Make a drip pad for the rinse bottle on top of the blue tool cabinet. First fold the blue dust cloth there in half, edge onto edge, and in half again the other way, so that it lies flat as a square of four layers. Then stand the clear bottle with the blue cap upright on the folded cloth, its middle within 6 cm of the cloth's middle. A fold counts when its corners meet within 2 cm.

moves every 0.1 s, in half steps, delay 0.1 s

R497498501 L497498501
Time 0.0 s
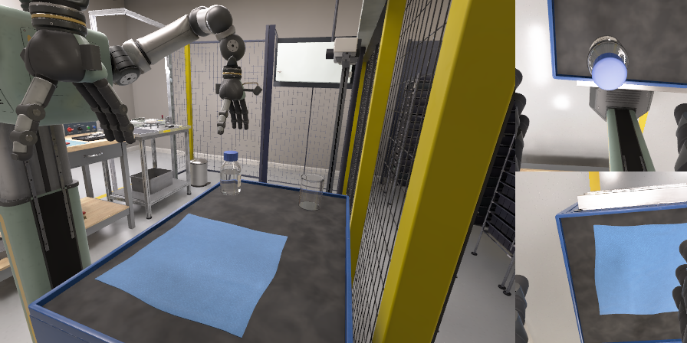C517 R431519346499600499532501595126t500425645i523574647m500574647r477574647e362426322 L479525454500600500467500405126t500576645i523426647m500426647r477426647e442434517

hold
R497496498
R497494494499500497500
R497490489500500496500
R495486485500500496500
R491482479500500496500e480494498
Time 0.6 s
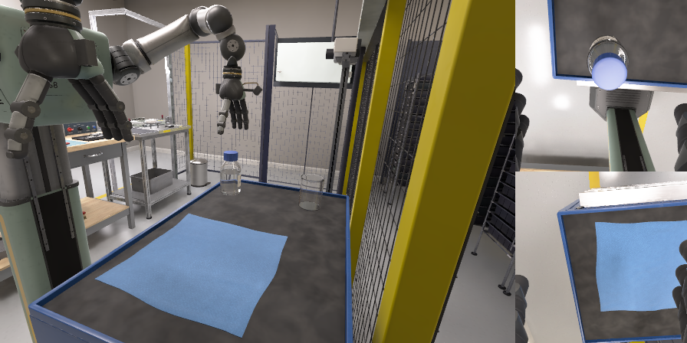C517 R431517344501600500532500595126t500425645i523574647m500574647r477574647e360426321 L479525454500600500467500405126t500576645i523426647m500426647r477426647e442434517

R492480474501500494500e474492497
R491476472502500492500e469494494
R488474468502500492500e466496492
R488472465501500489500e459498491
R486472464502498488500e456500489
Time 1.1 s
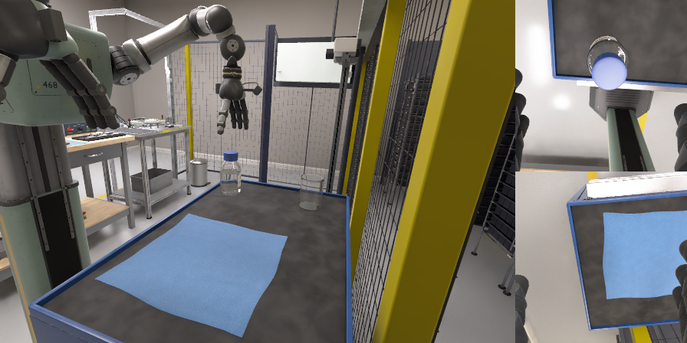C517 R429511335509600502532495595126t500425645i523574647m500574647r477574647e349425318 L479525454500600500467500405126t500576645i523426647m500426647r477426647e442434517

R482472462502498488500e451502488
R481470461503498486500e449506489
R480470463503496486500e444510489
R480470463504496484500e444514489
R479472465505496482500e442518488
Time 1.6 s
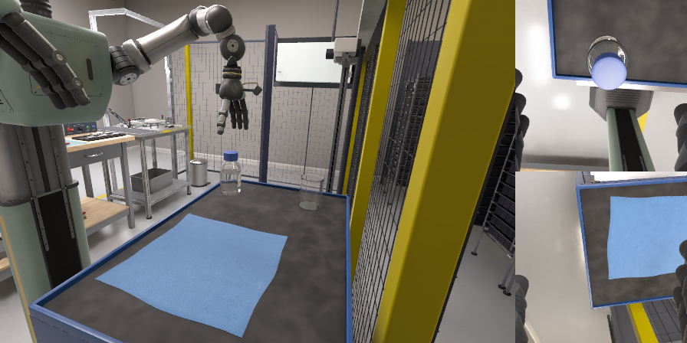C517 R425503324522597506528488595126t500425645i523574647m500574647r477574647e333427315 L479525454500600500467500405126t500576645i523426647m500426647r477426647e442434517

R479474468506494481500e441524487
R479476472506492481500e442530485
R479478476507490479500e442536485
R483482481507488476500e446542485
R489484487507486476500e452548484
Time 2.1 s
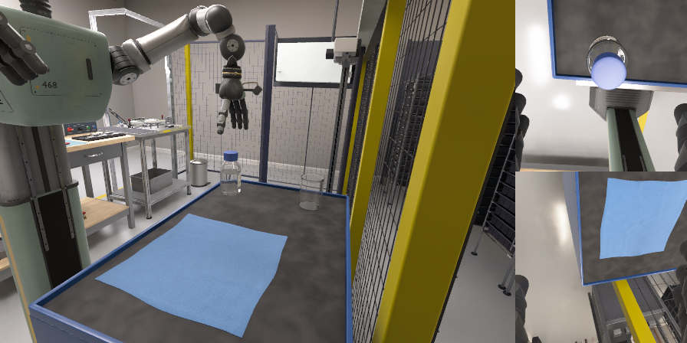C517 R421497316538591515518477596126t500425645i523574647m500574647r477574647e319434311 L479525453500600500467500405126t500576645i523426647m500426647r477426647e442434517

R492486493507484476500e459552483
R497486501506482473500e463558484
R502488508507480472500e468564484
R507488516505478471500e477566484
R514488524506476469500e487570483
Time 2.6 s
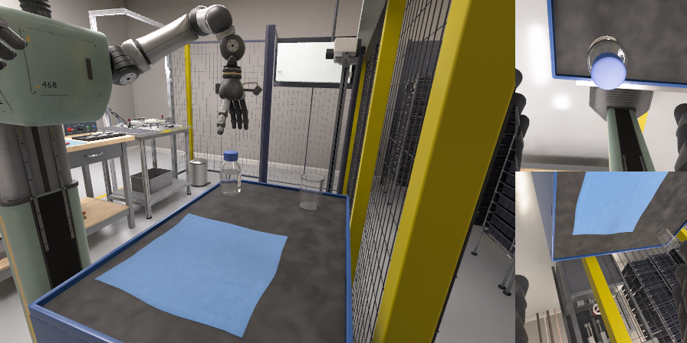C517 R421493316557576530492468595126t500425645i523574647m500574647r477574647e306454306 L479525453500600500467500405126t500576645i523426647m500426647r477426647e442434516

R520490530505476471500
R523494536505476471500
R528502544506476473500e522574482
R531510550507476479500e536570481
R535522557508476486500e549572482
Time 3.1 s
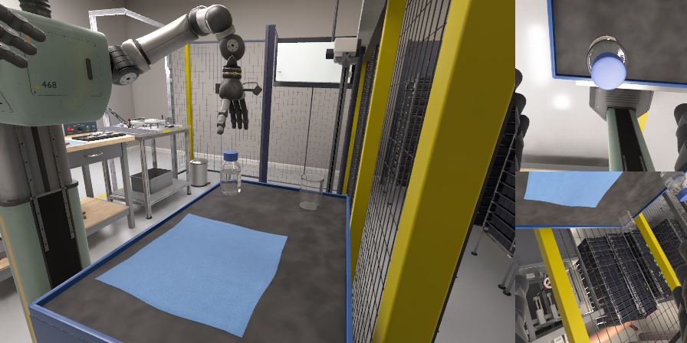C517 R428493325565560547466468588126t500425645i523574647m500574647r477574647e307469302 L479525453500600500467500405126t500576645i523426647m500426647r477426647e442434516

R537532565509478492500e560568484
R540538576508476498500e574558487
R538544584505476503500e585550488
R538544591504474505500e592540492
R535548596501474507500e591528499
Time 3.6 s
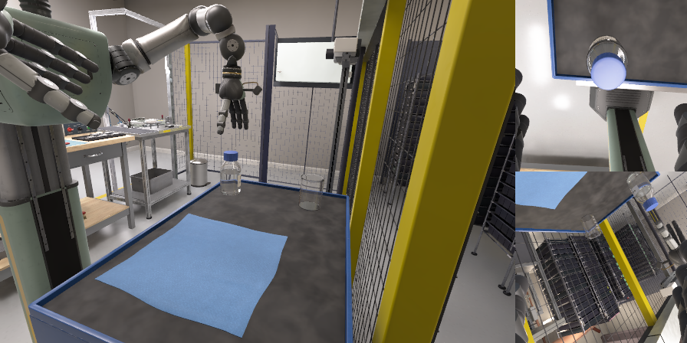C517 R438503344555553565446463576126t500425645i523574647m500574647r477574647e323485298 L479525453500600500467500405126t500576645i523426647m500426647r477426647e442434516

R530544597493472508500e598512501
R523544593488470509500e597498507
R515544582483472509500e591488510
R510546568478474506500e583482513
R504550553475474504500e575472513
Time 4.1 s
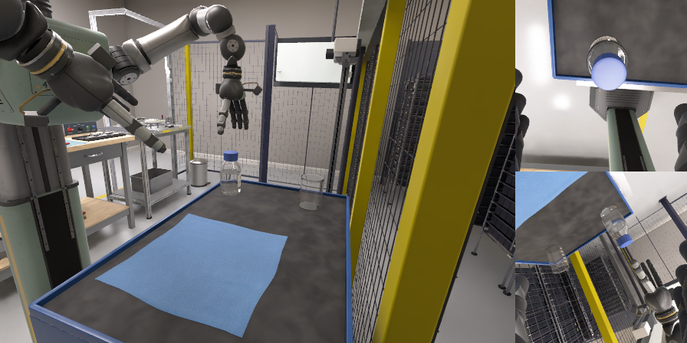C517 R444516367532563571431465563126t500425645i523574647m500574647r477574647e347487299 L479525454500600500467500405126t500576645i523426647m500426647r477426647e442434517

R501550535470476504500e566466517
R498550520468476503500e562462517
R495548504467478502500e552460518
R493544492467478502500e546456520
R492540482467480502500e540456518
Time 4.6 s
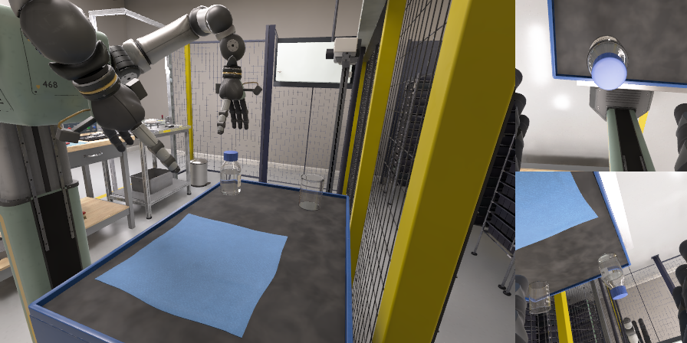C517 R444531372514583554417481552126t500425645i523574647m500574647r477574647e366475304 L479525454500600500467500405126t500576645i523426647m500426647r477426647e442434517

R493534475467482502500e536454518
R493530468468484503500e531456518
R491524463470486504500e531458522
R491518460470486504500e526460519
R492512458471486502500e523460520
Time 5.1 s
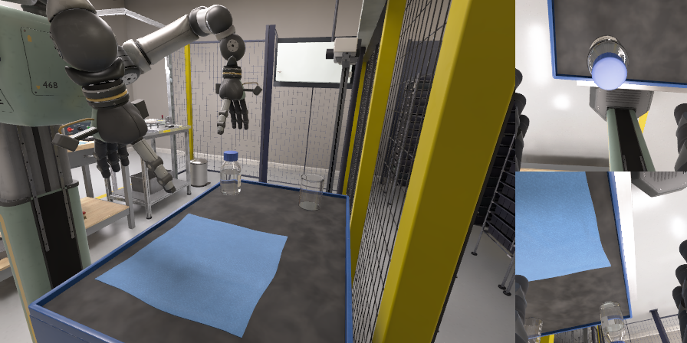C517 R443539363506594532411491544126t500425645i523574647m500574647r477574647e371466308 L479525454500600500467500405126t500576645i523426647m500426647r477426647e442434517

R492508458474488501500e519460520
R492506458477490503500e516470516
R492502461479492504500e516472516
R493500464480494503500e513470517
R494498467483494502500e510474515
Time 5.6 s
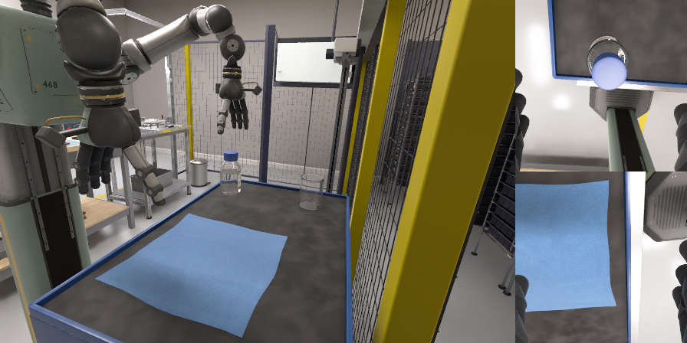C517 R441542350502600510406498535126t500425645i523574647m500574647r477574647e375455313 L479525454500600500467500405126t500576645i523426647m500426647r477426647e442434517

R494496474487496502500
R494494478489496503500
R494496483490496501500
R497498489
R498498496497500501500
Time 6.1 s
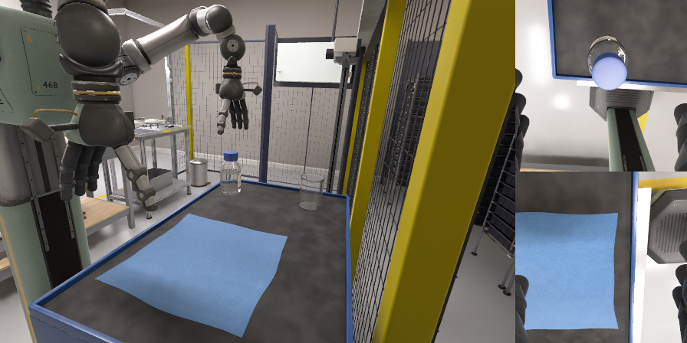C517 R440541345500600501405500532126t500425645i523574647m500574647r477574647e376452314 L479525454500600500467500405126t500576645i523426647m500426647r477426647e442434517

Re506492506
hold
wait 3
R497498501
R496498502
R496496502
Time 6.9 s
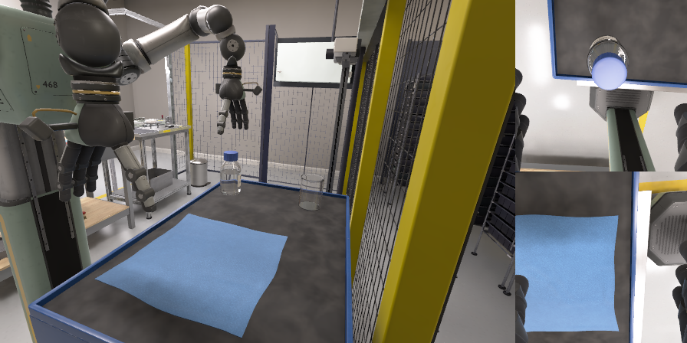C517 R440541344500600500405500532126t500425645i523574647m500574647r477574647e376451315 L479525454500600500467500405126t500576645i523426647m500426647r477426647e442434517

hold
hold
hold
R497502501t500503500i500497500m500497500r500497500 L493500492500492500500t500497500i500503500m500503500r500503500
R497506501t500506500i500494500m500494500r500494500e504494505 L489502480500486500500t500493500i500507500m500507500r500507500
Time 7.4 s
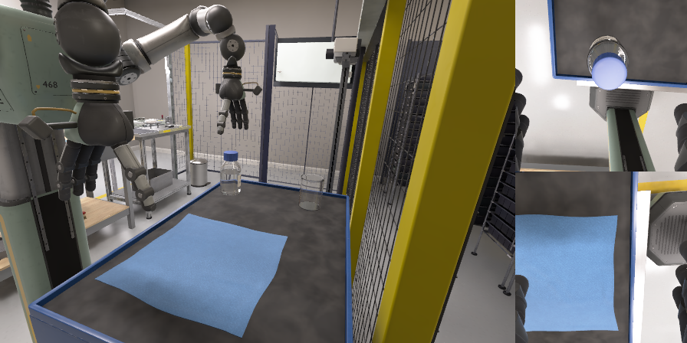C517 R440541345500600500405500532126t500425645i523573647m500573647r477573647e376451315 L479525453500600500470500405126t500575645i523427647m500427647r477427647e442434516

R497512501t500509500i500491500m500491500r500491500e505492507 L487504467500478500500t500490500i500509500m500509500r500509500
R499516502t500510500i500490500m500490500r500490500e508496507 L483504458500472500500t500489500i500510500m500510500r500510500
R499518502t500510500i500489500m500489500r500489500e510506503 L481506457500470500500t500490500i500510500m500510500r500510500
R497518501t500508500i500489500m500489500r500489500e510506503 L481504457500470500500t500492500i500511500m500511500r500511500
R497518501t500506499i500489499m500489499r500489499 L483506458500470500500t500494500i500511500m500511500r500511500
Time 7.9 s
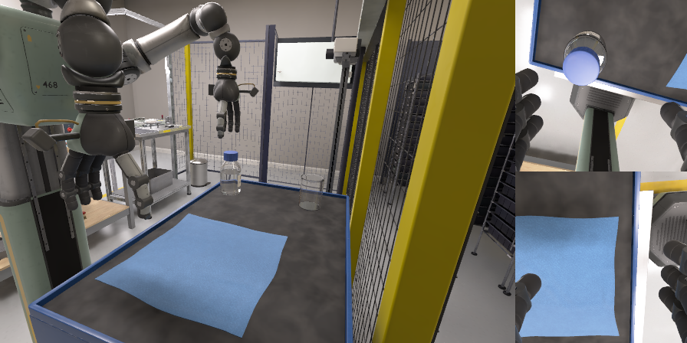C517 R440546345499600500405499532101t500439646i523557647m500557647r477557647e377450316 L475527442500600500494500400101t500561646i523442647m500442647r477442647e445435508

R497516501t500506499i500489499m500489499r500489499 L483504458498472499500t500495500i500511500m500511500r500511500e505500459
R497516501t500506500i500489500m500489500r500489500 L481504457498472499500t500494500i500511500m500511500r500511500e499492458
R499516502t500508499i500489500m500489500r500489500 L480504459500470500500t500493499i500511500m500511500r500511500e500496456
R499518502t500509499i500489500m500489500r500489500 L483506458500470500500t500492499i500511500m500511500r500511500
R499518502t500510500i500488500m500488500r500488500 L483506458500470500500t500491500i500512500m500512500r500512500
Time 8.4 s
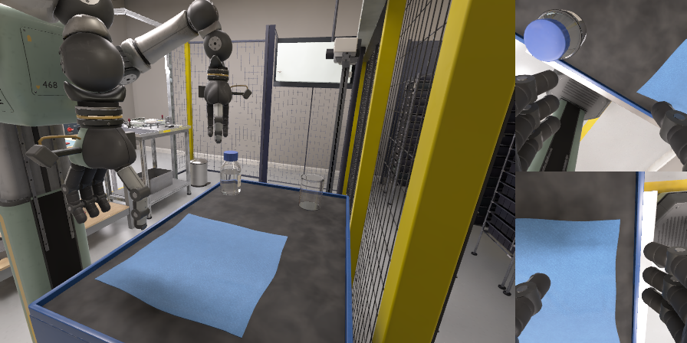C517 R440550344500600500405500532079t500446645i523543646m500543646r477543646e378452315 L471528431500600500519500402079t500554645i523457647m500457647r477457647e445434500

R499518502t500510500i500488500m500488500r500488500 L483506458500472500500t500490500i500512500m500512500r500512500
R498516503t500510500i500488500m500488500r500488500 L483504458498472499500t500490500i500512500m500512500r500512500
R498516503t500510500i500495500m500495500r500495500 L480506459500470500500t500490500i500505500m500505500r500505500
R498516503t500510500i500495500m500495500r500495500 L482506460500470500500t500490500i500505500m500505500r500505500e496502454
R499516502t500511500i500496500m500496500r500496500 L483512461500472500500t500489500i500504500m500504500r500504500e492498454
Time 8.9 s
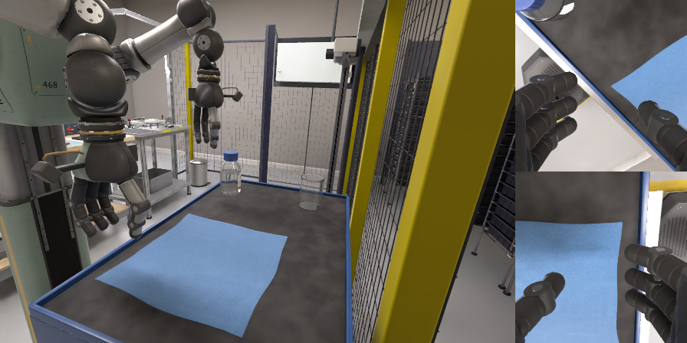C517 R440555344499600500405499532051t500460645i523529647m500529647r477529647e379455315 L467530419500600501546501411052t500541645i523471647m500471647r477471647e447437489

R497518501t500512500i500497500m500497500r500497500 L484516463498472499500t500488500e496506459
R496518502t500503500i500498500m500498500r500498500 L483526465498470499500t500497499i500503499m500503499r500503499
R498516503t500511498i500493499m500493499r500493499e507518499 L486534469500470500500t500489497i500507498m500507498r500507498
R500516504t500502500i500499500m500499500r500499500e509520500 L488546472500470500500t500497500i500501500m500501500r500501500
R501518503t500503500i500499500m500499500r500499500e507518499 L490556478500470500500t500498500
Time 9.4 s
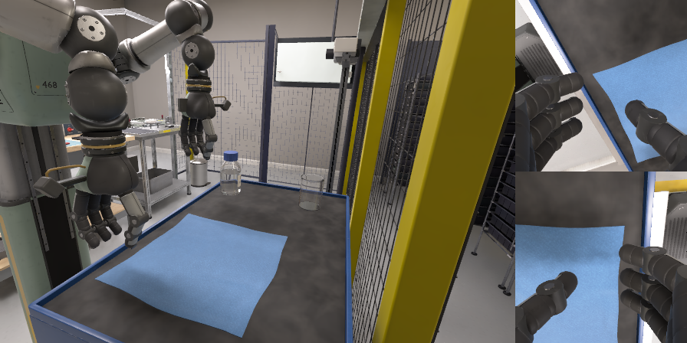C517 R440561344500600500405499532032t500473644i523522646m500522646r477522646e380459315 L463539408500600501570500429032t500528644i523478646m500478646r477478646e447442477

R499518502t500501501i500503501m500503501r500503501 L489564480498470499500t500492499i500502500m500502500r500502500
R498516503 L490566481498472499500t500499500i500498500m500498500r500498500
R498516503t500501500i500502500m500502500r500502500 L490568481500472500500
R498516503 L490566481500470500500t500502501
R499518502 L489566480498470499500
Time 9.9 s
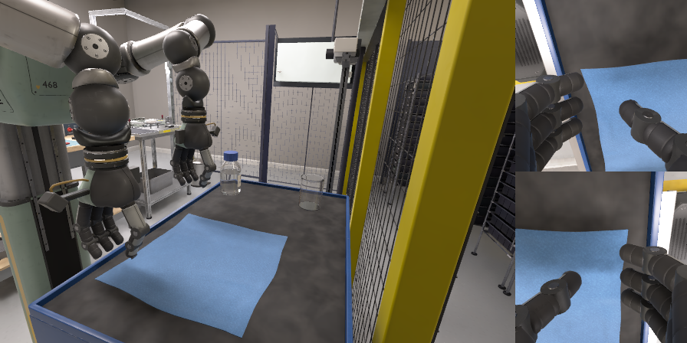C517 R440566344500600500405500532034t500473645i523525647m500525647r477525647e381462315 L461557401500600501587501451033t500526644i523476646m500476646r477476646e450456469

R499516502 L490564481498472499500
R498512503 L492552486500478500500
R500508504 L493536492500484500500
L497516498498492499500
L497504501
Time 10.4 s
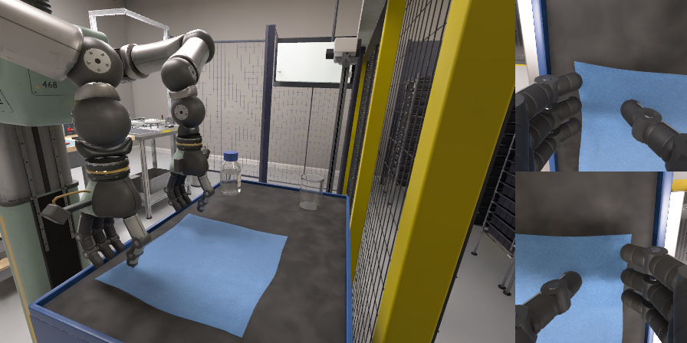C517 R440570344500600500405500532034t500474645i523525646m500525646r477525646e382464315 L460570397500600500595500468034t500527645i523475646m500475646r477475646e450465464

hold
hold
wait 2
L498496503
L497496505
hold
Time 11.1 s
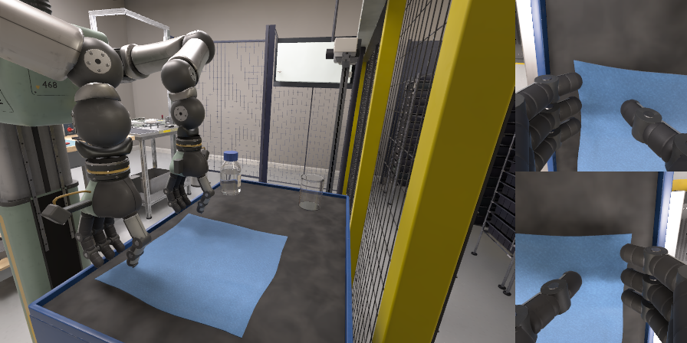C517 R441570344500600500405500532034t500474645i523525646m500525646r477525646e382464315 L459569397500600500595500468034t500527645i523475646m500475646r477475646e450465465

hold
hold
R499500502 L501500503
R499504502 L501504503
R499508502 L502508501501500503500
R499510502 L502510501
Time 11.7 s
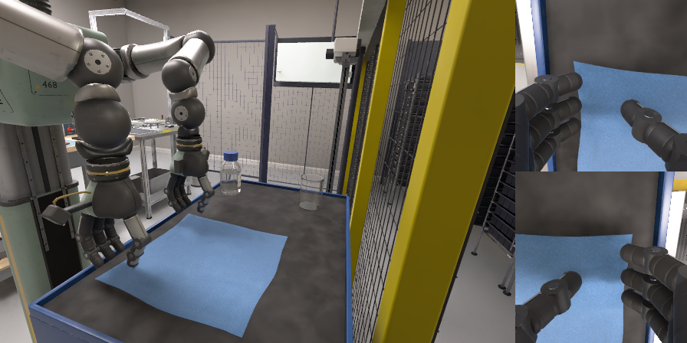C517 R441570344500600500405500532034t500474645i523525646m500525646r477525646e383465315 L460570397500600500595500468034t500527645i523475646m500475646r477475646e450466464

R500510500 L502510501
R500508500 L502508501500500500500
R499508502 L500508500
R496508502 L500510500501500503500
R497510501 L499510502
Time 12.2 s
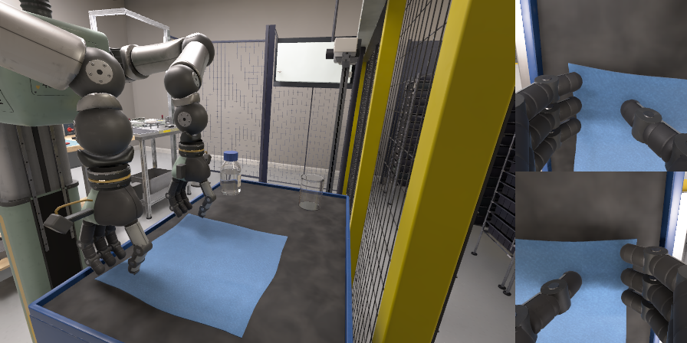C517 R441573344500600500405500532034t500474645i523525646m500525646r477525646e383467315 L460573397498600501595502468034t500527645i523475646m500475646r477475646e450468462

R499510502 L501510503
R501510503 L499510502
R499508502500500500500 L498510503
R498498503 L498498503
hold
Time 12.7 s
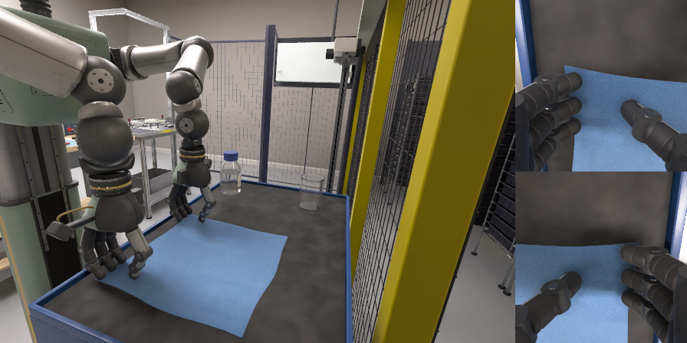C517 R441576344499600500405499532034t500474645i523525646m500525646r477525646e384468315 L460576397497600501595503468034t500527645i523475646m500475646r477475646e450470462

R499498502
hold
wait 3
R499500502
L498500503
R498502503 L498502503
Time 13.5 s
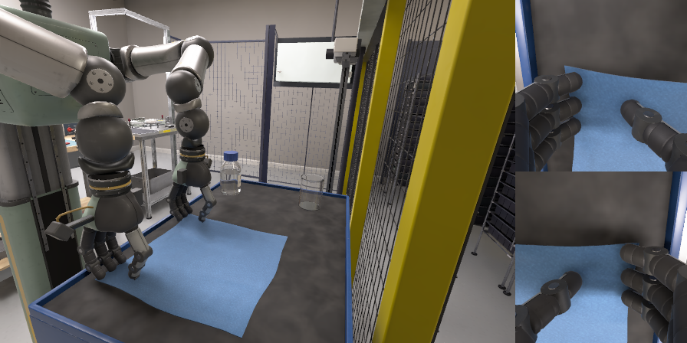C517 R441576344499600500405499532034t500474645i523525646m500525646r477525646e384468315 L461575397497600501595503468034t500527645i523475646m500475646r477475646e450470462

L499504502t500499500
R499502502 L502504501
R502502501t500504499i500498500m500498500r500498500 L502504501t500496499i500502500m500502500r500502500
R504502500t500508498i500496499m500496499r500496499 L503502502t500498500
R504502500t500509497i500495499m500495499r500495499 L503500502t500496500i500505500m500505500r500505500
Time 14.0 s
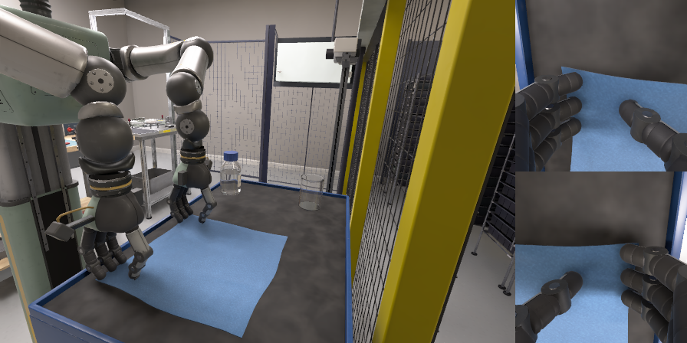C517 R441576344499600500405499532032t500475644i523524646m500524646r477525646e384468315 L461576396498600501595503468031t500525644i523476646m500476646r477476646e450470461

R504502500t500508498 L504500500t500496500
R504500500t500506499i500496500m500496500r500496500 L504500500i500504500m500504500r500504500
R504500500 L503500502t500496500i500504500m500504500r500504500
R503502502t500503500i500497500m500497500r500497500 L503500502t500497501i500504500m500504500r500504500
R503502502t500503500i500497500m500497500r500497500 L503502502t500497501i500504500m500504500r500504500
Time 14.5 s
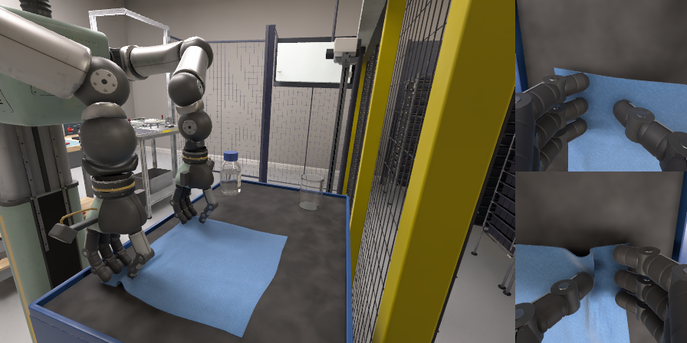C517 R443576343499600500405499532016t500485642i523519645m500519645r477519645e385468316 L463576396498600501595503468020t500519644i523481646m500481646r477481646e449471461

R503502502t500503500i500497500m500497500r500497500 L504502500t500497501i500505500m500505500r500504500
R504502500t500503500i500497500m500497500r500497500 Lt500496500r500504500
R504502500t500503500m500497500r500497500 L503502502t500496500i500505500m500505500r500505500
R504502500t500503499i500497500 L504502500t500496500i500505500m500505500r500505500
R503502502t500503499m500498500r500497500 Lt500497501i500505500m500505500r500505500
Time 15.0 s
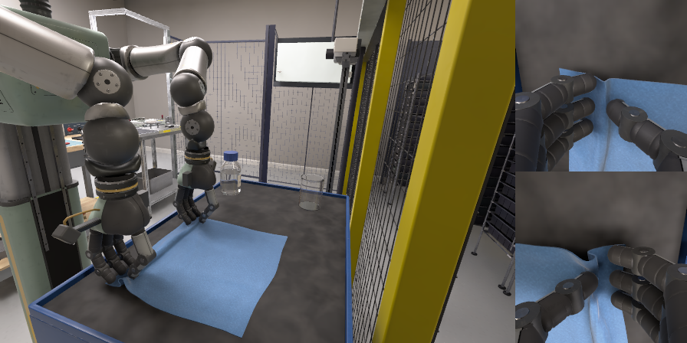C517 R444576342499600500405499532008t500489642i523514645m500514645r477514645e386468317 L464576395498600501595503468006t500512644i523488646m500488646r477488646e449471460

R503502502i500498500m500498500 L502502501t500497501i500505500m500505500r500505500
R501502503t500502500i500498500m500498500 Lt500497501i500505500m500505500r500505500
Rt500502500r500499500 Lt500496500i500505500m500506499r500505500
Rm500499500r500499500 Lt500496500i500505500m500506500r500505500
Rt500502500i500499500m500498500r500498500 Lt500496500i500505500r500505500
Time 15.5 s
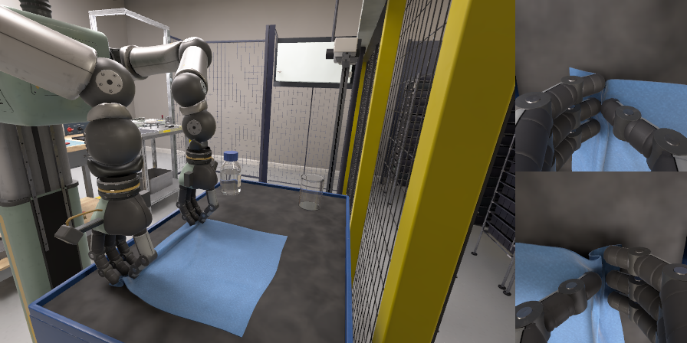C517 R445576342499600500405499532003t500491641i523511645m500512645r477512645e386468317 L465576395498600501595502468000t500509645i523494647m500492647r477494647e449471460

Ri500499500 Lt500499500i500503500m500502499r500503500
Lt500495498i500502499m500505498r500502499
Rt500502499i500498500 Lt500491496i500503498m500507497r500504498
Rt500502500m500499501r500499501 Lt500489495i500504498m500509497r500504498
hold
Rm500499500
Rt500502500i500499500m500498500r500499500
Rr500498500 L496496502t500492496i500499500m500507497r500499500
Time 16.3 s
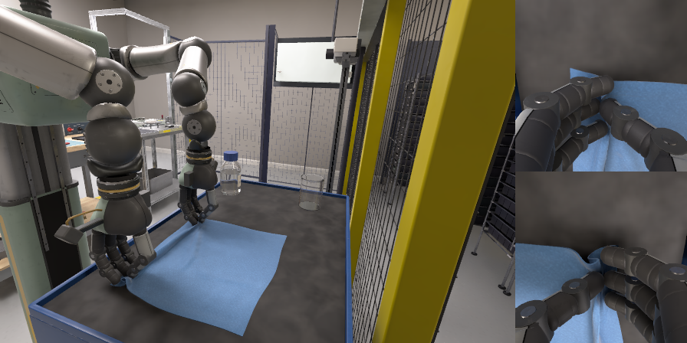C517 R445576342500600500405499532000t500494642i523509645m500509645r477509645e386468317 L465576395498600501595503468000t500507645i523501645m500492648r477501645e449471460

Ri500498500 L495486504t500495498i500497501m500505498r500497501
Rt500502499m500498500 L493482505498500499500t500503501i500491502m500499499r500491502
Rt500503499r500499500 L490486506499500497500t500509502i500487502m500496499r500488502
Ri500499500m500497500 L492492507499500497500t500512501i500486501m500493499r500486501
L495496504t500513500i500486500m500490499r500487500
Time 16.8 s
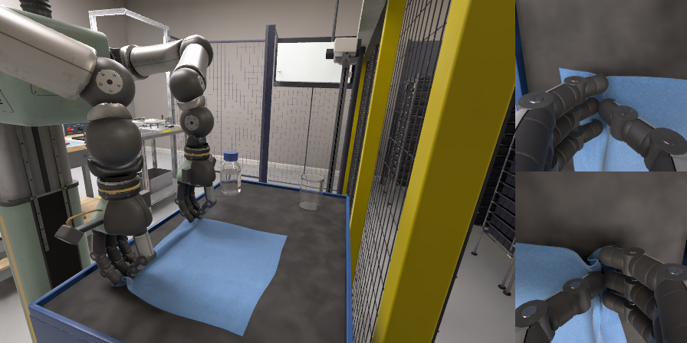C517 R445576342500600500405499532000t500494642i523507645m500509645r477507645e386468317 L463574396499600501595502468001t500509645i523492646m500490647r477492647e449469461

Ri500499500r500499500 Lt500513500i500487500m500488500r500487500
Lt500513500i500488500m500488500r500488500
Rt500503499
Ri500499500
hold
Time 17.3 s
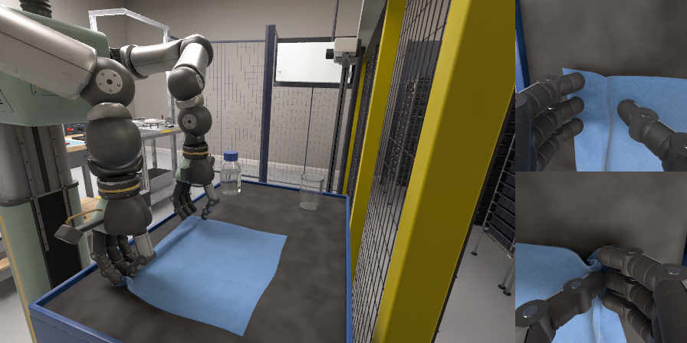C517 R445576342500600500405499532000t500495642i523506645m500509645r477506645e386468317 L463573396499600500595501468031t500525645i523476646m500476647r477476647e449469461

Rm500497499r500499500
Rt500503499 L498502503
L499506502
L499510502
Ri500499500m500496499 L499510502
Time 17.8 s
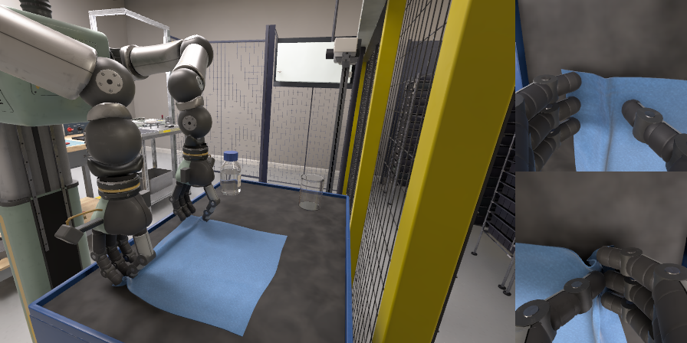C517 R445576342500600500405500532000t500495642i523506645m500509645r477506645e386468317 L463575396499600500595501468036t500528645i523474646m500474647r477474647e449470461

L500508504
L500508504
L499508502
R499498502t500504499 L498498503
L498498503
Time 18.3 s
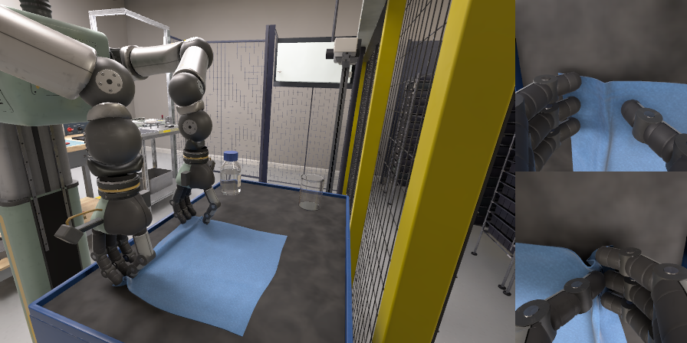C517 R445576342500600500405500532000t500495642i523505645m500509645r477505645e386468317 L463576396499600500595501468035t500527645i523474646m500474647r477474647e449471461

Rr500499500
Ri500499500m500496499
hold
Rm500495499r500499500
Rt500504498
Ri500499500
Rr500499500 L499502502
hold
Rm500494498 Lm500501500r500501500
L499502502t500499500
L502502501t500495499i500502499m500503499r500503499
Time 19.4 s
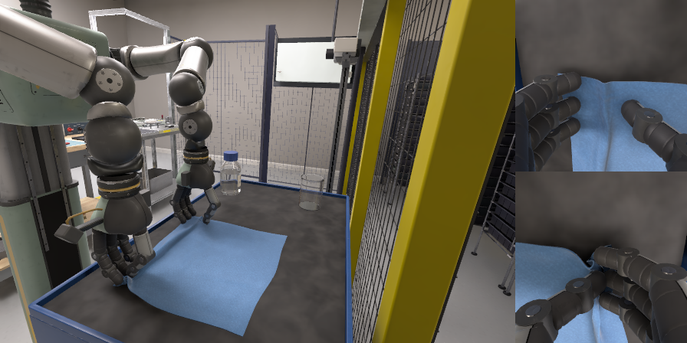C517 R445576342500600500405499532000t500496642i523504645m500509646r477504645e386468317 L464576396499600500595501468035t500527645i523474646m500474647r477474647e449471461

L502502501t500492498i500504499m500505499r500505499
L502502501t500491498i500505499m500505499r500505499
L504502500t500492498i500505499m500504499r500504499
L504502500t500494499i500504500m500504500r500504500
L504500500t500495499i500504500m500504500
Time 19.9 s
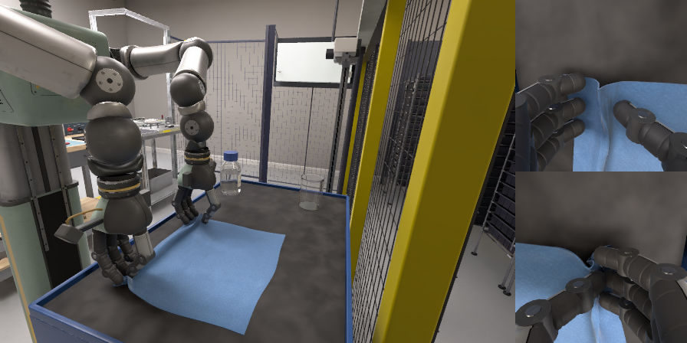C517 R445576342499600500405499532000t500496642i523504645m500509646r477504645e386468317 L465577395499600500595501468021t500518643i523479645m500480645r477480645e449471460

L504502500r500503500
L504502500t500497500i500503500m500503500r500503500
L504502500t500497500i500503500m500503500r500503500
L504502500t500497500i500503500m500503500r500503500
L504502500t500497500i500503500m500503500r500503500
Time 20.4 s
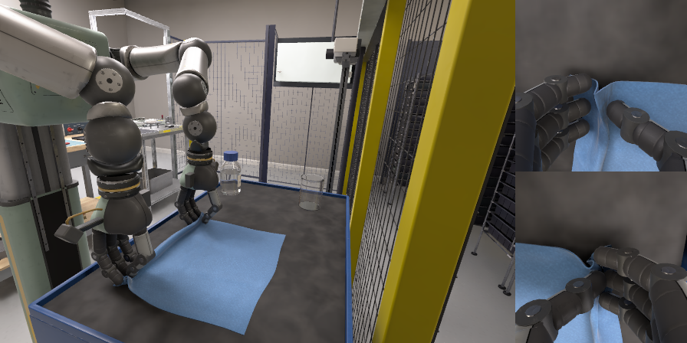C517 R445576342500600500405499532000t500496642i523503645m500509646r477504645e386468317 L466577395498600500595502468011t500513642i523484645m500484645r477484645e449472459

L504502500t500497500i500503500r500503500
L506502501t500497499m500502500r500503500
Li500502500m500502500
Lt500497499i500502500m500502500r500502500
Lt500498500m500502500
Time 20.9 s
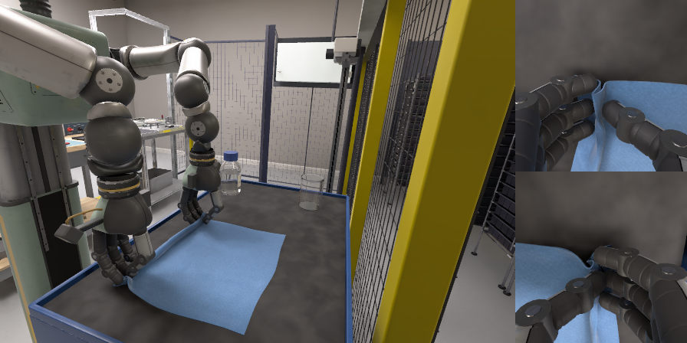C517 R445576342499600500405499532000t500496642i523503645m500509646r477504645e386468317 L467577394499600500595502468004t500510642i523487645m500488645r477488645e448472458

Lr500501500
Lt500499500i500501500m500502500r500501500
Lt500498500i500501500r500502500
Li500501500
R498490503 L498492503499500497500i500501500
R498478503499500497500 L498480503i500502500m500502500
R498460503497500494500 L498466503499500495500t500498499r500501500
R498446503497500494500 L494454503497500494500
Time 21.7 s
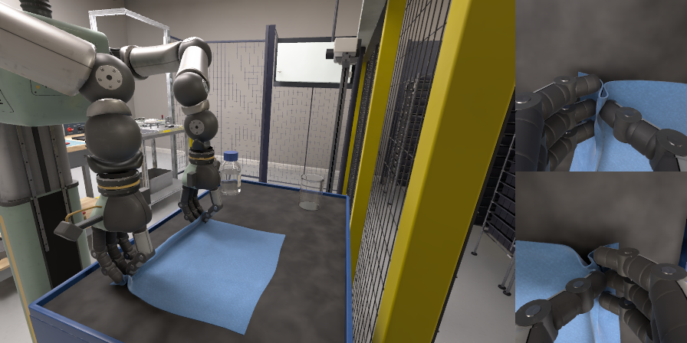C517 R445573342501600500405501532000t500496642i523503645m500509647r477504645e384466316 L468574394500600500595500468000t500508642i523491645m500490645r477491645e449469460

R495450504499500495500 L494456503497500494500t500497499r500501500
R498462503499500495500 L495468504499500495500r500501500
R499478502 L498482503
L499492502i500501500m500503499
Lr500501500
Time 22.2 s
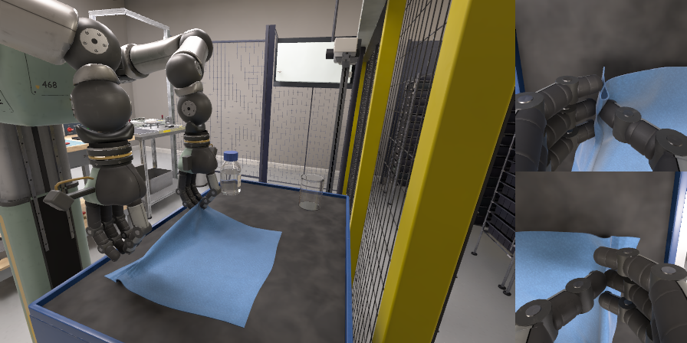C517 R445563342505600498405505532000t500496642i523503645m500509647r477504645e381462314 L467566394505600499595495468000t500507642i523492644m500490645r477492645e449464462

Rt500501500i500502501m500496499r500502501
Rt500498501i500503501m500497499r500503501
hold
R498498503
R498498503
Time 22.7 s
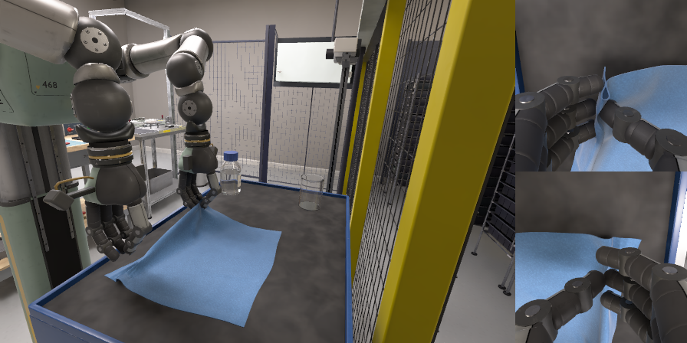C517 R445563342505600498405505532000t500494643i523506645m500509647r477506646e381462315 L467566394504600499595495468000t500507642i523492644m500490645r477493645e449464462

L498500503
R498498503
hold
hold
R499502506m500498499 L498502503
R498510508501500503500t500493501i500507501m500504500r500507501 L498508503
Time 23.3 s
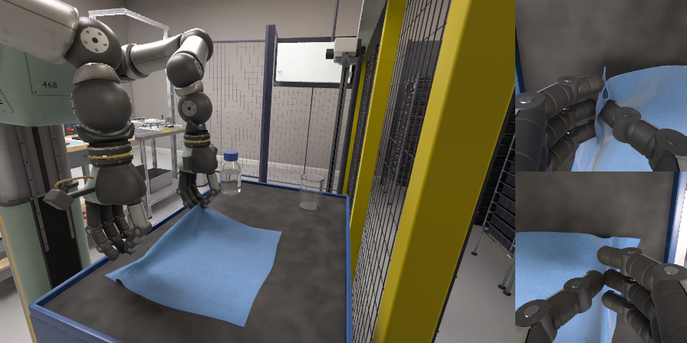C517 R445563343505600498405505532000t500494643i523506646m500509647r477506646e381462315 L467566394504600499595495468000t500507642i523492644m500490645r477493645e449465462

R497518510t500482502i500516501m500512500r500516501 L498516503501500503500
R498524512500500504500t500478502i500518501m500518500r500517501 L496520502500500504500
R498526512501500505500i500516500m500516500r500516500 L496522502500500504500
R498524512501500505500t500489500m500510500 L498522503501500503500
R497518510i500505500 L497518505501500503500
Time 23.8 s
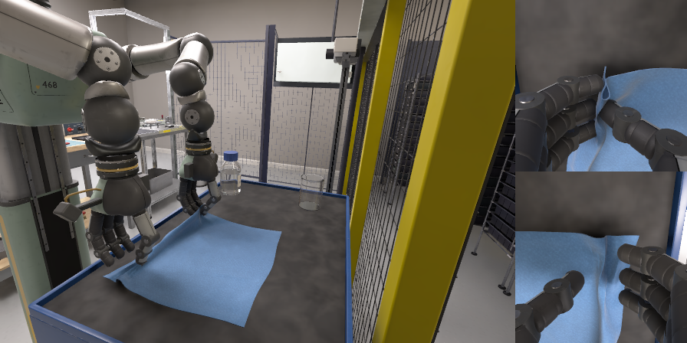C517 R445570345501600500405501532036t500473646i523526646m500526647r477526647e385466317 L467572394501600499595499468000t500507642i523492644m500490645r477493645e449469461

R497512510502500501500 L495510504501500503500
R497504505502500501500 L498502503
hold
hold
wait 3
R501498503
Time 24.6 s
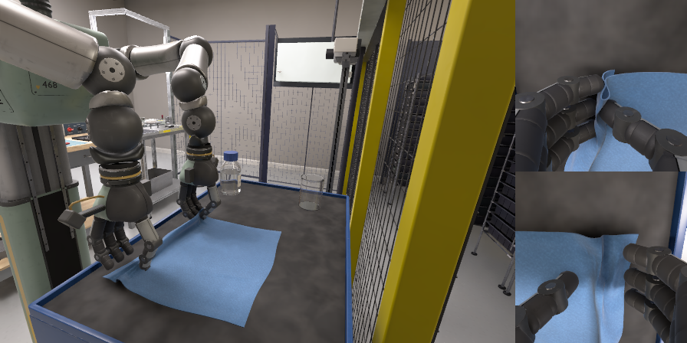C517 R444572346500600500405499532040t500471645i523528647m500528647r477528647e386467317 L466574394500600500595500468000t500507642i523492644m500490645r477493645e449470460

hold
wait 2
R497500501
R499504497
R500506496
R500506496
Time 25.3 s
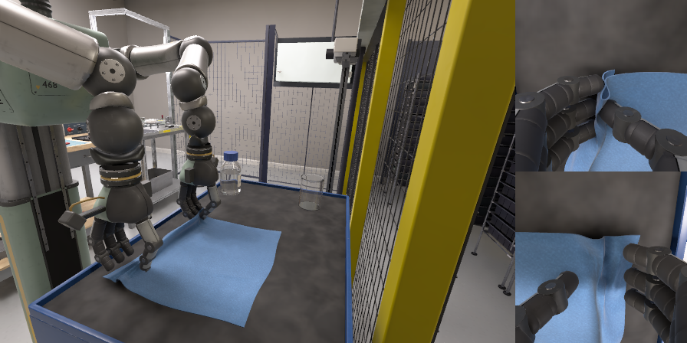C517 R445573345500600500405500532040t500471645i523528647m500528647r477528647e386467317 L466574394500600500595500468000t500507642i523492644m500490645r477493645e449470460

R499506497
R498506499
R497506501
R498508503
R498508503
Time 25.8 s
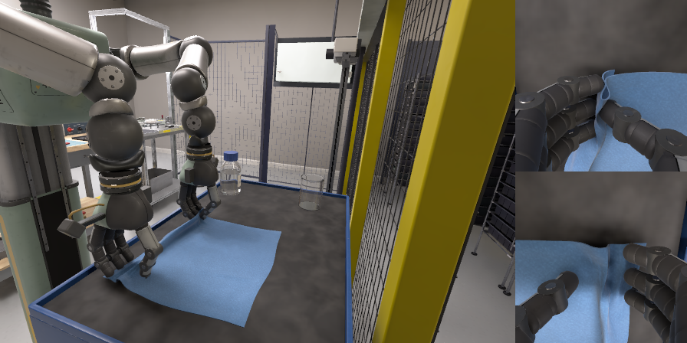C517 R445575344500600500405500532040t500471645i523528647m500528647r477528647e386469317 L466574394500600500595500468000t500507642i523492644m500490645r477493645e449470460

R499506502
R499498502
hold
hold
hold
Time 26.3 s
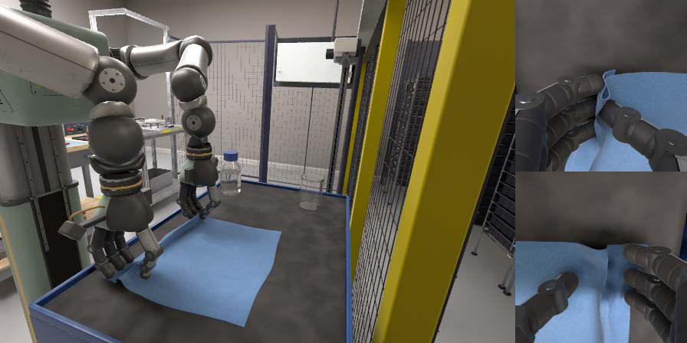C517 R445575344500600500405499532040t500471645i523528647m500528647r477528646e386469317 L466574394500600500595500468000t500507642i523492644m500490645r477493645e449470460

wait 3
R498500503
R498502503
hold
Rt500502500i500498500m500498500r500498500
R502502501t500503499i500499500r500499500
Rt500507498i500497499m500497499r500497499
R504502500t500511497i500495499m500495499r500495499
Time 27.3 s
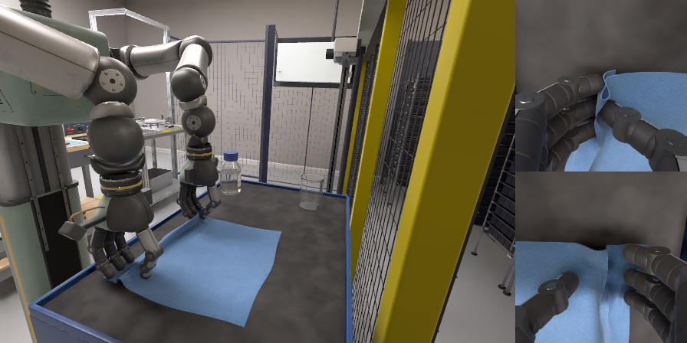C517 R445576344500600500405500532038t500472645i523527646m500527647r477527646e386469317 L466574394500600500595500468000t500507642i523492644m500490645r477493645e449470460

R504502500
R504500500i500496500m500496500r500496500
R504500500t500505499i500496500m500496500r500496500
R504500500t500495502i500502501m500502501r500502501
R496498502t500498503i500500501m500500501r500500501
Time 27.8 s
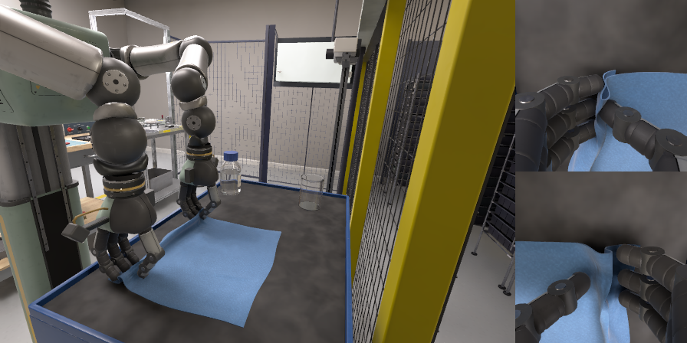C517 R447576343499600500405499532021t500482642i523521646m500521645r477521645e387469318 L466574394500600500595500468000t500507642i523492644m500490645r477493645e449470460

Ri500497501m500497501r500497501
hold
R498500503i500501500m500501500r500501500
Rt500505498i500498499m500498499r500498499
Rt500509497i500496499m500497499r500496499
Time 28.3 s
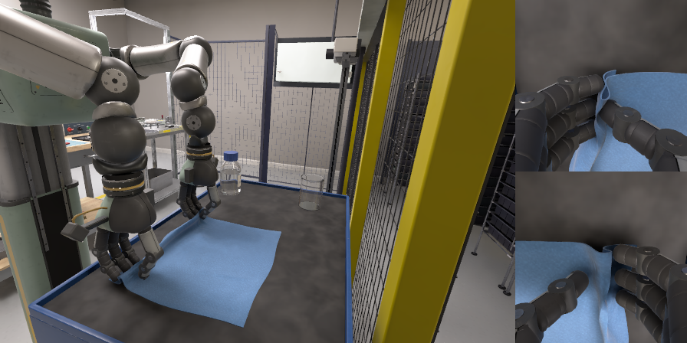C517 R446575343500600500405500532023t500480645i523520646m500520646r477520646e387469318 L466574394500600500595500468000t500507642i523492644m500490645r477493645e449470460

R502500501t500510497i500495499m500495499r500495499
R504500500
R506500501t500505499i500497500m500497500r500497500
R506500501t500504499m500497500
R506500501i500498500r500498500
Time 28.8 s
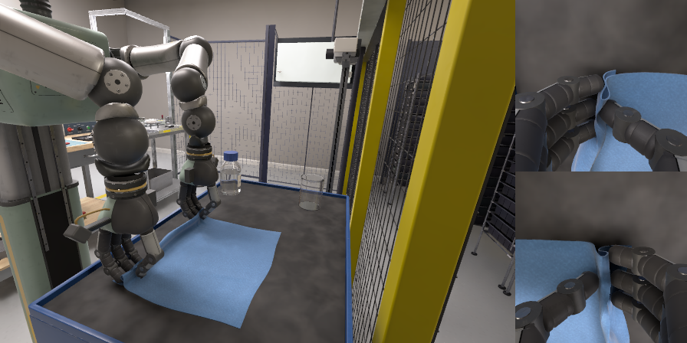C517 R448576343499600500405499532007t500490642i523514645m500515645r477515645e388469318 L466574394500600500595500468000t500507642i523492644m500490645r477493645e449470460

R504500500t500503500i500498500m500497500r500497500
R504502500i500498500
R504502500t500502500i500498500m500498500
Rt500503500i500498500m500498500r500498500
Rt500503499i500498500
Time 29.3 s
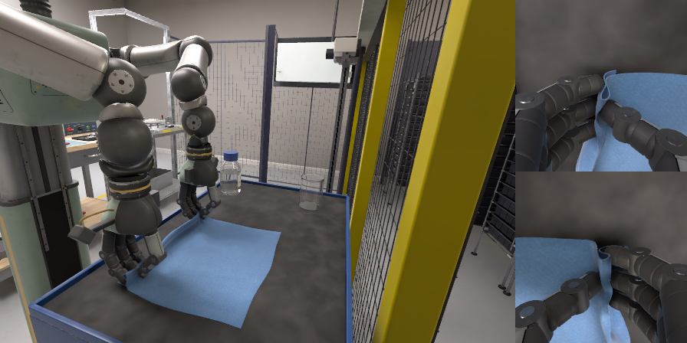C517 R449576343499600500405499532001t500493642i523511645m500512645r477511645e389470319 L466574394500600500595500468000t500507642i523492644m500490645r477493645e449470460

Ri500498500m500497500r500498500
Rt500503499i500498500r500498500
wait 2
R497486501t500503499i500499500m500496500r500499500 L498484503499500497500
R495468501498500496500i500499500 L497468505
R492448502497500494500t500503499r500499500 L494452506499500495500
R488436505498500492500t500503499i500498500m500495498r500499500 L492442507497500494500
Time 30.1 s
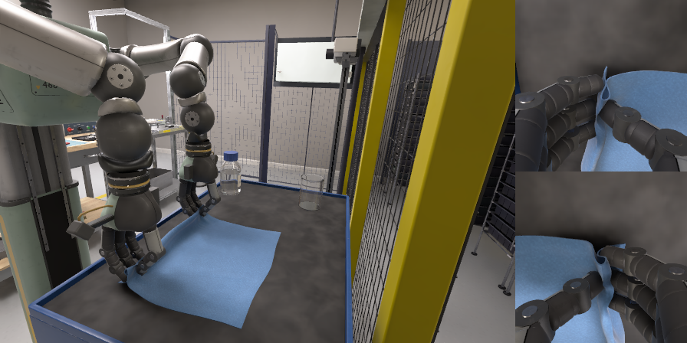C517 R449573342500600500405500532000t500494642i523509645m500512646r477509645e387468318 L466571395501600500595499468000t500507642i523492644m500490645r477493645e449468461

R488430505498500492500 L492438507498500492500
R490430506497500494500t500504499r500499500 L492438507498500492500
R491432504497500494500r500499500 L492440507497500494500
R488434505497500494500 L491440508497500494500
R485432505497500494500i500499500m500494498r500499500e475464495 L485438510498500492500
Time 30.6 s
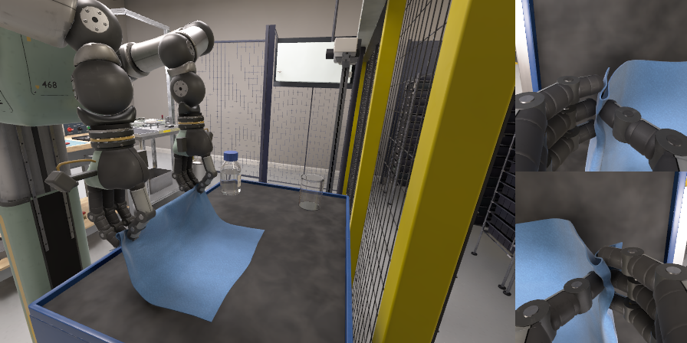C517 R446554343508600497406509532000t500495642i523507645m500513647r477508645e378458314 L464553396509600497594491468000t500507642i523492644m500490645r477493645e449456468

R482434508497500494500r500499500e473454499 L481440510498500492500e486448513
R477434508498500492500e469450501 L478440510498500492500e481440512
R476434509498500492500t500504499m500493498r500499500 L477442512498500492500e483448513
R478434510498500492500e470464499 L477444512497500494500
R481436510496500491500i500499500e469456505 L478444510497500494500e482454515
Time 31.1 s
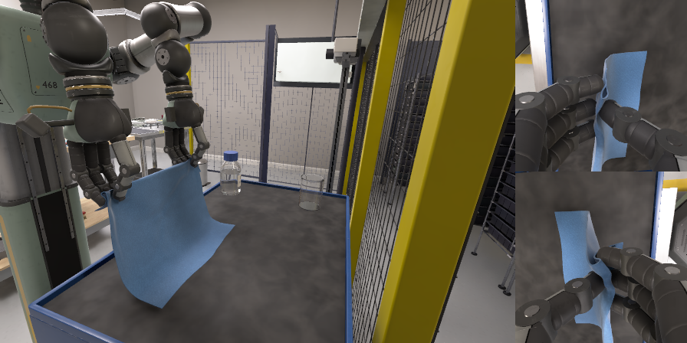C517 R442538344515599495407516532000t500495642i523506645m500513647r477507645e370448313 L460539397516599495593483468000t500507642i523492644m500490645r477493645e446444471

R479436509495500493500t500505498r500498500e468458505 L478442510498500492500e472444512
R476436509497500494500m500492498e467472502 L477444512498500492500e475452511
R479448509499500495500i500499500e475480500 L481456510497500494500
R487466506499500495500e484480504 L486470508498500496500
R495482504t500505498i500499500r500498499 L494484506
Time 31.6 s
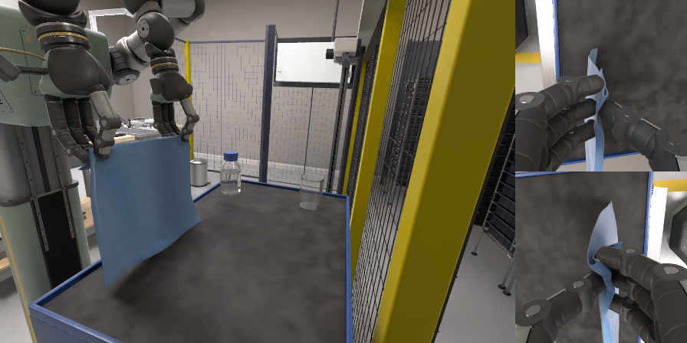C517 R436521346523597493408524531000t500496643i523505645m500513648r477506646e360438313 L454524399523597491592475469000t500507642i523492644m500490645r477493645e440431476

hold
Rm500492497
Rm500491497
Ri500499500 L496498502501500498500
hold
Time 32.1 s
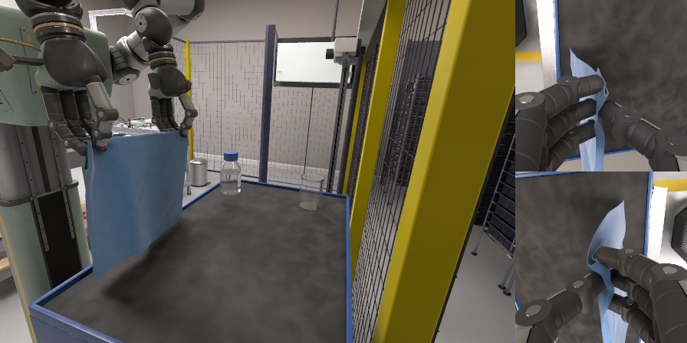C517 R437520346524597493408525531000t500496643i523505645m500513648r477506645e359437313 L454523399523597492592475469000t500507642i523492644m500490645r477493645e440430476

Rt500506498 L498498503
hold
hold
Rr500498499
Rt500506497i500499499
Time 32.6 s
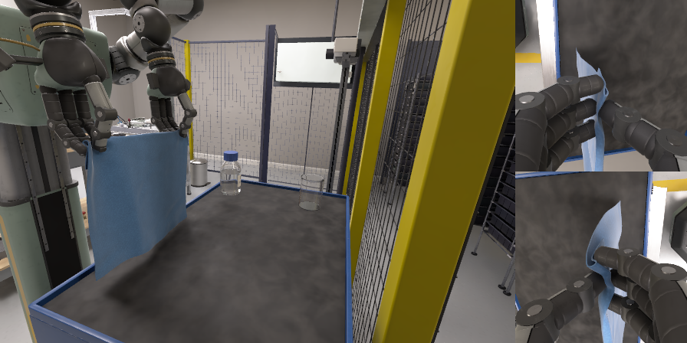C517 R436520346524597493408525531000t500496643i523504645m500513648r477506645e359437313 L454523399524597492592475469000t500507642i523492644m500490645r477493645e440430476

hold
hold
hold
hold
hold
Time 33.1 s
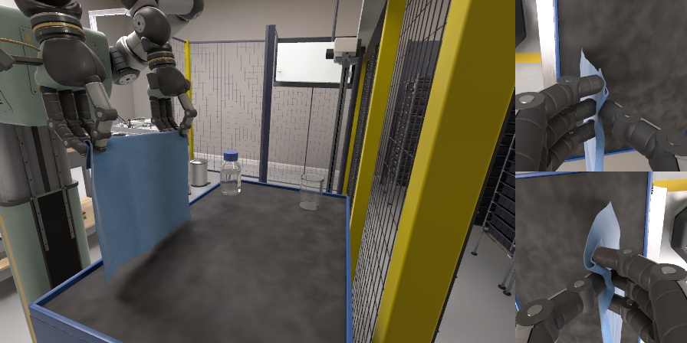C517 R436520346524597493408525531000t500496643i523503644m500513648r477506645e359437313 L454523399524597492592475469000t500507642i523492644m500490645r477493645e440430476

hold
hold
hold
hold
hold
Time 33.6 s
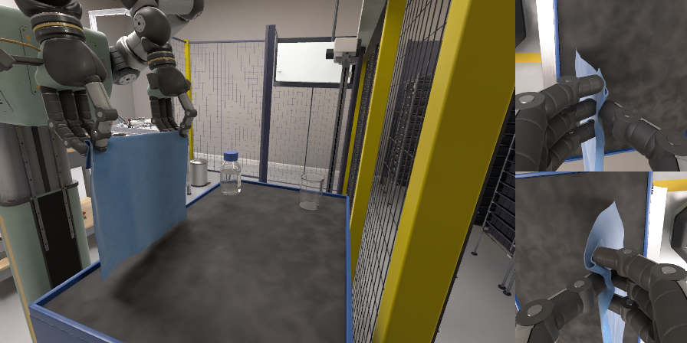C517 R436520346524597493408525531000t500496643i523503644m500513648r477506645e359437313 L454523399524597492592475469000t500507642i523492644m500490645r477493645e440430476

hold
hold
hold
hold
hold
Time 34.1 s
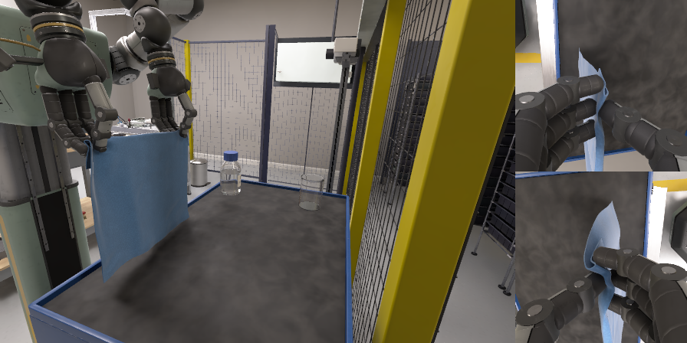C517 R436520346524597493408525531000t500496643i523503644m500513648r477506645e359437313 L454523399524597492592475469000t500507642i523492644m500490645r477493645e440430476

hold
hold
hold
hold
hold
hold
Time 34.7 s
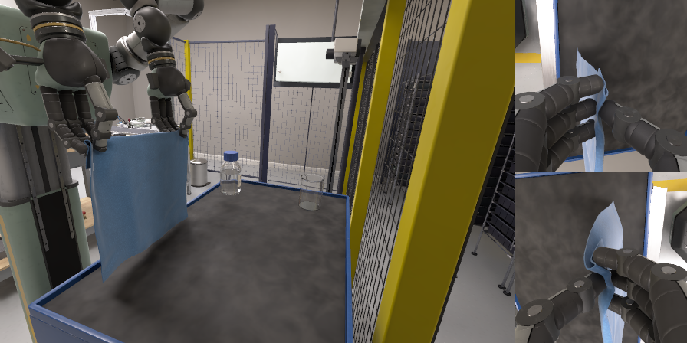C517 R436520346524597493408525531000t500496643i523503644m500513648r477506645e359437313 L454523399524597492592475469000t500507642i523492644m500490645r477493645e440430476

hold
hold
hold
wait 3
R512498500499500502500 L513496498501500503500
R526498494501500503500 L526498492
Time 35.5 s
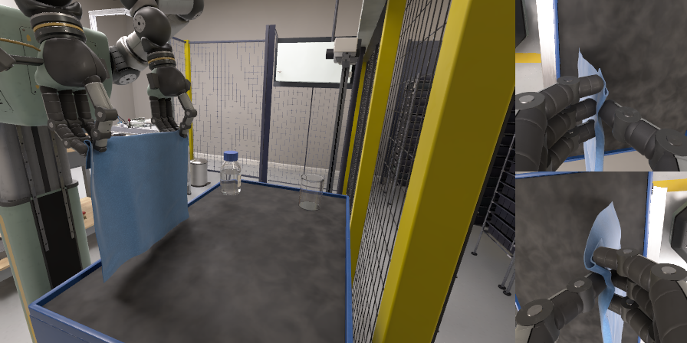C517 R437520346523597492408524531000t500496643i523503644m500513648r477506645e360437313 L455523399523597492592476469000t500507642i523492644m500490645r477493645e440431475

R543506490502500504500 L539508488500500504500
R551516488501500505500 L548518484501500505500
R549528487 L548528484
R544536488 L543536485499500502500
R538538490e537516512 L539538488
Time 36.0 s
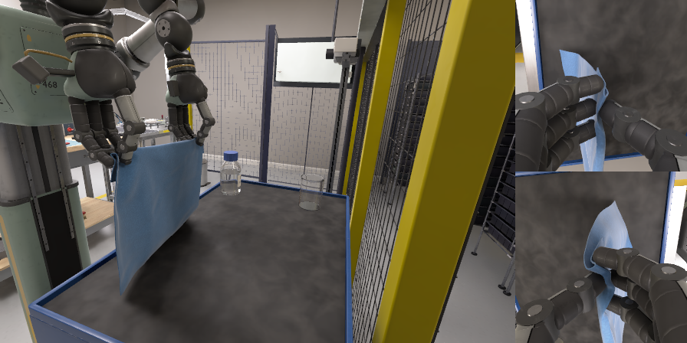C517 R449525342520598493407521531000t500496643i523503644m500513648r477505645e369439317 L466528395520598493593479468000t500507642i523492644m500490645r477493645e441435471

R537538491e536514514 L537538487
R538538490499500497500 L537538487499500497500
R541540489 L539540488498500496500
R542540487499500495500 L542542487498500496500
R541540489 L541540489
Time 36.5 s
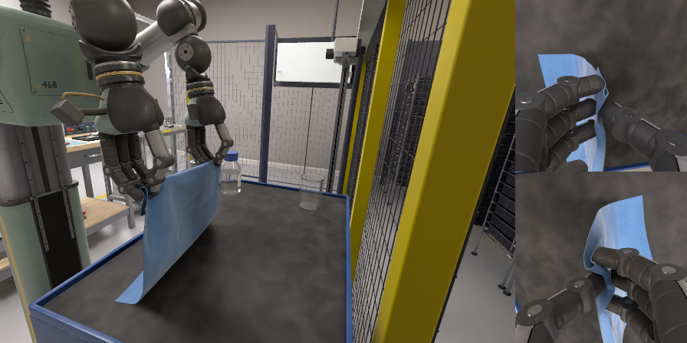C517 R461537338521597493408522531000t500496643i523503644m500513648r477504645e379445320 L479540390521597493592478469000t500507642i523492644m500490645r477493645e444445464

R539540488 L539540488499500495500
R538538490498500496500 L539538488
R538538490499500495500 L539540488498500496500
R541540489499500495500 L539540488498500496500
R541540489 L539540488
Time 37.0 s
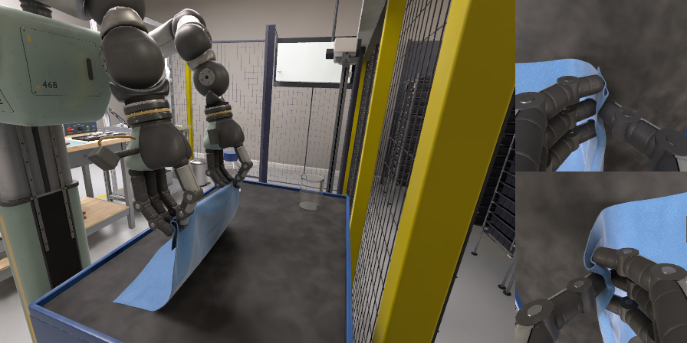C517 R472547335524597492408525531000t500496643i523503644m500513648r477504645e386451322 L489551387524597492592475469000t500507642i523492644m500490645r477493645e445453459

R538538490499500497500 L539538488498500496500
R530528492498500496500 L530528492
R520518497 L520518497499500497500
R506508501499500497500 L507508499499500497500
R499500502
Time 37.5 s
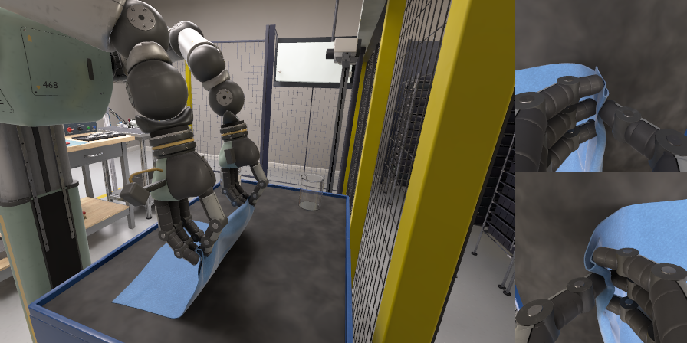C517 R480556332526596491409527531000t500496643i523503644m500513648r477504645e393458326 L498559384526596491591473469000t500507642i523492644m500490645r477493645e444462453

hold
hold
hold
hold
hold
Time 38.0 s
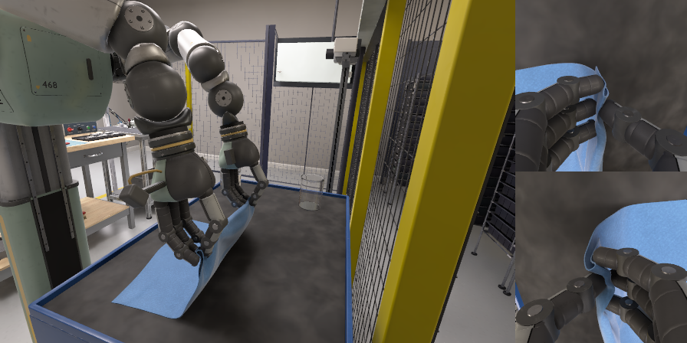C517 R480556332526596491409528531000t500496643i523503644m500513648r477504645e393458326 L498559384526596491591472469000t500507642i523492644m500490645r477493645e444463453

hold
R495500501501500505500 L488494505501498505500
R491502500503498511500 L478490506503498511500
R485506498504496516500e521518516 L471490506504496516500
R479508500507494520500 L464494507507494520500
R476512502508494523500 L459500507508494523500
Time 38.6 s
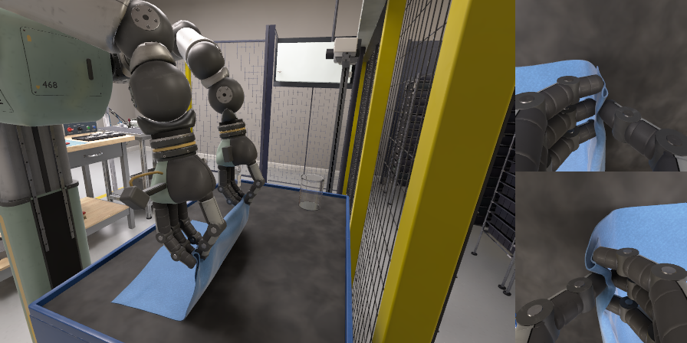C517 R479557331519598494407520530000t500496643i523503644m500513648r477504645e395459328 L494558384519598493593479470000t500507642i523492644m500490645r477493645e443462451

R475512504506496522500 L460506509506496522500
R474512506506496522500 L461512512506496522500t500497499
R473514507505496524500 L462516515508496523500
R472518509505496524500 L461520512508496523500
R469520510506496522500 L461524512508496523500m500504499
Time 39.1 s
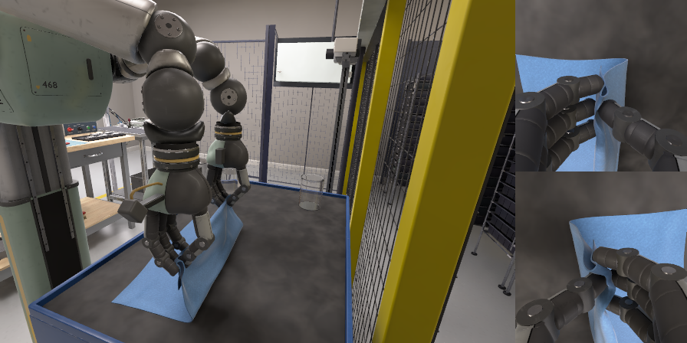C517 R471561332496600501403496526000t500496643i523503644m500513648r477504645e404464337 L483561386497600501596503474000t500507642i523492644m500490645r477493645e438469443

R470522508506498522500 L461530512506498522500
R469524510505500524500 L461532512506498522500
R477520512505500519500 L467526513505500519500i500501500m500504499r500501500e485530478
R482512511503500511500 L477516512502500513500
R487506506501500505500 L487506511501500505500t500497499
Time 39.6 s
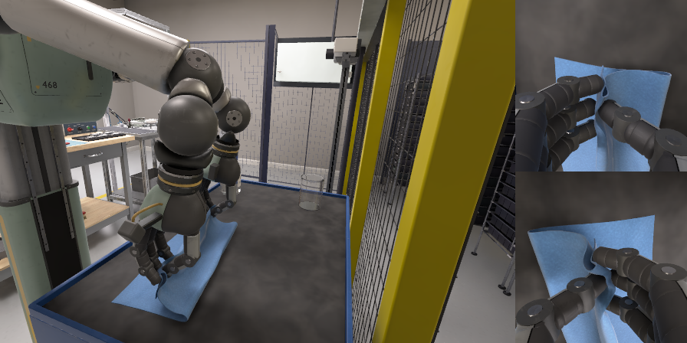C517 R465567333479598506405478524000t500496643i523503644m500513648r477504645e410470346 L474568387479598506595522476000t500507642i523493644m500490646r477493645e434476437

hold
L495498504500500500500
Lt500496499
Lm500505499
hold
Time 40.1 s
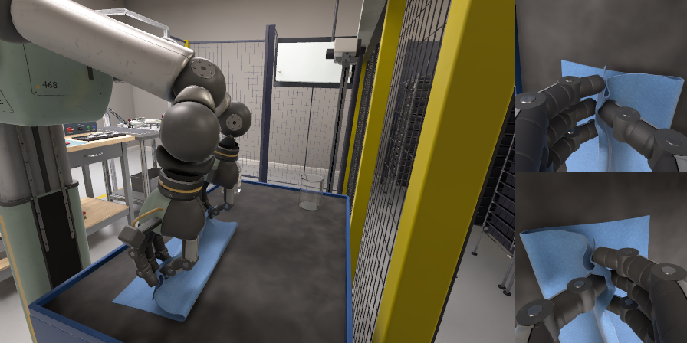C517 R464568333476597506406475524000t500496643i523503644m500513648r477504645e411472348 L473569388476597506594525476000t500507642i523493644m500490646r477494645e434476437

Li500501500r500501500
R493496505 L493498508t500496498
hold
R491498504 Lm500506498r500501500
hold
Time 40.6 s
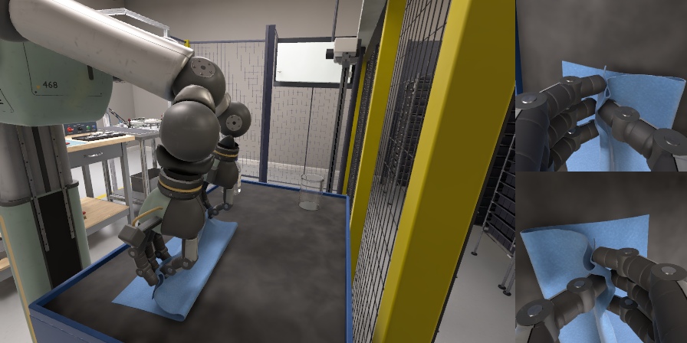C517 R464568334476597506406475523000t500496643i523503644m500513648r477504645e411472347 L473569388476597506594525476000t500507643i523494644m500490646r477495645e434476437

Li500501500
Lt500495498
R499494502498500499500 L499494506499500497500
R504486500499500495500 L505486503499500495500
R511474497497500489500 L512476500496498491500
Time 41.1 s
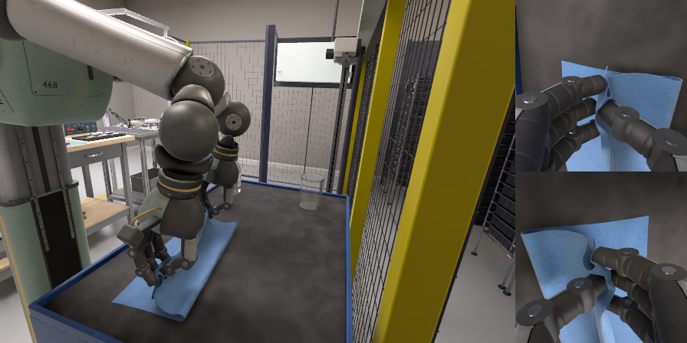C517 R464568333477597506406476524000t500496643i523503644m500513648r477504645e410471347 L473568388477597506594524476000t500507643i523495644m500490646r477495645e434476438

R516466496496500486500 L518466497495498485500
R523464492496498484500 L521464496496500484500
R527466493495498481500 L526466494497500482500
R530472492495500481500 L529474494495498481500
R531478490497500482500 L533478491495500481500r500501500
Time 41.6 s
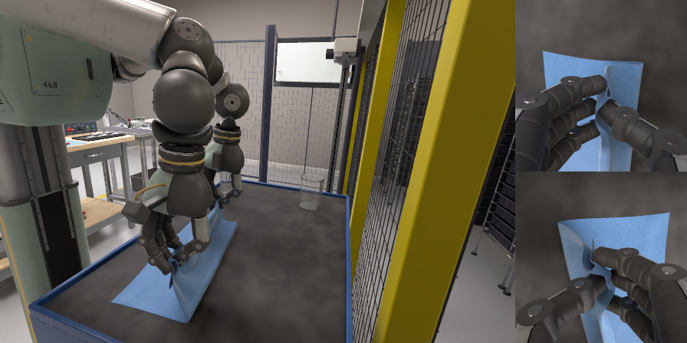C517 R472559331493600502403493524000t500496643i523503644m500513648r477504645e405463340 L481560385493600502597507477000t500507643i523495644m500490646r477495645e437468441

R535484490497500482500 L534486492494500483500
R534492492494500483500 L535494495496500484500
R532504493496500484500 L532504495496500484500
R527520497496500486500 L525520496496500486500
R512528500499500495500 L511528501
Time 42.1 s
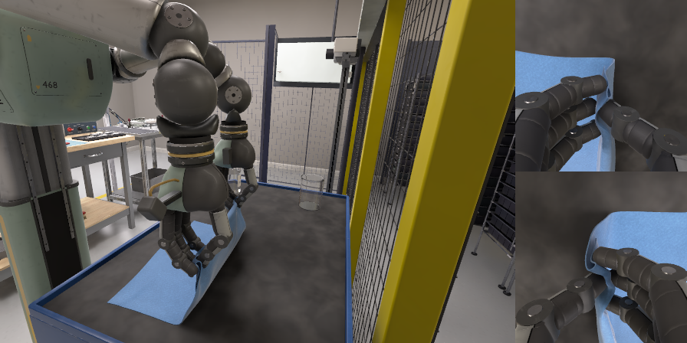C517 R482559328508600498403508523000t500496643i523503644m500513648r477504645e404464337 L491560382508600498597492476000t500507643i523495644m500490646r477496645e437469441

R488528505501500505500 L487528506501500505500
R471524511504500514500 L470524513503500515500
R463522513504500516500 L462522515503500518500
R461520512503500518500 L462520515503500518500
R461518512503500518500 L460520514504500516500
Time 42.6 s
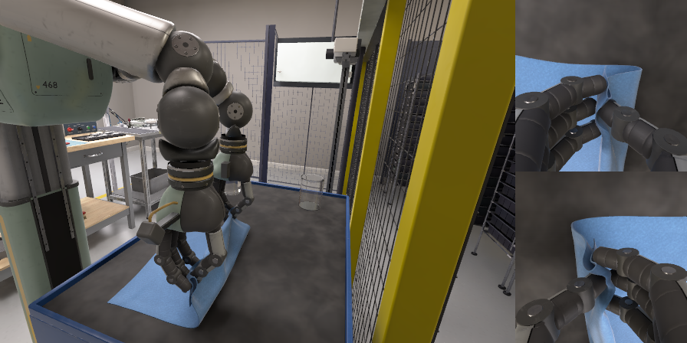C517 R475567329497600501403496523000t500496643i523503644m500513648r477504645e407469341 L485567383496600501597504476000t500507643i523495644m500490646r477496645e435475438

R465516512504500516500 L463518513504500516500
R470514508504500514500 L471512514504500514500
R482508508502500508500 L480506511
R487502506 L488502509501500503500
hold
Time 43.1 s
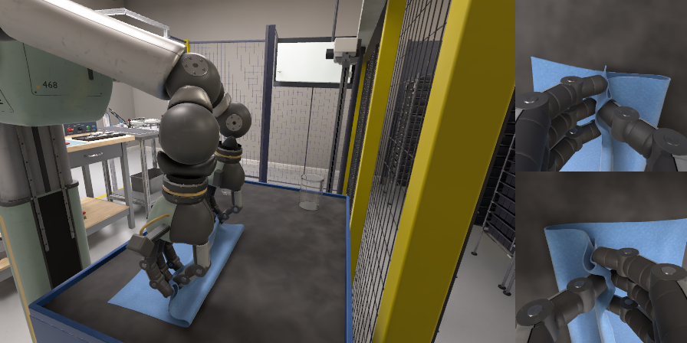C517 R470570331487599504404486523000t500496643i523503644m500513648r477504645e409472344 L479571385487599503596514476000t500506643i523495644m500490646r477496645e434478437

hold
R496496502
hold
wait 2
R500504500500502500500 L501504503497500494500
R505510499500504500500 L506508501496502486500
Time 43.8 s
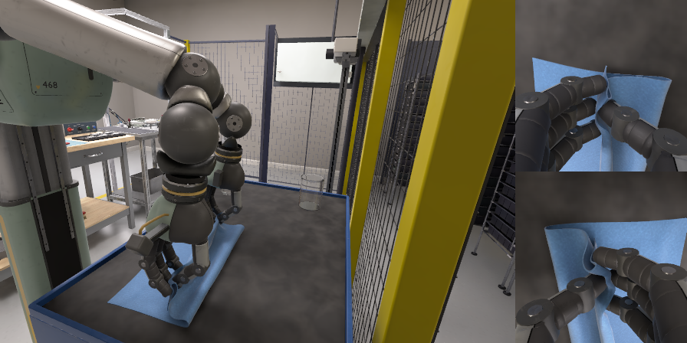C517 R470570331487599504404486523000t500496643i523503644m500513648r477504645e409472344 L479571385486599503596514476000t500506643i523495644m500490646r477496645e434478437

R508516498 L509512500496502486500
R509516496 L508514498497502489500
R505514499e517540535 L503516499
R497510501498500499500e508526518 L496514502
R482506503e496508491 L485508505501500503500
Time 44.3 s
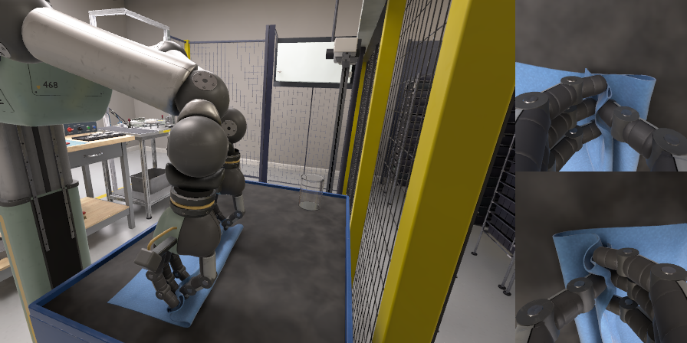C517 R473574329486599504404486525000t500496643i523503644m500513648r477504645e412480351 L482575383496600501597504475000t500506643i523495644m500490646r477496645e435479438

R470500508 L476502509501500507500
R465498510 L471498511501500510500
R462496510 L471496514503498511500
R466496511 L474498513
R476496509 L480498511501500503500
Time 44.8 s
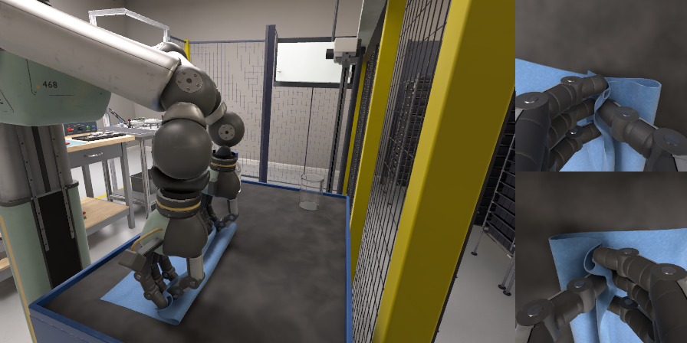C517 R466575330487599504404487525000t500496643i523503644m500513648r477504645e406474338 L477576384489599503596512475000t500506643i523495644m500490646r477496645e436478439

R486498508
L493500508
hold
hold
hold
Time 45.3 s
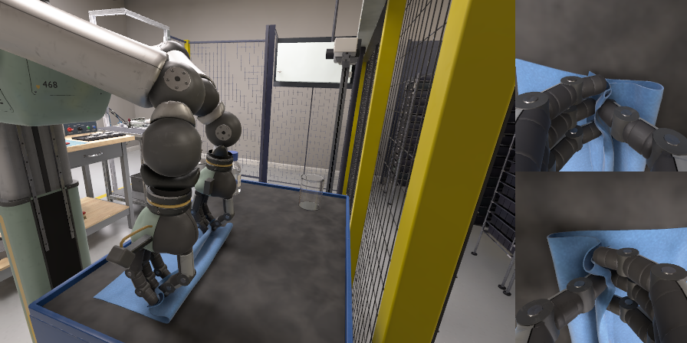C517 R464575331487599504404486525000t500496643i523503644m500513648r477504645e405474336 L475576385488599503596512475000t500506643i523495644m500490647r477496645e437478440

hold
L497498505
R497498501
hold
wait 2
R496500502499500497500 L496500507499500497500
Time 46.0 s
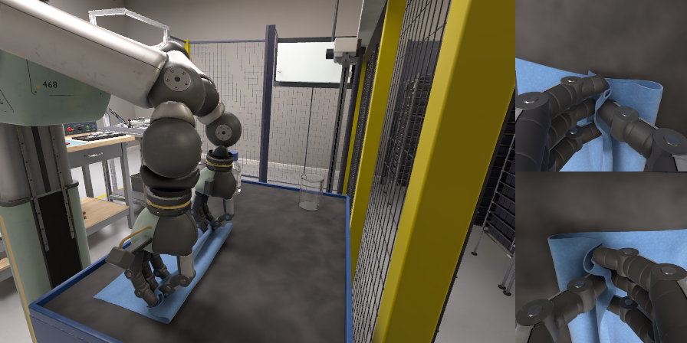C517 R464575331487599504404486525000t500496643i523503644m500513648r477504645e405474337 L475576385488599503596512475000t500506643i523495644m500490647r477496645e436478440

R495500501497500489500 L493502508498500492500
R494500503496500484500 L494500506496500486500e519496527
R495500504494500483500 L497500505496500486500
R498502503496500486500 L497502505497500489500
R499498502501500505500 L498496503500500504500
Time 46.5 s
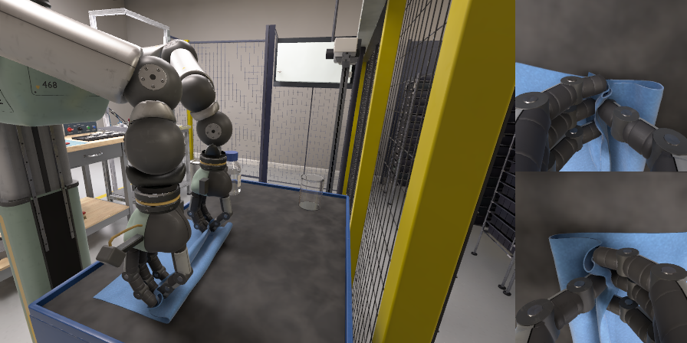C517 R464575331499600500403499525000t500496643i523503644m500513648r477504645e397472327 L474576385498600501597502475000t500506643i523495644m500490646r477496645e441475446

hold
L501500503501500503500
hold
hold
hold
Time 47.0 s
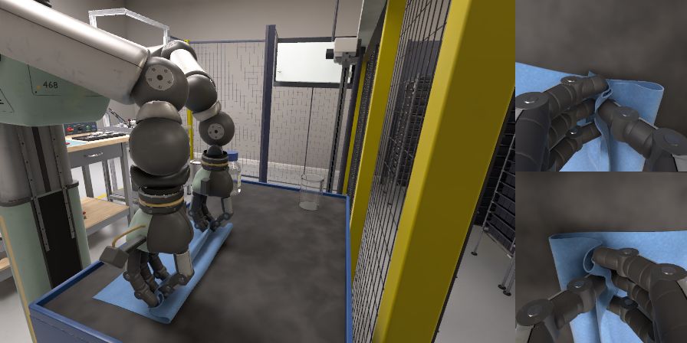C517 R464575331494600502403494525000t500496643i523503644m500513648r477504645e400472330 L475576385494600501597506475000t500506643i523495644m500489647r477496645e440476444

L498498503
hold
R498500503499500497500
R496500502498500492500 L497500505499500495500
R494498503499500490500t500505498i500501501 L494500506498500492500t500496498r500499500
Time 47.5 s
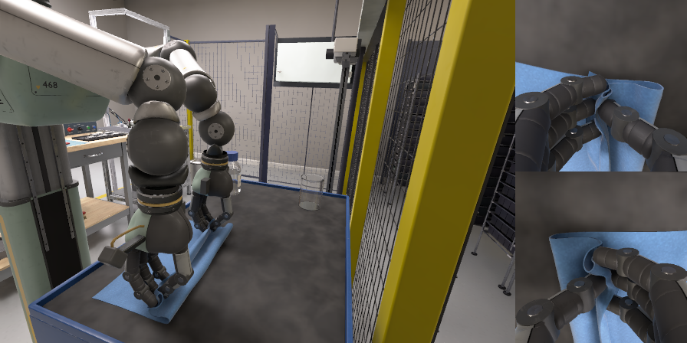C517 R464575331496600501403496525000t500496643i523503644m500513648r477504645e399472329 L475576385495600501597505475000t500506643i523495644m500489647r477496645e440476444

R488498505499500495500t500499499i500504501m500494497r500503501 L492498507t500500499i500498501m500503499r500497501
R487500506t500494501i500506502m500496498r500505502 L490498506t500505502i500494502m500499500r500493502
R487500506t500488502i500510502m500501499r500509502 L490498506t500509502i500492502m500497500r500491502
R487498506t500492502i500505501m500498499r500505501 L490498506r500494501
R488496505t500491502i500506501m500503500r500506501 L490498506t500508501i500494501m500495500r500494500
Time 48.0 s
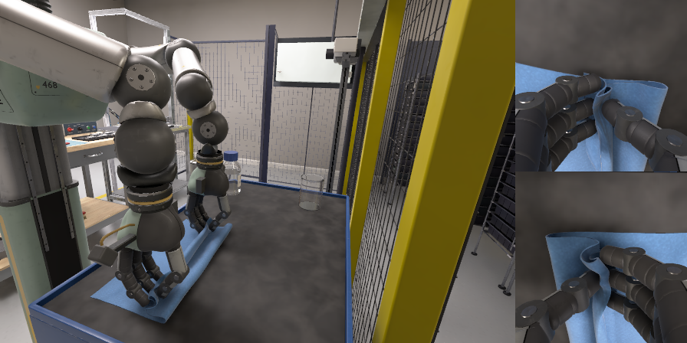C517 R461575332499600501403499525005t500488645i523511646m500511646r477511646e395471324 L473576386498600500597502475007t500512644i523489646m500488646r477488646e442474448

R491496504t500496500i500502500m500502500r500502500 L492498507t500504500i500497500m500498500r500498500
R493498505t500495500i500505500m500506500r500505500 L493498505t500506500i500495500m500496500r500495500
R493498505t500498500i500502500m500503500r500502500 L493498505i500497500m500498500r500497500
R493498505t500496500i500505500m500505500r500505500 Lt500506500i500495500m500496500r500495500
R493498505t500498500i500502500m500502500r500503500 L494498506t500503500i500497500
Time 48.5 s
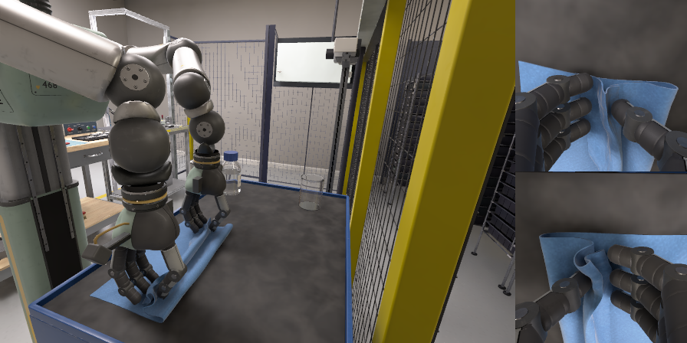C517 R459575332499600500403499525015t500483645i523515647m500516646r477515647e393471323 L471576386498600500597502475018t500519645i523483646m500483646r477483646e443474449

R491498504t500495500i500505500m500505500r500505500 L493498505t500503500i500496500m500496500r500496500
R492496502t500498500i500502500m500502500r500502500 L493498505t500502500m500496500r500497500
R494496503t500495500i500505500m500505500r500505500 L493500505t500504500i500496500m500496500r500496500
R493498505t500498500i500502500m500502500r500502500 Lm500497500
R493498505t500495500i500505500m500505500r500505500 L494498506t500504500i500496500m500496500r500496500
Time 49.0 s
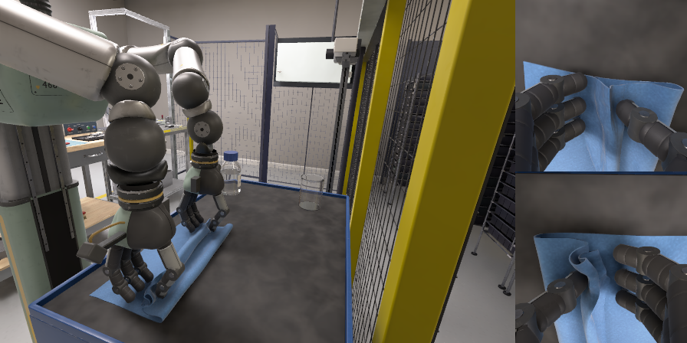C517 R458575332499600501403499525025t500478645i523521647m500521646r477521647e392471322 L470576386498600500597502475027t500523645i523478646m500478646r477478646e444474450

R493498505t500498500i500502500m500502500r500502500 L493498505
R493498505t500495500i500505500m500505500r500505500 L493498505t500505500i500496500m500496500r500496500
R491498504t500498500i500502500m500502500r500502500 L493498505t500503500
R491498504t500495500i500505500m500504500r500504500 Lt500505500i500496500m500496500r500496500
R493498505t500498500i500502500m500501500r500501500 L494498503t500503500
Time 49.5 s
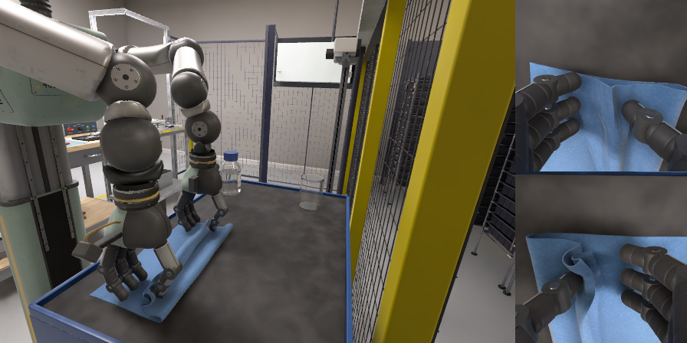C517 R456575333499600500403499525034t500473645i523525647m500525647r477525647e391471321 L469576387498600500597502475037t500528645i523473646m500473647r477473646e444473451

R493498505t500495500i500505500m500504500r500505500 L493498505t500504500i500496500m500496500r500497500
R493498505t500498500i500501500m500502500r500502500 L493498505r500497500
R494496503t500495500i500504500m500505500r500505500 L494498506t500503500i500496500m500497500r500497500
R494496503t500493500i500507500m500507500r500507500 L495498504
Rt500490500i500510500m500510500r500510500 Lt500502500r500498500
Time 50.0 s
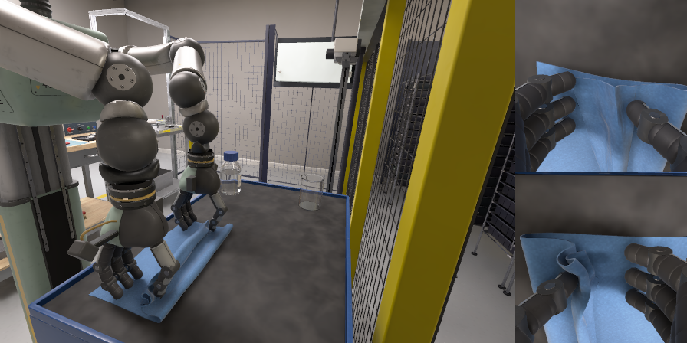C517 R455575333499600501403499525043t500469645i523530647m500530647r477530647e390471320 L468576387498600500597502475045t500532645i523469647m500469647r477469646e444473451

Rt500490500i500509500m500509500r500509500 Lm500499500
Ri500506500
hold
hold
hold
hold
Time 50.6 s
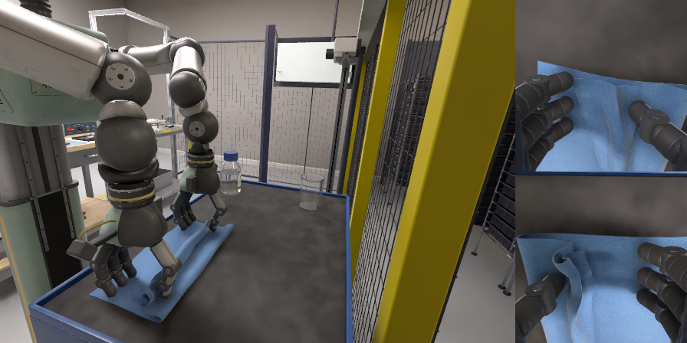C517 R455575333499600501403499525063t500458645i523539647m500539647r477540647e390471320 L468576387498600500597502475047t500533645i523468646m500468647r477468646e444473451

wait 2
R501494503t500503500i500498500m500498500r500498500 L498492503t500498500i500503500m500502500r500502500
R504490500 L498484503t500497500i500502500
R506490501t500501500i500499500m500499500r500499500 L501482503500504500500t500499500i500501500m500501500r500501500
R506494501500498500500t500504500i500496500m500496500r500496500 L504488500500508500500t500499500i500501500m500501500r500501500
R506498501t500505500i500495500m500495500r500495500 L505494499498508499500t500495500i500503500m500503500r500503500
R506498501i500495500m500495500r500495500 L506496497498508499500t500499500i500501500m500501500r500501500
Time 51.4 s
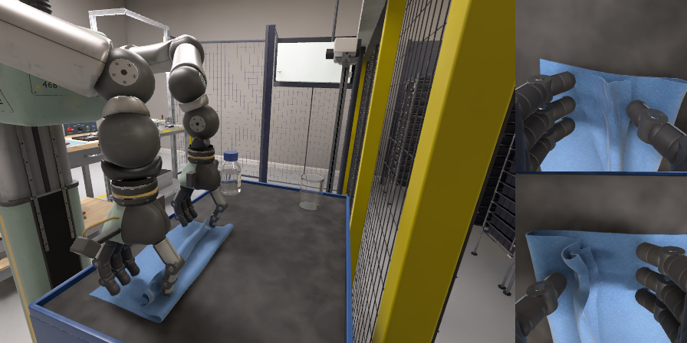C517 R456574333499600501403499524060t500460645i523538647m500538647r477538647e391470321 L468573387498600501596503472044t500532645i523469647m500470647r477469646e444471451

R506498501t500505500i500495500m500495500r500495500 L506498497500508500500
R506498501t500505500i500495500m500495500r500495500 L504498498500510500500
R506498501498498499500t500506500i500495500m500495500r500495500 L504498498500510500500
R506498501t500506500i500495500m500495500r500495500 L505498499500508500500t500501500
R506498501t500506500i500494500m500495500r500495500 L506498497498510499500
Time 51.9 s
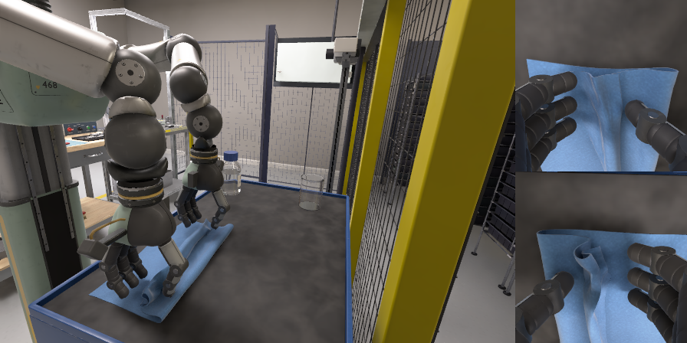C517 R458574332499600500403499524045t500467645i523530647m500530647r477531647e392470322 L470573385498600501593502464042t500530645i523471647m500471647r477471646e443471448

R506498501t500506500i500494500m500495500r500495500 L506500497499512497500
R506496501500498500500t500506500i500494500m500495500r500495500 L508498498501512498500
R506498501t500506500i500494500m500495500r500495500 L506498497500510500500
R506498501t500506500i500494500m500495500r500495500 L504502498
R506498501t500506500i500494500m500495500r500495500 L499506502
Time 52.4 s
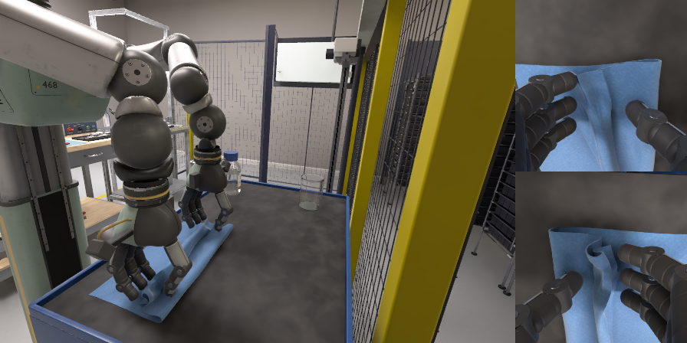C517 R461574332499600500403499522029t500476645i523521647m500523647r477523647e394471324 L473573383499600501589502455042t500531645i523471647m500471647r477471646e440472445

R506496501t500506500i500495500m500495500r500494500 L497506505
R504498500500498500500t500502500i500499500m500499500r500499500 L499506506
R502498501t500505498i500497499m500497499r500497499
Rt500509497i500495499m500495499r500496499
Rt500510497r500495499
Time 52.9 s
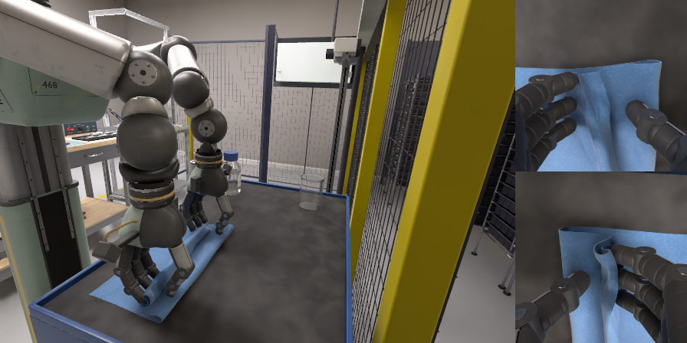C517 R463574331499600500402499522019t500482645i523517647m500518647r477518647e395471325 L473575383499600501589502455042t500531645i523471647m500471647r477471646e440473445

Rt500507498i500496499m500496499r500496499
Rt500495502i500502501m500501501r500500501
hold
hold
Rt500497501i500502500
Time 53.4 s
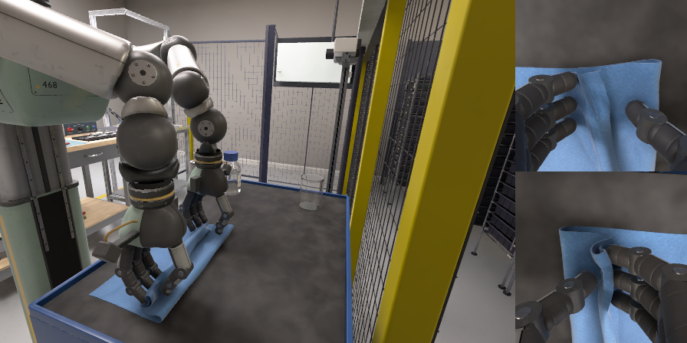C517 R462574332499600500402499521011t500486644i523514647m500515646r477515647e395471325 L473575383499600501589502455042t500531645i523471647m500471647r477471646e440473445

hold
L498498503
R501500503 L499500502
R502502504 L499502502
hold
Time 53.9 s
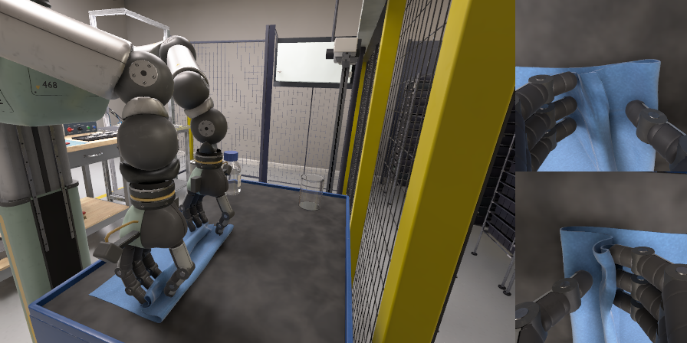C517 R463574332499600500402499521014t500483645i523516647m500515647r477515647e396471326 L474575383499600501589502455042t500531645i523471647m500471647r477471646e440474444

hold
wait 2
R499500502 L498500503
hold
R499502502 L498502503
R498502503 L498502503
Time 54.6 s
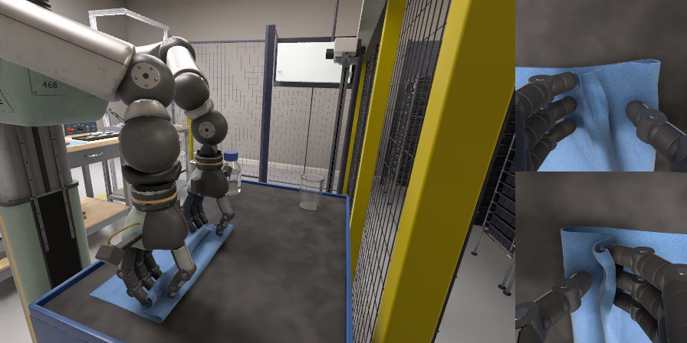C517 R463575331499600500402499521014t500483645i523516647m500515647r477515647e396472326 L474576382499600501589502455042t500531645i523471647m500471647r477471646e439474444

L498502503
R496502502t500497500i500503500m500503500r500503500 L497502505t500502500i500498500m500498500r500498500
R494502503i500504500 L494502506
R491500504 L494502506t500504500i500496500m500497500r500497500
R491500504t500494500i500507501m500505500r500506500 L494502506t500504500
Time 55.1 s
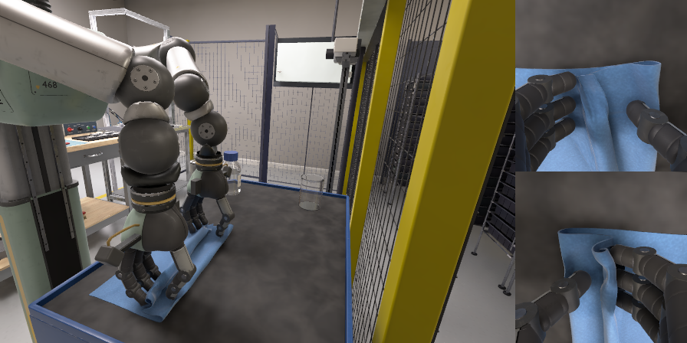C517 R463575332499600500402499521018t500481645i523517646m500517646r477517647e396472326 L474576383499600501589501455045t500532645i523470646m500469647r477469646e440475444

R492500502t500496500i500505501r500504500 L494502506t500505500i500495500m500497500r500497500
R491502504t500492500i500508501m500508500r500508500 L494502506t500505500i500495500m500497500r500497500
R491502504t500495500i500505501m500505500r500504500 L494502506t500506501i500494500m500497500r500496500
R491500504t500492500i500509501m500508500r500507500 L493500508t500506501i500494500m500497500r500495500
R492500502 Lt500507501i500494501m500497500r500495500
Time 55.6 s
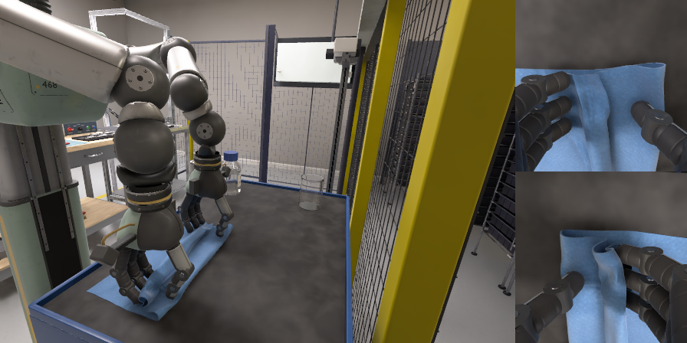C517 R461575332499600500402499521030t500475645i523522646m500523646r477523646e395472325 L473576383499600501589501455052t500536645i523465646m500466647r477466646e440474445

R492502502t500491500i500512501m500508501r500508500 L496502507t500507500m500497500
R491502504i500510500m500506500r500504500 L494502506t500507500i500498500m500496500
R491500504t500491500i500513500m500508500r500506500 L494502506t500506500i500498500r500498500
R491500504t500496500m500507500 L494500506t500507500i500496500m500496500r500497500
R491500504t500496500i500512500m500509500r500508500 L494500506
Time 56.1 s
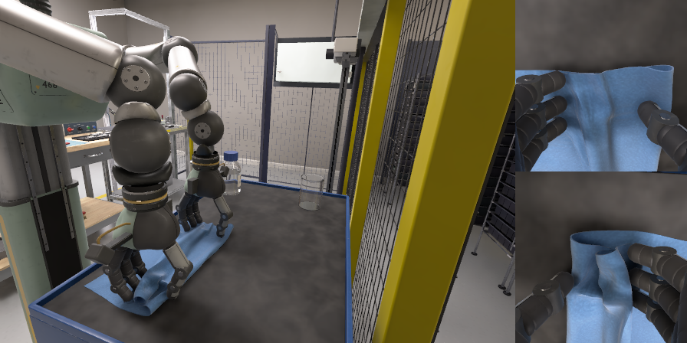C517 R459575332499600500402499521050t500465645i523533646m500533646r477531646e394472324 L472576383499600501589501455063t500542645i523461646m500462646r477461646e441474446

R491500504i500510500m500508500r500507500 Lt500506500i500494500m500496500r500496500
R492500502t500496500i500510500m500509500r500509500 L496500507t500505500
R492500502i500508500r500508500 L494502506t500505500i500494500m500496500r500496500
R492500502t500495500i500508500m500507500r500509500 L494500506i500495500
R491500504t500495500r500507500 L494500506t500505500i500494500m500496500r500497500
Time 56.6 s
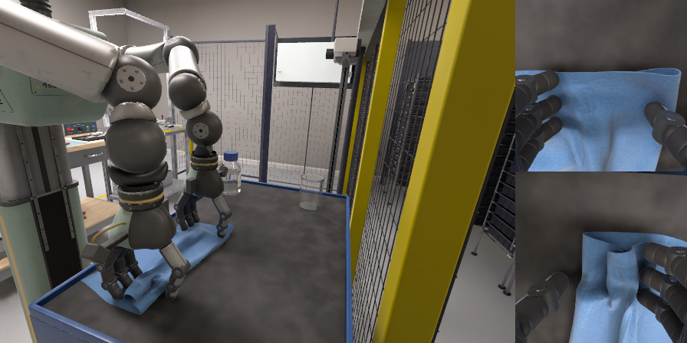C517 R458575333499600501402499522065t500461645i523545646m500544646r477542646e392471322 L471576384499600501589501455074t500549645i523455646m500457646r477457646e441473447

R491500504t500494500i500506500m500506500r500507499 L496500507i500495500
R492500502r500506499 L496500507t500504500i500494500m500497500r500497500
R492500502t500494500i500506501m500505500r500507500 L496502507
R491500504i500504501m500504500r500501501 L496500507t500504500i500495500m500496500r500496500
R491500504t500494500i500506501m500506500r500500501 L494500506
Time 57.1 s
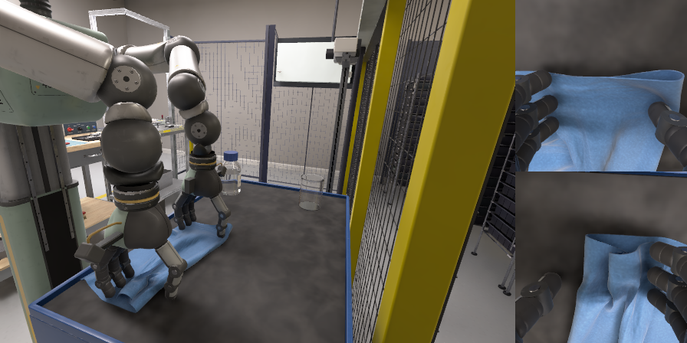C517 R456576333499600500402499522078t500454645i523550646m500550646r477551646e391471321 L470576384499600500589501455081t500552645i523449647m500453646r477453646e442473448

R491502504i500504500m500504500 L494500506t500504500i500496500m500496500r500496500
R492500502t500494500i500507500m500506500r500502500 L494500506m500496500
R492500502i500506500m500504500 L496502507t500503500i500497500m500495500r500497500
R492500502t500494500i500508500m500504500r500505500 L496500507t500503500m500495500r500497500
R491500504t500496500i500505500m500501500r500503500 L494500506t500503500i500497499m500495500r500497500
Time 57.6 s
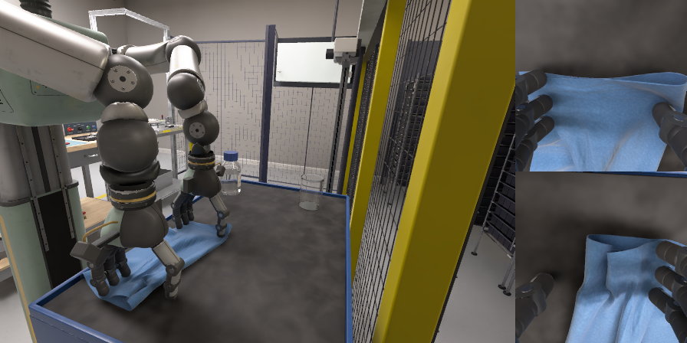C517 R454575334499600501402499522091t500447645i523556647m500556646r477552647e390471320 L469576385499600500589501455090t500556645i523445647m500448647r477449646e443473448

R491500504t500494500i500507499m500503500r500505500 L494502506t500503500m500495500r500497500
R492500502m500502500 Lm500496500
Rm500501500 Li500501500
Rr500502500 Li500502501
Ri500501500r500502500
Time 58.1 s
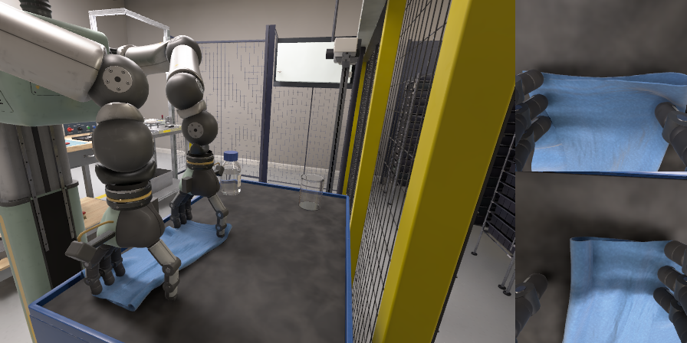C517 R453576334499600501402499522098t500442645i523561646m500558646r477556647e389471319 L468576385499600500589501455095t500558645i523445646m500445647r477446646e443472449

Ri500499501r500502500 Lt500499500
R498486503i500498501m500499500 Li500501500
R496460502i500497501
R492432502i500496500r500500499 Lt500499500m500499499
R483412506r500499500 Lt500499500
R479412509
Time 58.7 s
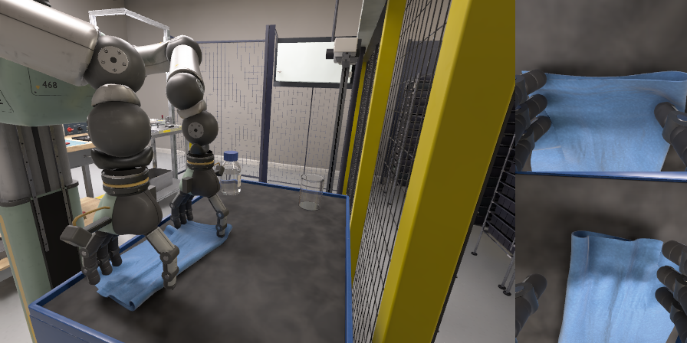C517 R452568334499600501402499521098t500442645i523559647m500557646r477557647e387467318 L469576385499600500589501455095t500557645i523446647m500445647r477446646e443472449

R480428507498500499500e481458496 Lt500498500
R485454505e490468501 Lm500501500
R494478503e500484504 Lt500498501
Lt500498501m500501501
hold
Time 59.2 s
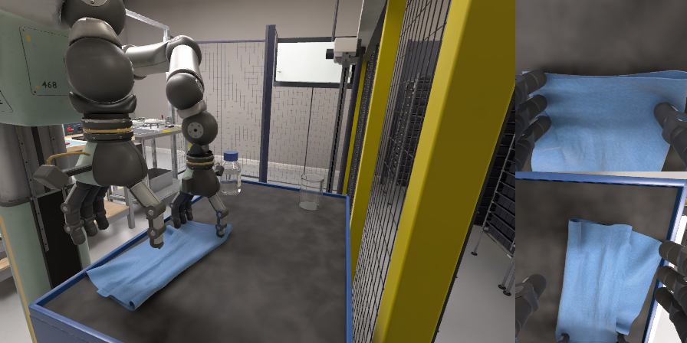C517 R448552335500600500402500521098t500442645i523557646m500557646r477556647e381458316 L468576385499600500589501455094t500557645i523446647m500445646r477446646e443473449

hold
Lm500501500
Rt500501500i500498500m500498500r500499500 Lt500498500
R498502503500502500500t500504500i500495500m500495500r500495500 Lm500502500
R499506506500504500500t500507500i500491500m500491500r500492500
R501512507500506500500t500510500i500489500m500489500r500489500
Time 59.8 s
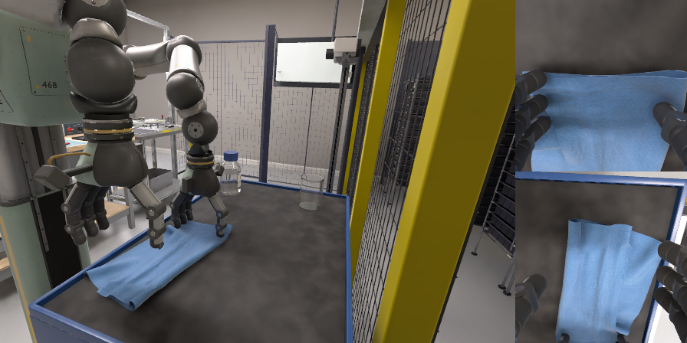C517 R448553335500600500402500522095t500442645i523555646m500555646r477555647e382458316 L469576385499600500589501455093t500556645i523446647m500446647r477446646e443472449

R500516509500508500500t500510500i500489500m500488500r500489500
R500518509502510501500t500508500i500489500m500488500r500488500
R500520509502510501500t500506500i500488500m500488500r500488500
R501520507500510500500t500506500i500488500m500488500r500488500
R500518509500510500500t500507500i500489500m500490500r500489500
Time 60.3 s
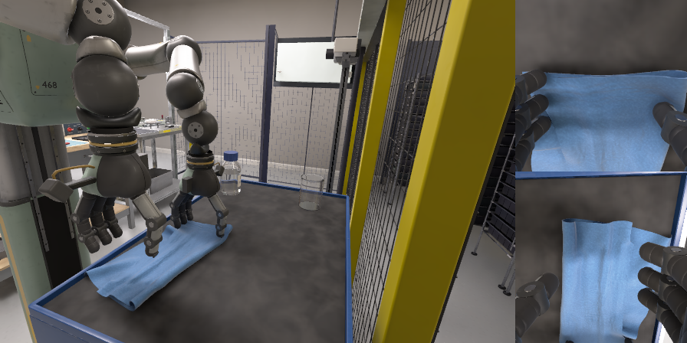C517 R449558336499600501404499529067t500453645i523539646m500538646r477539647e383461316 L469576385499600500589501455092t500556645i523446647m500446647r477446646e443472449

R500518509499510502500t500509500i500495500m500495500r500495500
R500520509499510502500t500510500i500496500m500496500r500496500
R500520509500510500500t500511500 Lt500498501
R498520508500510500500t500505499i500496499m500496499r500495499
R499522506500510500500t500501500i500499500m500499500r500499500
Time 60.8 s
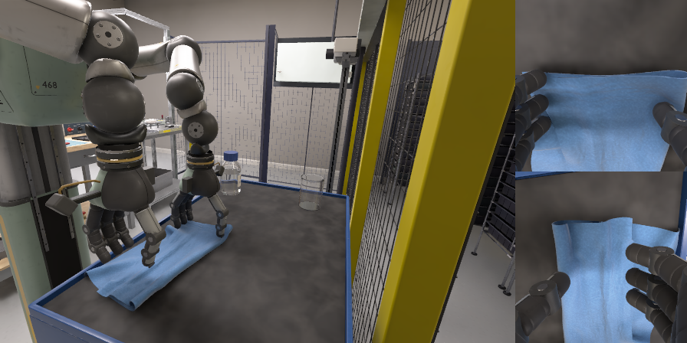C517 R449564338498600501408498539045t500466645i523529646m500529646r477529647e385465317 L469576385499600500589501455092t500556645i523446647m500446647r477446646e443472449

R501522507500510500500t500502500
R499526506500510500500t500504500i500499500m500499500r500499500 L497502505
R500526504500508500500t500512497i500495499m500495499r500494499
R498522503t500502500i500500501m500500501r500501500
R498514503500502500500i500501500r500502500 Lt500497500
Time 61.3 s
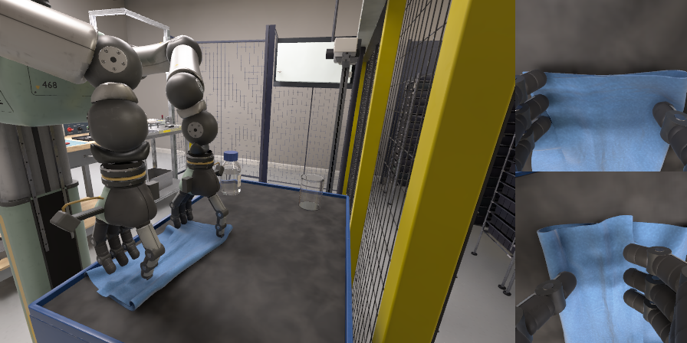C517 R449571339498600501412498547035t500473644i523526646m500525646r477525646e387469318 L468576385499600500589501455092t500556645i523446647m500446647r477446646e443472449

R498506503m500503501
Rt500498501i500501500
Lt500498500
hold
R499498502
R499502502 Lt500499500
R499506502
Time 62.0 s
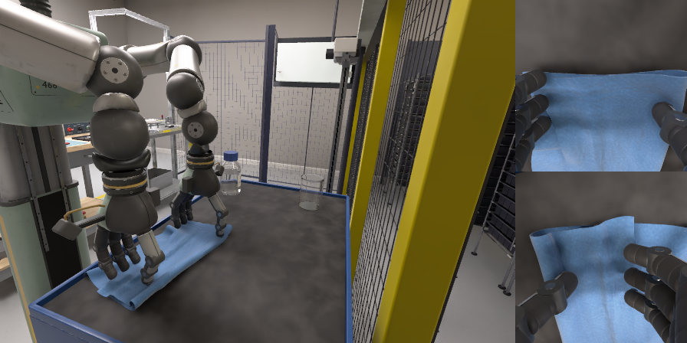C517 R449573339498600501412498547040t500470645i523528647m500528647r477528646e387470318 L469576385499600500589501455091t500555645i523446647m500446647r477446646e443472449

R498508503
R498506503
R498506503 Lt500499500
R499506502
R499504502
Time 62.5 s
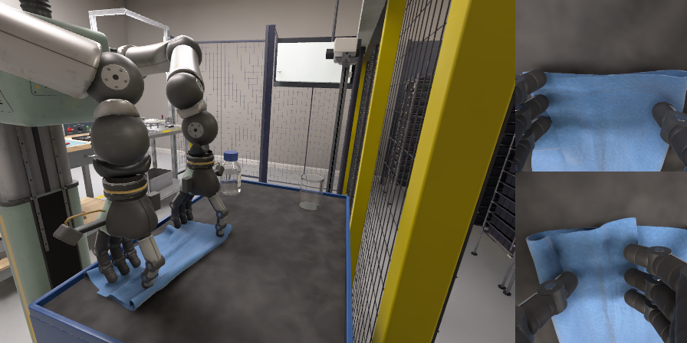C517 R449575339498600501412498547040t500470645i523528647m500528647r477528646e387472318 L468576385499600500589501455091t500555645i523446647m500446647r477446646e443472449

R498504503
R498498503 L498498503500500500500t500499500
hold
hold
Lt500500501
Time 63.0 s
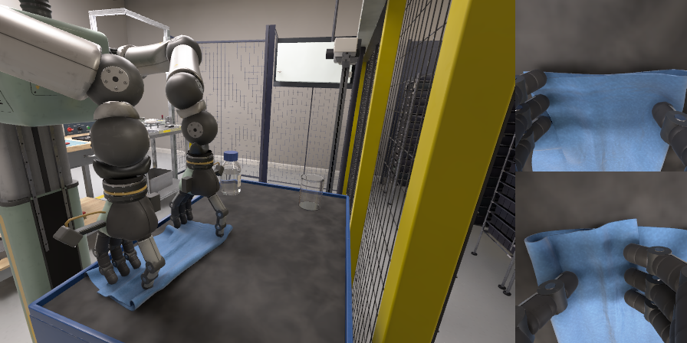C517 R449575339498600501412498547040t500470645i523528647m500528647r477528646e387472318 L468576385499600500589501455091t500555645i523446647m500447647r477446646e443472449

Lt500501500m500499500
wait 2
R499500502
R502500501
R505500499500496500500
R512500495500492500500
R517500494500488500500
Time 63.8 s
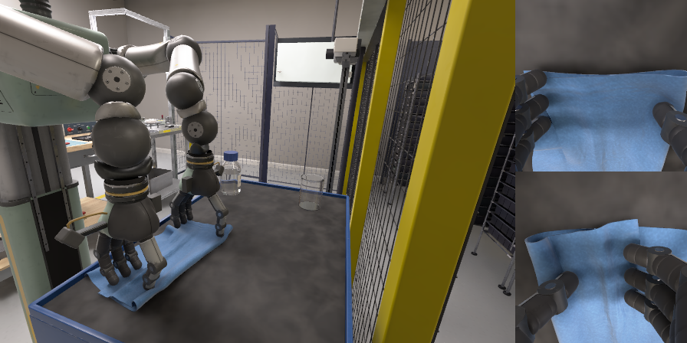C517 R450575338498600501411498545040t500471645i523528647m500528647r477528646e388472318 L468576385499600500589501455092t500556645i523446647m500446647r477446646e443472449

R520502493500486500500t500499500
R520500493500486500500
R519500495500488500500
R519500495500488500500
R515500495497488501500
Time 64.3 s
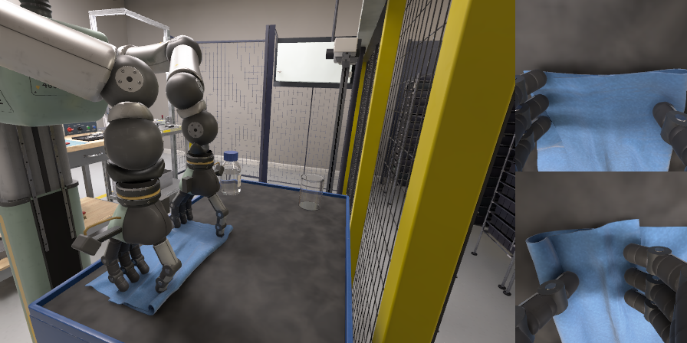C517 R456575336498600502406498534040t500471645i523528647m500528647r477528646e392472322 L468576385499600500589501455092t500556645i523446647m500446647r477446646e443472449

R511502497497490501500m500499499
R507500499500494500500t500498500
hold
hold
hold
R498488503t500498501
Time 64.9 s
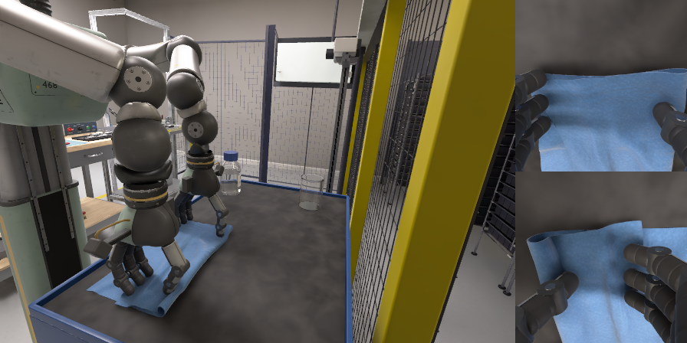C517 R458575335498600501404498529039t500471644i523528647m500527646r477528646e394472323 L468576385499600500589501455092t500556645i523446647m500446647r477446646e443472449

R500478500t500495501i500503500m500503500r500502500
R506478485t500493500i500506500m500506500r500506500
R510488474t500495500m500506500
R508498482
R503506495
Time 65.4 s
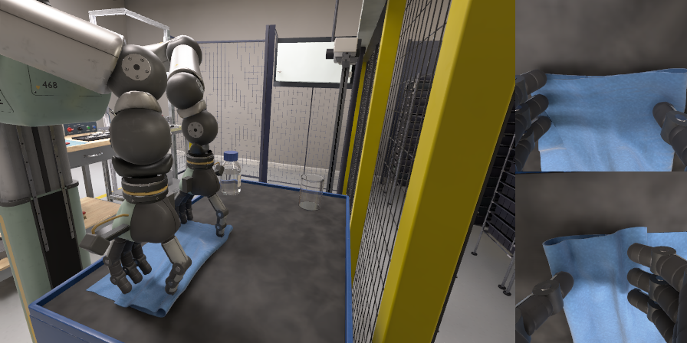C517 R460572331498600501404498529050t500465645i523533647m500532646r477533646e394470324 L468576385499600500589501455092t500556645i523446647m500446647r477446646e443472449

hold
hold
hold
R496500502
R497502501
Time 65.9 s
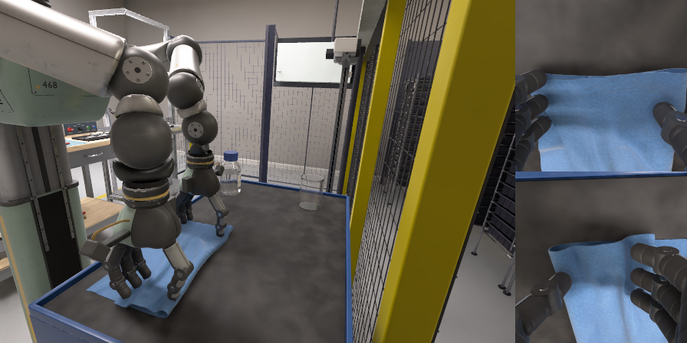C517 R460573331498600501404498529051t500465645i523533646m500533646r477534646e394471324 L468576385499600500589501455092t500556645i523446647m500446647r477446646e443472449

R499504502
R498504503
R498506503
R498506503
R498504503
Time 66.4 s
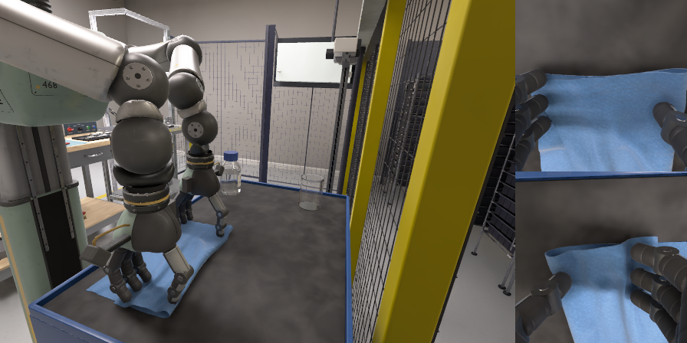C517 R460575331498600501404498529051t500465645i523533646m500533646r477534646e395472324 L468576385499600500589501455092t500556645i523446647m500446647r477446646e443472449

R496504502
R496506502
R498498503i500501500 L498498503
hold
hold
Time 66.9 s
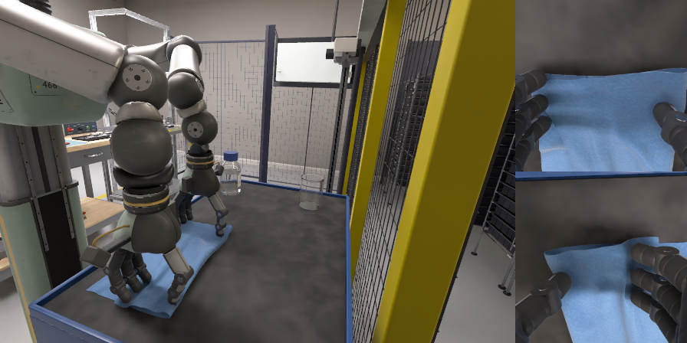C517 R460575331498600501404498529051t500464645i523534646m500533646r477534646e395472324 L468576385499600500589501455092t500556645i523446647m500446647r477446646e443472449

hold
R496498502
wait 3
R497500501t500498500i500502500m500502500r500502500
R495502501t500496500i500503500m500503500r500503500
R491502504t500497500i500502500r500502500
R491500504t500494500i500505500m500505500r500505500
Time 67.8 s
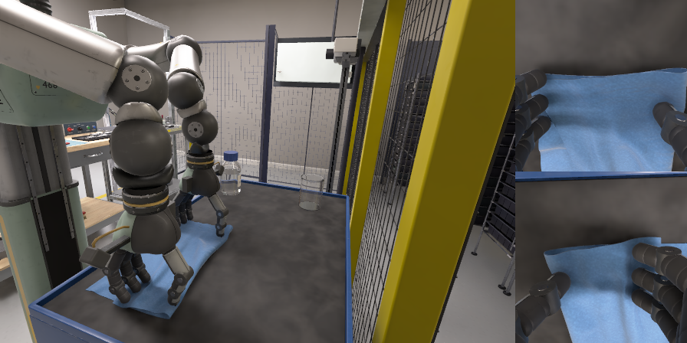C517 R460575331498600501404498529056t500462645i523535646m500535646r477535646e394472324 L468576385499600500589501455092t500556645i523446647m500446647r477446646e443472449

R491500504t500496500i500503500m500502500r500502500
R493502505t500493500i500507500m500505500r500505500
R493502505t500495500m500502500r500502500
R490500506t500492500i500509500m500505500r500505500
Rt500490500i500512500m500506500r500506500
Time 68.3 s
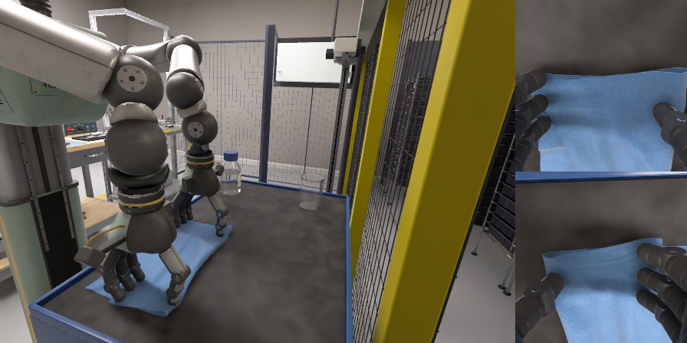C517 R458576331498600501404498529064t500457645i523539646m500540646r477539646e393472323 L468576385499600500589501455092t500556645i523446647m500446647r477446646e443472449

R495502504t500491500i500512500
Rt500492500i500511500
Rt500499500
Rt500503501i500504501m500500501
Rt500505501i500498501m500498501r500498501
Rt500508500i500494501m500495500r500496500
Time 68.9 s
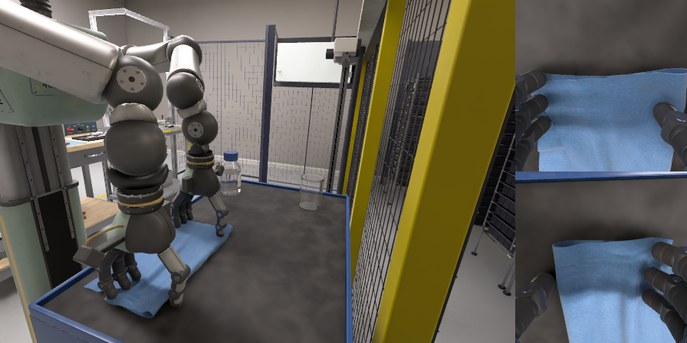C517 R458576331498600501404497529078t500450645i523551646m500546646r477545646e393472323 L468576385499600500589501455092t500556645i523446647m500446647r477446646e443472449

R495498504499502497500t500512499i500492500m500493500r500494500
R492488507499506497500t500518498i500488500m500491499r500491499
R490478510500510500500t500525496i500484499m500487499r500487499
R483480518t500528493i500481498m500483498r500483498
R477490524t500526492i500481497m500482497r500482497
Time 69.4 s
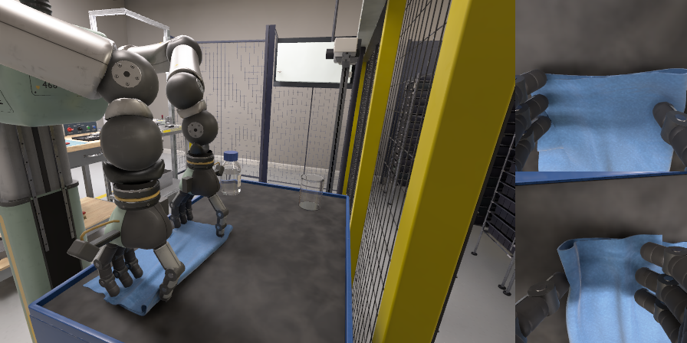C517 R456573332498600501406498533045t500471643i523536646m500533646r477533646e391470321 L468576385499600500589501455092t500556645i523446647m500446647r477446646e443472449

R478498518t500521493i500483497m500482497r500482497
R488502509t500488505i500503502m500504502r500504502
Ri500505503m500507503r500508503
R498500503t500484507i500504503m500507503r500508503
Rt500491503i500501501m500503501r500503501
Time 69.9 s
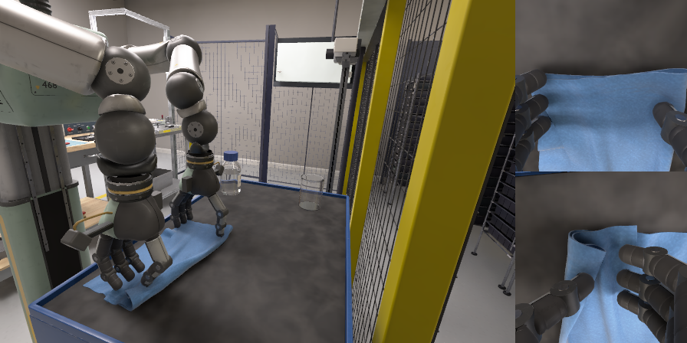C517 R453573335498600501406498534030t500477643i523527646m500525646r477525646e389470319 L468576385499600500589501455092t500556645i523446647m500446647r477446646e443472449

hold
hold
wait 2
R499502502
R498508503 L498498503
R498510503
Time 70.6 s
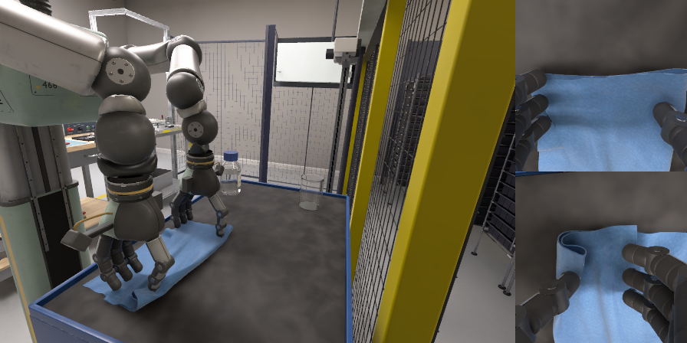C517 R453574335498600501406498534037t500472645i523527647m500527647r477526647e389471319 L468576385499600500589501455092t500556645i523446647m500446647r477446646e443472449

R498506503
R498502503
Rt500499500
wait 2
Rt500498500
R496500502499500495500
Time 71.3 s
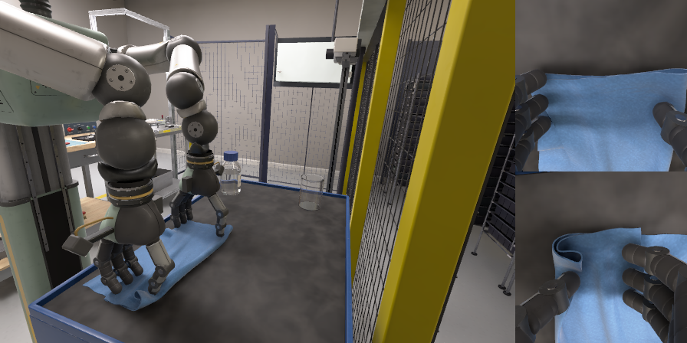C517 R453575335498600501406498534037t500472645i523527647m500527647r477526647e389472319 L468576385499600500589501455092t500556645i523446647m500446647r477446646e443472449

R496498502495500485500
R496496502495500485500
hold
Rt500501500
Ri500501499
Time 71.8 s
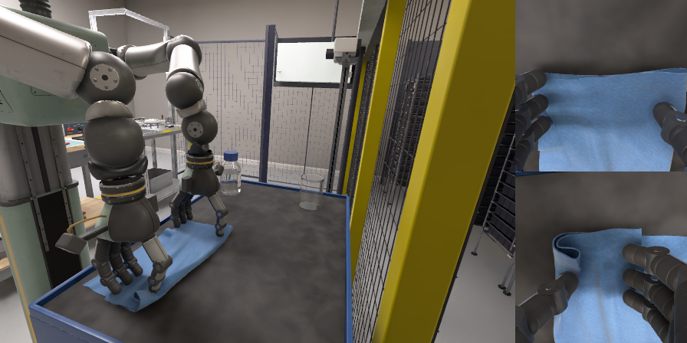C517 R453575335506600498406506533038t500471645i523527647m500527647r477526647e385471316 L468576385499600500589501455092t500556645i523446647m500446647r477446646e443472449

hold
hold
R496496502r500501500
R495494504499500502500t500497500i500503501m500504500r500504500
R495496504r500503500
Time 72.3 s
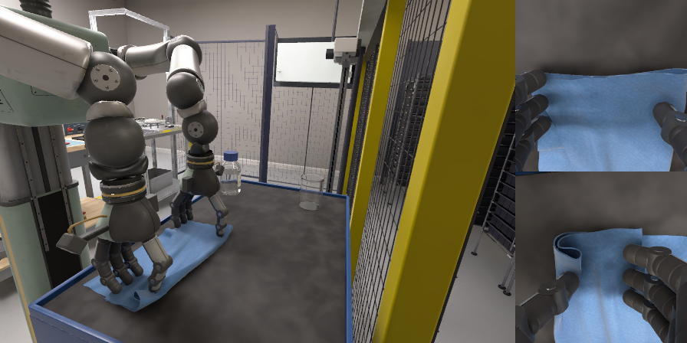C517 R453575335506600498406506533037t500472645i523527646m500527647r477527647e385471316 L468576385499600500589501455092t500556645i523446647m500446647r477446646e443472449

R494498506t500496500i500503501r500503500
R493498505502500501500t500496500i500503500m500503500r500503500
R491498504i500503500r500503500
R491498504t500496500i500504500m500504500r500504500
hold
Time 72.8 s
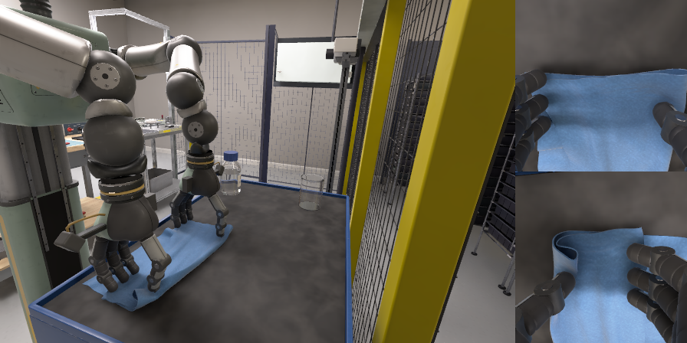C517 R451575336505600499406505533046t500467645i523531647m500531647r477531647e385471316 L468576385499600500589501455092t500556645i523446647m500446647r477446646e443472449

Rt500497500i500503500
hold
Rr500501500
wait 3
R499500502 L498500503
R502502501t500497500i500503500m500503500r500503500
R505502499499498502500 L498500503
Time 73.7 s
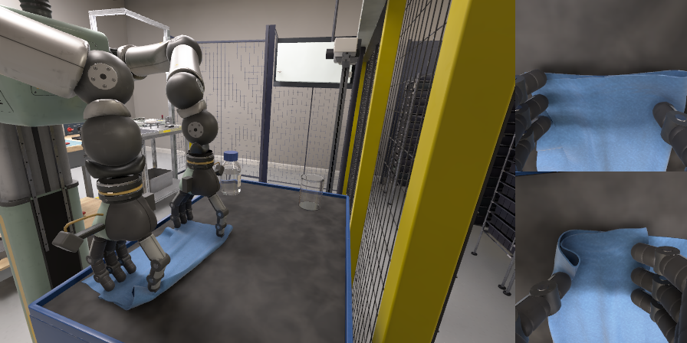C517 R451575336505600499406505533052t500464645i523534647m500534647r477534647e385471316 L468576385499600500589501455092t500556645i523446647m500446647r477446646e443472449

R511502497499494502500t500497500i500504500m500503500r500503500 L498502503
R515502495500494500500t500496500i500505500m500505500r500505500
R517500494500494500500 L498500503
R516500493500492500500t500494500i500507500m500507500r500507500
R515500495500492500500t500497500i500504500m500504500r500504500 Lt500499500
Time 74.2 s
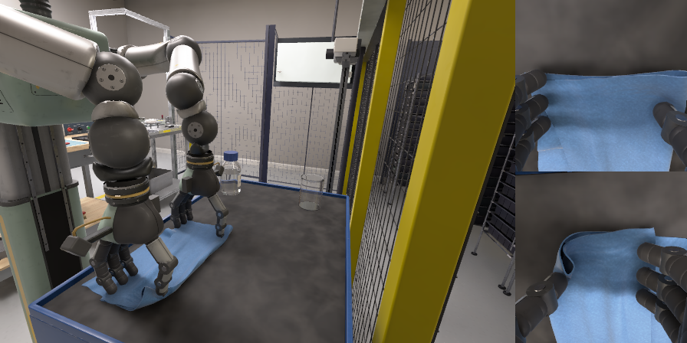C517 R455575334503600499404503529063t500460645i523540646m500540647r477540647e388472318 L468576385499600500589501455093t500556645i523446647m500446647r477446646e443472449

R516500496500494500500t500494500i500507500m500506500r500506500 Lm500501500
R517500494500494500500t500497500i500503500m500503500r500503500
R515498495498494499500t500494500i500506500m500506499r500506500
R511498497498494499500t500496500i500503500m500503499r500503500
R508500498t500494500i500506500m500506500r500506500
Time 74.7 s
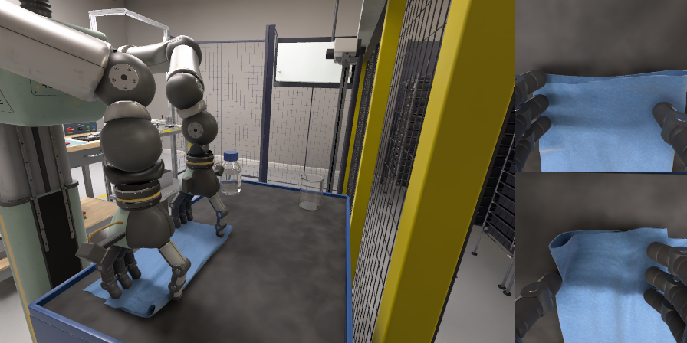C517 R459575332503600499403503523077t500454645i523548646m500548646r477548647e391472321 L468576385499600500589501455092t500556645i523446647m500446646r477446646e443472449

R504500500500498500500m500502500 Lt500499501
Rm500500501
hold
Ri500500501
Rr500499500
R499484502t500501500i500496500m500497500r500497500
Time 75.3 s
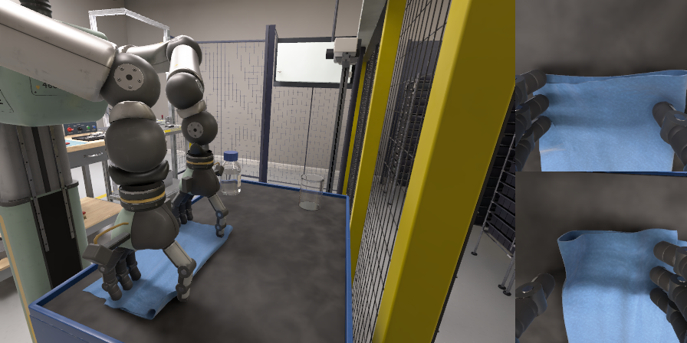C517 R460575332502600499402502522084t500449645i523552647m500551647r477552647e392472322 L468576385499600500589501455092t500556645i523446647m500446646r477446646e443472449

R499458502t500503500i500499500m500499500r500498500
R491452508t500510500i500495500m500496500r500495500
R474474517501504498500t500501500i500499500m500498500r500497500 Lm500499500
R458490525501508498500t500503500i500495500m500495500r500495500
R448496530500508500500t500504500i500493500m500493500r500493500 Lt500500499
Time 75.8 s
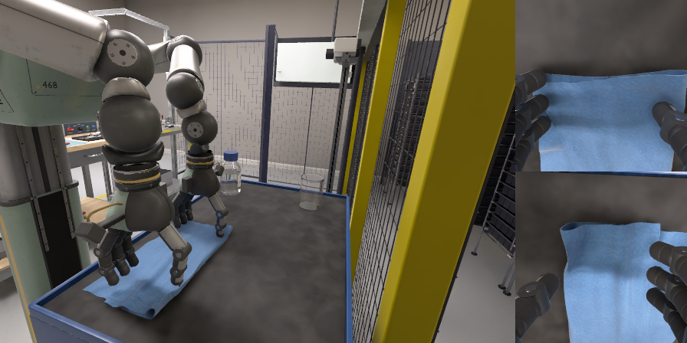C517 R458568333503600499403503523075t500454645i523549647m500547647r477548646e389468319 L468576385499600500589501455091t500555645i523446647m500446646r477446646e443472449

R443500535498508499500t500508500i500490500m500490500r500490500
R441508535500506500500t500508500i500489500m500488500r500488500
R451516530t500508500i500489500m500488500r500488500
R471522518t500509500i500488500m500490500r500489500
R488520509t500506500i500495500m500495500r500495500
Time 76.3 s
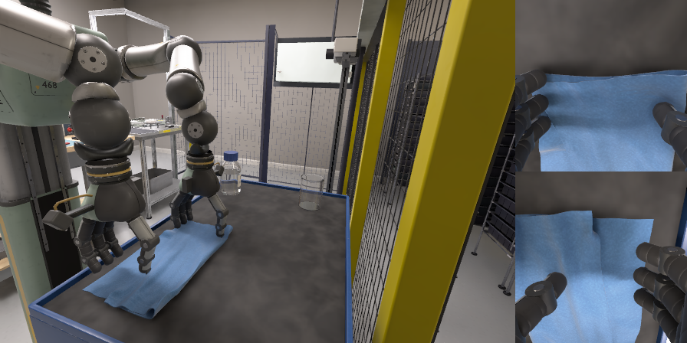C517 R444570341504600499404504529056t500461645i523537647m500535647r477535647e380469313 L468576385499600500589501455092t500556644i523446647m500446646r477446646e443472449

Rt500505500i500495500m500496500r500496500
Rt500505500m500498500 Lt500500501m500500501
Rt500508498i500495499m500495499r500495499 Lt500500501
Rt500501500i500498500m500499500r500499500
R499502502498500499500t500500501i500501500m500501500r500501500
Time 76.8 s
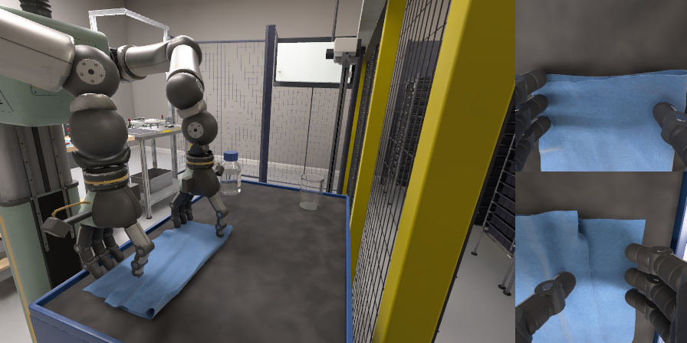C517 R442573342503600500404503528038t500471644i523528647m500527646r477527646e380471313 L468576385499600500589501455092t500556645i523446647m500446647r477446646e443472449

R498510499t500498501i500502500
R496514500499500497500
R497512501 Lm500501499
R499506502
Rm500501500
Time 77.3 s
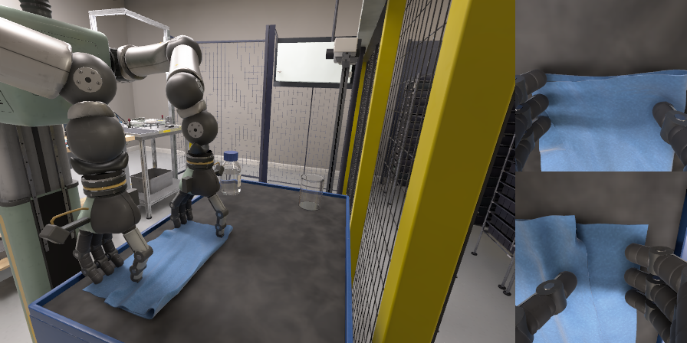C517 R442575341505600499404505529041t500469645i523529646m500528646r477529646e380472312 L468576385499600500589501455092t500556645i523446647m500446647r477446646e443472449

hold
Lt500499500
hold
R498502503t500503500i500497500m500498500r500498500
R495502504499500502500t500505499i500498500 Lm500499500
R495502504t500502500i500499500m500499500r500499500
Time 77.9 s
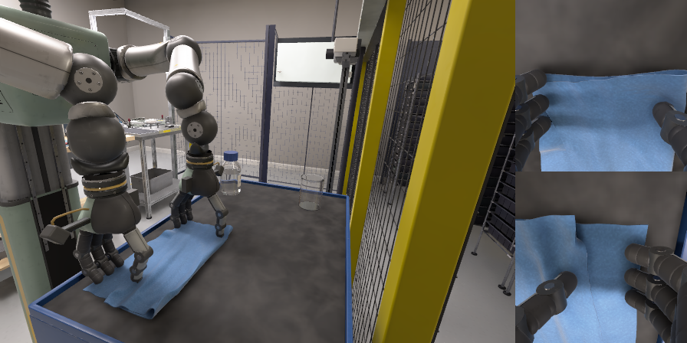C517 R442575341504600499404504528038t500471645i523528646m500527646r477527646e380472312 L468576385499600500589501455092t500556645i523446647m500446646r477446646e443472449

R495502504t500503500i500497500m500497500r500497500
R493502505t500505500i500496500m500496500r500496500
R491502504r500496501
Rt500501500i500499501m500500501r500500501 Lt500500499
Rt500509497i500496499m500496499r500496499 Lm500500501
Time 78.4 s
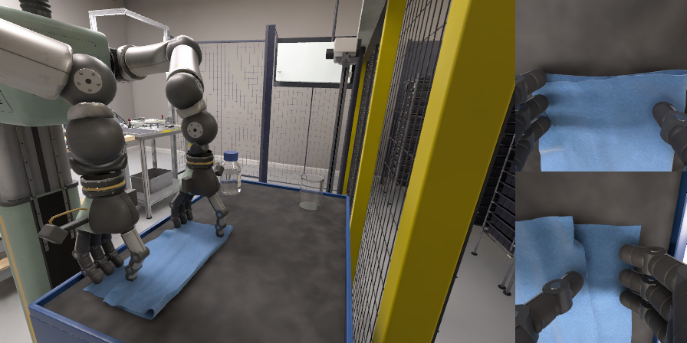C517 R440575342503600499404504528029t500476645i523523646m500523646r477523646e380472312 L468576385499600500589501455092t500556645i523446647m500446646r477446646e443472449

R498502503t500517494i500492498m500492498r500492498
Rt500517494i500491498m500491498
R498500503t500511497i500494499m500494499
Rt500502500i500498500m500498500r500498500
Rt500486505i500506502m500507502r500507502 Lt500499501
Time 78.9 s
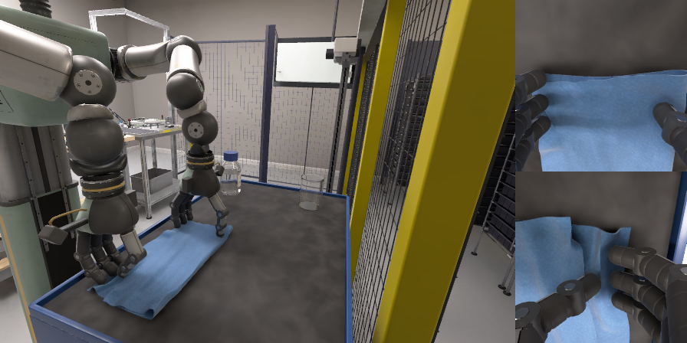C517 R440576342503600499404504528005t500491640i523515644m500515644r477515644e380472312 L468576385499600500589501455092t500556644i523446647m500446647r477446646e443473449

Rr500509503
Ri500506502m500507502r500509503
Ri500505502m500505502r500507503
Rr500506502
Ri500503501m500503501
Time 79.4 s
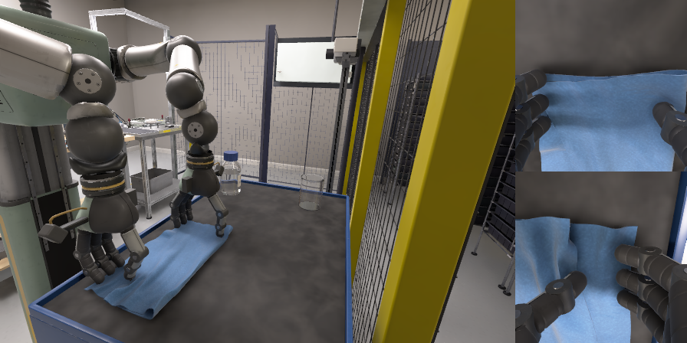C517 R441575342504600499404504529027t500477645i523522647m500522647r477522647e380472312 L468576385499600500589501455092t500556645i523446647m500446647r477446646e443472449

Lm500500499
Ri500503500r500505501
hold
R499504502501500503500t500499500m500503500
R500504500501500505500t500496500i500505500m500505500r500507501
R502504501t500498500i500503500m500504500r500505501
R504504500t500495501i500506501m500506501r500508501
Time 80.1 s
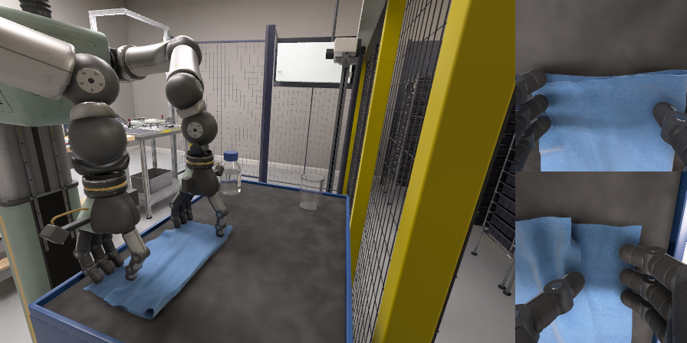C517 R441575342501600500404501529032t500475645i523526647m500525647r477526647e381472313 L468576385499600500589501455092t500556645i523446647m500446646r477446646e443472449

R504504500t500497501i500503501m500504501r500506501
R504504500t500493500i500506500m500507500r500508500 Lm500500501
R504504500t500496500i500503500m500503500r500505500
Rt500493500i500505500m500506500r500507500
R502504501t500490500i500507500m500508500r500509500
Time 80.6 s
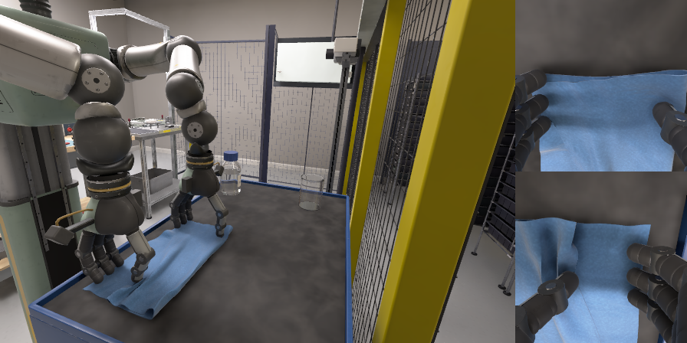C517 R443575341501600500404501529043t500471645i523531647m500531647r477532647e382472314 L468576385499600500589501455092t500556645i523446647m500446647r477446646e443473449

R502504501
Rt500492499m500506500
Ri500504500m500505500r500506500
Rt500505499i500498500m500498500r500499500
Rt500514498i500493499m500493499r500493499
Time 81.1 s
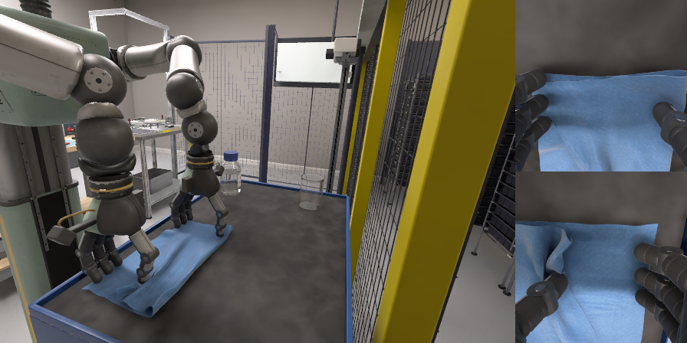C517 R443575341501600500404501529058t500462644i523536647m500537646r477539646e382472314 L468576385499600500589501455092t500556645i523446647m500446647r477446646e443472449

Rt500523496i500488499m500488499r500487499
Rt500524494i500487498m500486498r500486498
Rt500516496i500490499
Rt500491503i500501501m500501501r500500501
Rt500482505i500509502m500509502r500507502 Lm500500499
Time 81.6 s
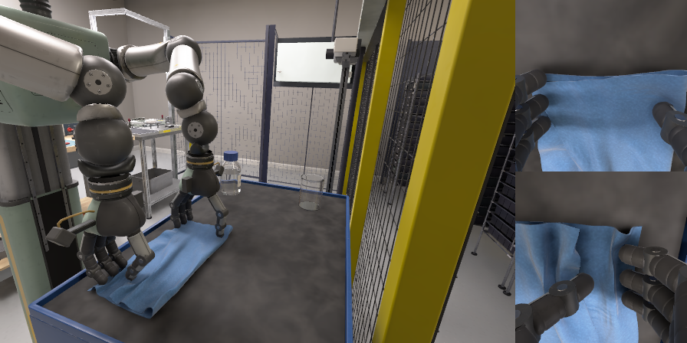C517 R443576341501600500404501529020t500485640i523523645m500523645r477524644e382473314 L468576385499600500589501455092t500556645i523446647m500446647r477446646e443472449

Rt500481504i500513502m500513502r500511502
Rt500488502i500512502m500512502r500511502
Ri500510501m500509501
Rr500506501
hold
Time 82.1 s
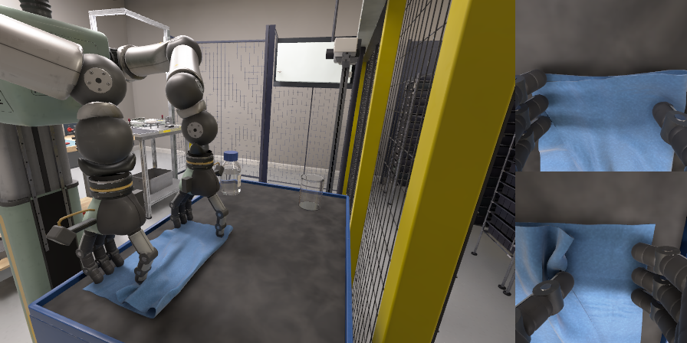C517 R443575341501600500404501529051t500466645i523535647m500535647r477535647e382472314 L468576385499600500589501455092t500556645i523446647m500446646r477446646e443472449

hold
R499504502t500497500i500504500m500505500r500505500
R502504501i500504500
R503504499t500495500i500506500m500506500r500507500
R502504501i500504500m500504500r500505500 Lm500500501
R502504501t500494500i500505500m500506500r500507500
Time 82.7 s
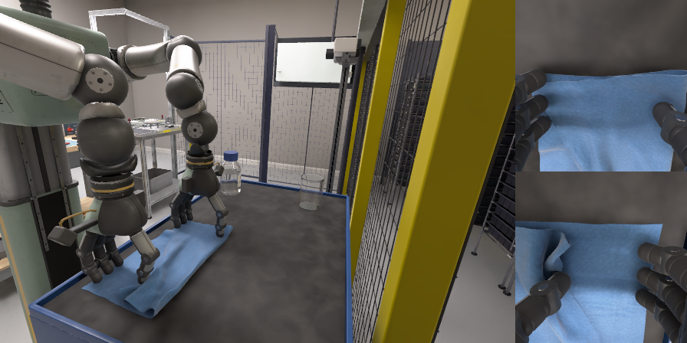C517 R444575341501600500404501529060t500463645i523541647m500541647r477540647e383472314 L468576385499600500589501455092t500556645i523446647m500446646r477446646e443472449

R502504501t500496500
hold
R498500503m500502500r500502500
R494482503i500501500m500501500r500501500 Lt500500501
R494462503t500504500i500498500m500498500r500499500
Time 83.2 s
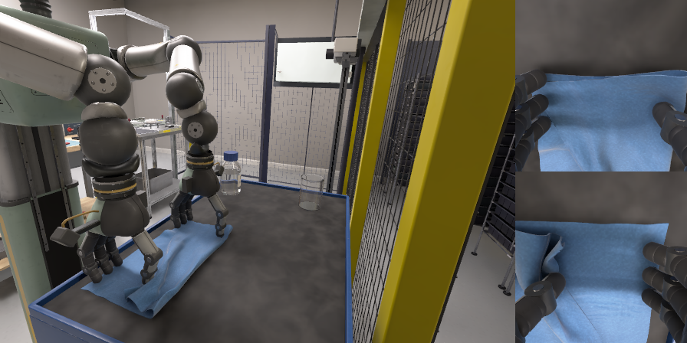C517 R445575340501600500404501529068t500459645i523544646m500544646r477544646e384472315 L468576385499600500589501455092t500556645i523446647m500446647r477446646e443472449

R499454502t500514498i500492500m500492500r500492500 Lm500501500
R509462500t500525495i500486499m500486499r500486499
R525478496500496500500t500500501i500499500m500499500r500498500 Lt500500499
R543492490501492503500t500496501i500499500m500499500r500499500
R549502487501490503500i500499501m500499501r500499501
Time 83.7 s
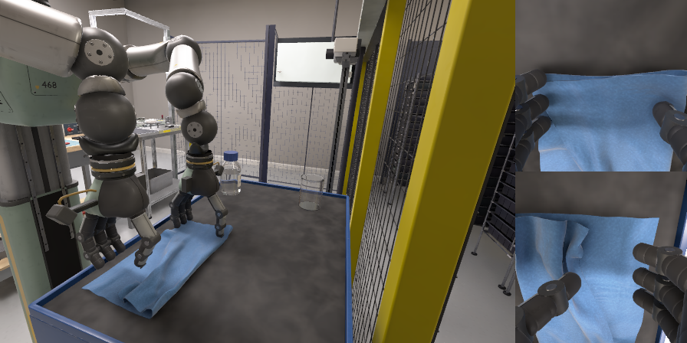C517 R448567339501600500404501527047t500472644i523537646m500537646r477537646e385468316 L468576385499600500589501455092t500556645i523446647m500446647r477446646e443472449

R549506487500492500500i500496500m500495500r500495500
R538504490500494500500i500496500m500496500
R525502493500494500500
R513500498
hold
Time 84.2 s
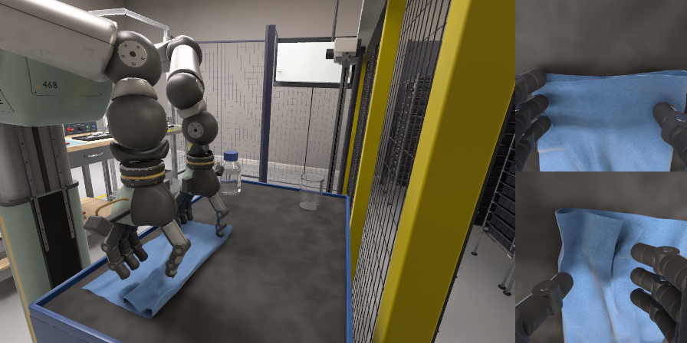C517 R458568336500600501402500520050t500466645i523534647m500534646r477533646e391470322 L468576385499600500589501455092t500556645i523446647m500446647r477446646e443472449

R498498503498500499500
hold
Lt500500501
R497500501t500501500i500498500m500498500r500499500
R494502499499502502500t500504500i500495500m500495500r500495500
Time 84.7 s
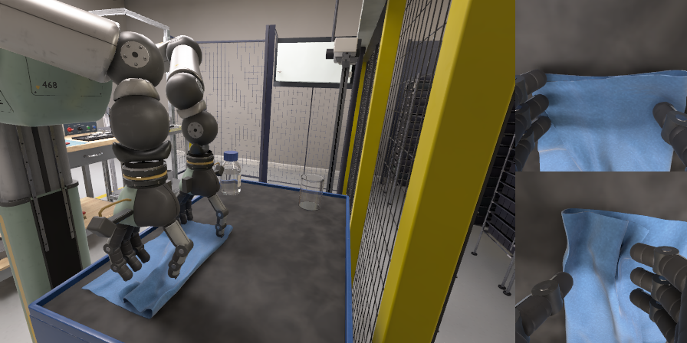C517 R459568336500600500402500520050t500466645i523533647m500533646r477533646e392470322 L468576385499600500589501455092t500556645i523446647m500446647r477446646e443472449

R490508497501506503500
R489512496501508503500t500503500i500499500m500499500r500499500
R487514495501508503500t500510498i500495499m500495499r500496499e506502506
R490516497501506503500t500502500i500499500m500498500r500499500e508506507
R496516500t500505500i500496500m500497500r500497500
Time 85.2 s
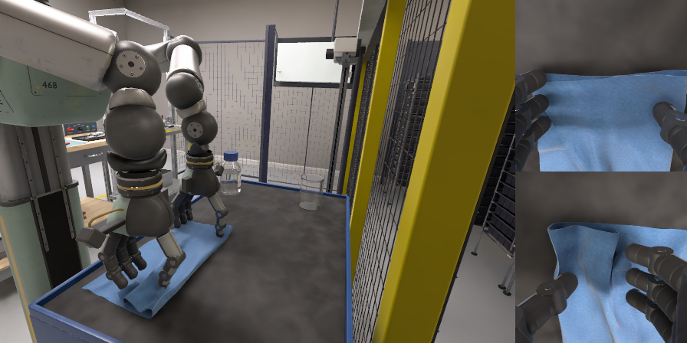C517 R456572334498600501403498525038t500472644i523528646m500528646r477528646e392470322 L468576385499600500589501455092t500556645i523446647m500446647r477446646e443472449

R496516502t500497501i500500501m500500501r500500501
R499510502m500501500 Lt500499500
R499506502i500501500m500501500
Lt500499499
R498498503 Lt500500499
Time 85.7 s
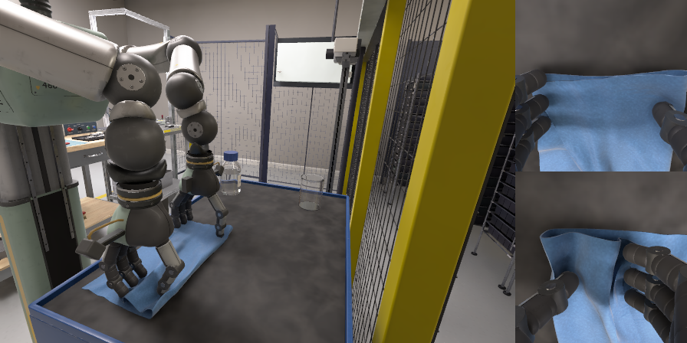C517 R456575334497600501403497526040t500471645i523528647m500528646r477528647e392473322 L468576385499600500589501455092t500555645i523446647m500446647r477446646e443472449

hold
Rt500502500i500498500m500498500r500498500
Rt500505500i500494500m500495500r500494500
Rt500508500i500491500m500492500r500491500
Rt500510500i500495500m500490500r500494500
Rt500505500i500495500m500495500r500494500 Lt500500501
Rt500505500i500495500m500495500r500495500
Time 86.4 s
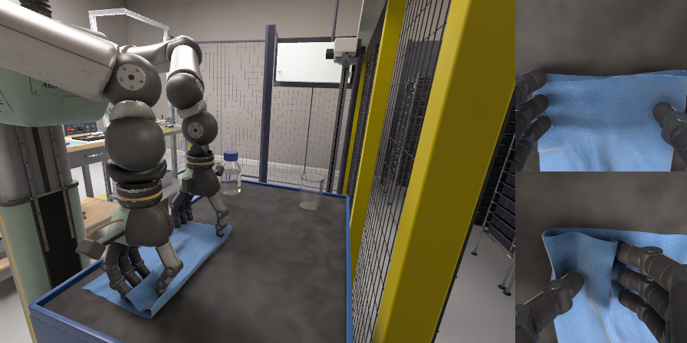C517 R456575334497600501403497526027t500477645i523521647m500521647r477521647e392473322 L468576385499600500589501455092t500556644i523446647m500446647r477446646e443473449

Rt500502500i500498500m500499500r500498500
Rt500506498i500497499m500497499r500496499
Rt500510497i500495498m500495498r500495498 Lt500499500
Rr500495498
Ri500496499m500496499r500496499
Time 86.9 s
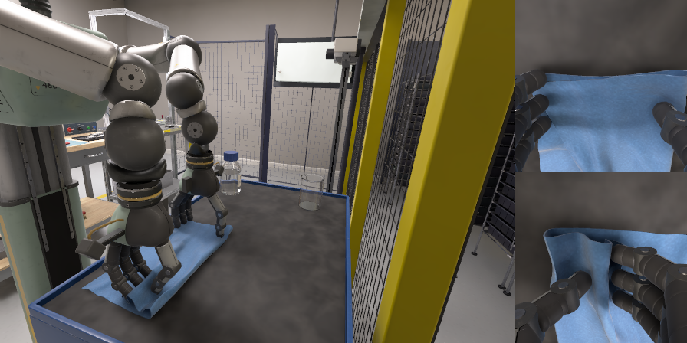C517 R456575334497600501403497526011t500486643i523515646m500515645r477514646e392473322 L468576385499600500589501455092t500556645i523446647m500446647r477446646e443472449

hold
Rt500500501m500499501
Rt500498501i500500501r500500501
Rt500497502i500501501
hold
Rt500498501
Ri500499500
Rt500503499i500498500m500498500r500498500
Rt500507497i500496499m500496499r500496499
Ri500496499
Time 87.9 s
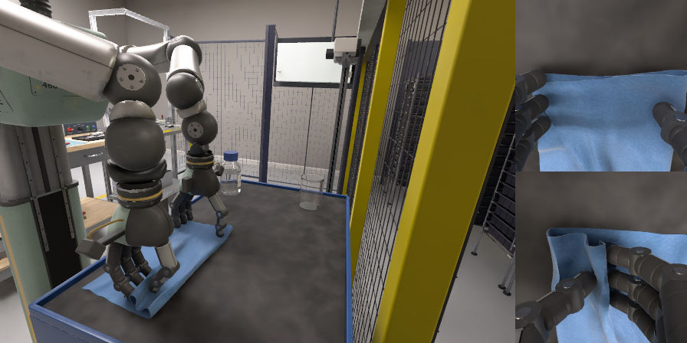C517 R456575334497600501403497526006t500488644i523512646m500512646r477512646e392473322 L468576385499600500589501455092t500556645i523446647m500446647r477446646e443472449

R498496503t500506498m500497499r500497499 Lm500500499
R496490502r500497499
R494482503i500498500m500497499
R493474505499500497500
R492472507499500495500t500504499m500496499 Lm500500501
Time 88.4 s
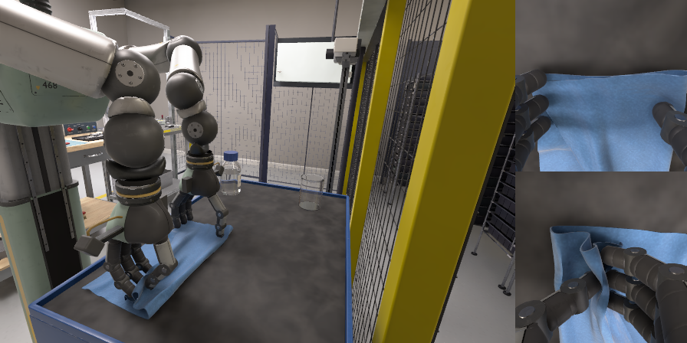C517 R456573334498600501403497526001t500492642i523508645m500510646r477508645e391471321 L468576385499600500589501455091t500555645i523446647m500446646r477446646e443472449

R494482503i500499500
R496494502i500499500r500499500
Rm500495499r500498500
Rt500504498i500499500 Lt500500501
Ri500499500
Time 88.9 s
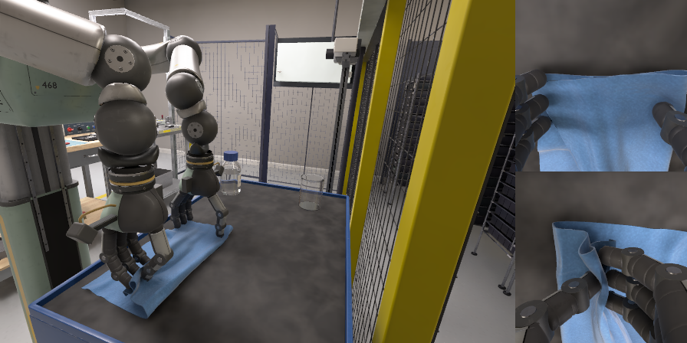C517 R455570334500600500403500526001t500492643i523507645m500511646r477507645e389470319 L468576385499600500589501455092t500555645i523446647m500446647r477446646e443472449

Rt500505498
R496498502i500499500m500494498 Lt500501500
R488496505500502500500r500499500
R480494507500506500500 Lt500500499
R477492508500508500500i500499500
R478492506498506499500
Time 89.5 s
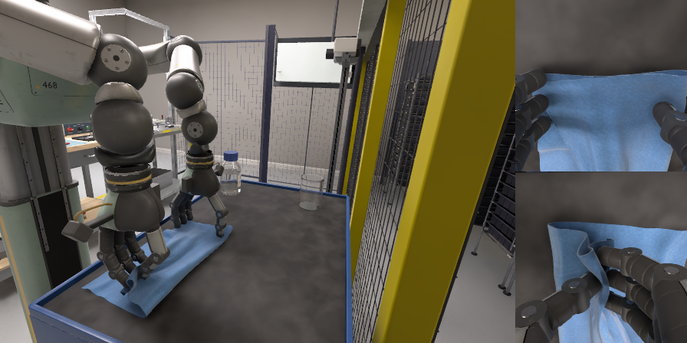C517 R452569335500600501404500529000t500493643i523506645m500511646r477505645e386469317 L468576385499600500589501455092t500556645i523446647m500446647r477446646e443472449

R485494505t500505498
Rr500499500
hold
hold
hold
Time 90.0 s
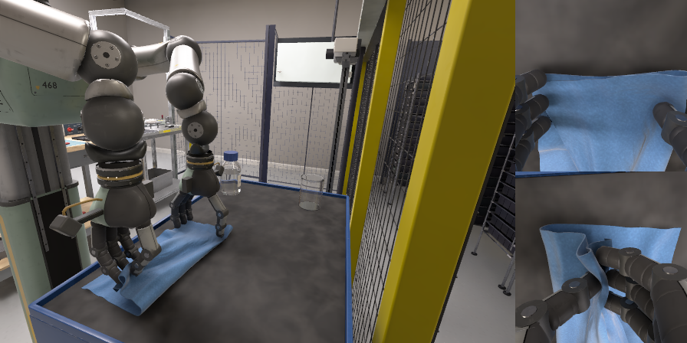C517 R450569336500600500405500530000t500493643i523505645m500511646r477505645e385469316 L468576385499600500589501455092t500556645i523446647m500446647r477446646e443473449

R496512500501504505500
R496524500503506511500
R500528500505506512500 Lt500500501
R504522500505506512500m500493498 Lm500499500
R504514500
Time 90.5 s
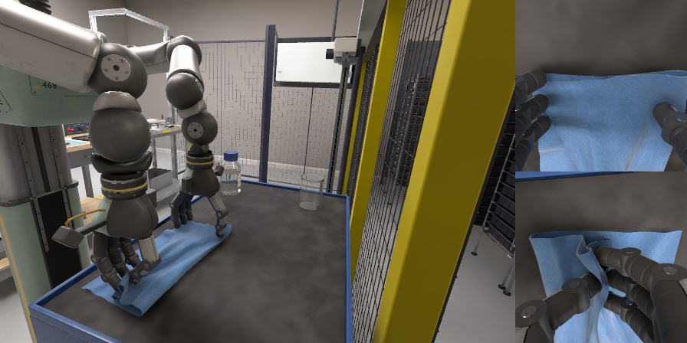C517 R450574335493600503406493534000t500493643i523505645m500511647r477505645e390473320 L468576385499600500589501455092t500556645i523446647m500446647r477446646e443472449

R501508503
R499504502i500499500
R497500501t500506498
hold
Rr500499500
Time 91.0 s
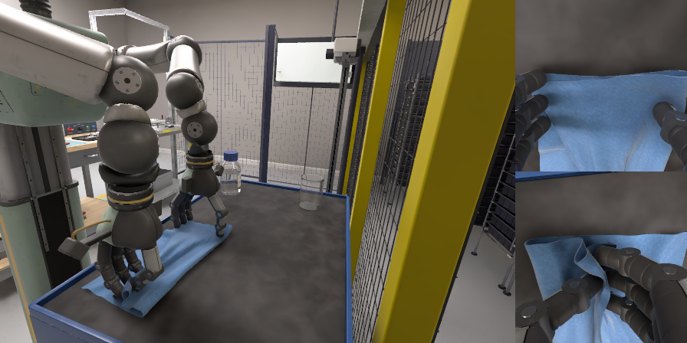C517 R450576335491600503407490535000t500493643i523505645m500511647r477505645e391474321 L468576385499600500589501455092t500556645i523446647m500446647r477446646e443472449

hold
Lm500500499
R498498503
R495498504t500503499i500501500m500494498r500501500 Lt500500499
R495498504499500497500t500499501i500504501m500497499r500503501 Lm500500501
R493498505t500492501i500509501m500502499r500509501 Lm500500501
R493498505498500496500t500495501i500505501m500499499r500505501
R492500507t500491501i500506501m500503500r500506501
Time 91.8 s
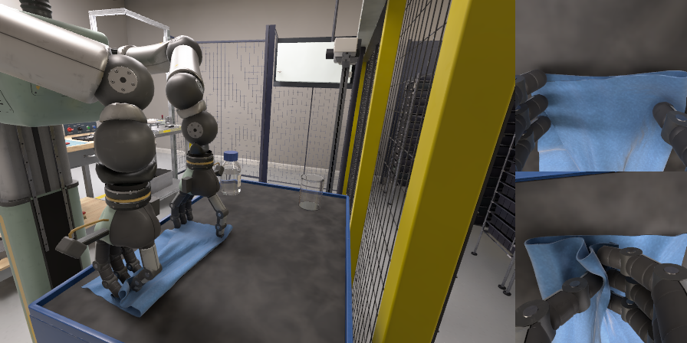C517 R449575335492600503407492535003t500490644i523509646m500511646r477509646e389473319 L468576385499600500589501455092t500556644i523446647m500446647r477446646e443472449

R493500505499500497500t500494501i500502500m500501500r500502500
R491500504499500497500t500490501i500505500m500505500r500505500
R491500504t500493501i500502500m500502500r500502500
R491500504498500499500t500490501i500505501m500505500r500505500 Lt500499501
R493500505m500503500r500503500 Lm500501500
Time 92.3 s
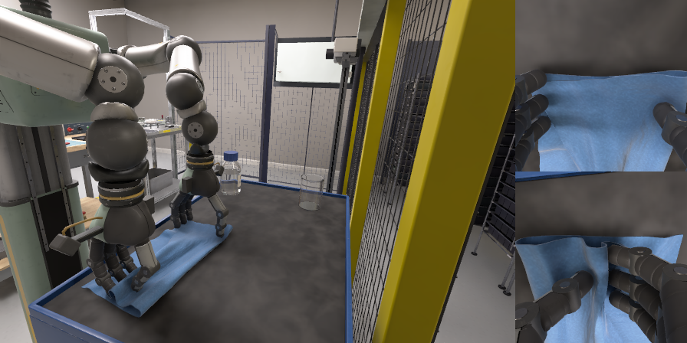C517 R448575336495600502406495535014t500482644i523514646m500514646r477514646e387473317 L468576385499600500589501455092t500556644i523446647m500446647r477446646e443473449

R493500505t500490501i500506500m500506500r500506500
R491500504501500498500t500493501i500503500m500503500r500503500
R491500504t500491500i500506500m500505500r500505500
R493502505t500493500i500504500
R494502503t500491500i500506500m500506500r500506500
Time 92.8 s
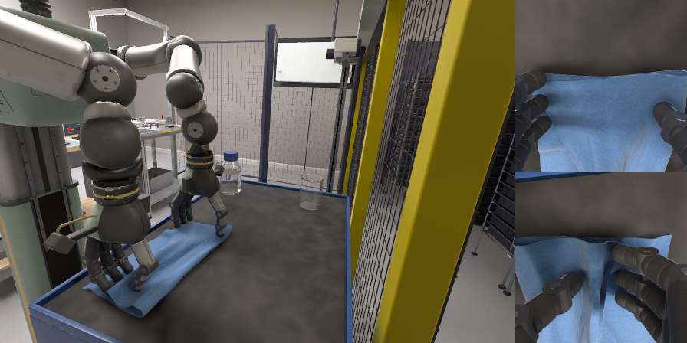C517 R446575337496600502406496535030t500473645i523520646m500520646r477520647e385473316 L468576385499600500589501455092t500556645i523446647m500446647r477446646e443472449

R495500504498500499500t500489500i500508500m500508500r500508500
Rt500488500i500509500m500509500r500509500
Rt500490500m500506500
hold
Ri500499500m500499500r500499500 Lt500499500
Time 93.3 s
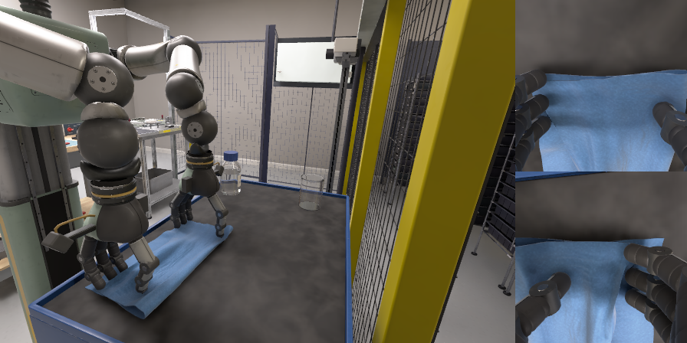C517 R445575337497600501406497535049t500463644i523529646m500530646r477530647e384473315 L468576385499600500589501455092t500556645i523446647m500446647r477446646e443472449

Rt500506500i500497500m500497500r500496500
Rt500514498i500493499m500493499r500493499
R499500502t500521496i500491498m500491498r500490498 Lm500499500
Lm500499500
R497500501500496500500t500507499i500499500m500498500r500498500 Lm500500501
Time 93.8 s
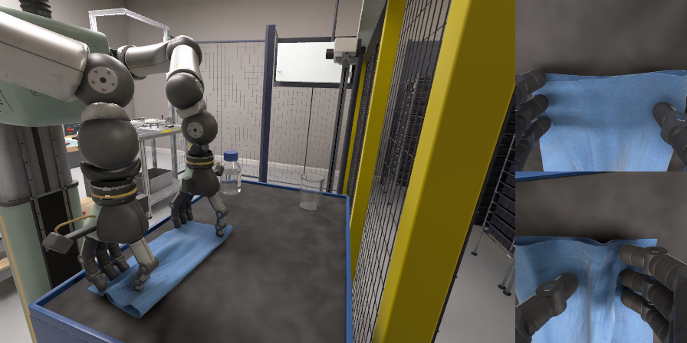C517 R445576337497600501406497535028t500477642i523521645m500522645r477521645e384473315 L468576385499600500589501455092t500556645i523446647m500446647r477446646e443472449

R495498501500492500500t500497502i500504501m500504501r500504501 Lm500501500
R495498501498490499500t500488504i500511502m500510502r500511502 Lm500501500
R495498501498490499500t500493503i500506502m500504501r500505501
R496498500500490500500t500492502i500508502m500505501r500506501
R494500499500490500500i500504501m500501500r500501500
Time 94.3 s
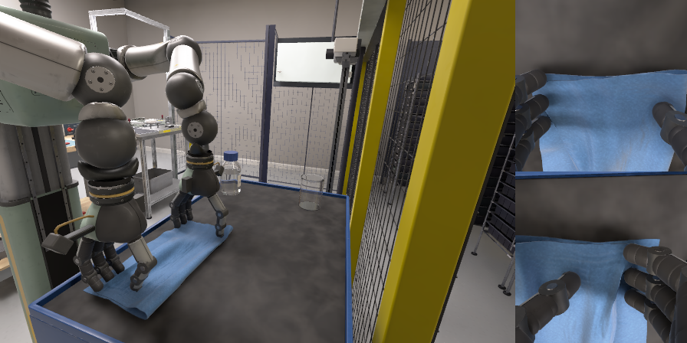C517 R445575336497600501404497527039t500472644i523528647m500528647r477528647e384473315 L468576385499600500589501455092t500555645i523446647m500446647r477446646e443472449

R496500500500492500500t500491501i500507500m500505500r500504500
R497502501500494500500t500487501i500511500m500507500r500507500
R497502501t500486500i500512500
Rt500487500i500511500
Rt500490500i500503500
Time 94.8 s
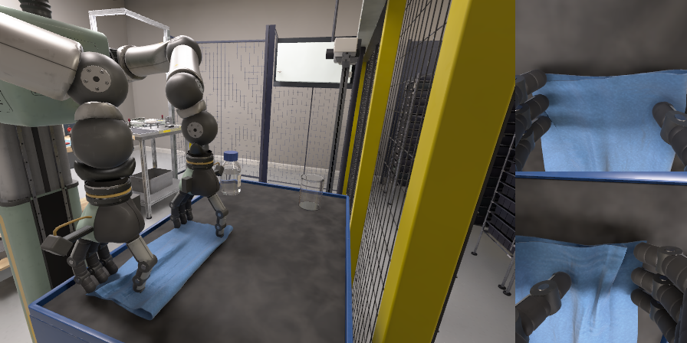C517 R444575336498600501403498522057t500460645i523540647m500535647r477535647e383473314 L468576385499600500589501455092t500556645i523446647m500446647r477446646e443473449

Ri500497500
Rt500497500i500495500
Rt500499500
Rt500501500
R499498502t500500501i500501500m500502500r500502500
R499486502t500501501
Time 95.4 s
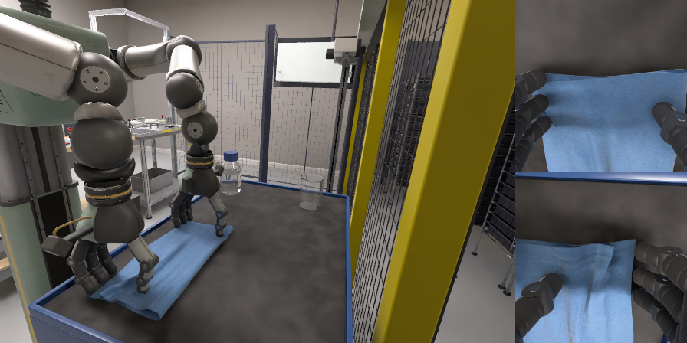C517 R444575336498600501403498522061t500457645i523536647m500536647r477536647e383472314 L468576385499600500589501455092t500556645i523446647m500446647r477446646e443473449

R499476502500500500500i500498500m500498500r500498500 Lm500499500
R503478499498508492500t500504500i500497500
R504490493496514486500t500505500e484492491
R507502492496510486500e490498494
R510508494497504489500t500505500e494510494 Lm500501500
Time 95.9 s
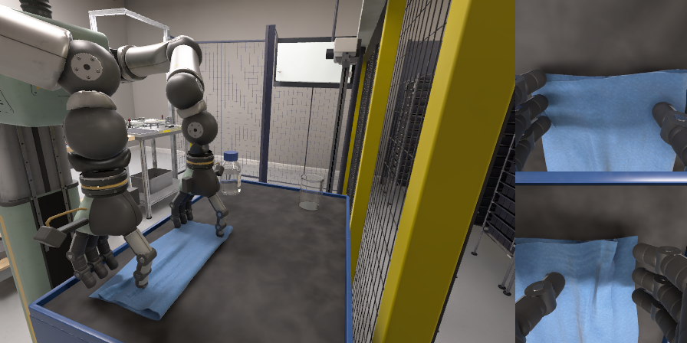C517 R445572335503600499404503527058t500459645i523535647m500535647r477535647e380470313 L468576385499600500589501455092t500555645i523446647m500446647r477446646e443473449

R513506498t500503500i500498500m500498500r500498500e507510504
R517502498t500506498i500496499m500496499r500496499 Lt500501500
R517500498t500501500i500499500m500499500r500499500
R518500497499500502500t500501500i500501500m500501500r500501500
R513504498500500504500
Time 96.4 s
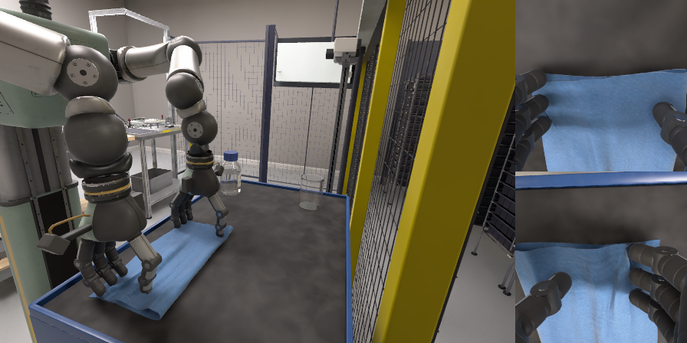C517 R449574333507600498405508529050t500465645i523532646m500532646r477532646e382472314 L468576385499600500589501455092t500556645i523446647m500446646r477446646e443473449

R511506497501500505500
R505502499502500504500
R501500503
hold
hold
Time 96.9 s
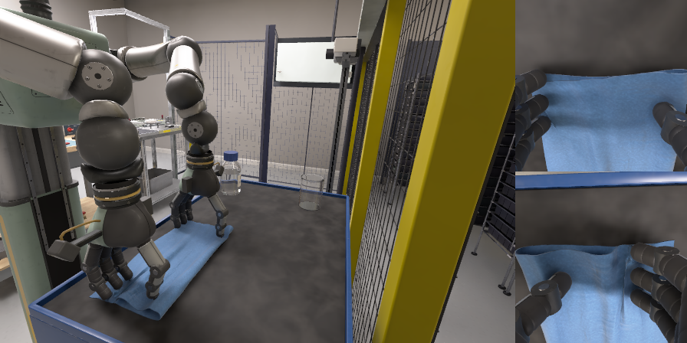C517 R451575332504600499404504529051t500464645i523534647m500534647r477534647e384472315 L468576385499600500589501455092t500556645i523446647m500446646r477446646e443473449

R499498502499500502500 Lt500499500
R501502503501500507500
R500506504503500511500
R500506504504500509500
R498504503t500498500i500502500m500502500r500502500
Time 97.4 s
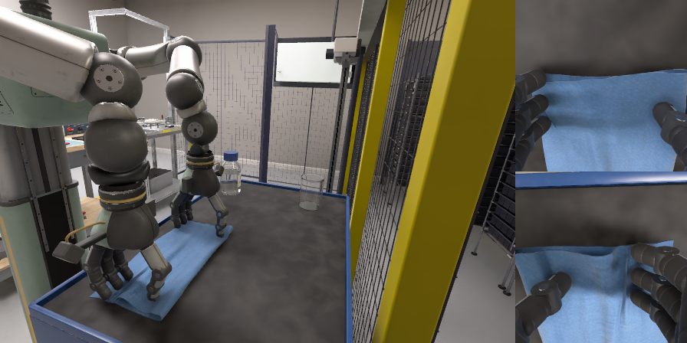C517 R452575332498600501404498529051t500465645i523534647m500534646r477534647e388473318 L469576385499600500589501455092t500556645i523446647m500446646r477446646e443473449

R494504503t500495500i500504500m500504500r500504500
R490502506t500497500i500501500m500502500r500501500
R490502506499500502500t500494500i500504500m500504500r500504500 Lm500500501
R490502506t500496500i500501500m500502500r500502500
R488502505t500493500i500505500m500505500r500505500
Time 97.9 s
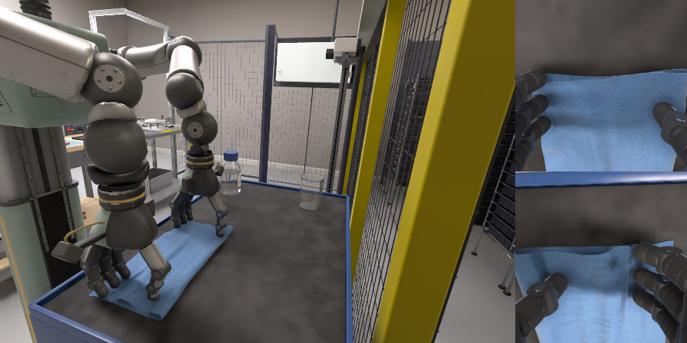C517 R450576333498600501404498529060t500460645i523537647m500537646r477537647e387473317 L468576385499600500589501455092t500556645i523446647m500446647r477446646e443473449

R489502503500500500500t500496500i500502500m500502500r500503500
R491502504t500494500i500505500m500505500r500507500
Rt500491500i500506500m500507500r500510500 Lt500500501
Ri500506500m500508500r500510500
Rt500493500m500508500r500508500 Lm500500499
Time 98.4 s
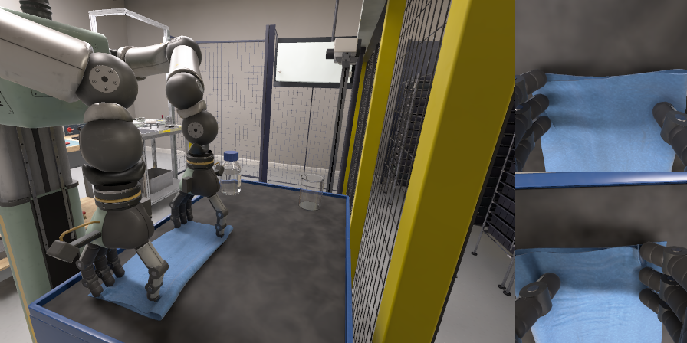C517 R449576333498600501404498529072t500453645i523543647m500542646r477544647e386473316 L468576385499600500589501455092t500556645i523446647m500446647r477446646e443473449

Rt500495500r500506500
Rm500502500r500501500
Rt500501500i500499500m500499500 Lt500500499
R496498502t500504500i500498500m500497500r500498500
R496484502i500499500m500498500r500498500
R501470505t500502500i500501500m500499500
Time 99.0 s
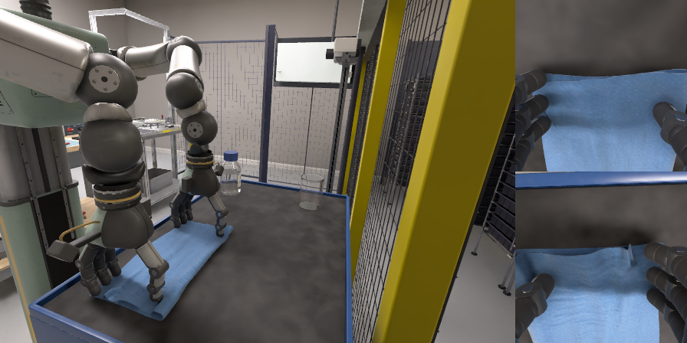C517 R449575333498600501404498529078t500450645i523544647m500546646r477549647e385472316 L468576385499600500589501455092t500556645i523446647m500446646r477446646e443473449

R521472516499502497500i500503500m500501500
R537486528497506494500 Lm500500501
R528504523
R510516510499502497500
R499518502 Lm500501500
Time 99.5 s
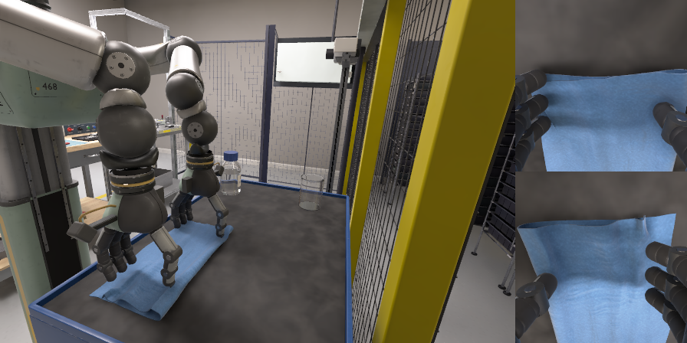C517 R455572337501600499405501532078t500452645i523546647m500547646r477548647e389472319 L469576385499600500589501455093t500556644i523446647m500445647r477446646e443473449

R496512500 Lt500499501
R497506501
hold
hold
hold
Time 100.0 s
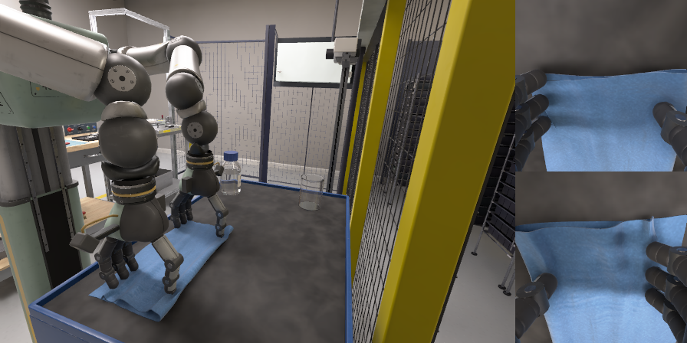C517 R455575337501600500405501532078t500452645i523546647m500547646r477548647e389473319 L468576385499600500589501455092t500556645i523446647m500446647r477446646e443473449

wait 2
R498500503
R498504503t500502500i500498500m500498500r500498500
R496504502i500499500m500499500r500499500
R494504503t500506500i500497500m500497500r500497500 Lt500499500
R493502505t500509500i500495500m500495500r500495500
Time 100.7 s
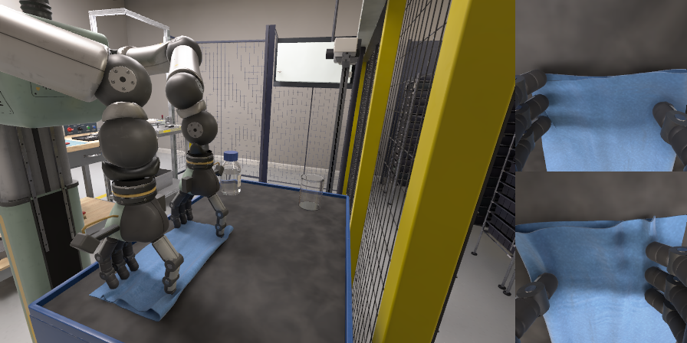C517 R454575337501600500405501532076t500453645i523546646m500546646r477547646e389473319 L468576385499600500589501455092t500556645i523446647m500446647r477446646e443473449

R491500504t500510500i500495500m500494500r500494500
R491500504t500510499i500494500m500493500r500493500
R493502505t500509499i500493500m500493500r500493500
R493500505t500509499i500493500m500493500r500493500
R493500505t500508499i500492500m500493500r500493500
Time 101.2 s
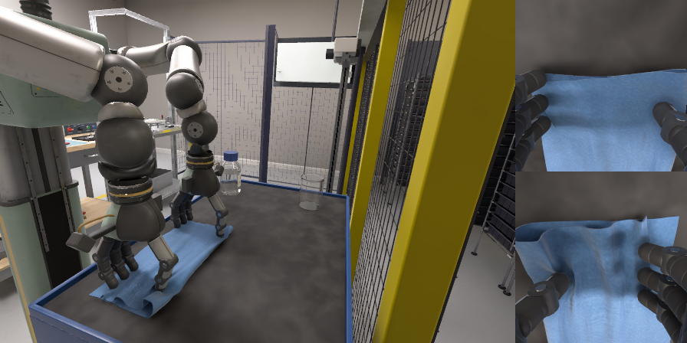C517 R452575337501600500405501532055t500465644i523538646m500538646r477539646e388473318 L468576385499600500589501455092t500556645i523446647m500446647r477446646e443473449

R493500505t500507500i500493500m500493500r500493500
R493500505t500507500i500493500m500493500r500493500
R494502503t500506499i500494499m500493499r500493499
R494500503t500506499i500494499m500494499r500494499
Rt500503500i500496500m500496500r500496500
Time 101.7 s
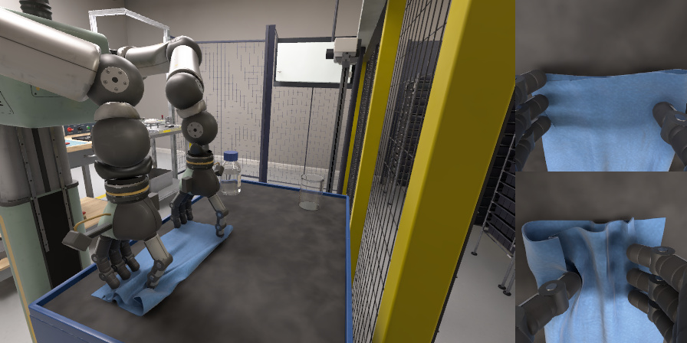C517 R451575338501600500405501532036t500474643i523528646m500528646r477529646e387473317 L468576385499600500589501455092t500556645i523446647m500446647r477446646e443473449

Rt500500501
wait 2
Rt500499501
Rt500498501
R498502503501500503500
R498504503502500508500r500500501
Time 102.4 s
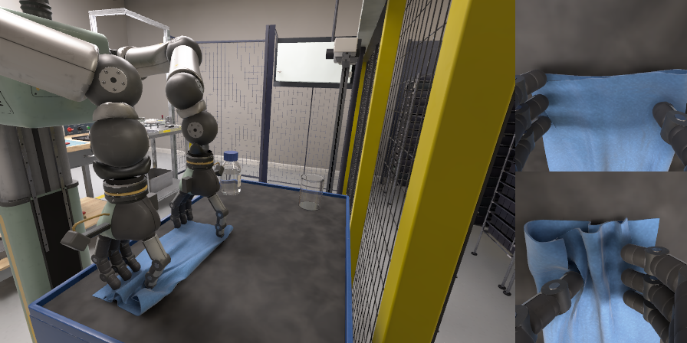C517 R451575338501600500405501532033t500474645i523526646m500525646r477527646e386473317 L468576385499600500589501455092t500556645i523446647m500446647r477446646e443473449

R495502504t500497500i500502501m500502501r500501501
R493502505 Lt500499499
R490502506t500494500i500505500m500506500r500504500
R490502506500500500500t500498500i500502500m500502500r500501500
R490502506t500495500i500505500m500506500r500505500 Lt500499500
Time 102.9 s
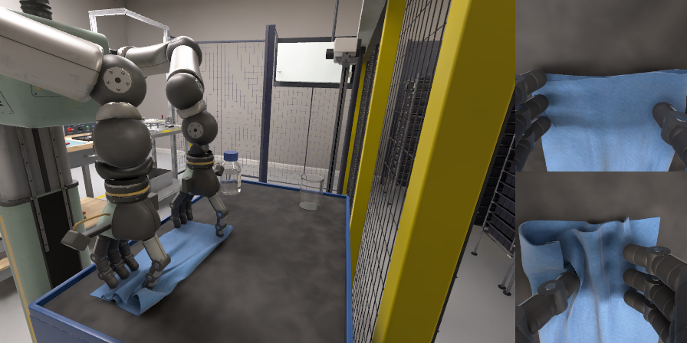C517 R449575339498600501405498532041t500470644i523529646m500529646r477528646e387473317 L468576385499600500589501455091t500555644i523446647m500446647r477446646e443473449

R490502506i500503500m500503500
R490502506t500493500i500507500m500507500r500508500
R490502506t500496500i500504500m500505500r500505500 Lt500500501
R490502506500500500500t500493501i500507500m500508500r500508500
R490500506
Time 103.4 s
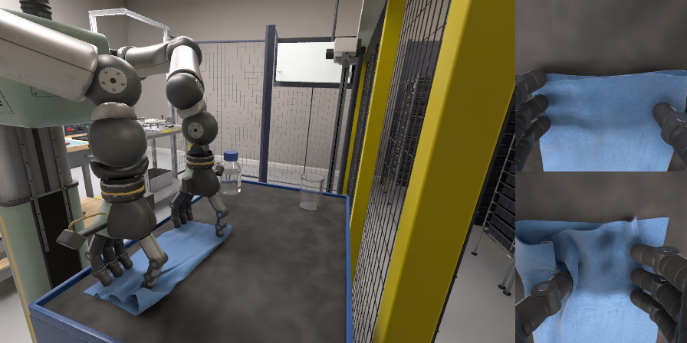C517 R448576339498600501405498532052t500464644i523534646m500534646r477534646e386473317 L468576385499600500589501455091t500555645i523446647m500446647r477446646e443473449

R490500506t500491500i500509500m500509500r500509500
R491502504t500493500m500506500
R493502505t500491500i500509500m500508500r500504500
Rt500489500i500511500m500507500r500504500
R495500504t500486499i500515499m500506500r500506500
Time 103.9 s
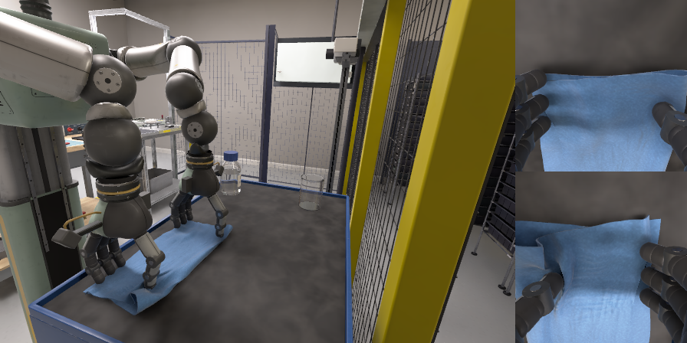C517 R446576340499600501405499532071t500456645i523543646m500544646r477543646e385473316 L468576385499600500589501455091t500555645i523446647m500446647r477446646e443473449

Rt500484499i500515499m500505500r500507500
Ri500509499
R499500502t500492499i500499500
Ri500494501
Rt500499500r500501500 Lt500501500
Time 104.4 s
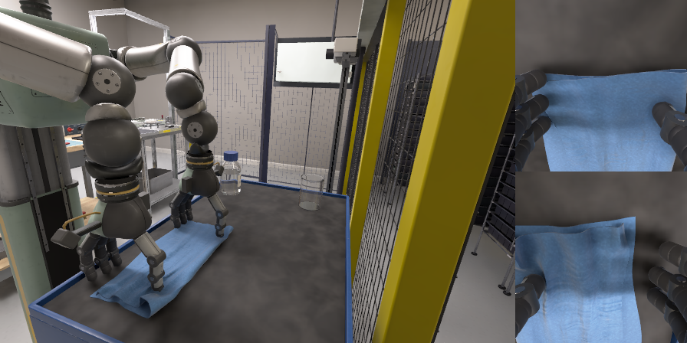C517 R446576340499600501405498532092t500440644i523554646m500550646r477550646e385474316 L468576385499600500589501455091t500555645i523446647m500446647r477446646e443473449

R499496502i500498501m500502500r500502500 L498498503
R499482502t500502500 L498484503
R499464502t500503501r500502500 L498466503
R498456503t500506501 L498454503
R500454504t500506501i500498500m500498500r500498500e505464507 L499452511
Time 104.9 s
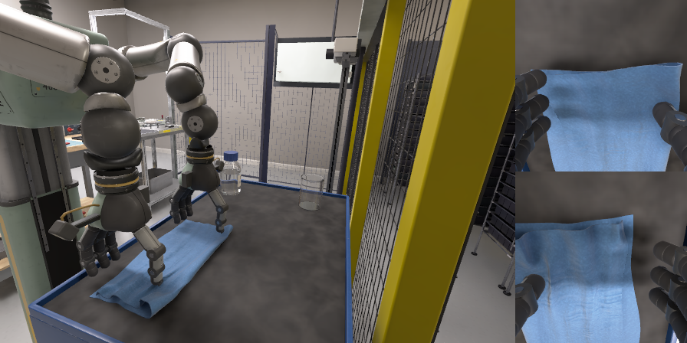C517 R446570339499600501405498532092t500442644i523552647m500551646r477552646e383471315 L469571385499600500589501455092t500556645i523446647m500446647r477446646e443469450

R512450502498504499500t500508500i500495500m500494500r500494500e511458513 L501454535498494499500
R531444499498508499500t500510500i500492500m500491500r500490500e519454523 L505454556499490497500
R531458499498510499500t500511500i500489500m500489500r500489500e523468525 L504470558498490499500
R528472500498508499500t500510500i500488500m500488500r500488500 L503482543498492499500
R514488499t500508500i500488500m500488500r500488500 L501492523
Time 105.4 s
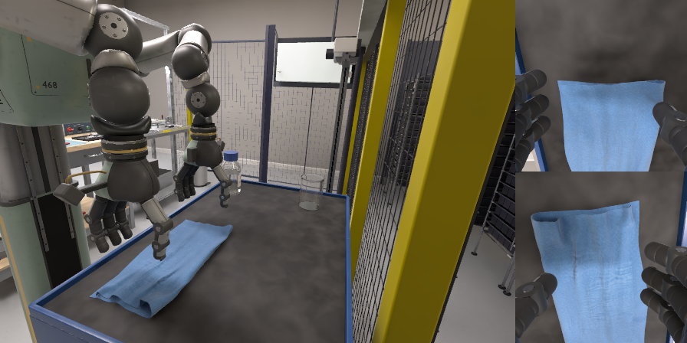C517 R452559339499600500407499537068t500454645i523541647m500540646r477540646e387461319 L469562396501600499592499461092t500556645i523446647m500446647r477446646e449461464

R503496499501502498500t500506500i500488500m500488500r500488500 L497496505
Rt500507500i500494500m500495500r500495500
R495498501500500500500t500509500i500495500m500495500r500495500
Rt500511500i500496500
R500498504t500502500i500497500
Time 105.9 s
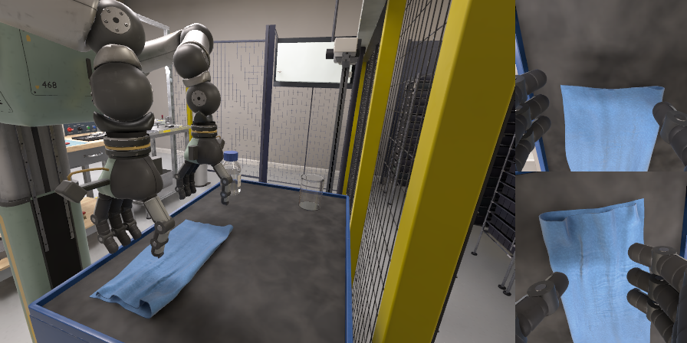C517 R452559338500600500408500538049t500463645i523531647m500530646r477530647e387461319 L469561396501600499592499462092t500556645i523446647m500446647r477446646e449461464

Rt500501500i500499500m500499500r500499500 L501500507
Rt500502500i500499500
Rt500502500
Rt500505499i500497499m500498499r500497499 L499498502
Rt500502500i500499500m500499500r500499500
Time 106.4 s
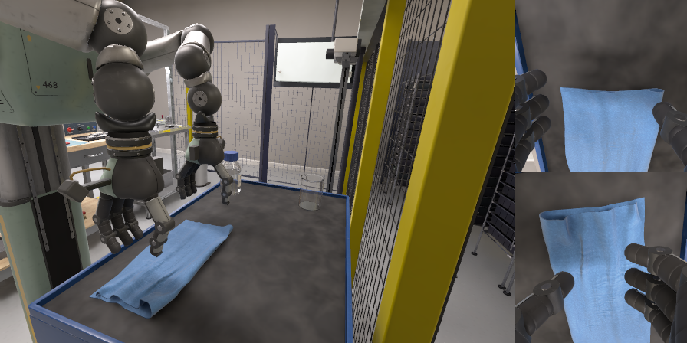C517 R453559339500600500408500538043t500468645i523528647m500528646r477528646e387461319 L470561397500600499592499462092t500556645i523446647m500446647r477446646e449461464

Rt500502500i500499500
R496504500i500499500
R493514492499496497500t500504500i500496500m500496500r500497500
R489528482499494495500t500505500
R489536475497492494500m500497500
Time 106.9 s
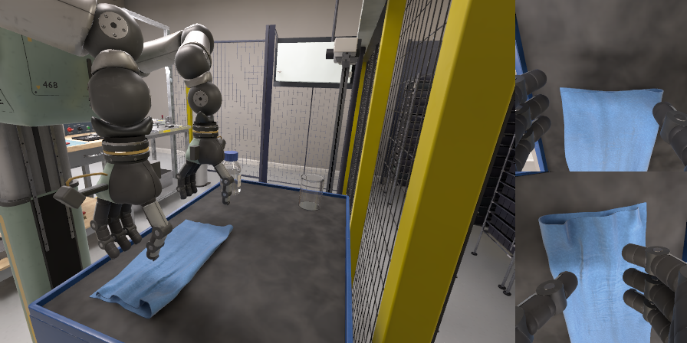C517 R452561337501600500407501536038t500471645i523526646m500526646r477526646e386462318 L470561397500600499592499462092t500556645i523446647m500446647r477446646e449461464

R489542475497492494500
R491544483499494495500t500501500
R493542492t500501500i500499500
R498532499499498497500i500501500
R498520503i500501500
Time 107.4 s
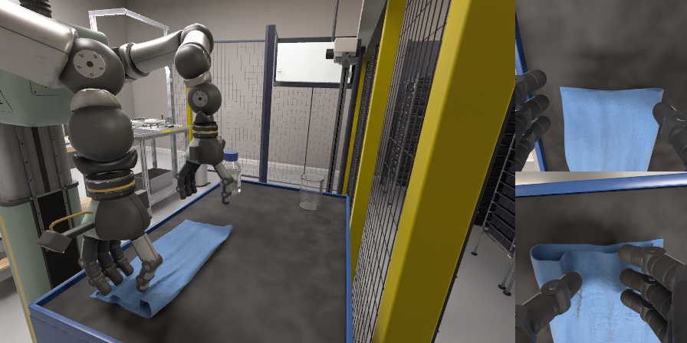C517 R450573332505600499405505531032t500474645i523523646m500524646r477524646e383469315 L470561397501600499592499462092t500556645i523446647m500446647r477446646e449461464

R498508503498500499500
hold
hold
Rt500499500m500501500r500501500
R499500502
R501504503501500503500t500497500i500502500m500502500r500502500
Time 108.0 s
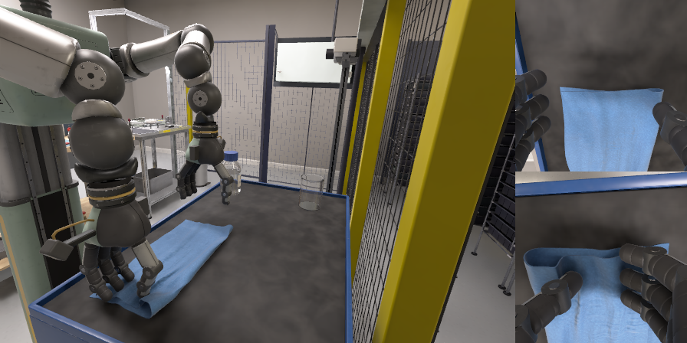C517 R450575332506600498405506531032t500474645i523524646m500524646r477525646e383469315 L470561397501600499592499462092t500556645i523446647m500446647r477446646e449461464

R503506502t500496500i500504500m500503500r500503500
R504504500t500498500i500503500r500502500
R504502500t500496500i500506500m500506500r500506500
R504502500500500500500t500498501i500504501m500504501r500504501
R504502500t500495500i500507500m500507500r500507500
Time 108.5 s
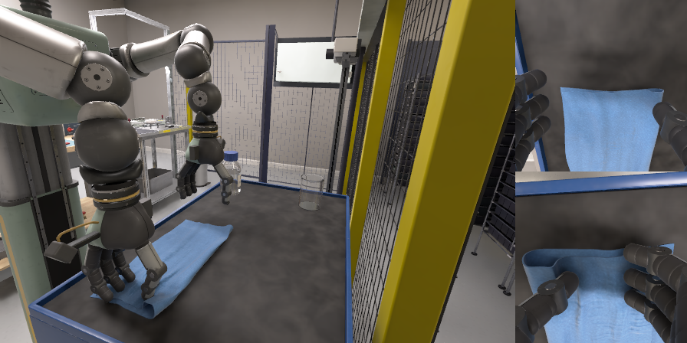C517 R452575331504600499405504531041t500470645i523529646m500529646r477529646e385470316 L470561397501600499592499462092t500556645i523446647m500446647r477446646e449461464

R504500500499500502500t500497500i500505501m500505501r500505501
R504502500t500495499i500508500m500508500r500507500
R504500500500500500500t500498500i500504501m500505501r500504501 L498498503
R504502500t500495500i500507500m500507500r500507500
R504502500500500500500t500497500i500505500
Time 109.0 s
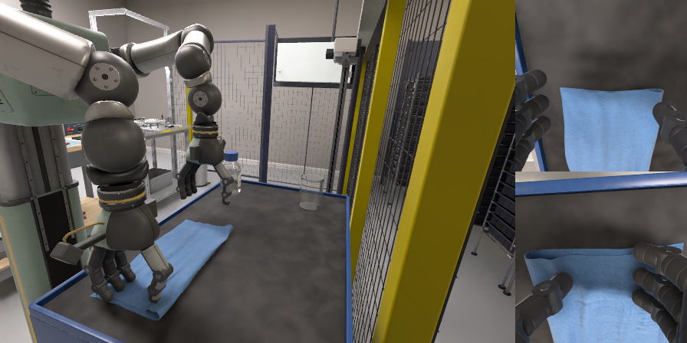C517 R454575331503600499405503531054t500465645i523537647m500537647r477536647e387470318 L470561397500600499592499462092t500556645i523446647m500446647r477446646e449461464

R504502500t500494500i500507499m500507500r500508500
R504500500500500500500t500496500i500504500m500505500r500505500
R504500500t500492500i500507500m500508500r500507500
R503502502501500503500t500496500i500501500m500505500r500504500
R502502501t500494500i500502500m500507500r500506500
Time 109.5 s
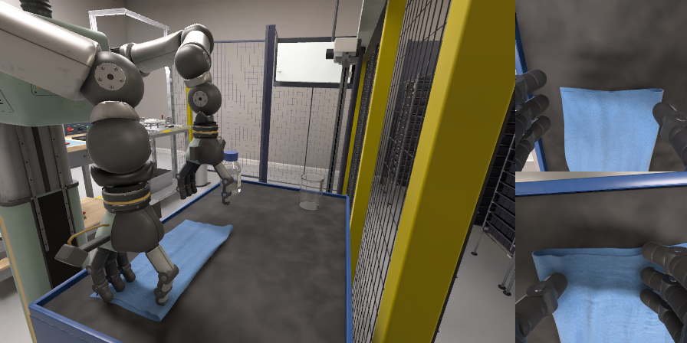C517 R455575330501600500405501531067t500459645i523544647m500544646r477544646e389470319 L470561397501600499592499462092t500556645i523446647m500446647r477446646e449461464

Rt500492500i500504500m500509499r500508500
R499500502i500505500r500508500
Ri500505500m500507500
R498500503t500495500m500500501
Rm500496501r500503500
Rt500495500m500494500r500502500
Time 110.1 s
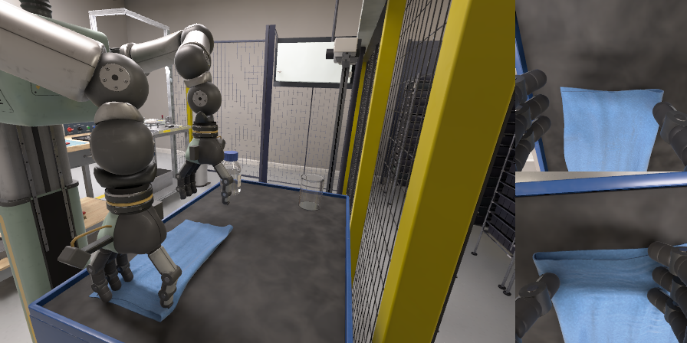C517 R456575330501600500405501532081t500453645i523548647m500552646r477550646e389471320 L470561397501600499592499462092t500556645i523446647m500446647r477446646e449461464

Rt500499500i500501500m500499500r500501500
Rt500504500i500497500m500499500r500497500
R499498502t500509500i500495500m500498500r500495500 L498498503t500498500i500502500m500501500r500502500
R499482502500500500500 L499486506i500501500r500501500
R499464502501502503500m500497501r500496501 L500472512t500492500i500504500m500504500r500505500
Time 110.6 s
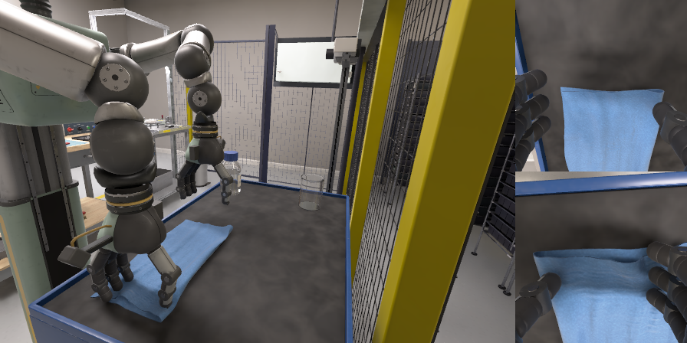C517 R456574330500600500405500531073t500458645i523545646m500548646r477547646e389470320 L470561397500600499592499462091t500555645i523447647m500447647r477447646e449460465

R499456506499512502500t500509499i500493500m500493500r500493500 L501456519t500498500i500503500m500503500r500502500
R500458509500524500500t500508499i500493500m500493500r500493500 L500444525t500496500r500503500
R500466509500526500500t500501500i500498500m500498500r500498500 L501446523t500490500i500506500m500506500r500506500
R499482506500516500500t500501501i500498500m500498500r500498500 Lt500501500i500501500m500501500r500501500
Rt500503501i500495500m500495500r500495500 L500492504i500499500m500499500r500499500
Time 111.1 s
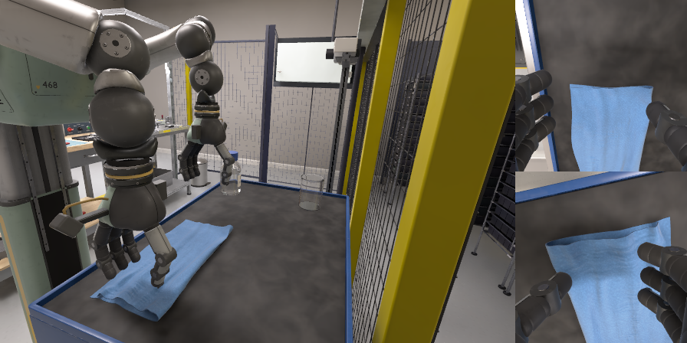C517 R456566331500600500411500545061t500464644i523540647m500543647r477541647e389467319 L470549401501600499592499462078t500548645i523451646m500452647r477452646e449454470

R499498502i500491500m500491500r500491500 Lt500505500r500497500
Rt500505500i500489500m500489500r500489500 L499500502
Rt500505500i500495500m500489500r500494500
Ri500495500m500495500r500495500
Ri500497500m500495500r500496500
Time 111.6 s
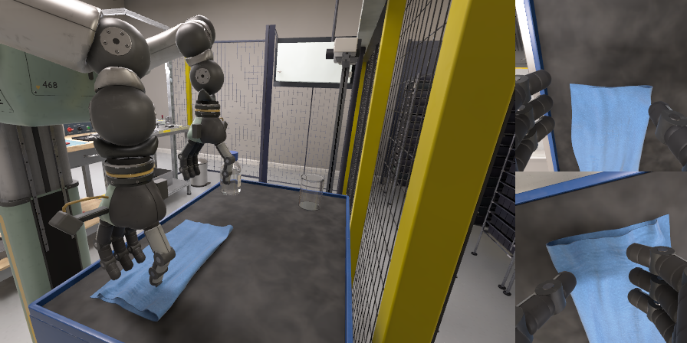C517 R456566331500600500411499546043t500470645i523530647m500530647r477531647e388467319 L470550401500600499592499462085t500552645i523450646m500450647r477450646e449454470

Rt500504499m500499500r500497500
R498492503500510500500t500501500m500498500 L499490506
R499482506498524499500m500498500r500499500 L499476513
R499476513498534499500r500499500 L500460521502502501500e492470509
R501476519500538500500 L499448527e488454514
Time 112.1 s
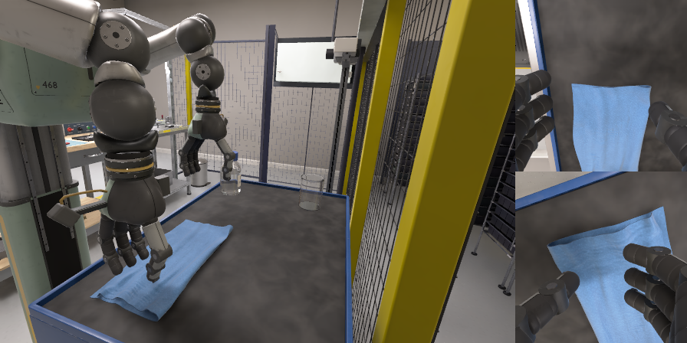C517 R456563332500600500419500559038t500471645i523527647m500527647r477528647e388466319 L471545403500600500592500461085t500552645i523450646m500450647r477450646e449450472

R502478524500538500500e513484514 L501442535500500500500e490454526
R502480529500536500500e517480519 L503446543
R505480532500536500500e517484519 L505456551
R507480536500538500500e517486519 L509464558e494466543
R506482538500538500500e519490520 L511472562e492466546
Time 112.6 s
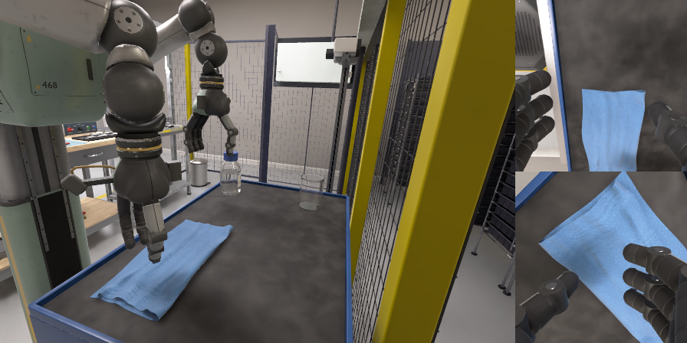C517 R458558339500600500445500583038t500471645i523527647m500527647r477527647e390461322 L472532414500600500592500461085t500552645i523450646m500450647r477450646e447439483

R505484540500536500500e520496518 L510478563e494476547
R505486540500536500500e519496520 L508484555
R506486538500538500500e519490523 L508488543
R507488536500536500500e519490523 L504494525
R505490535500536500500
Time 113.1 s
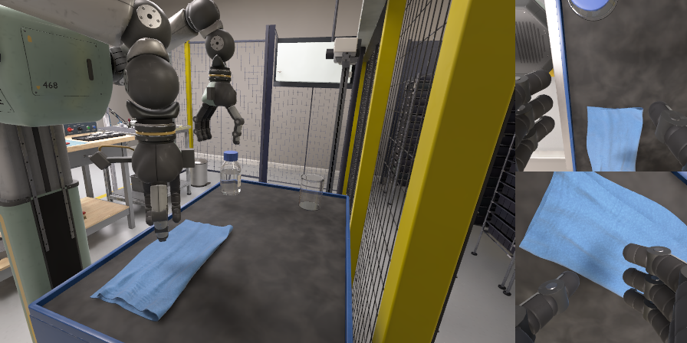C517 R460554349500600500477500597038t500471645i523527647m500527647r477527647e394459327 L474529427500600500592500461085t500552645i523450646m500450647r477450646e446435494

R504492534500536500500e517498519
R504492530500536500500e516492521
R503492527500538500500e514492520
R502494524500538500500
R501496519500536500500e510502510
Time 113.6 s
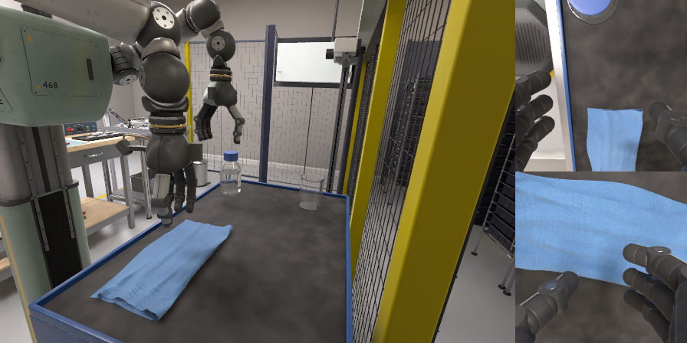C517 R461553357500600500512500599038t500471645i523527647m500527647r477527647e397457331 L474529427500600500592500461085t500552645i523450646m500450647r477450646e445435494

R500496512500536500500e507492511
R499496506500528500500e506492510
hold
hold
hold
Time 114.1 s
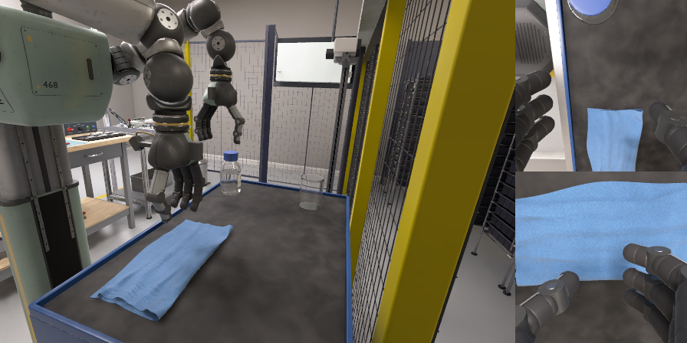C517 R462552358499600500530500595038t500471645i523527647m500527647r477527647e398456332 L474529427500600500592500461085t500552645i523450646m500450647r477450646e446435494

hold
hold
R498500499 L496498500
L495498497
hold
L497498501
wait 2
R497512501
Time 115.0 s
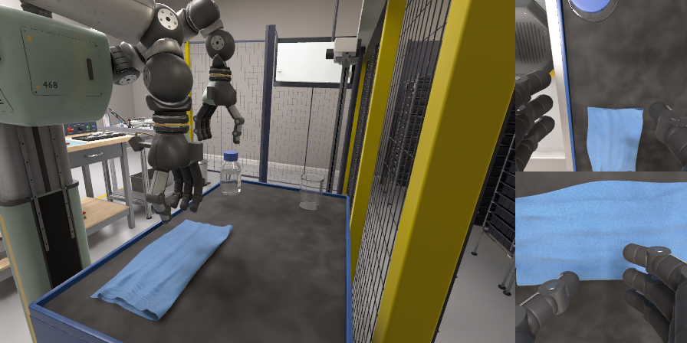C517 R462552358499600500530500595038t500471645i523527647m500527647r477527647e398456332 L474529426500600500592500461085t500552645i523450646m500450647r477450646e446435493

R497532501501500498500
R497552498
R497562498
R498566499501500498500
R498564499e511536504
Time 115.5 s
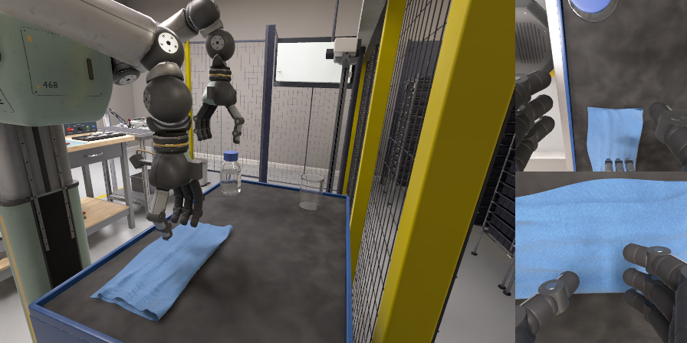C517 R462563358500600501530500595038t500471645i523527647m500527647r477527647e399462331 L474529426500600500592500461085t500552645i523450646m500450647r477450646e446435493

R497548498
R497530501501500498500
R496514502
hold
hold
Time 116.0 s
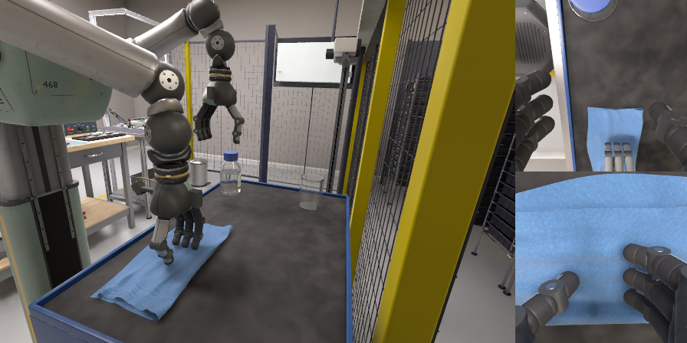C517 R462574357501600501530498595038t500471645i523527647m500527647r477527647e400468331 L474529426500600500592500461085t500552645i523450646m500450647r477450646e446435493

R499500502
R499506502
R499510502
R497508501
R496508502
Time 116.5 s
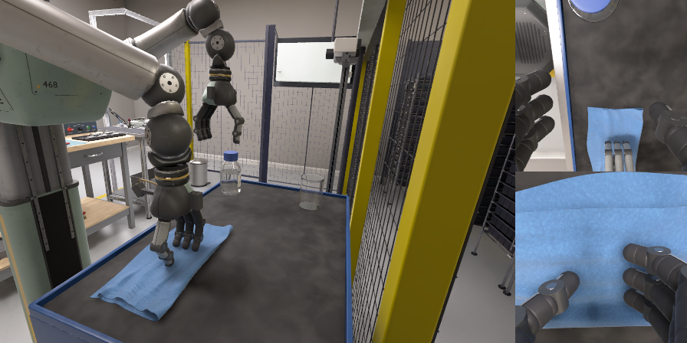C517 R462575357501600501530499595038t500472645i523527647m500527647r477527647e400469331 L474528426500600500592500461085t500552645i523450646m500450647r477450646e446435493

hold
R497508501502500501500
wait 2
R496506502t500502500i500497500m500497500r500497500
Ri500499500m500498500r500498500
R497504501t500507498i500497499m500497499r500497499
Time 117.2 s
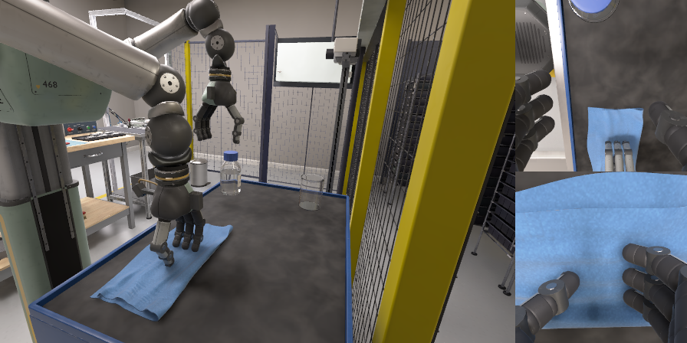C517 R462575357501600501530499595036t500472645i523526647m500526647r477526647e401469332 L474529426500600500592500461085t500552645i523450646m500450647r477450646e446435493

Rt500511498i500495499m500495499r500495499
hold
Rm500496499r500496499
Rt500505499i500496500m500496500r500496500
Rt500505499i500496500m500496500r500496500
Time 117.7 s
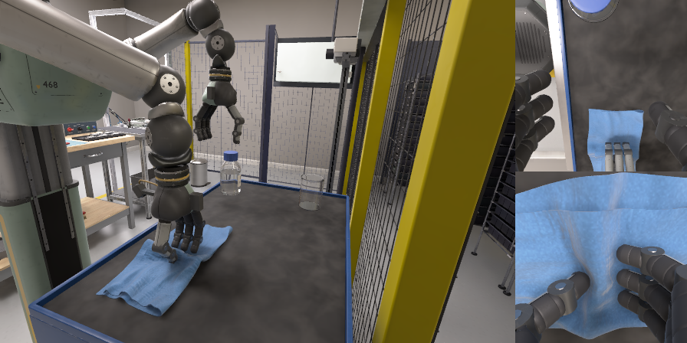C517 R462576357501600502530498595022t500482643i523522646m500521645r477521645e400469331 L474529426500600500592500461085t500552645i523450646m500450647r477450646e446435493

R496502502i500496500r500496500
R496504502t500504500i500496500m500496500r500496500
hold
R496504500r500498500
Rt500503500i500497500m500497500r500497500
Rt500503499i500497500m500497500r500497500
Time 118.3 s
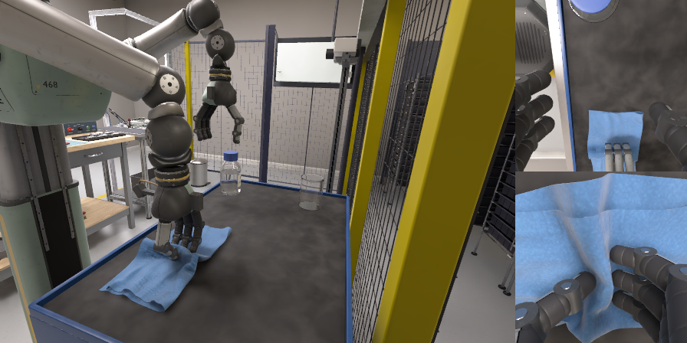C517 R462576358501600502530498595011t500487642i523516645m500516645r477516645e400469331 L474528426500600500592500461085t500552645i523450646m500450647r477450646e446435493

Rt500503499i500497500m500497500r500497500
Rt500503499i500497500m500497500r500497500
hold
Rt500503500
R496504500i500499500m500499500r500499500
Ri500499500m500498500r500498500
Rt500502500i500498500
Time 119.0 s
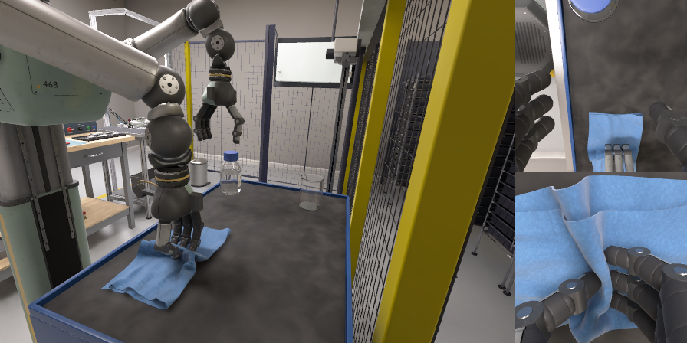C517 R462576358501600502530498595002t500491642i523511645m500511645r477510645e400470331 L474529426500600500592500461085t500552645i523450646m500450647r477450646e446435493

Rt500502499
Rt500503499i500498500m500498500r500499500
Rm500497500r500499500
hold
Rr500499500
Ri500499500
R497500498t500503499r500499500
R497490498
R498476499r500499500
R497458501t500503499i500499500m500496499r500499500
R497444501497500501500
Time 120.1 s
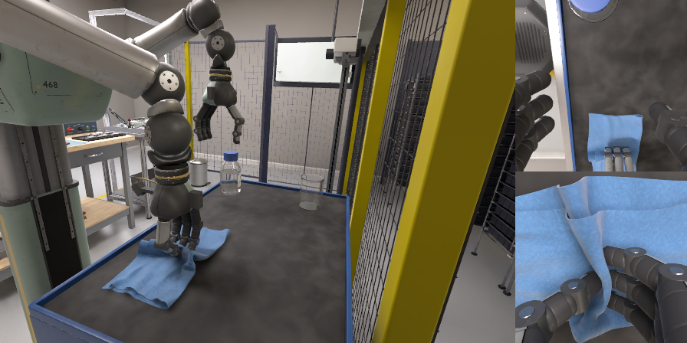C517 R462574357501600502530498595001t500492642i523509645m500511646r477508645e400468331 L474529426500600500592500461085t500552645i523450646m500450647r477450646e446435493

R499434502r500499500
R499430502t500503499i500499500
R498430499
R501428498
R498434499499500502500r500499500e498462512
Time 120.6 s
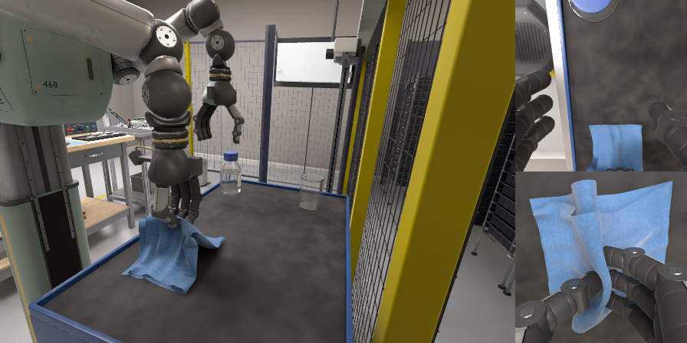C517 R462557357501600501530499595000t500493642i523508645m500511646r477507645e397459330 L474528426500600500592500461085t500552645i523450646m500450647r477450646e446435493

R497440501t500504499e498462515
R499446502m500495499e499460518
R499454502i500499500e499464518
R499464502r500499500e500474516
R497476501m500494498
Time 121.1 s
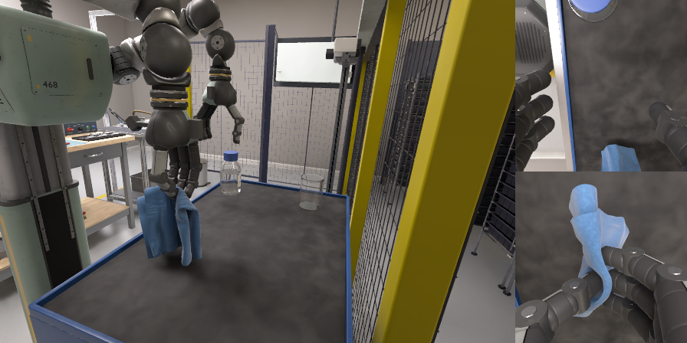C517 R462541357500600501530499595000t500493643i523507645m500511647r477507645e395447333 L474529426500600500592500461085t500552645i523450646m500450647r477450646e446435493

R498484499t500504498i500499500
Rr500499500
R497496501498500499500
Rt500505498i500499500
hold
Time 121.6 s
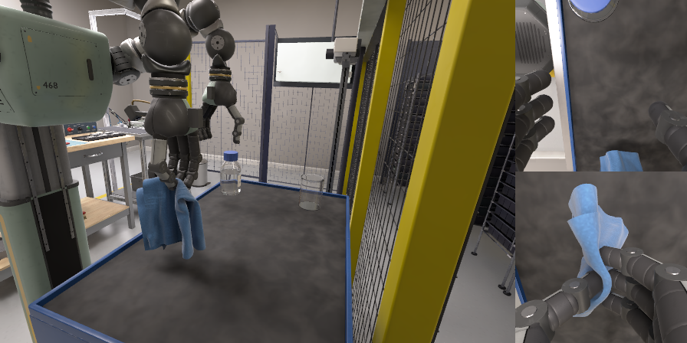C517 R462538356500600500530500595000t500493643i523506645m500511647r477506645e394446334 L474529426500600500592500461085t500552645i523450646m500450647r477450646e445435493

hold
hold
Rm500493498
hold
Rr500499500
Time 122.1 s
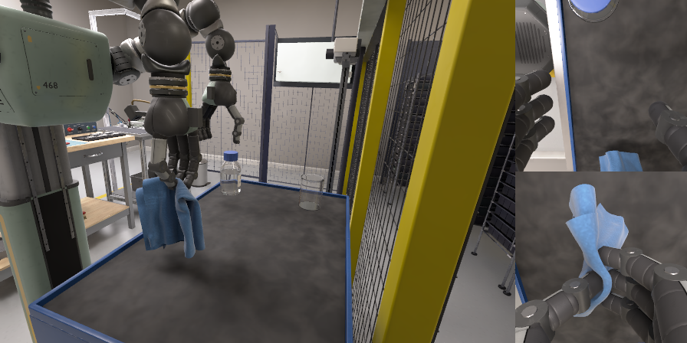C517 R462538357500600500530500595000t500493643i523506645m500511647r477505645e394446334 L474529426500600500592500461085t500552645i523450646m500450647r477450646e445435493

hold
hold
Ri500499500
hold
hold
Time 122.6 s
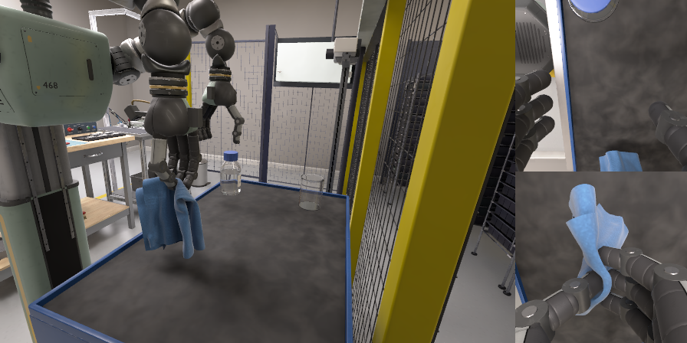C517 R462538357500600500530500595000t500493643i523505645m500511647r477505645e394446334 L474529426500600500592500461085t500552645i523450646m500450647r477450646e445435493

hold
hold
hold
hold
hold
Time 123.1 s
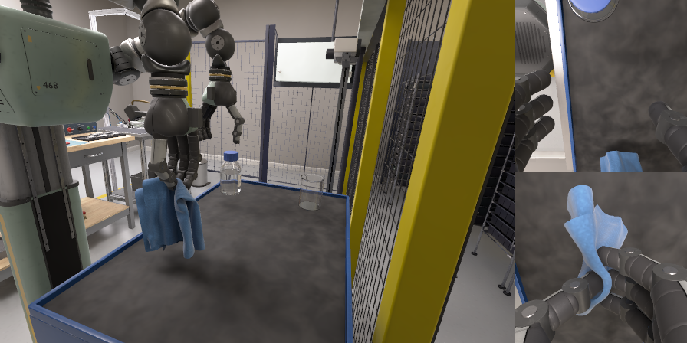C517 R462538357500600500530500595000t500493643i523505645m500511647r477505645e394446334 L474529426500600500592500461085t500552645i523450646m500450647r477450646e445435493

hold
R500504509495500501500 L501498514t500498500i500502500m500501500r500502500
R503512520489500503500 L503498527t500496500
R507520532485500505500 L506500542t500492500i500503500m500503500r500503500
R511526541483500506500e548502569 L509500553t500500499i500501500m500501500r500501500
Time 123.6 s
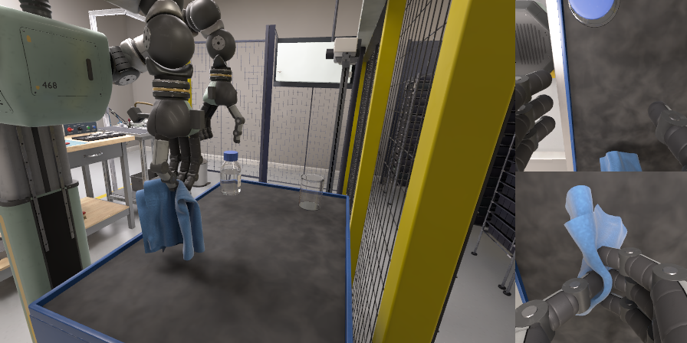C517 R463540359499600495530505595000t500493643i523505645m500511647r477505645e399446339 L475528429500600500592500461082t500550645i523451646m500450647r477451646e445435498

R513528549481500505500e551500584 L511500557t500498500i500502500m500502500r500502500
R515528555481500505500e549510588 L510498556t500502500i500501500m500501500r500500501
R513530554484500504500e548524585 L509498553r500500501
R513532554486500504500 L510498552r500499500
R512534551486500504500 L508500551t500501500
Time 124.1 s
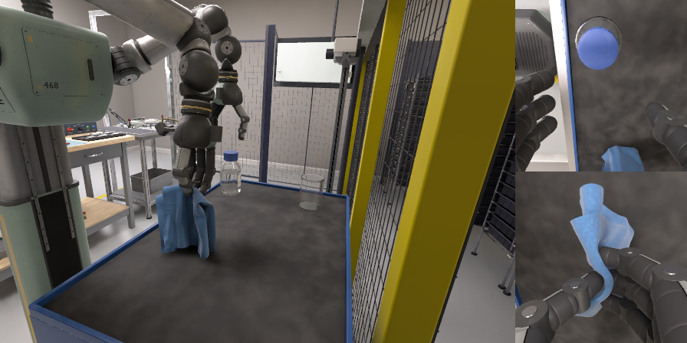C517 R467547370494598480529521593000t500493643i523505645m500511647r477505645e409448357 L478529443500600500592500461079t500549645i523452646m500452647r477452647e445435508

R511538550489500503500 L507498552
R512540548492500502500 L509498553
R512540544492500502500 L508498551
R510542543 L506498538
R508542542497500501500 L502498524
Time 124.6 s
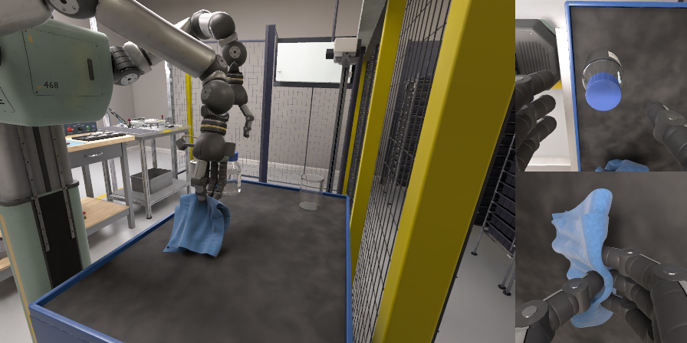C517 R471559385490595470528532590000t500493643i523505645m500511647r477505645e417461380 L481529459500600500592500461080t500549645i523452646m500452647r477452647e442436521

R509540537498500499500 L499498511
R508538534
R507532532
R505528528
R503522523
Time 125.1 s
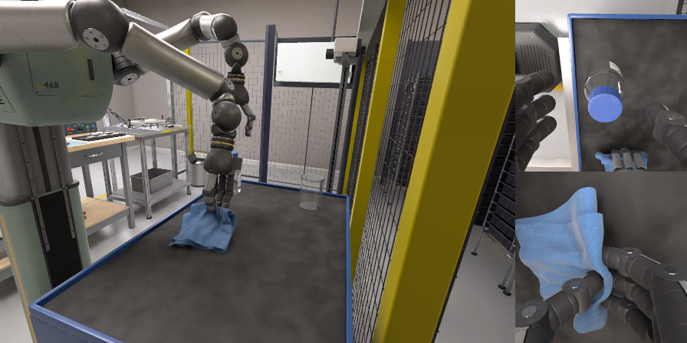C517 R474569394490594469529533590000t500493643i523505645m500511647r477505645e419470390 L481529461500600500592500461080t500549645i523452646m500452647r477452647e442436522

R502514517
R500506509
hold
hold
hold
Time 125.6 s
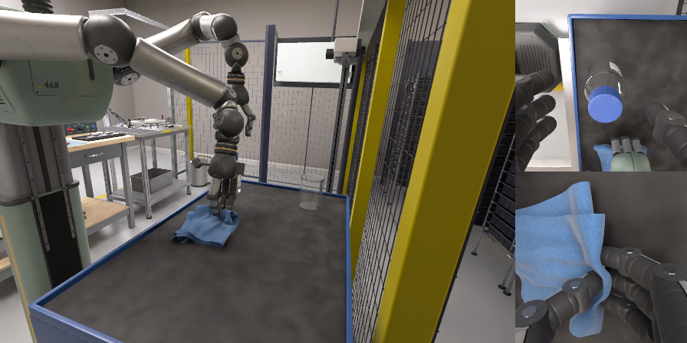C517 R476572398490594469528533590000t500493643i523505645m500511647r477505645e419475396 L481529461500600500592500461080t500549645i523452646m500452647r477452647e442436522

hold
hold
R495498497
R493498496 L497498498
hold
hold
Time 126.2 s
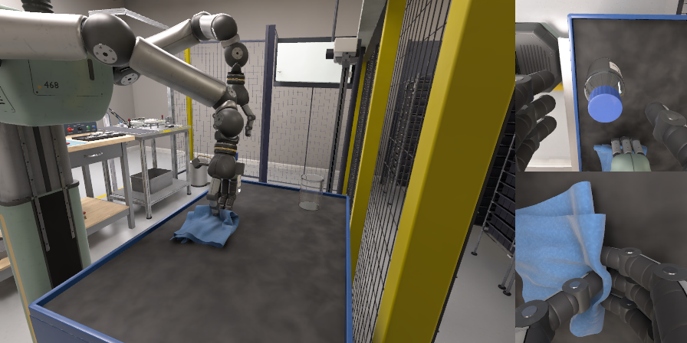C517 R475572398490594469528533590000t500493643i523505645m500511647r477505645e419474395 L481529461500600500592500461080t500549645i523452646m500452647r477452647e442436522

hold
R494498499
Rt500504499i500501500m500494498
R496498500t500499501i500504501m500498499r500504501
R498498503503500499500t500494501i500507501m500501499r500507501
R498496508505500499500t500489502i500510502m500505500r500511502
R499494511508500498500t500493502i500505501m500502500r500505501
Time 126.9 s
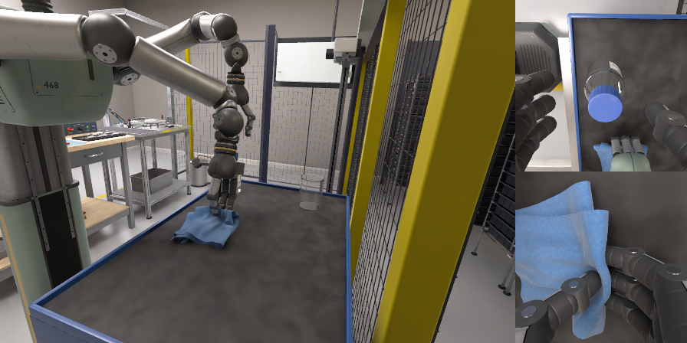C517 R476572399491595470528532591003t500491644i523509646m500511646r477509646e419474395 L481529461500600500592500461080t500549645i523452646m500452647r477452647e442436522

R499492513509500496500t500493501i500505500m500504500r500506500
R500490512511500497500t500497500i500502500r500502500
R500488512511500497500t500494500i500505500m500505500r500506500
R501480510514500496500t500498500i500502500m500502500r500502500
R499470506515500495500t500495500i500505500m500505500r500505500
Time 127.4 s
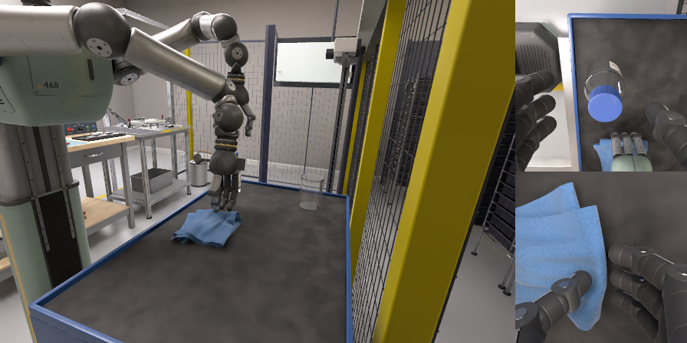C517 R477569403493598480529521593018t500481645i523517646m500517647r477517646e419470388 L481529461500600500592500461080t500549645i523452646m500452647r477452647e442436522

R496460500515500495500t500498500i500503500m500503500r500502500
R493452492515500495500t500494500i500506500m500506500r500505500e491458447
R482452478516500496500t500492500i500508500m500507500r500508500
R466458462515500495500t500490500i500510500m500510500r500510500
R453472445511502497500t500488500i500511500m500511500r500512500
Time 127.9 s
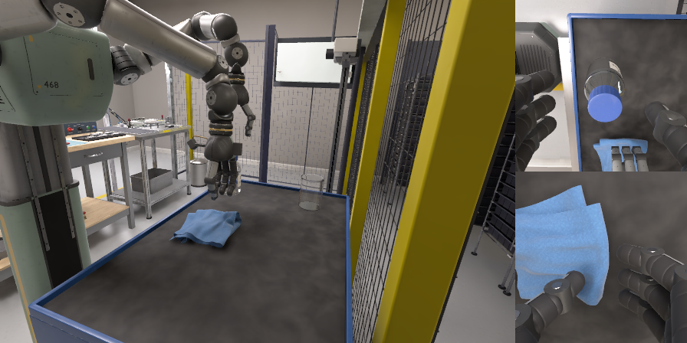C517 R475559401498600492530508595031t500475645i523524646m500524647r477524646e417461374 L481529461500600500592500461080t500549645i523452646m500452647r477452647e442436522

R445488439507502499500t500488500i500512500m500512500r500512500
R442498440504502500500t500490500i500509500m500509500r500509500
R441500439503502499500m500506500
R442500437503502499500r500503500e459492426
R443502438e456492431
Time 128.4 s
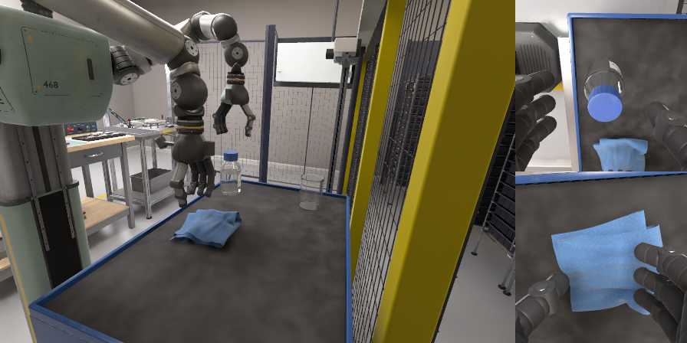C517 R461557385500600498532502595057t500462645i523537647m500537647r477537647e408456348 L481529461500600500592500461080t500549645i523452646m500452647r477452647e442436522

R448502445503500499500e461496443
R458500457
R474498473
hold
R497500498
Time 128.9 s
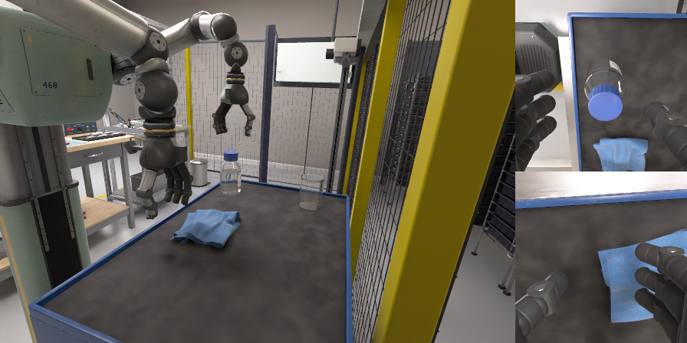C517 R451558373500600500532500595059t500461645i523537646m500538647r477538647e398454333 L481529461500600500592500461080t500549645i523452646m500452647r477452647e442436522

hold
R497498501500502500500
R497498501
hold
R498500499500490500500t500496500i500504500m500503500r500503500
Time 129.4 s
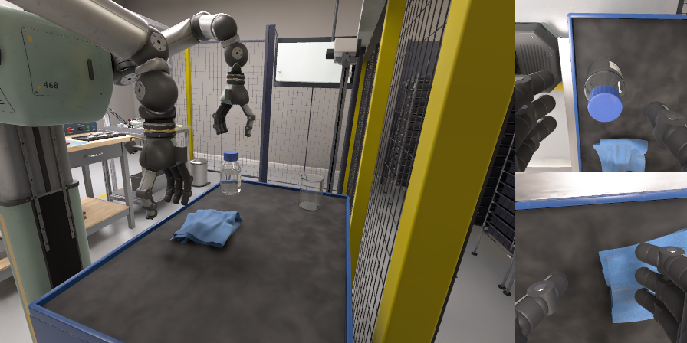C517 R451558374500600500533500595059t500461645i523537646m500538647r477538647e398455333 L481529461500600500592500461080t500549645i523452646m500452647r477452647e442436522

R499498497500476500500t500493500i500507500m500507500r500507500
R500498496500466500500t500490500i500510500m500510500r500510500
R500498491500462500500t500488500i500511500m500511500r500511500
R502498488500462500500t500490500i500510500m500510500r500510500
R504498484500462500500r500506500
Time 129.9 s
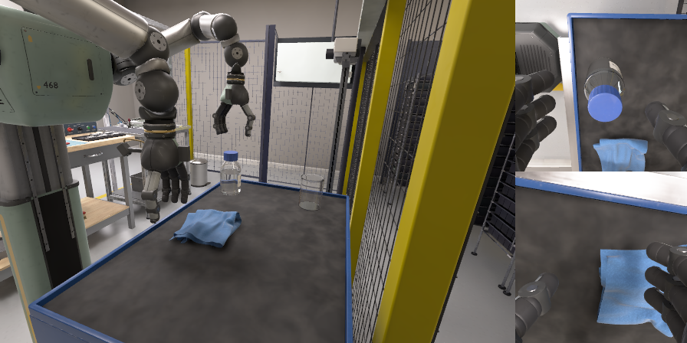C517 R452558372500600500507500600080t500451645i523548647m500548647r477548647e398454333 L481529461500600500592500461080t500549645i523452646m500452647r477452647e442436522

R505498482500462500500
R508498482500464500500e502490508
R507498479500462500500e502490508 Le499494493
R507500479500462500500e503494506
R508502474500462500500
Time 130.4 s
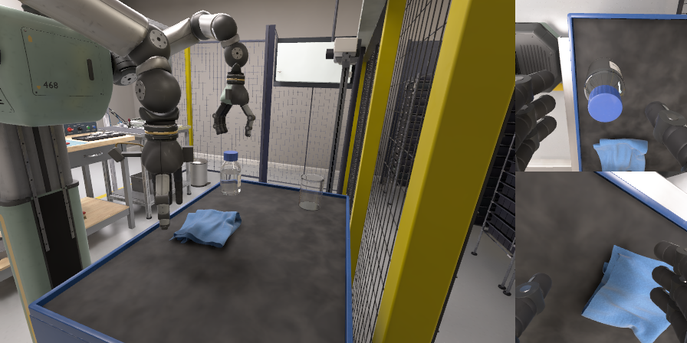C517 R454558367500600500471500596089t500446645i523553647m500553647r477552647e397451334 L481529461500600500592500461080t500549645i523452646m500452647r477452647e442436522

R509506475500462500500e504512498
R509512475500462500500e504522493
R508516477500462500500e505522496
R508518477500462500500e506526497
R507518479500462500500e506526497
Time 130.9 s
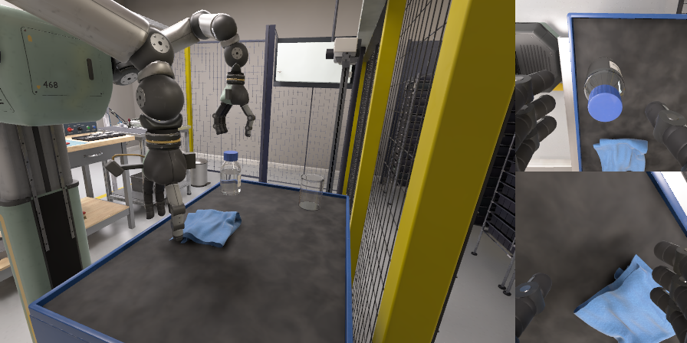C517 R457561361500600500440500580089t500446645i523553647m500553647r477552647e397454333 L481529461500600500592500461080t500549645i523452646m500452647r477452647e442435522

R506518481500462500500
R505518482498462499500e505522499
R504516484498462499500e505522499
R503516486500462500500
R503510490500462500500
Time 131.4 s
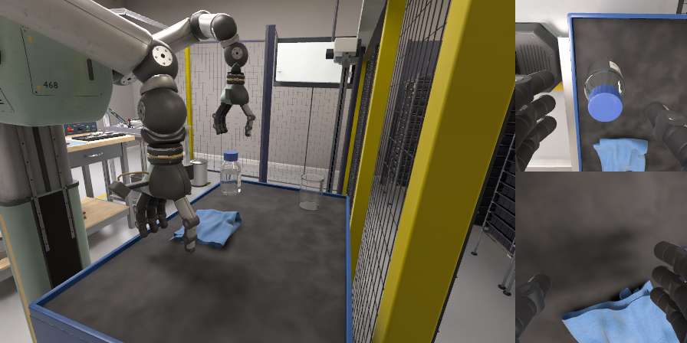C517 R460566356500600500416500554089t500446645i523553647m500553647r477552647e398459331 L481529461500600500592500461080t500549645i523452646m500452647r477452647e442436522

R500508496500464500500e505510503
R499502497501472498500e502518497
R498500499500486500500
hold
R497498501
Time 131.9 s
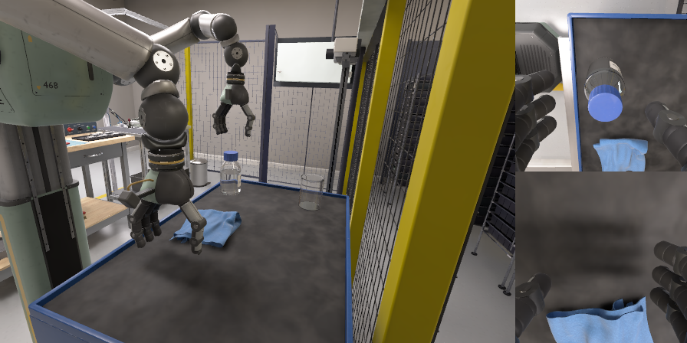C517 R460568354500600500405500532089t500446645i523553647m500553647r477552647e398461331 L481529461500600500592500461080t500549645i523452646m500452647r477452647e442436522

hold
hold
hold
R499498502
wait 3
R506498510t500505500i500497500m500497500r500497500
R515498522t500509500i500493500m500494500r500493500
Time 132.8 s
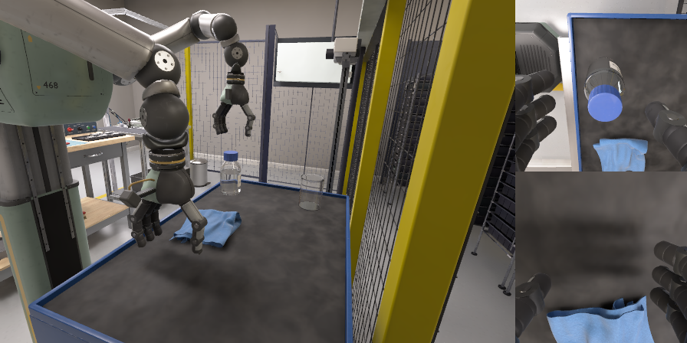C517 R461568355500600500405500532088t500447645i523553647m500553647r477552647e399461332 L481529461500600500592500461080t500549645i523452646m500452647r477452647e442436522

R523496532t500512500i500490500m500490500r500490500
R528496539i500489500m500489500r500489500
R529498542i500488500m500488500r500488500 L497498501
R531498543t500504500i500488500m500488500r500488500
R532500541502500501500t500504500i500488500m500488500r500488500
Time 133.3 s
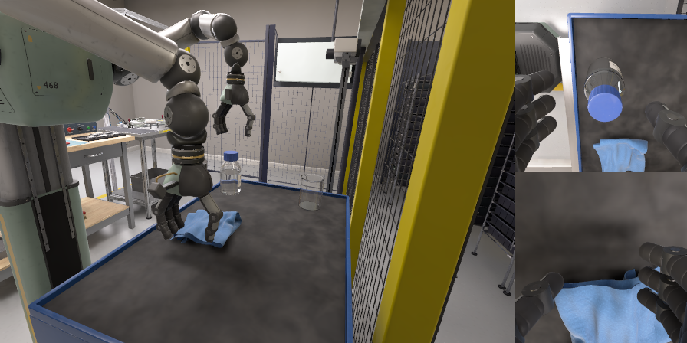C517 R469567366499600500405499532062t500458645i523537647m500537647r477537647e406463342 L481529461500600500592500461080t500549645i523452646m500452647r477452647e442436522

R533502539t500507500i500495500m500495500r500495500
R533506539501500503500t500509500i500495500m500495500r500495500
R530506536501500503500t500503500i500499500m500499500r500499500
R524504530501500503500t500507498i500494499m500494499r500494499
R515502522t500502500i500499500m500498500r500498500
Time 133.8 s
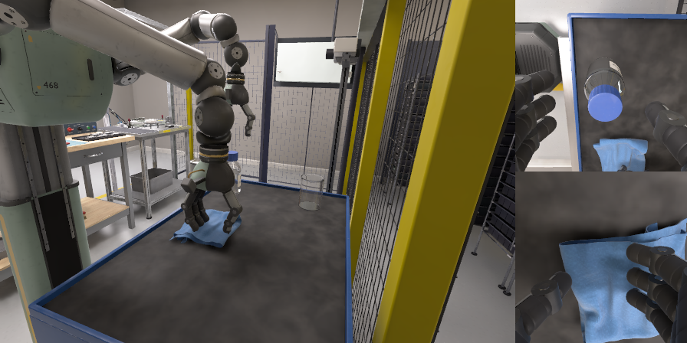C517 R478569375496600501405496532047t500465645i523529647m500530647r477529647e414467356 L481529461500600500592500461080t500549645i523452646m500452647r477452647e441436522

R506500510t500505500i500499500m500498500
Rt500507499i500497500m500497500r500497500
Rt500515496i500492498m500492498r500493498
Rt500501500i500501500m500501500r500501500
Ri500503500m500503500
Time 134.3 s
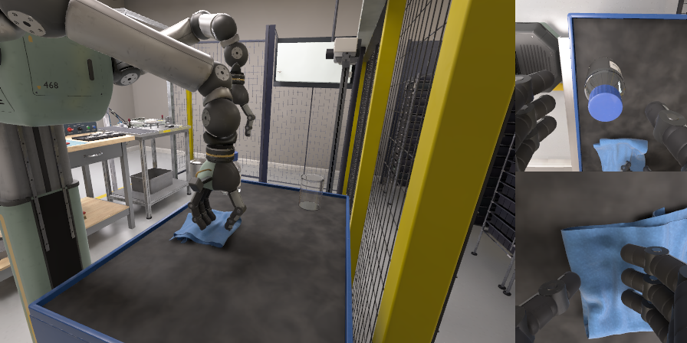C517 R479569377496600501405496532030t500476643i523524646m500524646r477524646e414468358 L481529461500600500592500461080t500549645i523452646m500452647r477452647e441436522

R497498501i500504501
R497500501502500501500t500497501
R496506500
R495510497
R497512498
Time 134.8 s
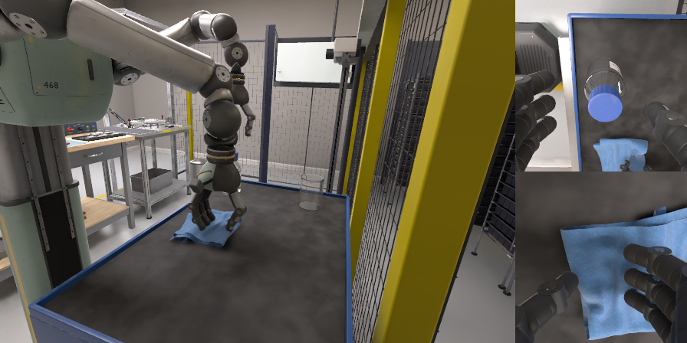C517 R479570377496600501405496532040t500471645i523528646m500528646r477528647e415469358 L481529461500600500592500461080t500549645i523452646m500452647r477452647e441436522

R496510500
R496510500
R497510498500500500500
R497510498
R496508500
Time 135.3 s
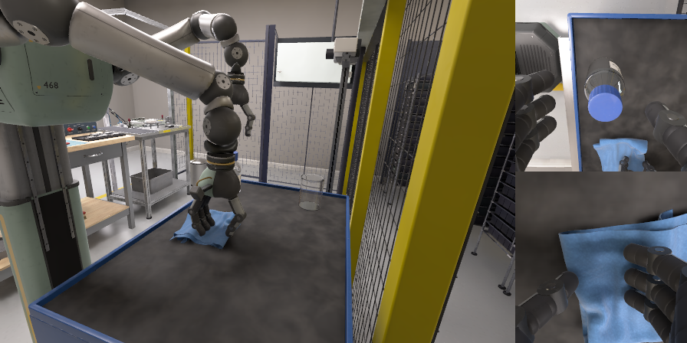C517 R479573377496600501405495532040t500471645i523528646m500528646r477528647e415471359 L481529461500600500592500461080t500549645i523452646m500452647r477452647e441436522

R496510500
R496510500
R497510498
R496498500
hold
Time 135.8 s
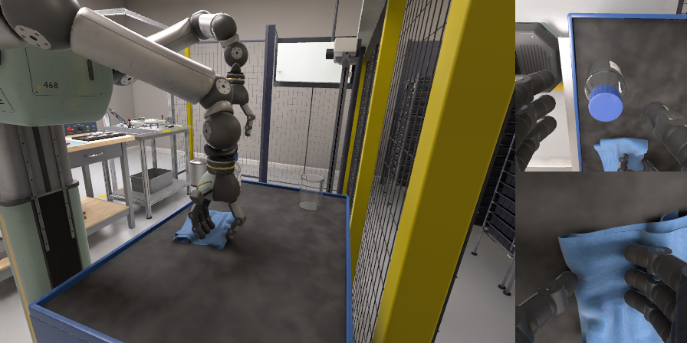C517 R479575377495600501405495532040t500471645i523528646m500528646r477528646e415472359 L481529461500600500592500461080t500549645i523452646m500452647r477452647e442436522

R498500499
hold
hold
hold
R497498498500500500500
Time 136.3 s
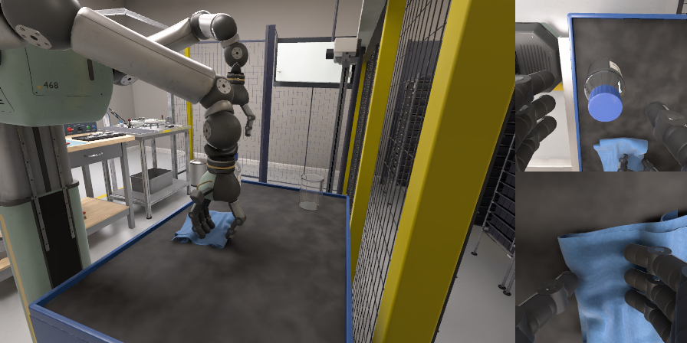C517 R479575377495600501405495532040t500471645i523528646m500528646r477528646e415472359 L481529461500600500592500461080t500549645i523452646m500452647r477452647e442436522

R497502498501500503500
R498504499503500506500
hold
R496504500501500503500t500501500i500499500m500499500r500499500
R496504500501500503500m500500501
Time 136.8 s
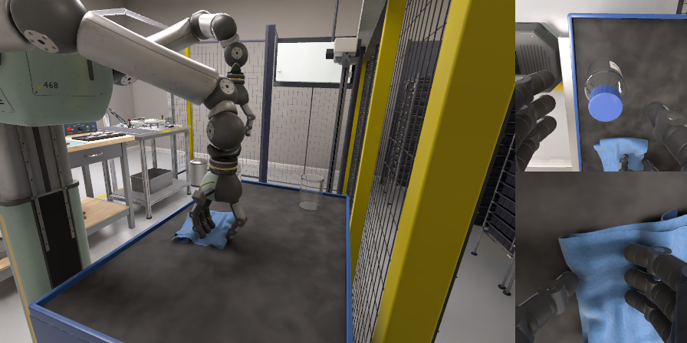C517 R480575377493600503406492532039t500471645i523528646m500528646r477528647e416474362 L481529461500600500592500461080t500549645i523452646m500452647r477452647e442436522

Rt500504500i500498500m500498500r500498500
R495504501501500503500t500508498i500496499m500496499r500496499
R493504501501500505500t500509498i500495499m500495499r500495499
Rt500509498i500495499m500495499r500495499
R494502499501500505500i500496500r500496500
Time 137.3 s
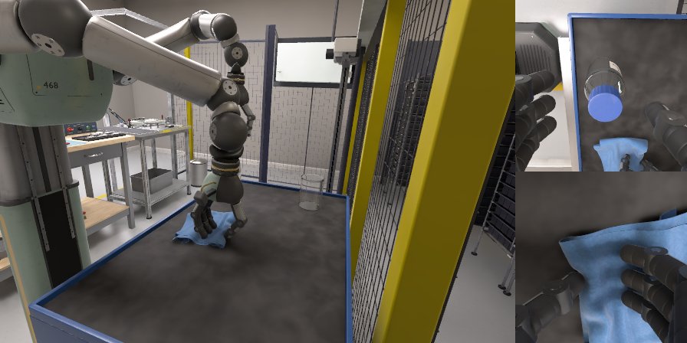C517 R480575377490599503406490532027t500479643i523523646m500524646r477524646e417475365 L481529461500600500592500461080t500549645i523452646m500452647r477452647e442436522

Rt500505500i500496500m500496500r500496500
R496502500501500503500t500504500i500496500r500496500
Rt500504500i500496500m500496500r500496500
R493504501t500504500i500496500m500496500r500496500
Rr500496500
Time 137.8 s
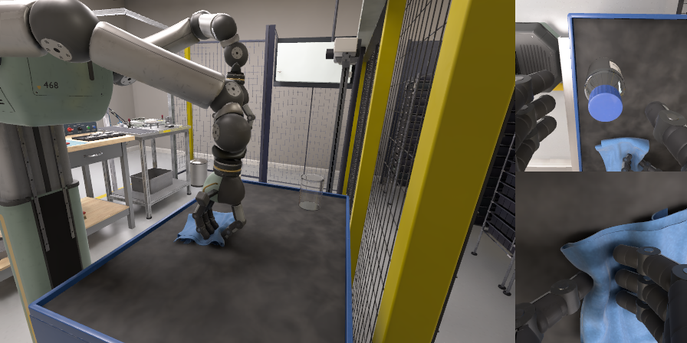C517 R480576377488599504406487532016t500485642i523518646m500519646r477519646e418476367 L481529461500600500592500461080t500549645i523452646m500452647r477452647e442436522

Rt500503499i500496499m500497499r500496499
Rt500503499m500497499r500496499
Ri500497500m500497500
Rt500502500
Rt500502500i500498500m500498500
Rt500502500i500498500r500498500
R497504498t500502500i500498500m500498500
Rt500502500i500498500
Ri500498500m500498500r500498500
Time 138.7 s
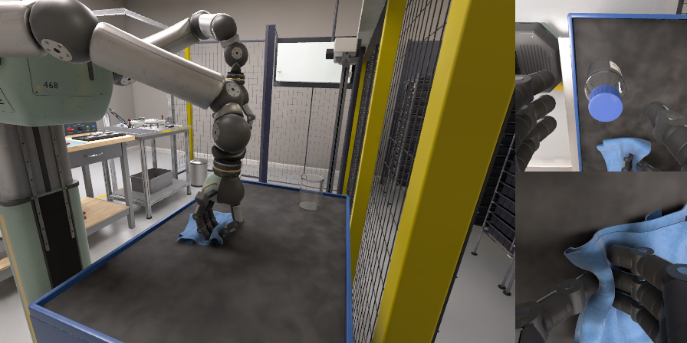C517 R479576377487599504406487532007t500490642i523513645m500514645r477513645e418476368 L481529461500600500592500461080t500549645i523452646m500452647r477452647e442436522

Rt500502499i500498500
Rt500502499i500498500m500497499r500498500
Ri500498500
hold
R497502498t500502500
R497498498
R497492498r500498501
R494482499499500497500t500503499i500498500m500497500
R492472498500500496500r500498500
R491466500500500496500t500503499i500498500m500497500
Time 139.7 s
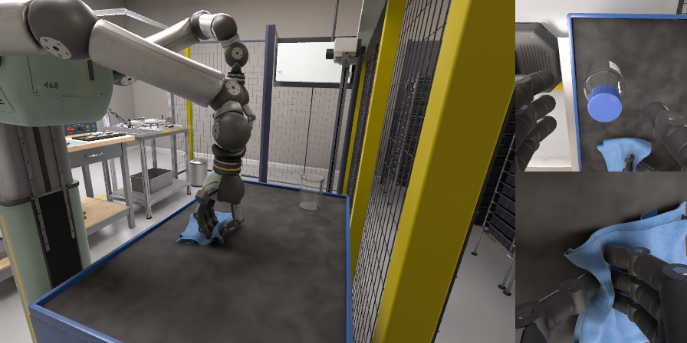C517 R479574377488599504406488532004t500491642i523511645m500513645r477511645e417473364 L481529461500600500592500461080t500549645i523452646m500452647r477452647e442436522

R491466500498500496500i500498500r500498499
R493466501498500496500t500503499m500497499
R493468501r500498500
R494474499501500498500t500503499m500496499
R494482499i500499500
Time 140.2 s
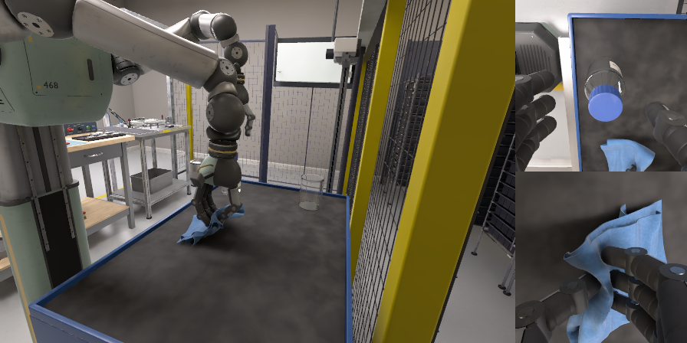C517 R478566377491600503406491532003t500491642i523509645m500512646r477510645e415467361 L481529461500600500592500461080t500549645i523452646m500452647r477452647e441436522

R494488499t500504499
R496494500498500499500
Ri500499500m500496499r500499500
Ri500498500r500498500
Rm500495499
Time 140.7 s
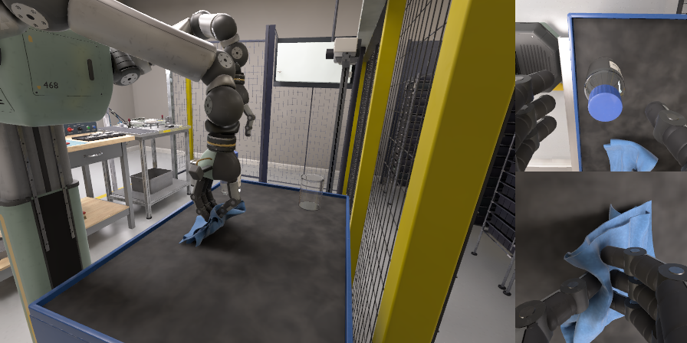C517 R478563377492600502406492532003t500492643i523509645m500513646r477509645e415466360 L481529461500600500592500461080t500549645i523452646m500452647r477452647e441436522

Rt500505499
R494500499t500505498
Ri500498499m500494498r500498499
R495500497t500505498
hold
hold
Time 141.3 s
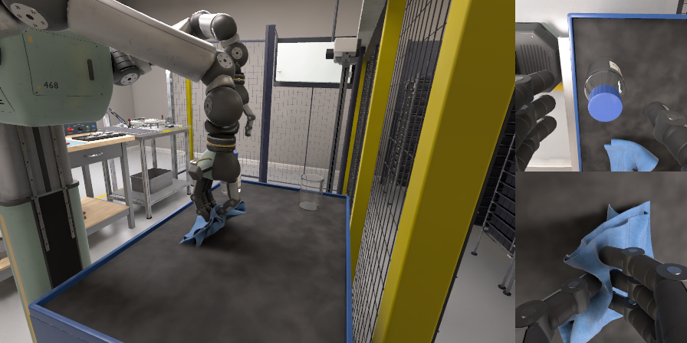C517 R478563377492600502406492532003t500492643i523507645m500513647r477508645e414466359 L481529461500600500592500461080t500549645i523452646m500452647r477452647e441436522

hold
R499494497499500497500
R503488495500500496500
R506486494499500495500
R508486493498500492500
R507486495498500492500
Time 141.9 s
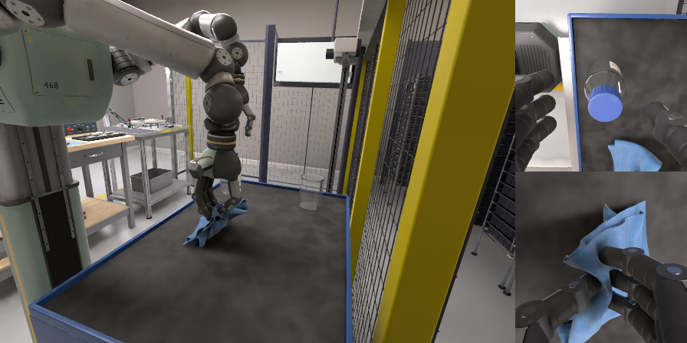C517 R480562376495600501405495532003t500492643i523507645m500513647r477507645e414464358 L481529461500600500592500461080t500549645i523452646m500452647r477452647e441436522

R506486494499500495500
R505490496498500496500
R502494497499500497500
R499496497
hold
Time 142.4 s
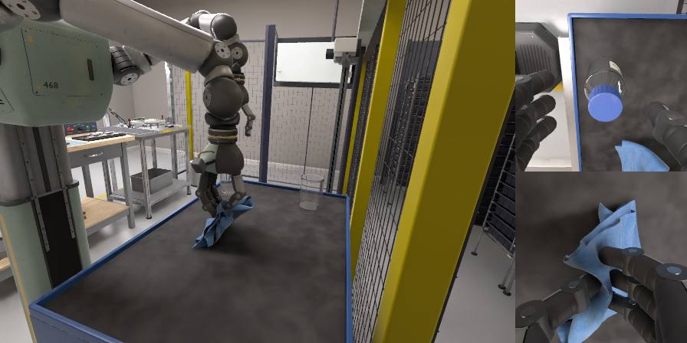C517 R482559375500600500405500532003t500492643i523507645m500512647r477507645e413463357 L481529461500600500592500461080t500549645i523452646m500452647r477452647e441436522

hold
hold
hold
R496492500501500505500
R497486498504500509500
R497482498504500514500
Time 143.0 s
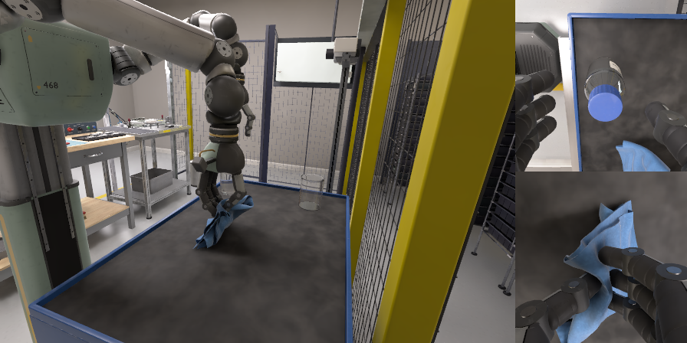C517 R482558375496600501405496532003t500492643i523507645m500512647r477507645e414463360 L481529461500600500592500461080t500549645i523452646m500452647r477452647e441436522

R496478500504500516500
R498480503505500512500
R499484502504500509500
R496490500
hold
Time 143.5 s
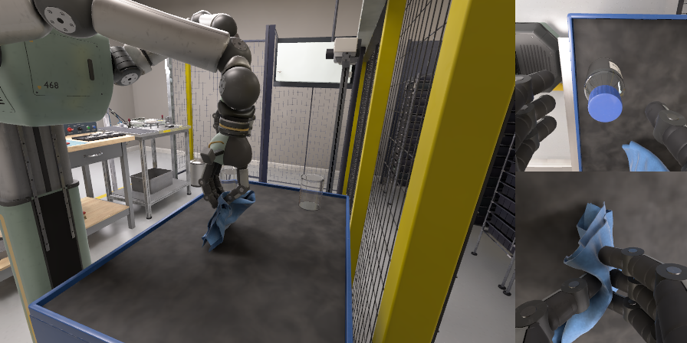C517 R483554375486599505406485532003t500492643i523507645m500513647r477507645e418466373 L481529461500600500592500461080t500549645i523452646m500452647r477452647e441436522

hold
hold
hold
hold
R491500500
hold
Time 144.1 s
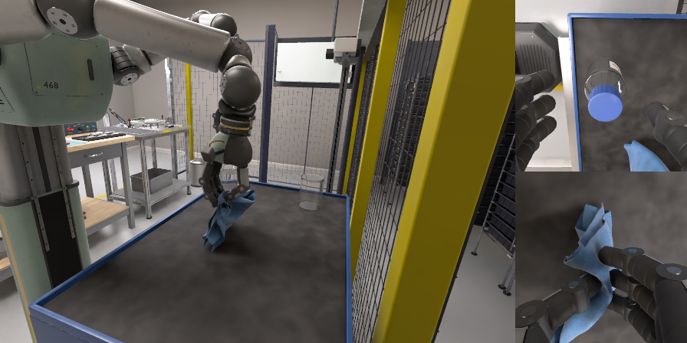C517 R483554375486599504406485532003t500492643i523507645m500513647r477507645e417465372 L481529461500600500592500461080t500549645i523452646m500452647r477452647e441436522

hold
hold
hold
R502500497499500497500
R514500492498500492500
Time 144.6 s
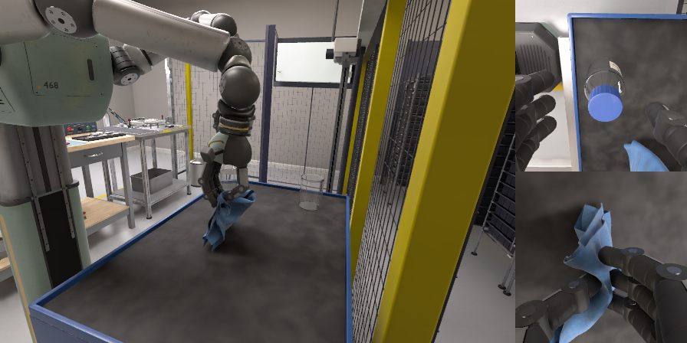C517 R483554375486599504406486532003t500492643i523507645m500513647r477507645e417466372 L481529461500600500592500461080t500549645i523452646m500452647r477452647e441436522

R523502488495500488500
R529504486495500485500
R529508486496500484500
R529510486496500484500
R525516489496500484500
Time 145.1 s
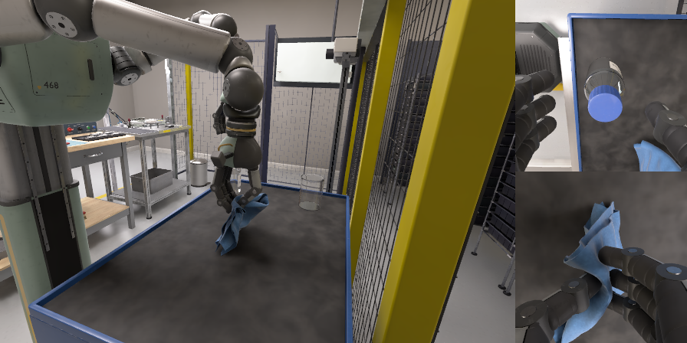C517 R492556372499600500405499532003t500492643i523507645m500513647r477507645e417467371 L481529461500600500592500461080t500549645i523452646m500452647r477452647e441436522

R521520491494500483500
R521522491494500483500
R522522490496500484500
R520524489496500484500
R520526489494500483500
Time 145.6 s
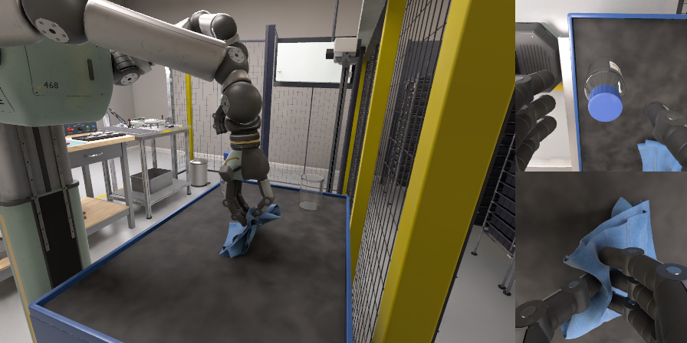C517 R499562369514599495406515532003t500492643i523507645m500512646r477507645e417470365 L481529461500600500592500461080t500549645i523452646m500452647r477452647e441436522

R522526490494500483500
R522526490496500484500
R524528491496500484500
R521528491496500484500
R516520493496500486500
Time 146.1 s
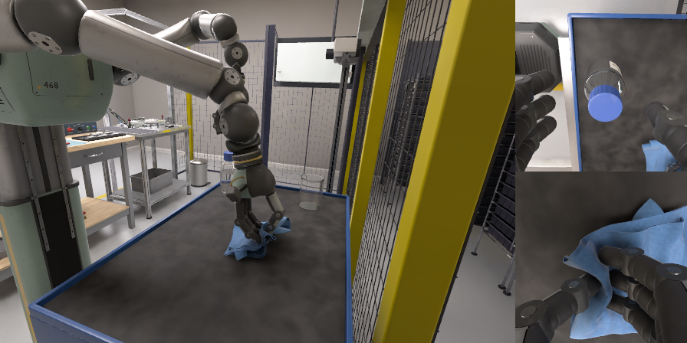C517 R507570367528595490410530531003t500492643i523507645m500512646r477507645e416475362 L481529461500600500592500461080t500549645i523452646m500452647r477452647e441436522

R510514494496500491500
R503506495
R498500499499500497500
R496498500
hold
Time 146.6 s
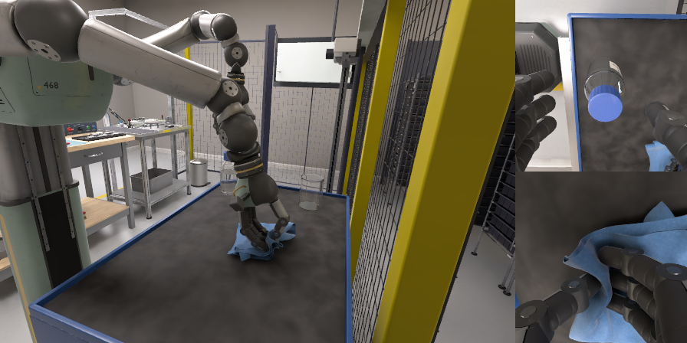C517 R509572366532594489411534530003t500492643i523507645m500512646r477507645e416476362 L481529461500600500592500461080t500549645i523452646m500452647r477452647e441436522

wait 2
R497498498
R499496497
hold
R496498500
hold
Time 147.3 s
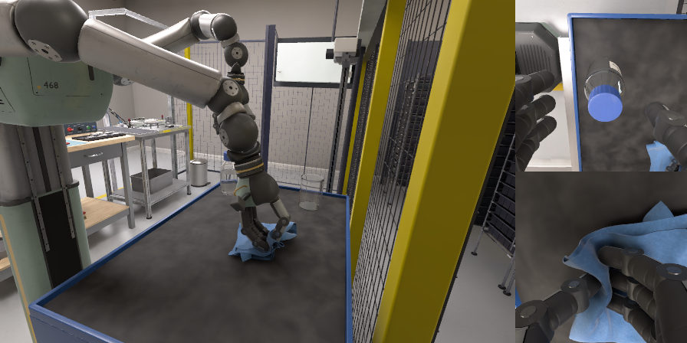C517 R509572366532594489411534530003t500492643i523507645m500512646r477507645e416477362 L481529461500600500592500461080t500549645i523452646m500452647r477452647e441436522

hold
R497500498502500501500i500499500r500499500
R498500499502500504500t500501500i500502501m500497499r500502501
R501502498t500494501i500506501m500501500r500506501
R501502498501500503500t500494501i500505501m500500501r500505501
R502500497501500503500t500490501i500507501m500504500r500507501
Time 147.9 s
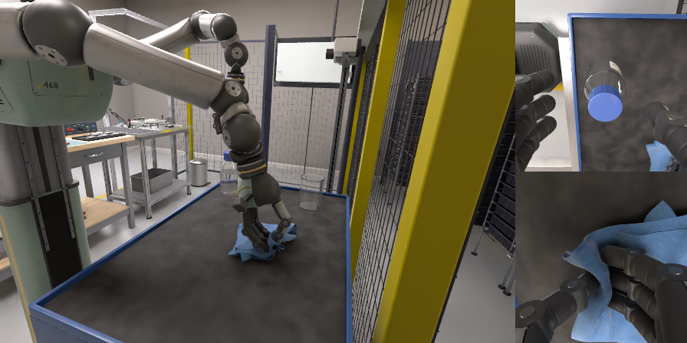C517 R510573365530595490410532530007t500488644i523511646m500513647r477511646e417479366 L481529461500600500592500461080t500549645i523452646m500452647r477452647e441436522

R502496497502500504500t500496501i500503501m500501500r500502501
R500496496501500505500t500495501i500505501m500504500r500505501
R500496496t500498500i500502500m500502500r500502500
R500498496501500503500t500495500i500505500m500505500r500505500
R502496497t500499500i500501500m500501500r500501500
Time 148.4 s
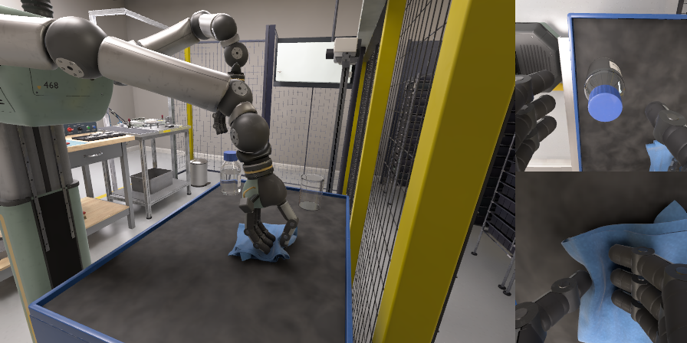C517 R512573364526596491409528531017t500482645i523516647m500517647r477516647e419484374 L481529461500600500592500461080t500549645i523452646m500452647r477452647e441436522

R502494501501500503500t500496500i500504500m500504500r500504500
R498494499502500504500t500494500i500506500m500506500r500506500e503526532
Rt500492500i500508500m500508500r500508500e500510509
hold
hold
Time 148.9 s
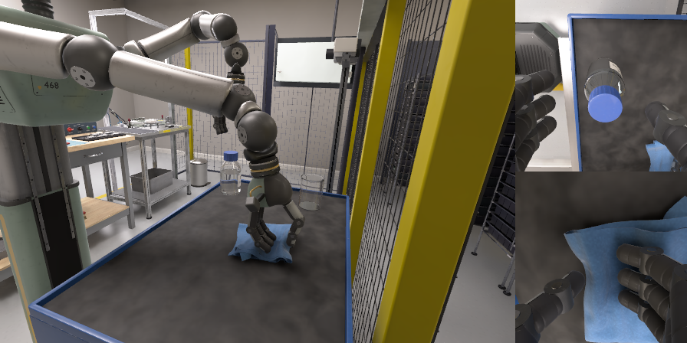C517 R514572365524597492408526531032t500474645i523524647m500524647r477524647e419487380 L481529461500600500592500461080t500549645i523452646m500452647r477452647e441435522

hold
hold
hold
hold
R489498499
hold
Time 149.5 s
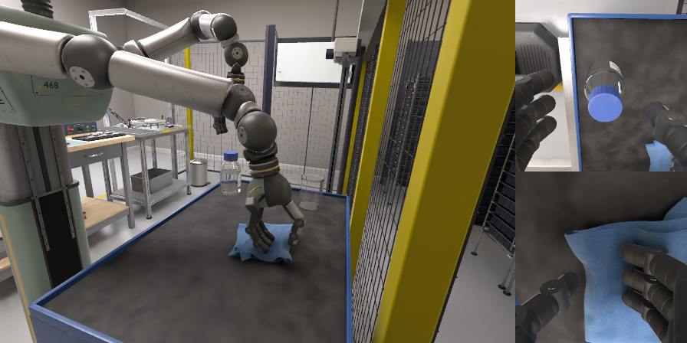C517 R514572365524597492408526531035t500473645i523526647m500526647r477526647e419487380 L481529461500600500592500461080t500549645i523452646m500452647r477452647e441436522

hold
hold
R489482496t500499500i500501500m500501500r500502500
R484470491t500495500i500505500m500505500r500505500
R473466478499500502500t500492500i500508500m500508500r500508500
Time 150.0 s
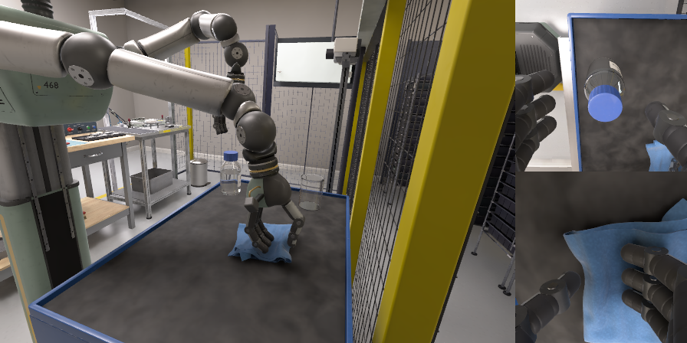C517 R513571364524597492408526531036t500473645i523526647m500526647r477526647e419486379 L481529461500600500592500461080t500549645i523452646m500452647r477452647e441436522

R462472465500500504500t500489500i500511500m500511500r500510500
R457480455501500505500t500488500i500512500m500511500r500511500
R454492451503500506500t500487500i500512500m500512500r500512500
R454498451503500506500t500488500i500511500m500511500r500511500
R456502452503500506500
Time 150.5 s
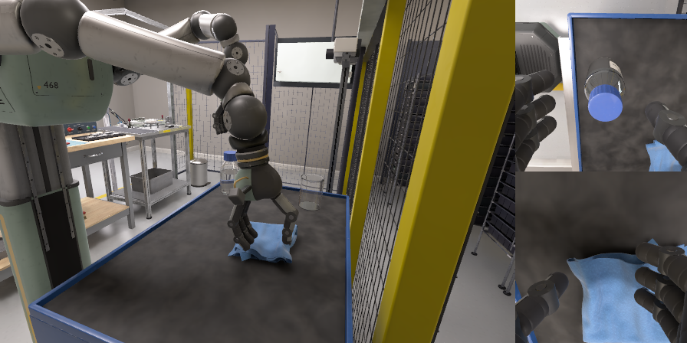C517 R504566354520598493407522531066t500458645i523541647m500541647r477541647e415473360 L481529461500600500592500461080t500549645i523452646m500452647r477452647e441436522

R457500450503500506500
R458500453501500505500
R464500461501500505500
R475500474
R486498488
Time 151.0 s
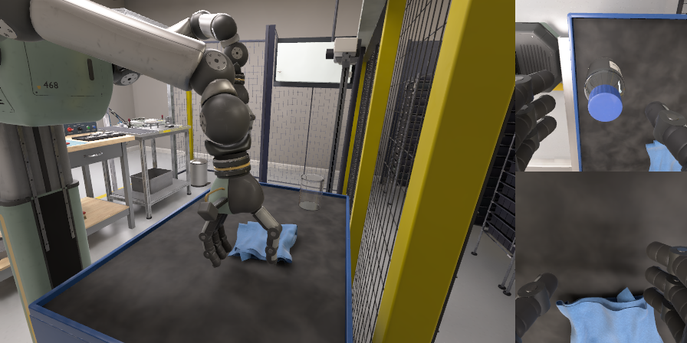C517 R495566342515599495406516531077t500452645i523547647m500547647r477546647e411471349 L481529461500600500592500461080t500549645i523452646m500452647r477452647e441436522

R493498496
R496498500
hold
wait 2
R497498501
R499498502
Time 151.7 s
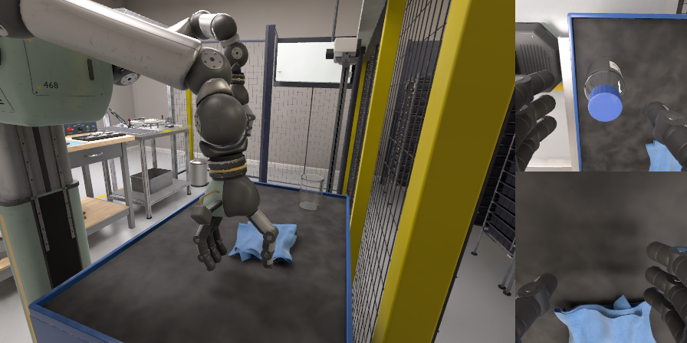C517 R494566341515599495406516531078t500452645i523547647m500547647r477546647e411471349 L481529461500600500592500461080t500549645i523452646m500452647r477452647e441436522

hold
hold
hold
R501502503498502499500t500504500i500497500m500497500r500497500
R508506507495502497500t500507500i500494500m500494500r500494500
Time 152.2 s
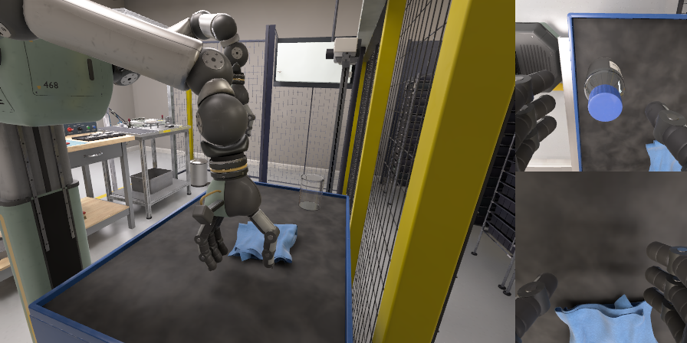C517 R495566341515599495407516532077t500452645i523547647m500547647r477546647e411471349 L481529461500600500592500461080t500549645i523452646m500452647r477452647e441436522

R515510511493500496500t500510500i500490500m500490500r500490500e517534530
R518512513491500495500t500502500i500499500m500499500r500499500e517540535
R515516518492500498500t500512498i500494499m500494499r500494499
R512516523495500497500t500501500i500498500m500498500r500498500
R508512518497500498500t500502500i500499500m500499500r500499500
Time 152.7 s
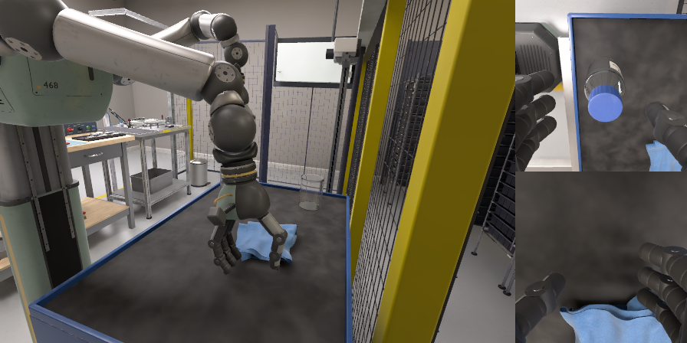C517 R500570345518598488407521531060t500461645i523539647m500539647r477539647e414477356 L481529461500600500592500461080t500549645i523452646m500452647r477452647e442436522

R500510512t500511498i500493499m500493499r500493499
R496504507t500501500i500498500m500498500r500498500
Rt500505500i500497500m500497500r500497500
Rt500496501i500501501m500501501r500501501
Ri500501500m500501500r500501500
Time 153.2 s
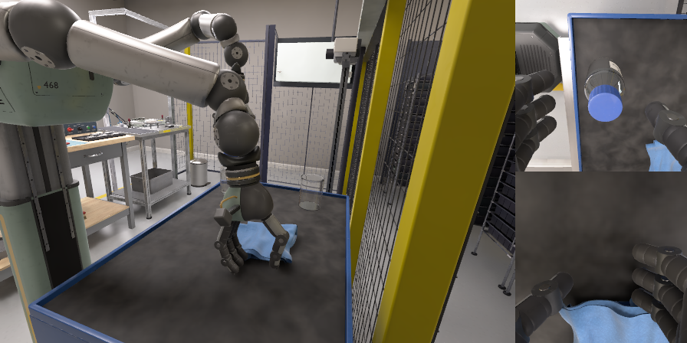C517 R501572347518597487407521531053t500465645i523536647m500536647r477535647e416479360 L481529461500600500592500461080t500549645i523452646m500452647r477452647e441435522

hold
hold
hold
R493496501t500499500
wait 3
R494502499
R494508499
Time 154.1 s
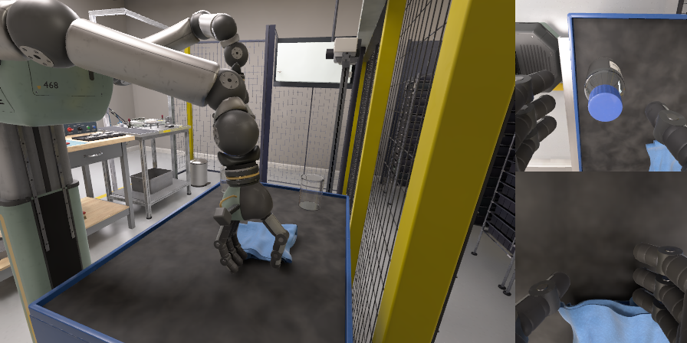C517 R501572347518597487407521531056t500463645i523536646m500536647r477536647e416479360 L481529461500600500592500461080t500549645i523452646m500452647r477452647e442436522

R494510499
hold
R496502500
hold
R493502501
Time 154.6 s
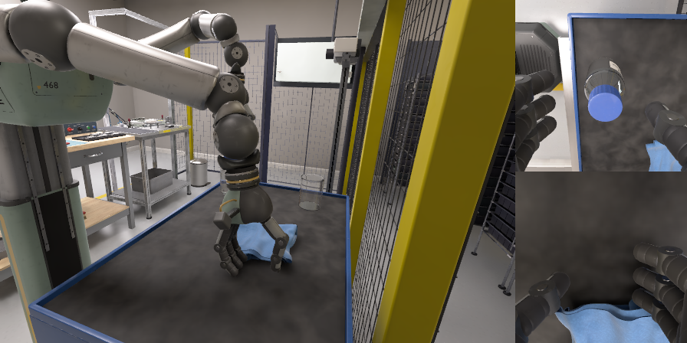C517 R501573347518597487407521531056t500463645i523536646m500536647r477535646e416480360 L481529461500600500592500461080t500549645i523452646m500452647r477452647e441435522

R490502501
R486500501
R483502502r500503501
R480502503
R479502504
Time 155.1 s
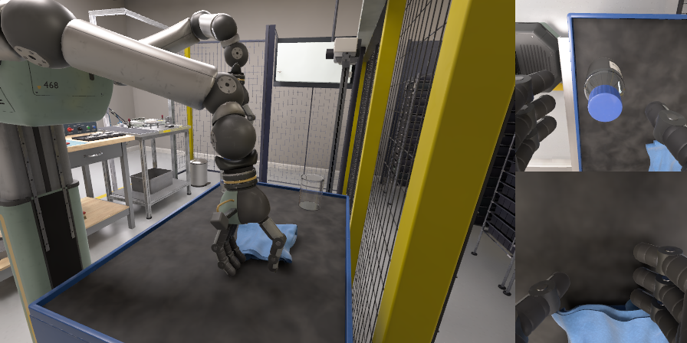C517 R499574347518597487407521531056t500463645i523536646m500536646r477533646e414479356 L481529461500600500592500461080t500549645i523452646m500452647r477452647e442436522

R477502503r500505501
R477504503r500506501
R483504502r500507502
R485504503r500508502
R487504502
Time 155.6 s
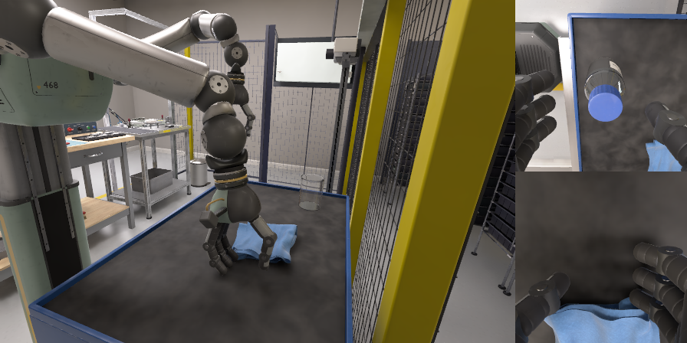C517 R496574348519597488407522531055t500463645i523536646m500536646r477533646e413477351 L481529461500600500592500461080t500549645i523452646m500452647r477452647e442436522

Rr500509502
Rr500510501
R494504499r500511501
Rr500511501
R492504502r500511501
R488504505r500511501
R487504506
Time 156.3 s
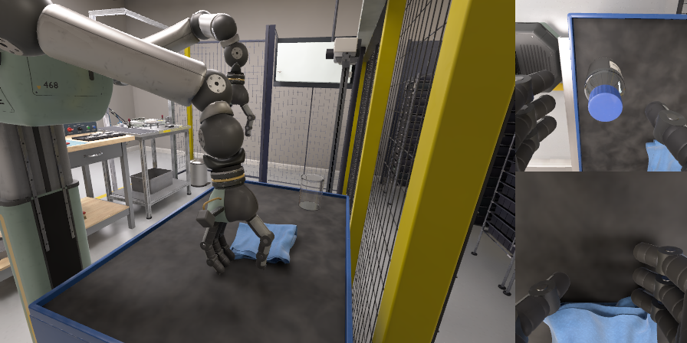C517 R494574349518598488407521531055t500463645i523536646m500536646r477535646e412476350 L481529461500600500592500461080t500549645i523452646m500452647r477452647e442436522

R486504508r500511501
R485504510
R486504508
R489504507r500509502
R490504506
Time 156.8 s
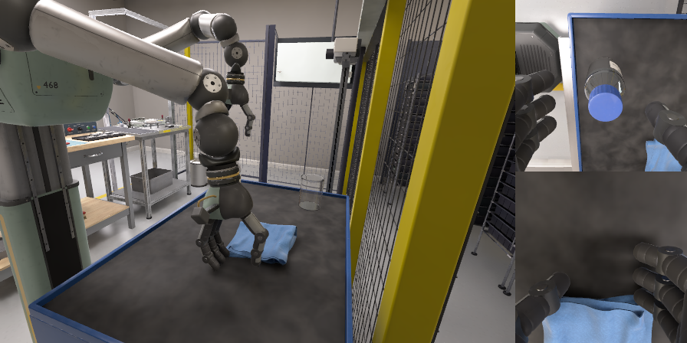C517 R492573351518598488407521531055t500463645i523536646m500536646r477537646e411475348 L481529461500600500592500461080t500549645i523452646m500452647r477452647e442436522

hold
R494506503
Rr500508501
hold
Rr500508501
hold
R496500500
R494492499r500507501
R489482491502500501500t500496500i500503500m500503500r500510500
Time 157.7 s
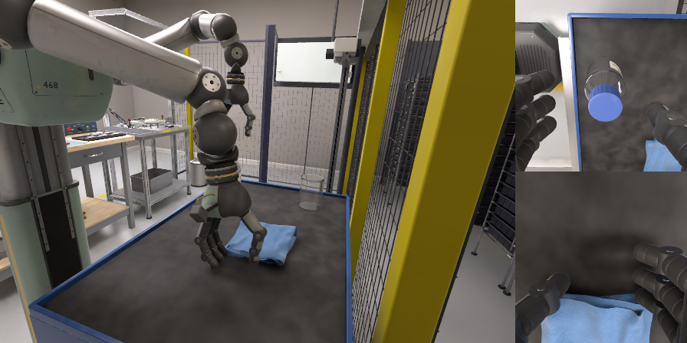C517 R491573351518598488407521531055t500463645i523536646m500536646r477541648e410474347 L481529461500600500592500461080t500549645i523452646m500452647r477452647e442436522

R481476480504500505500t500493500i500507500m500507500r500509499
R474478473508500507500t500491500i500508500m500509500r500503499
R473482471511500509500r500499499
R475488474511500509500
R481492480507500508500i500502500
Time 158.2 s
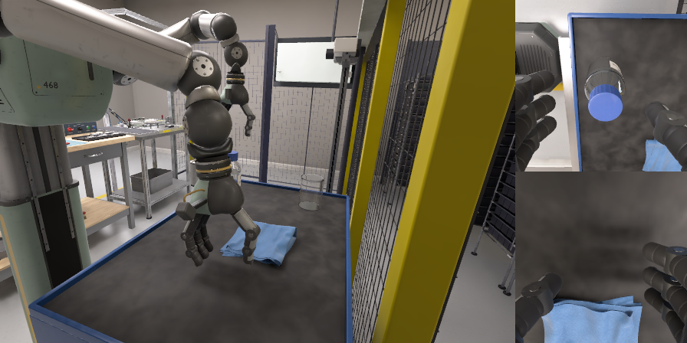C517 R486568345512599495406513532072t500455645i523544646m500545646r477546647e407471342 L481528461500600500592500461080t500549645i523452646m500452647r477452647e441435522

R485496489504500505500r500499500
R492498498
hold
hold
hold
hold
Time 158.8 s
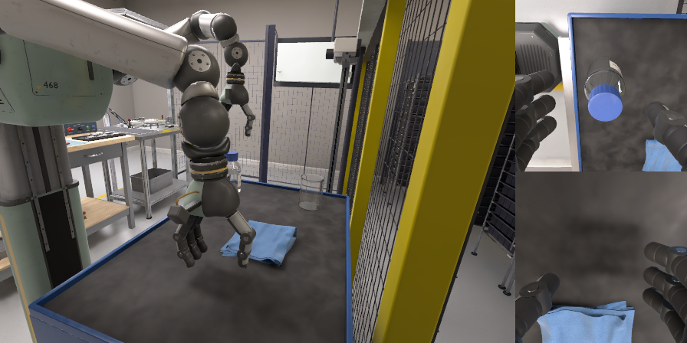C517 R484568344510599497406510532074t500454645i523545646m500545646r477545647e407471341 L481529461500600500592500461080t500549645i523452646m500452647r477452647e441436522

R500500500
hold
hold
hold
R496498500503532499500t500503500i500496500m500496500r500497500
R496498500505568499500t500507500i500493500m500493500r500493500
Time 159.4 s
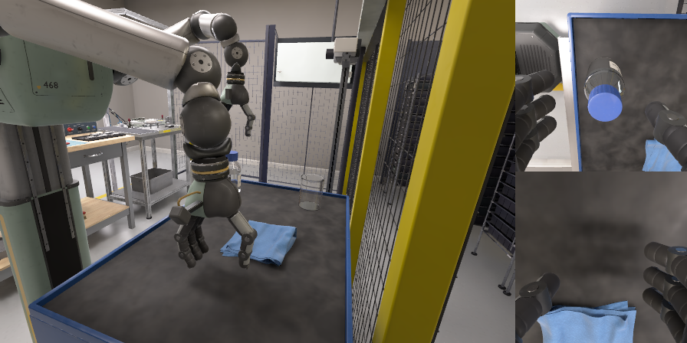C517 R485568344510599497406510532074t500454645i523545646m500545646r477545647e407471341 L481529461500600500592500461080t500549645i523452646m500452647r477452647e442436522

R496500500508590498500t500510500i500490500m500490500r500490500
R496498500509600496500t500512500i500489500m500489500r500488500
R495498501509604496500t500512500i500489500m500489500r500488500
R496498502509602496500t500507499i500496500m500496500r500497500e508510507
R498498508508572498500t500501500r500499500
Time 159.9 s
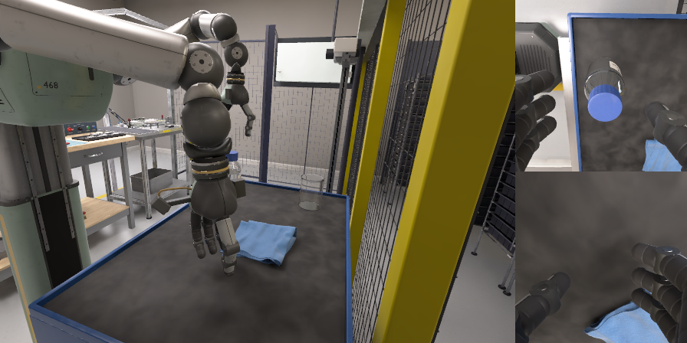C517 R485568344509599497468506594047t500467645i523531647m500531647r477531647e407477341 L481529461500600500592500461080t500549645i523452646m500452647r477452647e442435522

R500498516507538499500t500501500i500498500m500498500r500498500
R502500524507526499500t500505500
R504498530509528500500t500515497i500492499m500492499r500492499
R505498532508530502500t500502500i500498500m500498500r500498500
R504500534508530502500e520504530
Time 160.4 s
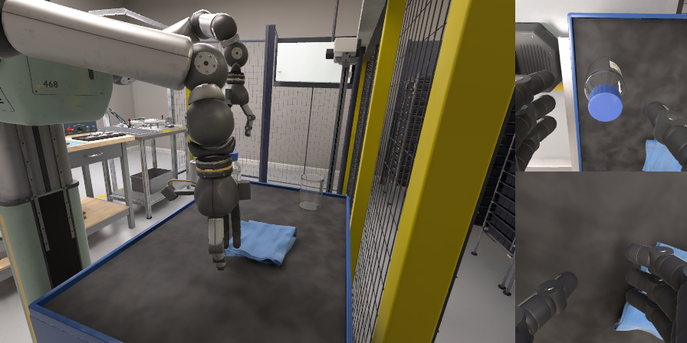C517 R486568349509600500506499600035t500475644i523527646m500527646r477527646e409479344 L481529461500600500592500461080t500549645i523452646m500452647r477452647e442435522

R504500534508530502500e517500530
R505500532508530502500e514504531
R504504534508532502500e516512532
R503508532508532502500
R505508532508530502500
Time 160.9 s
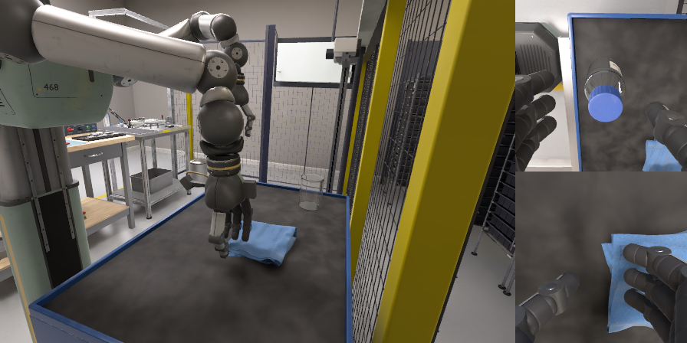C517 R488569359507600505535493594039t500471645i523528647m500528646r477528647e412480350 L481528461500600500592500461080t500549645i523452646m500452647r477452647e442435522

R503512532508530502500
R501506526506524501500
R499502518505518503500
hold
R495500501
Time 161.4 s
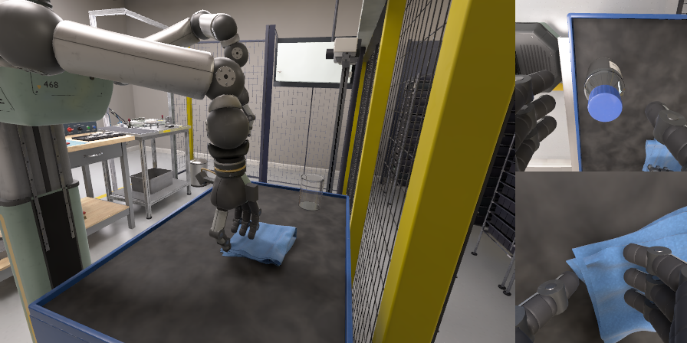C517 R490571366506599510554489583039t500471645i523528647m500528646r477528647e414483355 L481529461500600500592500461080t500549645i523452646m500452647r477452647e442435522

hold
hold
hold
hold
R493496501
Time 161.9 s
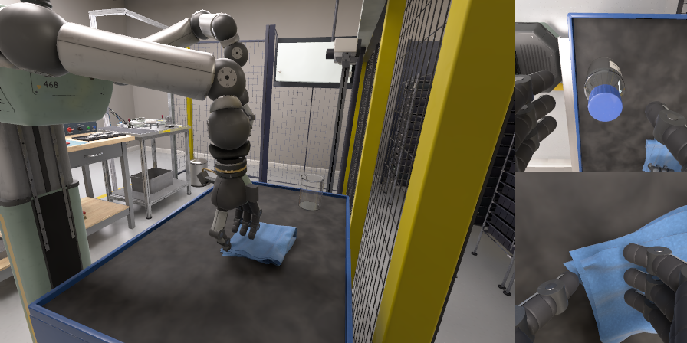C517 R490571365506599510554489583039t500471645i523528647m500528646r477528647e414483355 L481529461500600500592500461080t500549645i523452646m500452647r477452647e442435522

hold
hold
hold
R493500501501500498500
R489504503504500498500
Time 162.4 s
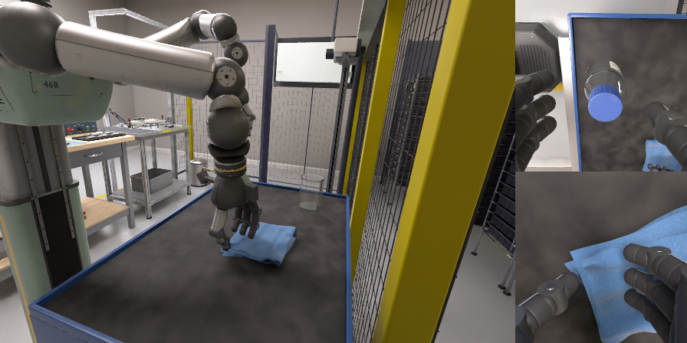C517 R490571366506599510554488583039t500471645i523528647m500528646r477528647e414483354 L481529461500600500592500461080t500549645i523452646m500452647r477452647e442435522

R487506502505500496500
R487506502
R491508500
R495510501
R496510502
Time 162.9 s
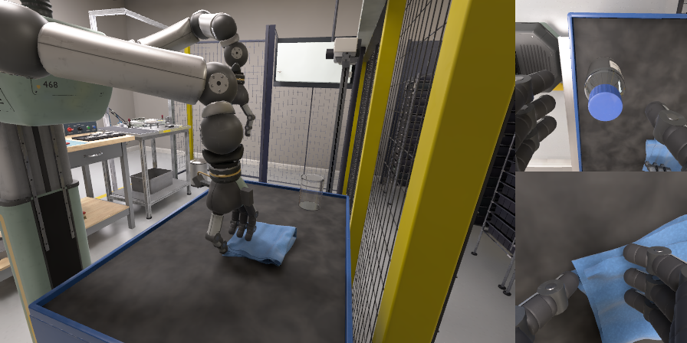C517 R488574366508599512554486583039t500471645i523528647m500528646r477528647e412484349 L481529461500600500592500461080t500549645i523452646m500452647r477452647e442435522

R497508501
R496508500
R496498500
hold
R496498500t500498501
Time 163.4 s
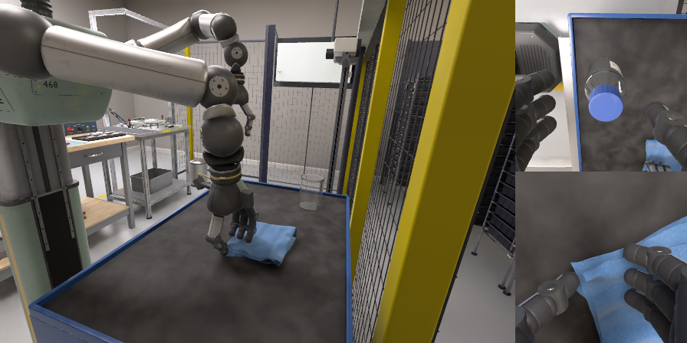C517 R489574366508599512554486583039t500471645i523528647m500528646r477528647e412485350 L481529461500600500592500461080t500549645i523452646m500452647r477452647e442435522

Rt500499500
hold
hold
R496500500
R496502500499500502500
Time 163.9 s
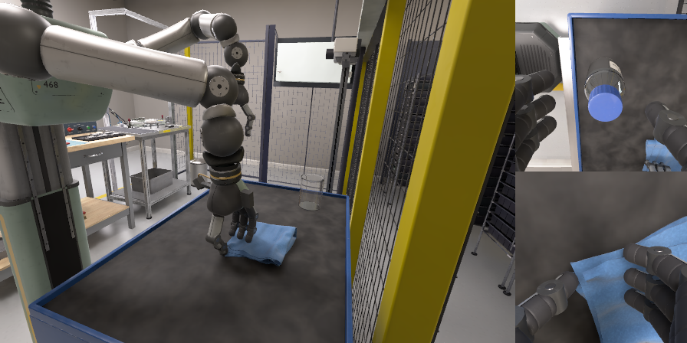C517 R489574366508599512554486583040t500471645i523528647m500528646r477528647e412485350 L481529461500600500592500461080t500549645i523452646m500452647r477452647e442435522

R496504500496500502500
Rt500499501
Rt500502501i500497500m500497500r500497500
R493500496503500499500t500505499r500497499
R492502493504500498500t500514496i500492498m500492498r500492498
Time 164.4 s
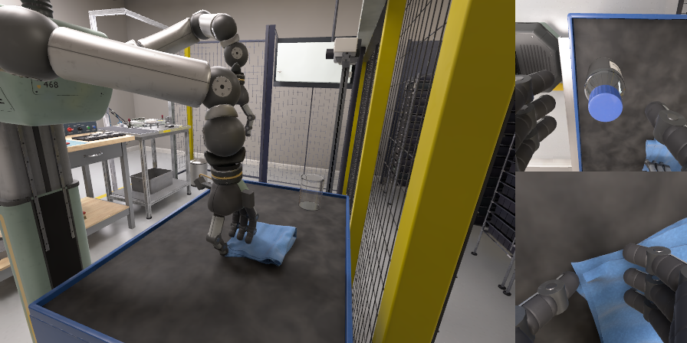C517 R488575366507599510554488583037t500472645i523527647m500527646r477527647e413485352 L481529461500600500592500461080t500549645i523452646m500452647r477452647e442435522

R492502493505500496500t500524491i500487496m500487496r500487496
R491500495t500523491i500487497m500487497r500486497
Rt500515495
R496498500t500504500m500496500r500495500
Rt500496504i500499501m500499501r500499501
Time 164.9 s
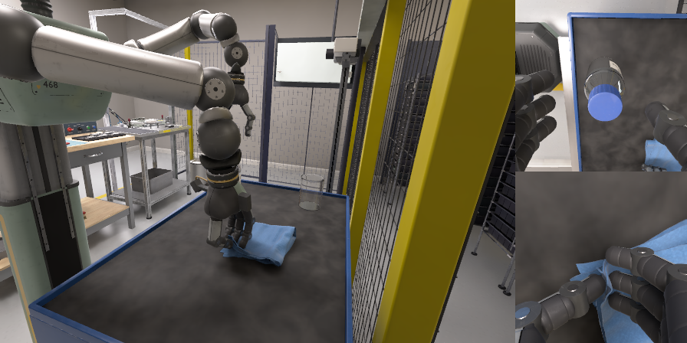C517 R488575365508599513554485583001t500495637i523512643m500513644r477511643e411485347 L481529461500600500592500461080t500549645i523452646m500452647r477452647e442435522

Rt500494505i500501502m500500502r500502502
Rt500493504i500502502r500502502
Rt500494503m500501501
Rt500496502r500501501
Rt500496502i500501501m500501501
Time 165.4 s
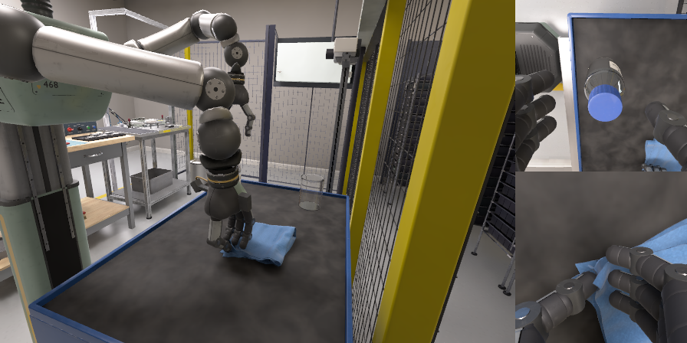C517 R488575365508599513554485583008t500488642i523514645m500514646r477514646e411485348 L481529461500600500592500461080t500549645i523452646m500452647r477452647e442435522

Rr500501501
R496496500499500502500t500496502i500502501m500502501r500502501
R494494499495500504500t500489502i500508501m500508501r500508501
R493490496492500507500t500482502i500515501m500515501r500515501
R493490496490500506500t500481501i500517500m500517500r500517500e518484538
R493490496490500506500e518482538
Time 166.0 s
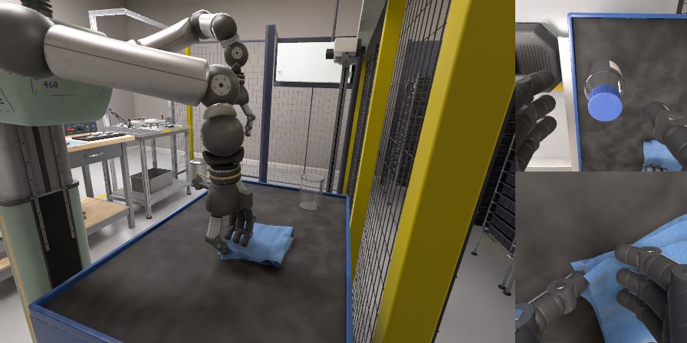C517 R487574364505600508554491583036t500473645i523526647m500527647r477526647e413483352 L481529461500600500592500461080t500549645i523452646m500452647r477452647e442435522

R493490496490500506500
R491492495493500505500
R491492495493500505500
R491494495494500503500e508492526
R491492495e504488509
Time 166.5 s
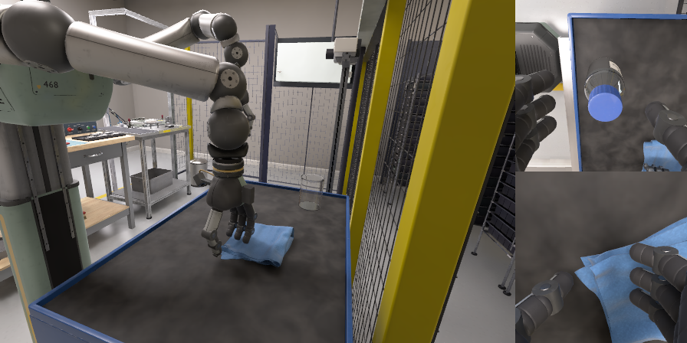C517 R487572363500600500554500584050t500466645i523533647m500533647r477533647e415480358 L481529461500600500592500461080t500549645i523452646m500452647r477452647e442435522

R491488492e501486498
R489478491
R489472491
R492476493
R492484498
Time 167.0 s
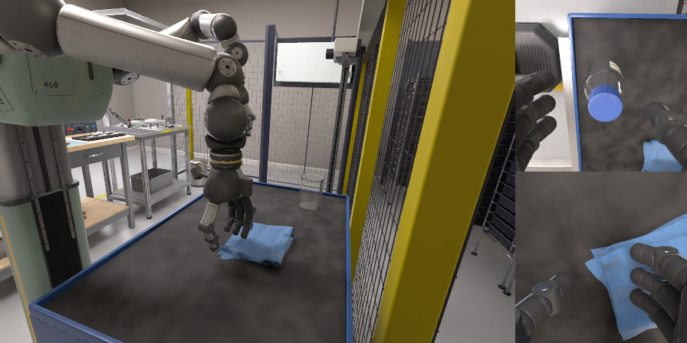C517 R485567361500600500554500584050t500465645i523533647m500533647r477533647e414475355 L481529461500600500592500461080t500549645i523452646m500452647r477452647e442435522

Re502492508
R494496499
hold
hold
R498500499498508499500t500497500i500503500m500503500r500503500
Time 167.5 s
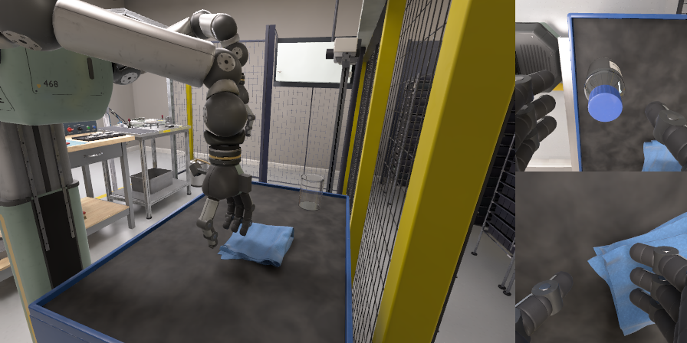C517 R485566361500600500554500584050t500465645i523533647m500533647r477533647e414473354 L481529461500600500592500461080t500549645i523452646m500452647r477452647e442435522

R501500498498516499500t500493500i500507500m500506500r500507500
R504500498498524496500t500491500i500509500m500508500r500509500
R506500497498530496500
R506500494498532496500m500504500
R506500497496532495500
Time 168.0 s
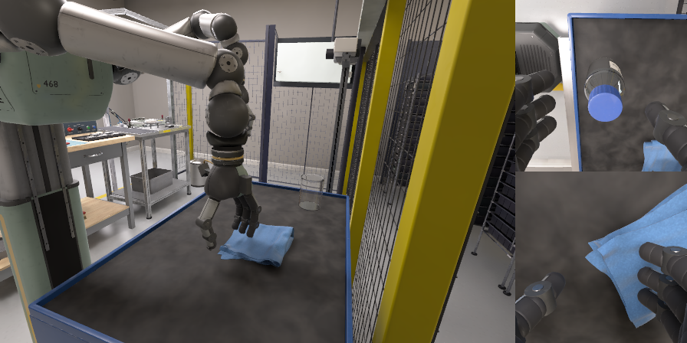C517 R488567360502600497572500569066t500457645i523542647m500541647r477542647e415475356 L481529461500600500592500461080t500549645i523452646m500452647r477452647e442435522

R506502497496532495500
R505502496497532494500
R505502496499532495500
R505504496499530495500
R506506497499530495500
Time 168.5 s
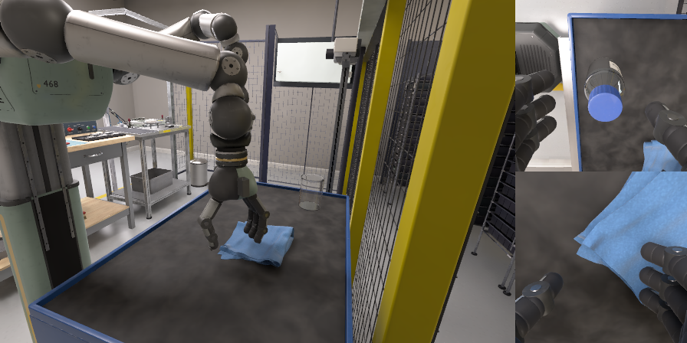C517 R491568359505600494589498545067t500457645i523542646m500542647r477542647e415478358 L481529461500600500592500461080t500549645i523452646m500452647r477452647e442435522

R506506497497532494500
R506506497498532492500
R505506496499532493500
R506508494499532493500e505510519
R505508496499530493500e505506519
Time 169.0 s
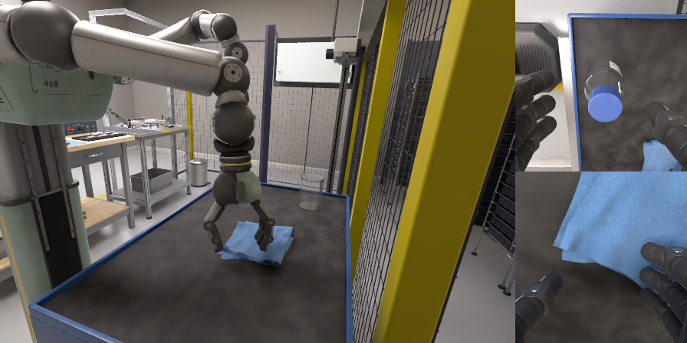C517 R494570358509599490598493516067t500457645i523542646m500542647r477542647e416481361 L481529461500600500592500461080t500549645i523452646m500452647r477452647e442435522

R504504498499522495500e504508521
R501502498499516497500
R497500498499508497500
hold
R492500498500500500500
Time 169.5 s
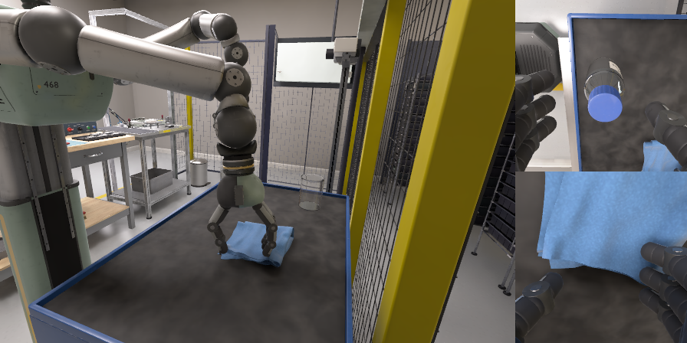C517 R495571357511599488599490503067t500457645i523542646m500542647r477542647e416481362 L481529461500600500592500461080t500549645i523452646m500452647r477452647e442435522

hold
hold
hold
R494500503
R493504505
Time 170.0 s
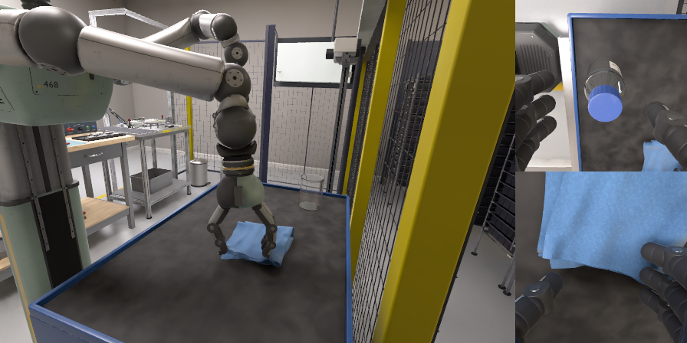C517 R495571357510599488599490503067t500457645i523542646m500542647r477542647e416482363 L481529461500600500592500461080t500549645i523452646m500452647r477452647e442435522

R492508507501500503500
R491508504
R493508505
R493510501
R492510498
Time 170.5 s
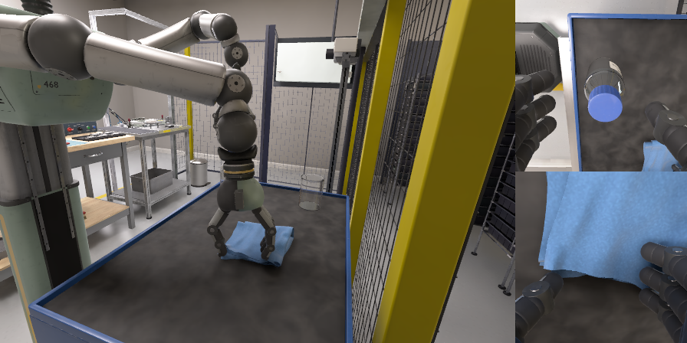C517 R495574359509599488600491503067t500457645i523542646m500542647r477542647e417484366 L481529461500600500592500461080t500549645i523452646m500452647r477452647e442435522

R492508498
R494498499
hold
hold
hold
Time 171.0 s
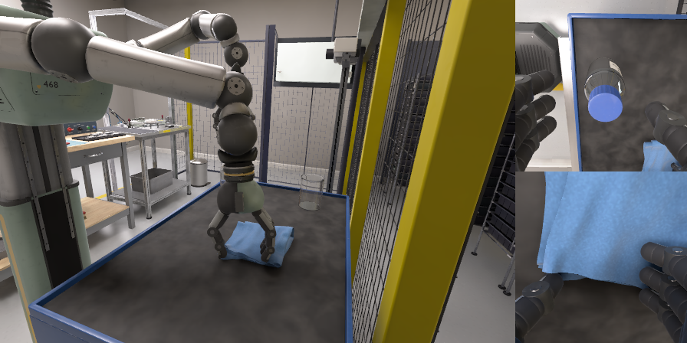C517 R495575358509599489600492503068t500456645i523542646m500542647r477542647e417484366 L481529461500600500592500461080t500549645i523452646m500452647r477452647e442435522

hold
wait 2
R491500500
R491502500499500497500
R493504501
R494504499
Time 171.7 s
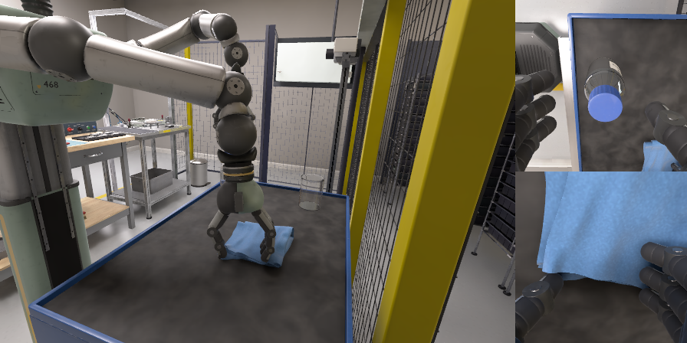C517 R495575358510599488600491503067t500457645i523542646m500542647r477542647e417484364 L481529461500600500592500461080t500549645i523452646m500452647r477452647e442435522

hold
Rt500498500m500501500
R493504501500504500500t500496500i500502500m500503500r500502500
R489504503500508500500t500495500
R487504506501512498500i500502500r500502500
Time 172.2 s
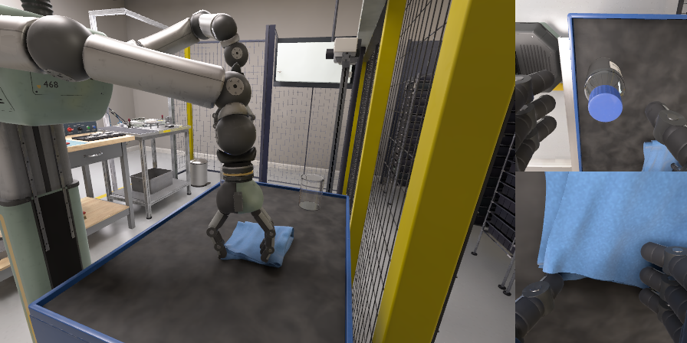C517 R495575358509599488600491501069t500457645i523543647m500543647r477543647e417484365 L481529461500600500592500461080t500549645i523452646m500452647r477452647e442435522

R488504505501516498500t500495500
R490504506501516498500t500495500
R492504509500514500500
R494504506500510500500t500495501
R494504506501506498500t500496501
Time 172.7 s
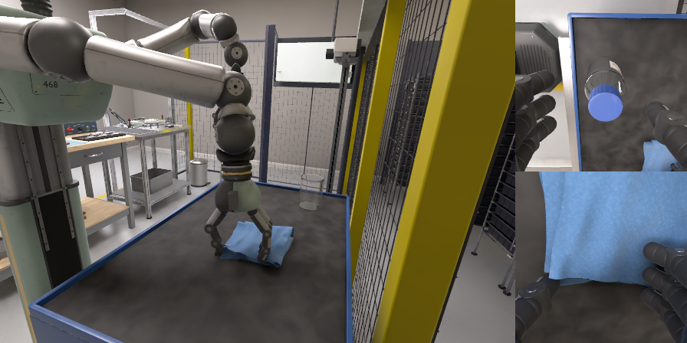C517 R493575359507599487599492490073t500454644i523544646m500544647r477544647e417485367 L481529461500600500592500461080t500549645i523452646m500452647r477452647e442435522

R494504503501504498500
hold
Rt500498500
hold
Rt500499500
R496502500499496497500
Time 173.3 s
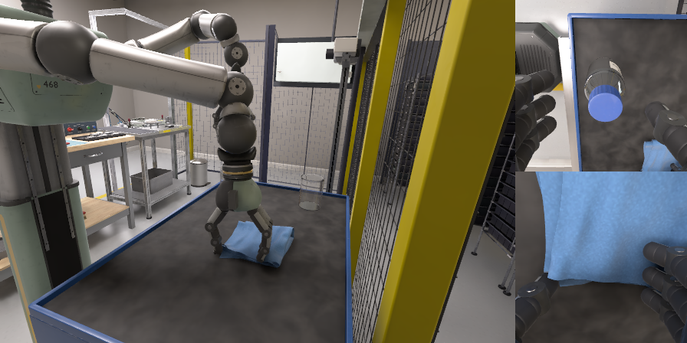C517 R493575360506599487599492487074t500452645i523544646m500544647r477544647e417485368 L481529461500600500592500461080t500549645i523452646m500452647r477452647e442435522

R498500496499490497500
R497494494499486497500t500499500
R498490492501486498500e497488489
R500486488t500501500
R501484487t500502500
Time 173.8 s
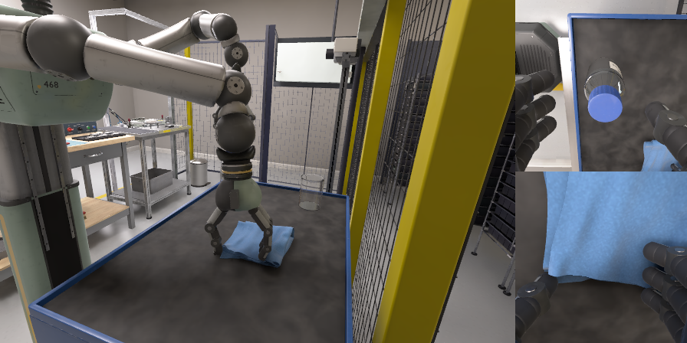C517 R494574359508599488600491496075t500452645i523544646m500544647r477544647e417482365 L481529461500600500592500461080t500549645i523452646m500452647r477452647e442435522

R500488491500502500500
R503494495500504500500
R500498500
hold
hold
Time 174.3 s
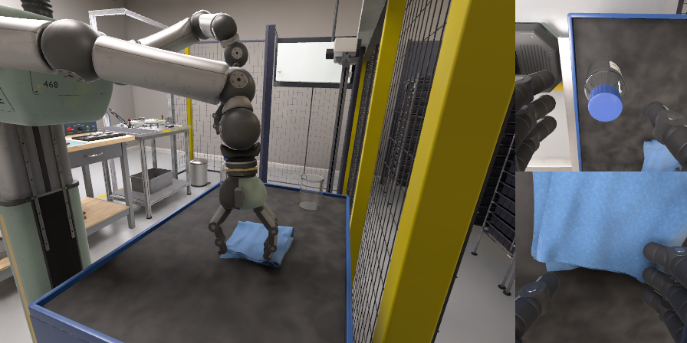C517 R496572357508599488600492495073t500453645i523544646m500544647r477544647e418484371 L481529461500600500592500461080t500549645i523452646m500452647r477452647e442435522

hold
hold
hold
R488498500
hold
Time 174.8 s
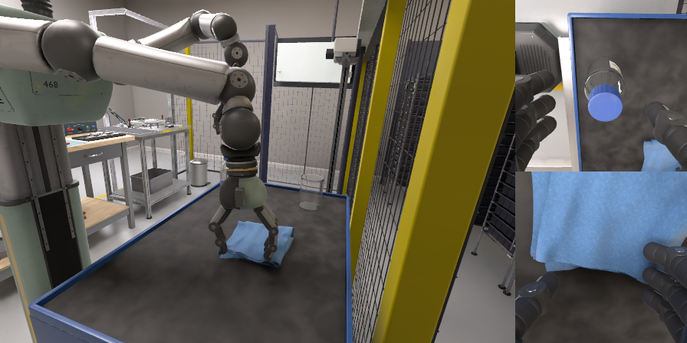C517 R496572357508599488599491495073t500453645i523544646m500544647r477544647e418484370 L481529461500600500592500461080t500549645i523452646m500452647r477452647e442435522

hold
R491498500
hold
hold
R494502499
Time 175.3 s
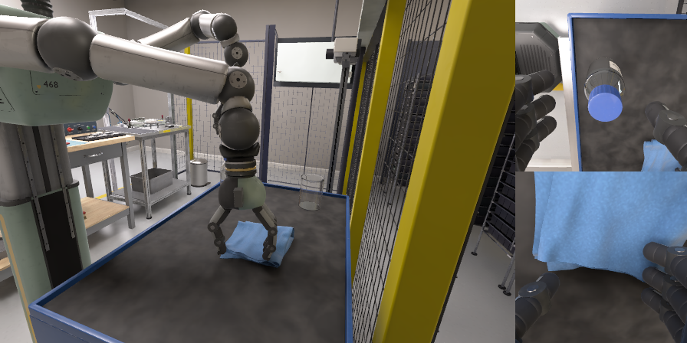C517 R496572357508599488599491495073t500453645i523544646m500544647r477544647e418483369 L481529461500600500592500461080t500549645i523452646m500452647r477452647e442435522

R495506497
R496508500e505520532
R494508499e503516523
R493508501e503510511
R491508500e501510507
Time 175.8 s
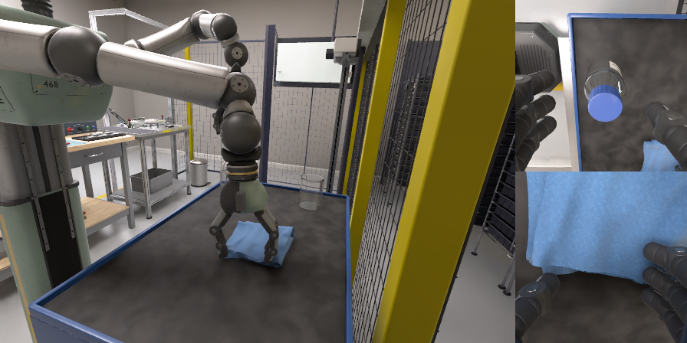C517 R496574357508599488600492495073t500453645i523544646m500544647r477544647e418486373 L481529461500600500592500461080t500549645i523452646m500452647r477452647e442435522

R491510500500500500500e500512512
R491498500e501504505
Re498504503
R495498497
hold
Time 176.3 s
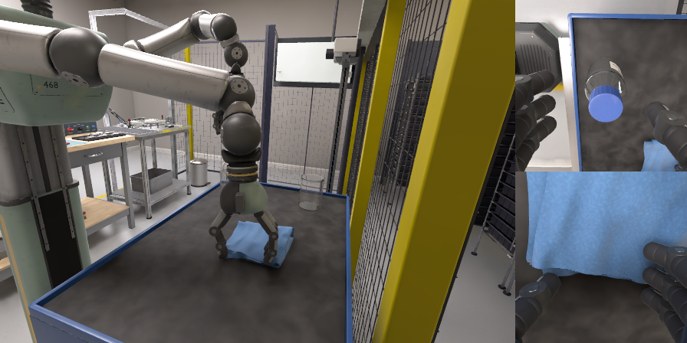C517 R496575357507599488600492495073t500454645i523544646m500544647r477544647e418486374 L481529461500600500592500461080t500549645i523452646m500452647r477452647e442435522

hold
hold
R491498500
R491502500
R491504500
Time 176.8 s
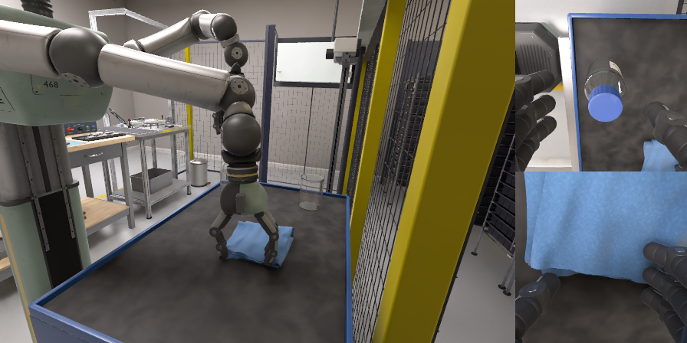C517 R496575357507599488600492495073t500454645i523544646m500544647r477544647e418486374 L481529461500600500592500461080t500549645i523452646m500452647r477452647e442435522

R491504500
hold
hold
hold
R492502502499506497500
R491504504499510497500
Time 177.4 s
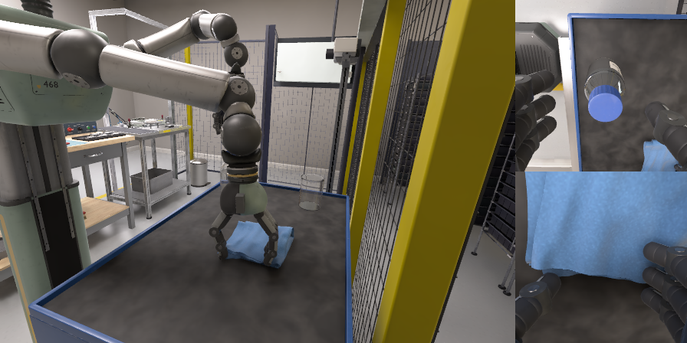C517 R496575357507599487600492494072t500454645i523544646m500544647r477544647e418486374 L481529461500600500592500461080t500549645i523452646m500452647r477452647e442435522

R491504504501512498500t500499500
R492504507500512500500
R492504509500514500500
R492504509501514498500t500498501
R493504505501510498500
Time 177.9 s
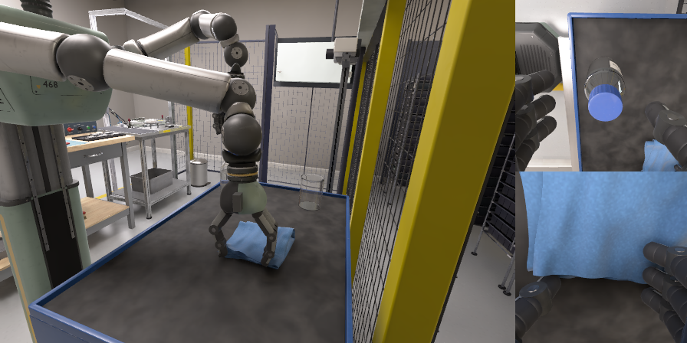C517 R496575358505599486598492483072t500454645i523544646m500544647r477544647e419488378 L481529461500600500592500461080t500549645i523452646m500452647r477452647e442435522

R492504502501506498500
hold
hold
R494504503
Rt500498500
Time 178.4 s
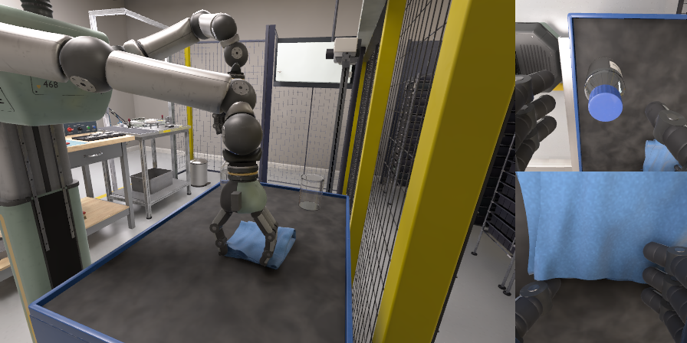C517 R495575358505599487597492479073t500454645i523544646m500544647r477544647e419488379 L481529461500600500592500461080t500549645i523452646m500452647r477452647e442435522

R494502503t500497500i500501500m500501500r500502500
R492498502e499498493
R494494499r500501500e499490486
R494490490i500501500e500488484
R490484481t500500499e498486478
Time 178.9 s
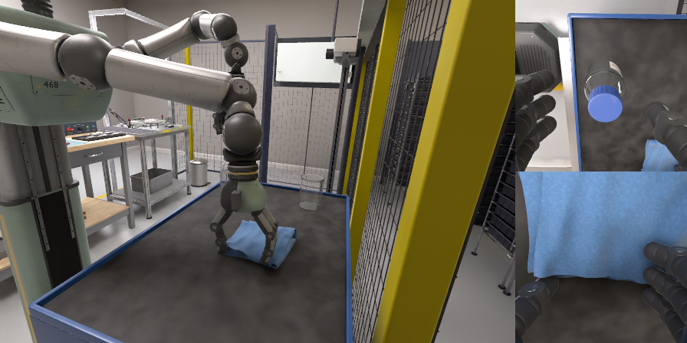C517 R496574359505599487598492479075t500452645i523544646m500545647r477545647e419487377 L481529461500600500592500461080t500549645i523452646m500452647r477452647e442435522

R484478475t500501500e498482467
R480478475500496500500e496480459
R481484485501488503500e493480468
R481488494501480503500e496484470
R479490497500472504500e493486475
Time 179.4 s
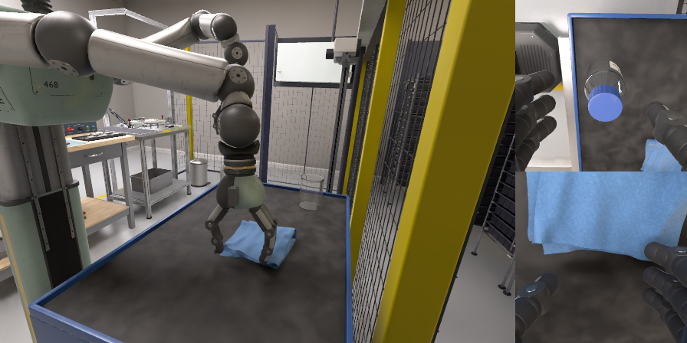C517 R494570354505599487598492483075t500453645i523545646m500545647r477545647e418481367 L481529461500600500592500461080t500549645i523452646m500452647r477452647e441436522

R478488494501468505500
R476490493501466505500
R479488493502466504500
R480492495503466506500
R481492496501466505500
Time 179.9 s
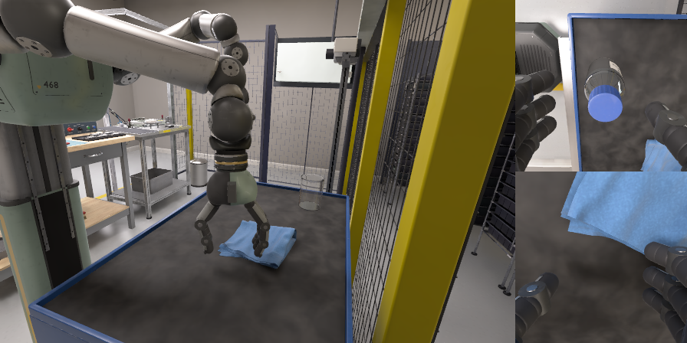C517 R490568352505599489599497513075t500453645i523545646m500545647r477545647e415475357 L481529461500600500592500461080t500549645i523452646m500452647r477452647e442435522

R482494499502466504500
R485494498502466504500
R487494499502466504500
R487496499502466504500
R486498501501466505500
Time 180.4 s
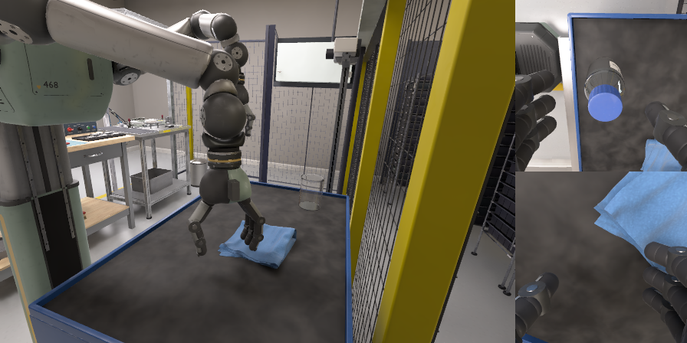C517 R487566352504600493590500544075t500453645i523545646m500545647r477545647e413471353 L481529461500600500592500461080t500549645i523452646m500452647r477452647e442435522

R486496501501466503500
R487496502501466503500
R488496500502466504500
R488498500502464504500
R488500500502466501500
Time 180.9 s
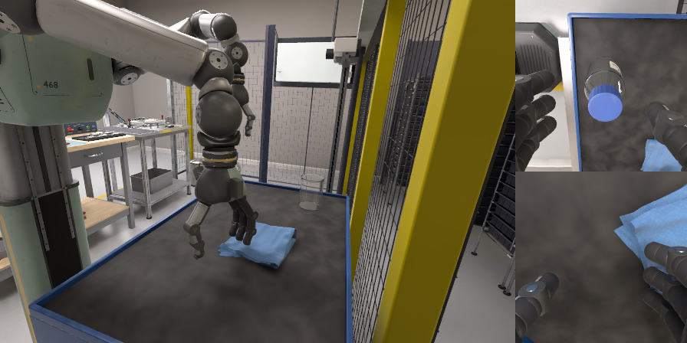C517 R484566352502600495569502572075t500453645i523545646m500545647r477545647e412468351 L481529461500600500592500461080t500549645i523452646m500452647r477452647e442435522

R490500501502466501500
R490498501502466504500
R489498503502466504500
R489500503502466501500
R489500503502464501500e498510492
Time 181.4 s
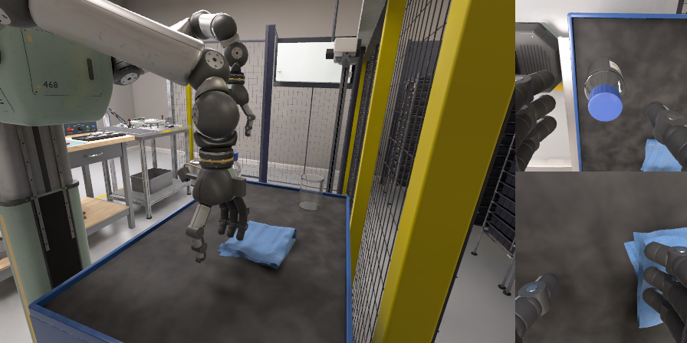C517 R482566353501600497542502591075t500453645i523545646m500545647r477545647e411466349 L481529461500600500592500461080t500549645i523452646m500452647r477452647e442435522

R490498501502464501500e500514496
R488500500503466502500e502508501
R490498501503470502500
R492498502502478501500
R495498501500486500500
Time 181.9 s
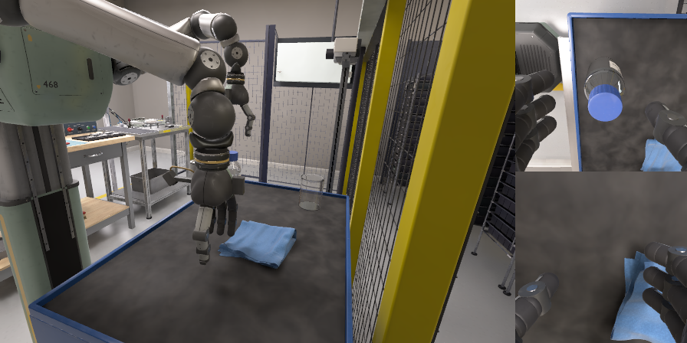C517 R480566353500600500512500599075t500453645i523545646m500545647r477545647e410466347 L481529461500600500592500461080t500549645i523452646m500452647r477452647e442435522

hold
R496498500
hold
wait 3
R500498500
R502498501
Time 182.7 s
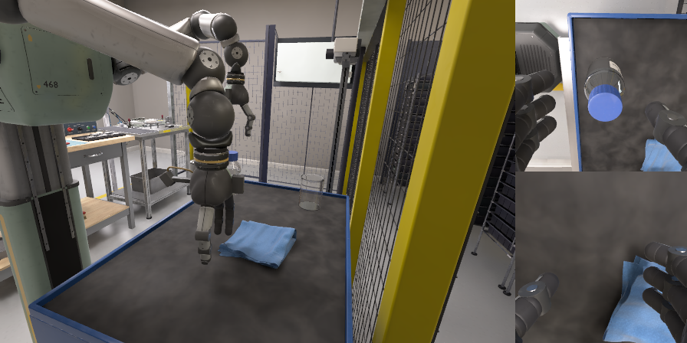C517 R480566354500600500508500600075t500453645i523545646m500545647r477545647e410466348 L481529461500600500592500461080t500549645i523452646m500452647r477452647e442435522

hold
hold
hold
R499500511500498500500t500502500i500497500m500497500r500497500
R501502523502496501500t500506500i500493500m500493500r500493500
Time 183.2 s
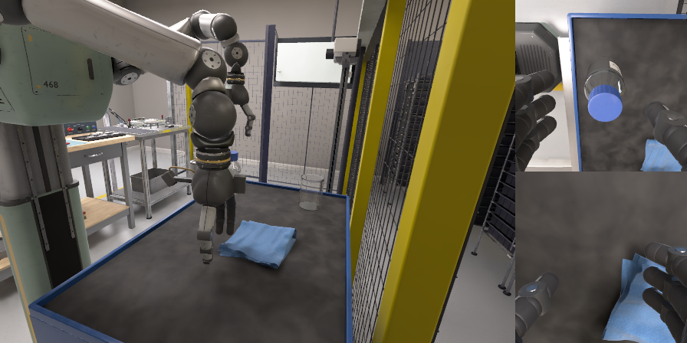C517 R481566354500600500508500600075t500453645i523545646m500545647r477545647e411466349 L481529461500600500592500461080t500549645i523452646m500452647r477452647e442435522

R504504537501494503500t500509500i500490500m500490500r500490500
R507506548500492504500t500511500i500494500m500490500r500490500
R510508552500492504500t500504500i500495500m500495500r500495500
R509510549501492503500t500505500i500496500m500496500r500496500
R506514550501492503500t500502499i500499500m500499500r500499500
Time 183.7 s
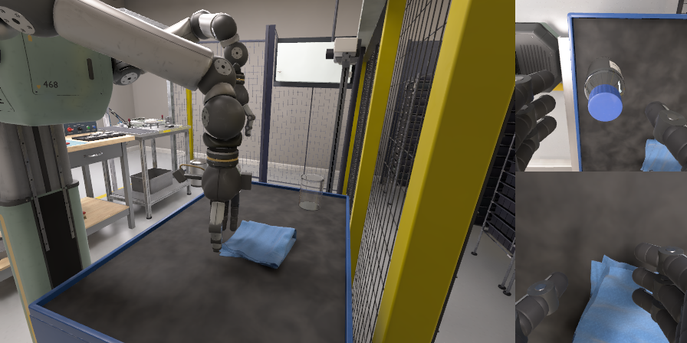C517 R483568365497600500502500600055t500462645i523536647m500535647r477535647e415470359 L481529461500600500592500461080t500549645i523452646m500452647r477452647e442435522

R505514544501492503500t500509498i500496499m500495499r500495499
R503510536501494503500t500502500i500498500m500499500r500499500
R501506523501496503500t500505500i500497500m500497500r500497500
R498504512t500499500i500500501m500501500r500501500
Rt500499500
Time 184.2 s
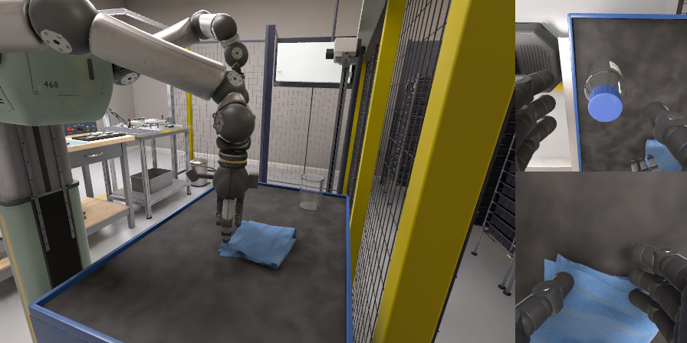C517 R485571375493600500496499600047t500467645i523532646m500531647r477532646e418474369 L481529461500600500592500461080t500549645i523452646m500452647r477452647e442435522

R495498497r500501500
hold
hold
hold
hold
R495498497
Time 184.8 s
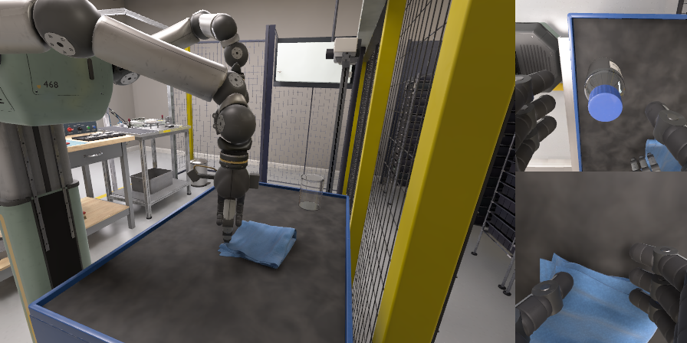C517 R485572375494600500496499600049t500466645i523533647m500532646r477532646e418474369 L481529461500600500592500461080t500549645i523452646m500452647r477452647e442435522

hold
hold
hold
R493500496
R494504494
R493506492503500499500
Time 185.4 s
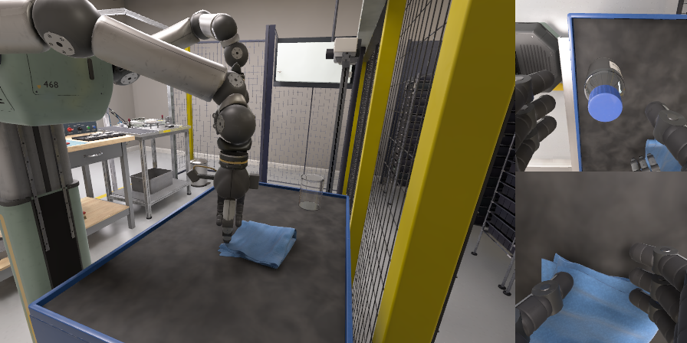C517 R485572374494600500496499600049t500466645i523533647m500533646r477532646e418474369 L481529461500600500592500461080t500549645i523452646m500452647r477452647e442435522

R494508494
R494510494
R494510499
R496510500
R496510500
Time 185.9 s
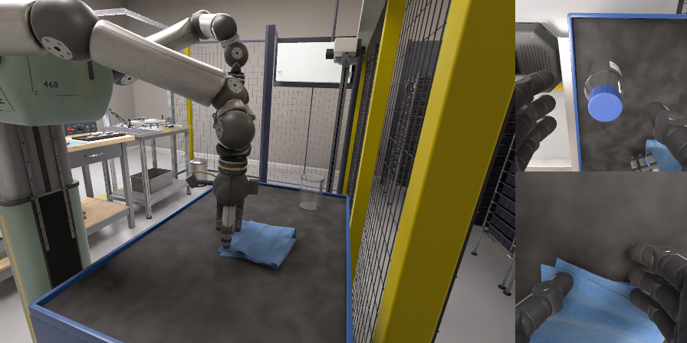C517 R485575373494600502496498600049t500466645i523533647m500533646r477532646e418476368 L481529461500600500592500461080t500549645i523452646m500452647r477452647e442435522

R495510501
R496498500
Rt500500501
Rt500500501
hold
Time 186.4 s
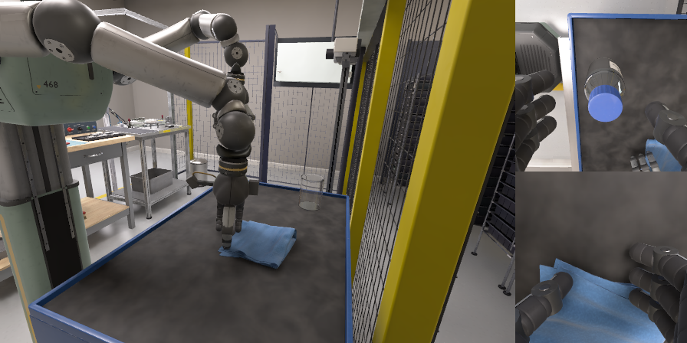C517 R485575373494600501496499600049t500466645i523533647m500533646r477532646e418476369 L481529461500600500592500461080t500549645i523452646m500452647r477452647e442435522

hold
hold
R494500499500500500500
R494504499497500501500
R493504501496500500500
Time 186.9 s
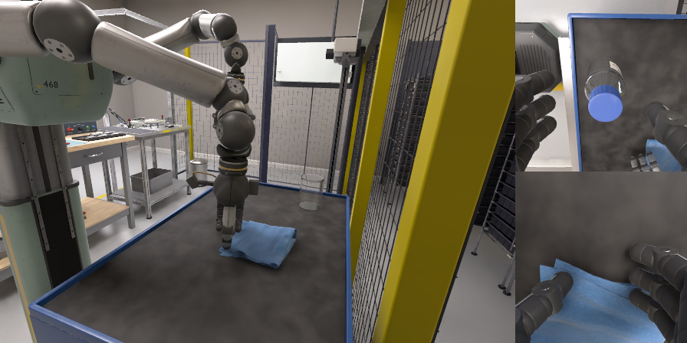C517 R485575373494600500496500600049t500466645i523533647m500533646r477532646e418476369 L481529461500600500592500461080t500549645i523452646m500452647r477452647e442435522

hold
R494504499
hold
Rr500501501
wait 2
R493504496502502501500t500497500i500503500m500503500r500505501
R492504493502506501500t500495500r500506501
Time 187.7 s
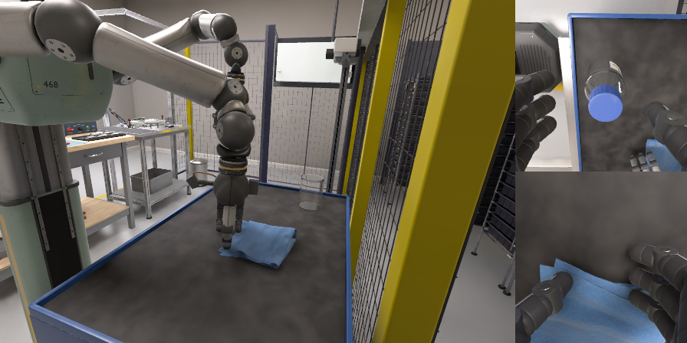C517 R485575374494600499496501600049t500466645i523533647m500533646r477532646e418476369 L481529461500600500592500461080t500549645i523452646m500452647r477452647e442435522

R492504491500508500500t500496500i500502500
R492504491500510500500t500492499i500504499m500505500r500509500
R491504492500508500500t500491500i500504500m500505500r500509500
Rt500492500i500504500r500508500
R492502498499502502500t500494500
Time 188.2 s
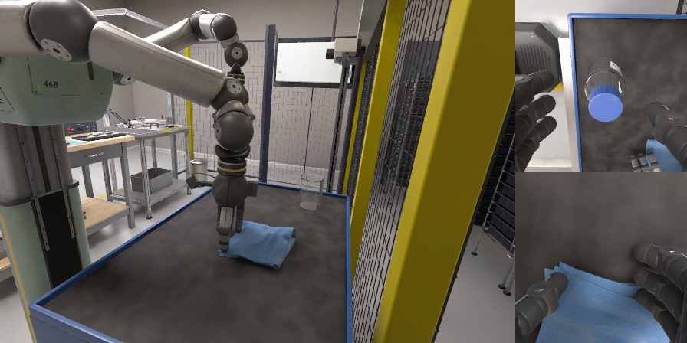C517 R485575372495600500502500600060t500460645i523537647m500538646r477539646e417476367 L481529461500600500592500461080t500549645i523452646m500452647r477452647e442435522

R494502499t500499500
Ri500499500r500503500
Rt500505500i500498500m500498500r500498500
Rt500509499i500496499m500496500r500495500
Rt500511499i500495499m500494500r500493500
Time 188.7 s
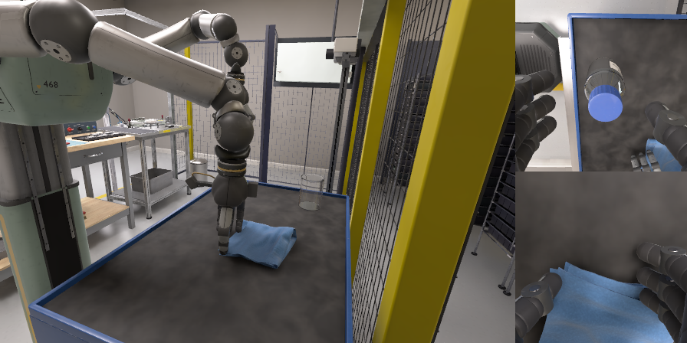C517 R485575372494600500503500600064t500457645i523538647m500539646r477542646e418476367 L481529461500600500592500461080t500549645i523452646m500452647r477452647e442435522

Ri500495500
Rt500504500i500496500m500496500r500494500
Rt500502500i500496500m500497500r500495500
Rm500497500r500496501
hold
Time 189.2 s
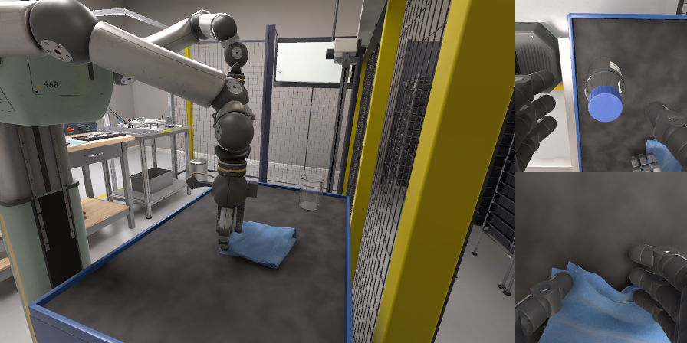C517 R485575372494600500503500600049t500466644i523532646m500532646r477535646e418476367 L481529461500600500592500461080t500549645i523452646m500452647r477452647e442435522

Rt500500501r500497501
hold
Rt500499500i500501500m500501500r500499500
R492500498r500498500
R492498498t500496500i500505500m500505500r500502500
R493492496t500497500i500504500m500503500r500501500
R495484497t500496500i500505500m500504500r500503500
R494476499t500494500i500506500m500506500r500506500
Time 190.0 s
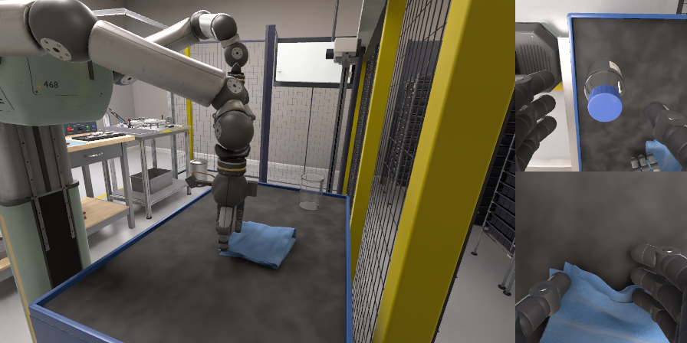C517 R485574372494600500503500600054t500463645i523535646m500535646r477535646e417475367 L481529461500600500592500461080t500549645i523452646m500452647r477452647e442435522

R493470501t500491500i500509500m500509500r500509500
R494470499t500491500i500509500m500510500r500509500
R494478499
R496490500t500496500
hold
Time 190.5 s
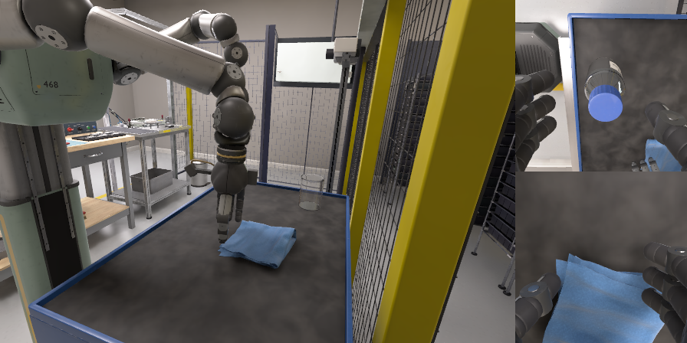C517 R484568372494600500503501600073t500454645i523545646m500545646r477545646e417472366 L481529461500600500592500461080t500549645i523452646m500452647r477452647e442435522

hold
R495500501500502500500t500501500i500499500m500499500r500499500
R495498513501510498500t500501500
R497498530501518498500
R499500543498526499500
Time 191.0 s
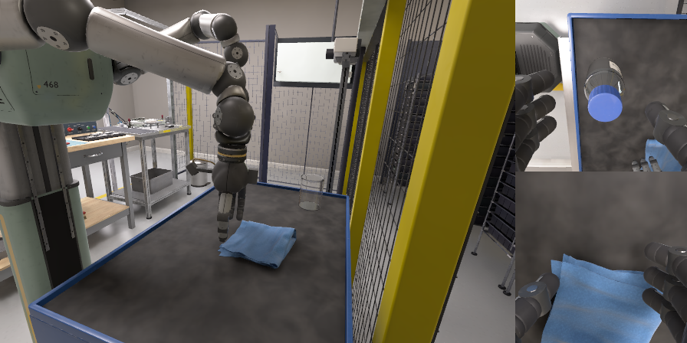C517 R485568375494600500510500599074t500454645i523545646m500545646r477545646e417472367 L481529461500600500592500461080t500549645i523452646m500452647r477452647e442435522

R499500555498530499500
R500498557499532497500
R499498555501532498500
R498500545501528498500
R497500530501520498500
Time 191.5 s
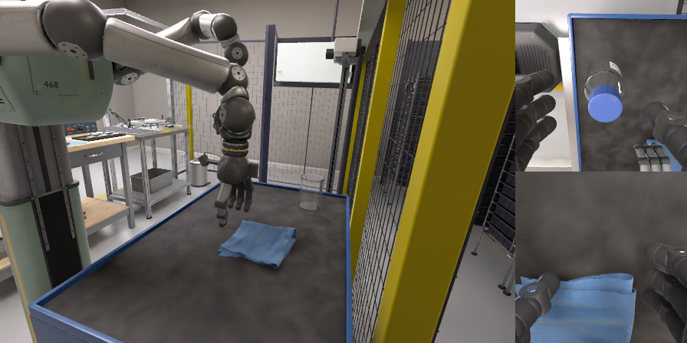C517 R486568390496600501537500593074t500454645i523545646m500545646r477545646e419475374 L481529461500600500592500461080t500549645i523452646m500452647r477452647e442435522

R495498513500510500500
R495498504
hold
hold
R494498494497492498500
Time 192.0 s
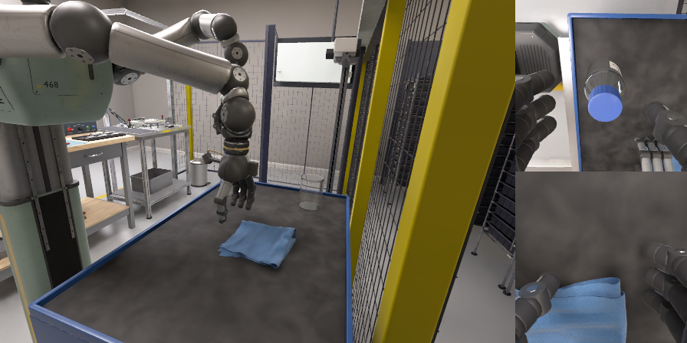C517 R486568392496600501542501591074t500454645i523545646m500545646r477545646e419475376 L481529461500600500592500461080t500549645i523452646m500452647r477452647e442435522

R496496491494484499500
R498494487491478500500
R501494487490476501500
R501496487489474503500
R498496487489472503500
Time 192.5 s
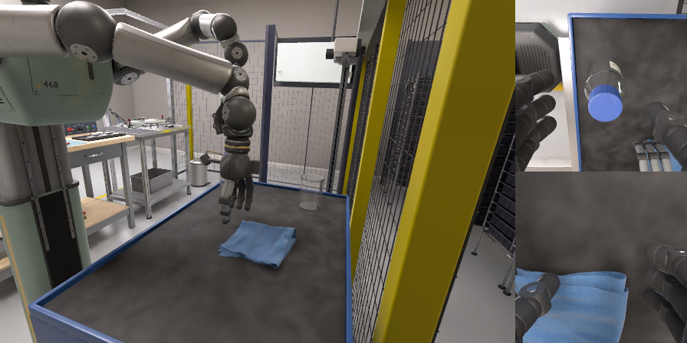C517 R487568389496600494525507596074t500454645i523545646m500545646r477545646e419474379 L481529461500600500592500461080t500549645i523452646m500452647r477452647e442435522

R498496487487472502500
R497496485487474502500
R497496485489474503500
R497494485491476504500
R498496487491480504500
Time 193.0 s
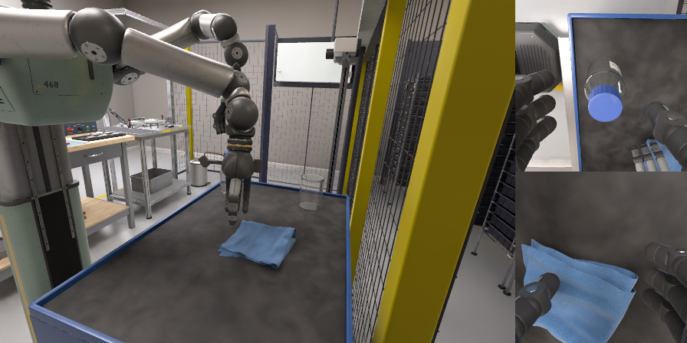C517 R488567385496598481498519598074t500454645i523545646m500545646r477545646e419475388 L481529461500600500592500461080t500549645i523452646m500452647r477452647e442435522

R496498491494484503500
R493506492
R491514488498498499500
R488516489
R490514490500500500500
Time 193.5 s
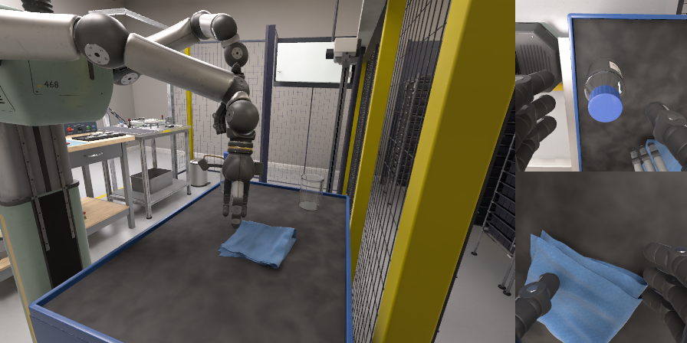C517 R488569383496597478491522597074t500454645i523545646m500545646r477545646e419476388 L481529461500600500592500461080t500549645i523452646m500452647r477452647e442435522

R490510490
R489506487
R488502484
R490500485
hold
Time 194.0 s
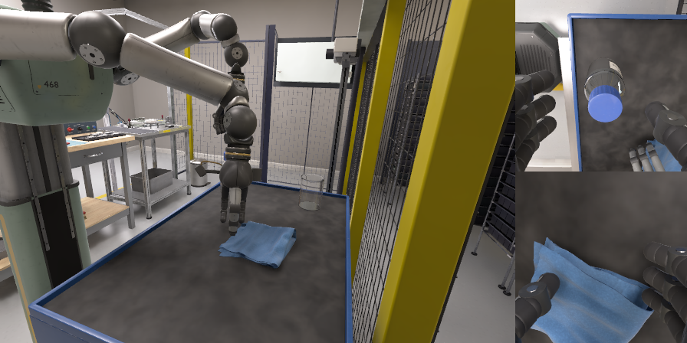C517 R487571380496597478490522597074t500454645i523545646m500545646r477545646e419476385 L481529461500600500592500461080t500549645i523452646m500452647r477452647e442435522

hold
hold
R491500492
R488500484
R487500479
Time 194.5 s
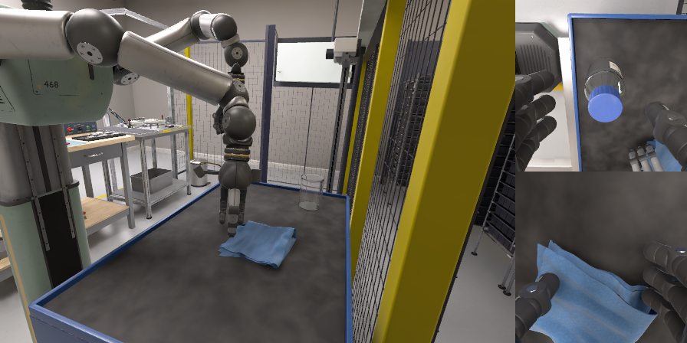C517 R487571379496597478490522597074t500454645i523545646m500545646r477545646e419476384 L481529461500600500592500461080t500549645i523452646m500452647r477452647e442435522

R487498479
R487498479
R487498479
R487498479
R487498479
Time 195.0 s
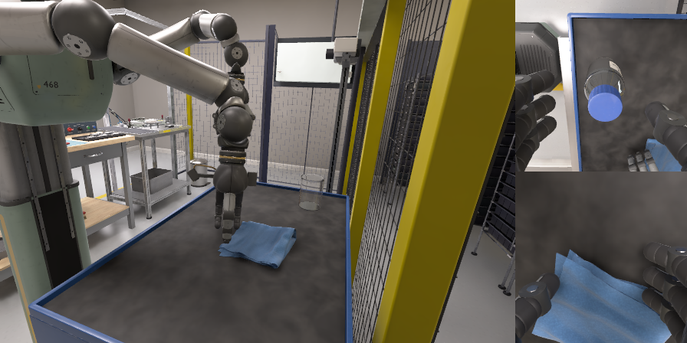C517 R485572373496597478490522597074t500454645i523545646m500545646r477545646e419474377 L481529461500600500592500461080t500549645i523452646m500452647r477452647e442435522

R490498485
hold
hold
hold
R496484500e501490507
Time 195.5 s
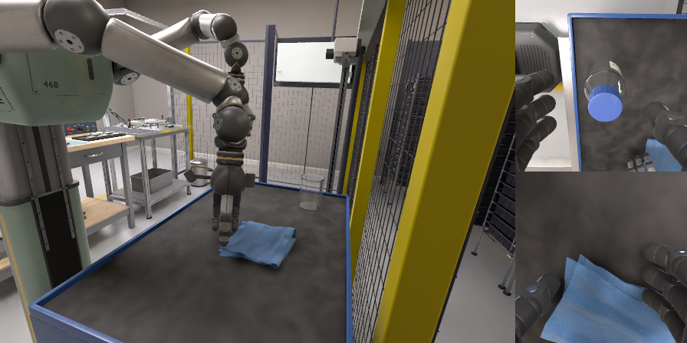C517 R484572371496597478490522597074t500454645i523545646m500545646r477545646e418472374 L481529461500600500592500461080t500549645i523452646m500452647r477452647e442435522

R496472500t500502500i500498500m500498500r500498500
R498468508505506496500t500506500i500494500m500495500r500494500
R501476519508514493500t500509500i500491500m500491500r500491500
R507488525509516492500t500511500i500489500m500489500r500489500
R507500527510518490500t500512500i500488500m500488500r500488500
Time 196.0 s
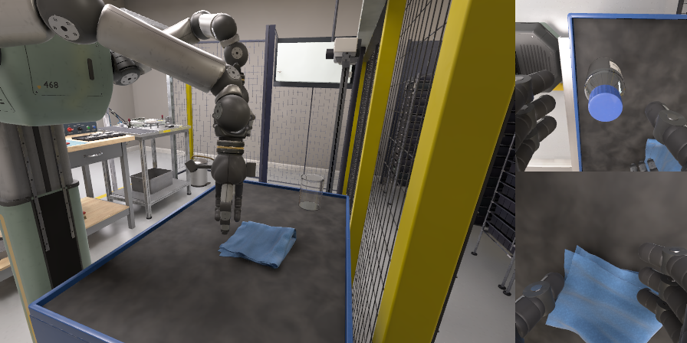C517 R485566374498598482497518598062t500459645i523538646m500539646r477538646e418468372 L481529461500600500592500461080t500549645i523452646m500452647r477452647e442435522

R506506529512518491500t500512500i500488500m500488500r500488500
R506504529512518491500t500512500i500489500m500488500r500489500
R507504527512518491500t500512500i500489500m500488500r500489500
R507504527514518492500t500512500i500489500m500488500r500489500
R506504529514518492500t500512500i500489500m500488500r500489500
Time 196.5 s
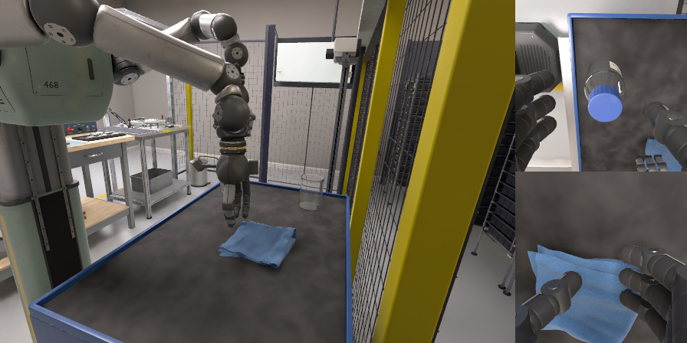C517 R488568383504600494517506598025t500477645i523520646m500520647r477520646e417470368 L481529461500600500592500461080t500549645i523452646m500452647r477452647e442435522

R506504529514518492500t500504500i500499500m500499500r500499500
R508504530514518492500t500508498i500496499m500496499r500496499
R507506527513518494500t500501500i500499500m500498500r500499500
R506504522510514494500t500504500i500496500m500495500r500496500
R503500515507510495500i500496501r500496501
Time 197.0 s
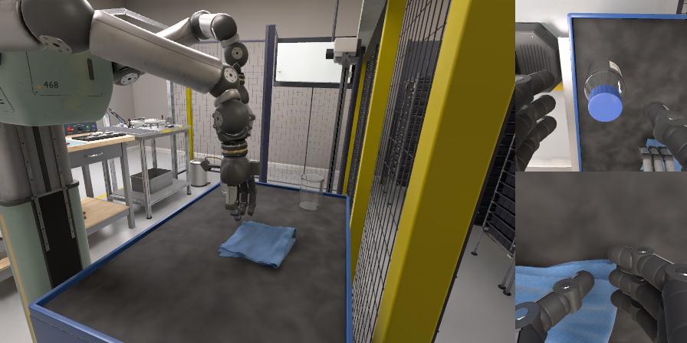C517 R492569391511599504533493594011t500485644i523514646m500513647r477514646e417473365 L481529461500600500592500461080t500549645i523452646m500452647r477452647e442435522

R498500508t500505498i500498499m500497499r500498499
R497500501503502499500t500515494i500493497m500492497r500493497
R497498498t500499500i500499500m500500501r500499500
Rt500504499i500497500m500498500r500497500
Rt500495503i500503502m500503501r500503502
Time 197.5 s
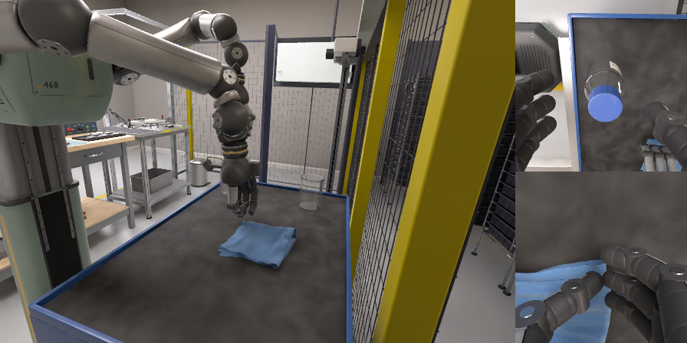C517 R492569392512599506535491593000t500492642i523510645m500509646r477510645e417474364 L481529461500600500592500461080t500549645i523452646m500452647r477452647e442435522

R497506498503498499500i500501501r500501501
R498516496505498499500t500496502
R497518494504500500500
R496514491
R493510492
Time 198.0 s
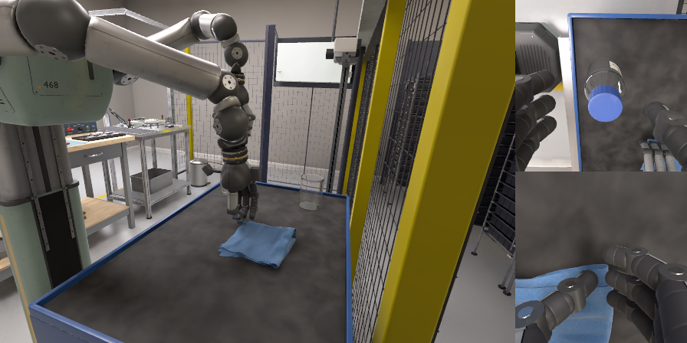C517 R492573391511599508534488593006t500488645i523511647m500511646r477511647e417476363 L481529461500600500592500461080t500549645i523452646m500452647r477452647e442435522

R492506491
R491504488
R492502486
R494500487
R493498489
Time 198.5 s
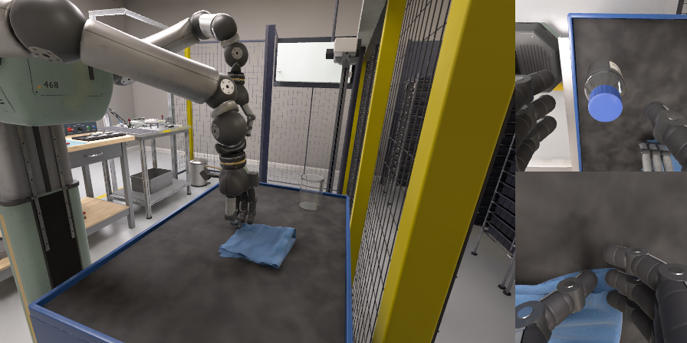C517 R491574388511599508534488593006t500488645i523511647m500511646r477511647e416477360 L481529461500600500592500461080t500549645i523452646m500452647r477452647e442435522

hold
hold
R497498498
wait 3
R496484500500498500500
R496470500497494501500
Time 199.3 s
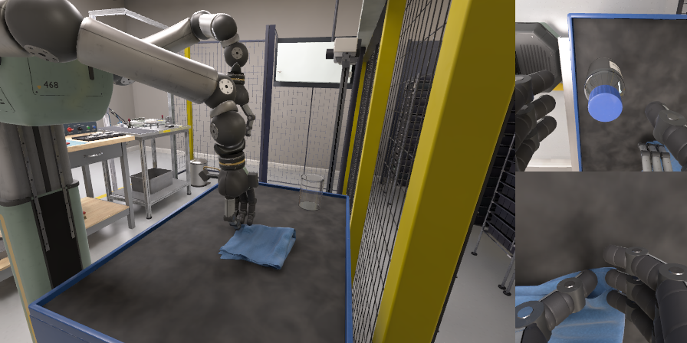C517 R491574388511599508534488593006t500488645i523511647m500511646r477511647e416476359 L481529461500600500592500461080t500549645i523452646m500452647r477452647e442435522

R496470500493486501500
R495480501487476502500
R495488501486472504500
R494492503486472504500e510486547
R495494501486472504500
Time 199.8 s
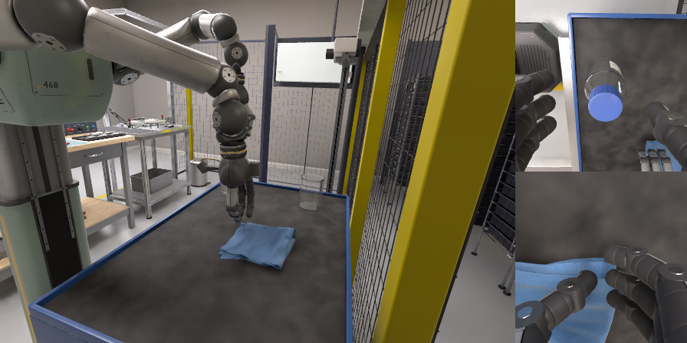C517 R490569388508600501517497599006t500488645i523511647m500511646r477511647e417471366 L481529461500600500592500461080t500549645i523452646m500452647r477452647e442435522

R495496501485472505500
R495498501485472505500
R495496501487472506500
R493498501487470506500e506516547
R495498501487472506500
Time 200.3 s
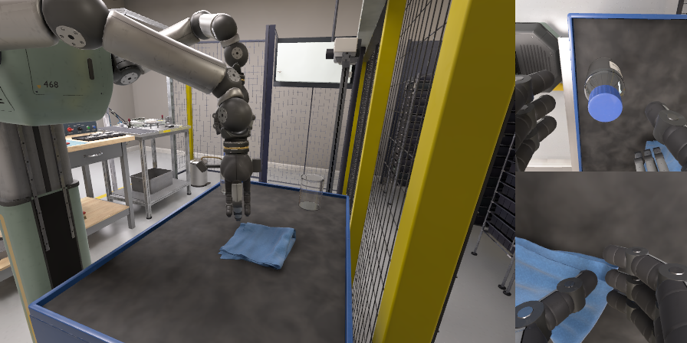C517 R490568388504599490490510599006t500488645i523511647m500511646r477511647e419470377 L481529461500600500592500461080t500549645i523452646m500452647r477452647e442435522

R493500501488472509500
R493498501488472509500
R492500502488472509500
R493498501488474509500
R493498501491478508500
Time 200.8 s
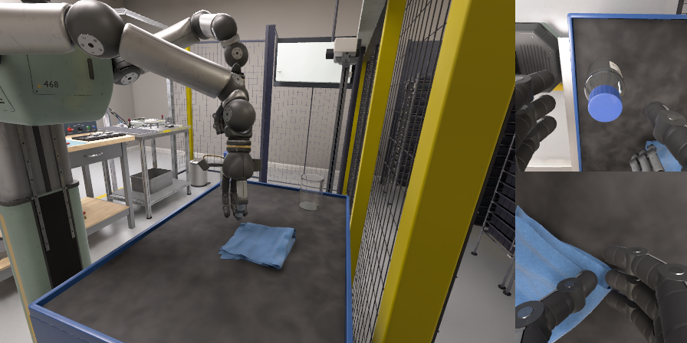C517 R489568389501598481465518592006t500488645i523511647m500511646r477511647e419472386 L481529461500600500592500461080t500549645i523452646m500452647r477452647e442435522

R495498501494484506500
R494500499
hold
R493498496500500500500
hold
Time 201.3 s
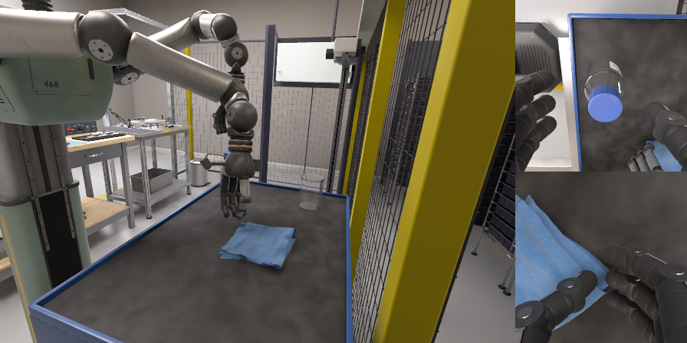C517 R489568389499597476453521586006t500488645i523511647m500511646r477511647e419474392 L481529461500600500592500461080t500549645i523452646m500452647r477452647e442435522

R495498497
R495506493
R496512486
R495514485
R492512486
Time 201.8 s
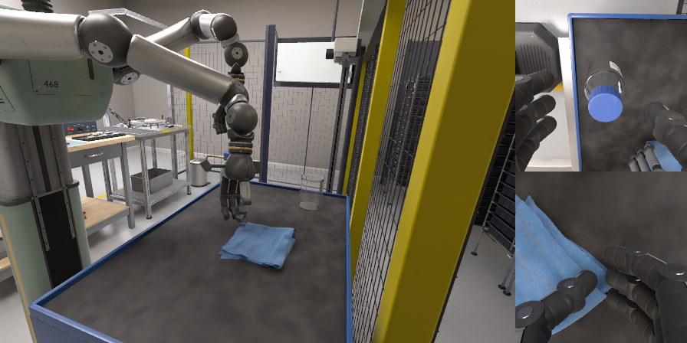C517 R490570388498597476453521586006t500488645i523511647m500511646r477511647e419476393 L481529461500600500592500461080t500549645i523452646m500452647r477452647e442435522

R491510488
R491506488
R489502487e502514492
R487500486e501510487
R488500484e502506488
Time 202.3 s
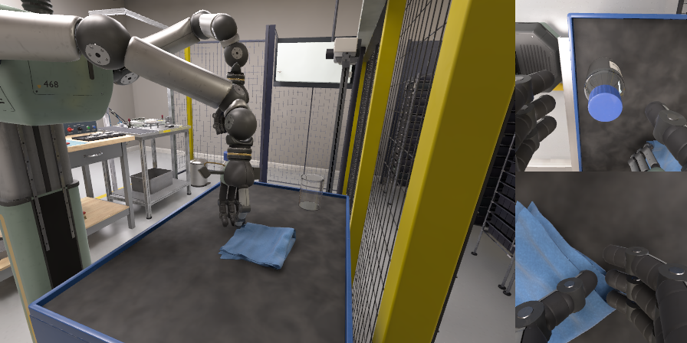C517 R489573384499597476453521586006t500488645i523511647m500511646r477511647e419477388 L481529461500600500592500461080t500549645i523452646m500452647r477452647e442435522

R490498485
R492498491
hold
hold
R494488499499500497500
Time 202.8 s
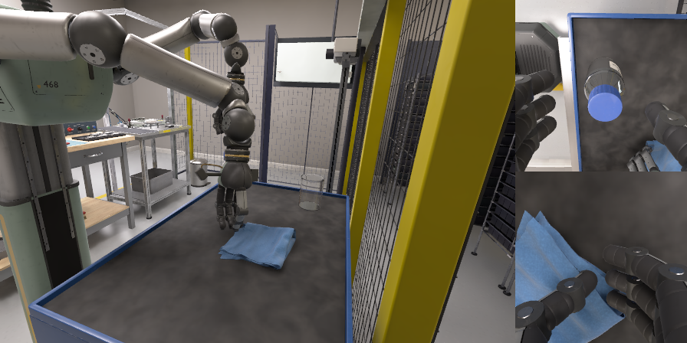C517 R488573382499597476453521586006t500488645i523511647m500511646r477511647e419476386 L481529461500600500592500461080t500549645i523452646m500452647r477452647e442435522

R495476501500498496500
R498474508502498497500
R502480517506500497500
R504494525508500498500
R504502525506500497500
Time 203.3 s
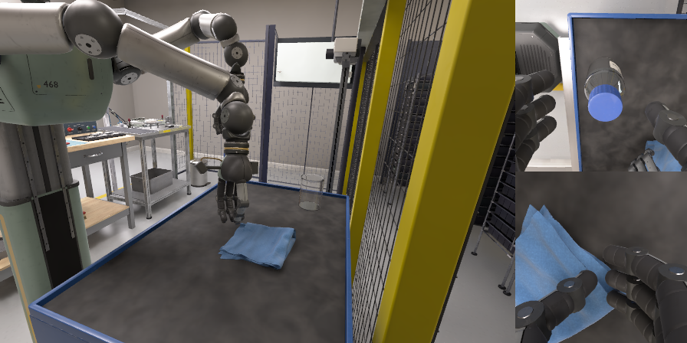C517 R489569385501597477453521586006t500488645i523511647m500511646r477511647e419472384 L481529461500600500592500461080t500549645i523452646m500452647r477452647e442435522

R501510519504500498500
R499514506
R495514497497500501500
R492508493495500501500
R492504493494500503500
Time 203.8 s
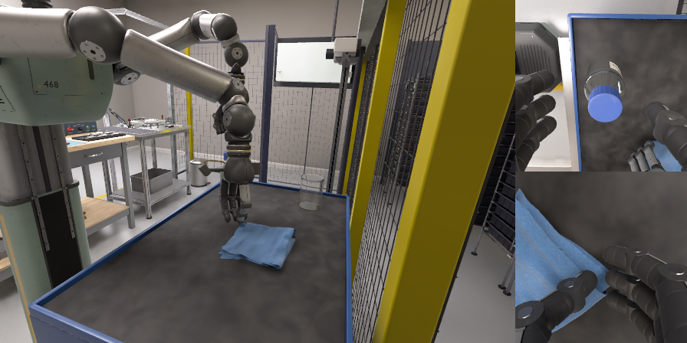C517 R490571388502598479453519586006t500488645i523511647m500511646r477511647e419475386 L481529461500600500592500461080t500549645i523452646m500452647r477452647e442435522

R492504493492500502500
R492504491492500502500
R491502488492500502500
R490502490492500502500
R491502492492500502500
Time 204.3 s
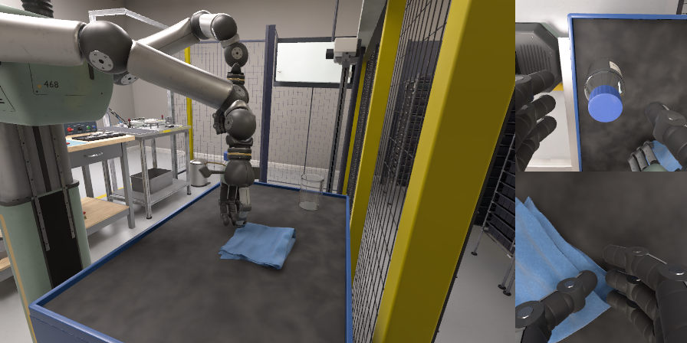C517 R489573386499596472453524585006t500488645i523511647m500511646r477511647e419480394 L481529461500600500592500461080t500549645i523452646m500452647r477452647e442435522

hold
hold
hold
hold
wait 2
R490496497
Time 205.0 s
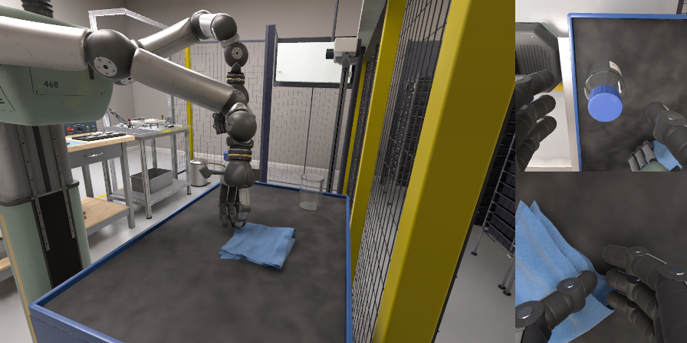C517 R489573385499595469453527584006t500488645i523511647m500511646r477511647e419482396 L481529461500600500592500461080t500549645i523452646m500452647r477452647e442435522

hold
hold
hold
R495498501503500499500
R497496505508500498500
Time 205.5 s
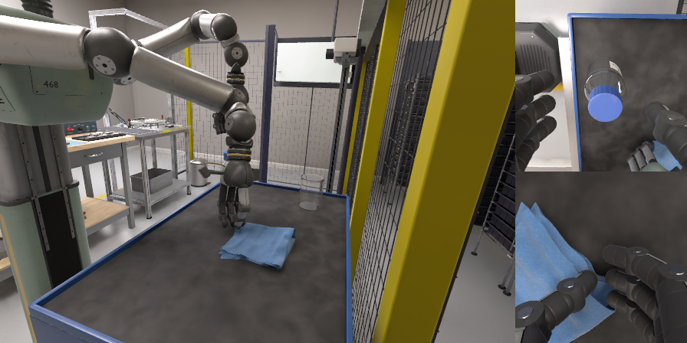C517 R489573386499595470453526584006t500488645i523511647m500511646r477511647e419481395 L481529461500600500592500461080t500549645i523452646m500452647r477452647e442435522

R495492504512500495500
R493484501515500495500t500498500i500502500m500502500r500502500
R493476496512500495500t500494500i500506500m500505500r500505500
R494472490511498497500t500491500i500509500m500508500r500509500
R497480482512494500500t500489500i500511500m500511500r500511500
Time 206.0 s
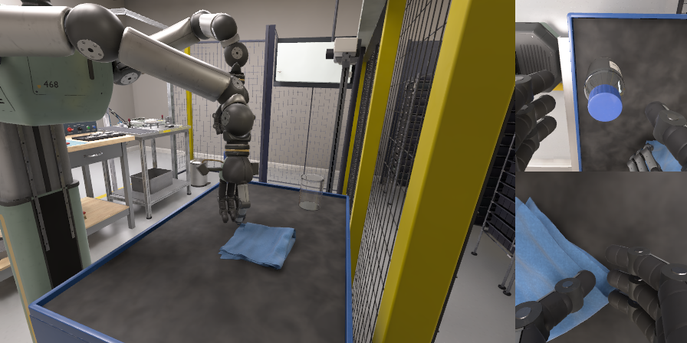C517 R489569386503598480453519586014t500483645i523516647m500515646r477515647e419472382 L481529461500600500592500461080t500549645i523452646m500452647r477452647e442435522

R501490473513486501500t500488500i500512500m500512500r500512500
R505496464518480501500t500488500i500512500m500512500r500512500
R505498455521476500500t500487500i500512500m500512500r500512500e493512448
R505498450522474498500t500487500i500512500m500512500r500512500
R507498451523474497500t500487500i500512500m500512500r500512500
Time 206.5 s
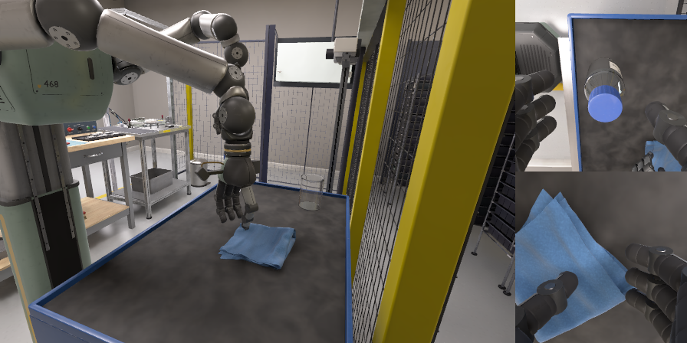C517 R491568377504600497437505578048t500467645i523533647m500532647r477532647e417471367 L481529461500600500592500461080t500549645i523452646m500452647r477452647e442435522

R507498456523472497500t500487500i500512500m500512500r500512500
R507498456523472497500t500487500i500512500m500512500r500512500
R507498456522474494500r500509500
R508498454523476492500
R506498453523474492500
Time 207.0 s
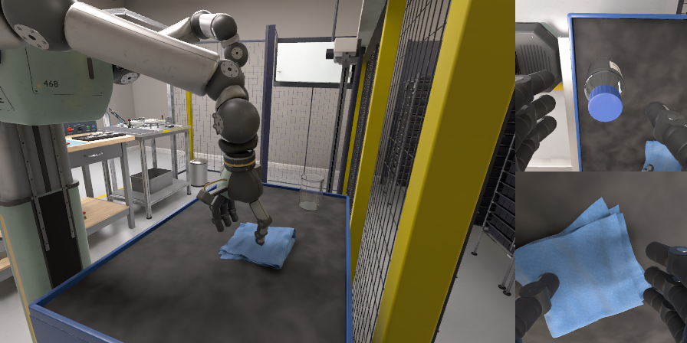C517 R494568366506598517421494561077t500452645i523547647m500547647r477547647e415473359 L481529461500600500592500461080t500549645i523452646m500452647r477452647e442435522

R505498455521476491500
R504498465517480491500m500501500
R502496476511486493500
R497498489506492497500
hold
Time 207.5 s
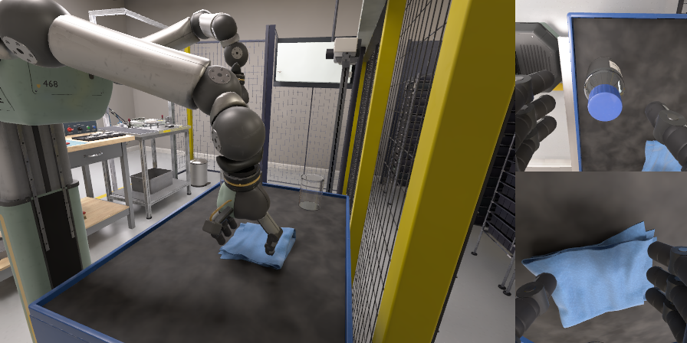C517 R497568357507594534411491544080t500451645i523548647m500548647r477548647e415480357 L481529461500600500592500461080t500549645i523452646m500452647r477452647e442435522

R495498501
hold
Rt500498500i500502500m500502500r500502500
R497500498506500497500t500494500i500505500m500505500r500505500
R499502495514500492500i500506500m500506500r500506500
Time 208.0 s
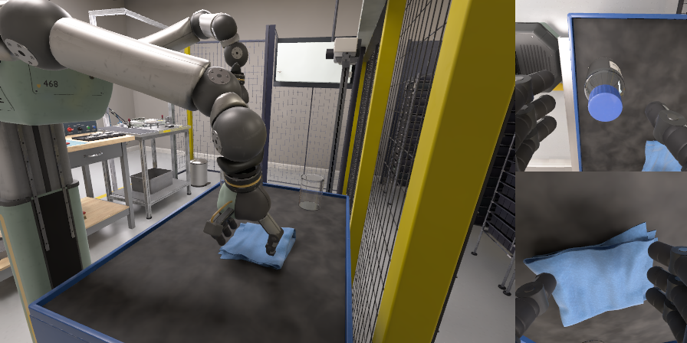C517 R497568357507594534411491544081t500450645i523549647m500549647r477549647e415480357 L481529461500600500592500461080t500549645i523452646m500452647r477452647e442435522

R499504490520502489500m500504500
R500502488520502489500
R499500493514500492500
R497498498
hold
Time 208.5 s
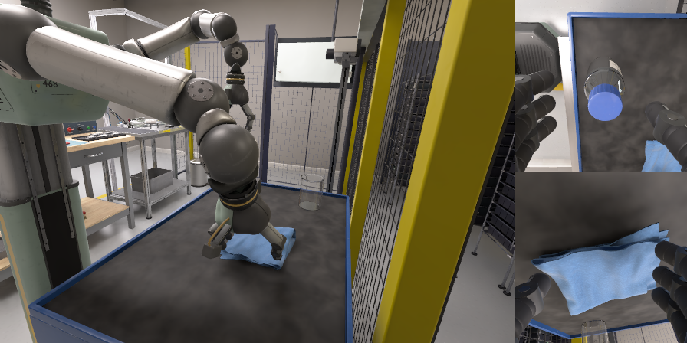C517 R499569355514587547410491543091t500445645i523554647m500553647r477554647e412485351 L481529460500600500592500461080t500549645i523452646m500452647r477452647e442435522

hold
hold
hold
R494498503
hold
hold
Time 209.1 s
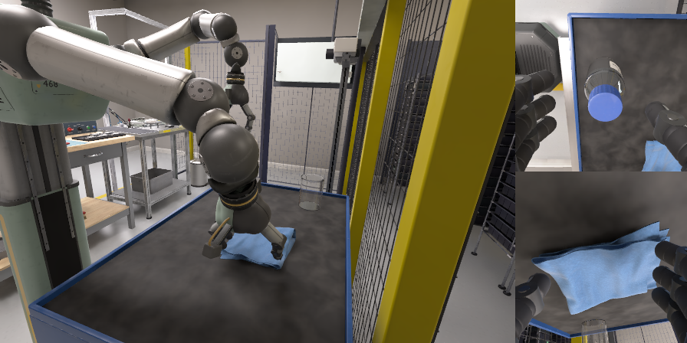C517 R499569355514587547410491543091t500445645i523554647m500553647r477554647e412485351 L481529461500600500592500461080t500549645i523452646m500452647r477452647e442435522

R495496501
hold
hold
R493504501
R493508501
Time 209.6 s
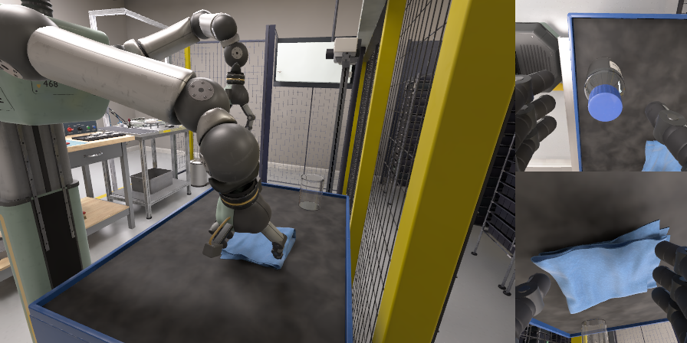C517 R499568355514587547410491543091t500445645i523554647m500553647r477554647e412485351 L481529461500600500592500461080t500549645i523452646m500452647r477452647e442435522

R495508501
R495508501
R493510501
R493508501
R495506501
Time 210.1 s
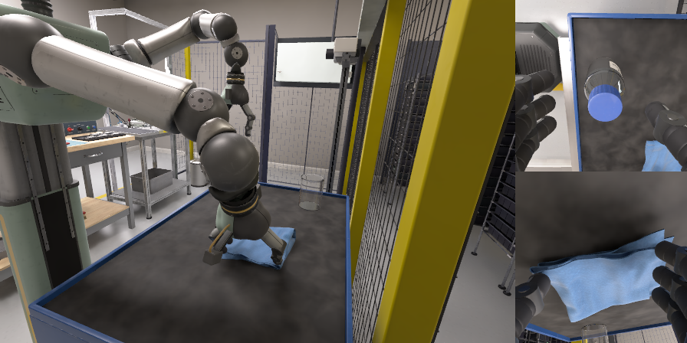C517 R499572355514587547410491543091t500445645i523554647m500553647r477554647e413488353 L481529461500600500592500461080t500549645i523452646m500452647r477452647e442435522

R495506501
R492506502
R492504502
R493502501
R493502501
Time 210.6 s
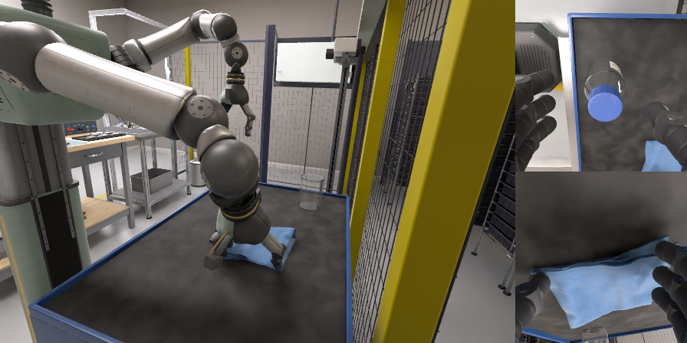C517 R499574355514587547410491543091t500445645i523554647m500553647r477554647e413489353 L481529461500600500592500461080t500549645i523452646m500452647r477452647e442435522

R493502501
R493502501
R493504501t500499500
R493498501
hold
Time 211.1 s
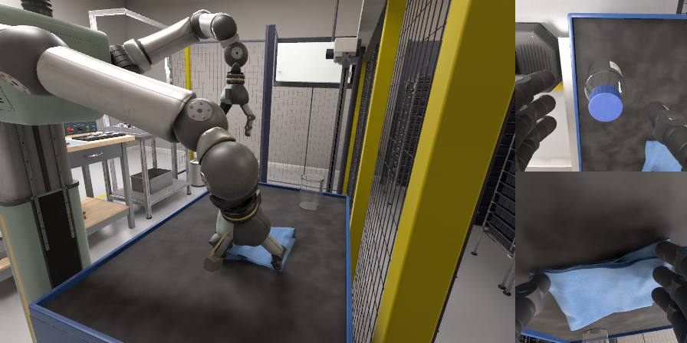C517 R499574355514587547410491543090t500445645i523554647m500553647r477554647e413490354 L481529461500600500592500461080t500549645i523452646m500452647r477452647e442435522

R495498501
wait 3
Ri500499500
hold
R493500501t500497500i500501500m500502500r500502500
R495500501501498498500t500495500i500502500m500503500r500503500
R497500501t500496499m500502500r500502500
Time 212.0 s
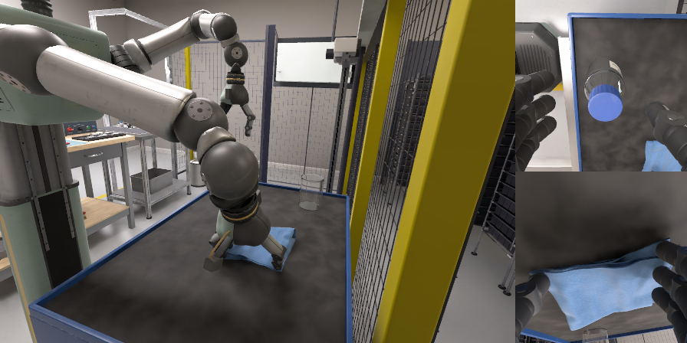C517 R499574355514587547410492543093t500444645i523555647m500554647r477555647e413491354 L481529461500600500592500461080t500549645i523452646m500452647r477452647e442435522

R497500501t500493499i500505500m500504500r500504500
R497498501500498500500t500496499i500502500m500502500r500501500
R497496501t500493499i500505500m500505500r500504500
R497492501t500497500i500502500m500501500r500501500
R497484501499500497500t500494500i500504500m500504500r500504500
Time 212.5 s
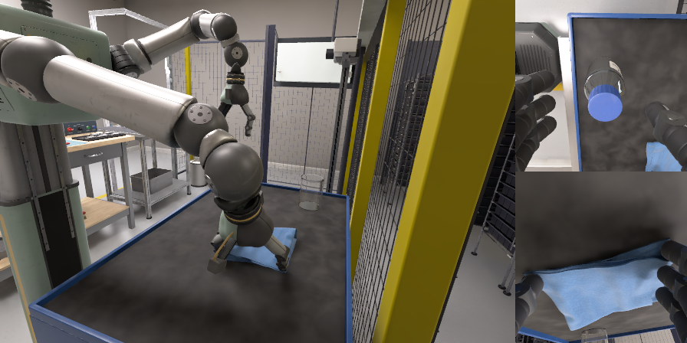C517 R500574355514587548409491541104t500437644i523560647m500559647r477559647e413494357 L481529461500600500592500461080t500549645i523452646m500452647r477452647e442435522

R495478501t500498501i500502500
R493470501t500500501
R493470501500498500500
R493478501
Rt500501500
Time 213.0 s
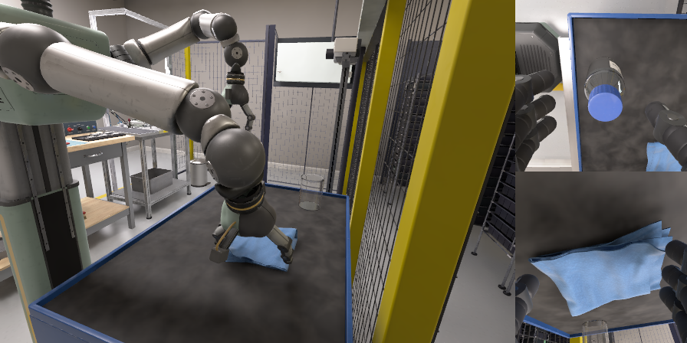C517 R501568354514587547409493540109t500435645i523562647m500561647r477561647e414489355 L481529461500600500592500461080t500549645i523452646m500452647r477452647e442435522

hold
hold
R494498494500502500500t500504500i500497500m500498500r500498500
R494498490501504498500t500505500i500495500m500496500r500497500
R493500492r500497500
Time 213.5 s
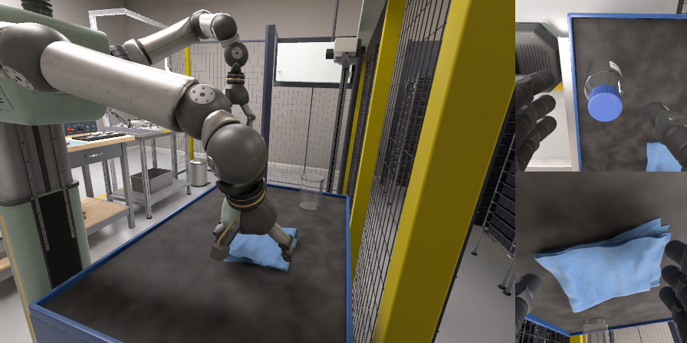C517 R501568353515587547409492542104t500438645i523560647m500560647r477560647e413489355 L481529461500600500592500461080t500549645i523452646m500452647r477452647e442435522

R493500496t500503500i500495500m500496500r500496500
Rt500502500i500495500m500496500
Rt500502500m500496500r500496500
Rt500503500r500496500
Rt500503500
Ri500498500m500499500r500499500
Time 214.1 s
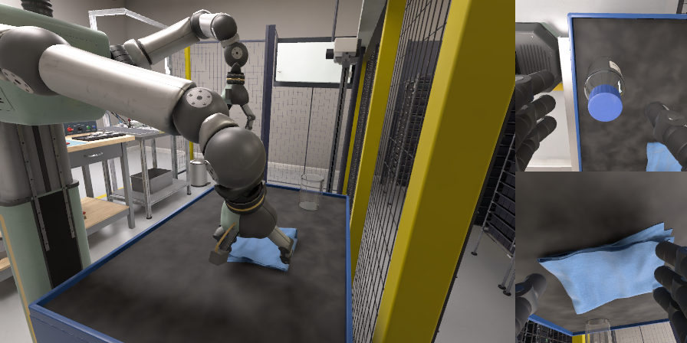C517 R501569353515587548409493542094t500443645i523554647m500554647r477554647e413490355 L481529461500600500592500461080t500549645i523452646m500452647r477452647e442435522

Rt500508501i500495500m500495500r500497500
R490496501t500502500i500501500m500499500r500500499
Rt500504500i500499500m500498500r500498500
Rt500498499i500502500m500502500r500501500
hold
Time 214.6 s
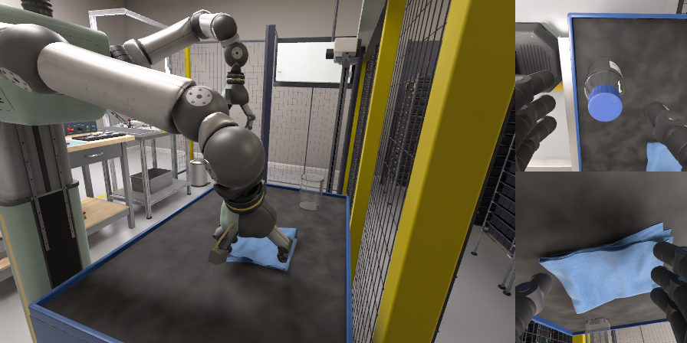C517 R501569353515587548410493542090t500446645i523553647m500553647r477553647e413490355 L481529461500600500592500461080t500549645i523452646m500452647r477452647e442435522

hold
R491506504t500499500i500501500
R493514505
R493516505
R492514502
R492510502e497514501
R492508502e497512498
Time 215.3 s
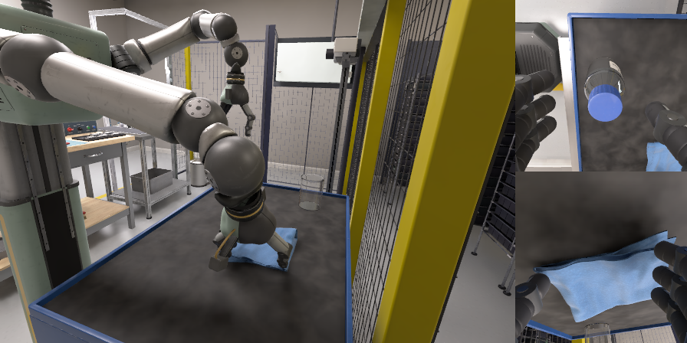C517 R501573353515587548409493542091t500445645i523553647m500553647r477553647e413493356 L481529461500600500592500461080t500549645i523452646m500452647r477452647e442435522

R491504500e497514501
R490504501e500512504
R492504502e499516506
Re499516506
R492504502
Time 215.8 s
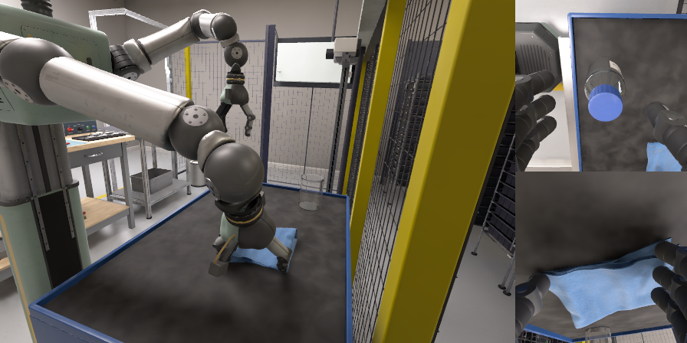C517 R501574353515587548409493542091t500445645i523554646m500553647r477553647e413494356 L481529461500600500592500461080t500549645i523452646m500452647r477452647e442435522

hold
hold
R494504503500500500500e497510498
R491506504501500503500e495514497
R491504504e497514498
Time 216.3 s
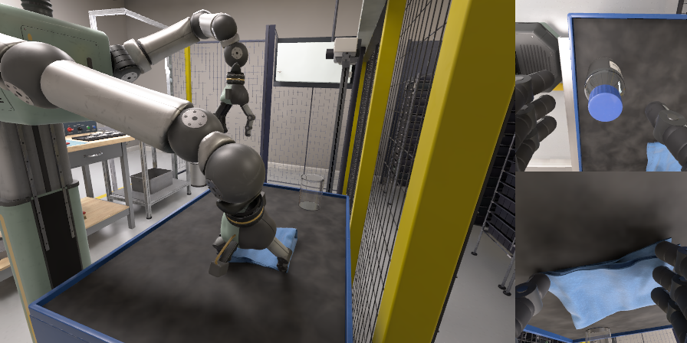C517 R501574353514587548410492542091t500445645i523554646m500553647r477553647e412495356 L481529461500600500592500461080t500549645i523452646m500452647r477452647e442435522

Re497508501
hold
Ri500501501
hold
Ri500502501
hold
R488504505
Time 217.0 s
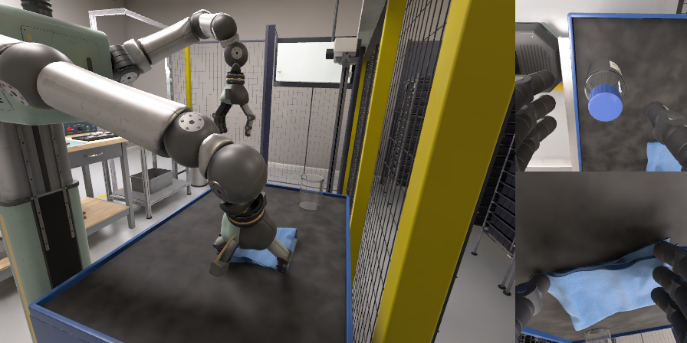C517 R501574353513587548410490542091t500445645i523553647m500553647r477553647e412496355 L481529461500600500592500461080t500549645i523452646m500452647r477452647e442435522

R483506506500500500500e500492496
R477506508500502500500e497482489
R472506512i500503500
R470506513500500500500
R472504512500498500500
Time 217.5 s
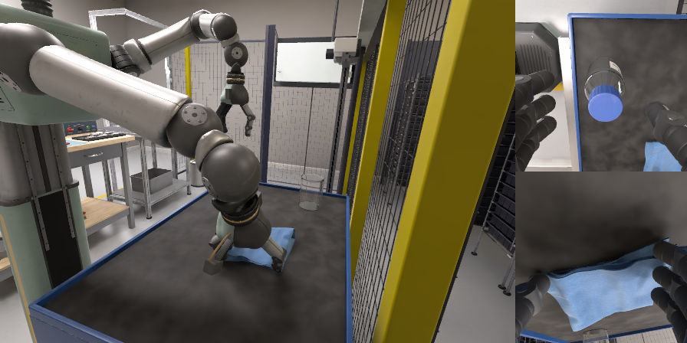C517 R498574355513587548410490543091t500445645i523553647m500553647r477553647e411487349 L481529461500600500592500461080t500549645i523452646m500452647r477452647e442435522

R480504507i500503500
Ri500503499
hold
hold
R495498501t500501500i500501500
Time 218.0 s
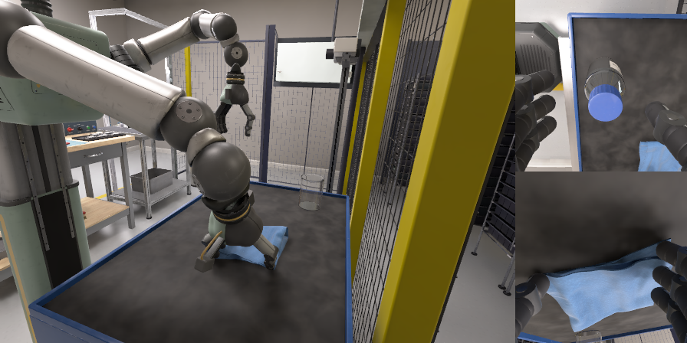C517 R495574355513587548410490542091t500444645i523556646m500553647r477553647e410484346 L481529461500600500592500461080t500549645i523452646m500452647r477452647e442435522

Ri500499500
Ri500498500
hold
R495498501500500500500
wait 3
R495500501t500498501i500501501m500503500r500503500
R495502501m500502500r500502500
R496502502t500494501i500504501m500505500r500505500
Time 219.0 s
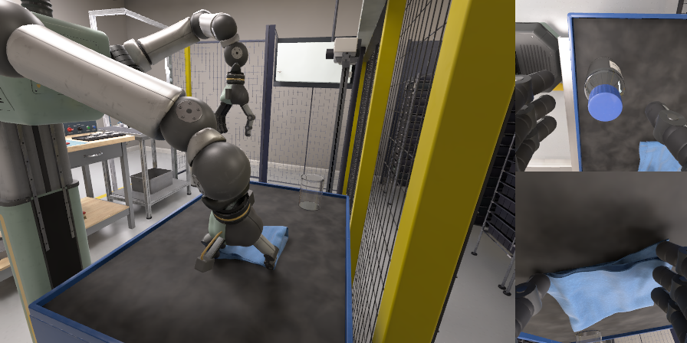C517 R495574355513587548410490542092t500445645i523555647m500554647r477554647e410484346 L481529461500600500592500461080t500549645i523452646m500452647r477452647e442435522

R499504502500498500500t500493500i500505500m500504500r500504500
R500504500t500493500i500505500
R500504500500498500500t500495499
Rt500494499m500502500r500502500
R496502500500500500500
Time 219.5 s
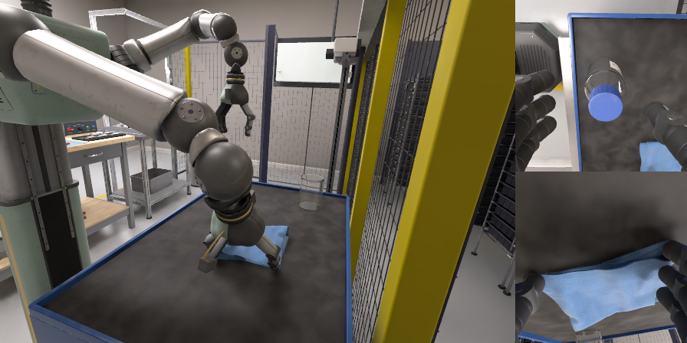C517 R497574355513587548409491541102t500439646i523561647m500559647r477558647e411486348 L481529461500600500592500461080t500549645i523452646m500452647r477452647e442435522

R496496500t500493499i500502500m500503500r500503500
R496488500t500495499
R496478500t500498499i500501500
R496474500t500502500i500499500
R495472501
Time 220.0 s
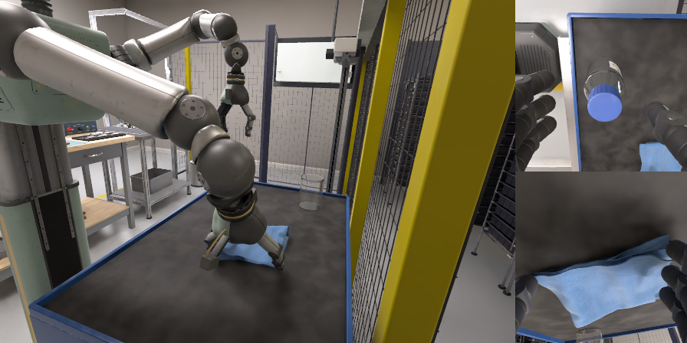C517 R497573355513587548409491541110t500433644i523563647m500561647r477561647e411484348 L481529461500600500592500461080t500549645i523452646m500452647r477452647e442435522

R495472501t500503501
R496480500
hold
hold
hold
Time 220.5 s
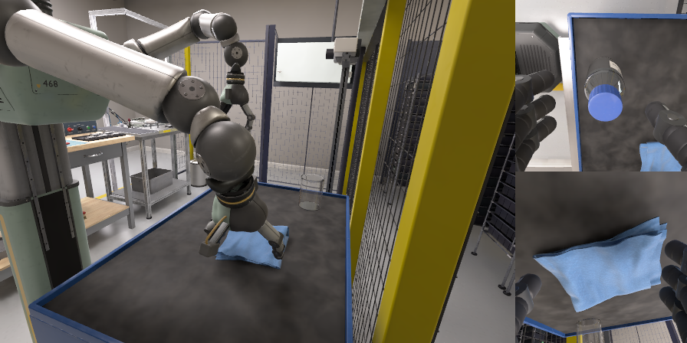C517 R497568355513587548409491541107t500437645i523562647m500561647r477561647e410480346 L481529461500600500592500461080t500549645i523452646m500452647r477452647e442435522

hold
hold
R497498501
hold
R496500502
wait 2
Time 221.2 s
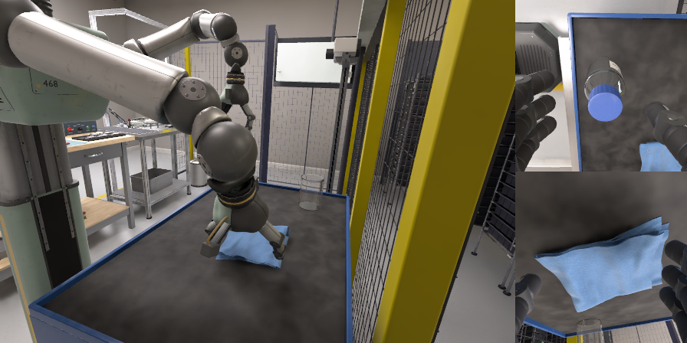C517 R497568355513587548409491541107t500437645i523562647m500561647r477561647e411481347 L481529461500600500592500461080t500549645i523452646m500452647r477452647e442435522

R485472489496498500500t500499500i500501500m500501500r500501500 L497500498497500501500
R474446473492500502500 L496502495
R458432460488506505500e478436469 L495506493495500501500
R441434455484510507500e471440463 L494508490491500504500
R427438449482514511500e461442455 L497508489491500504500
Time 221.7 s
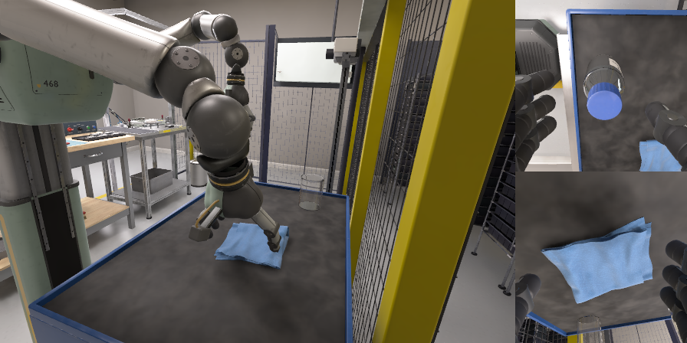C517 R493559350512589543410492542108t500436645i523562647m500562647r477562647e407470341 L481530460499600498592500461080t500549645i523452646m500452647r477452647e442436523

R420446447483520513500e451446449 L497508489491500504500
R417456448484522512500 L497510489491500504500
R415456447483524509500 L497510489491500504500
R415458447483524509500e440474452 L496510491491500504500
R415456447483524509500 L496510491491500504500
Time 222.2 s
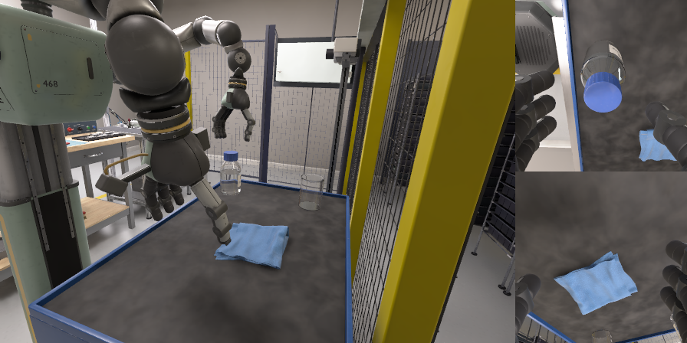C517 R473546336511596526420493559109t500436645i523563647m500562647r477562647e391455325 L481532456495599489592500461080t500549645i523452646m500452647r477452647e443440525

R416458450483526509500 L499508490491500504500
R419458452484524507500 L498508492491500504500
R433466460487520506500 L497508494492500502500
R452476471491514504500 L498504496495500501500
R474486485494508503500 L498502499
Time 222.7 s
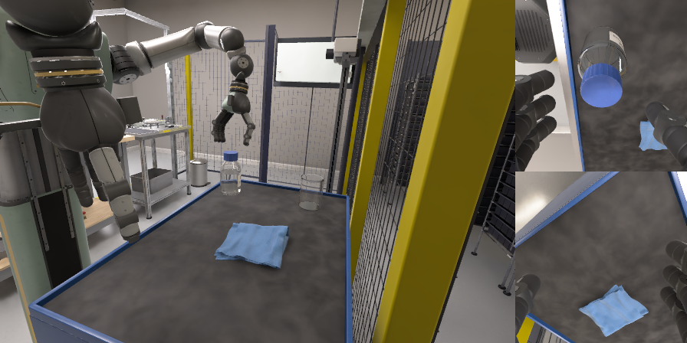C517 R452535322509599511435498576109t500436645i523563647m500562647r477562647e373449314 L480535454492598481592500461080t500549645i523452646m500452647r477452647e444444528

hold
R499500502
hold
hold
hold
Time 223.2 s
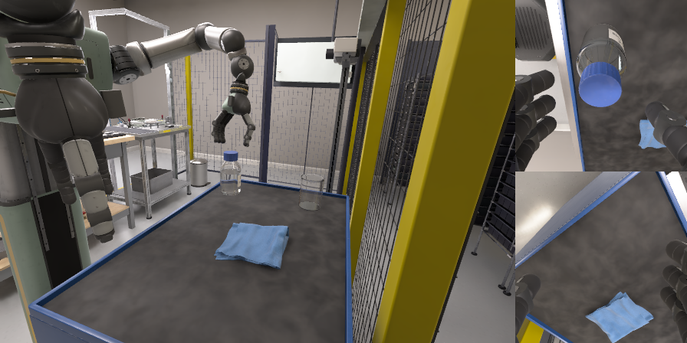C517 R450534320508599508438499578109t500436645i523563647m500562647r477562647e371448313 L481536453491598480592501461080t500549645i523452646m500452647r477452647e444444528

hold
R499498502
L498498503
hold
hold
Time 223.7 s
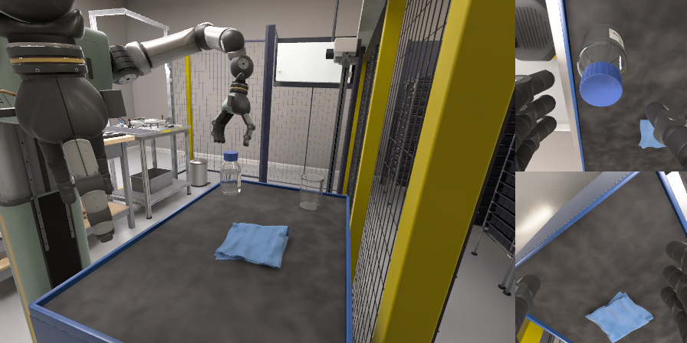C517 R450534320508599508438499578109t500436645i523563647m500562647r477562647e371448313 L480535454491598480592500461080t500549645i523452646m500452647r477452647e444444528

L497498501
L496506500t500497500i500504500m500504500r500503500
L495520497t500498500i500502500m500502500r500501500
L496534495t500490500i500505500m500505500r500505500
L495544493t500498500i500502500m500502500r500502500
L494544494t500497500i500503500m500503500r500503500
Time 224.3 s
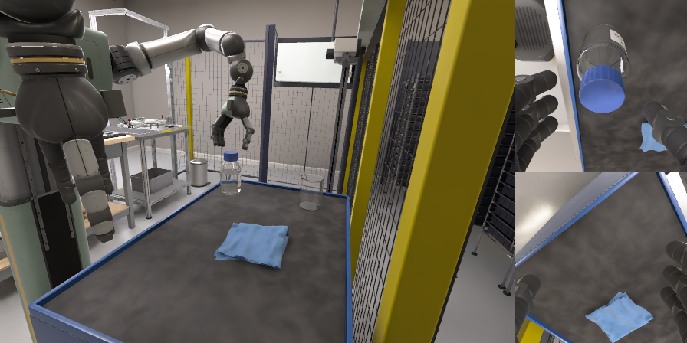C517 R450534320508599508438499578109t500436645i523563647m500562647r477562647e371448313 L480540453491598480592500461074t500547645i523455646m500454647r477453647e445446527

L494536494t500502500i500499500m500501500r500501500
L495522497i500499500m500500501
Li500499500m500499500
hold
L497498501t500499500i500502500m500501500r500502500
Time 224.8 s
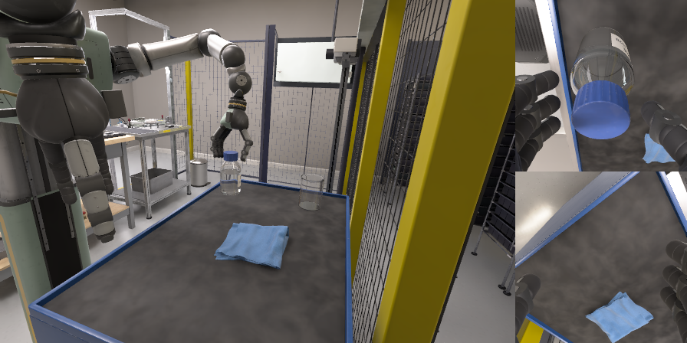C517 R450534320508599508438499578109t500436645i523563647m500562647r477562647e371448313 L479548451491598480592501461071t500545645i523456646m500456647r477456647e447450526

Lt500495500i500505500m500505500r500505500
Lt500492500i500509500m500508500r500508500
Lt500489500i500511500m500511500r500511500
Lt500488500i500512500m500512500r500512500
Lt500488500i500512500m500512500r500512500
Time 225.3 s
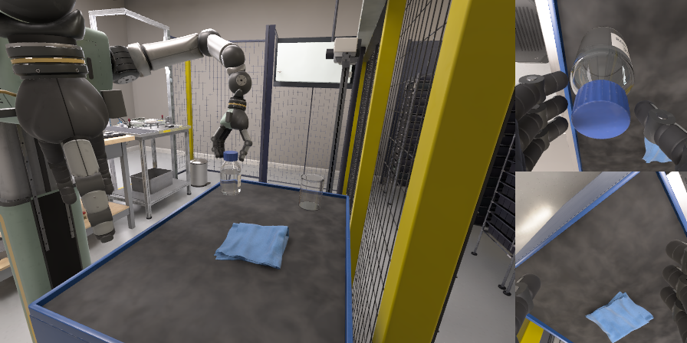C517 R450534320508599508438499578109t500436645i523563647m500562647r477562647e371448313 L479548451491598480592500461052t500536645i523467647m500466647r477466647e447450526

Li500506500m500507500r500507500
Lt500494498m500503499r500503499
Lt500487496i500504499m500507498r500504499
Lt500480493i500508498m500512497r500508498
Lt500481494i500508498m500513497
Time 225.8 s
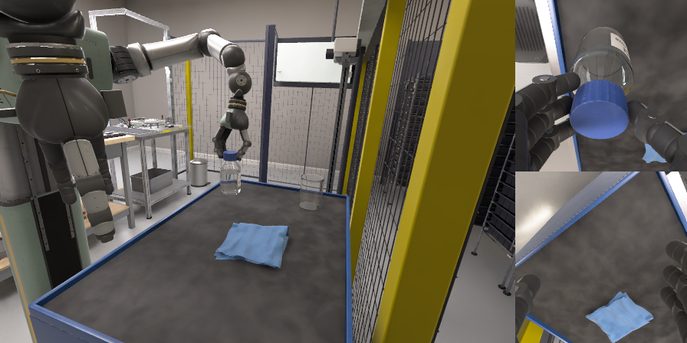C517 R450534320508599508438499578109t500436645i523563647m500562647r477562647e371448313 L479548451491598480592500461042t500529644i523475646m500469647r477475646e447450526

Lt500481494i500508498m500518496r500508498
Lt500481494i500508498m500521495r500507498
hold
hold
hold
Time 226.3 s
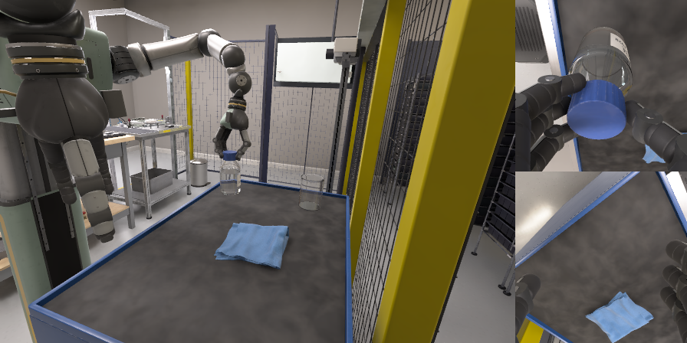C517 R450534320508599508438499578109t500436645i523563647m500562647r477562647e371448313 L479548451491598480592501461041t500527644i523478645m500468647r477479645e447450526

L497472501
L499448495498498499500e492472493
L505440466501490498500
L511448437503480499500
L515462417503474499500
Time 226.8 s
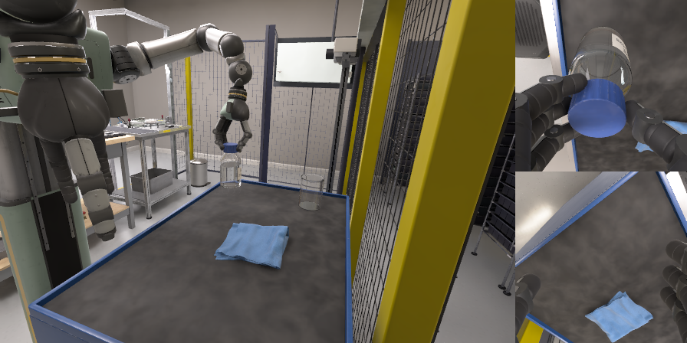C517 R450533320508599507438499578109t500436645i523563647m500562647r477562647e371447313 L481538444493598480595500469040t500527644i523480645m500469647r477478645e447445521

L517478409500474500500
L519486405500472500500i500503499
L518486411501472498500
L517484413501472498500
L516484412498472499500
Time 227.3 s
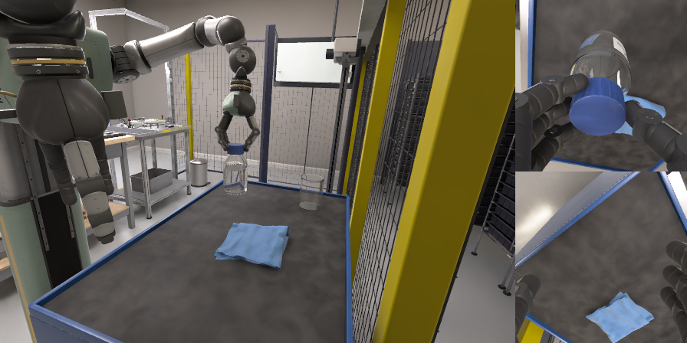C517 R450534320508599508438499578109t500436645i523563647m500562647r477562647e371447313 L487534419498598481600500494040t500527644i523480645m500469647r477478645e451445498

L516490410498470499500t500482494m500519495
L519494410498470499500
L519498410498472499500
L518500411498472499500
L518500411498472499500
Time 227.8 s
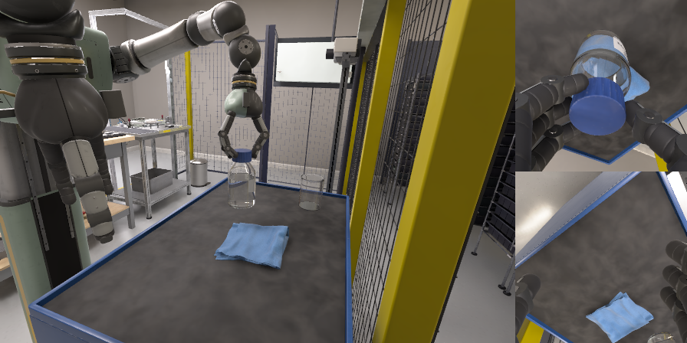C517 R450534320508599508438499578109t500436645i523563647m500562647r477562647e371447313 L494534394504598480598501521040t500527644i523480645m500469647r477478645e449450471

L517502413499472497500
L517508418499472497500e443548371
L517512427497474498500e429560374
L513518450497482498500e449558411
L504528477e474544457
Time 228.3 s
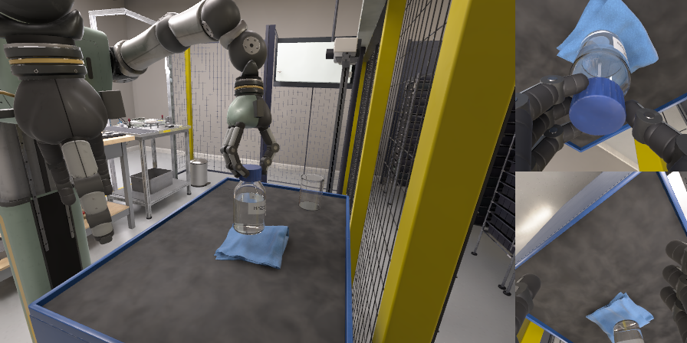C517 R450534319508599508438499578109t500436645i523563647m500562647r477562647e371447313 L498537373508598481591500542040t500527644i523480645m500469647r477478645e438460445

L501522503
L499506511
L499496511
hold
Lt500483495
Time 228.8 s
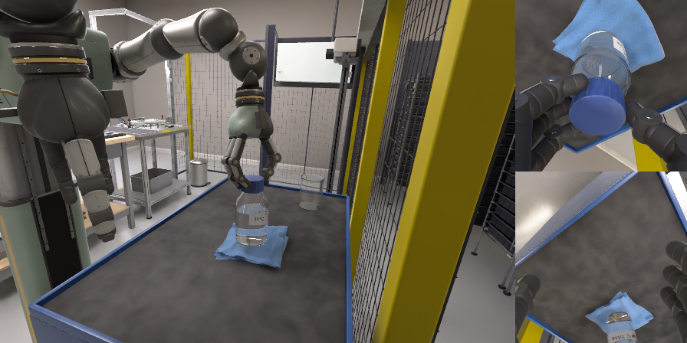C517 R450534320508599508438499578109t500436645i523563647m500562647r477562647e371447313 L499541372509598480590500543040t500527644i523480645m500469647r477478645e435465440

hold
L495496509
L493496512
hold
hold
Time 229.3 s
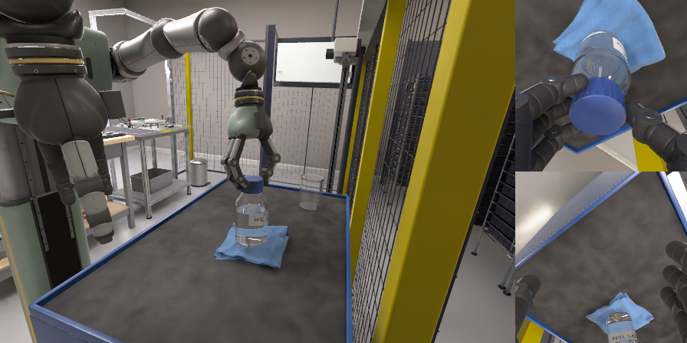C517 R450534320508599508438499578109t500436645i523563647m500562647r477562647e371447313 L499541372509598481590500543040t500527644i523481645m500469647r477478645e436464441

hold
hold
hold
hold
Lt500484495i500502500
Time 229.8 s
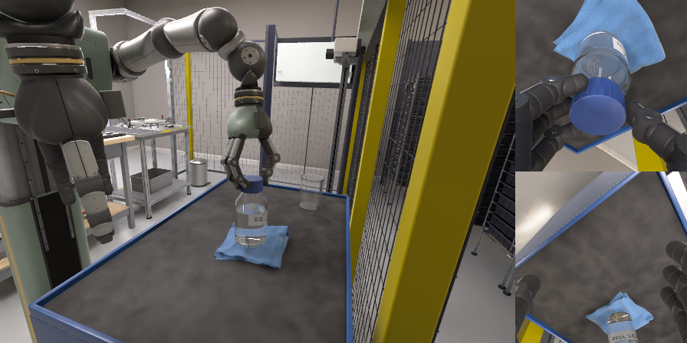C517 R450534320508599508438499578109t500436645i523563647m500562647r477562647e371447313 L499541372509598481590500543040t500527644i523481645m500469647r477478645e436464441

hold
hold
L496496507
L496502507
L494506506
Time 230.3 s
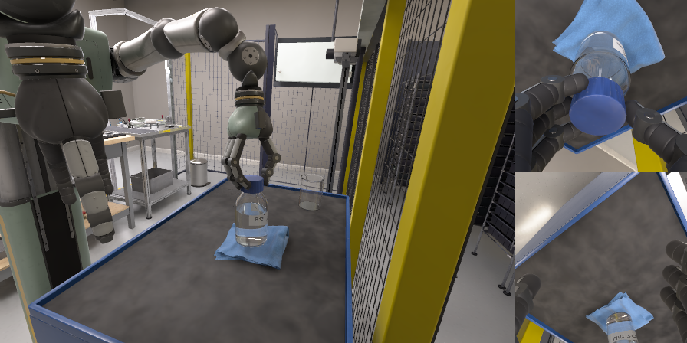C517 R450534320508599508438499578109t500436645i523563647m500562647r477562647e371447313 L499542372509598481590500543040t500527644i523480645m500469647r477478645e436464441

L493508508
L493506508
L496506507
L496506507
L494506506
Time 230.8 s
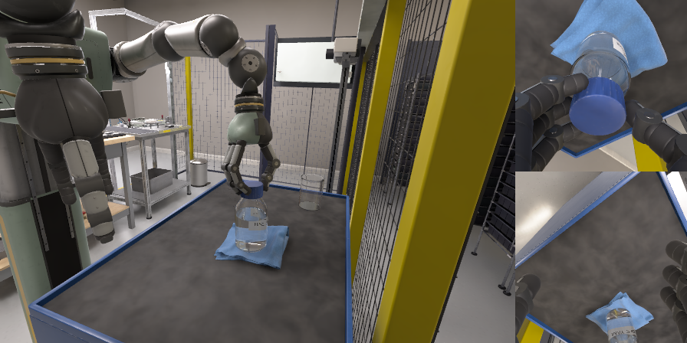C517 R450534320508599508438499578109t500436645i523563647m500562647r477562647e371447313 L499545372509598481590500543040t500527644i523480645m500469647r477478645e436466441

L494506506
L493510508
L493494508
hold
hold
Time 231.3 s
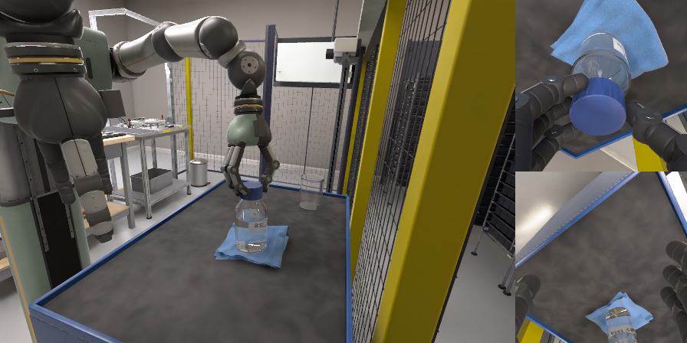C517 R449534320508599508438499578109t500436645i523563647m500562647r477562647e371447313 L499545372509598481590500543040t500527644i523480645m500469647r477478645e436466441

Lt500485496
hold
hold
hold
L496502507t500488497i500501500m500514497r500504499
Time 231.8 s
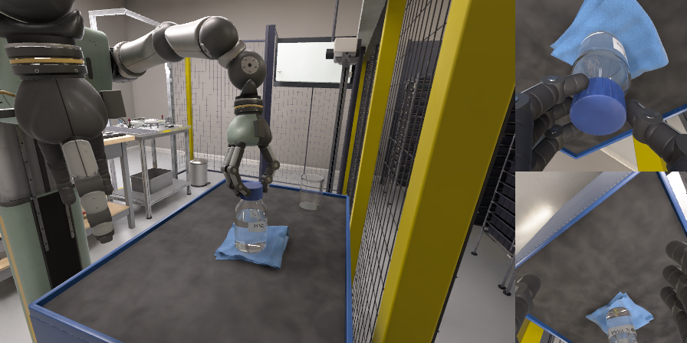C517 R450534320508599508438499578109t500436645i523563647m500562647r477562647e371447313 L499545372509598481590500543040t500527645i523481645m500470647r477478645e436466441

Lt500496499m500505499r500501500
Lt500501500i500499500m500499500r500499500
hold
Lt500501500i500498500m500499500r500499500
Li500498500m500499500r500499500
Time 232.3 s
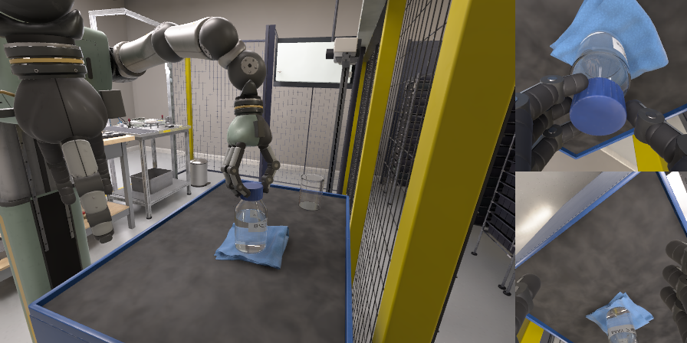C517 R450534320508599508438499578109t500436645i523563647m500562647r477562647e371447313 L499545372509598480590500543043t500529645i523480645m500468647r477477645e436466441

Lt500503500i500496500m500497500r500497500
Lt500507500i500489501m500493500r500490500
Lt500511500i500483501m500491500r500484501
Lt500512500i500483501m500490500r500483501
Lt500510500i500487500m500492499
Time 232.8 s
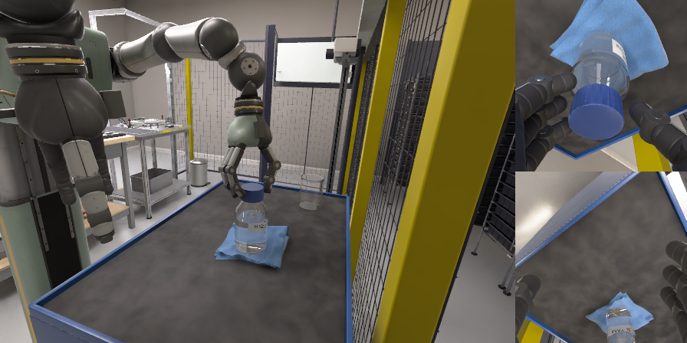C517 R450534320508599508438499578109t500436645i523563647m500562647r477562647e371448313 L499546372509598480590500543061t500538645i523465646m500459647r477463647e436467441

Li500492500r500494500
Lt500504500m500499500
Lm500501500
L496494507t500502500i500498500r500499500
L493474512t500505500i500495500m500497500r500496500
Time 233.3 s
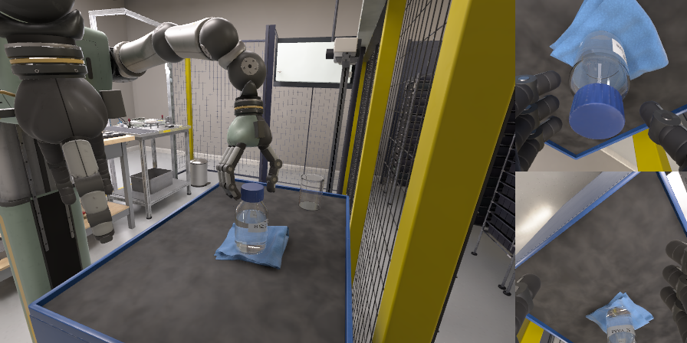C517 R450534320508599508438499578109t500436645i523563647m500562647r477562647e371447313 L499545372509598480590500543071t500544645i523457646m500456647r477457647e436466441

L489454519t500508500i500492500m500494500r500493500
L482436531500502500500r500493500
L472432541500504500500i500496500
L465436554501508498500
L460446562501512498500
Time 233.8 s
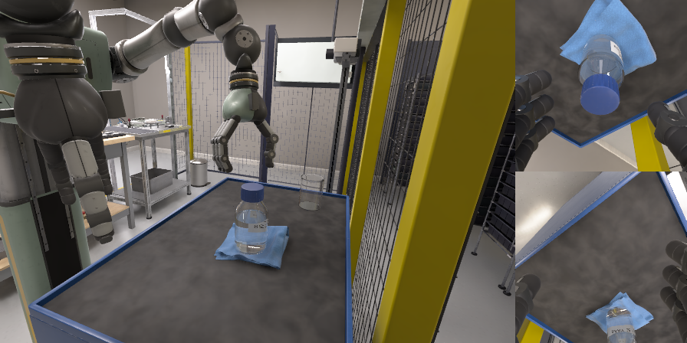C517 R450534320508599508438499578109t500436645i523563647m500562647r477562647e371447313 L494530380510598480591499541084t500551645i523450646m500450647r477450647e443451456

L456452565501514498500
L455454562502514497500
L464466551501510498500
L475476536502508501500
L485488519
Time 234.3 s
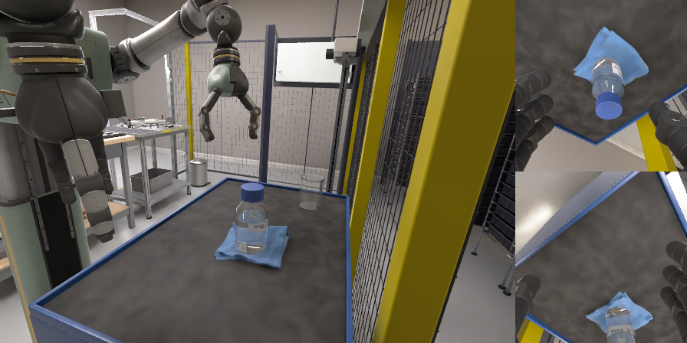C517 R449534320508599508438499578109t500436645i523563647m500562647r477562647e371448313 L485520393510597480595497531084t500552645i523450646m500450647r477450647e447441476

L493494508
L498498503500500500500
hold
hold
hold
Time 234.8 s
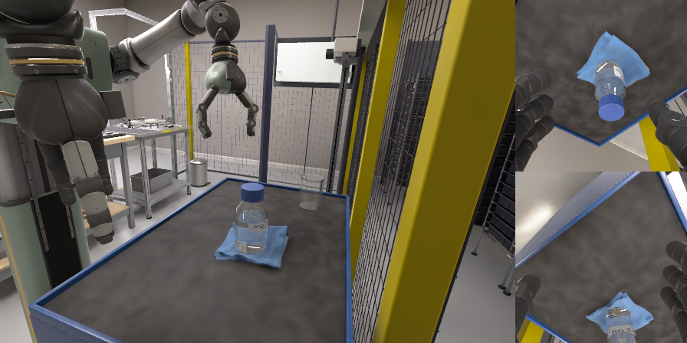C517 R450534320508599508438499578109t500436645i523563647m500562647r477562647e371448313 L484520394509598480595497530084t500552645i523450646m500450647r477450647e446441477

hold
hold
L501500503
hold
hold
L498498503
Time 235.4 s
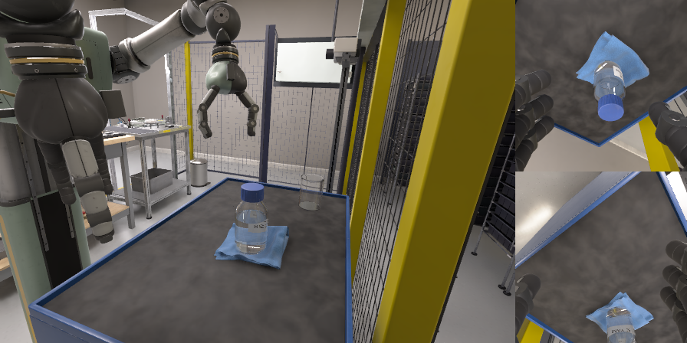C517 R450534320508599508438499578109t500436645i523563647m500562647r477562647e371448313 L484520394509598480595497530084t500552645i523450646m500450647r477450647e446441476

hold
hold
hold
hold
hold
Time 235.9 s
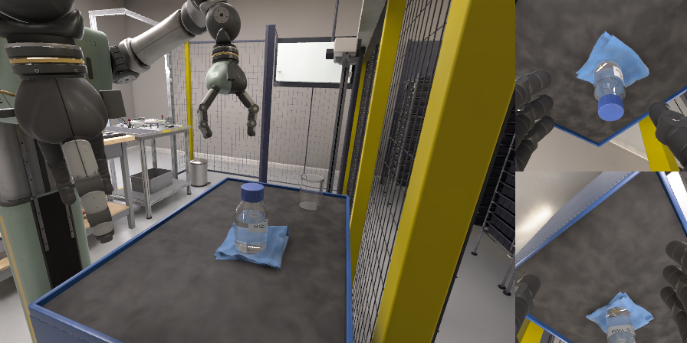C517 R450534320508599508438499578109t500436645i523563647m500562647r477562647e371448313 L484520394509598480595497530084t500552645i523450646m500450647r477450647e446441476

hold
hold
hold
hold
hold
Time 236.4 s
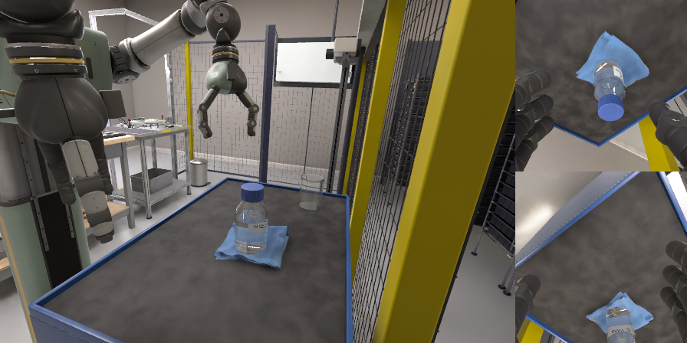C517 R450534320508599508438499578109t500436645i523563647m500562647r477562647e371448313 L485520394509598480595497530084t500552645i523450646m500450647r477450647e446441476

done
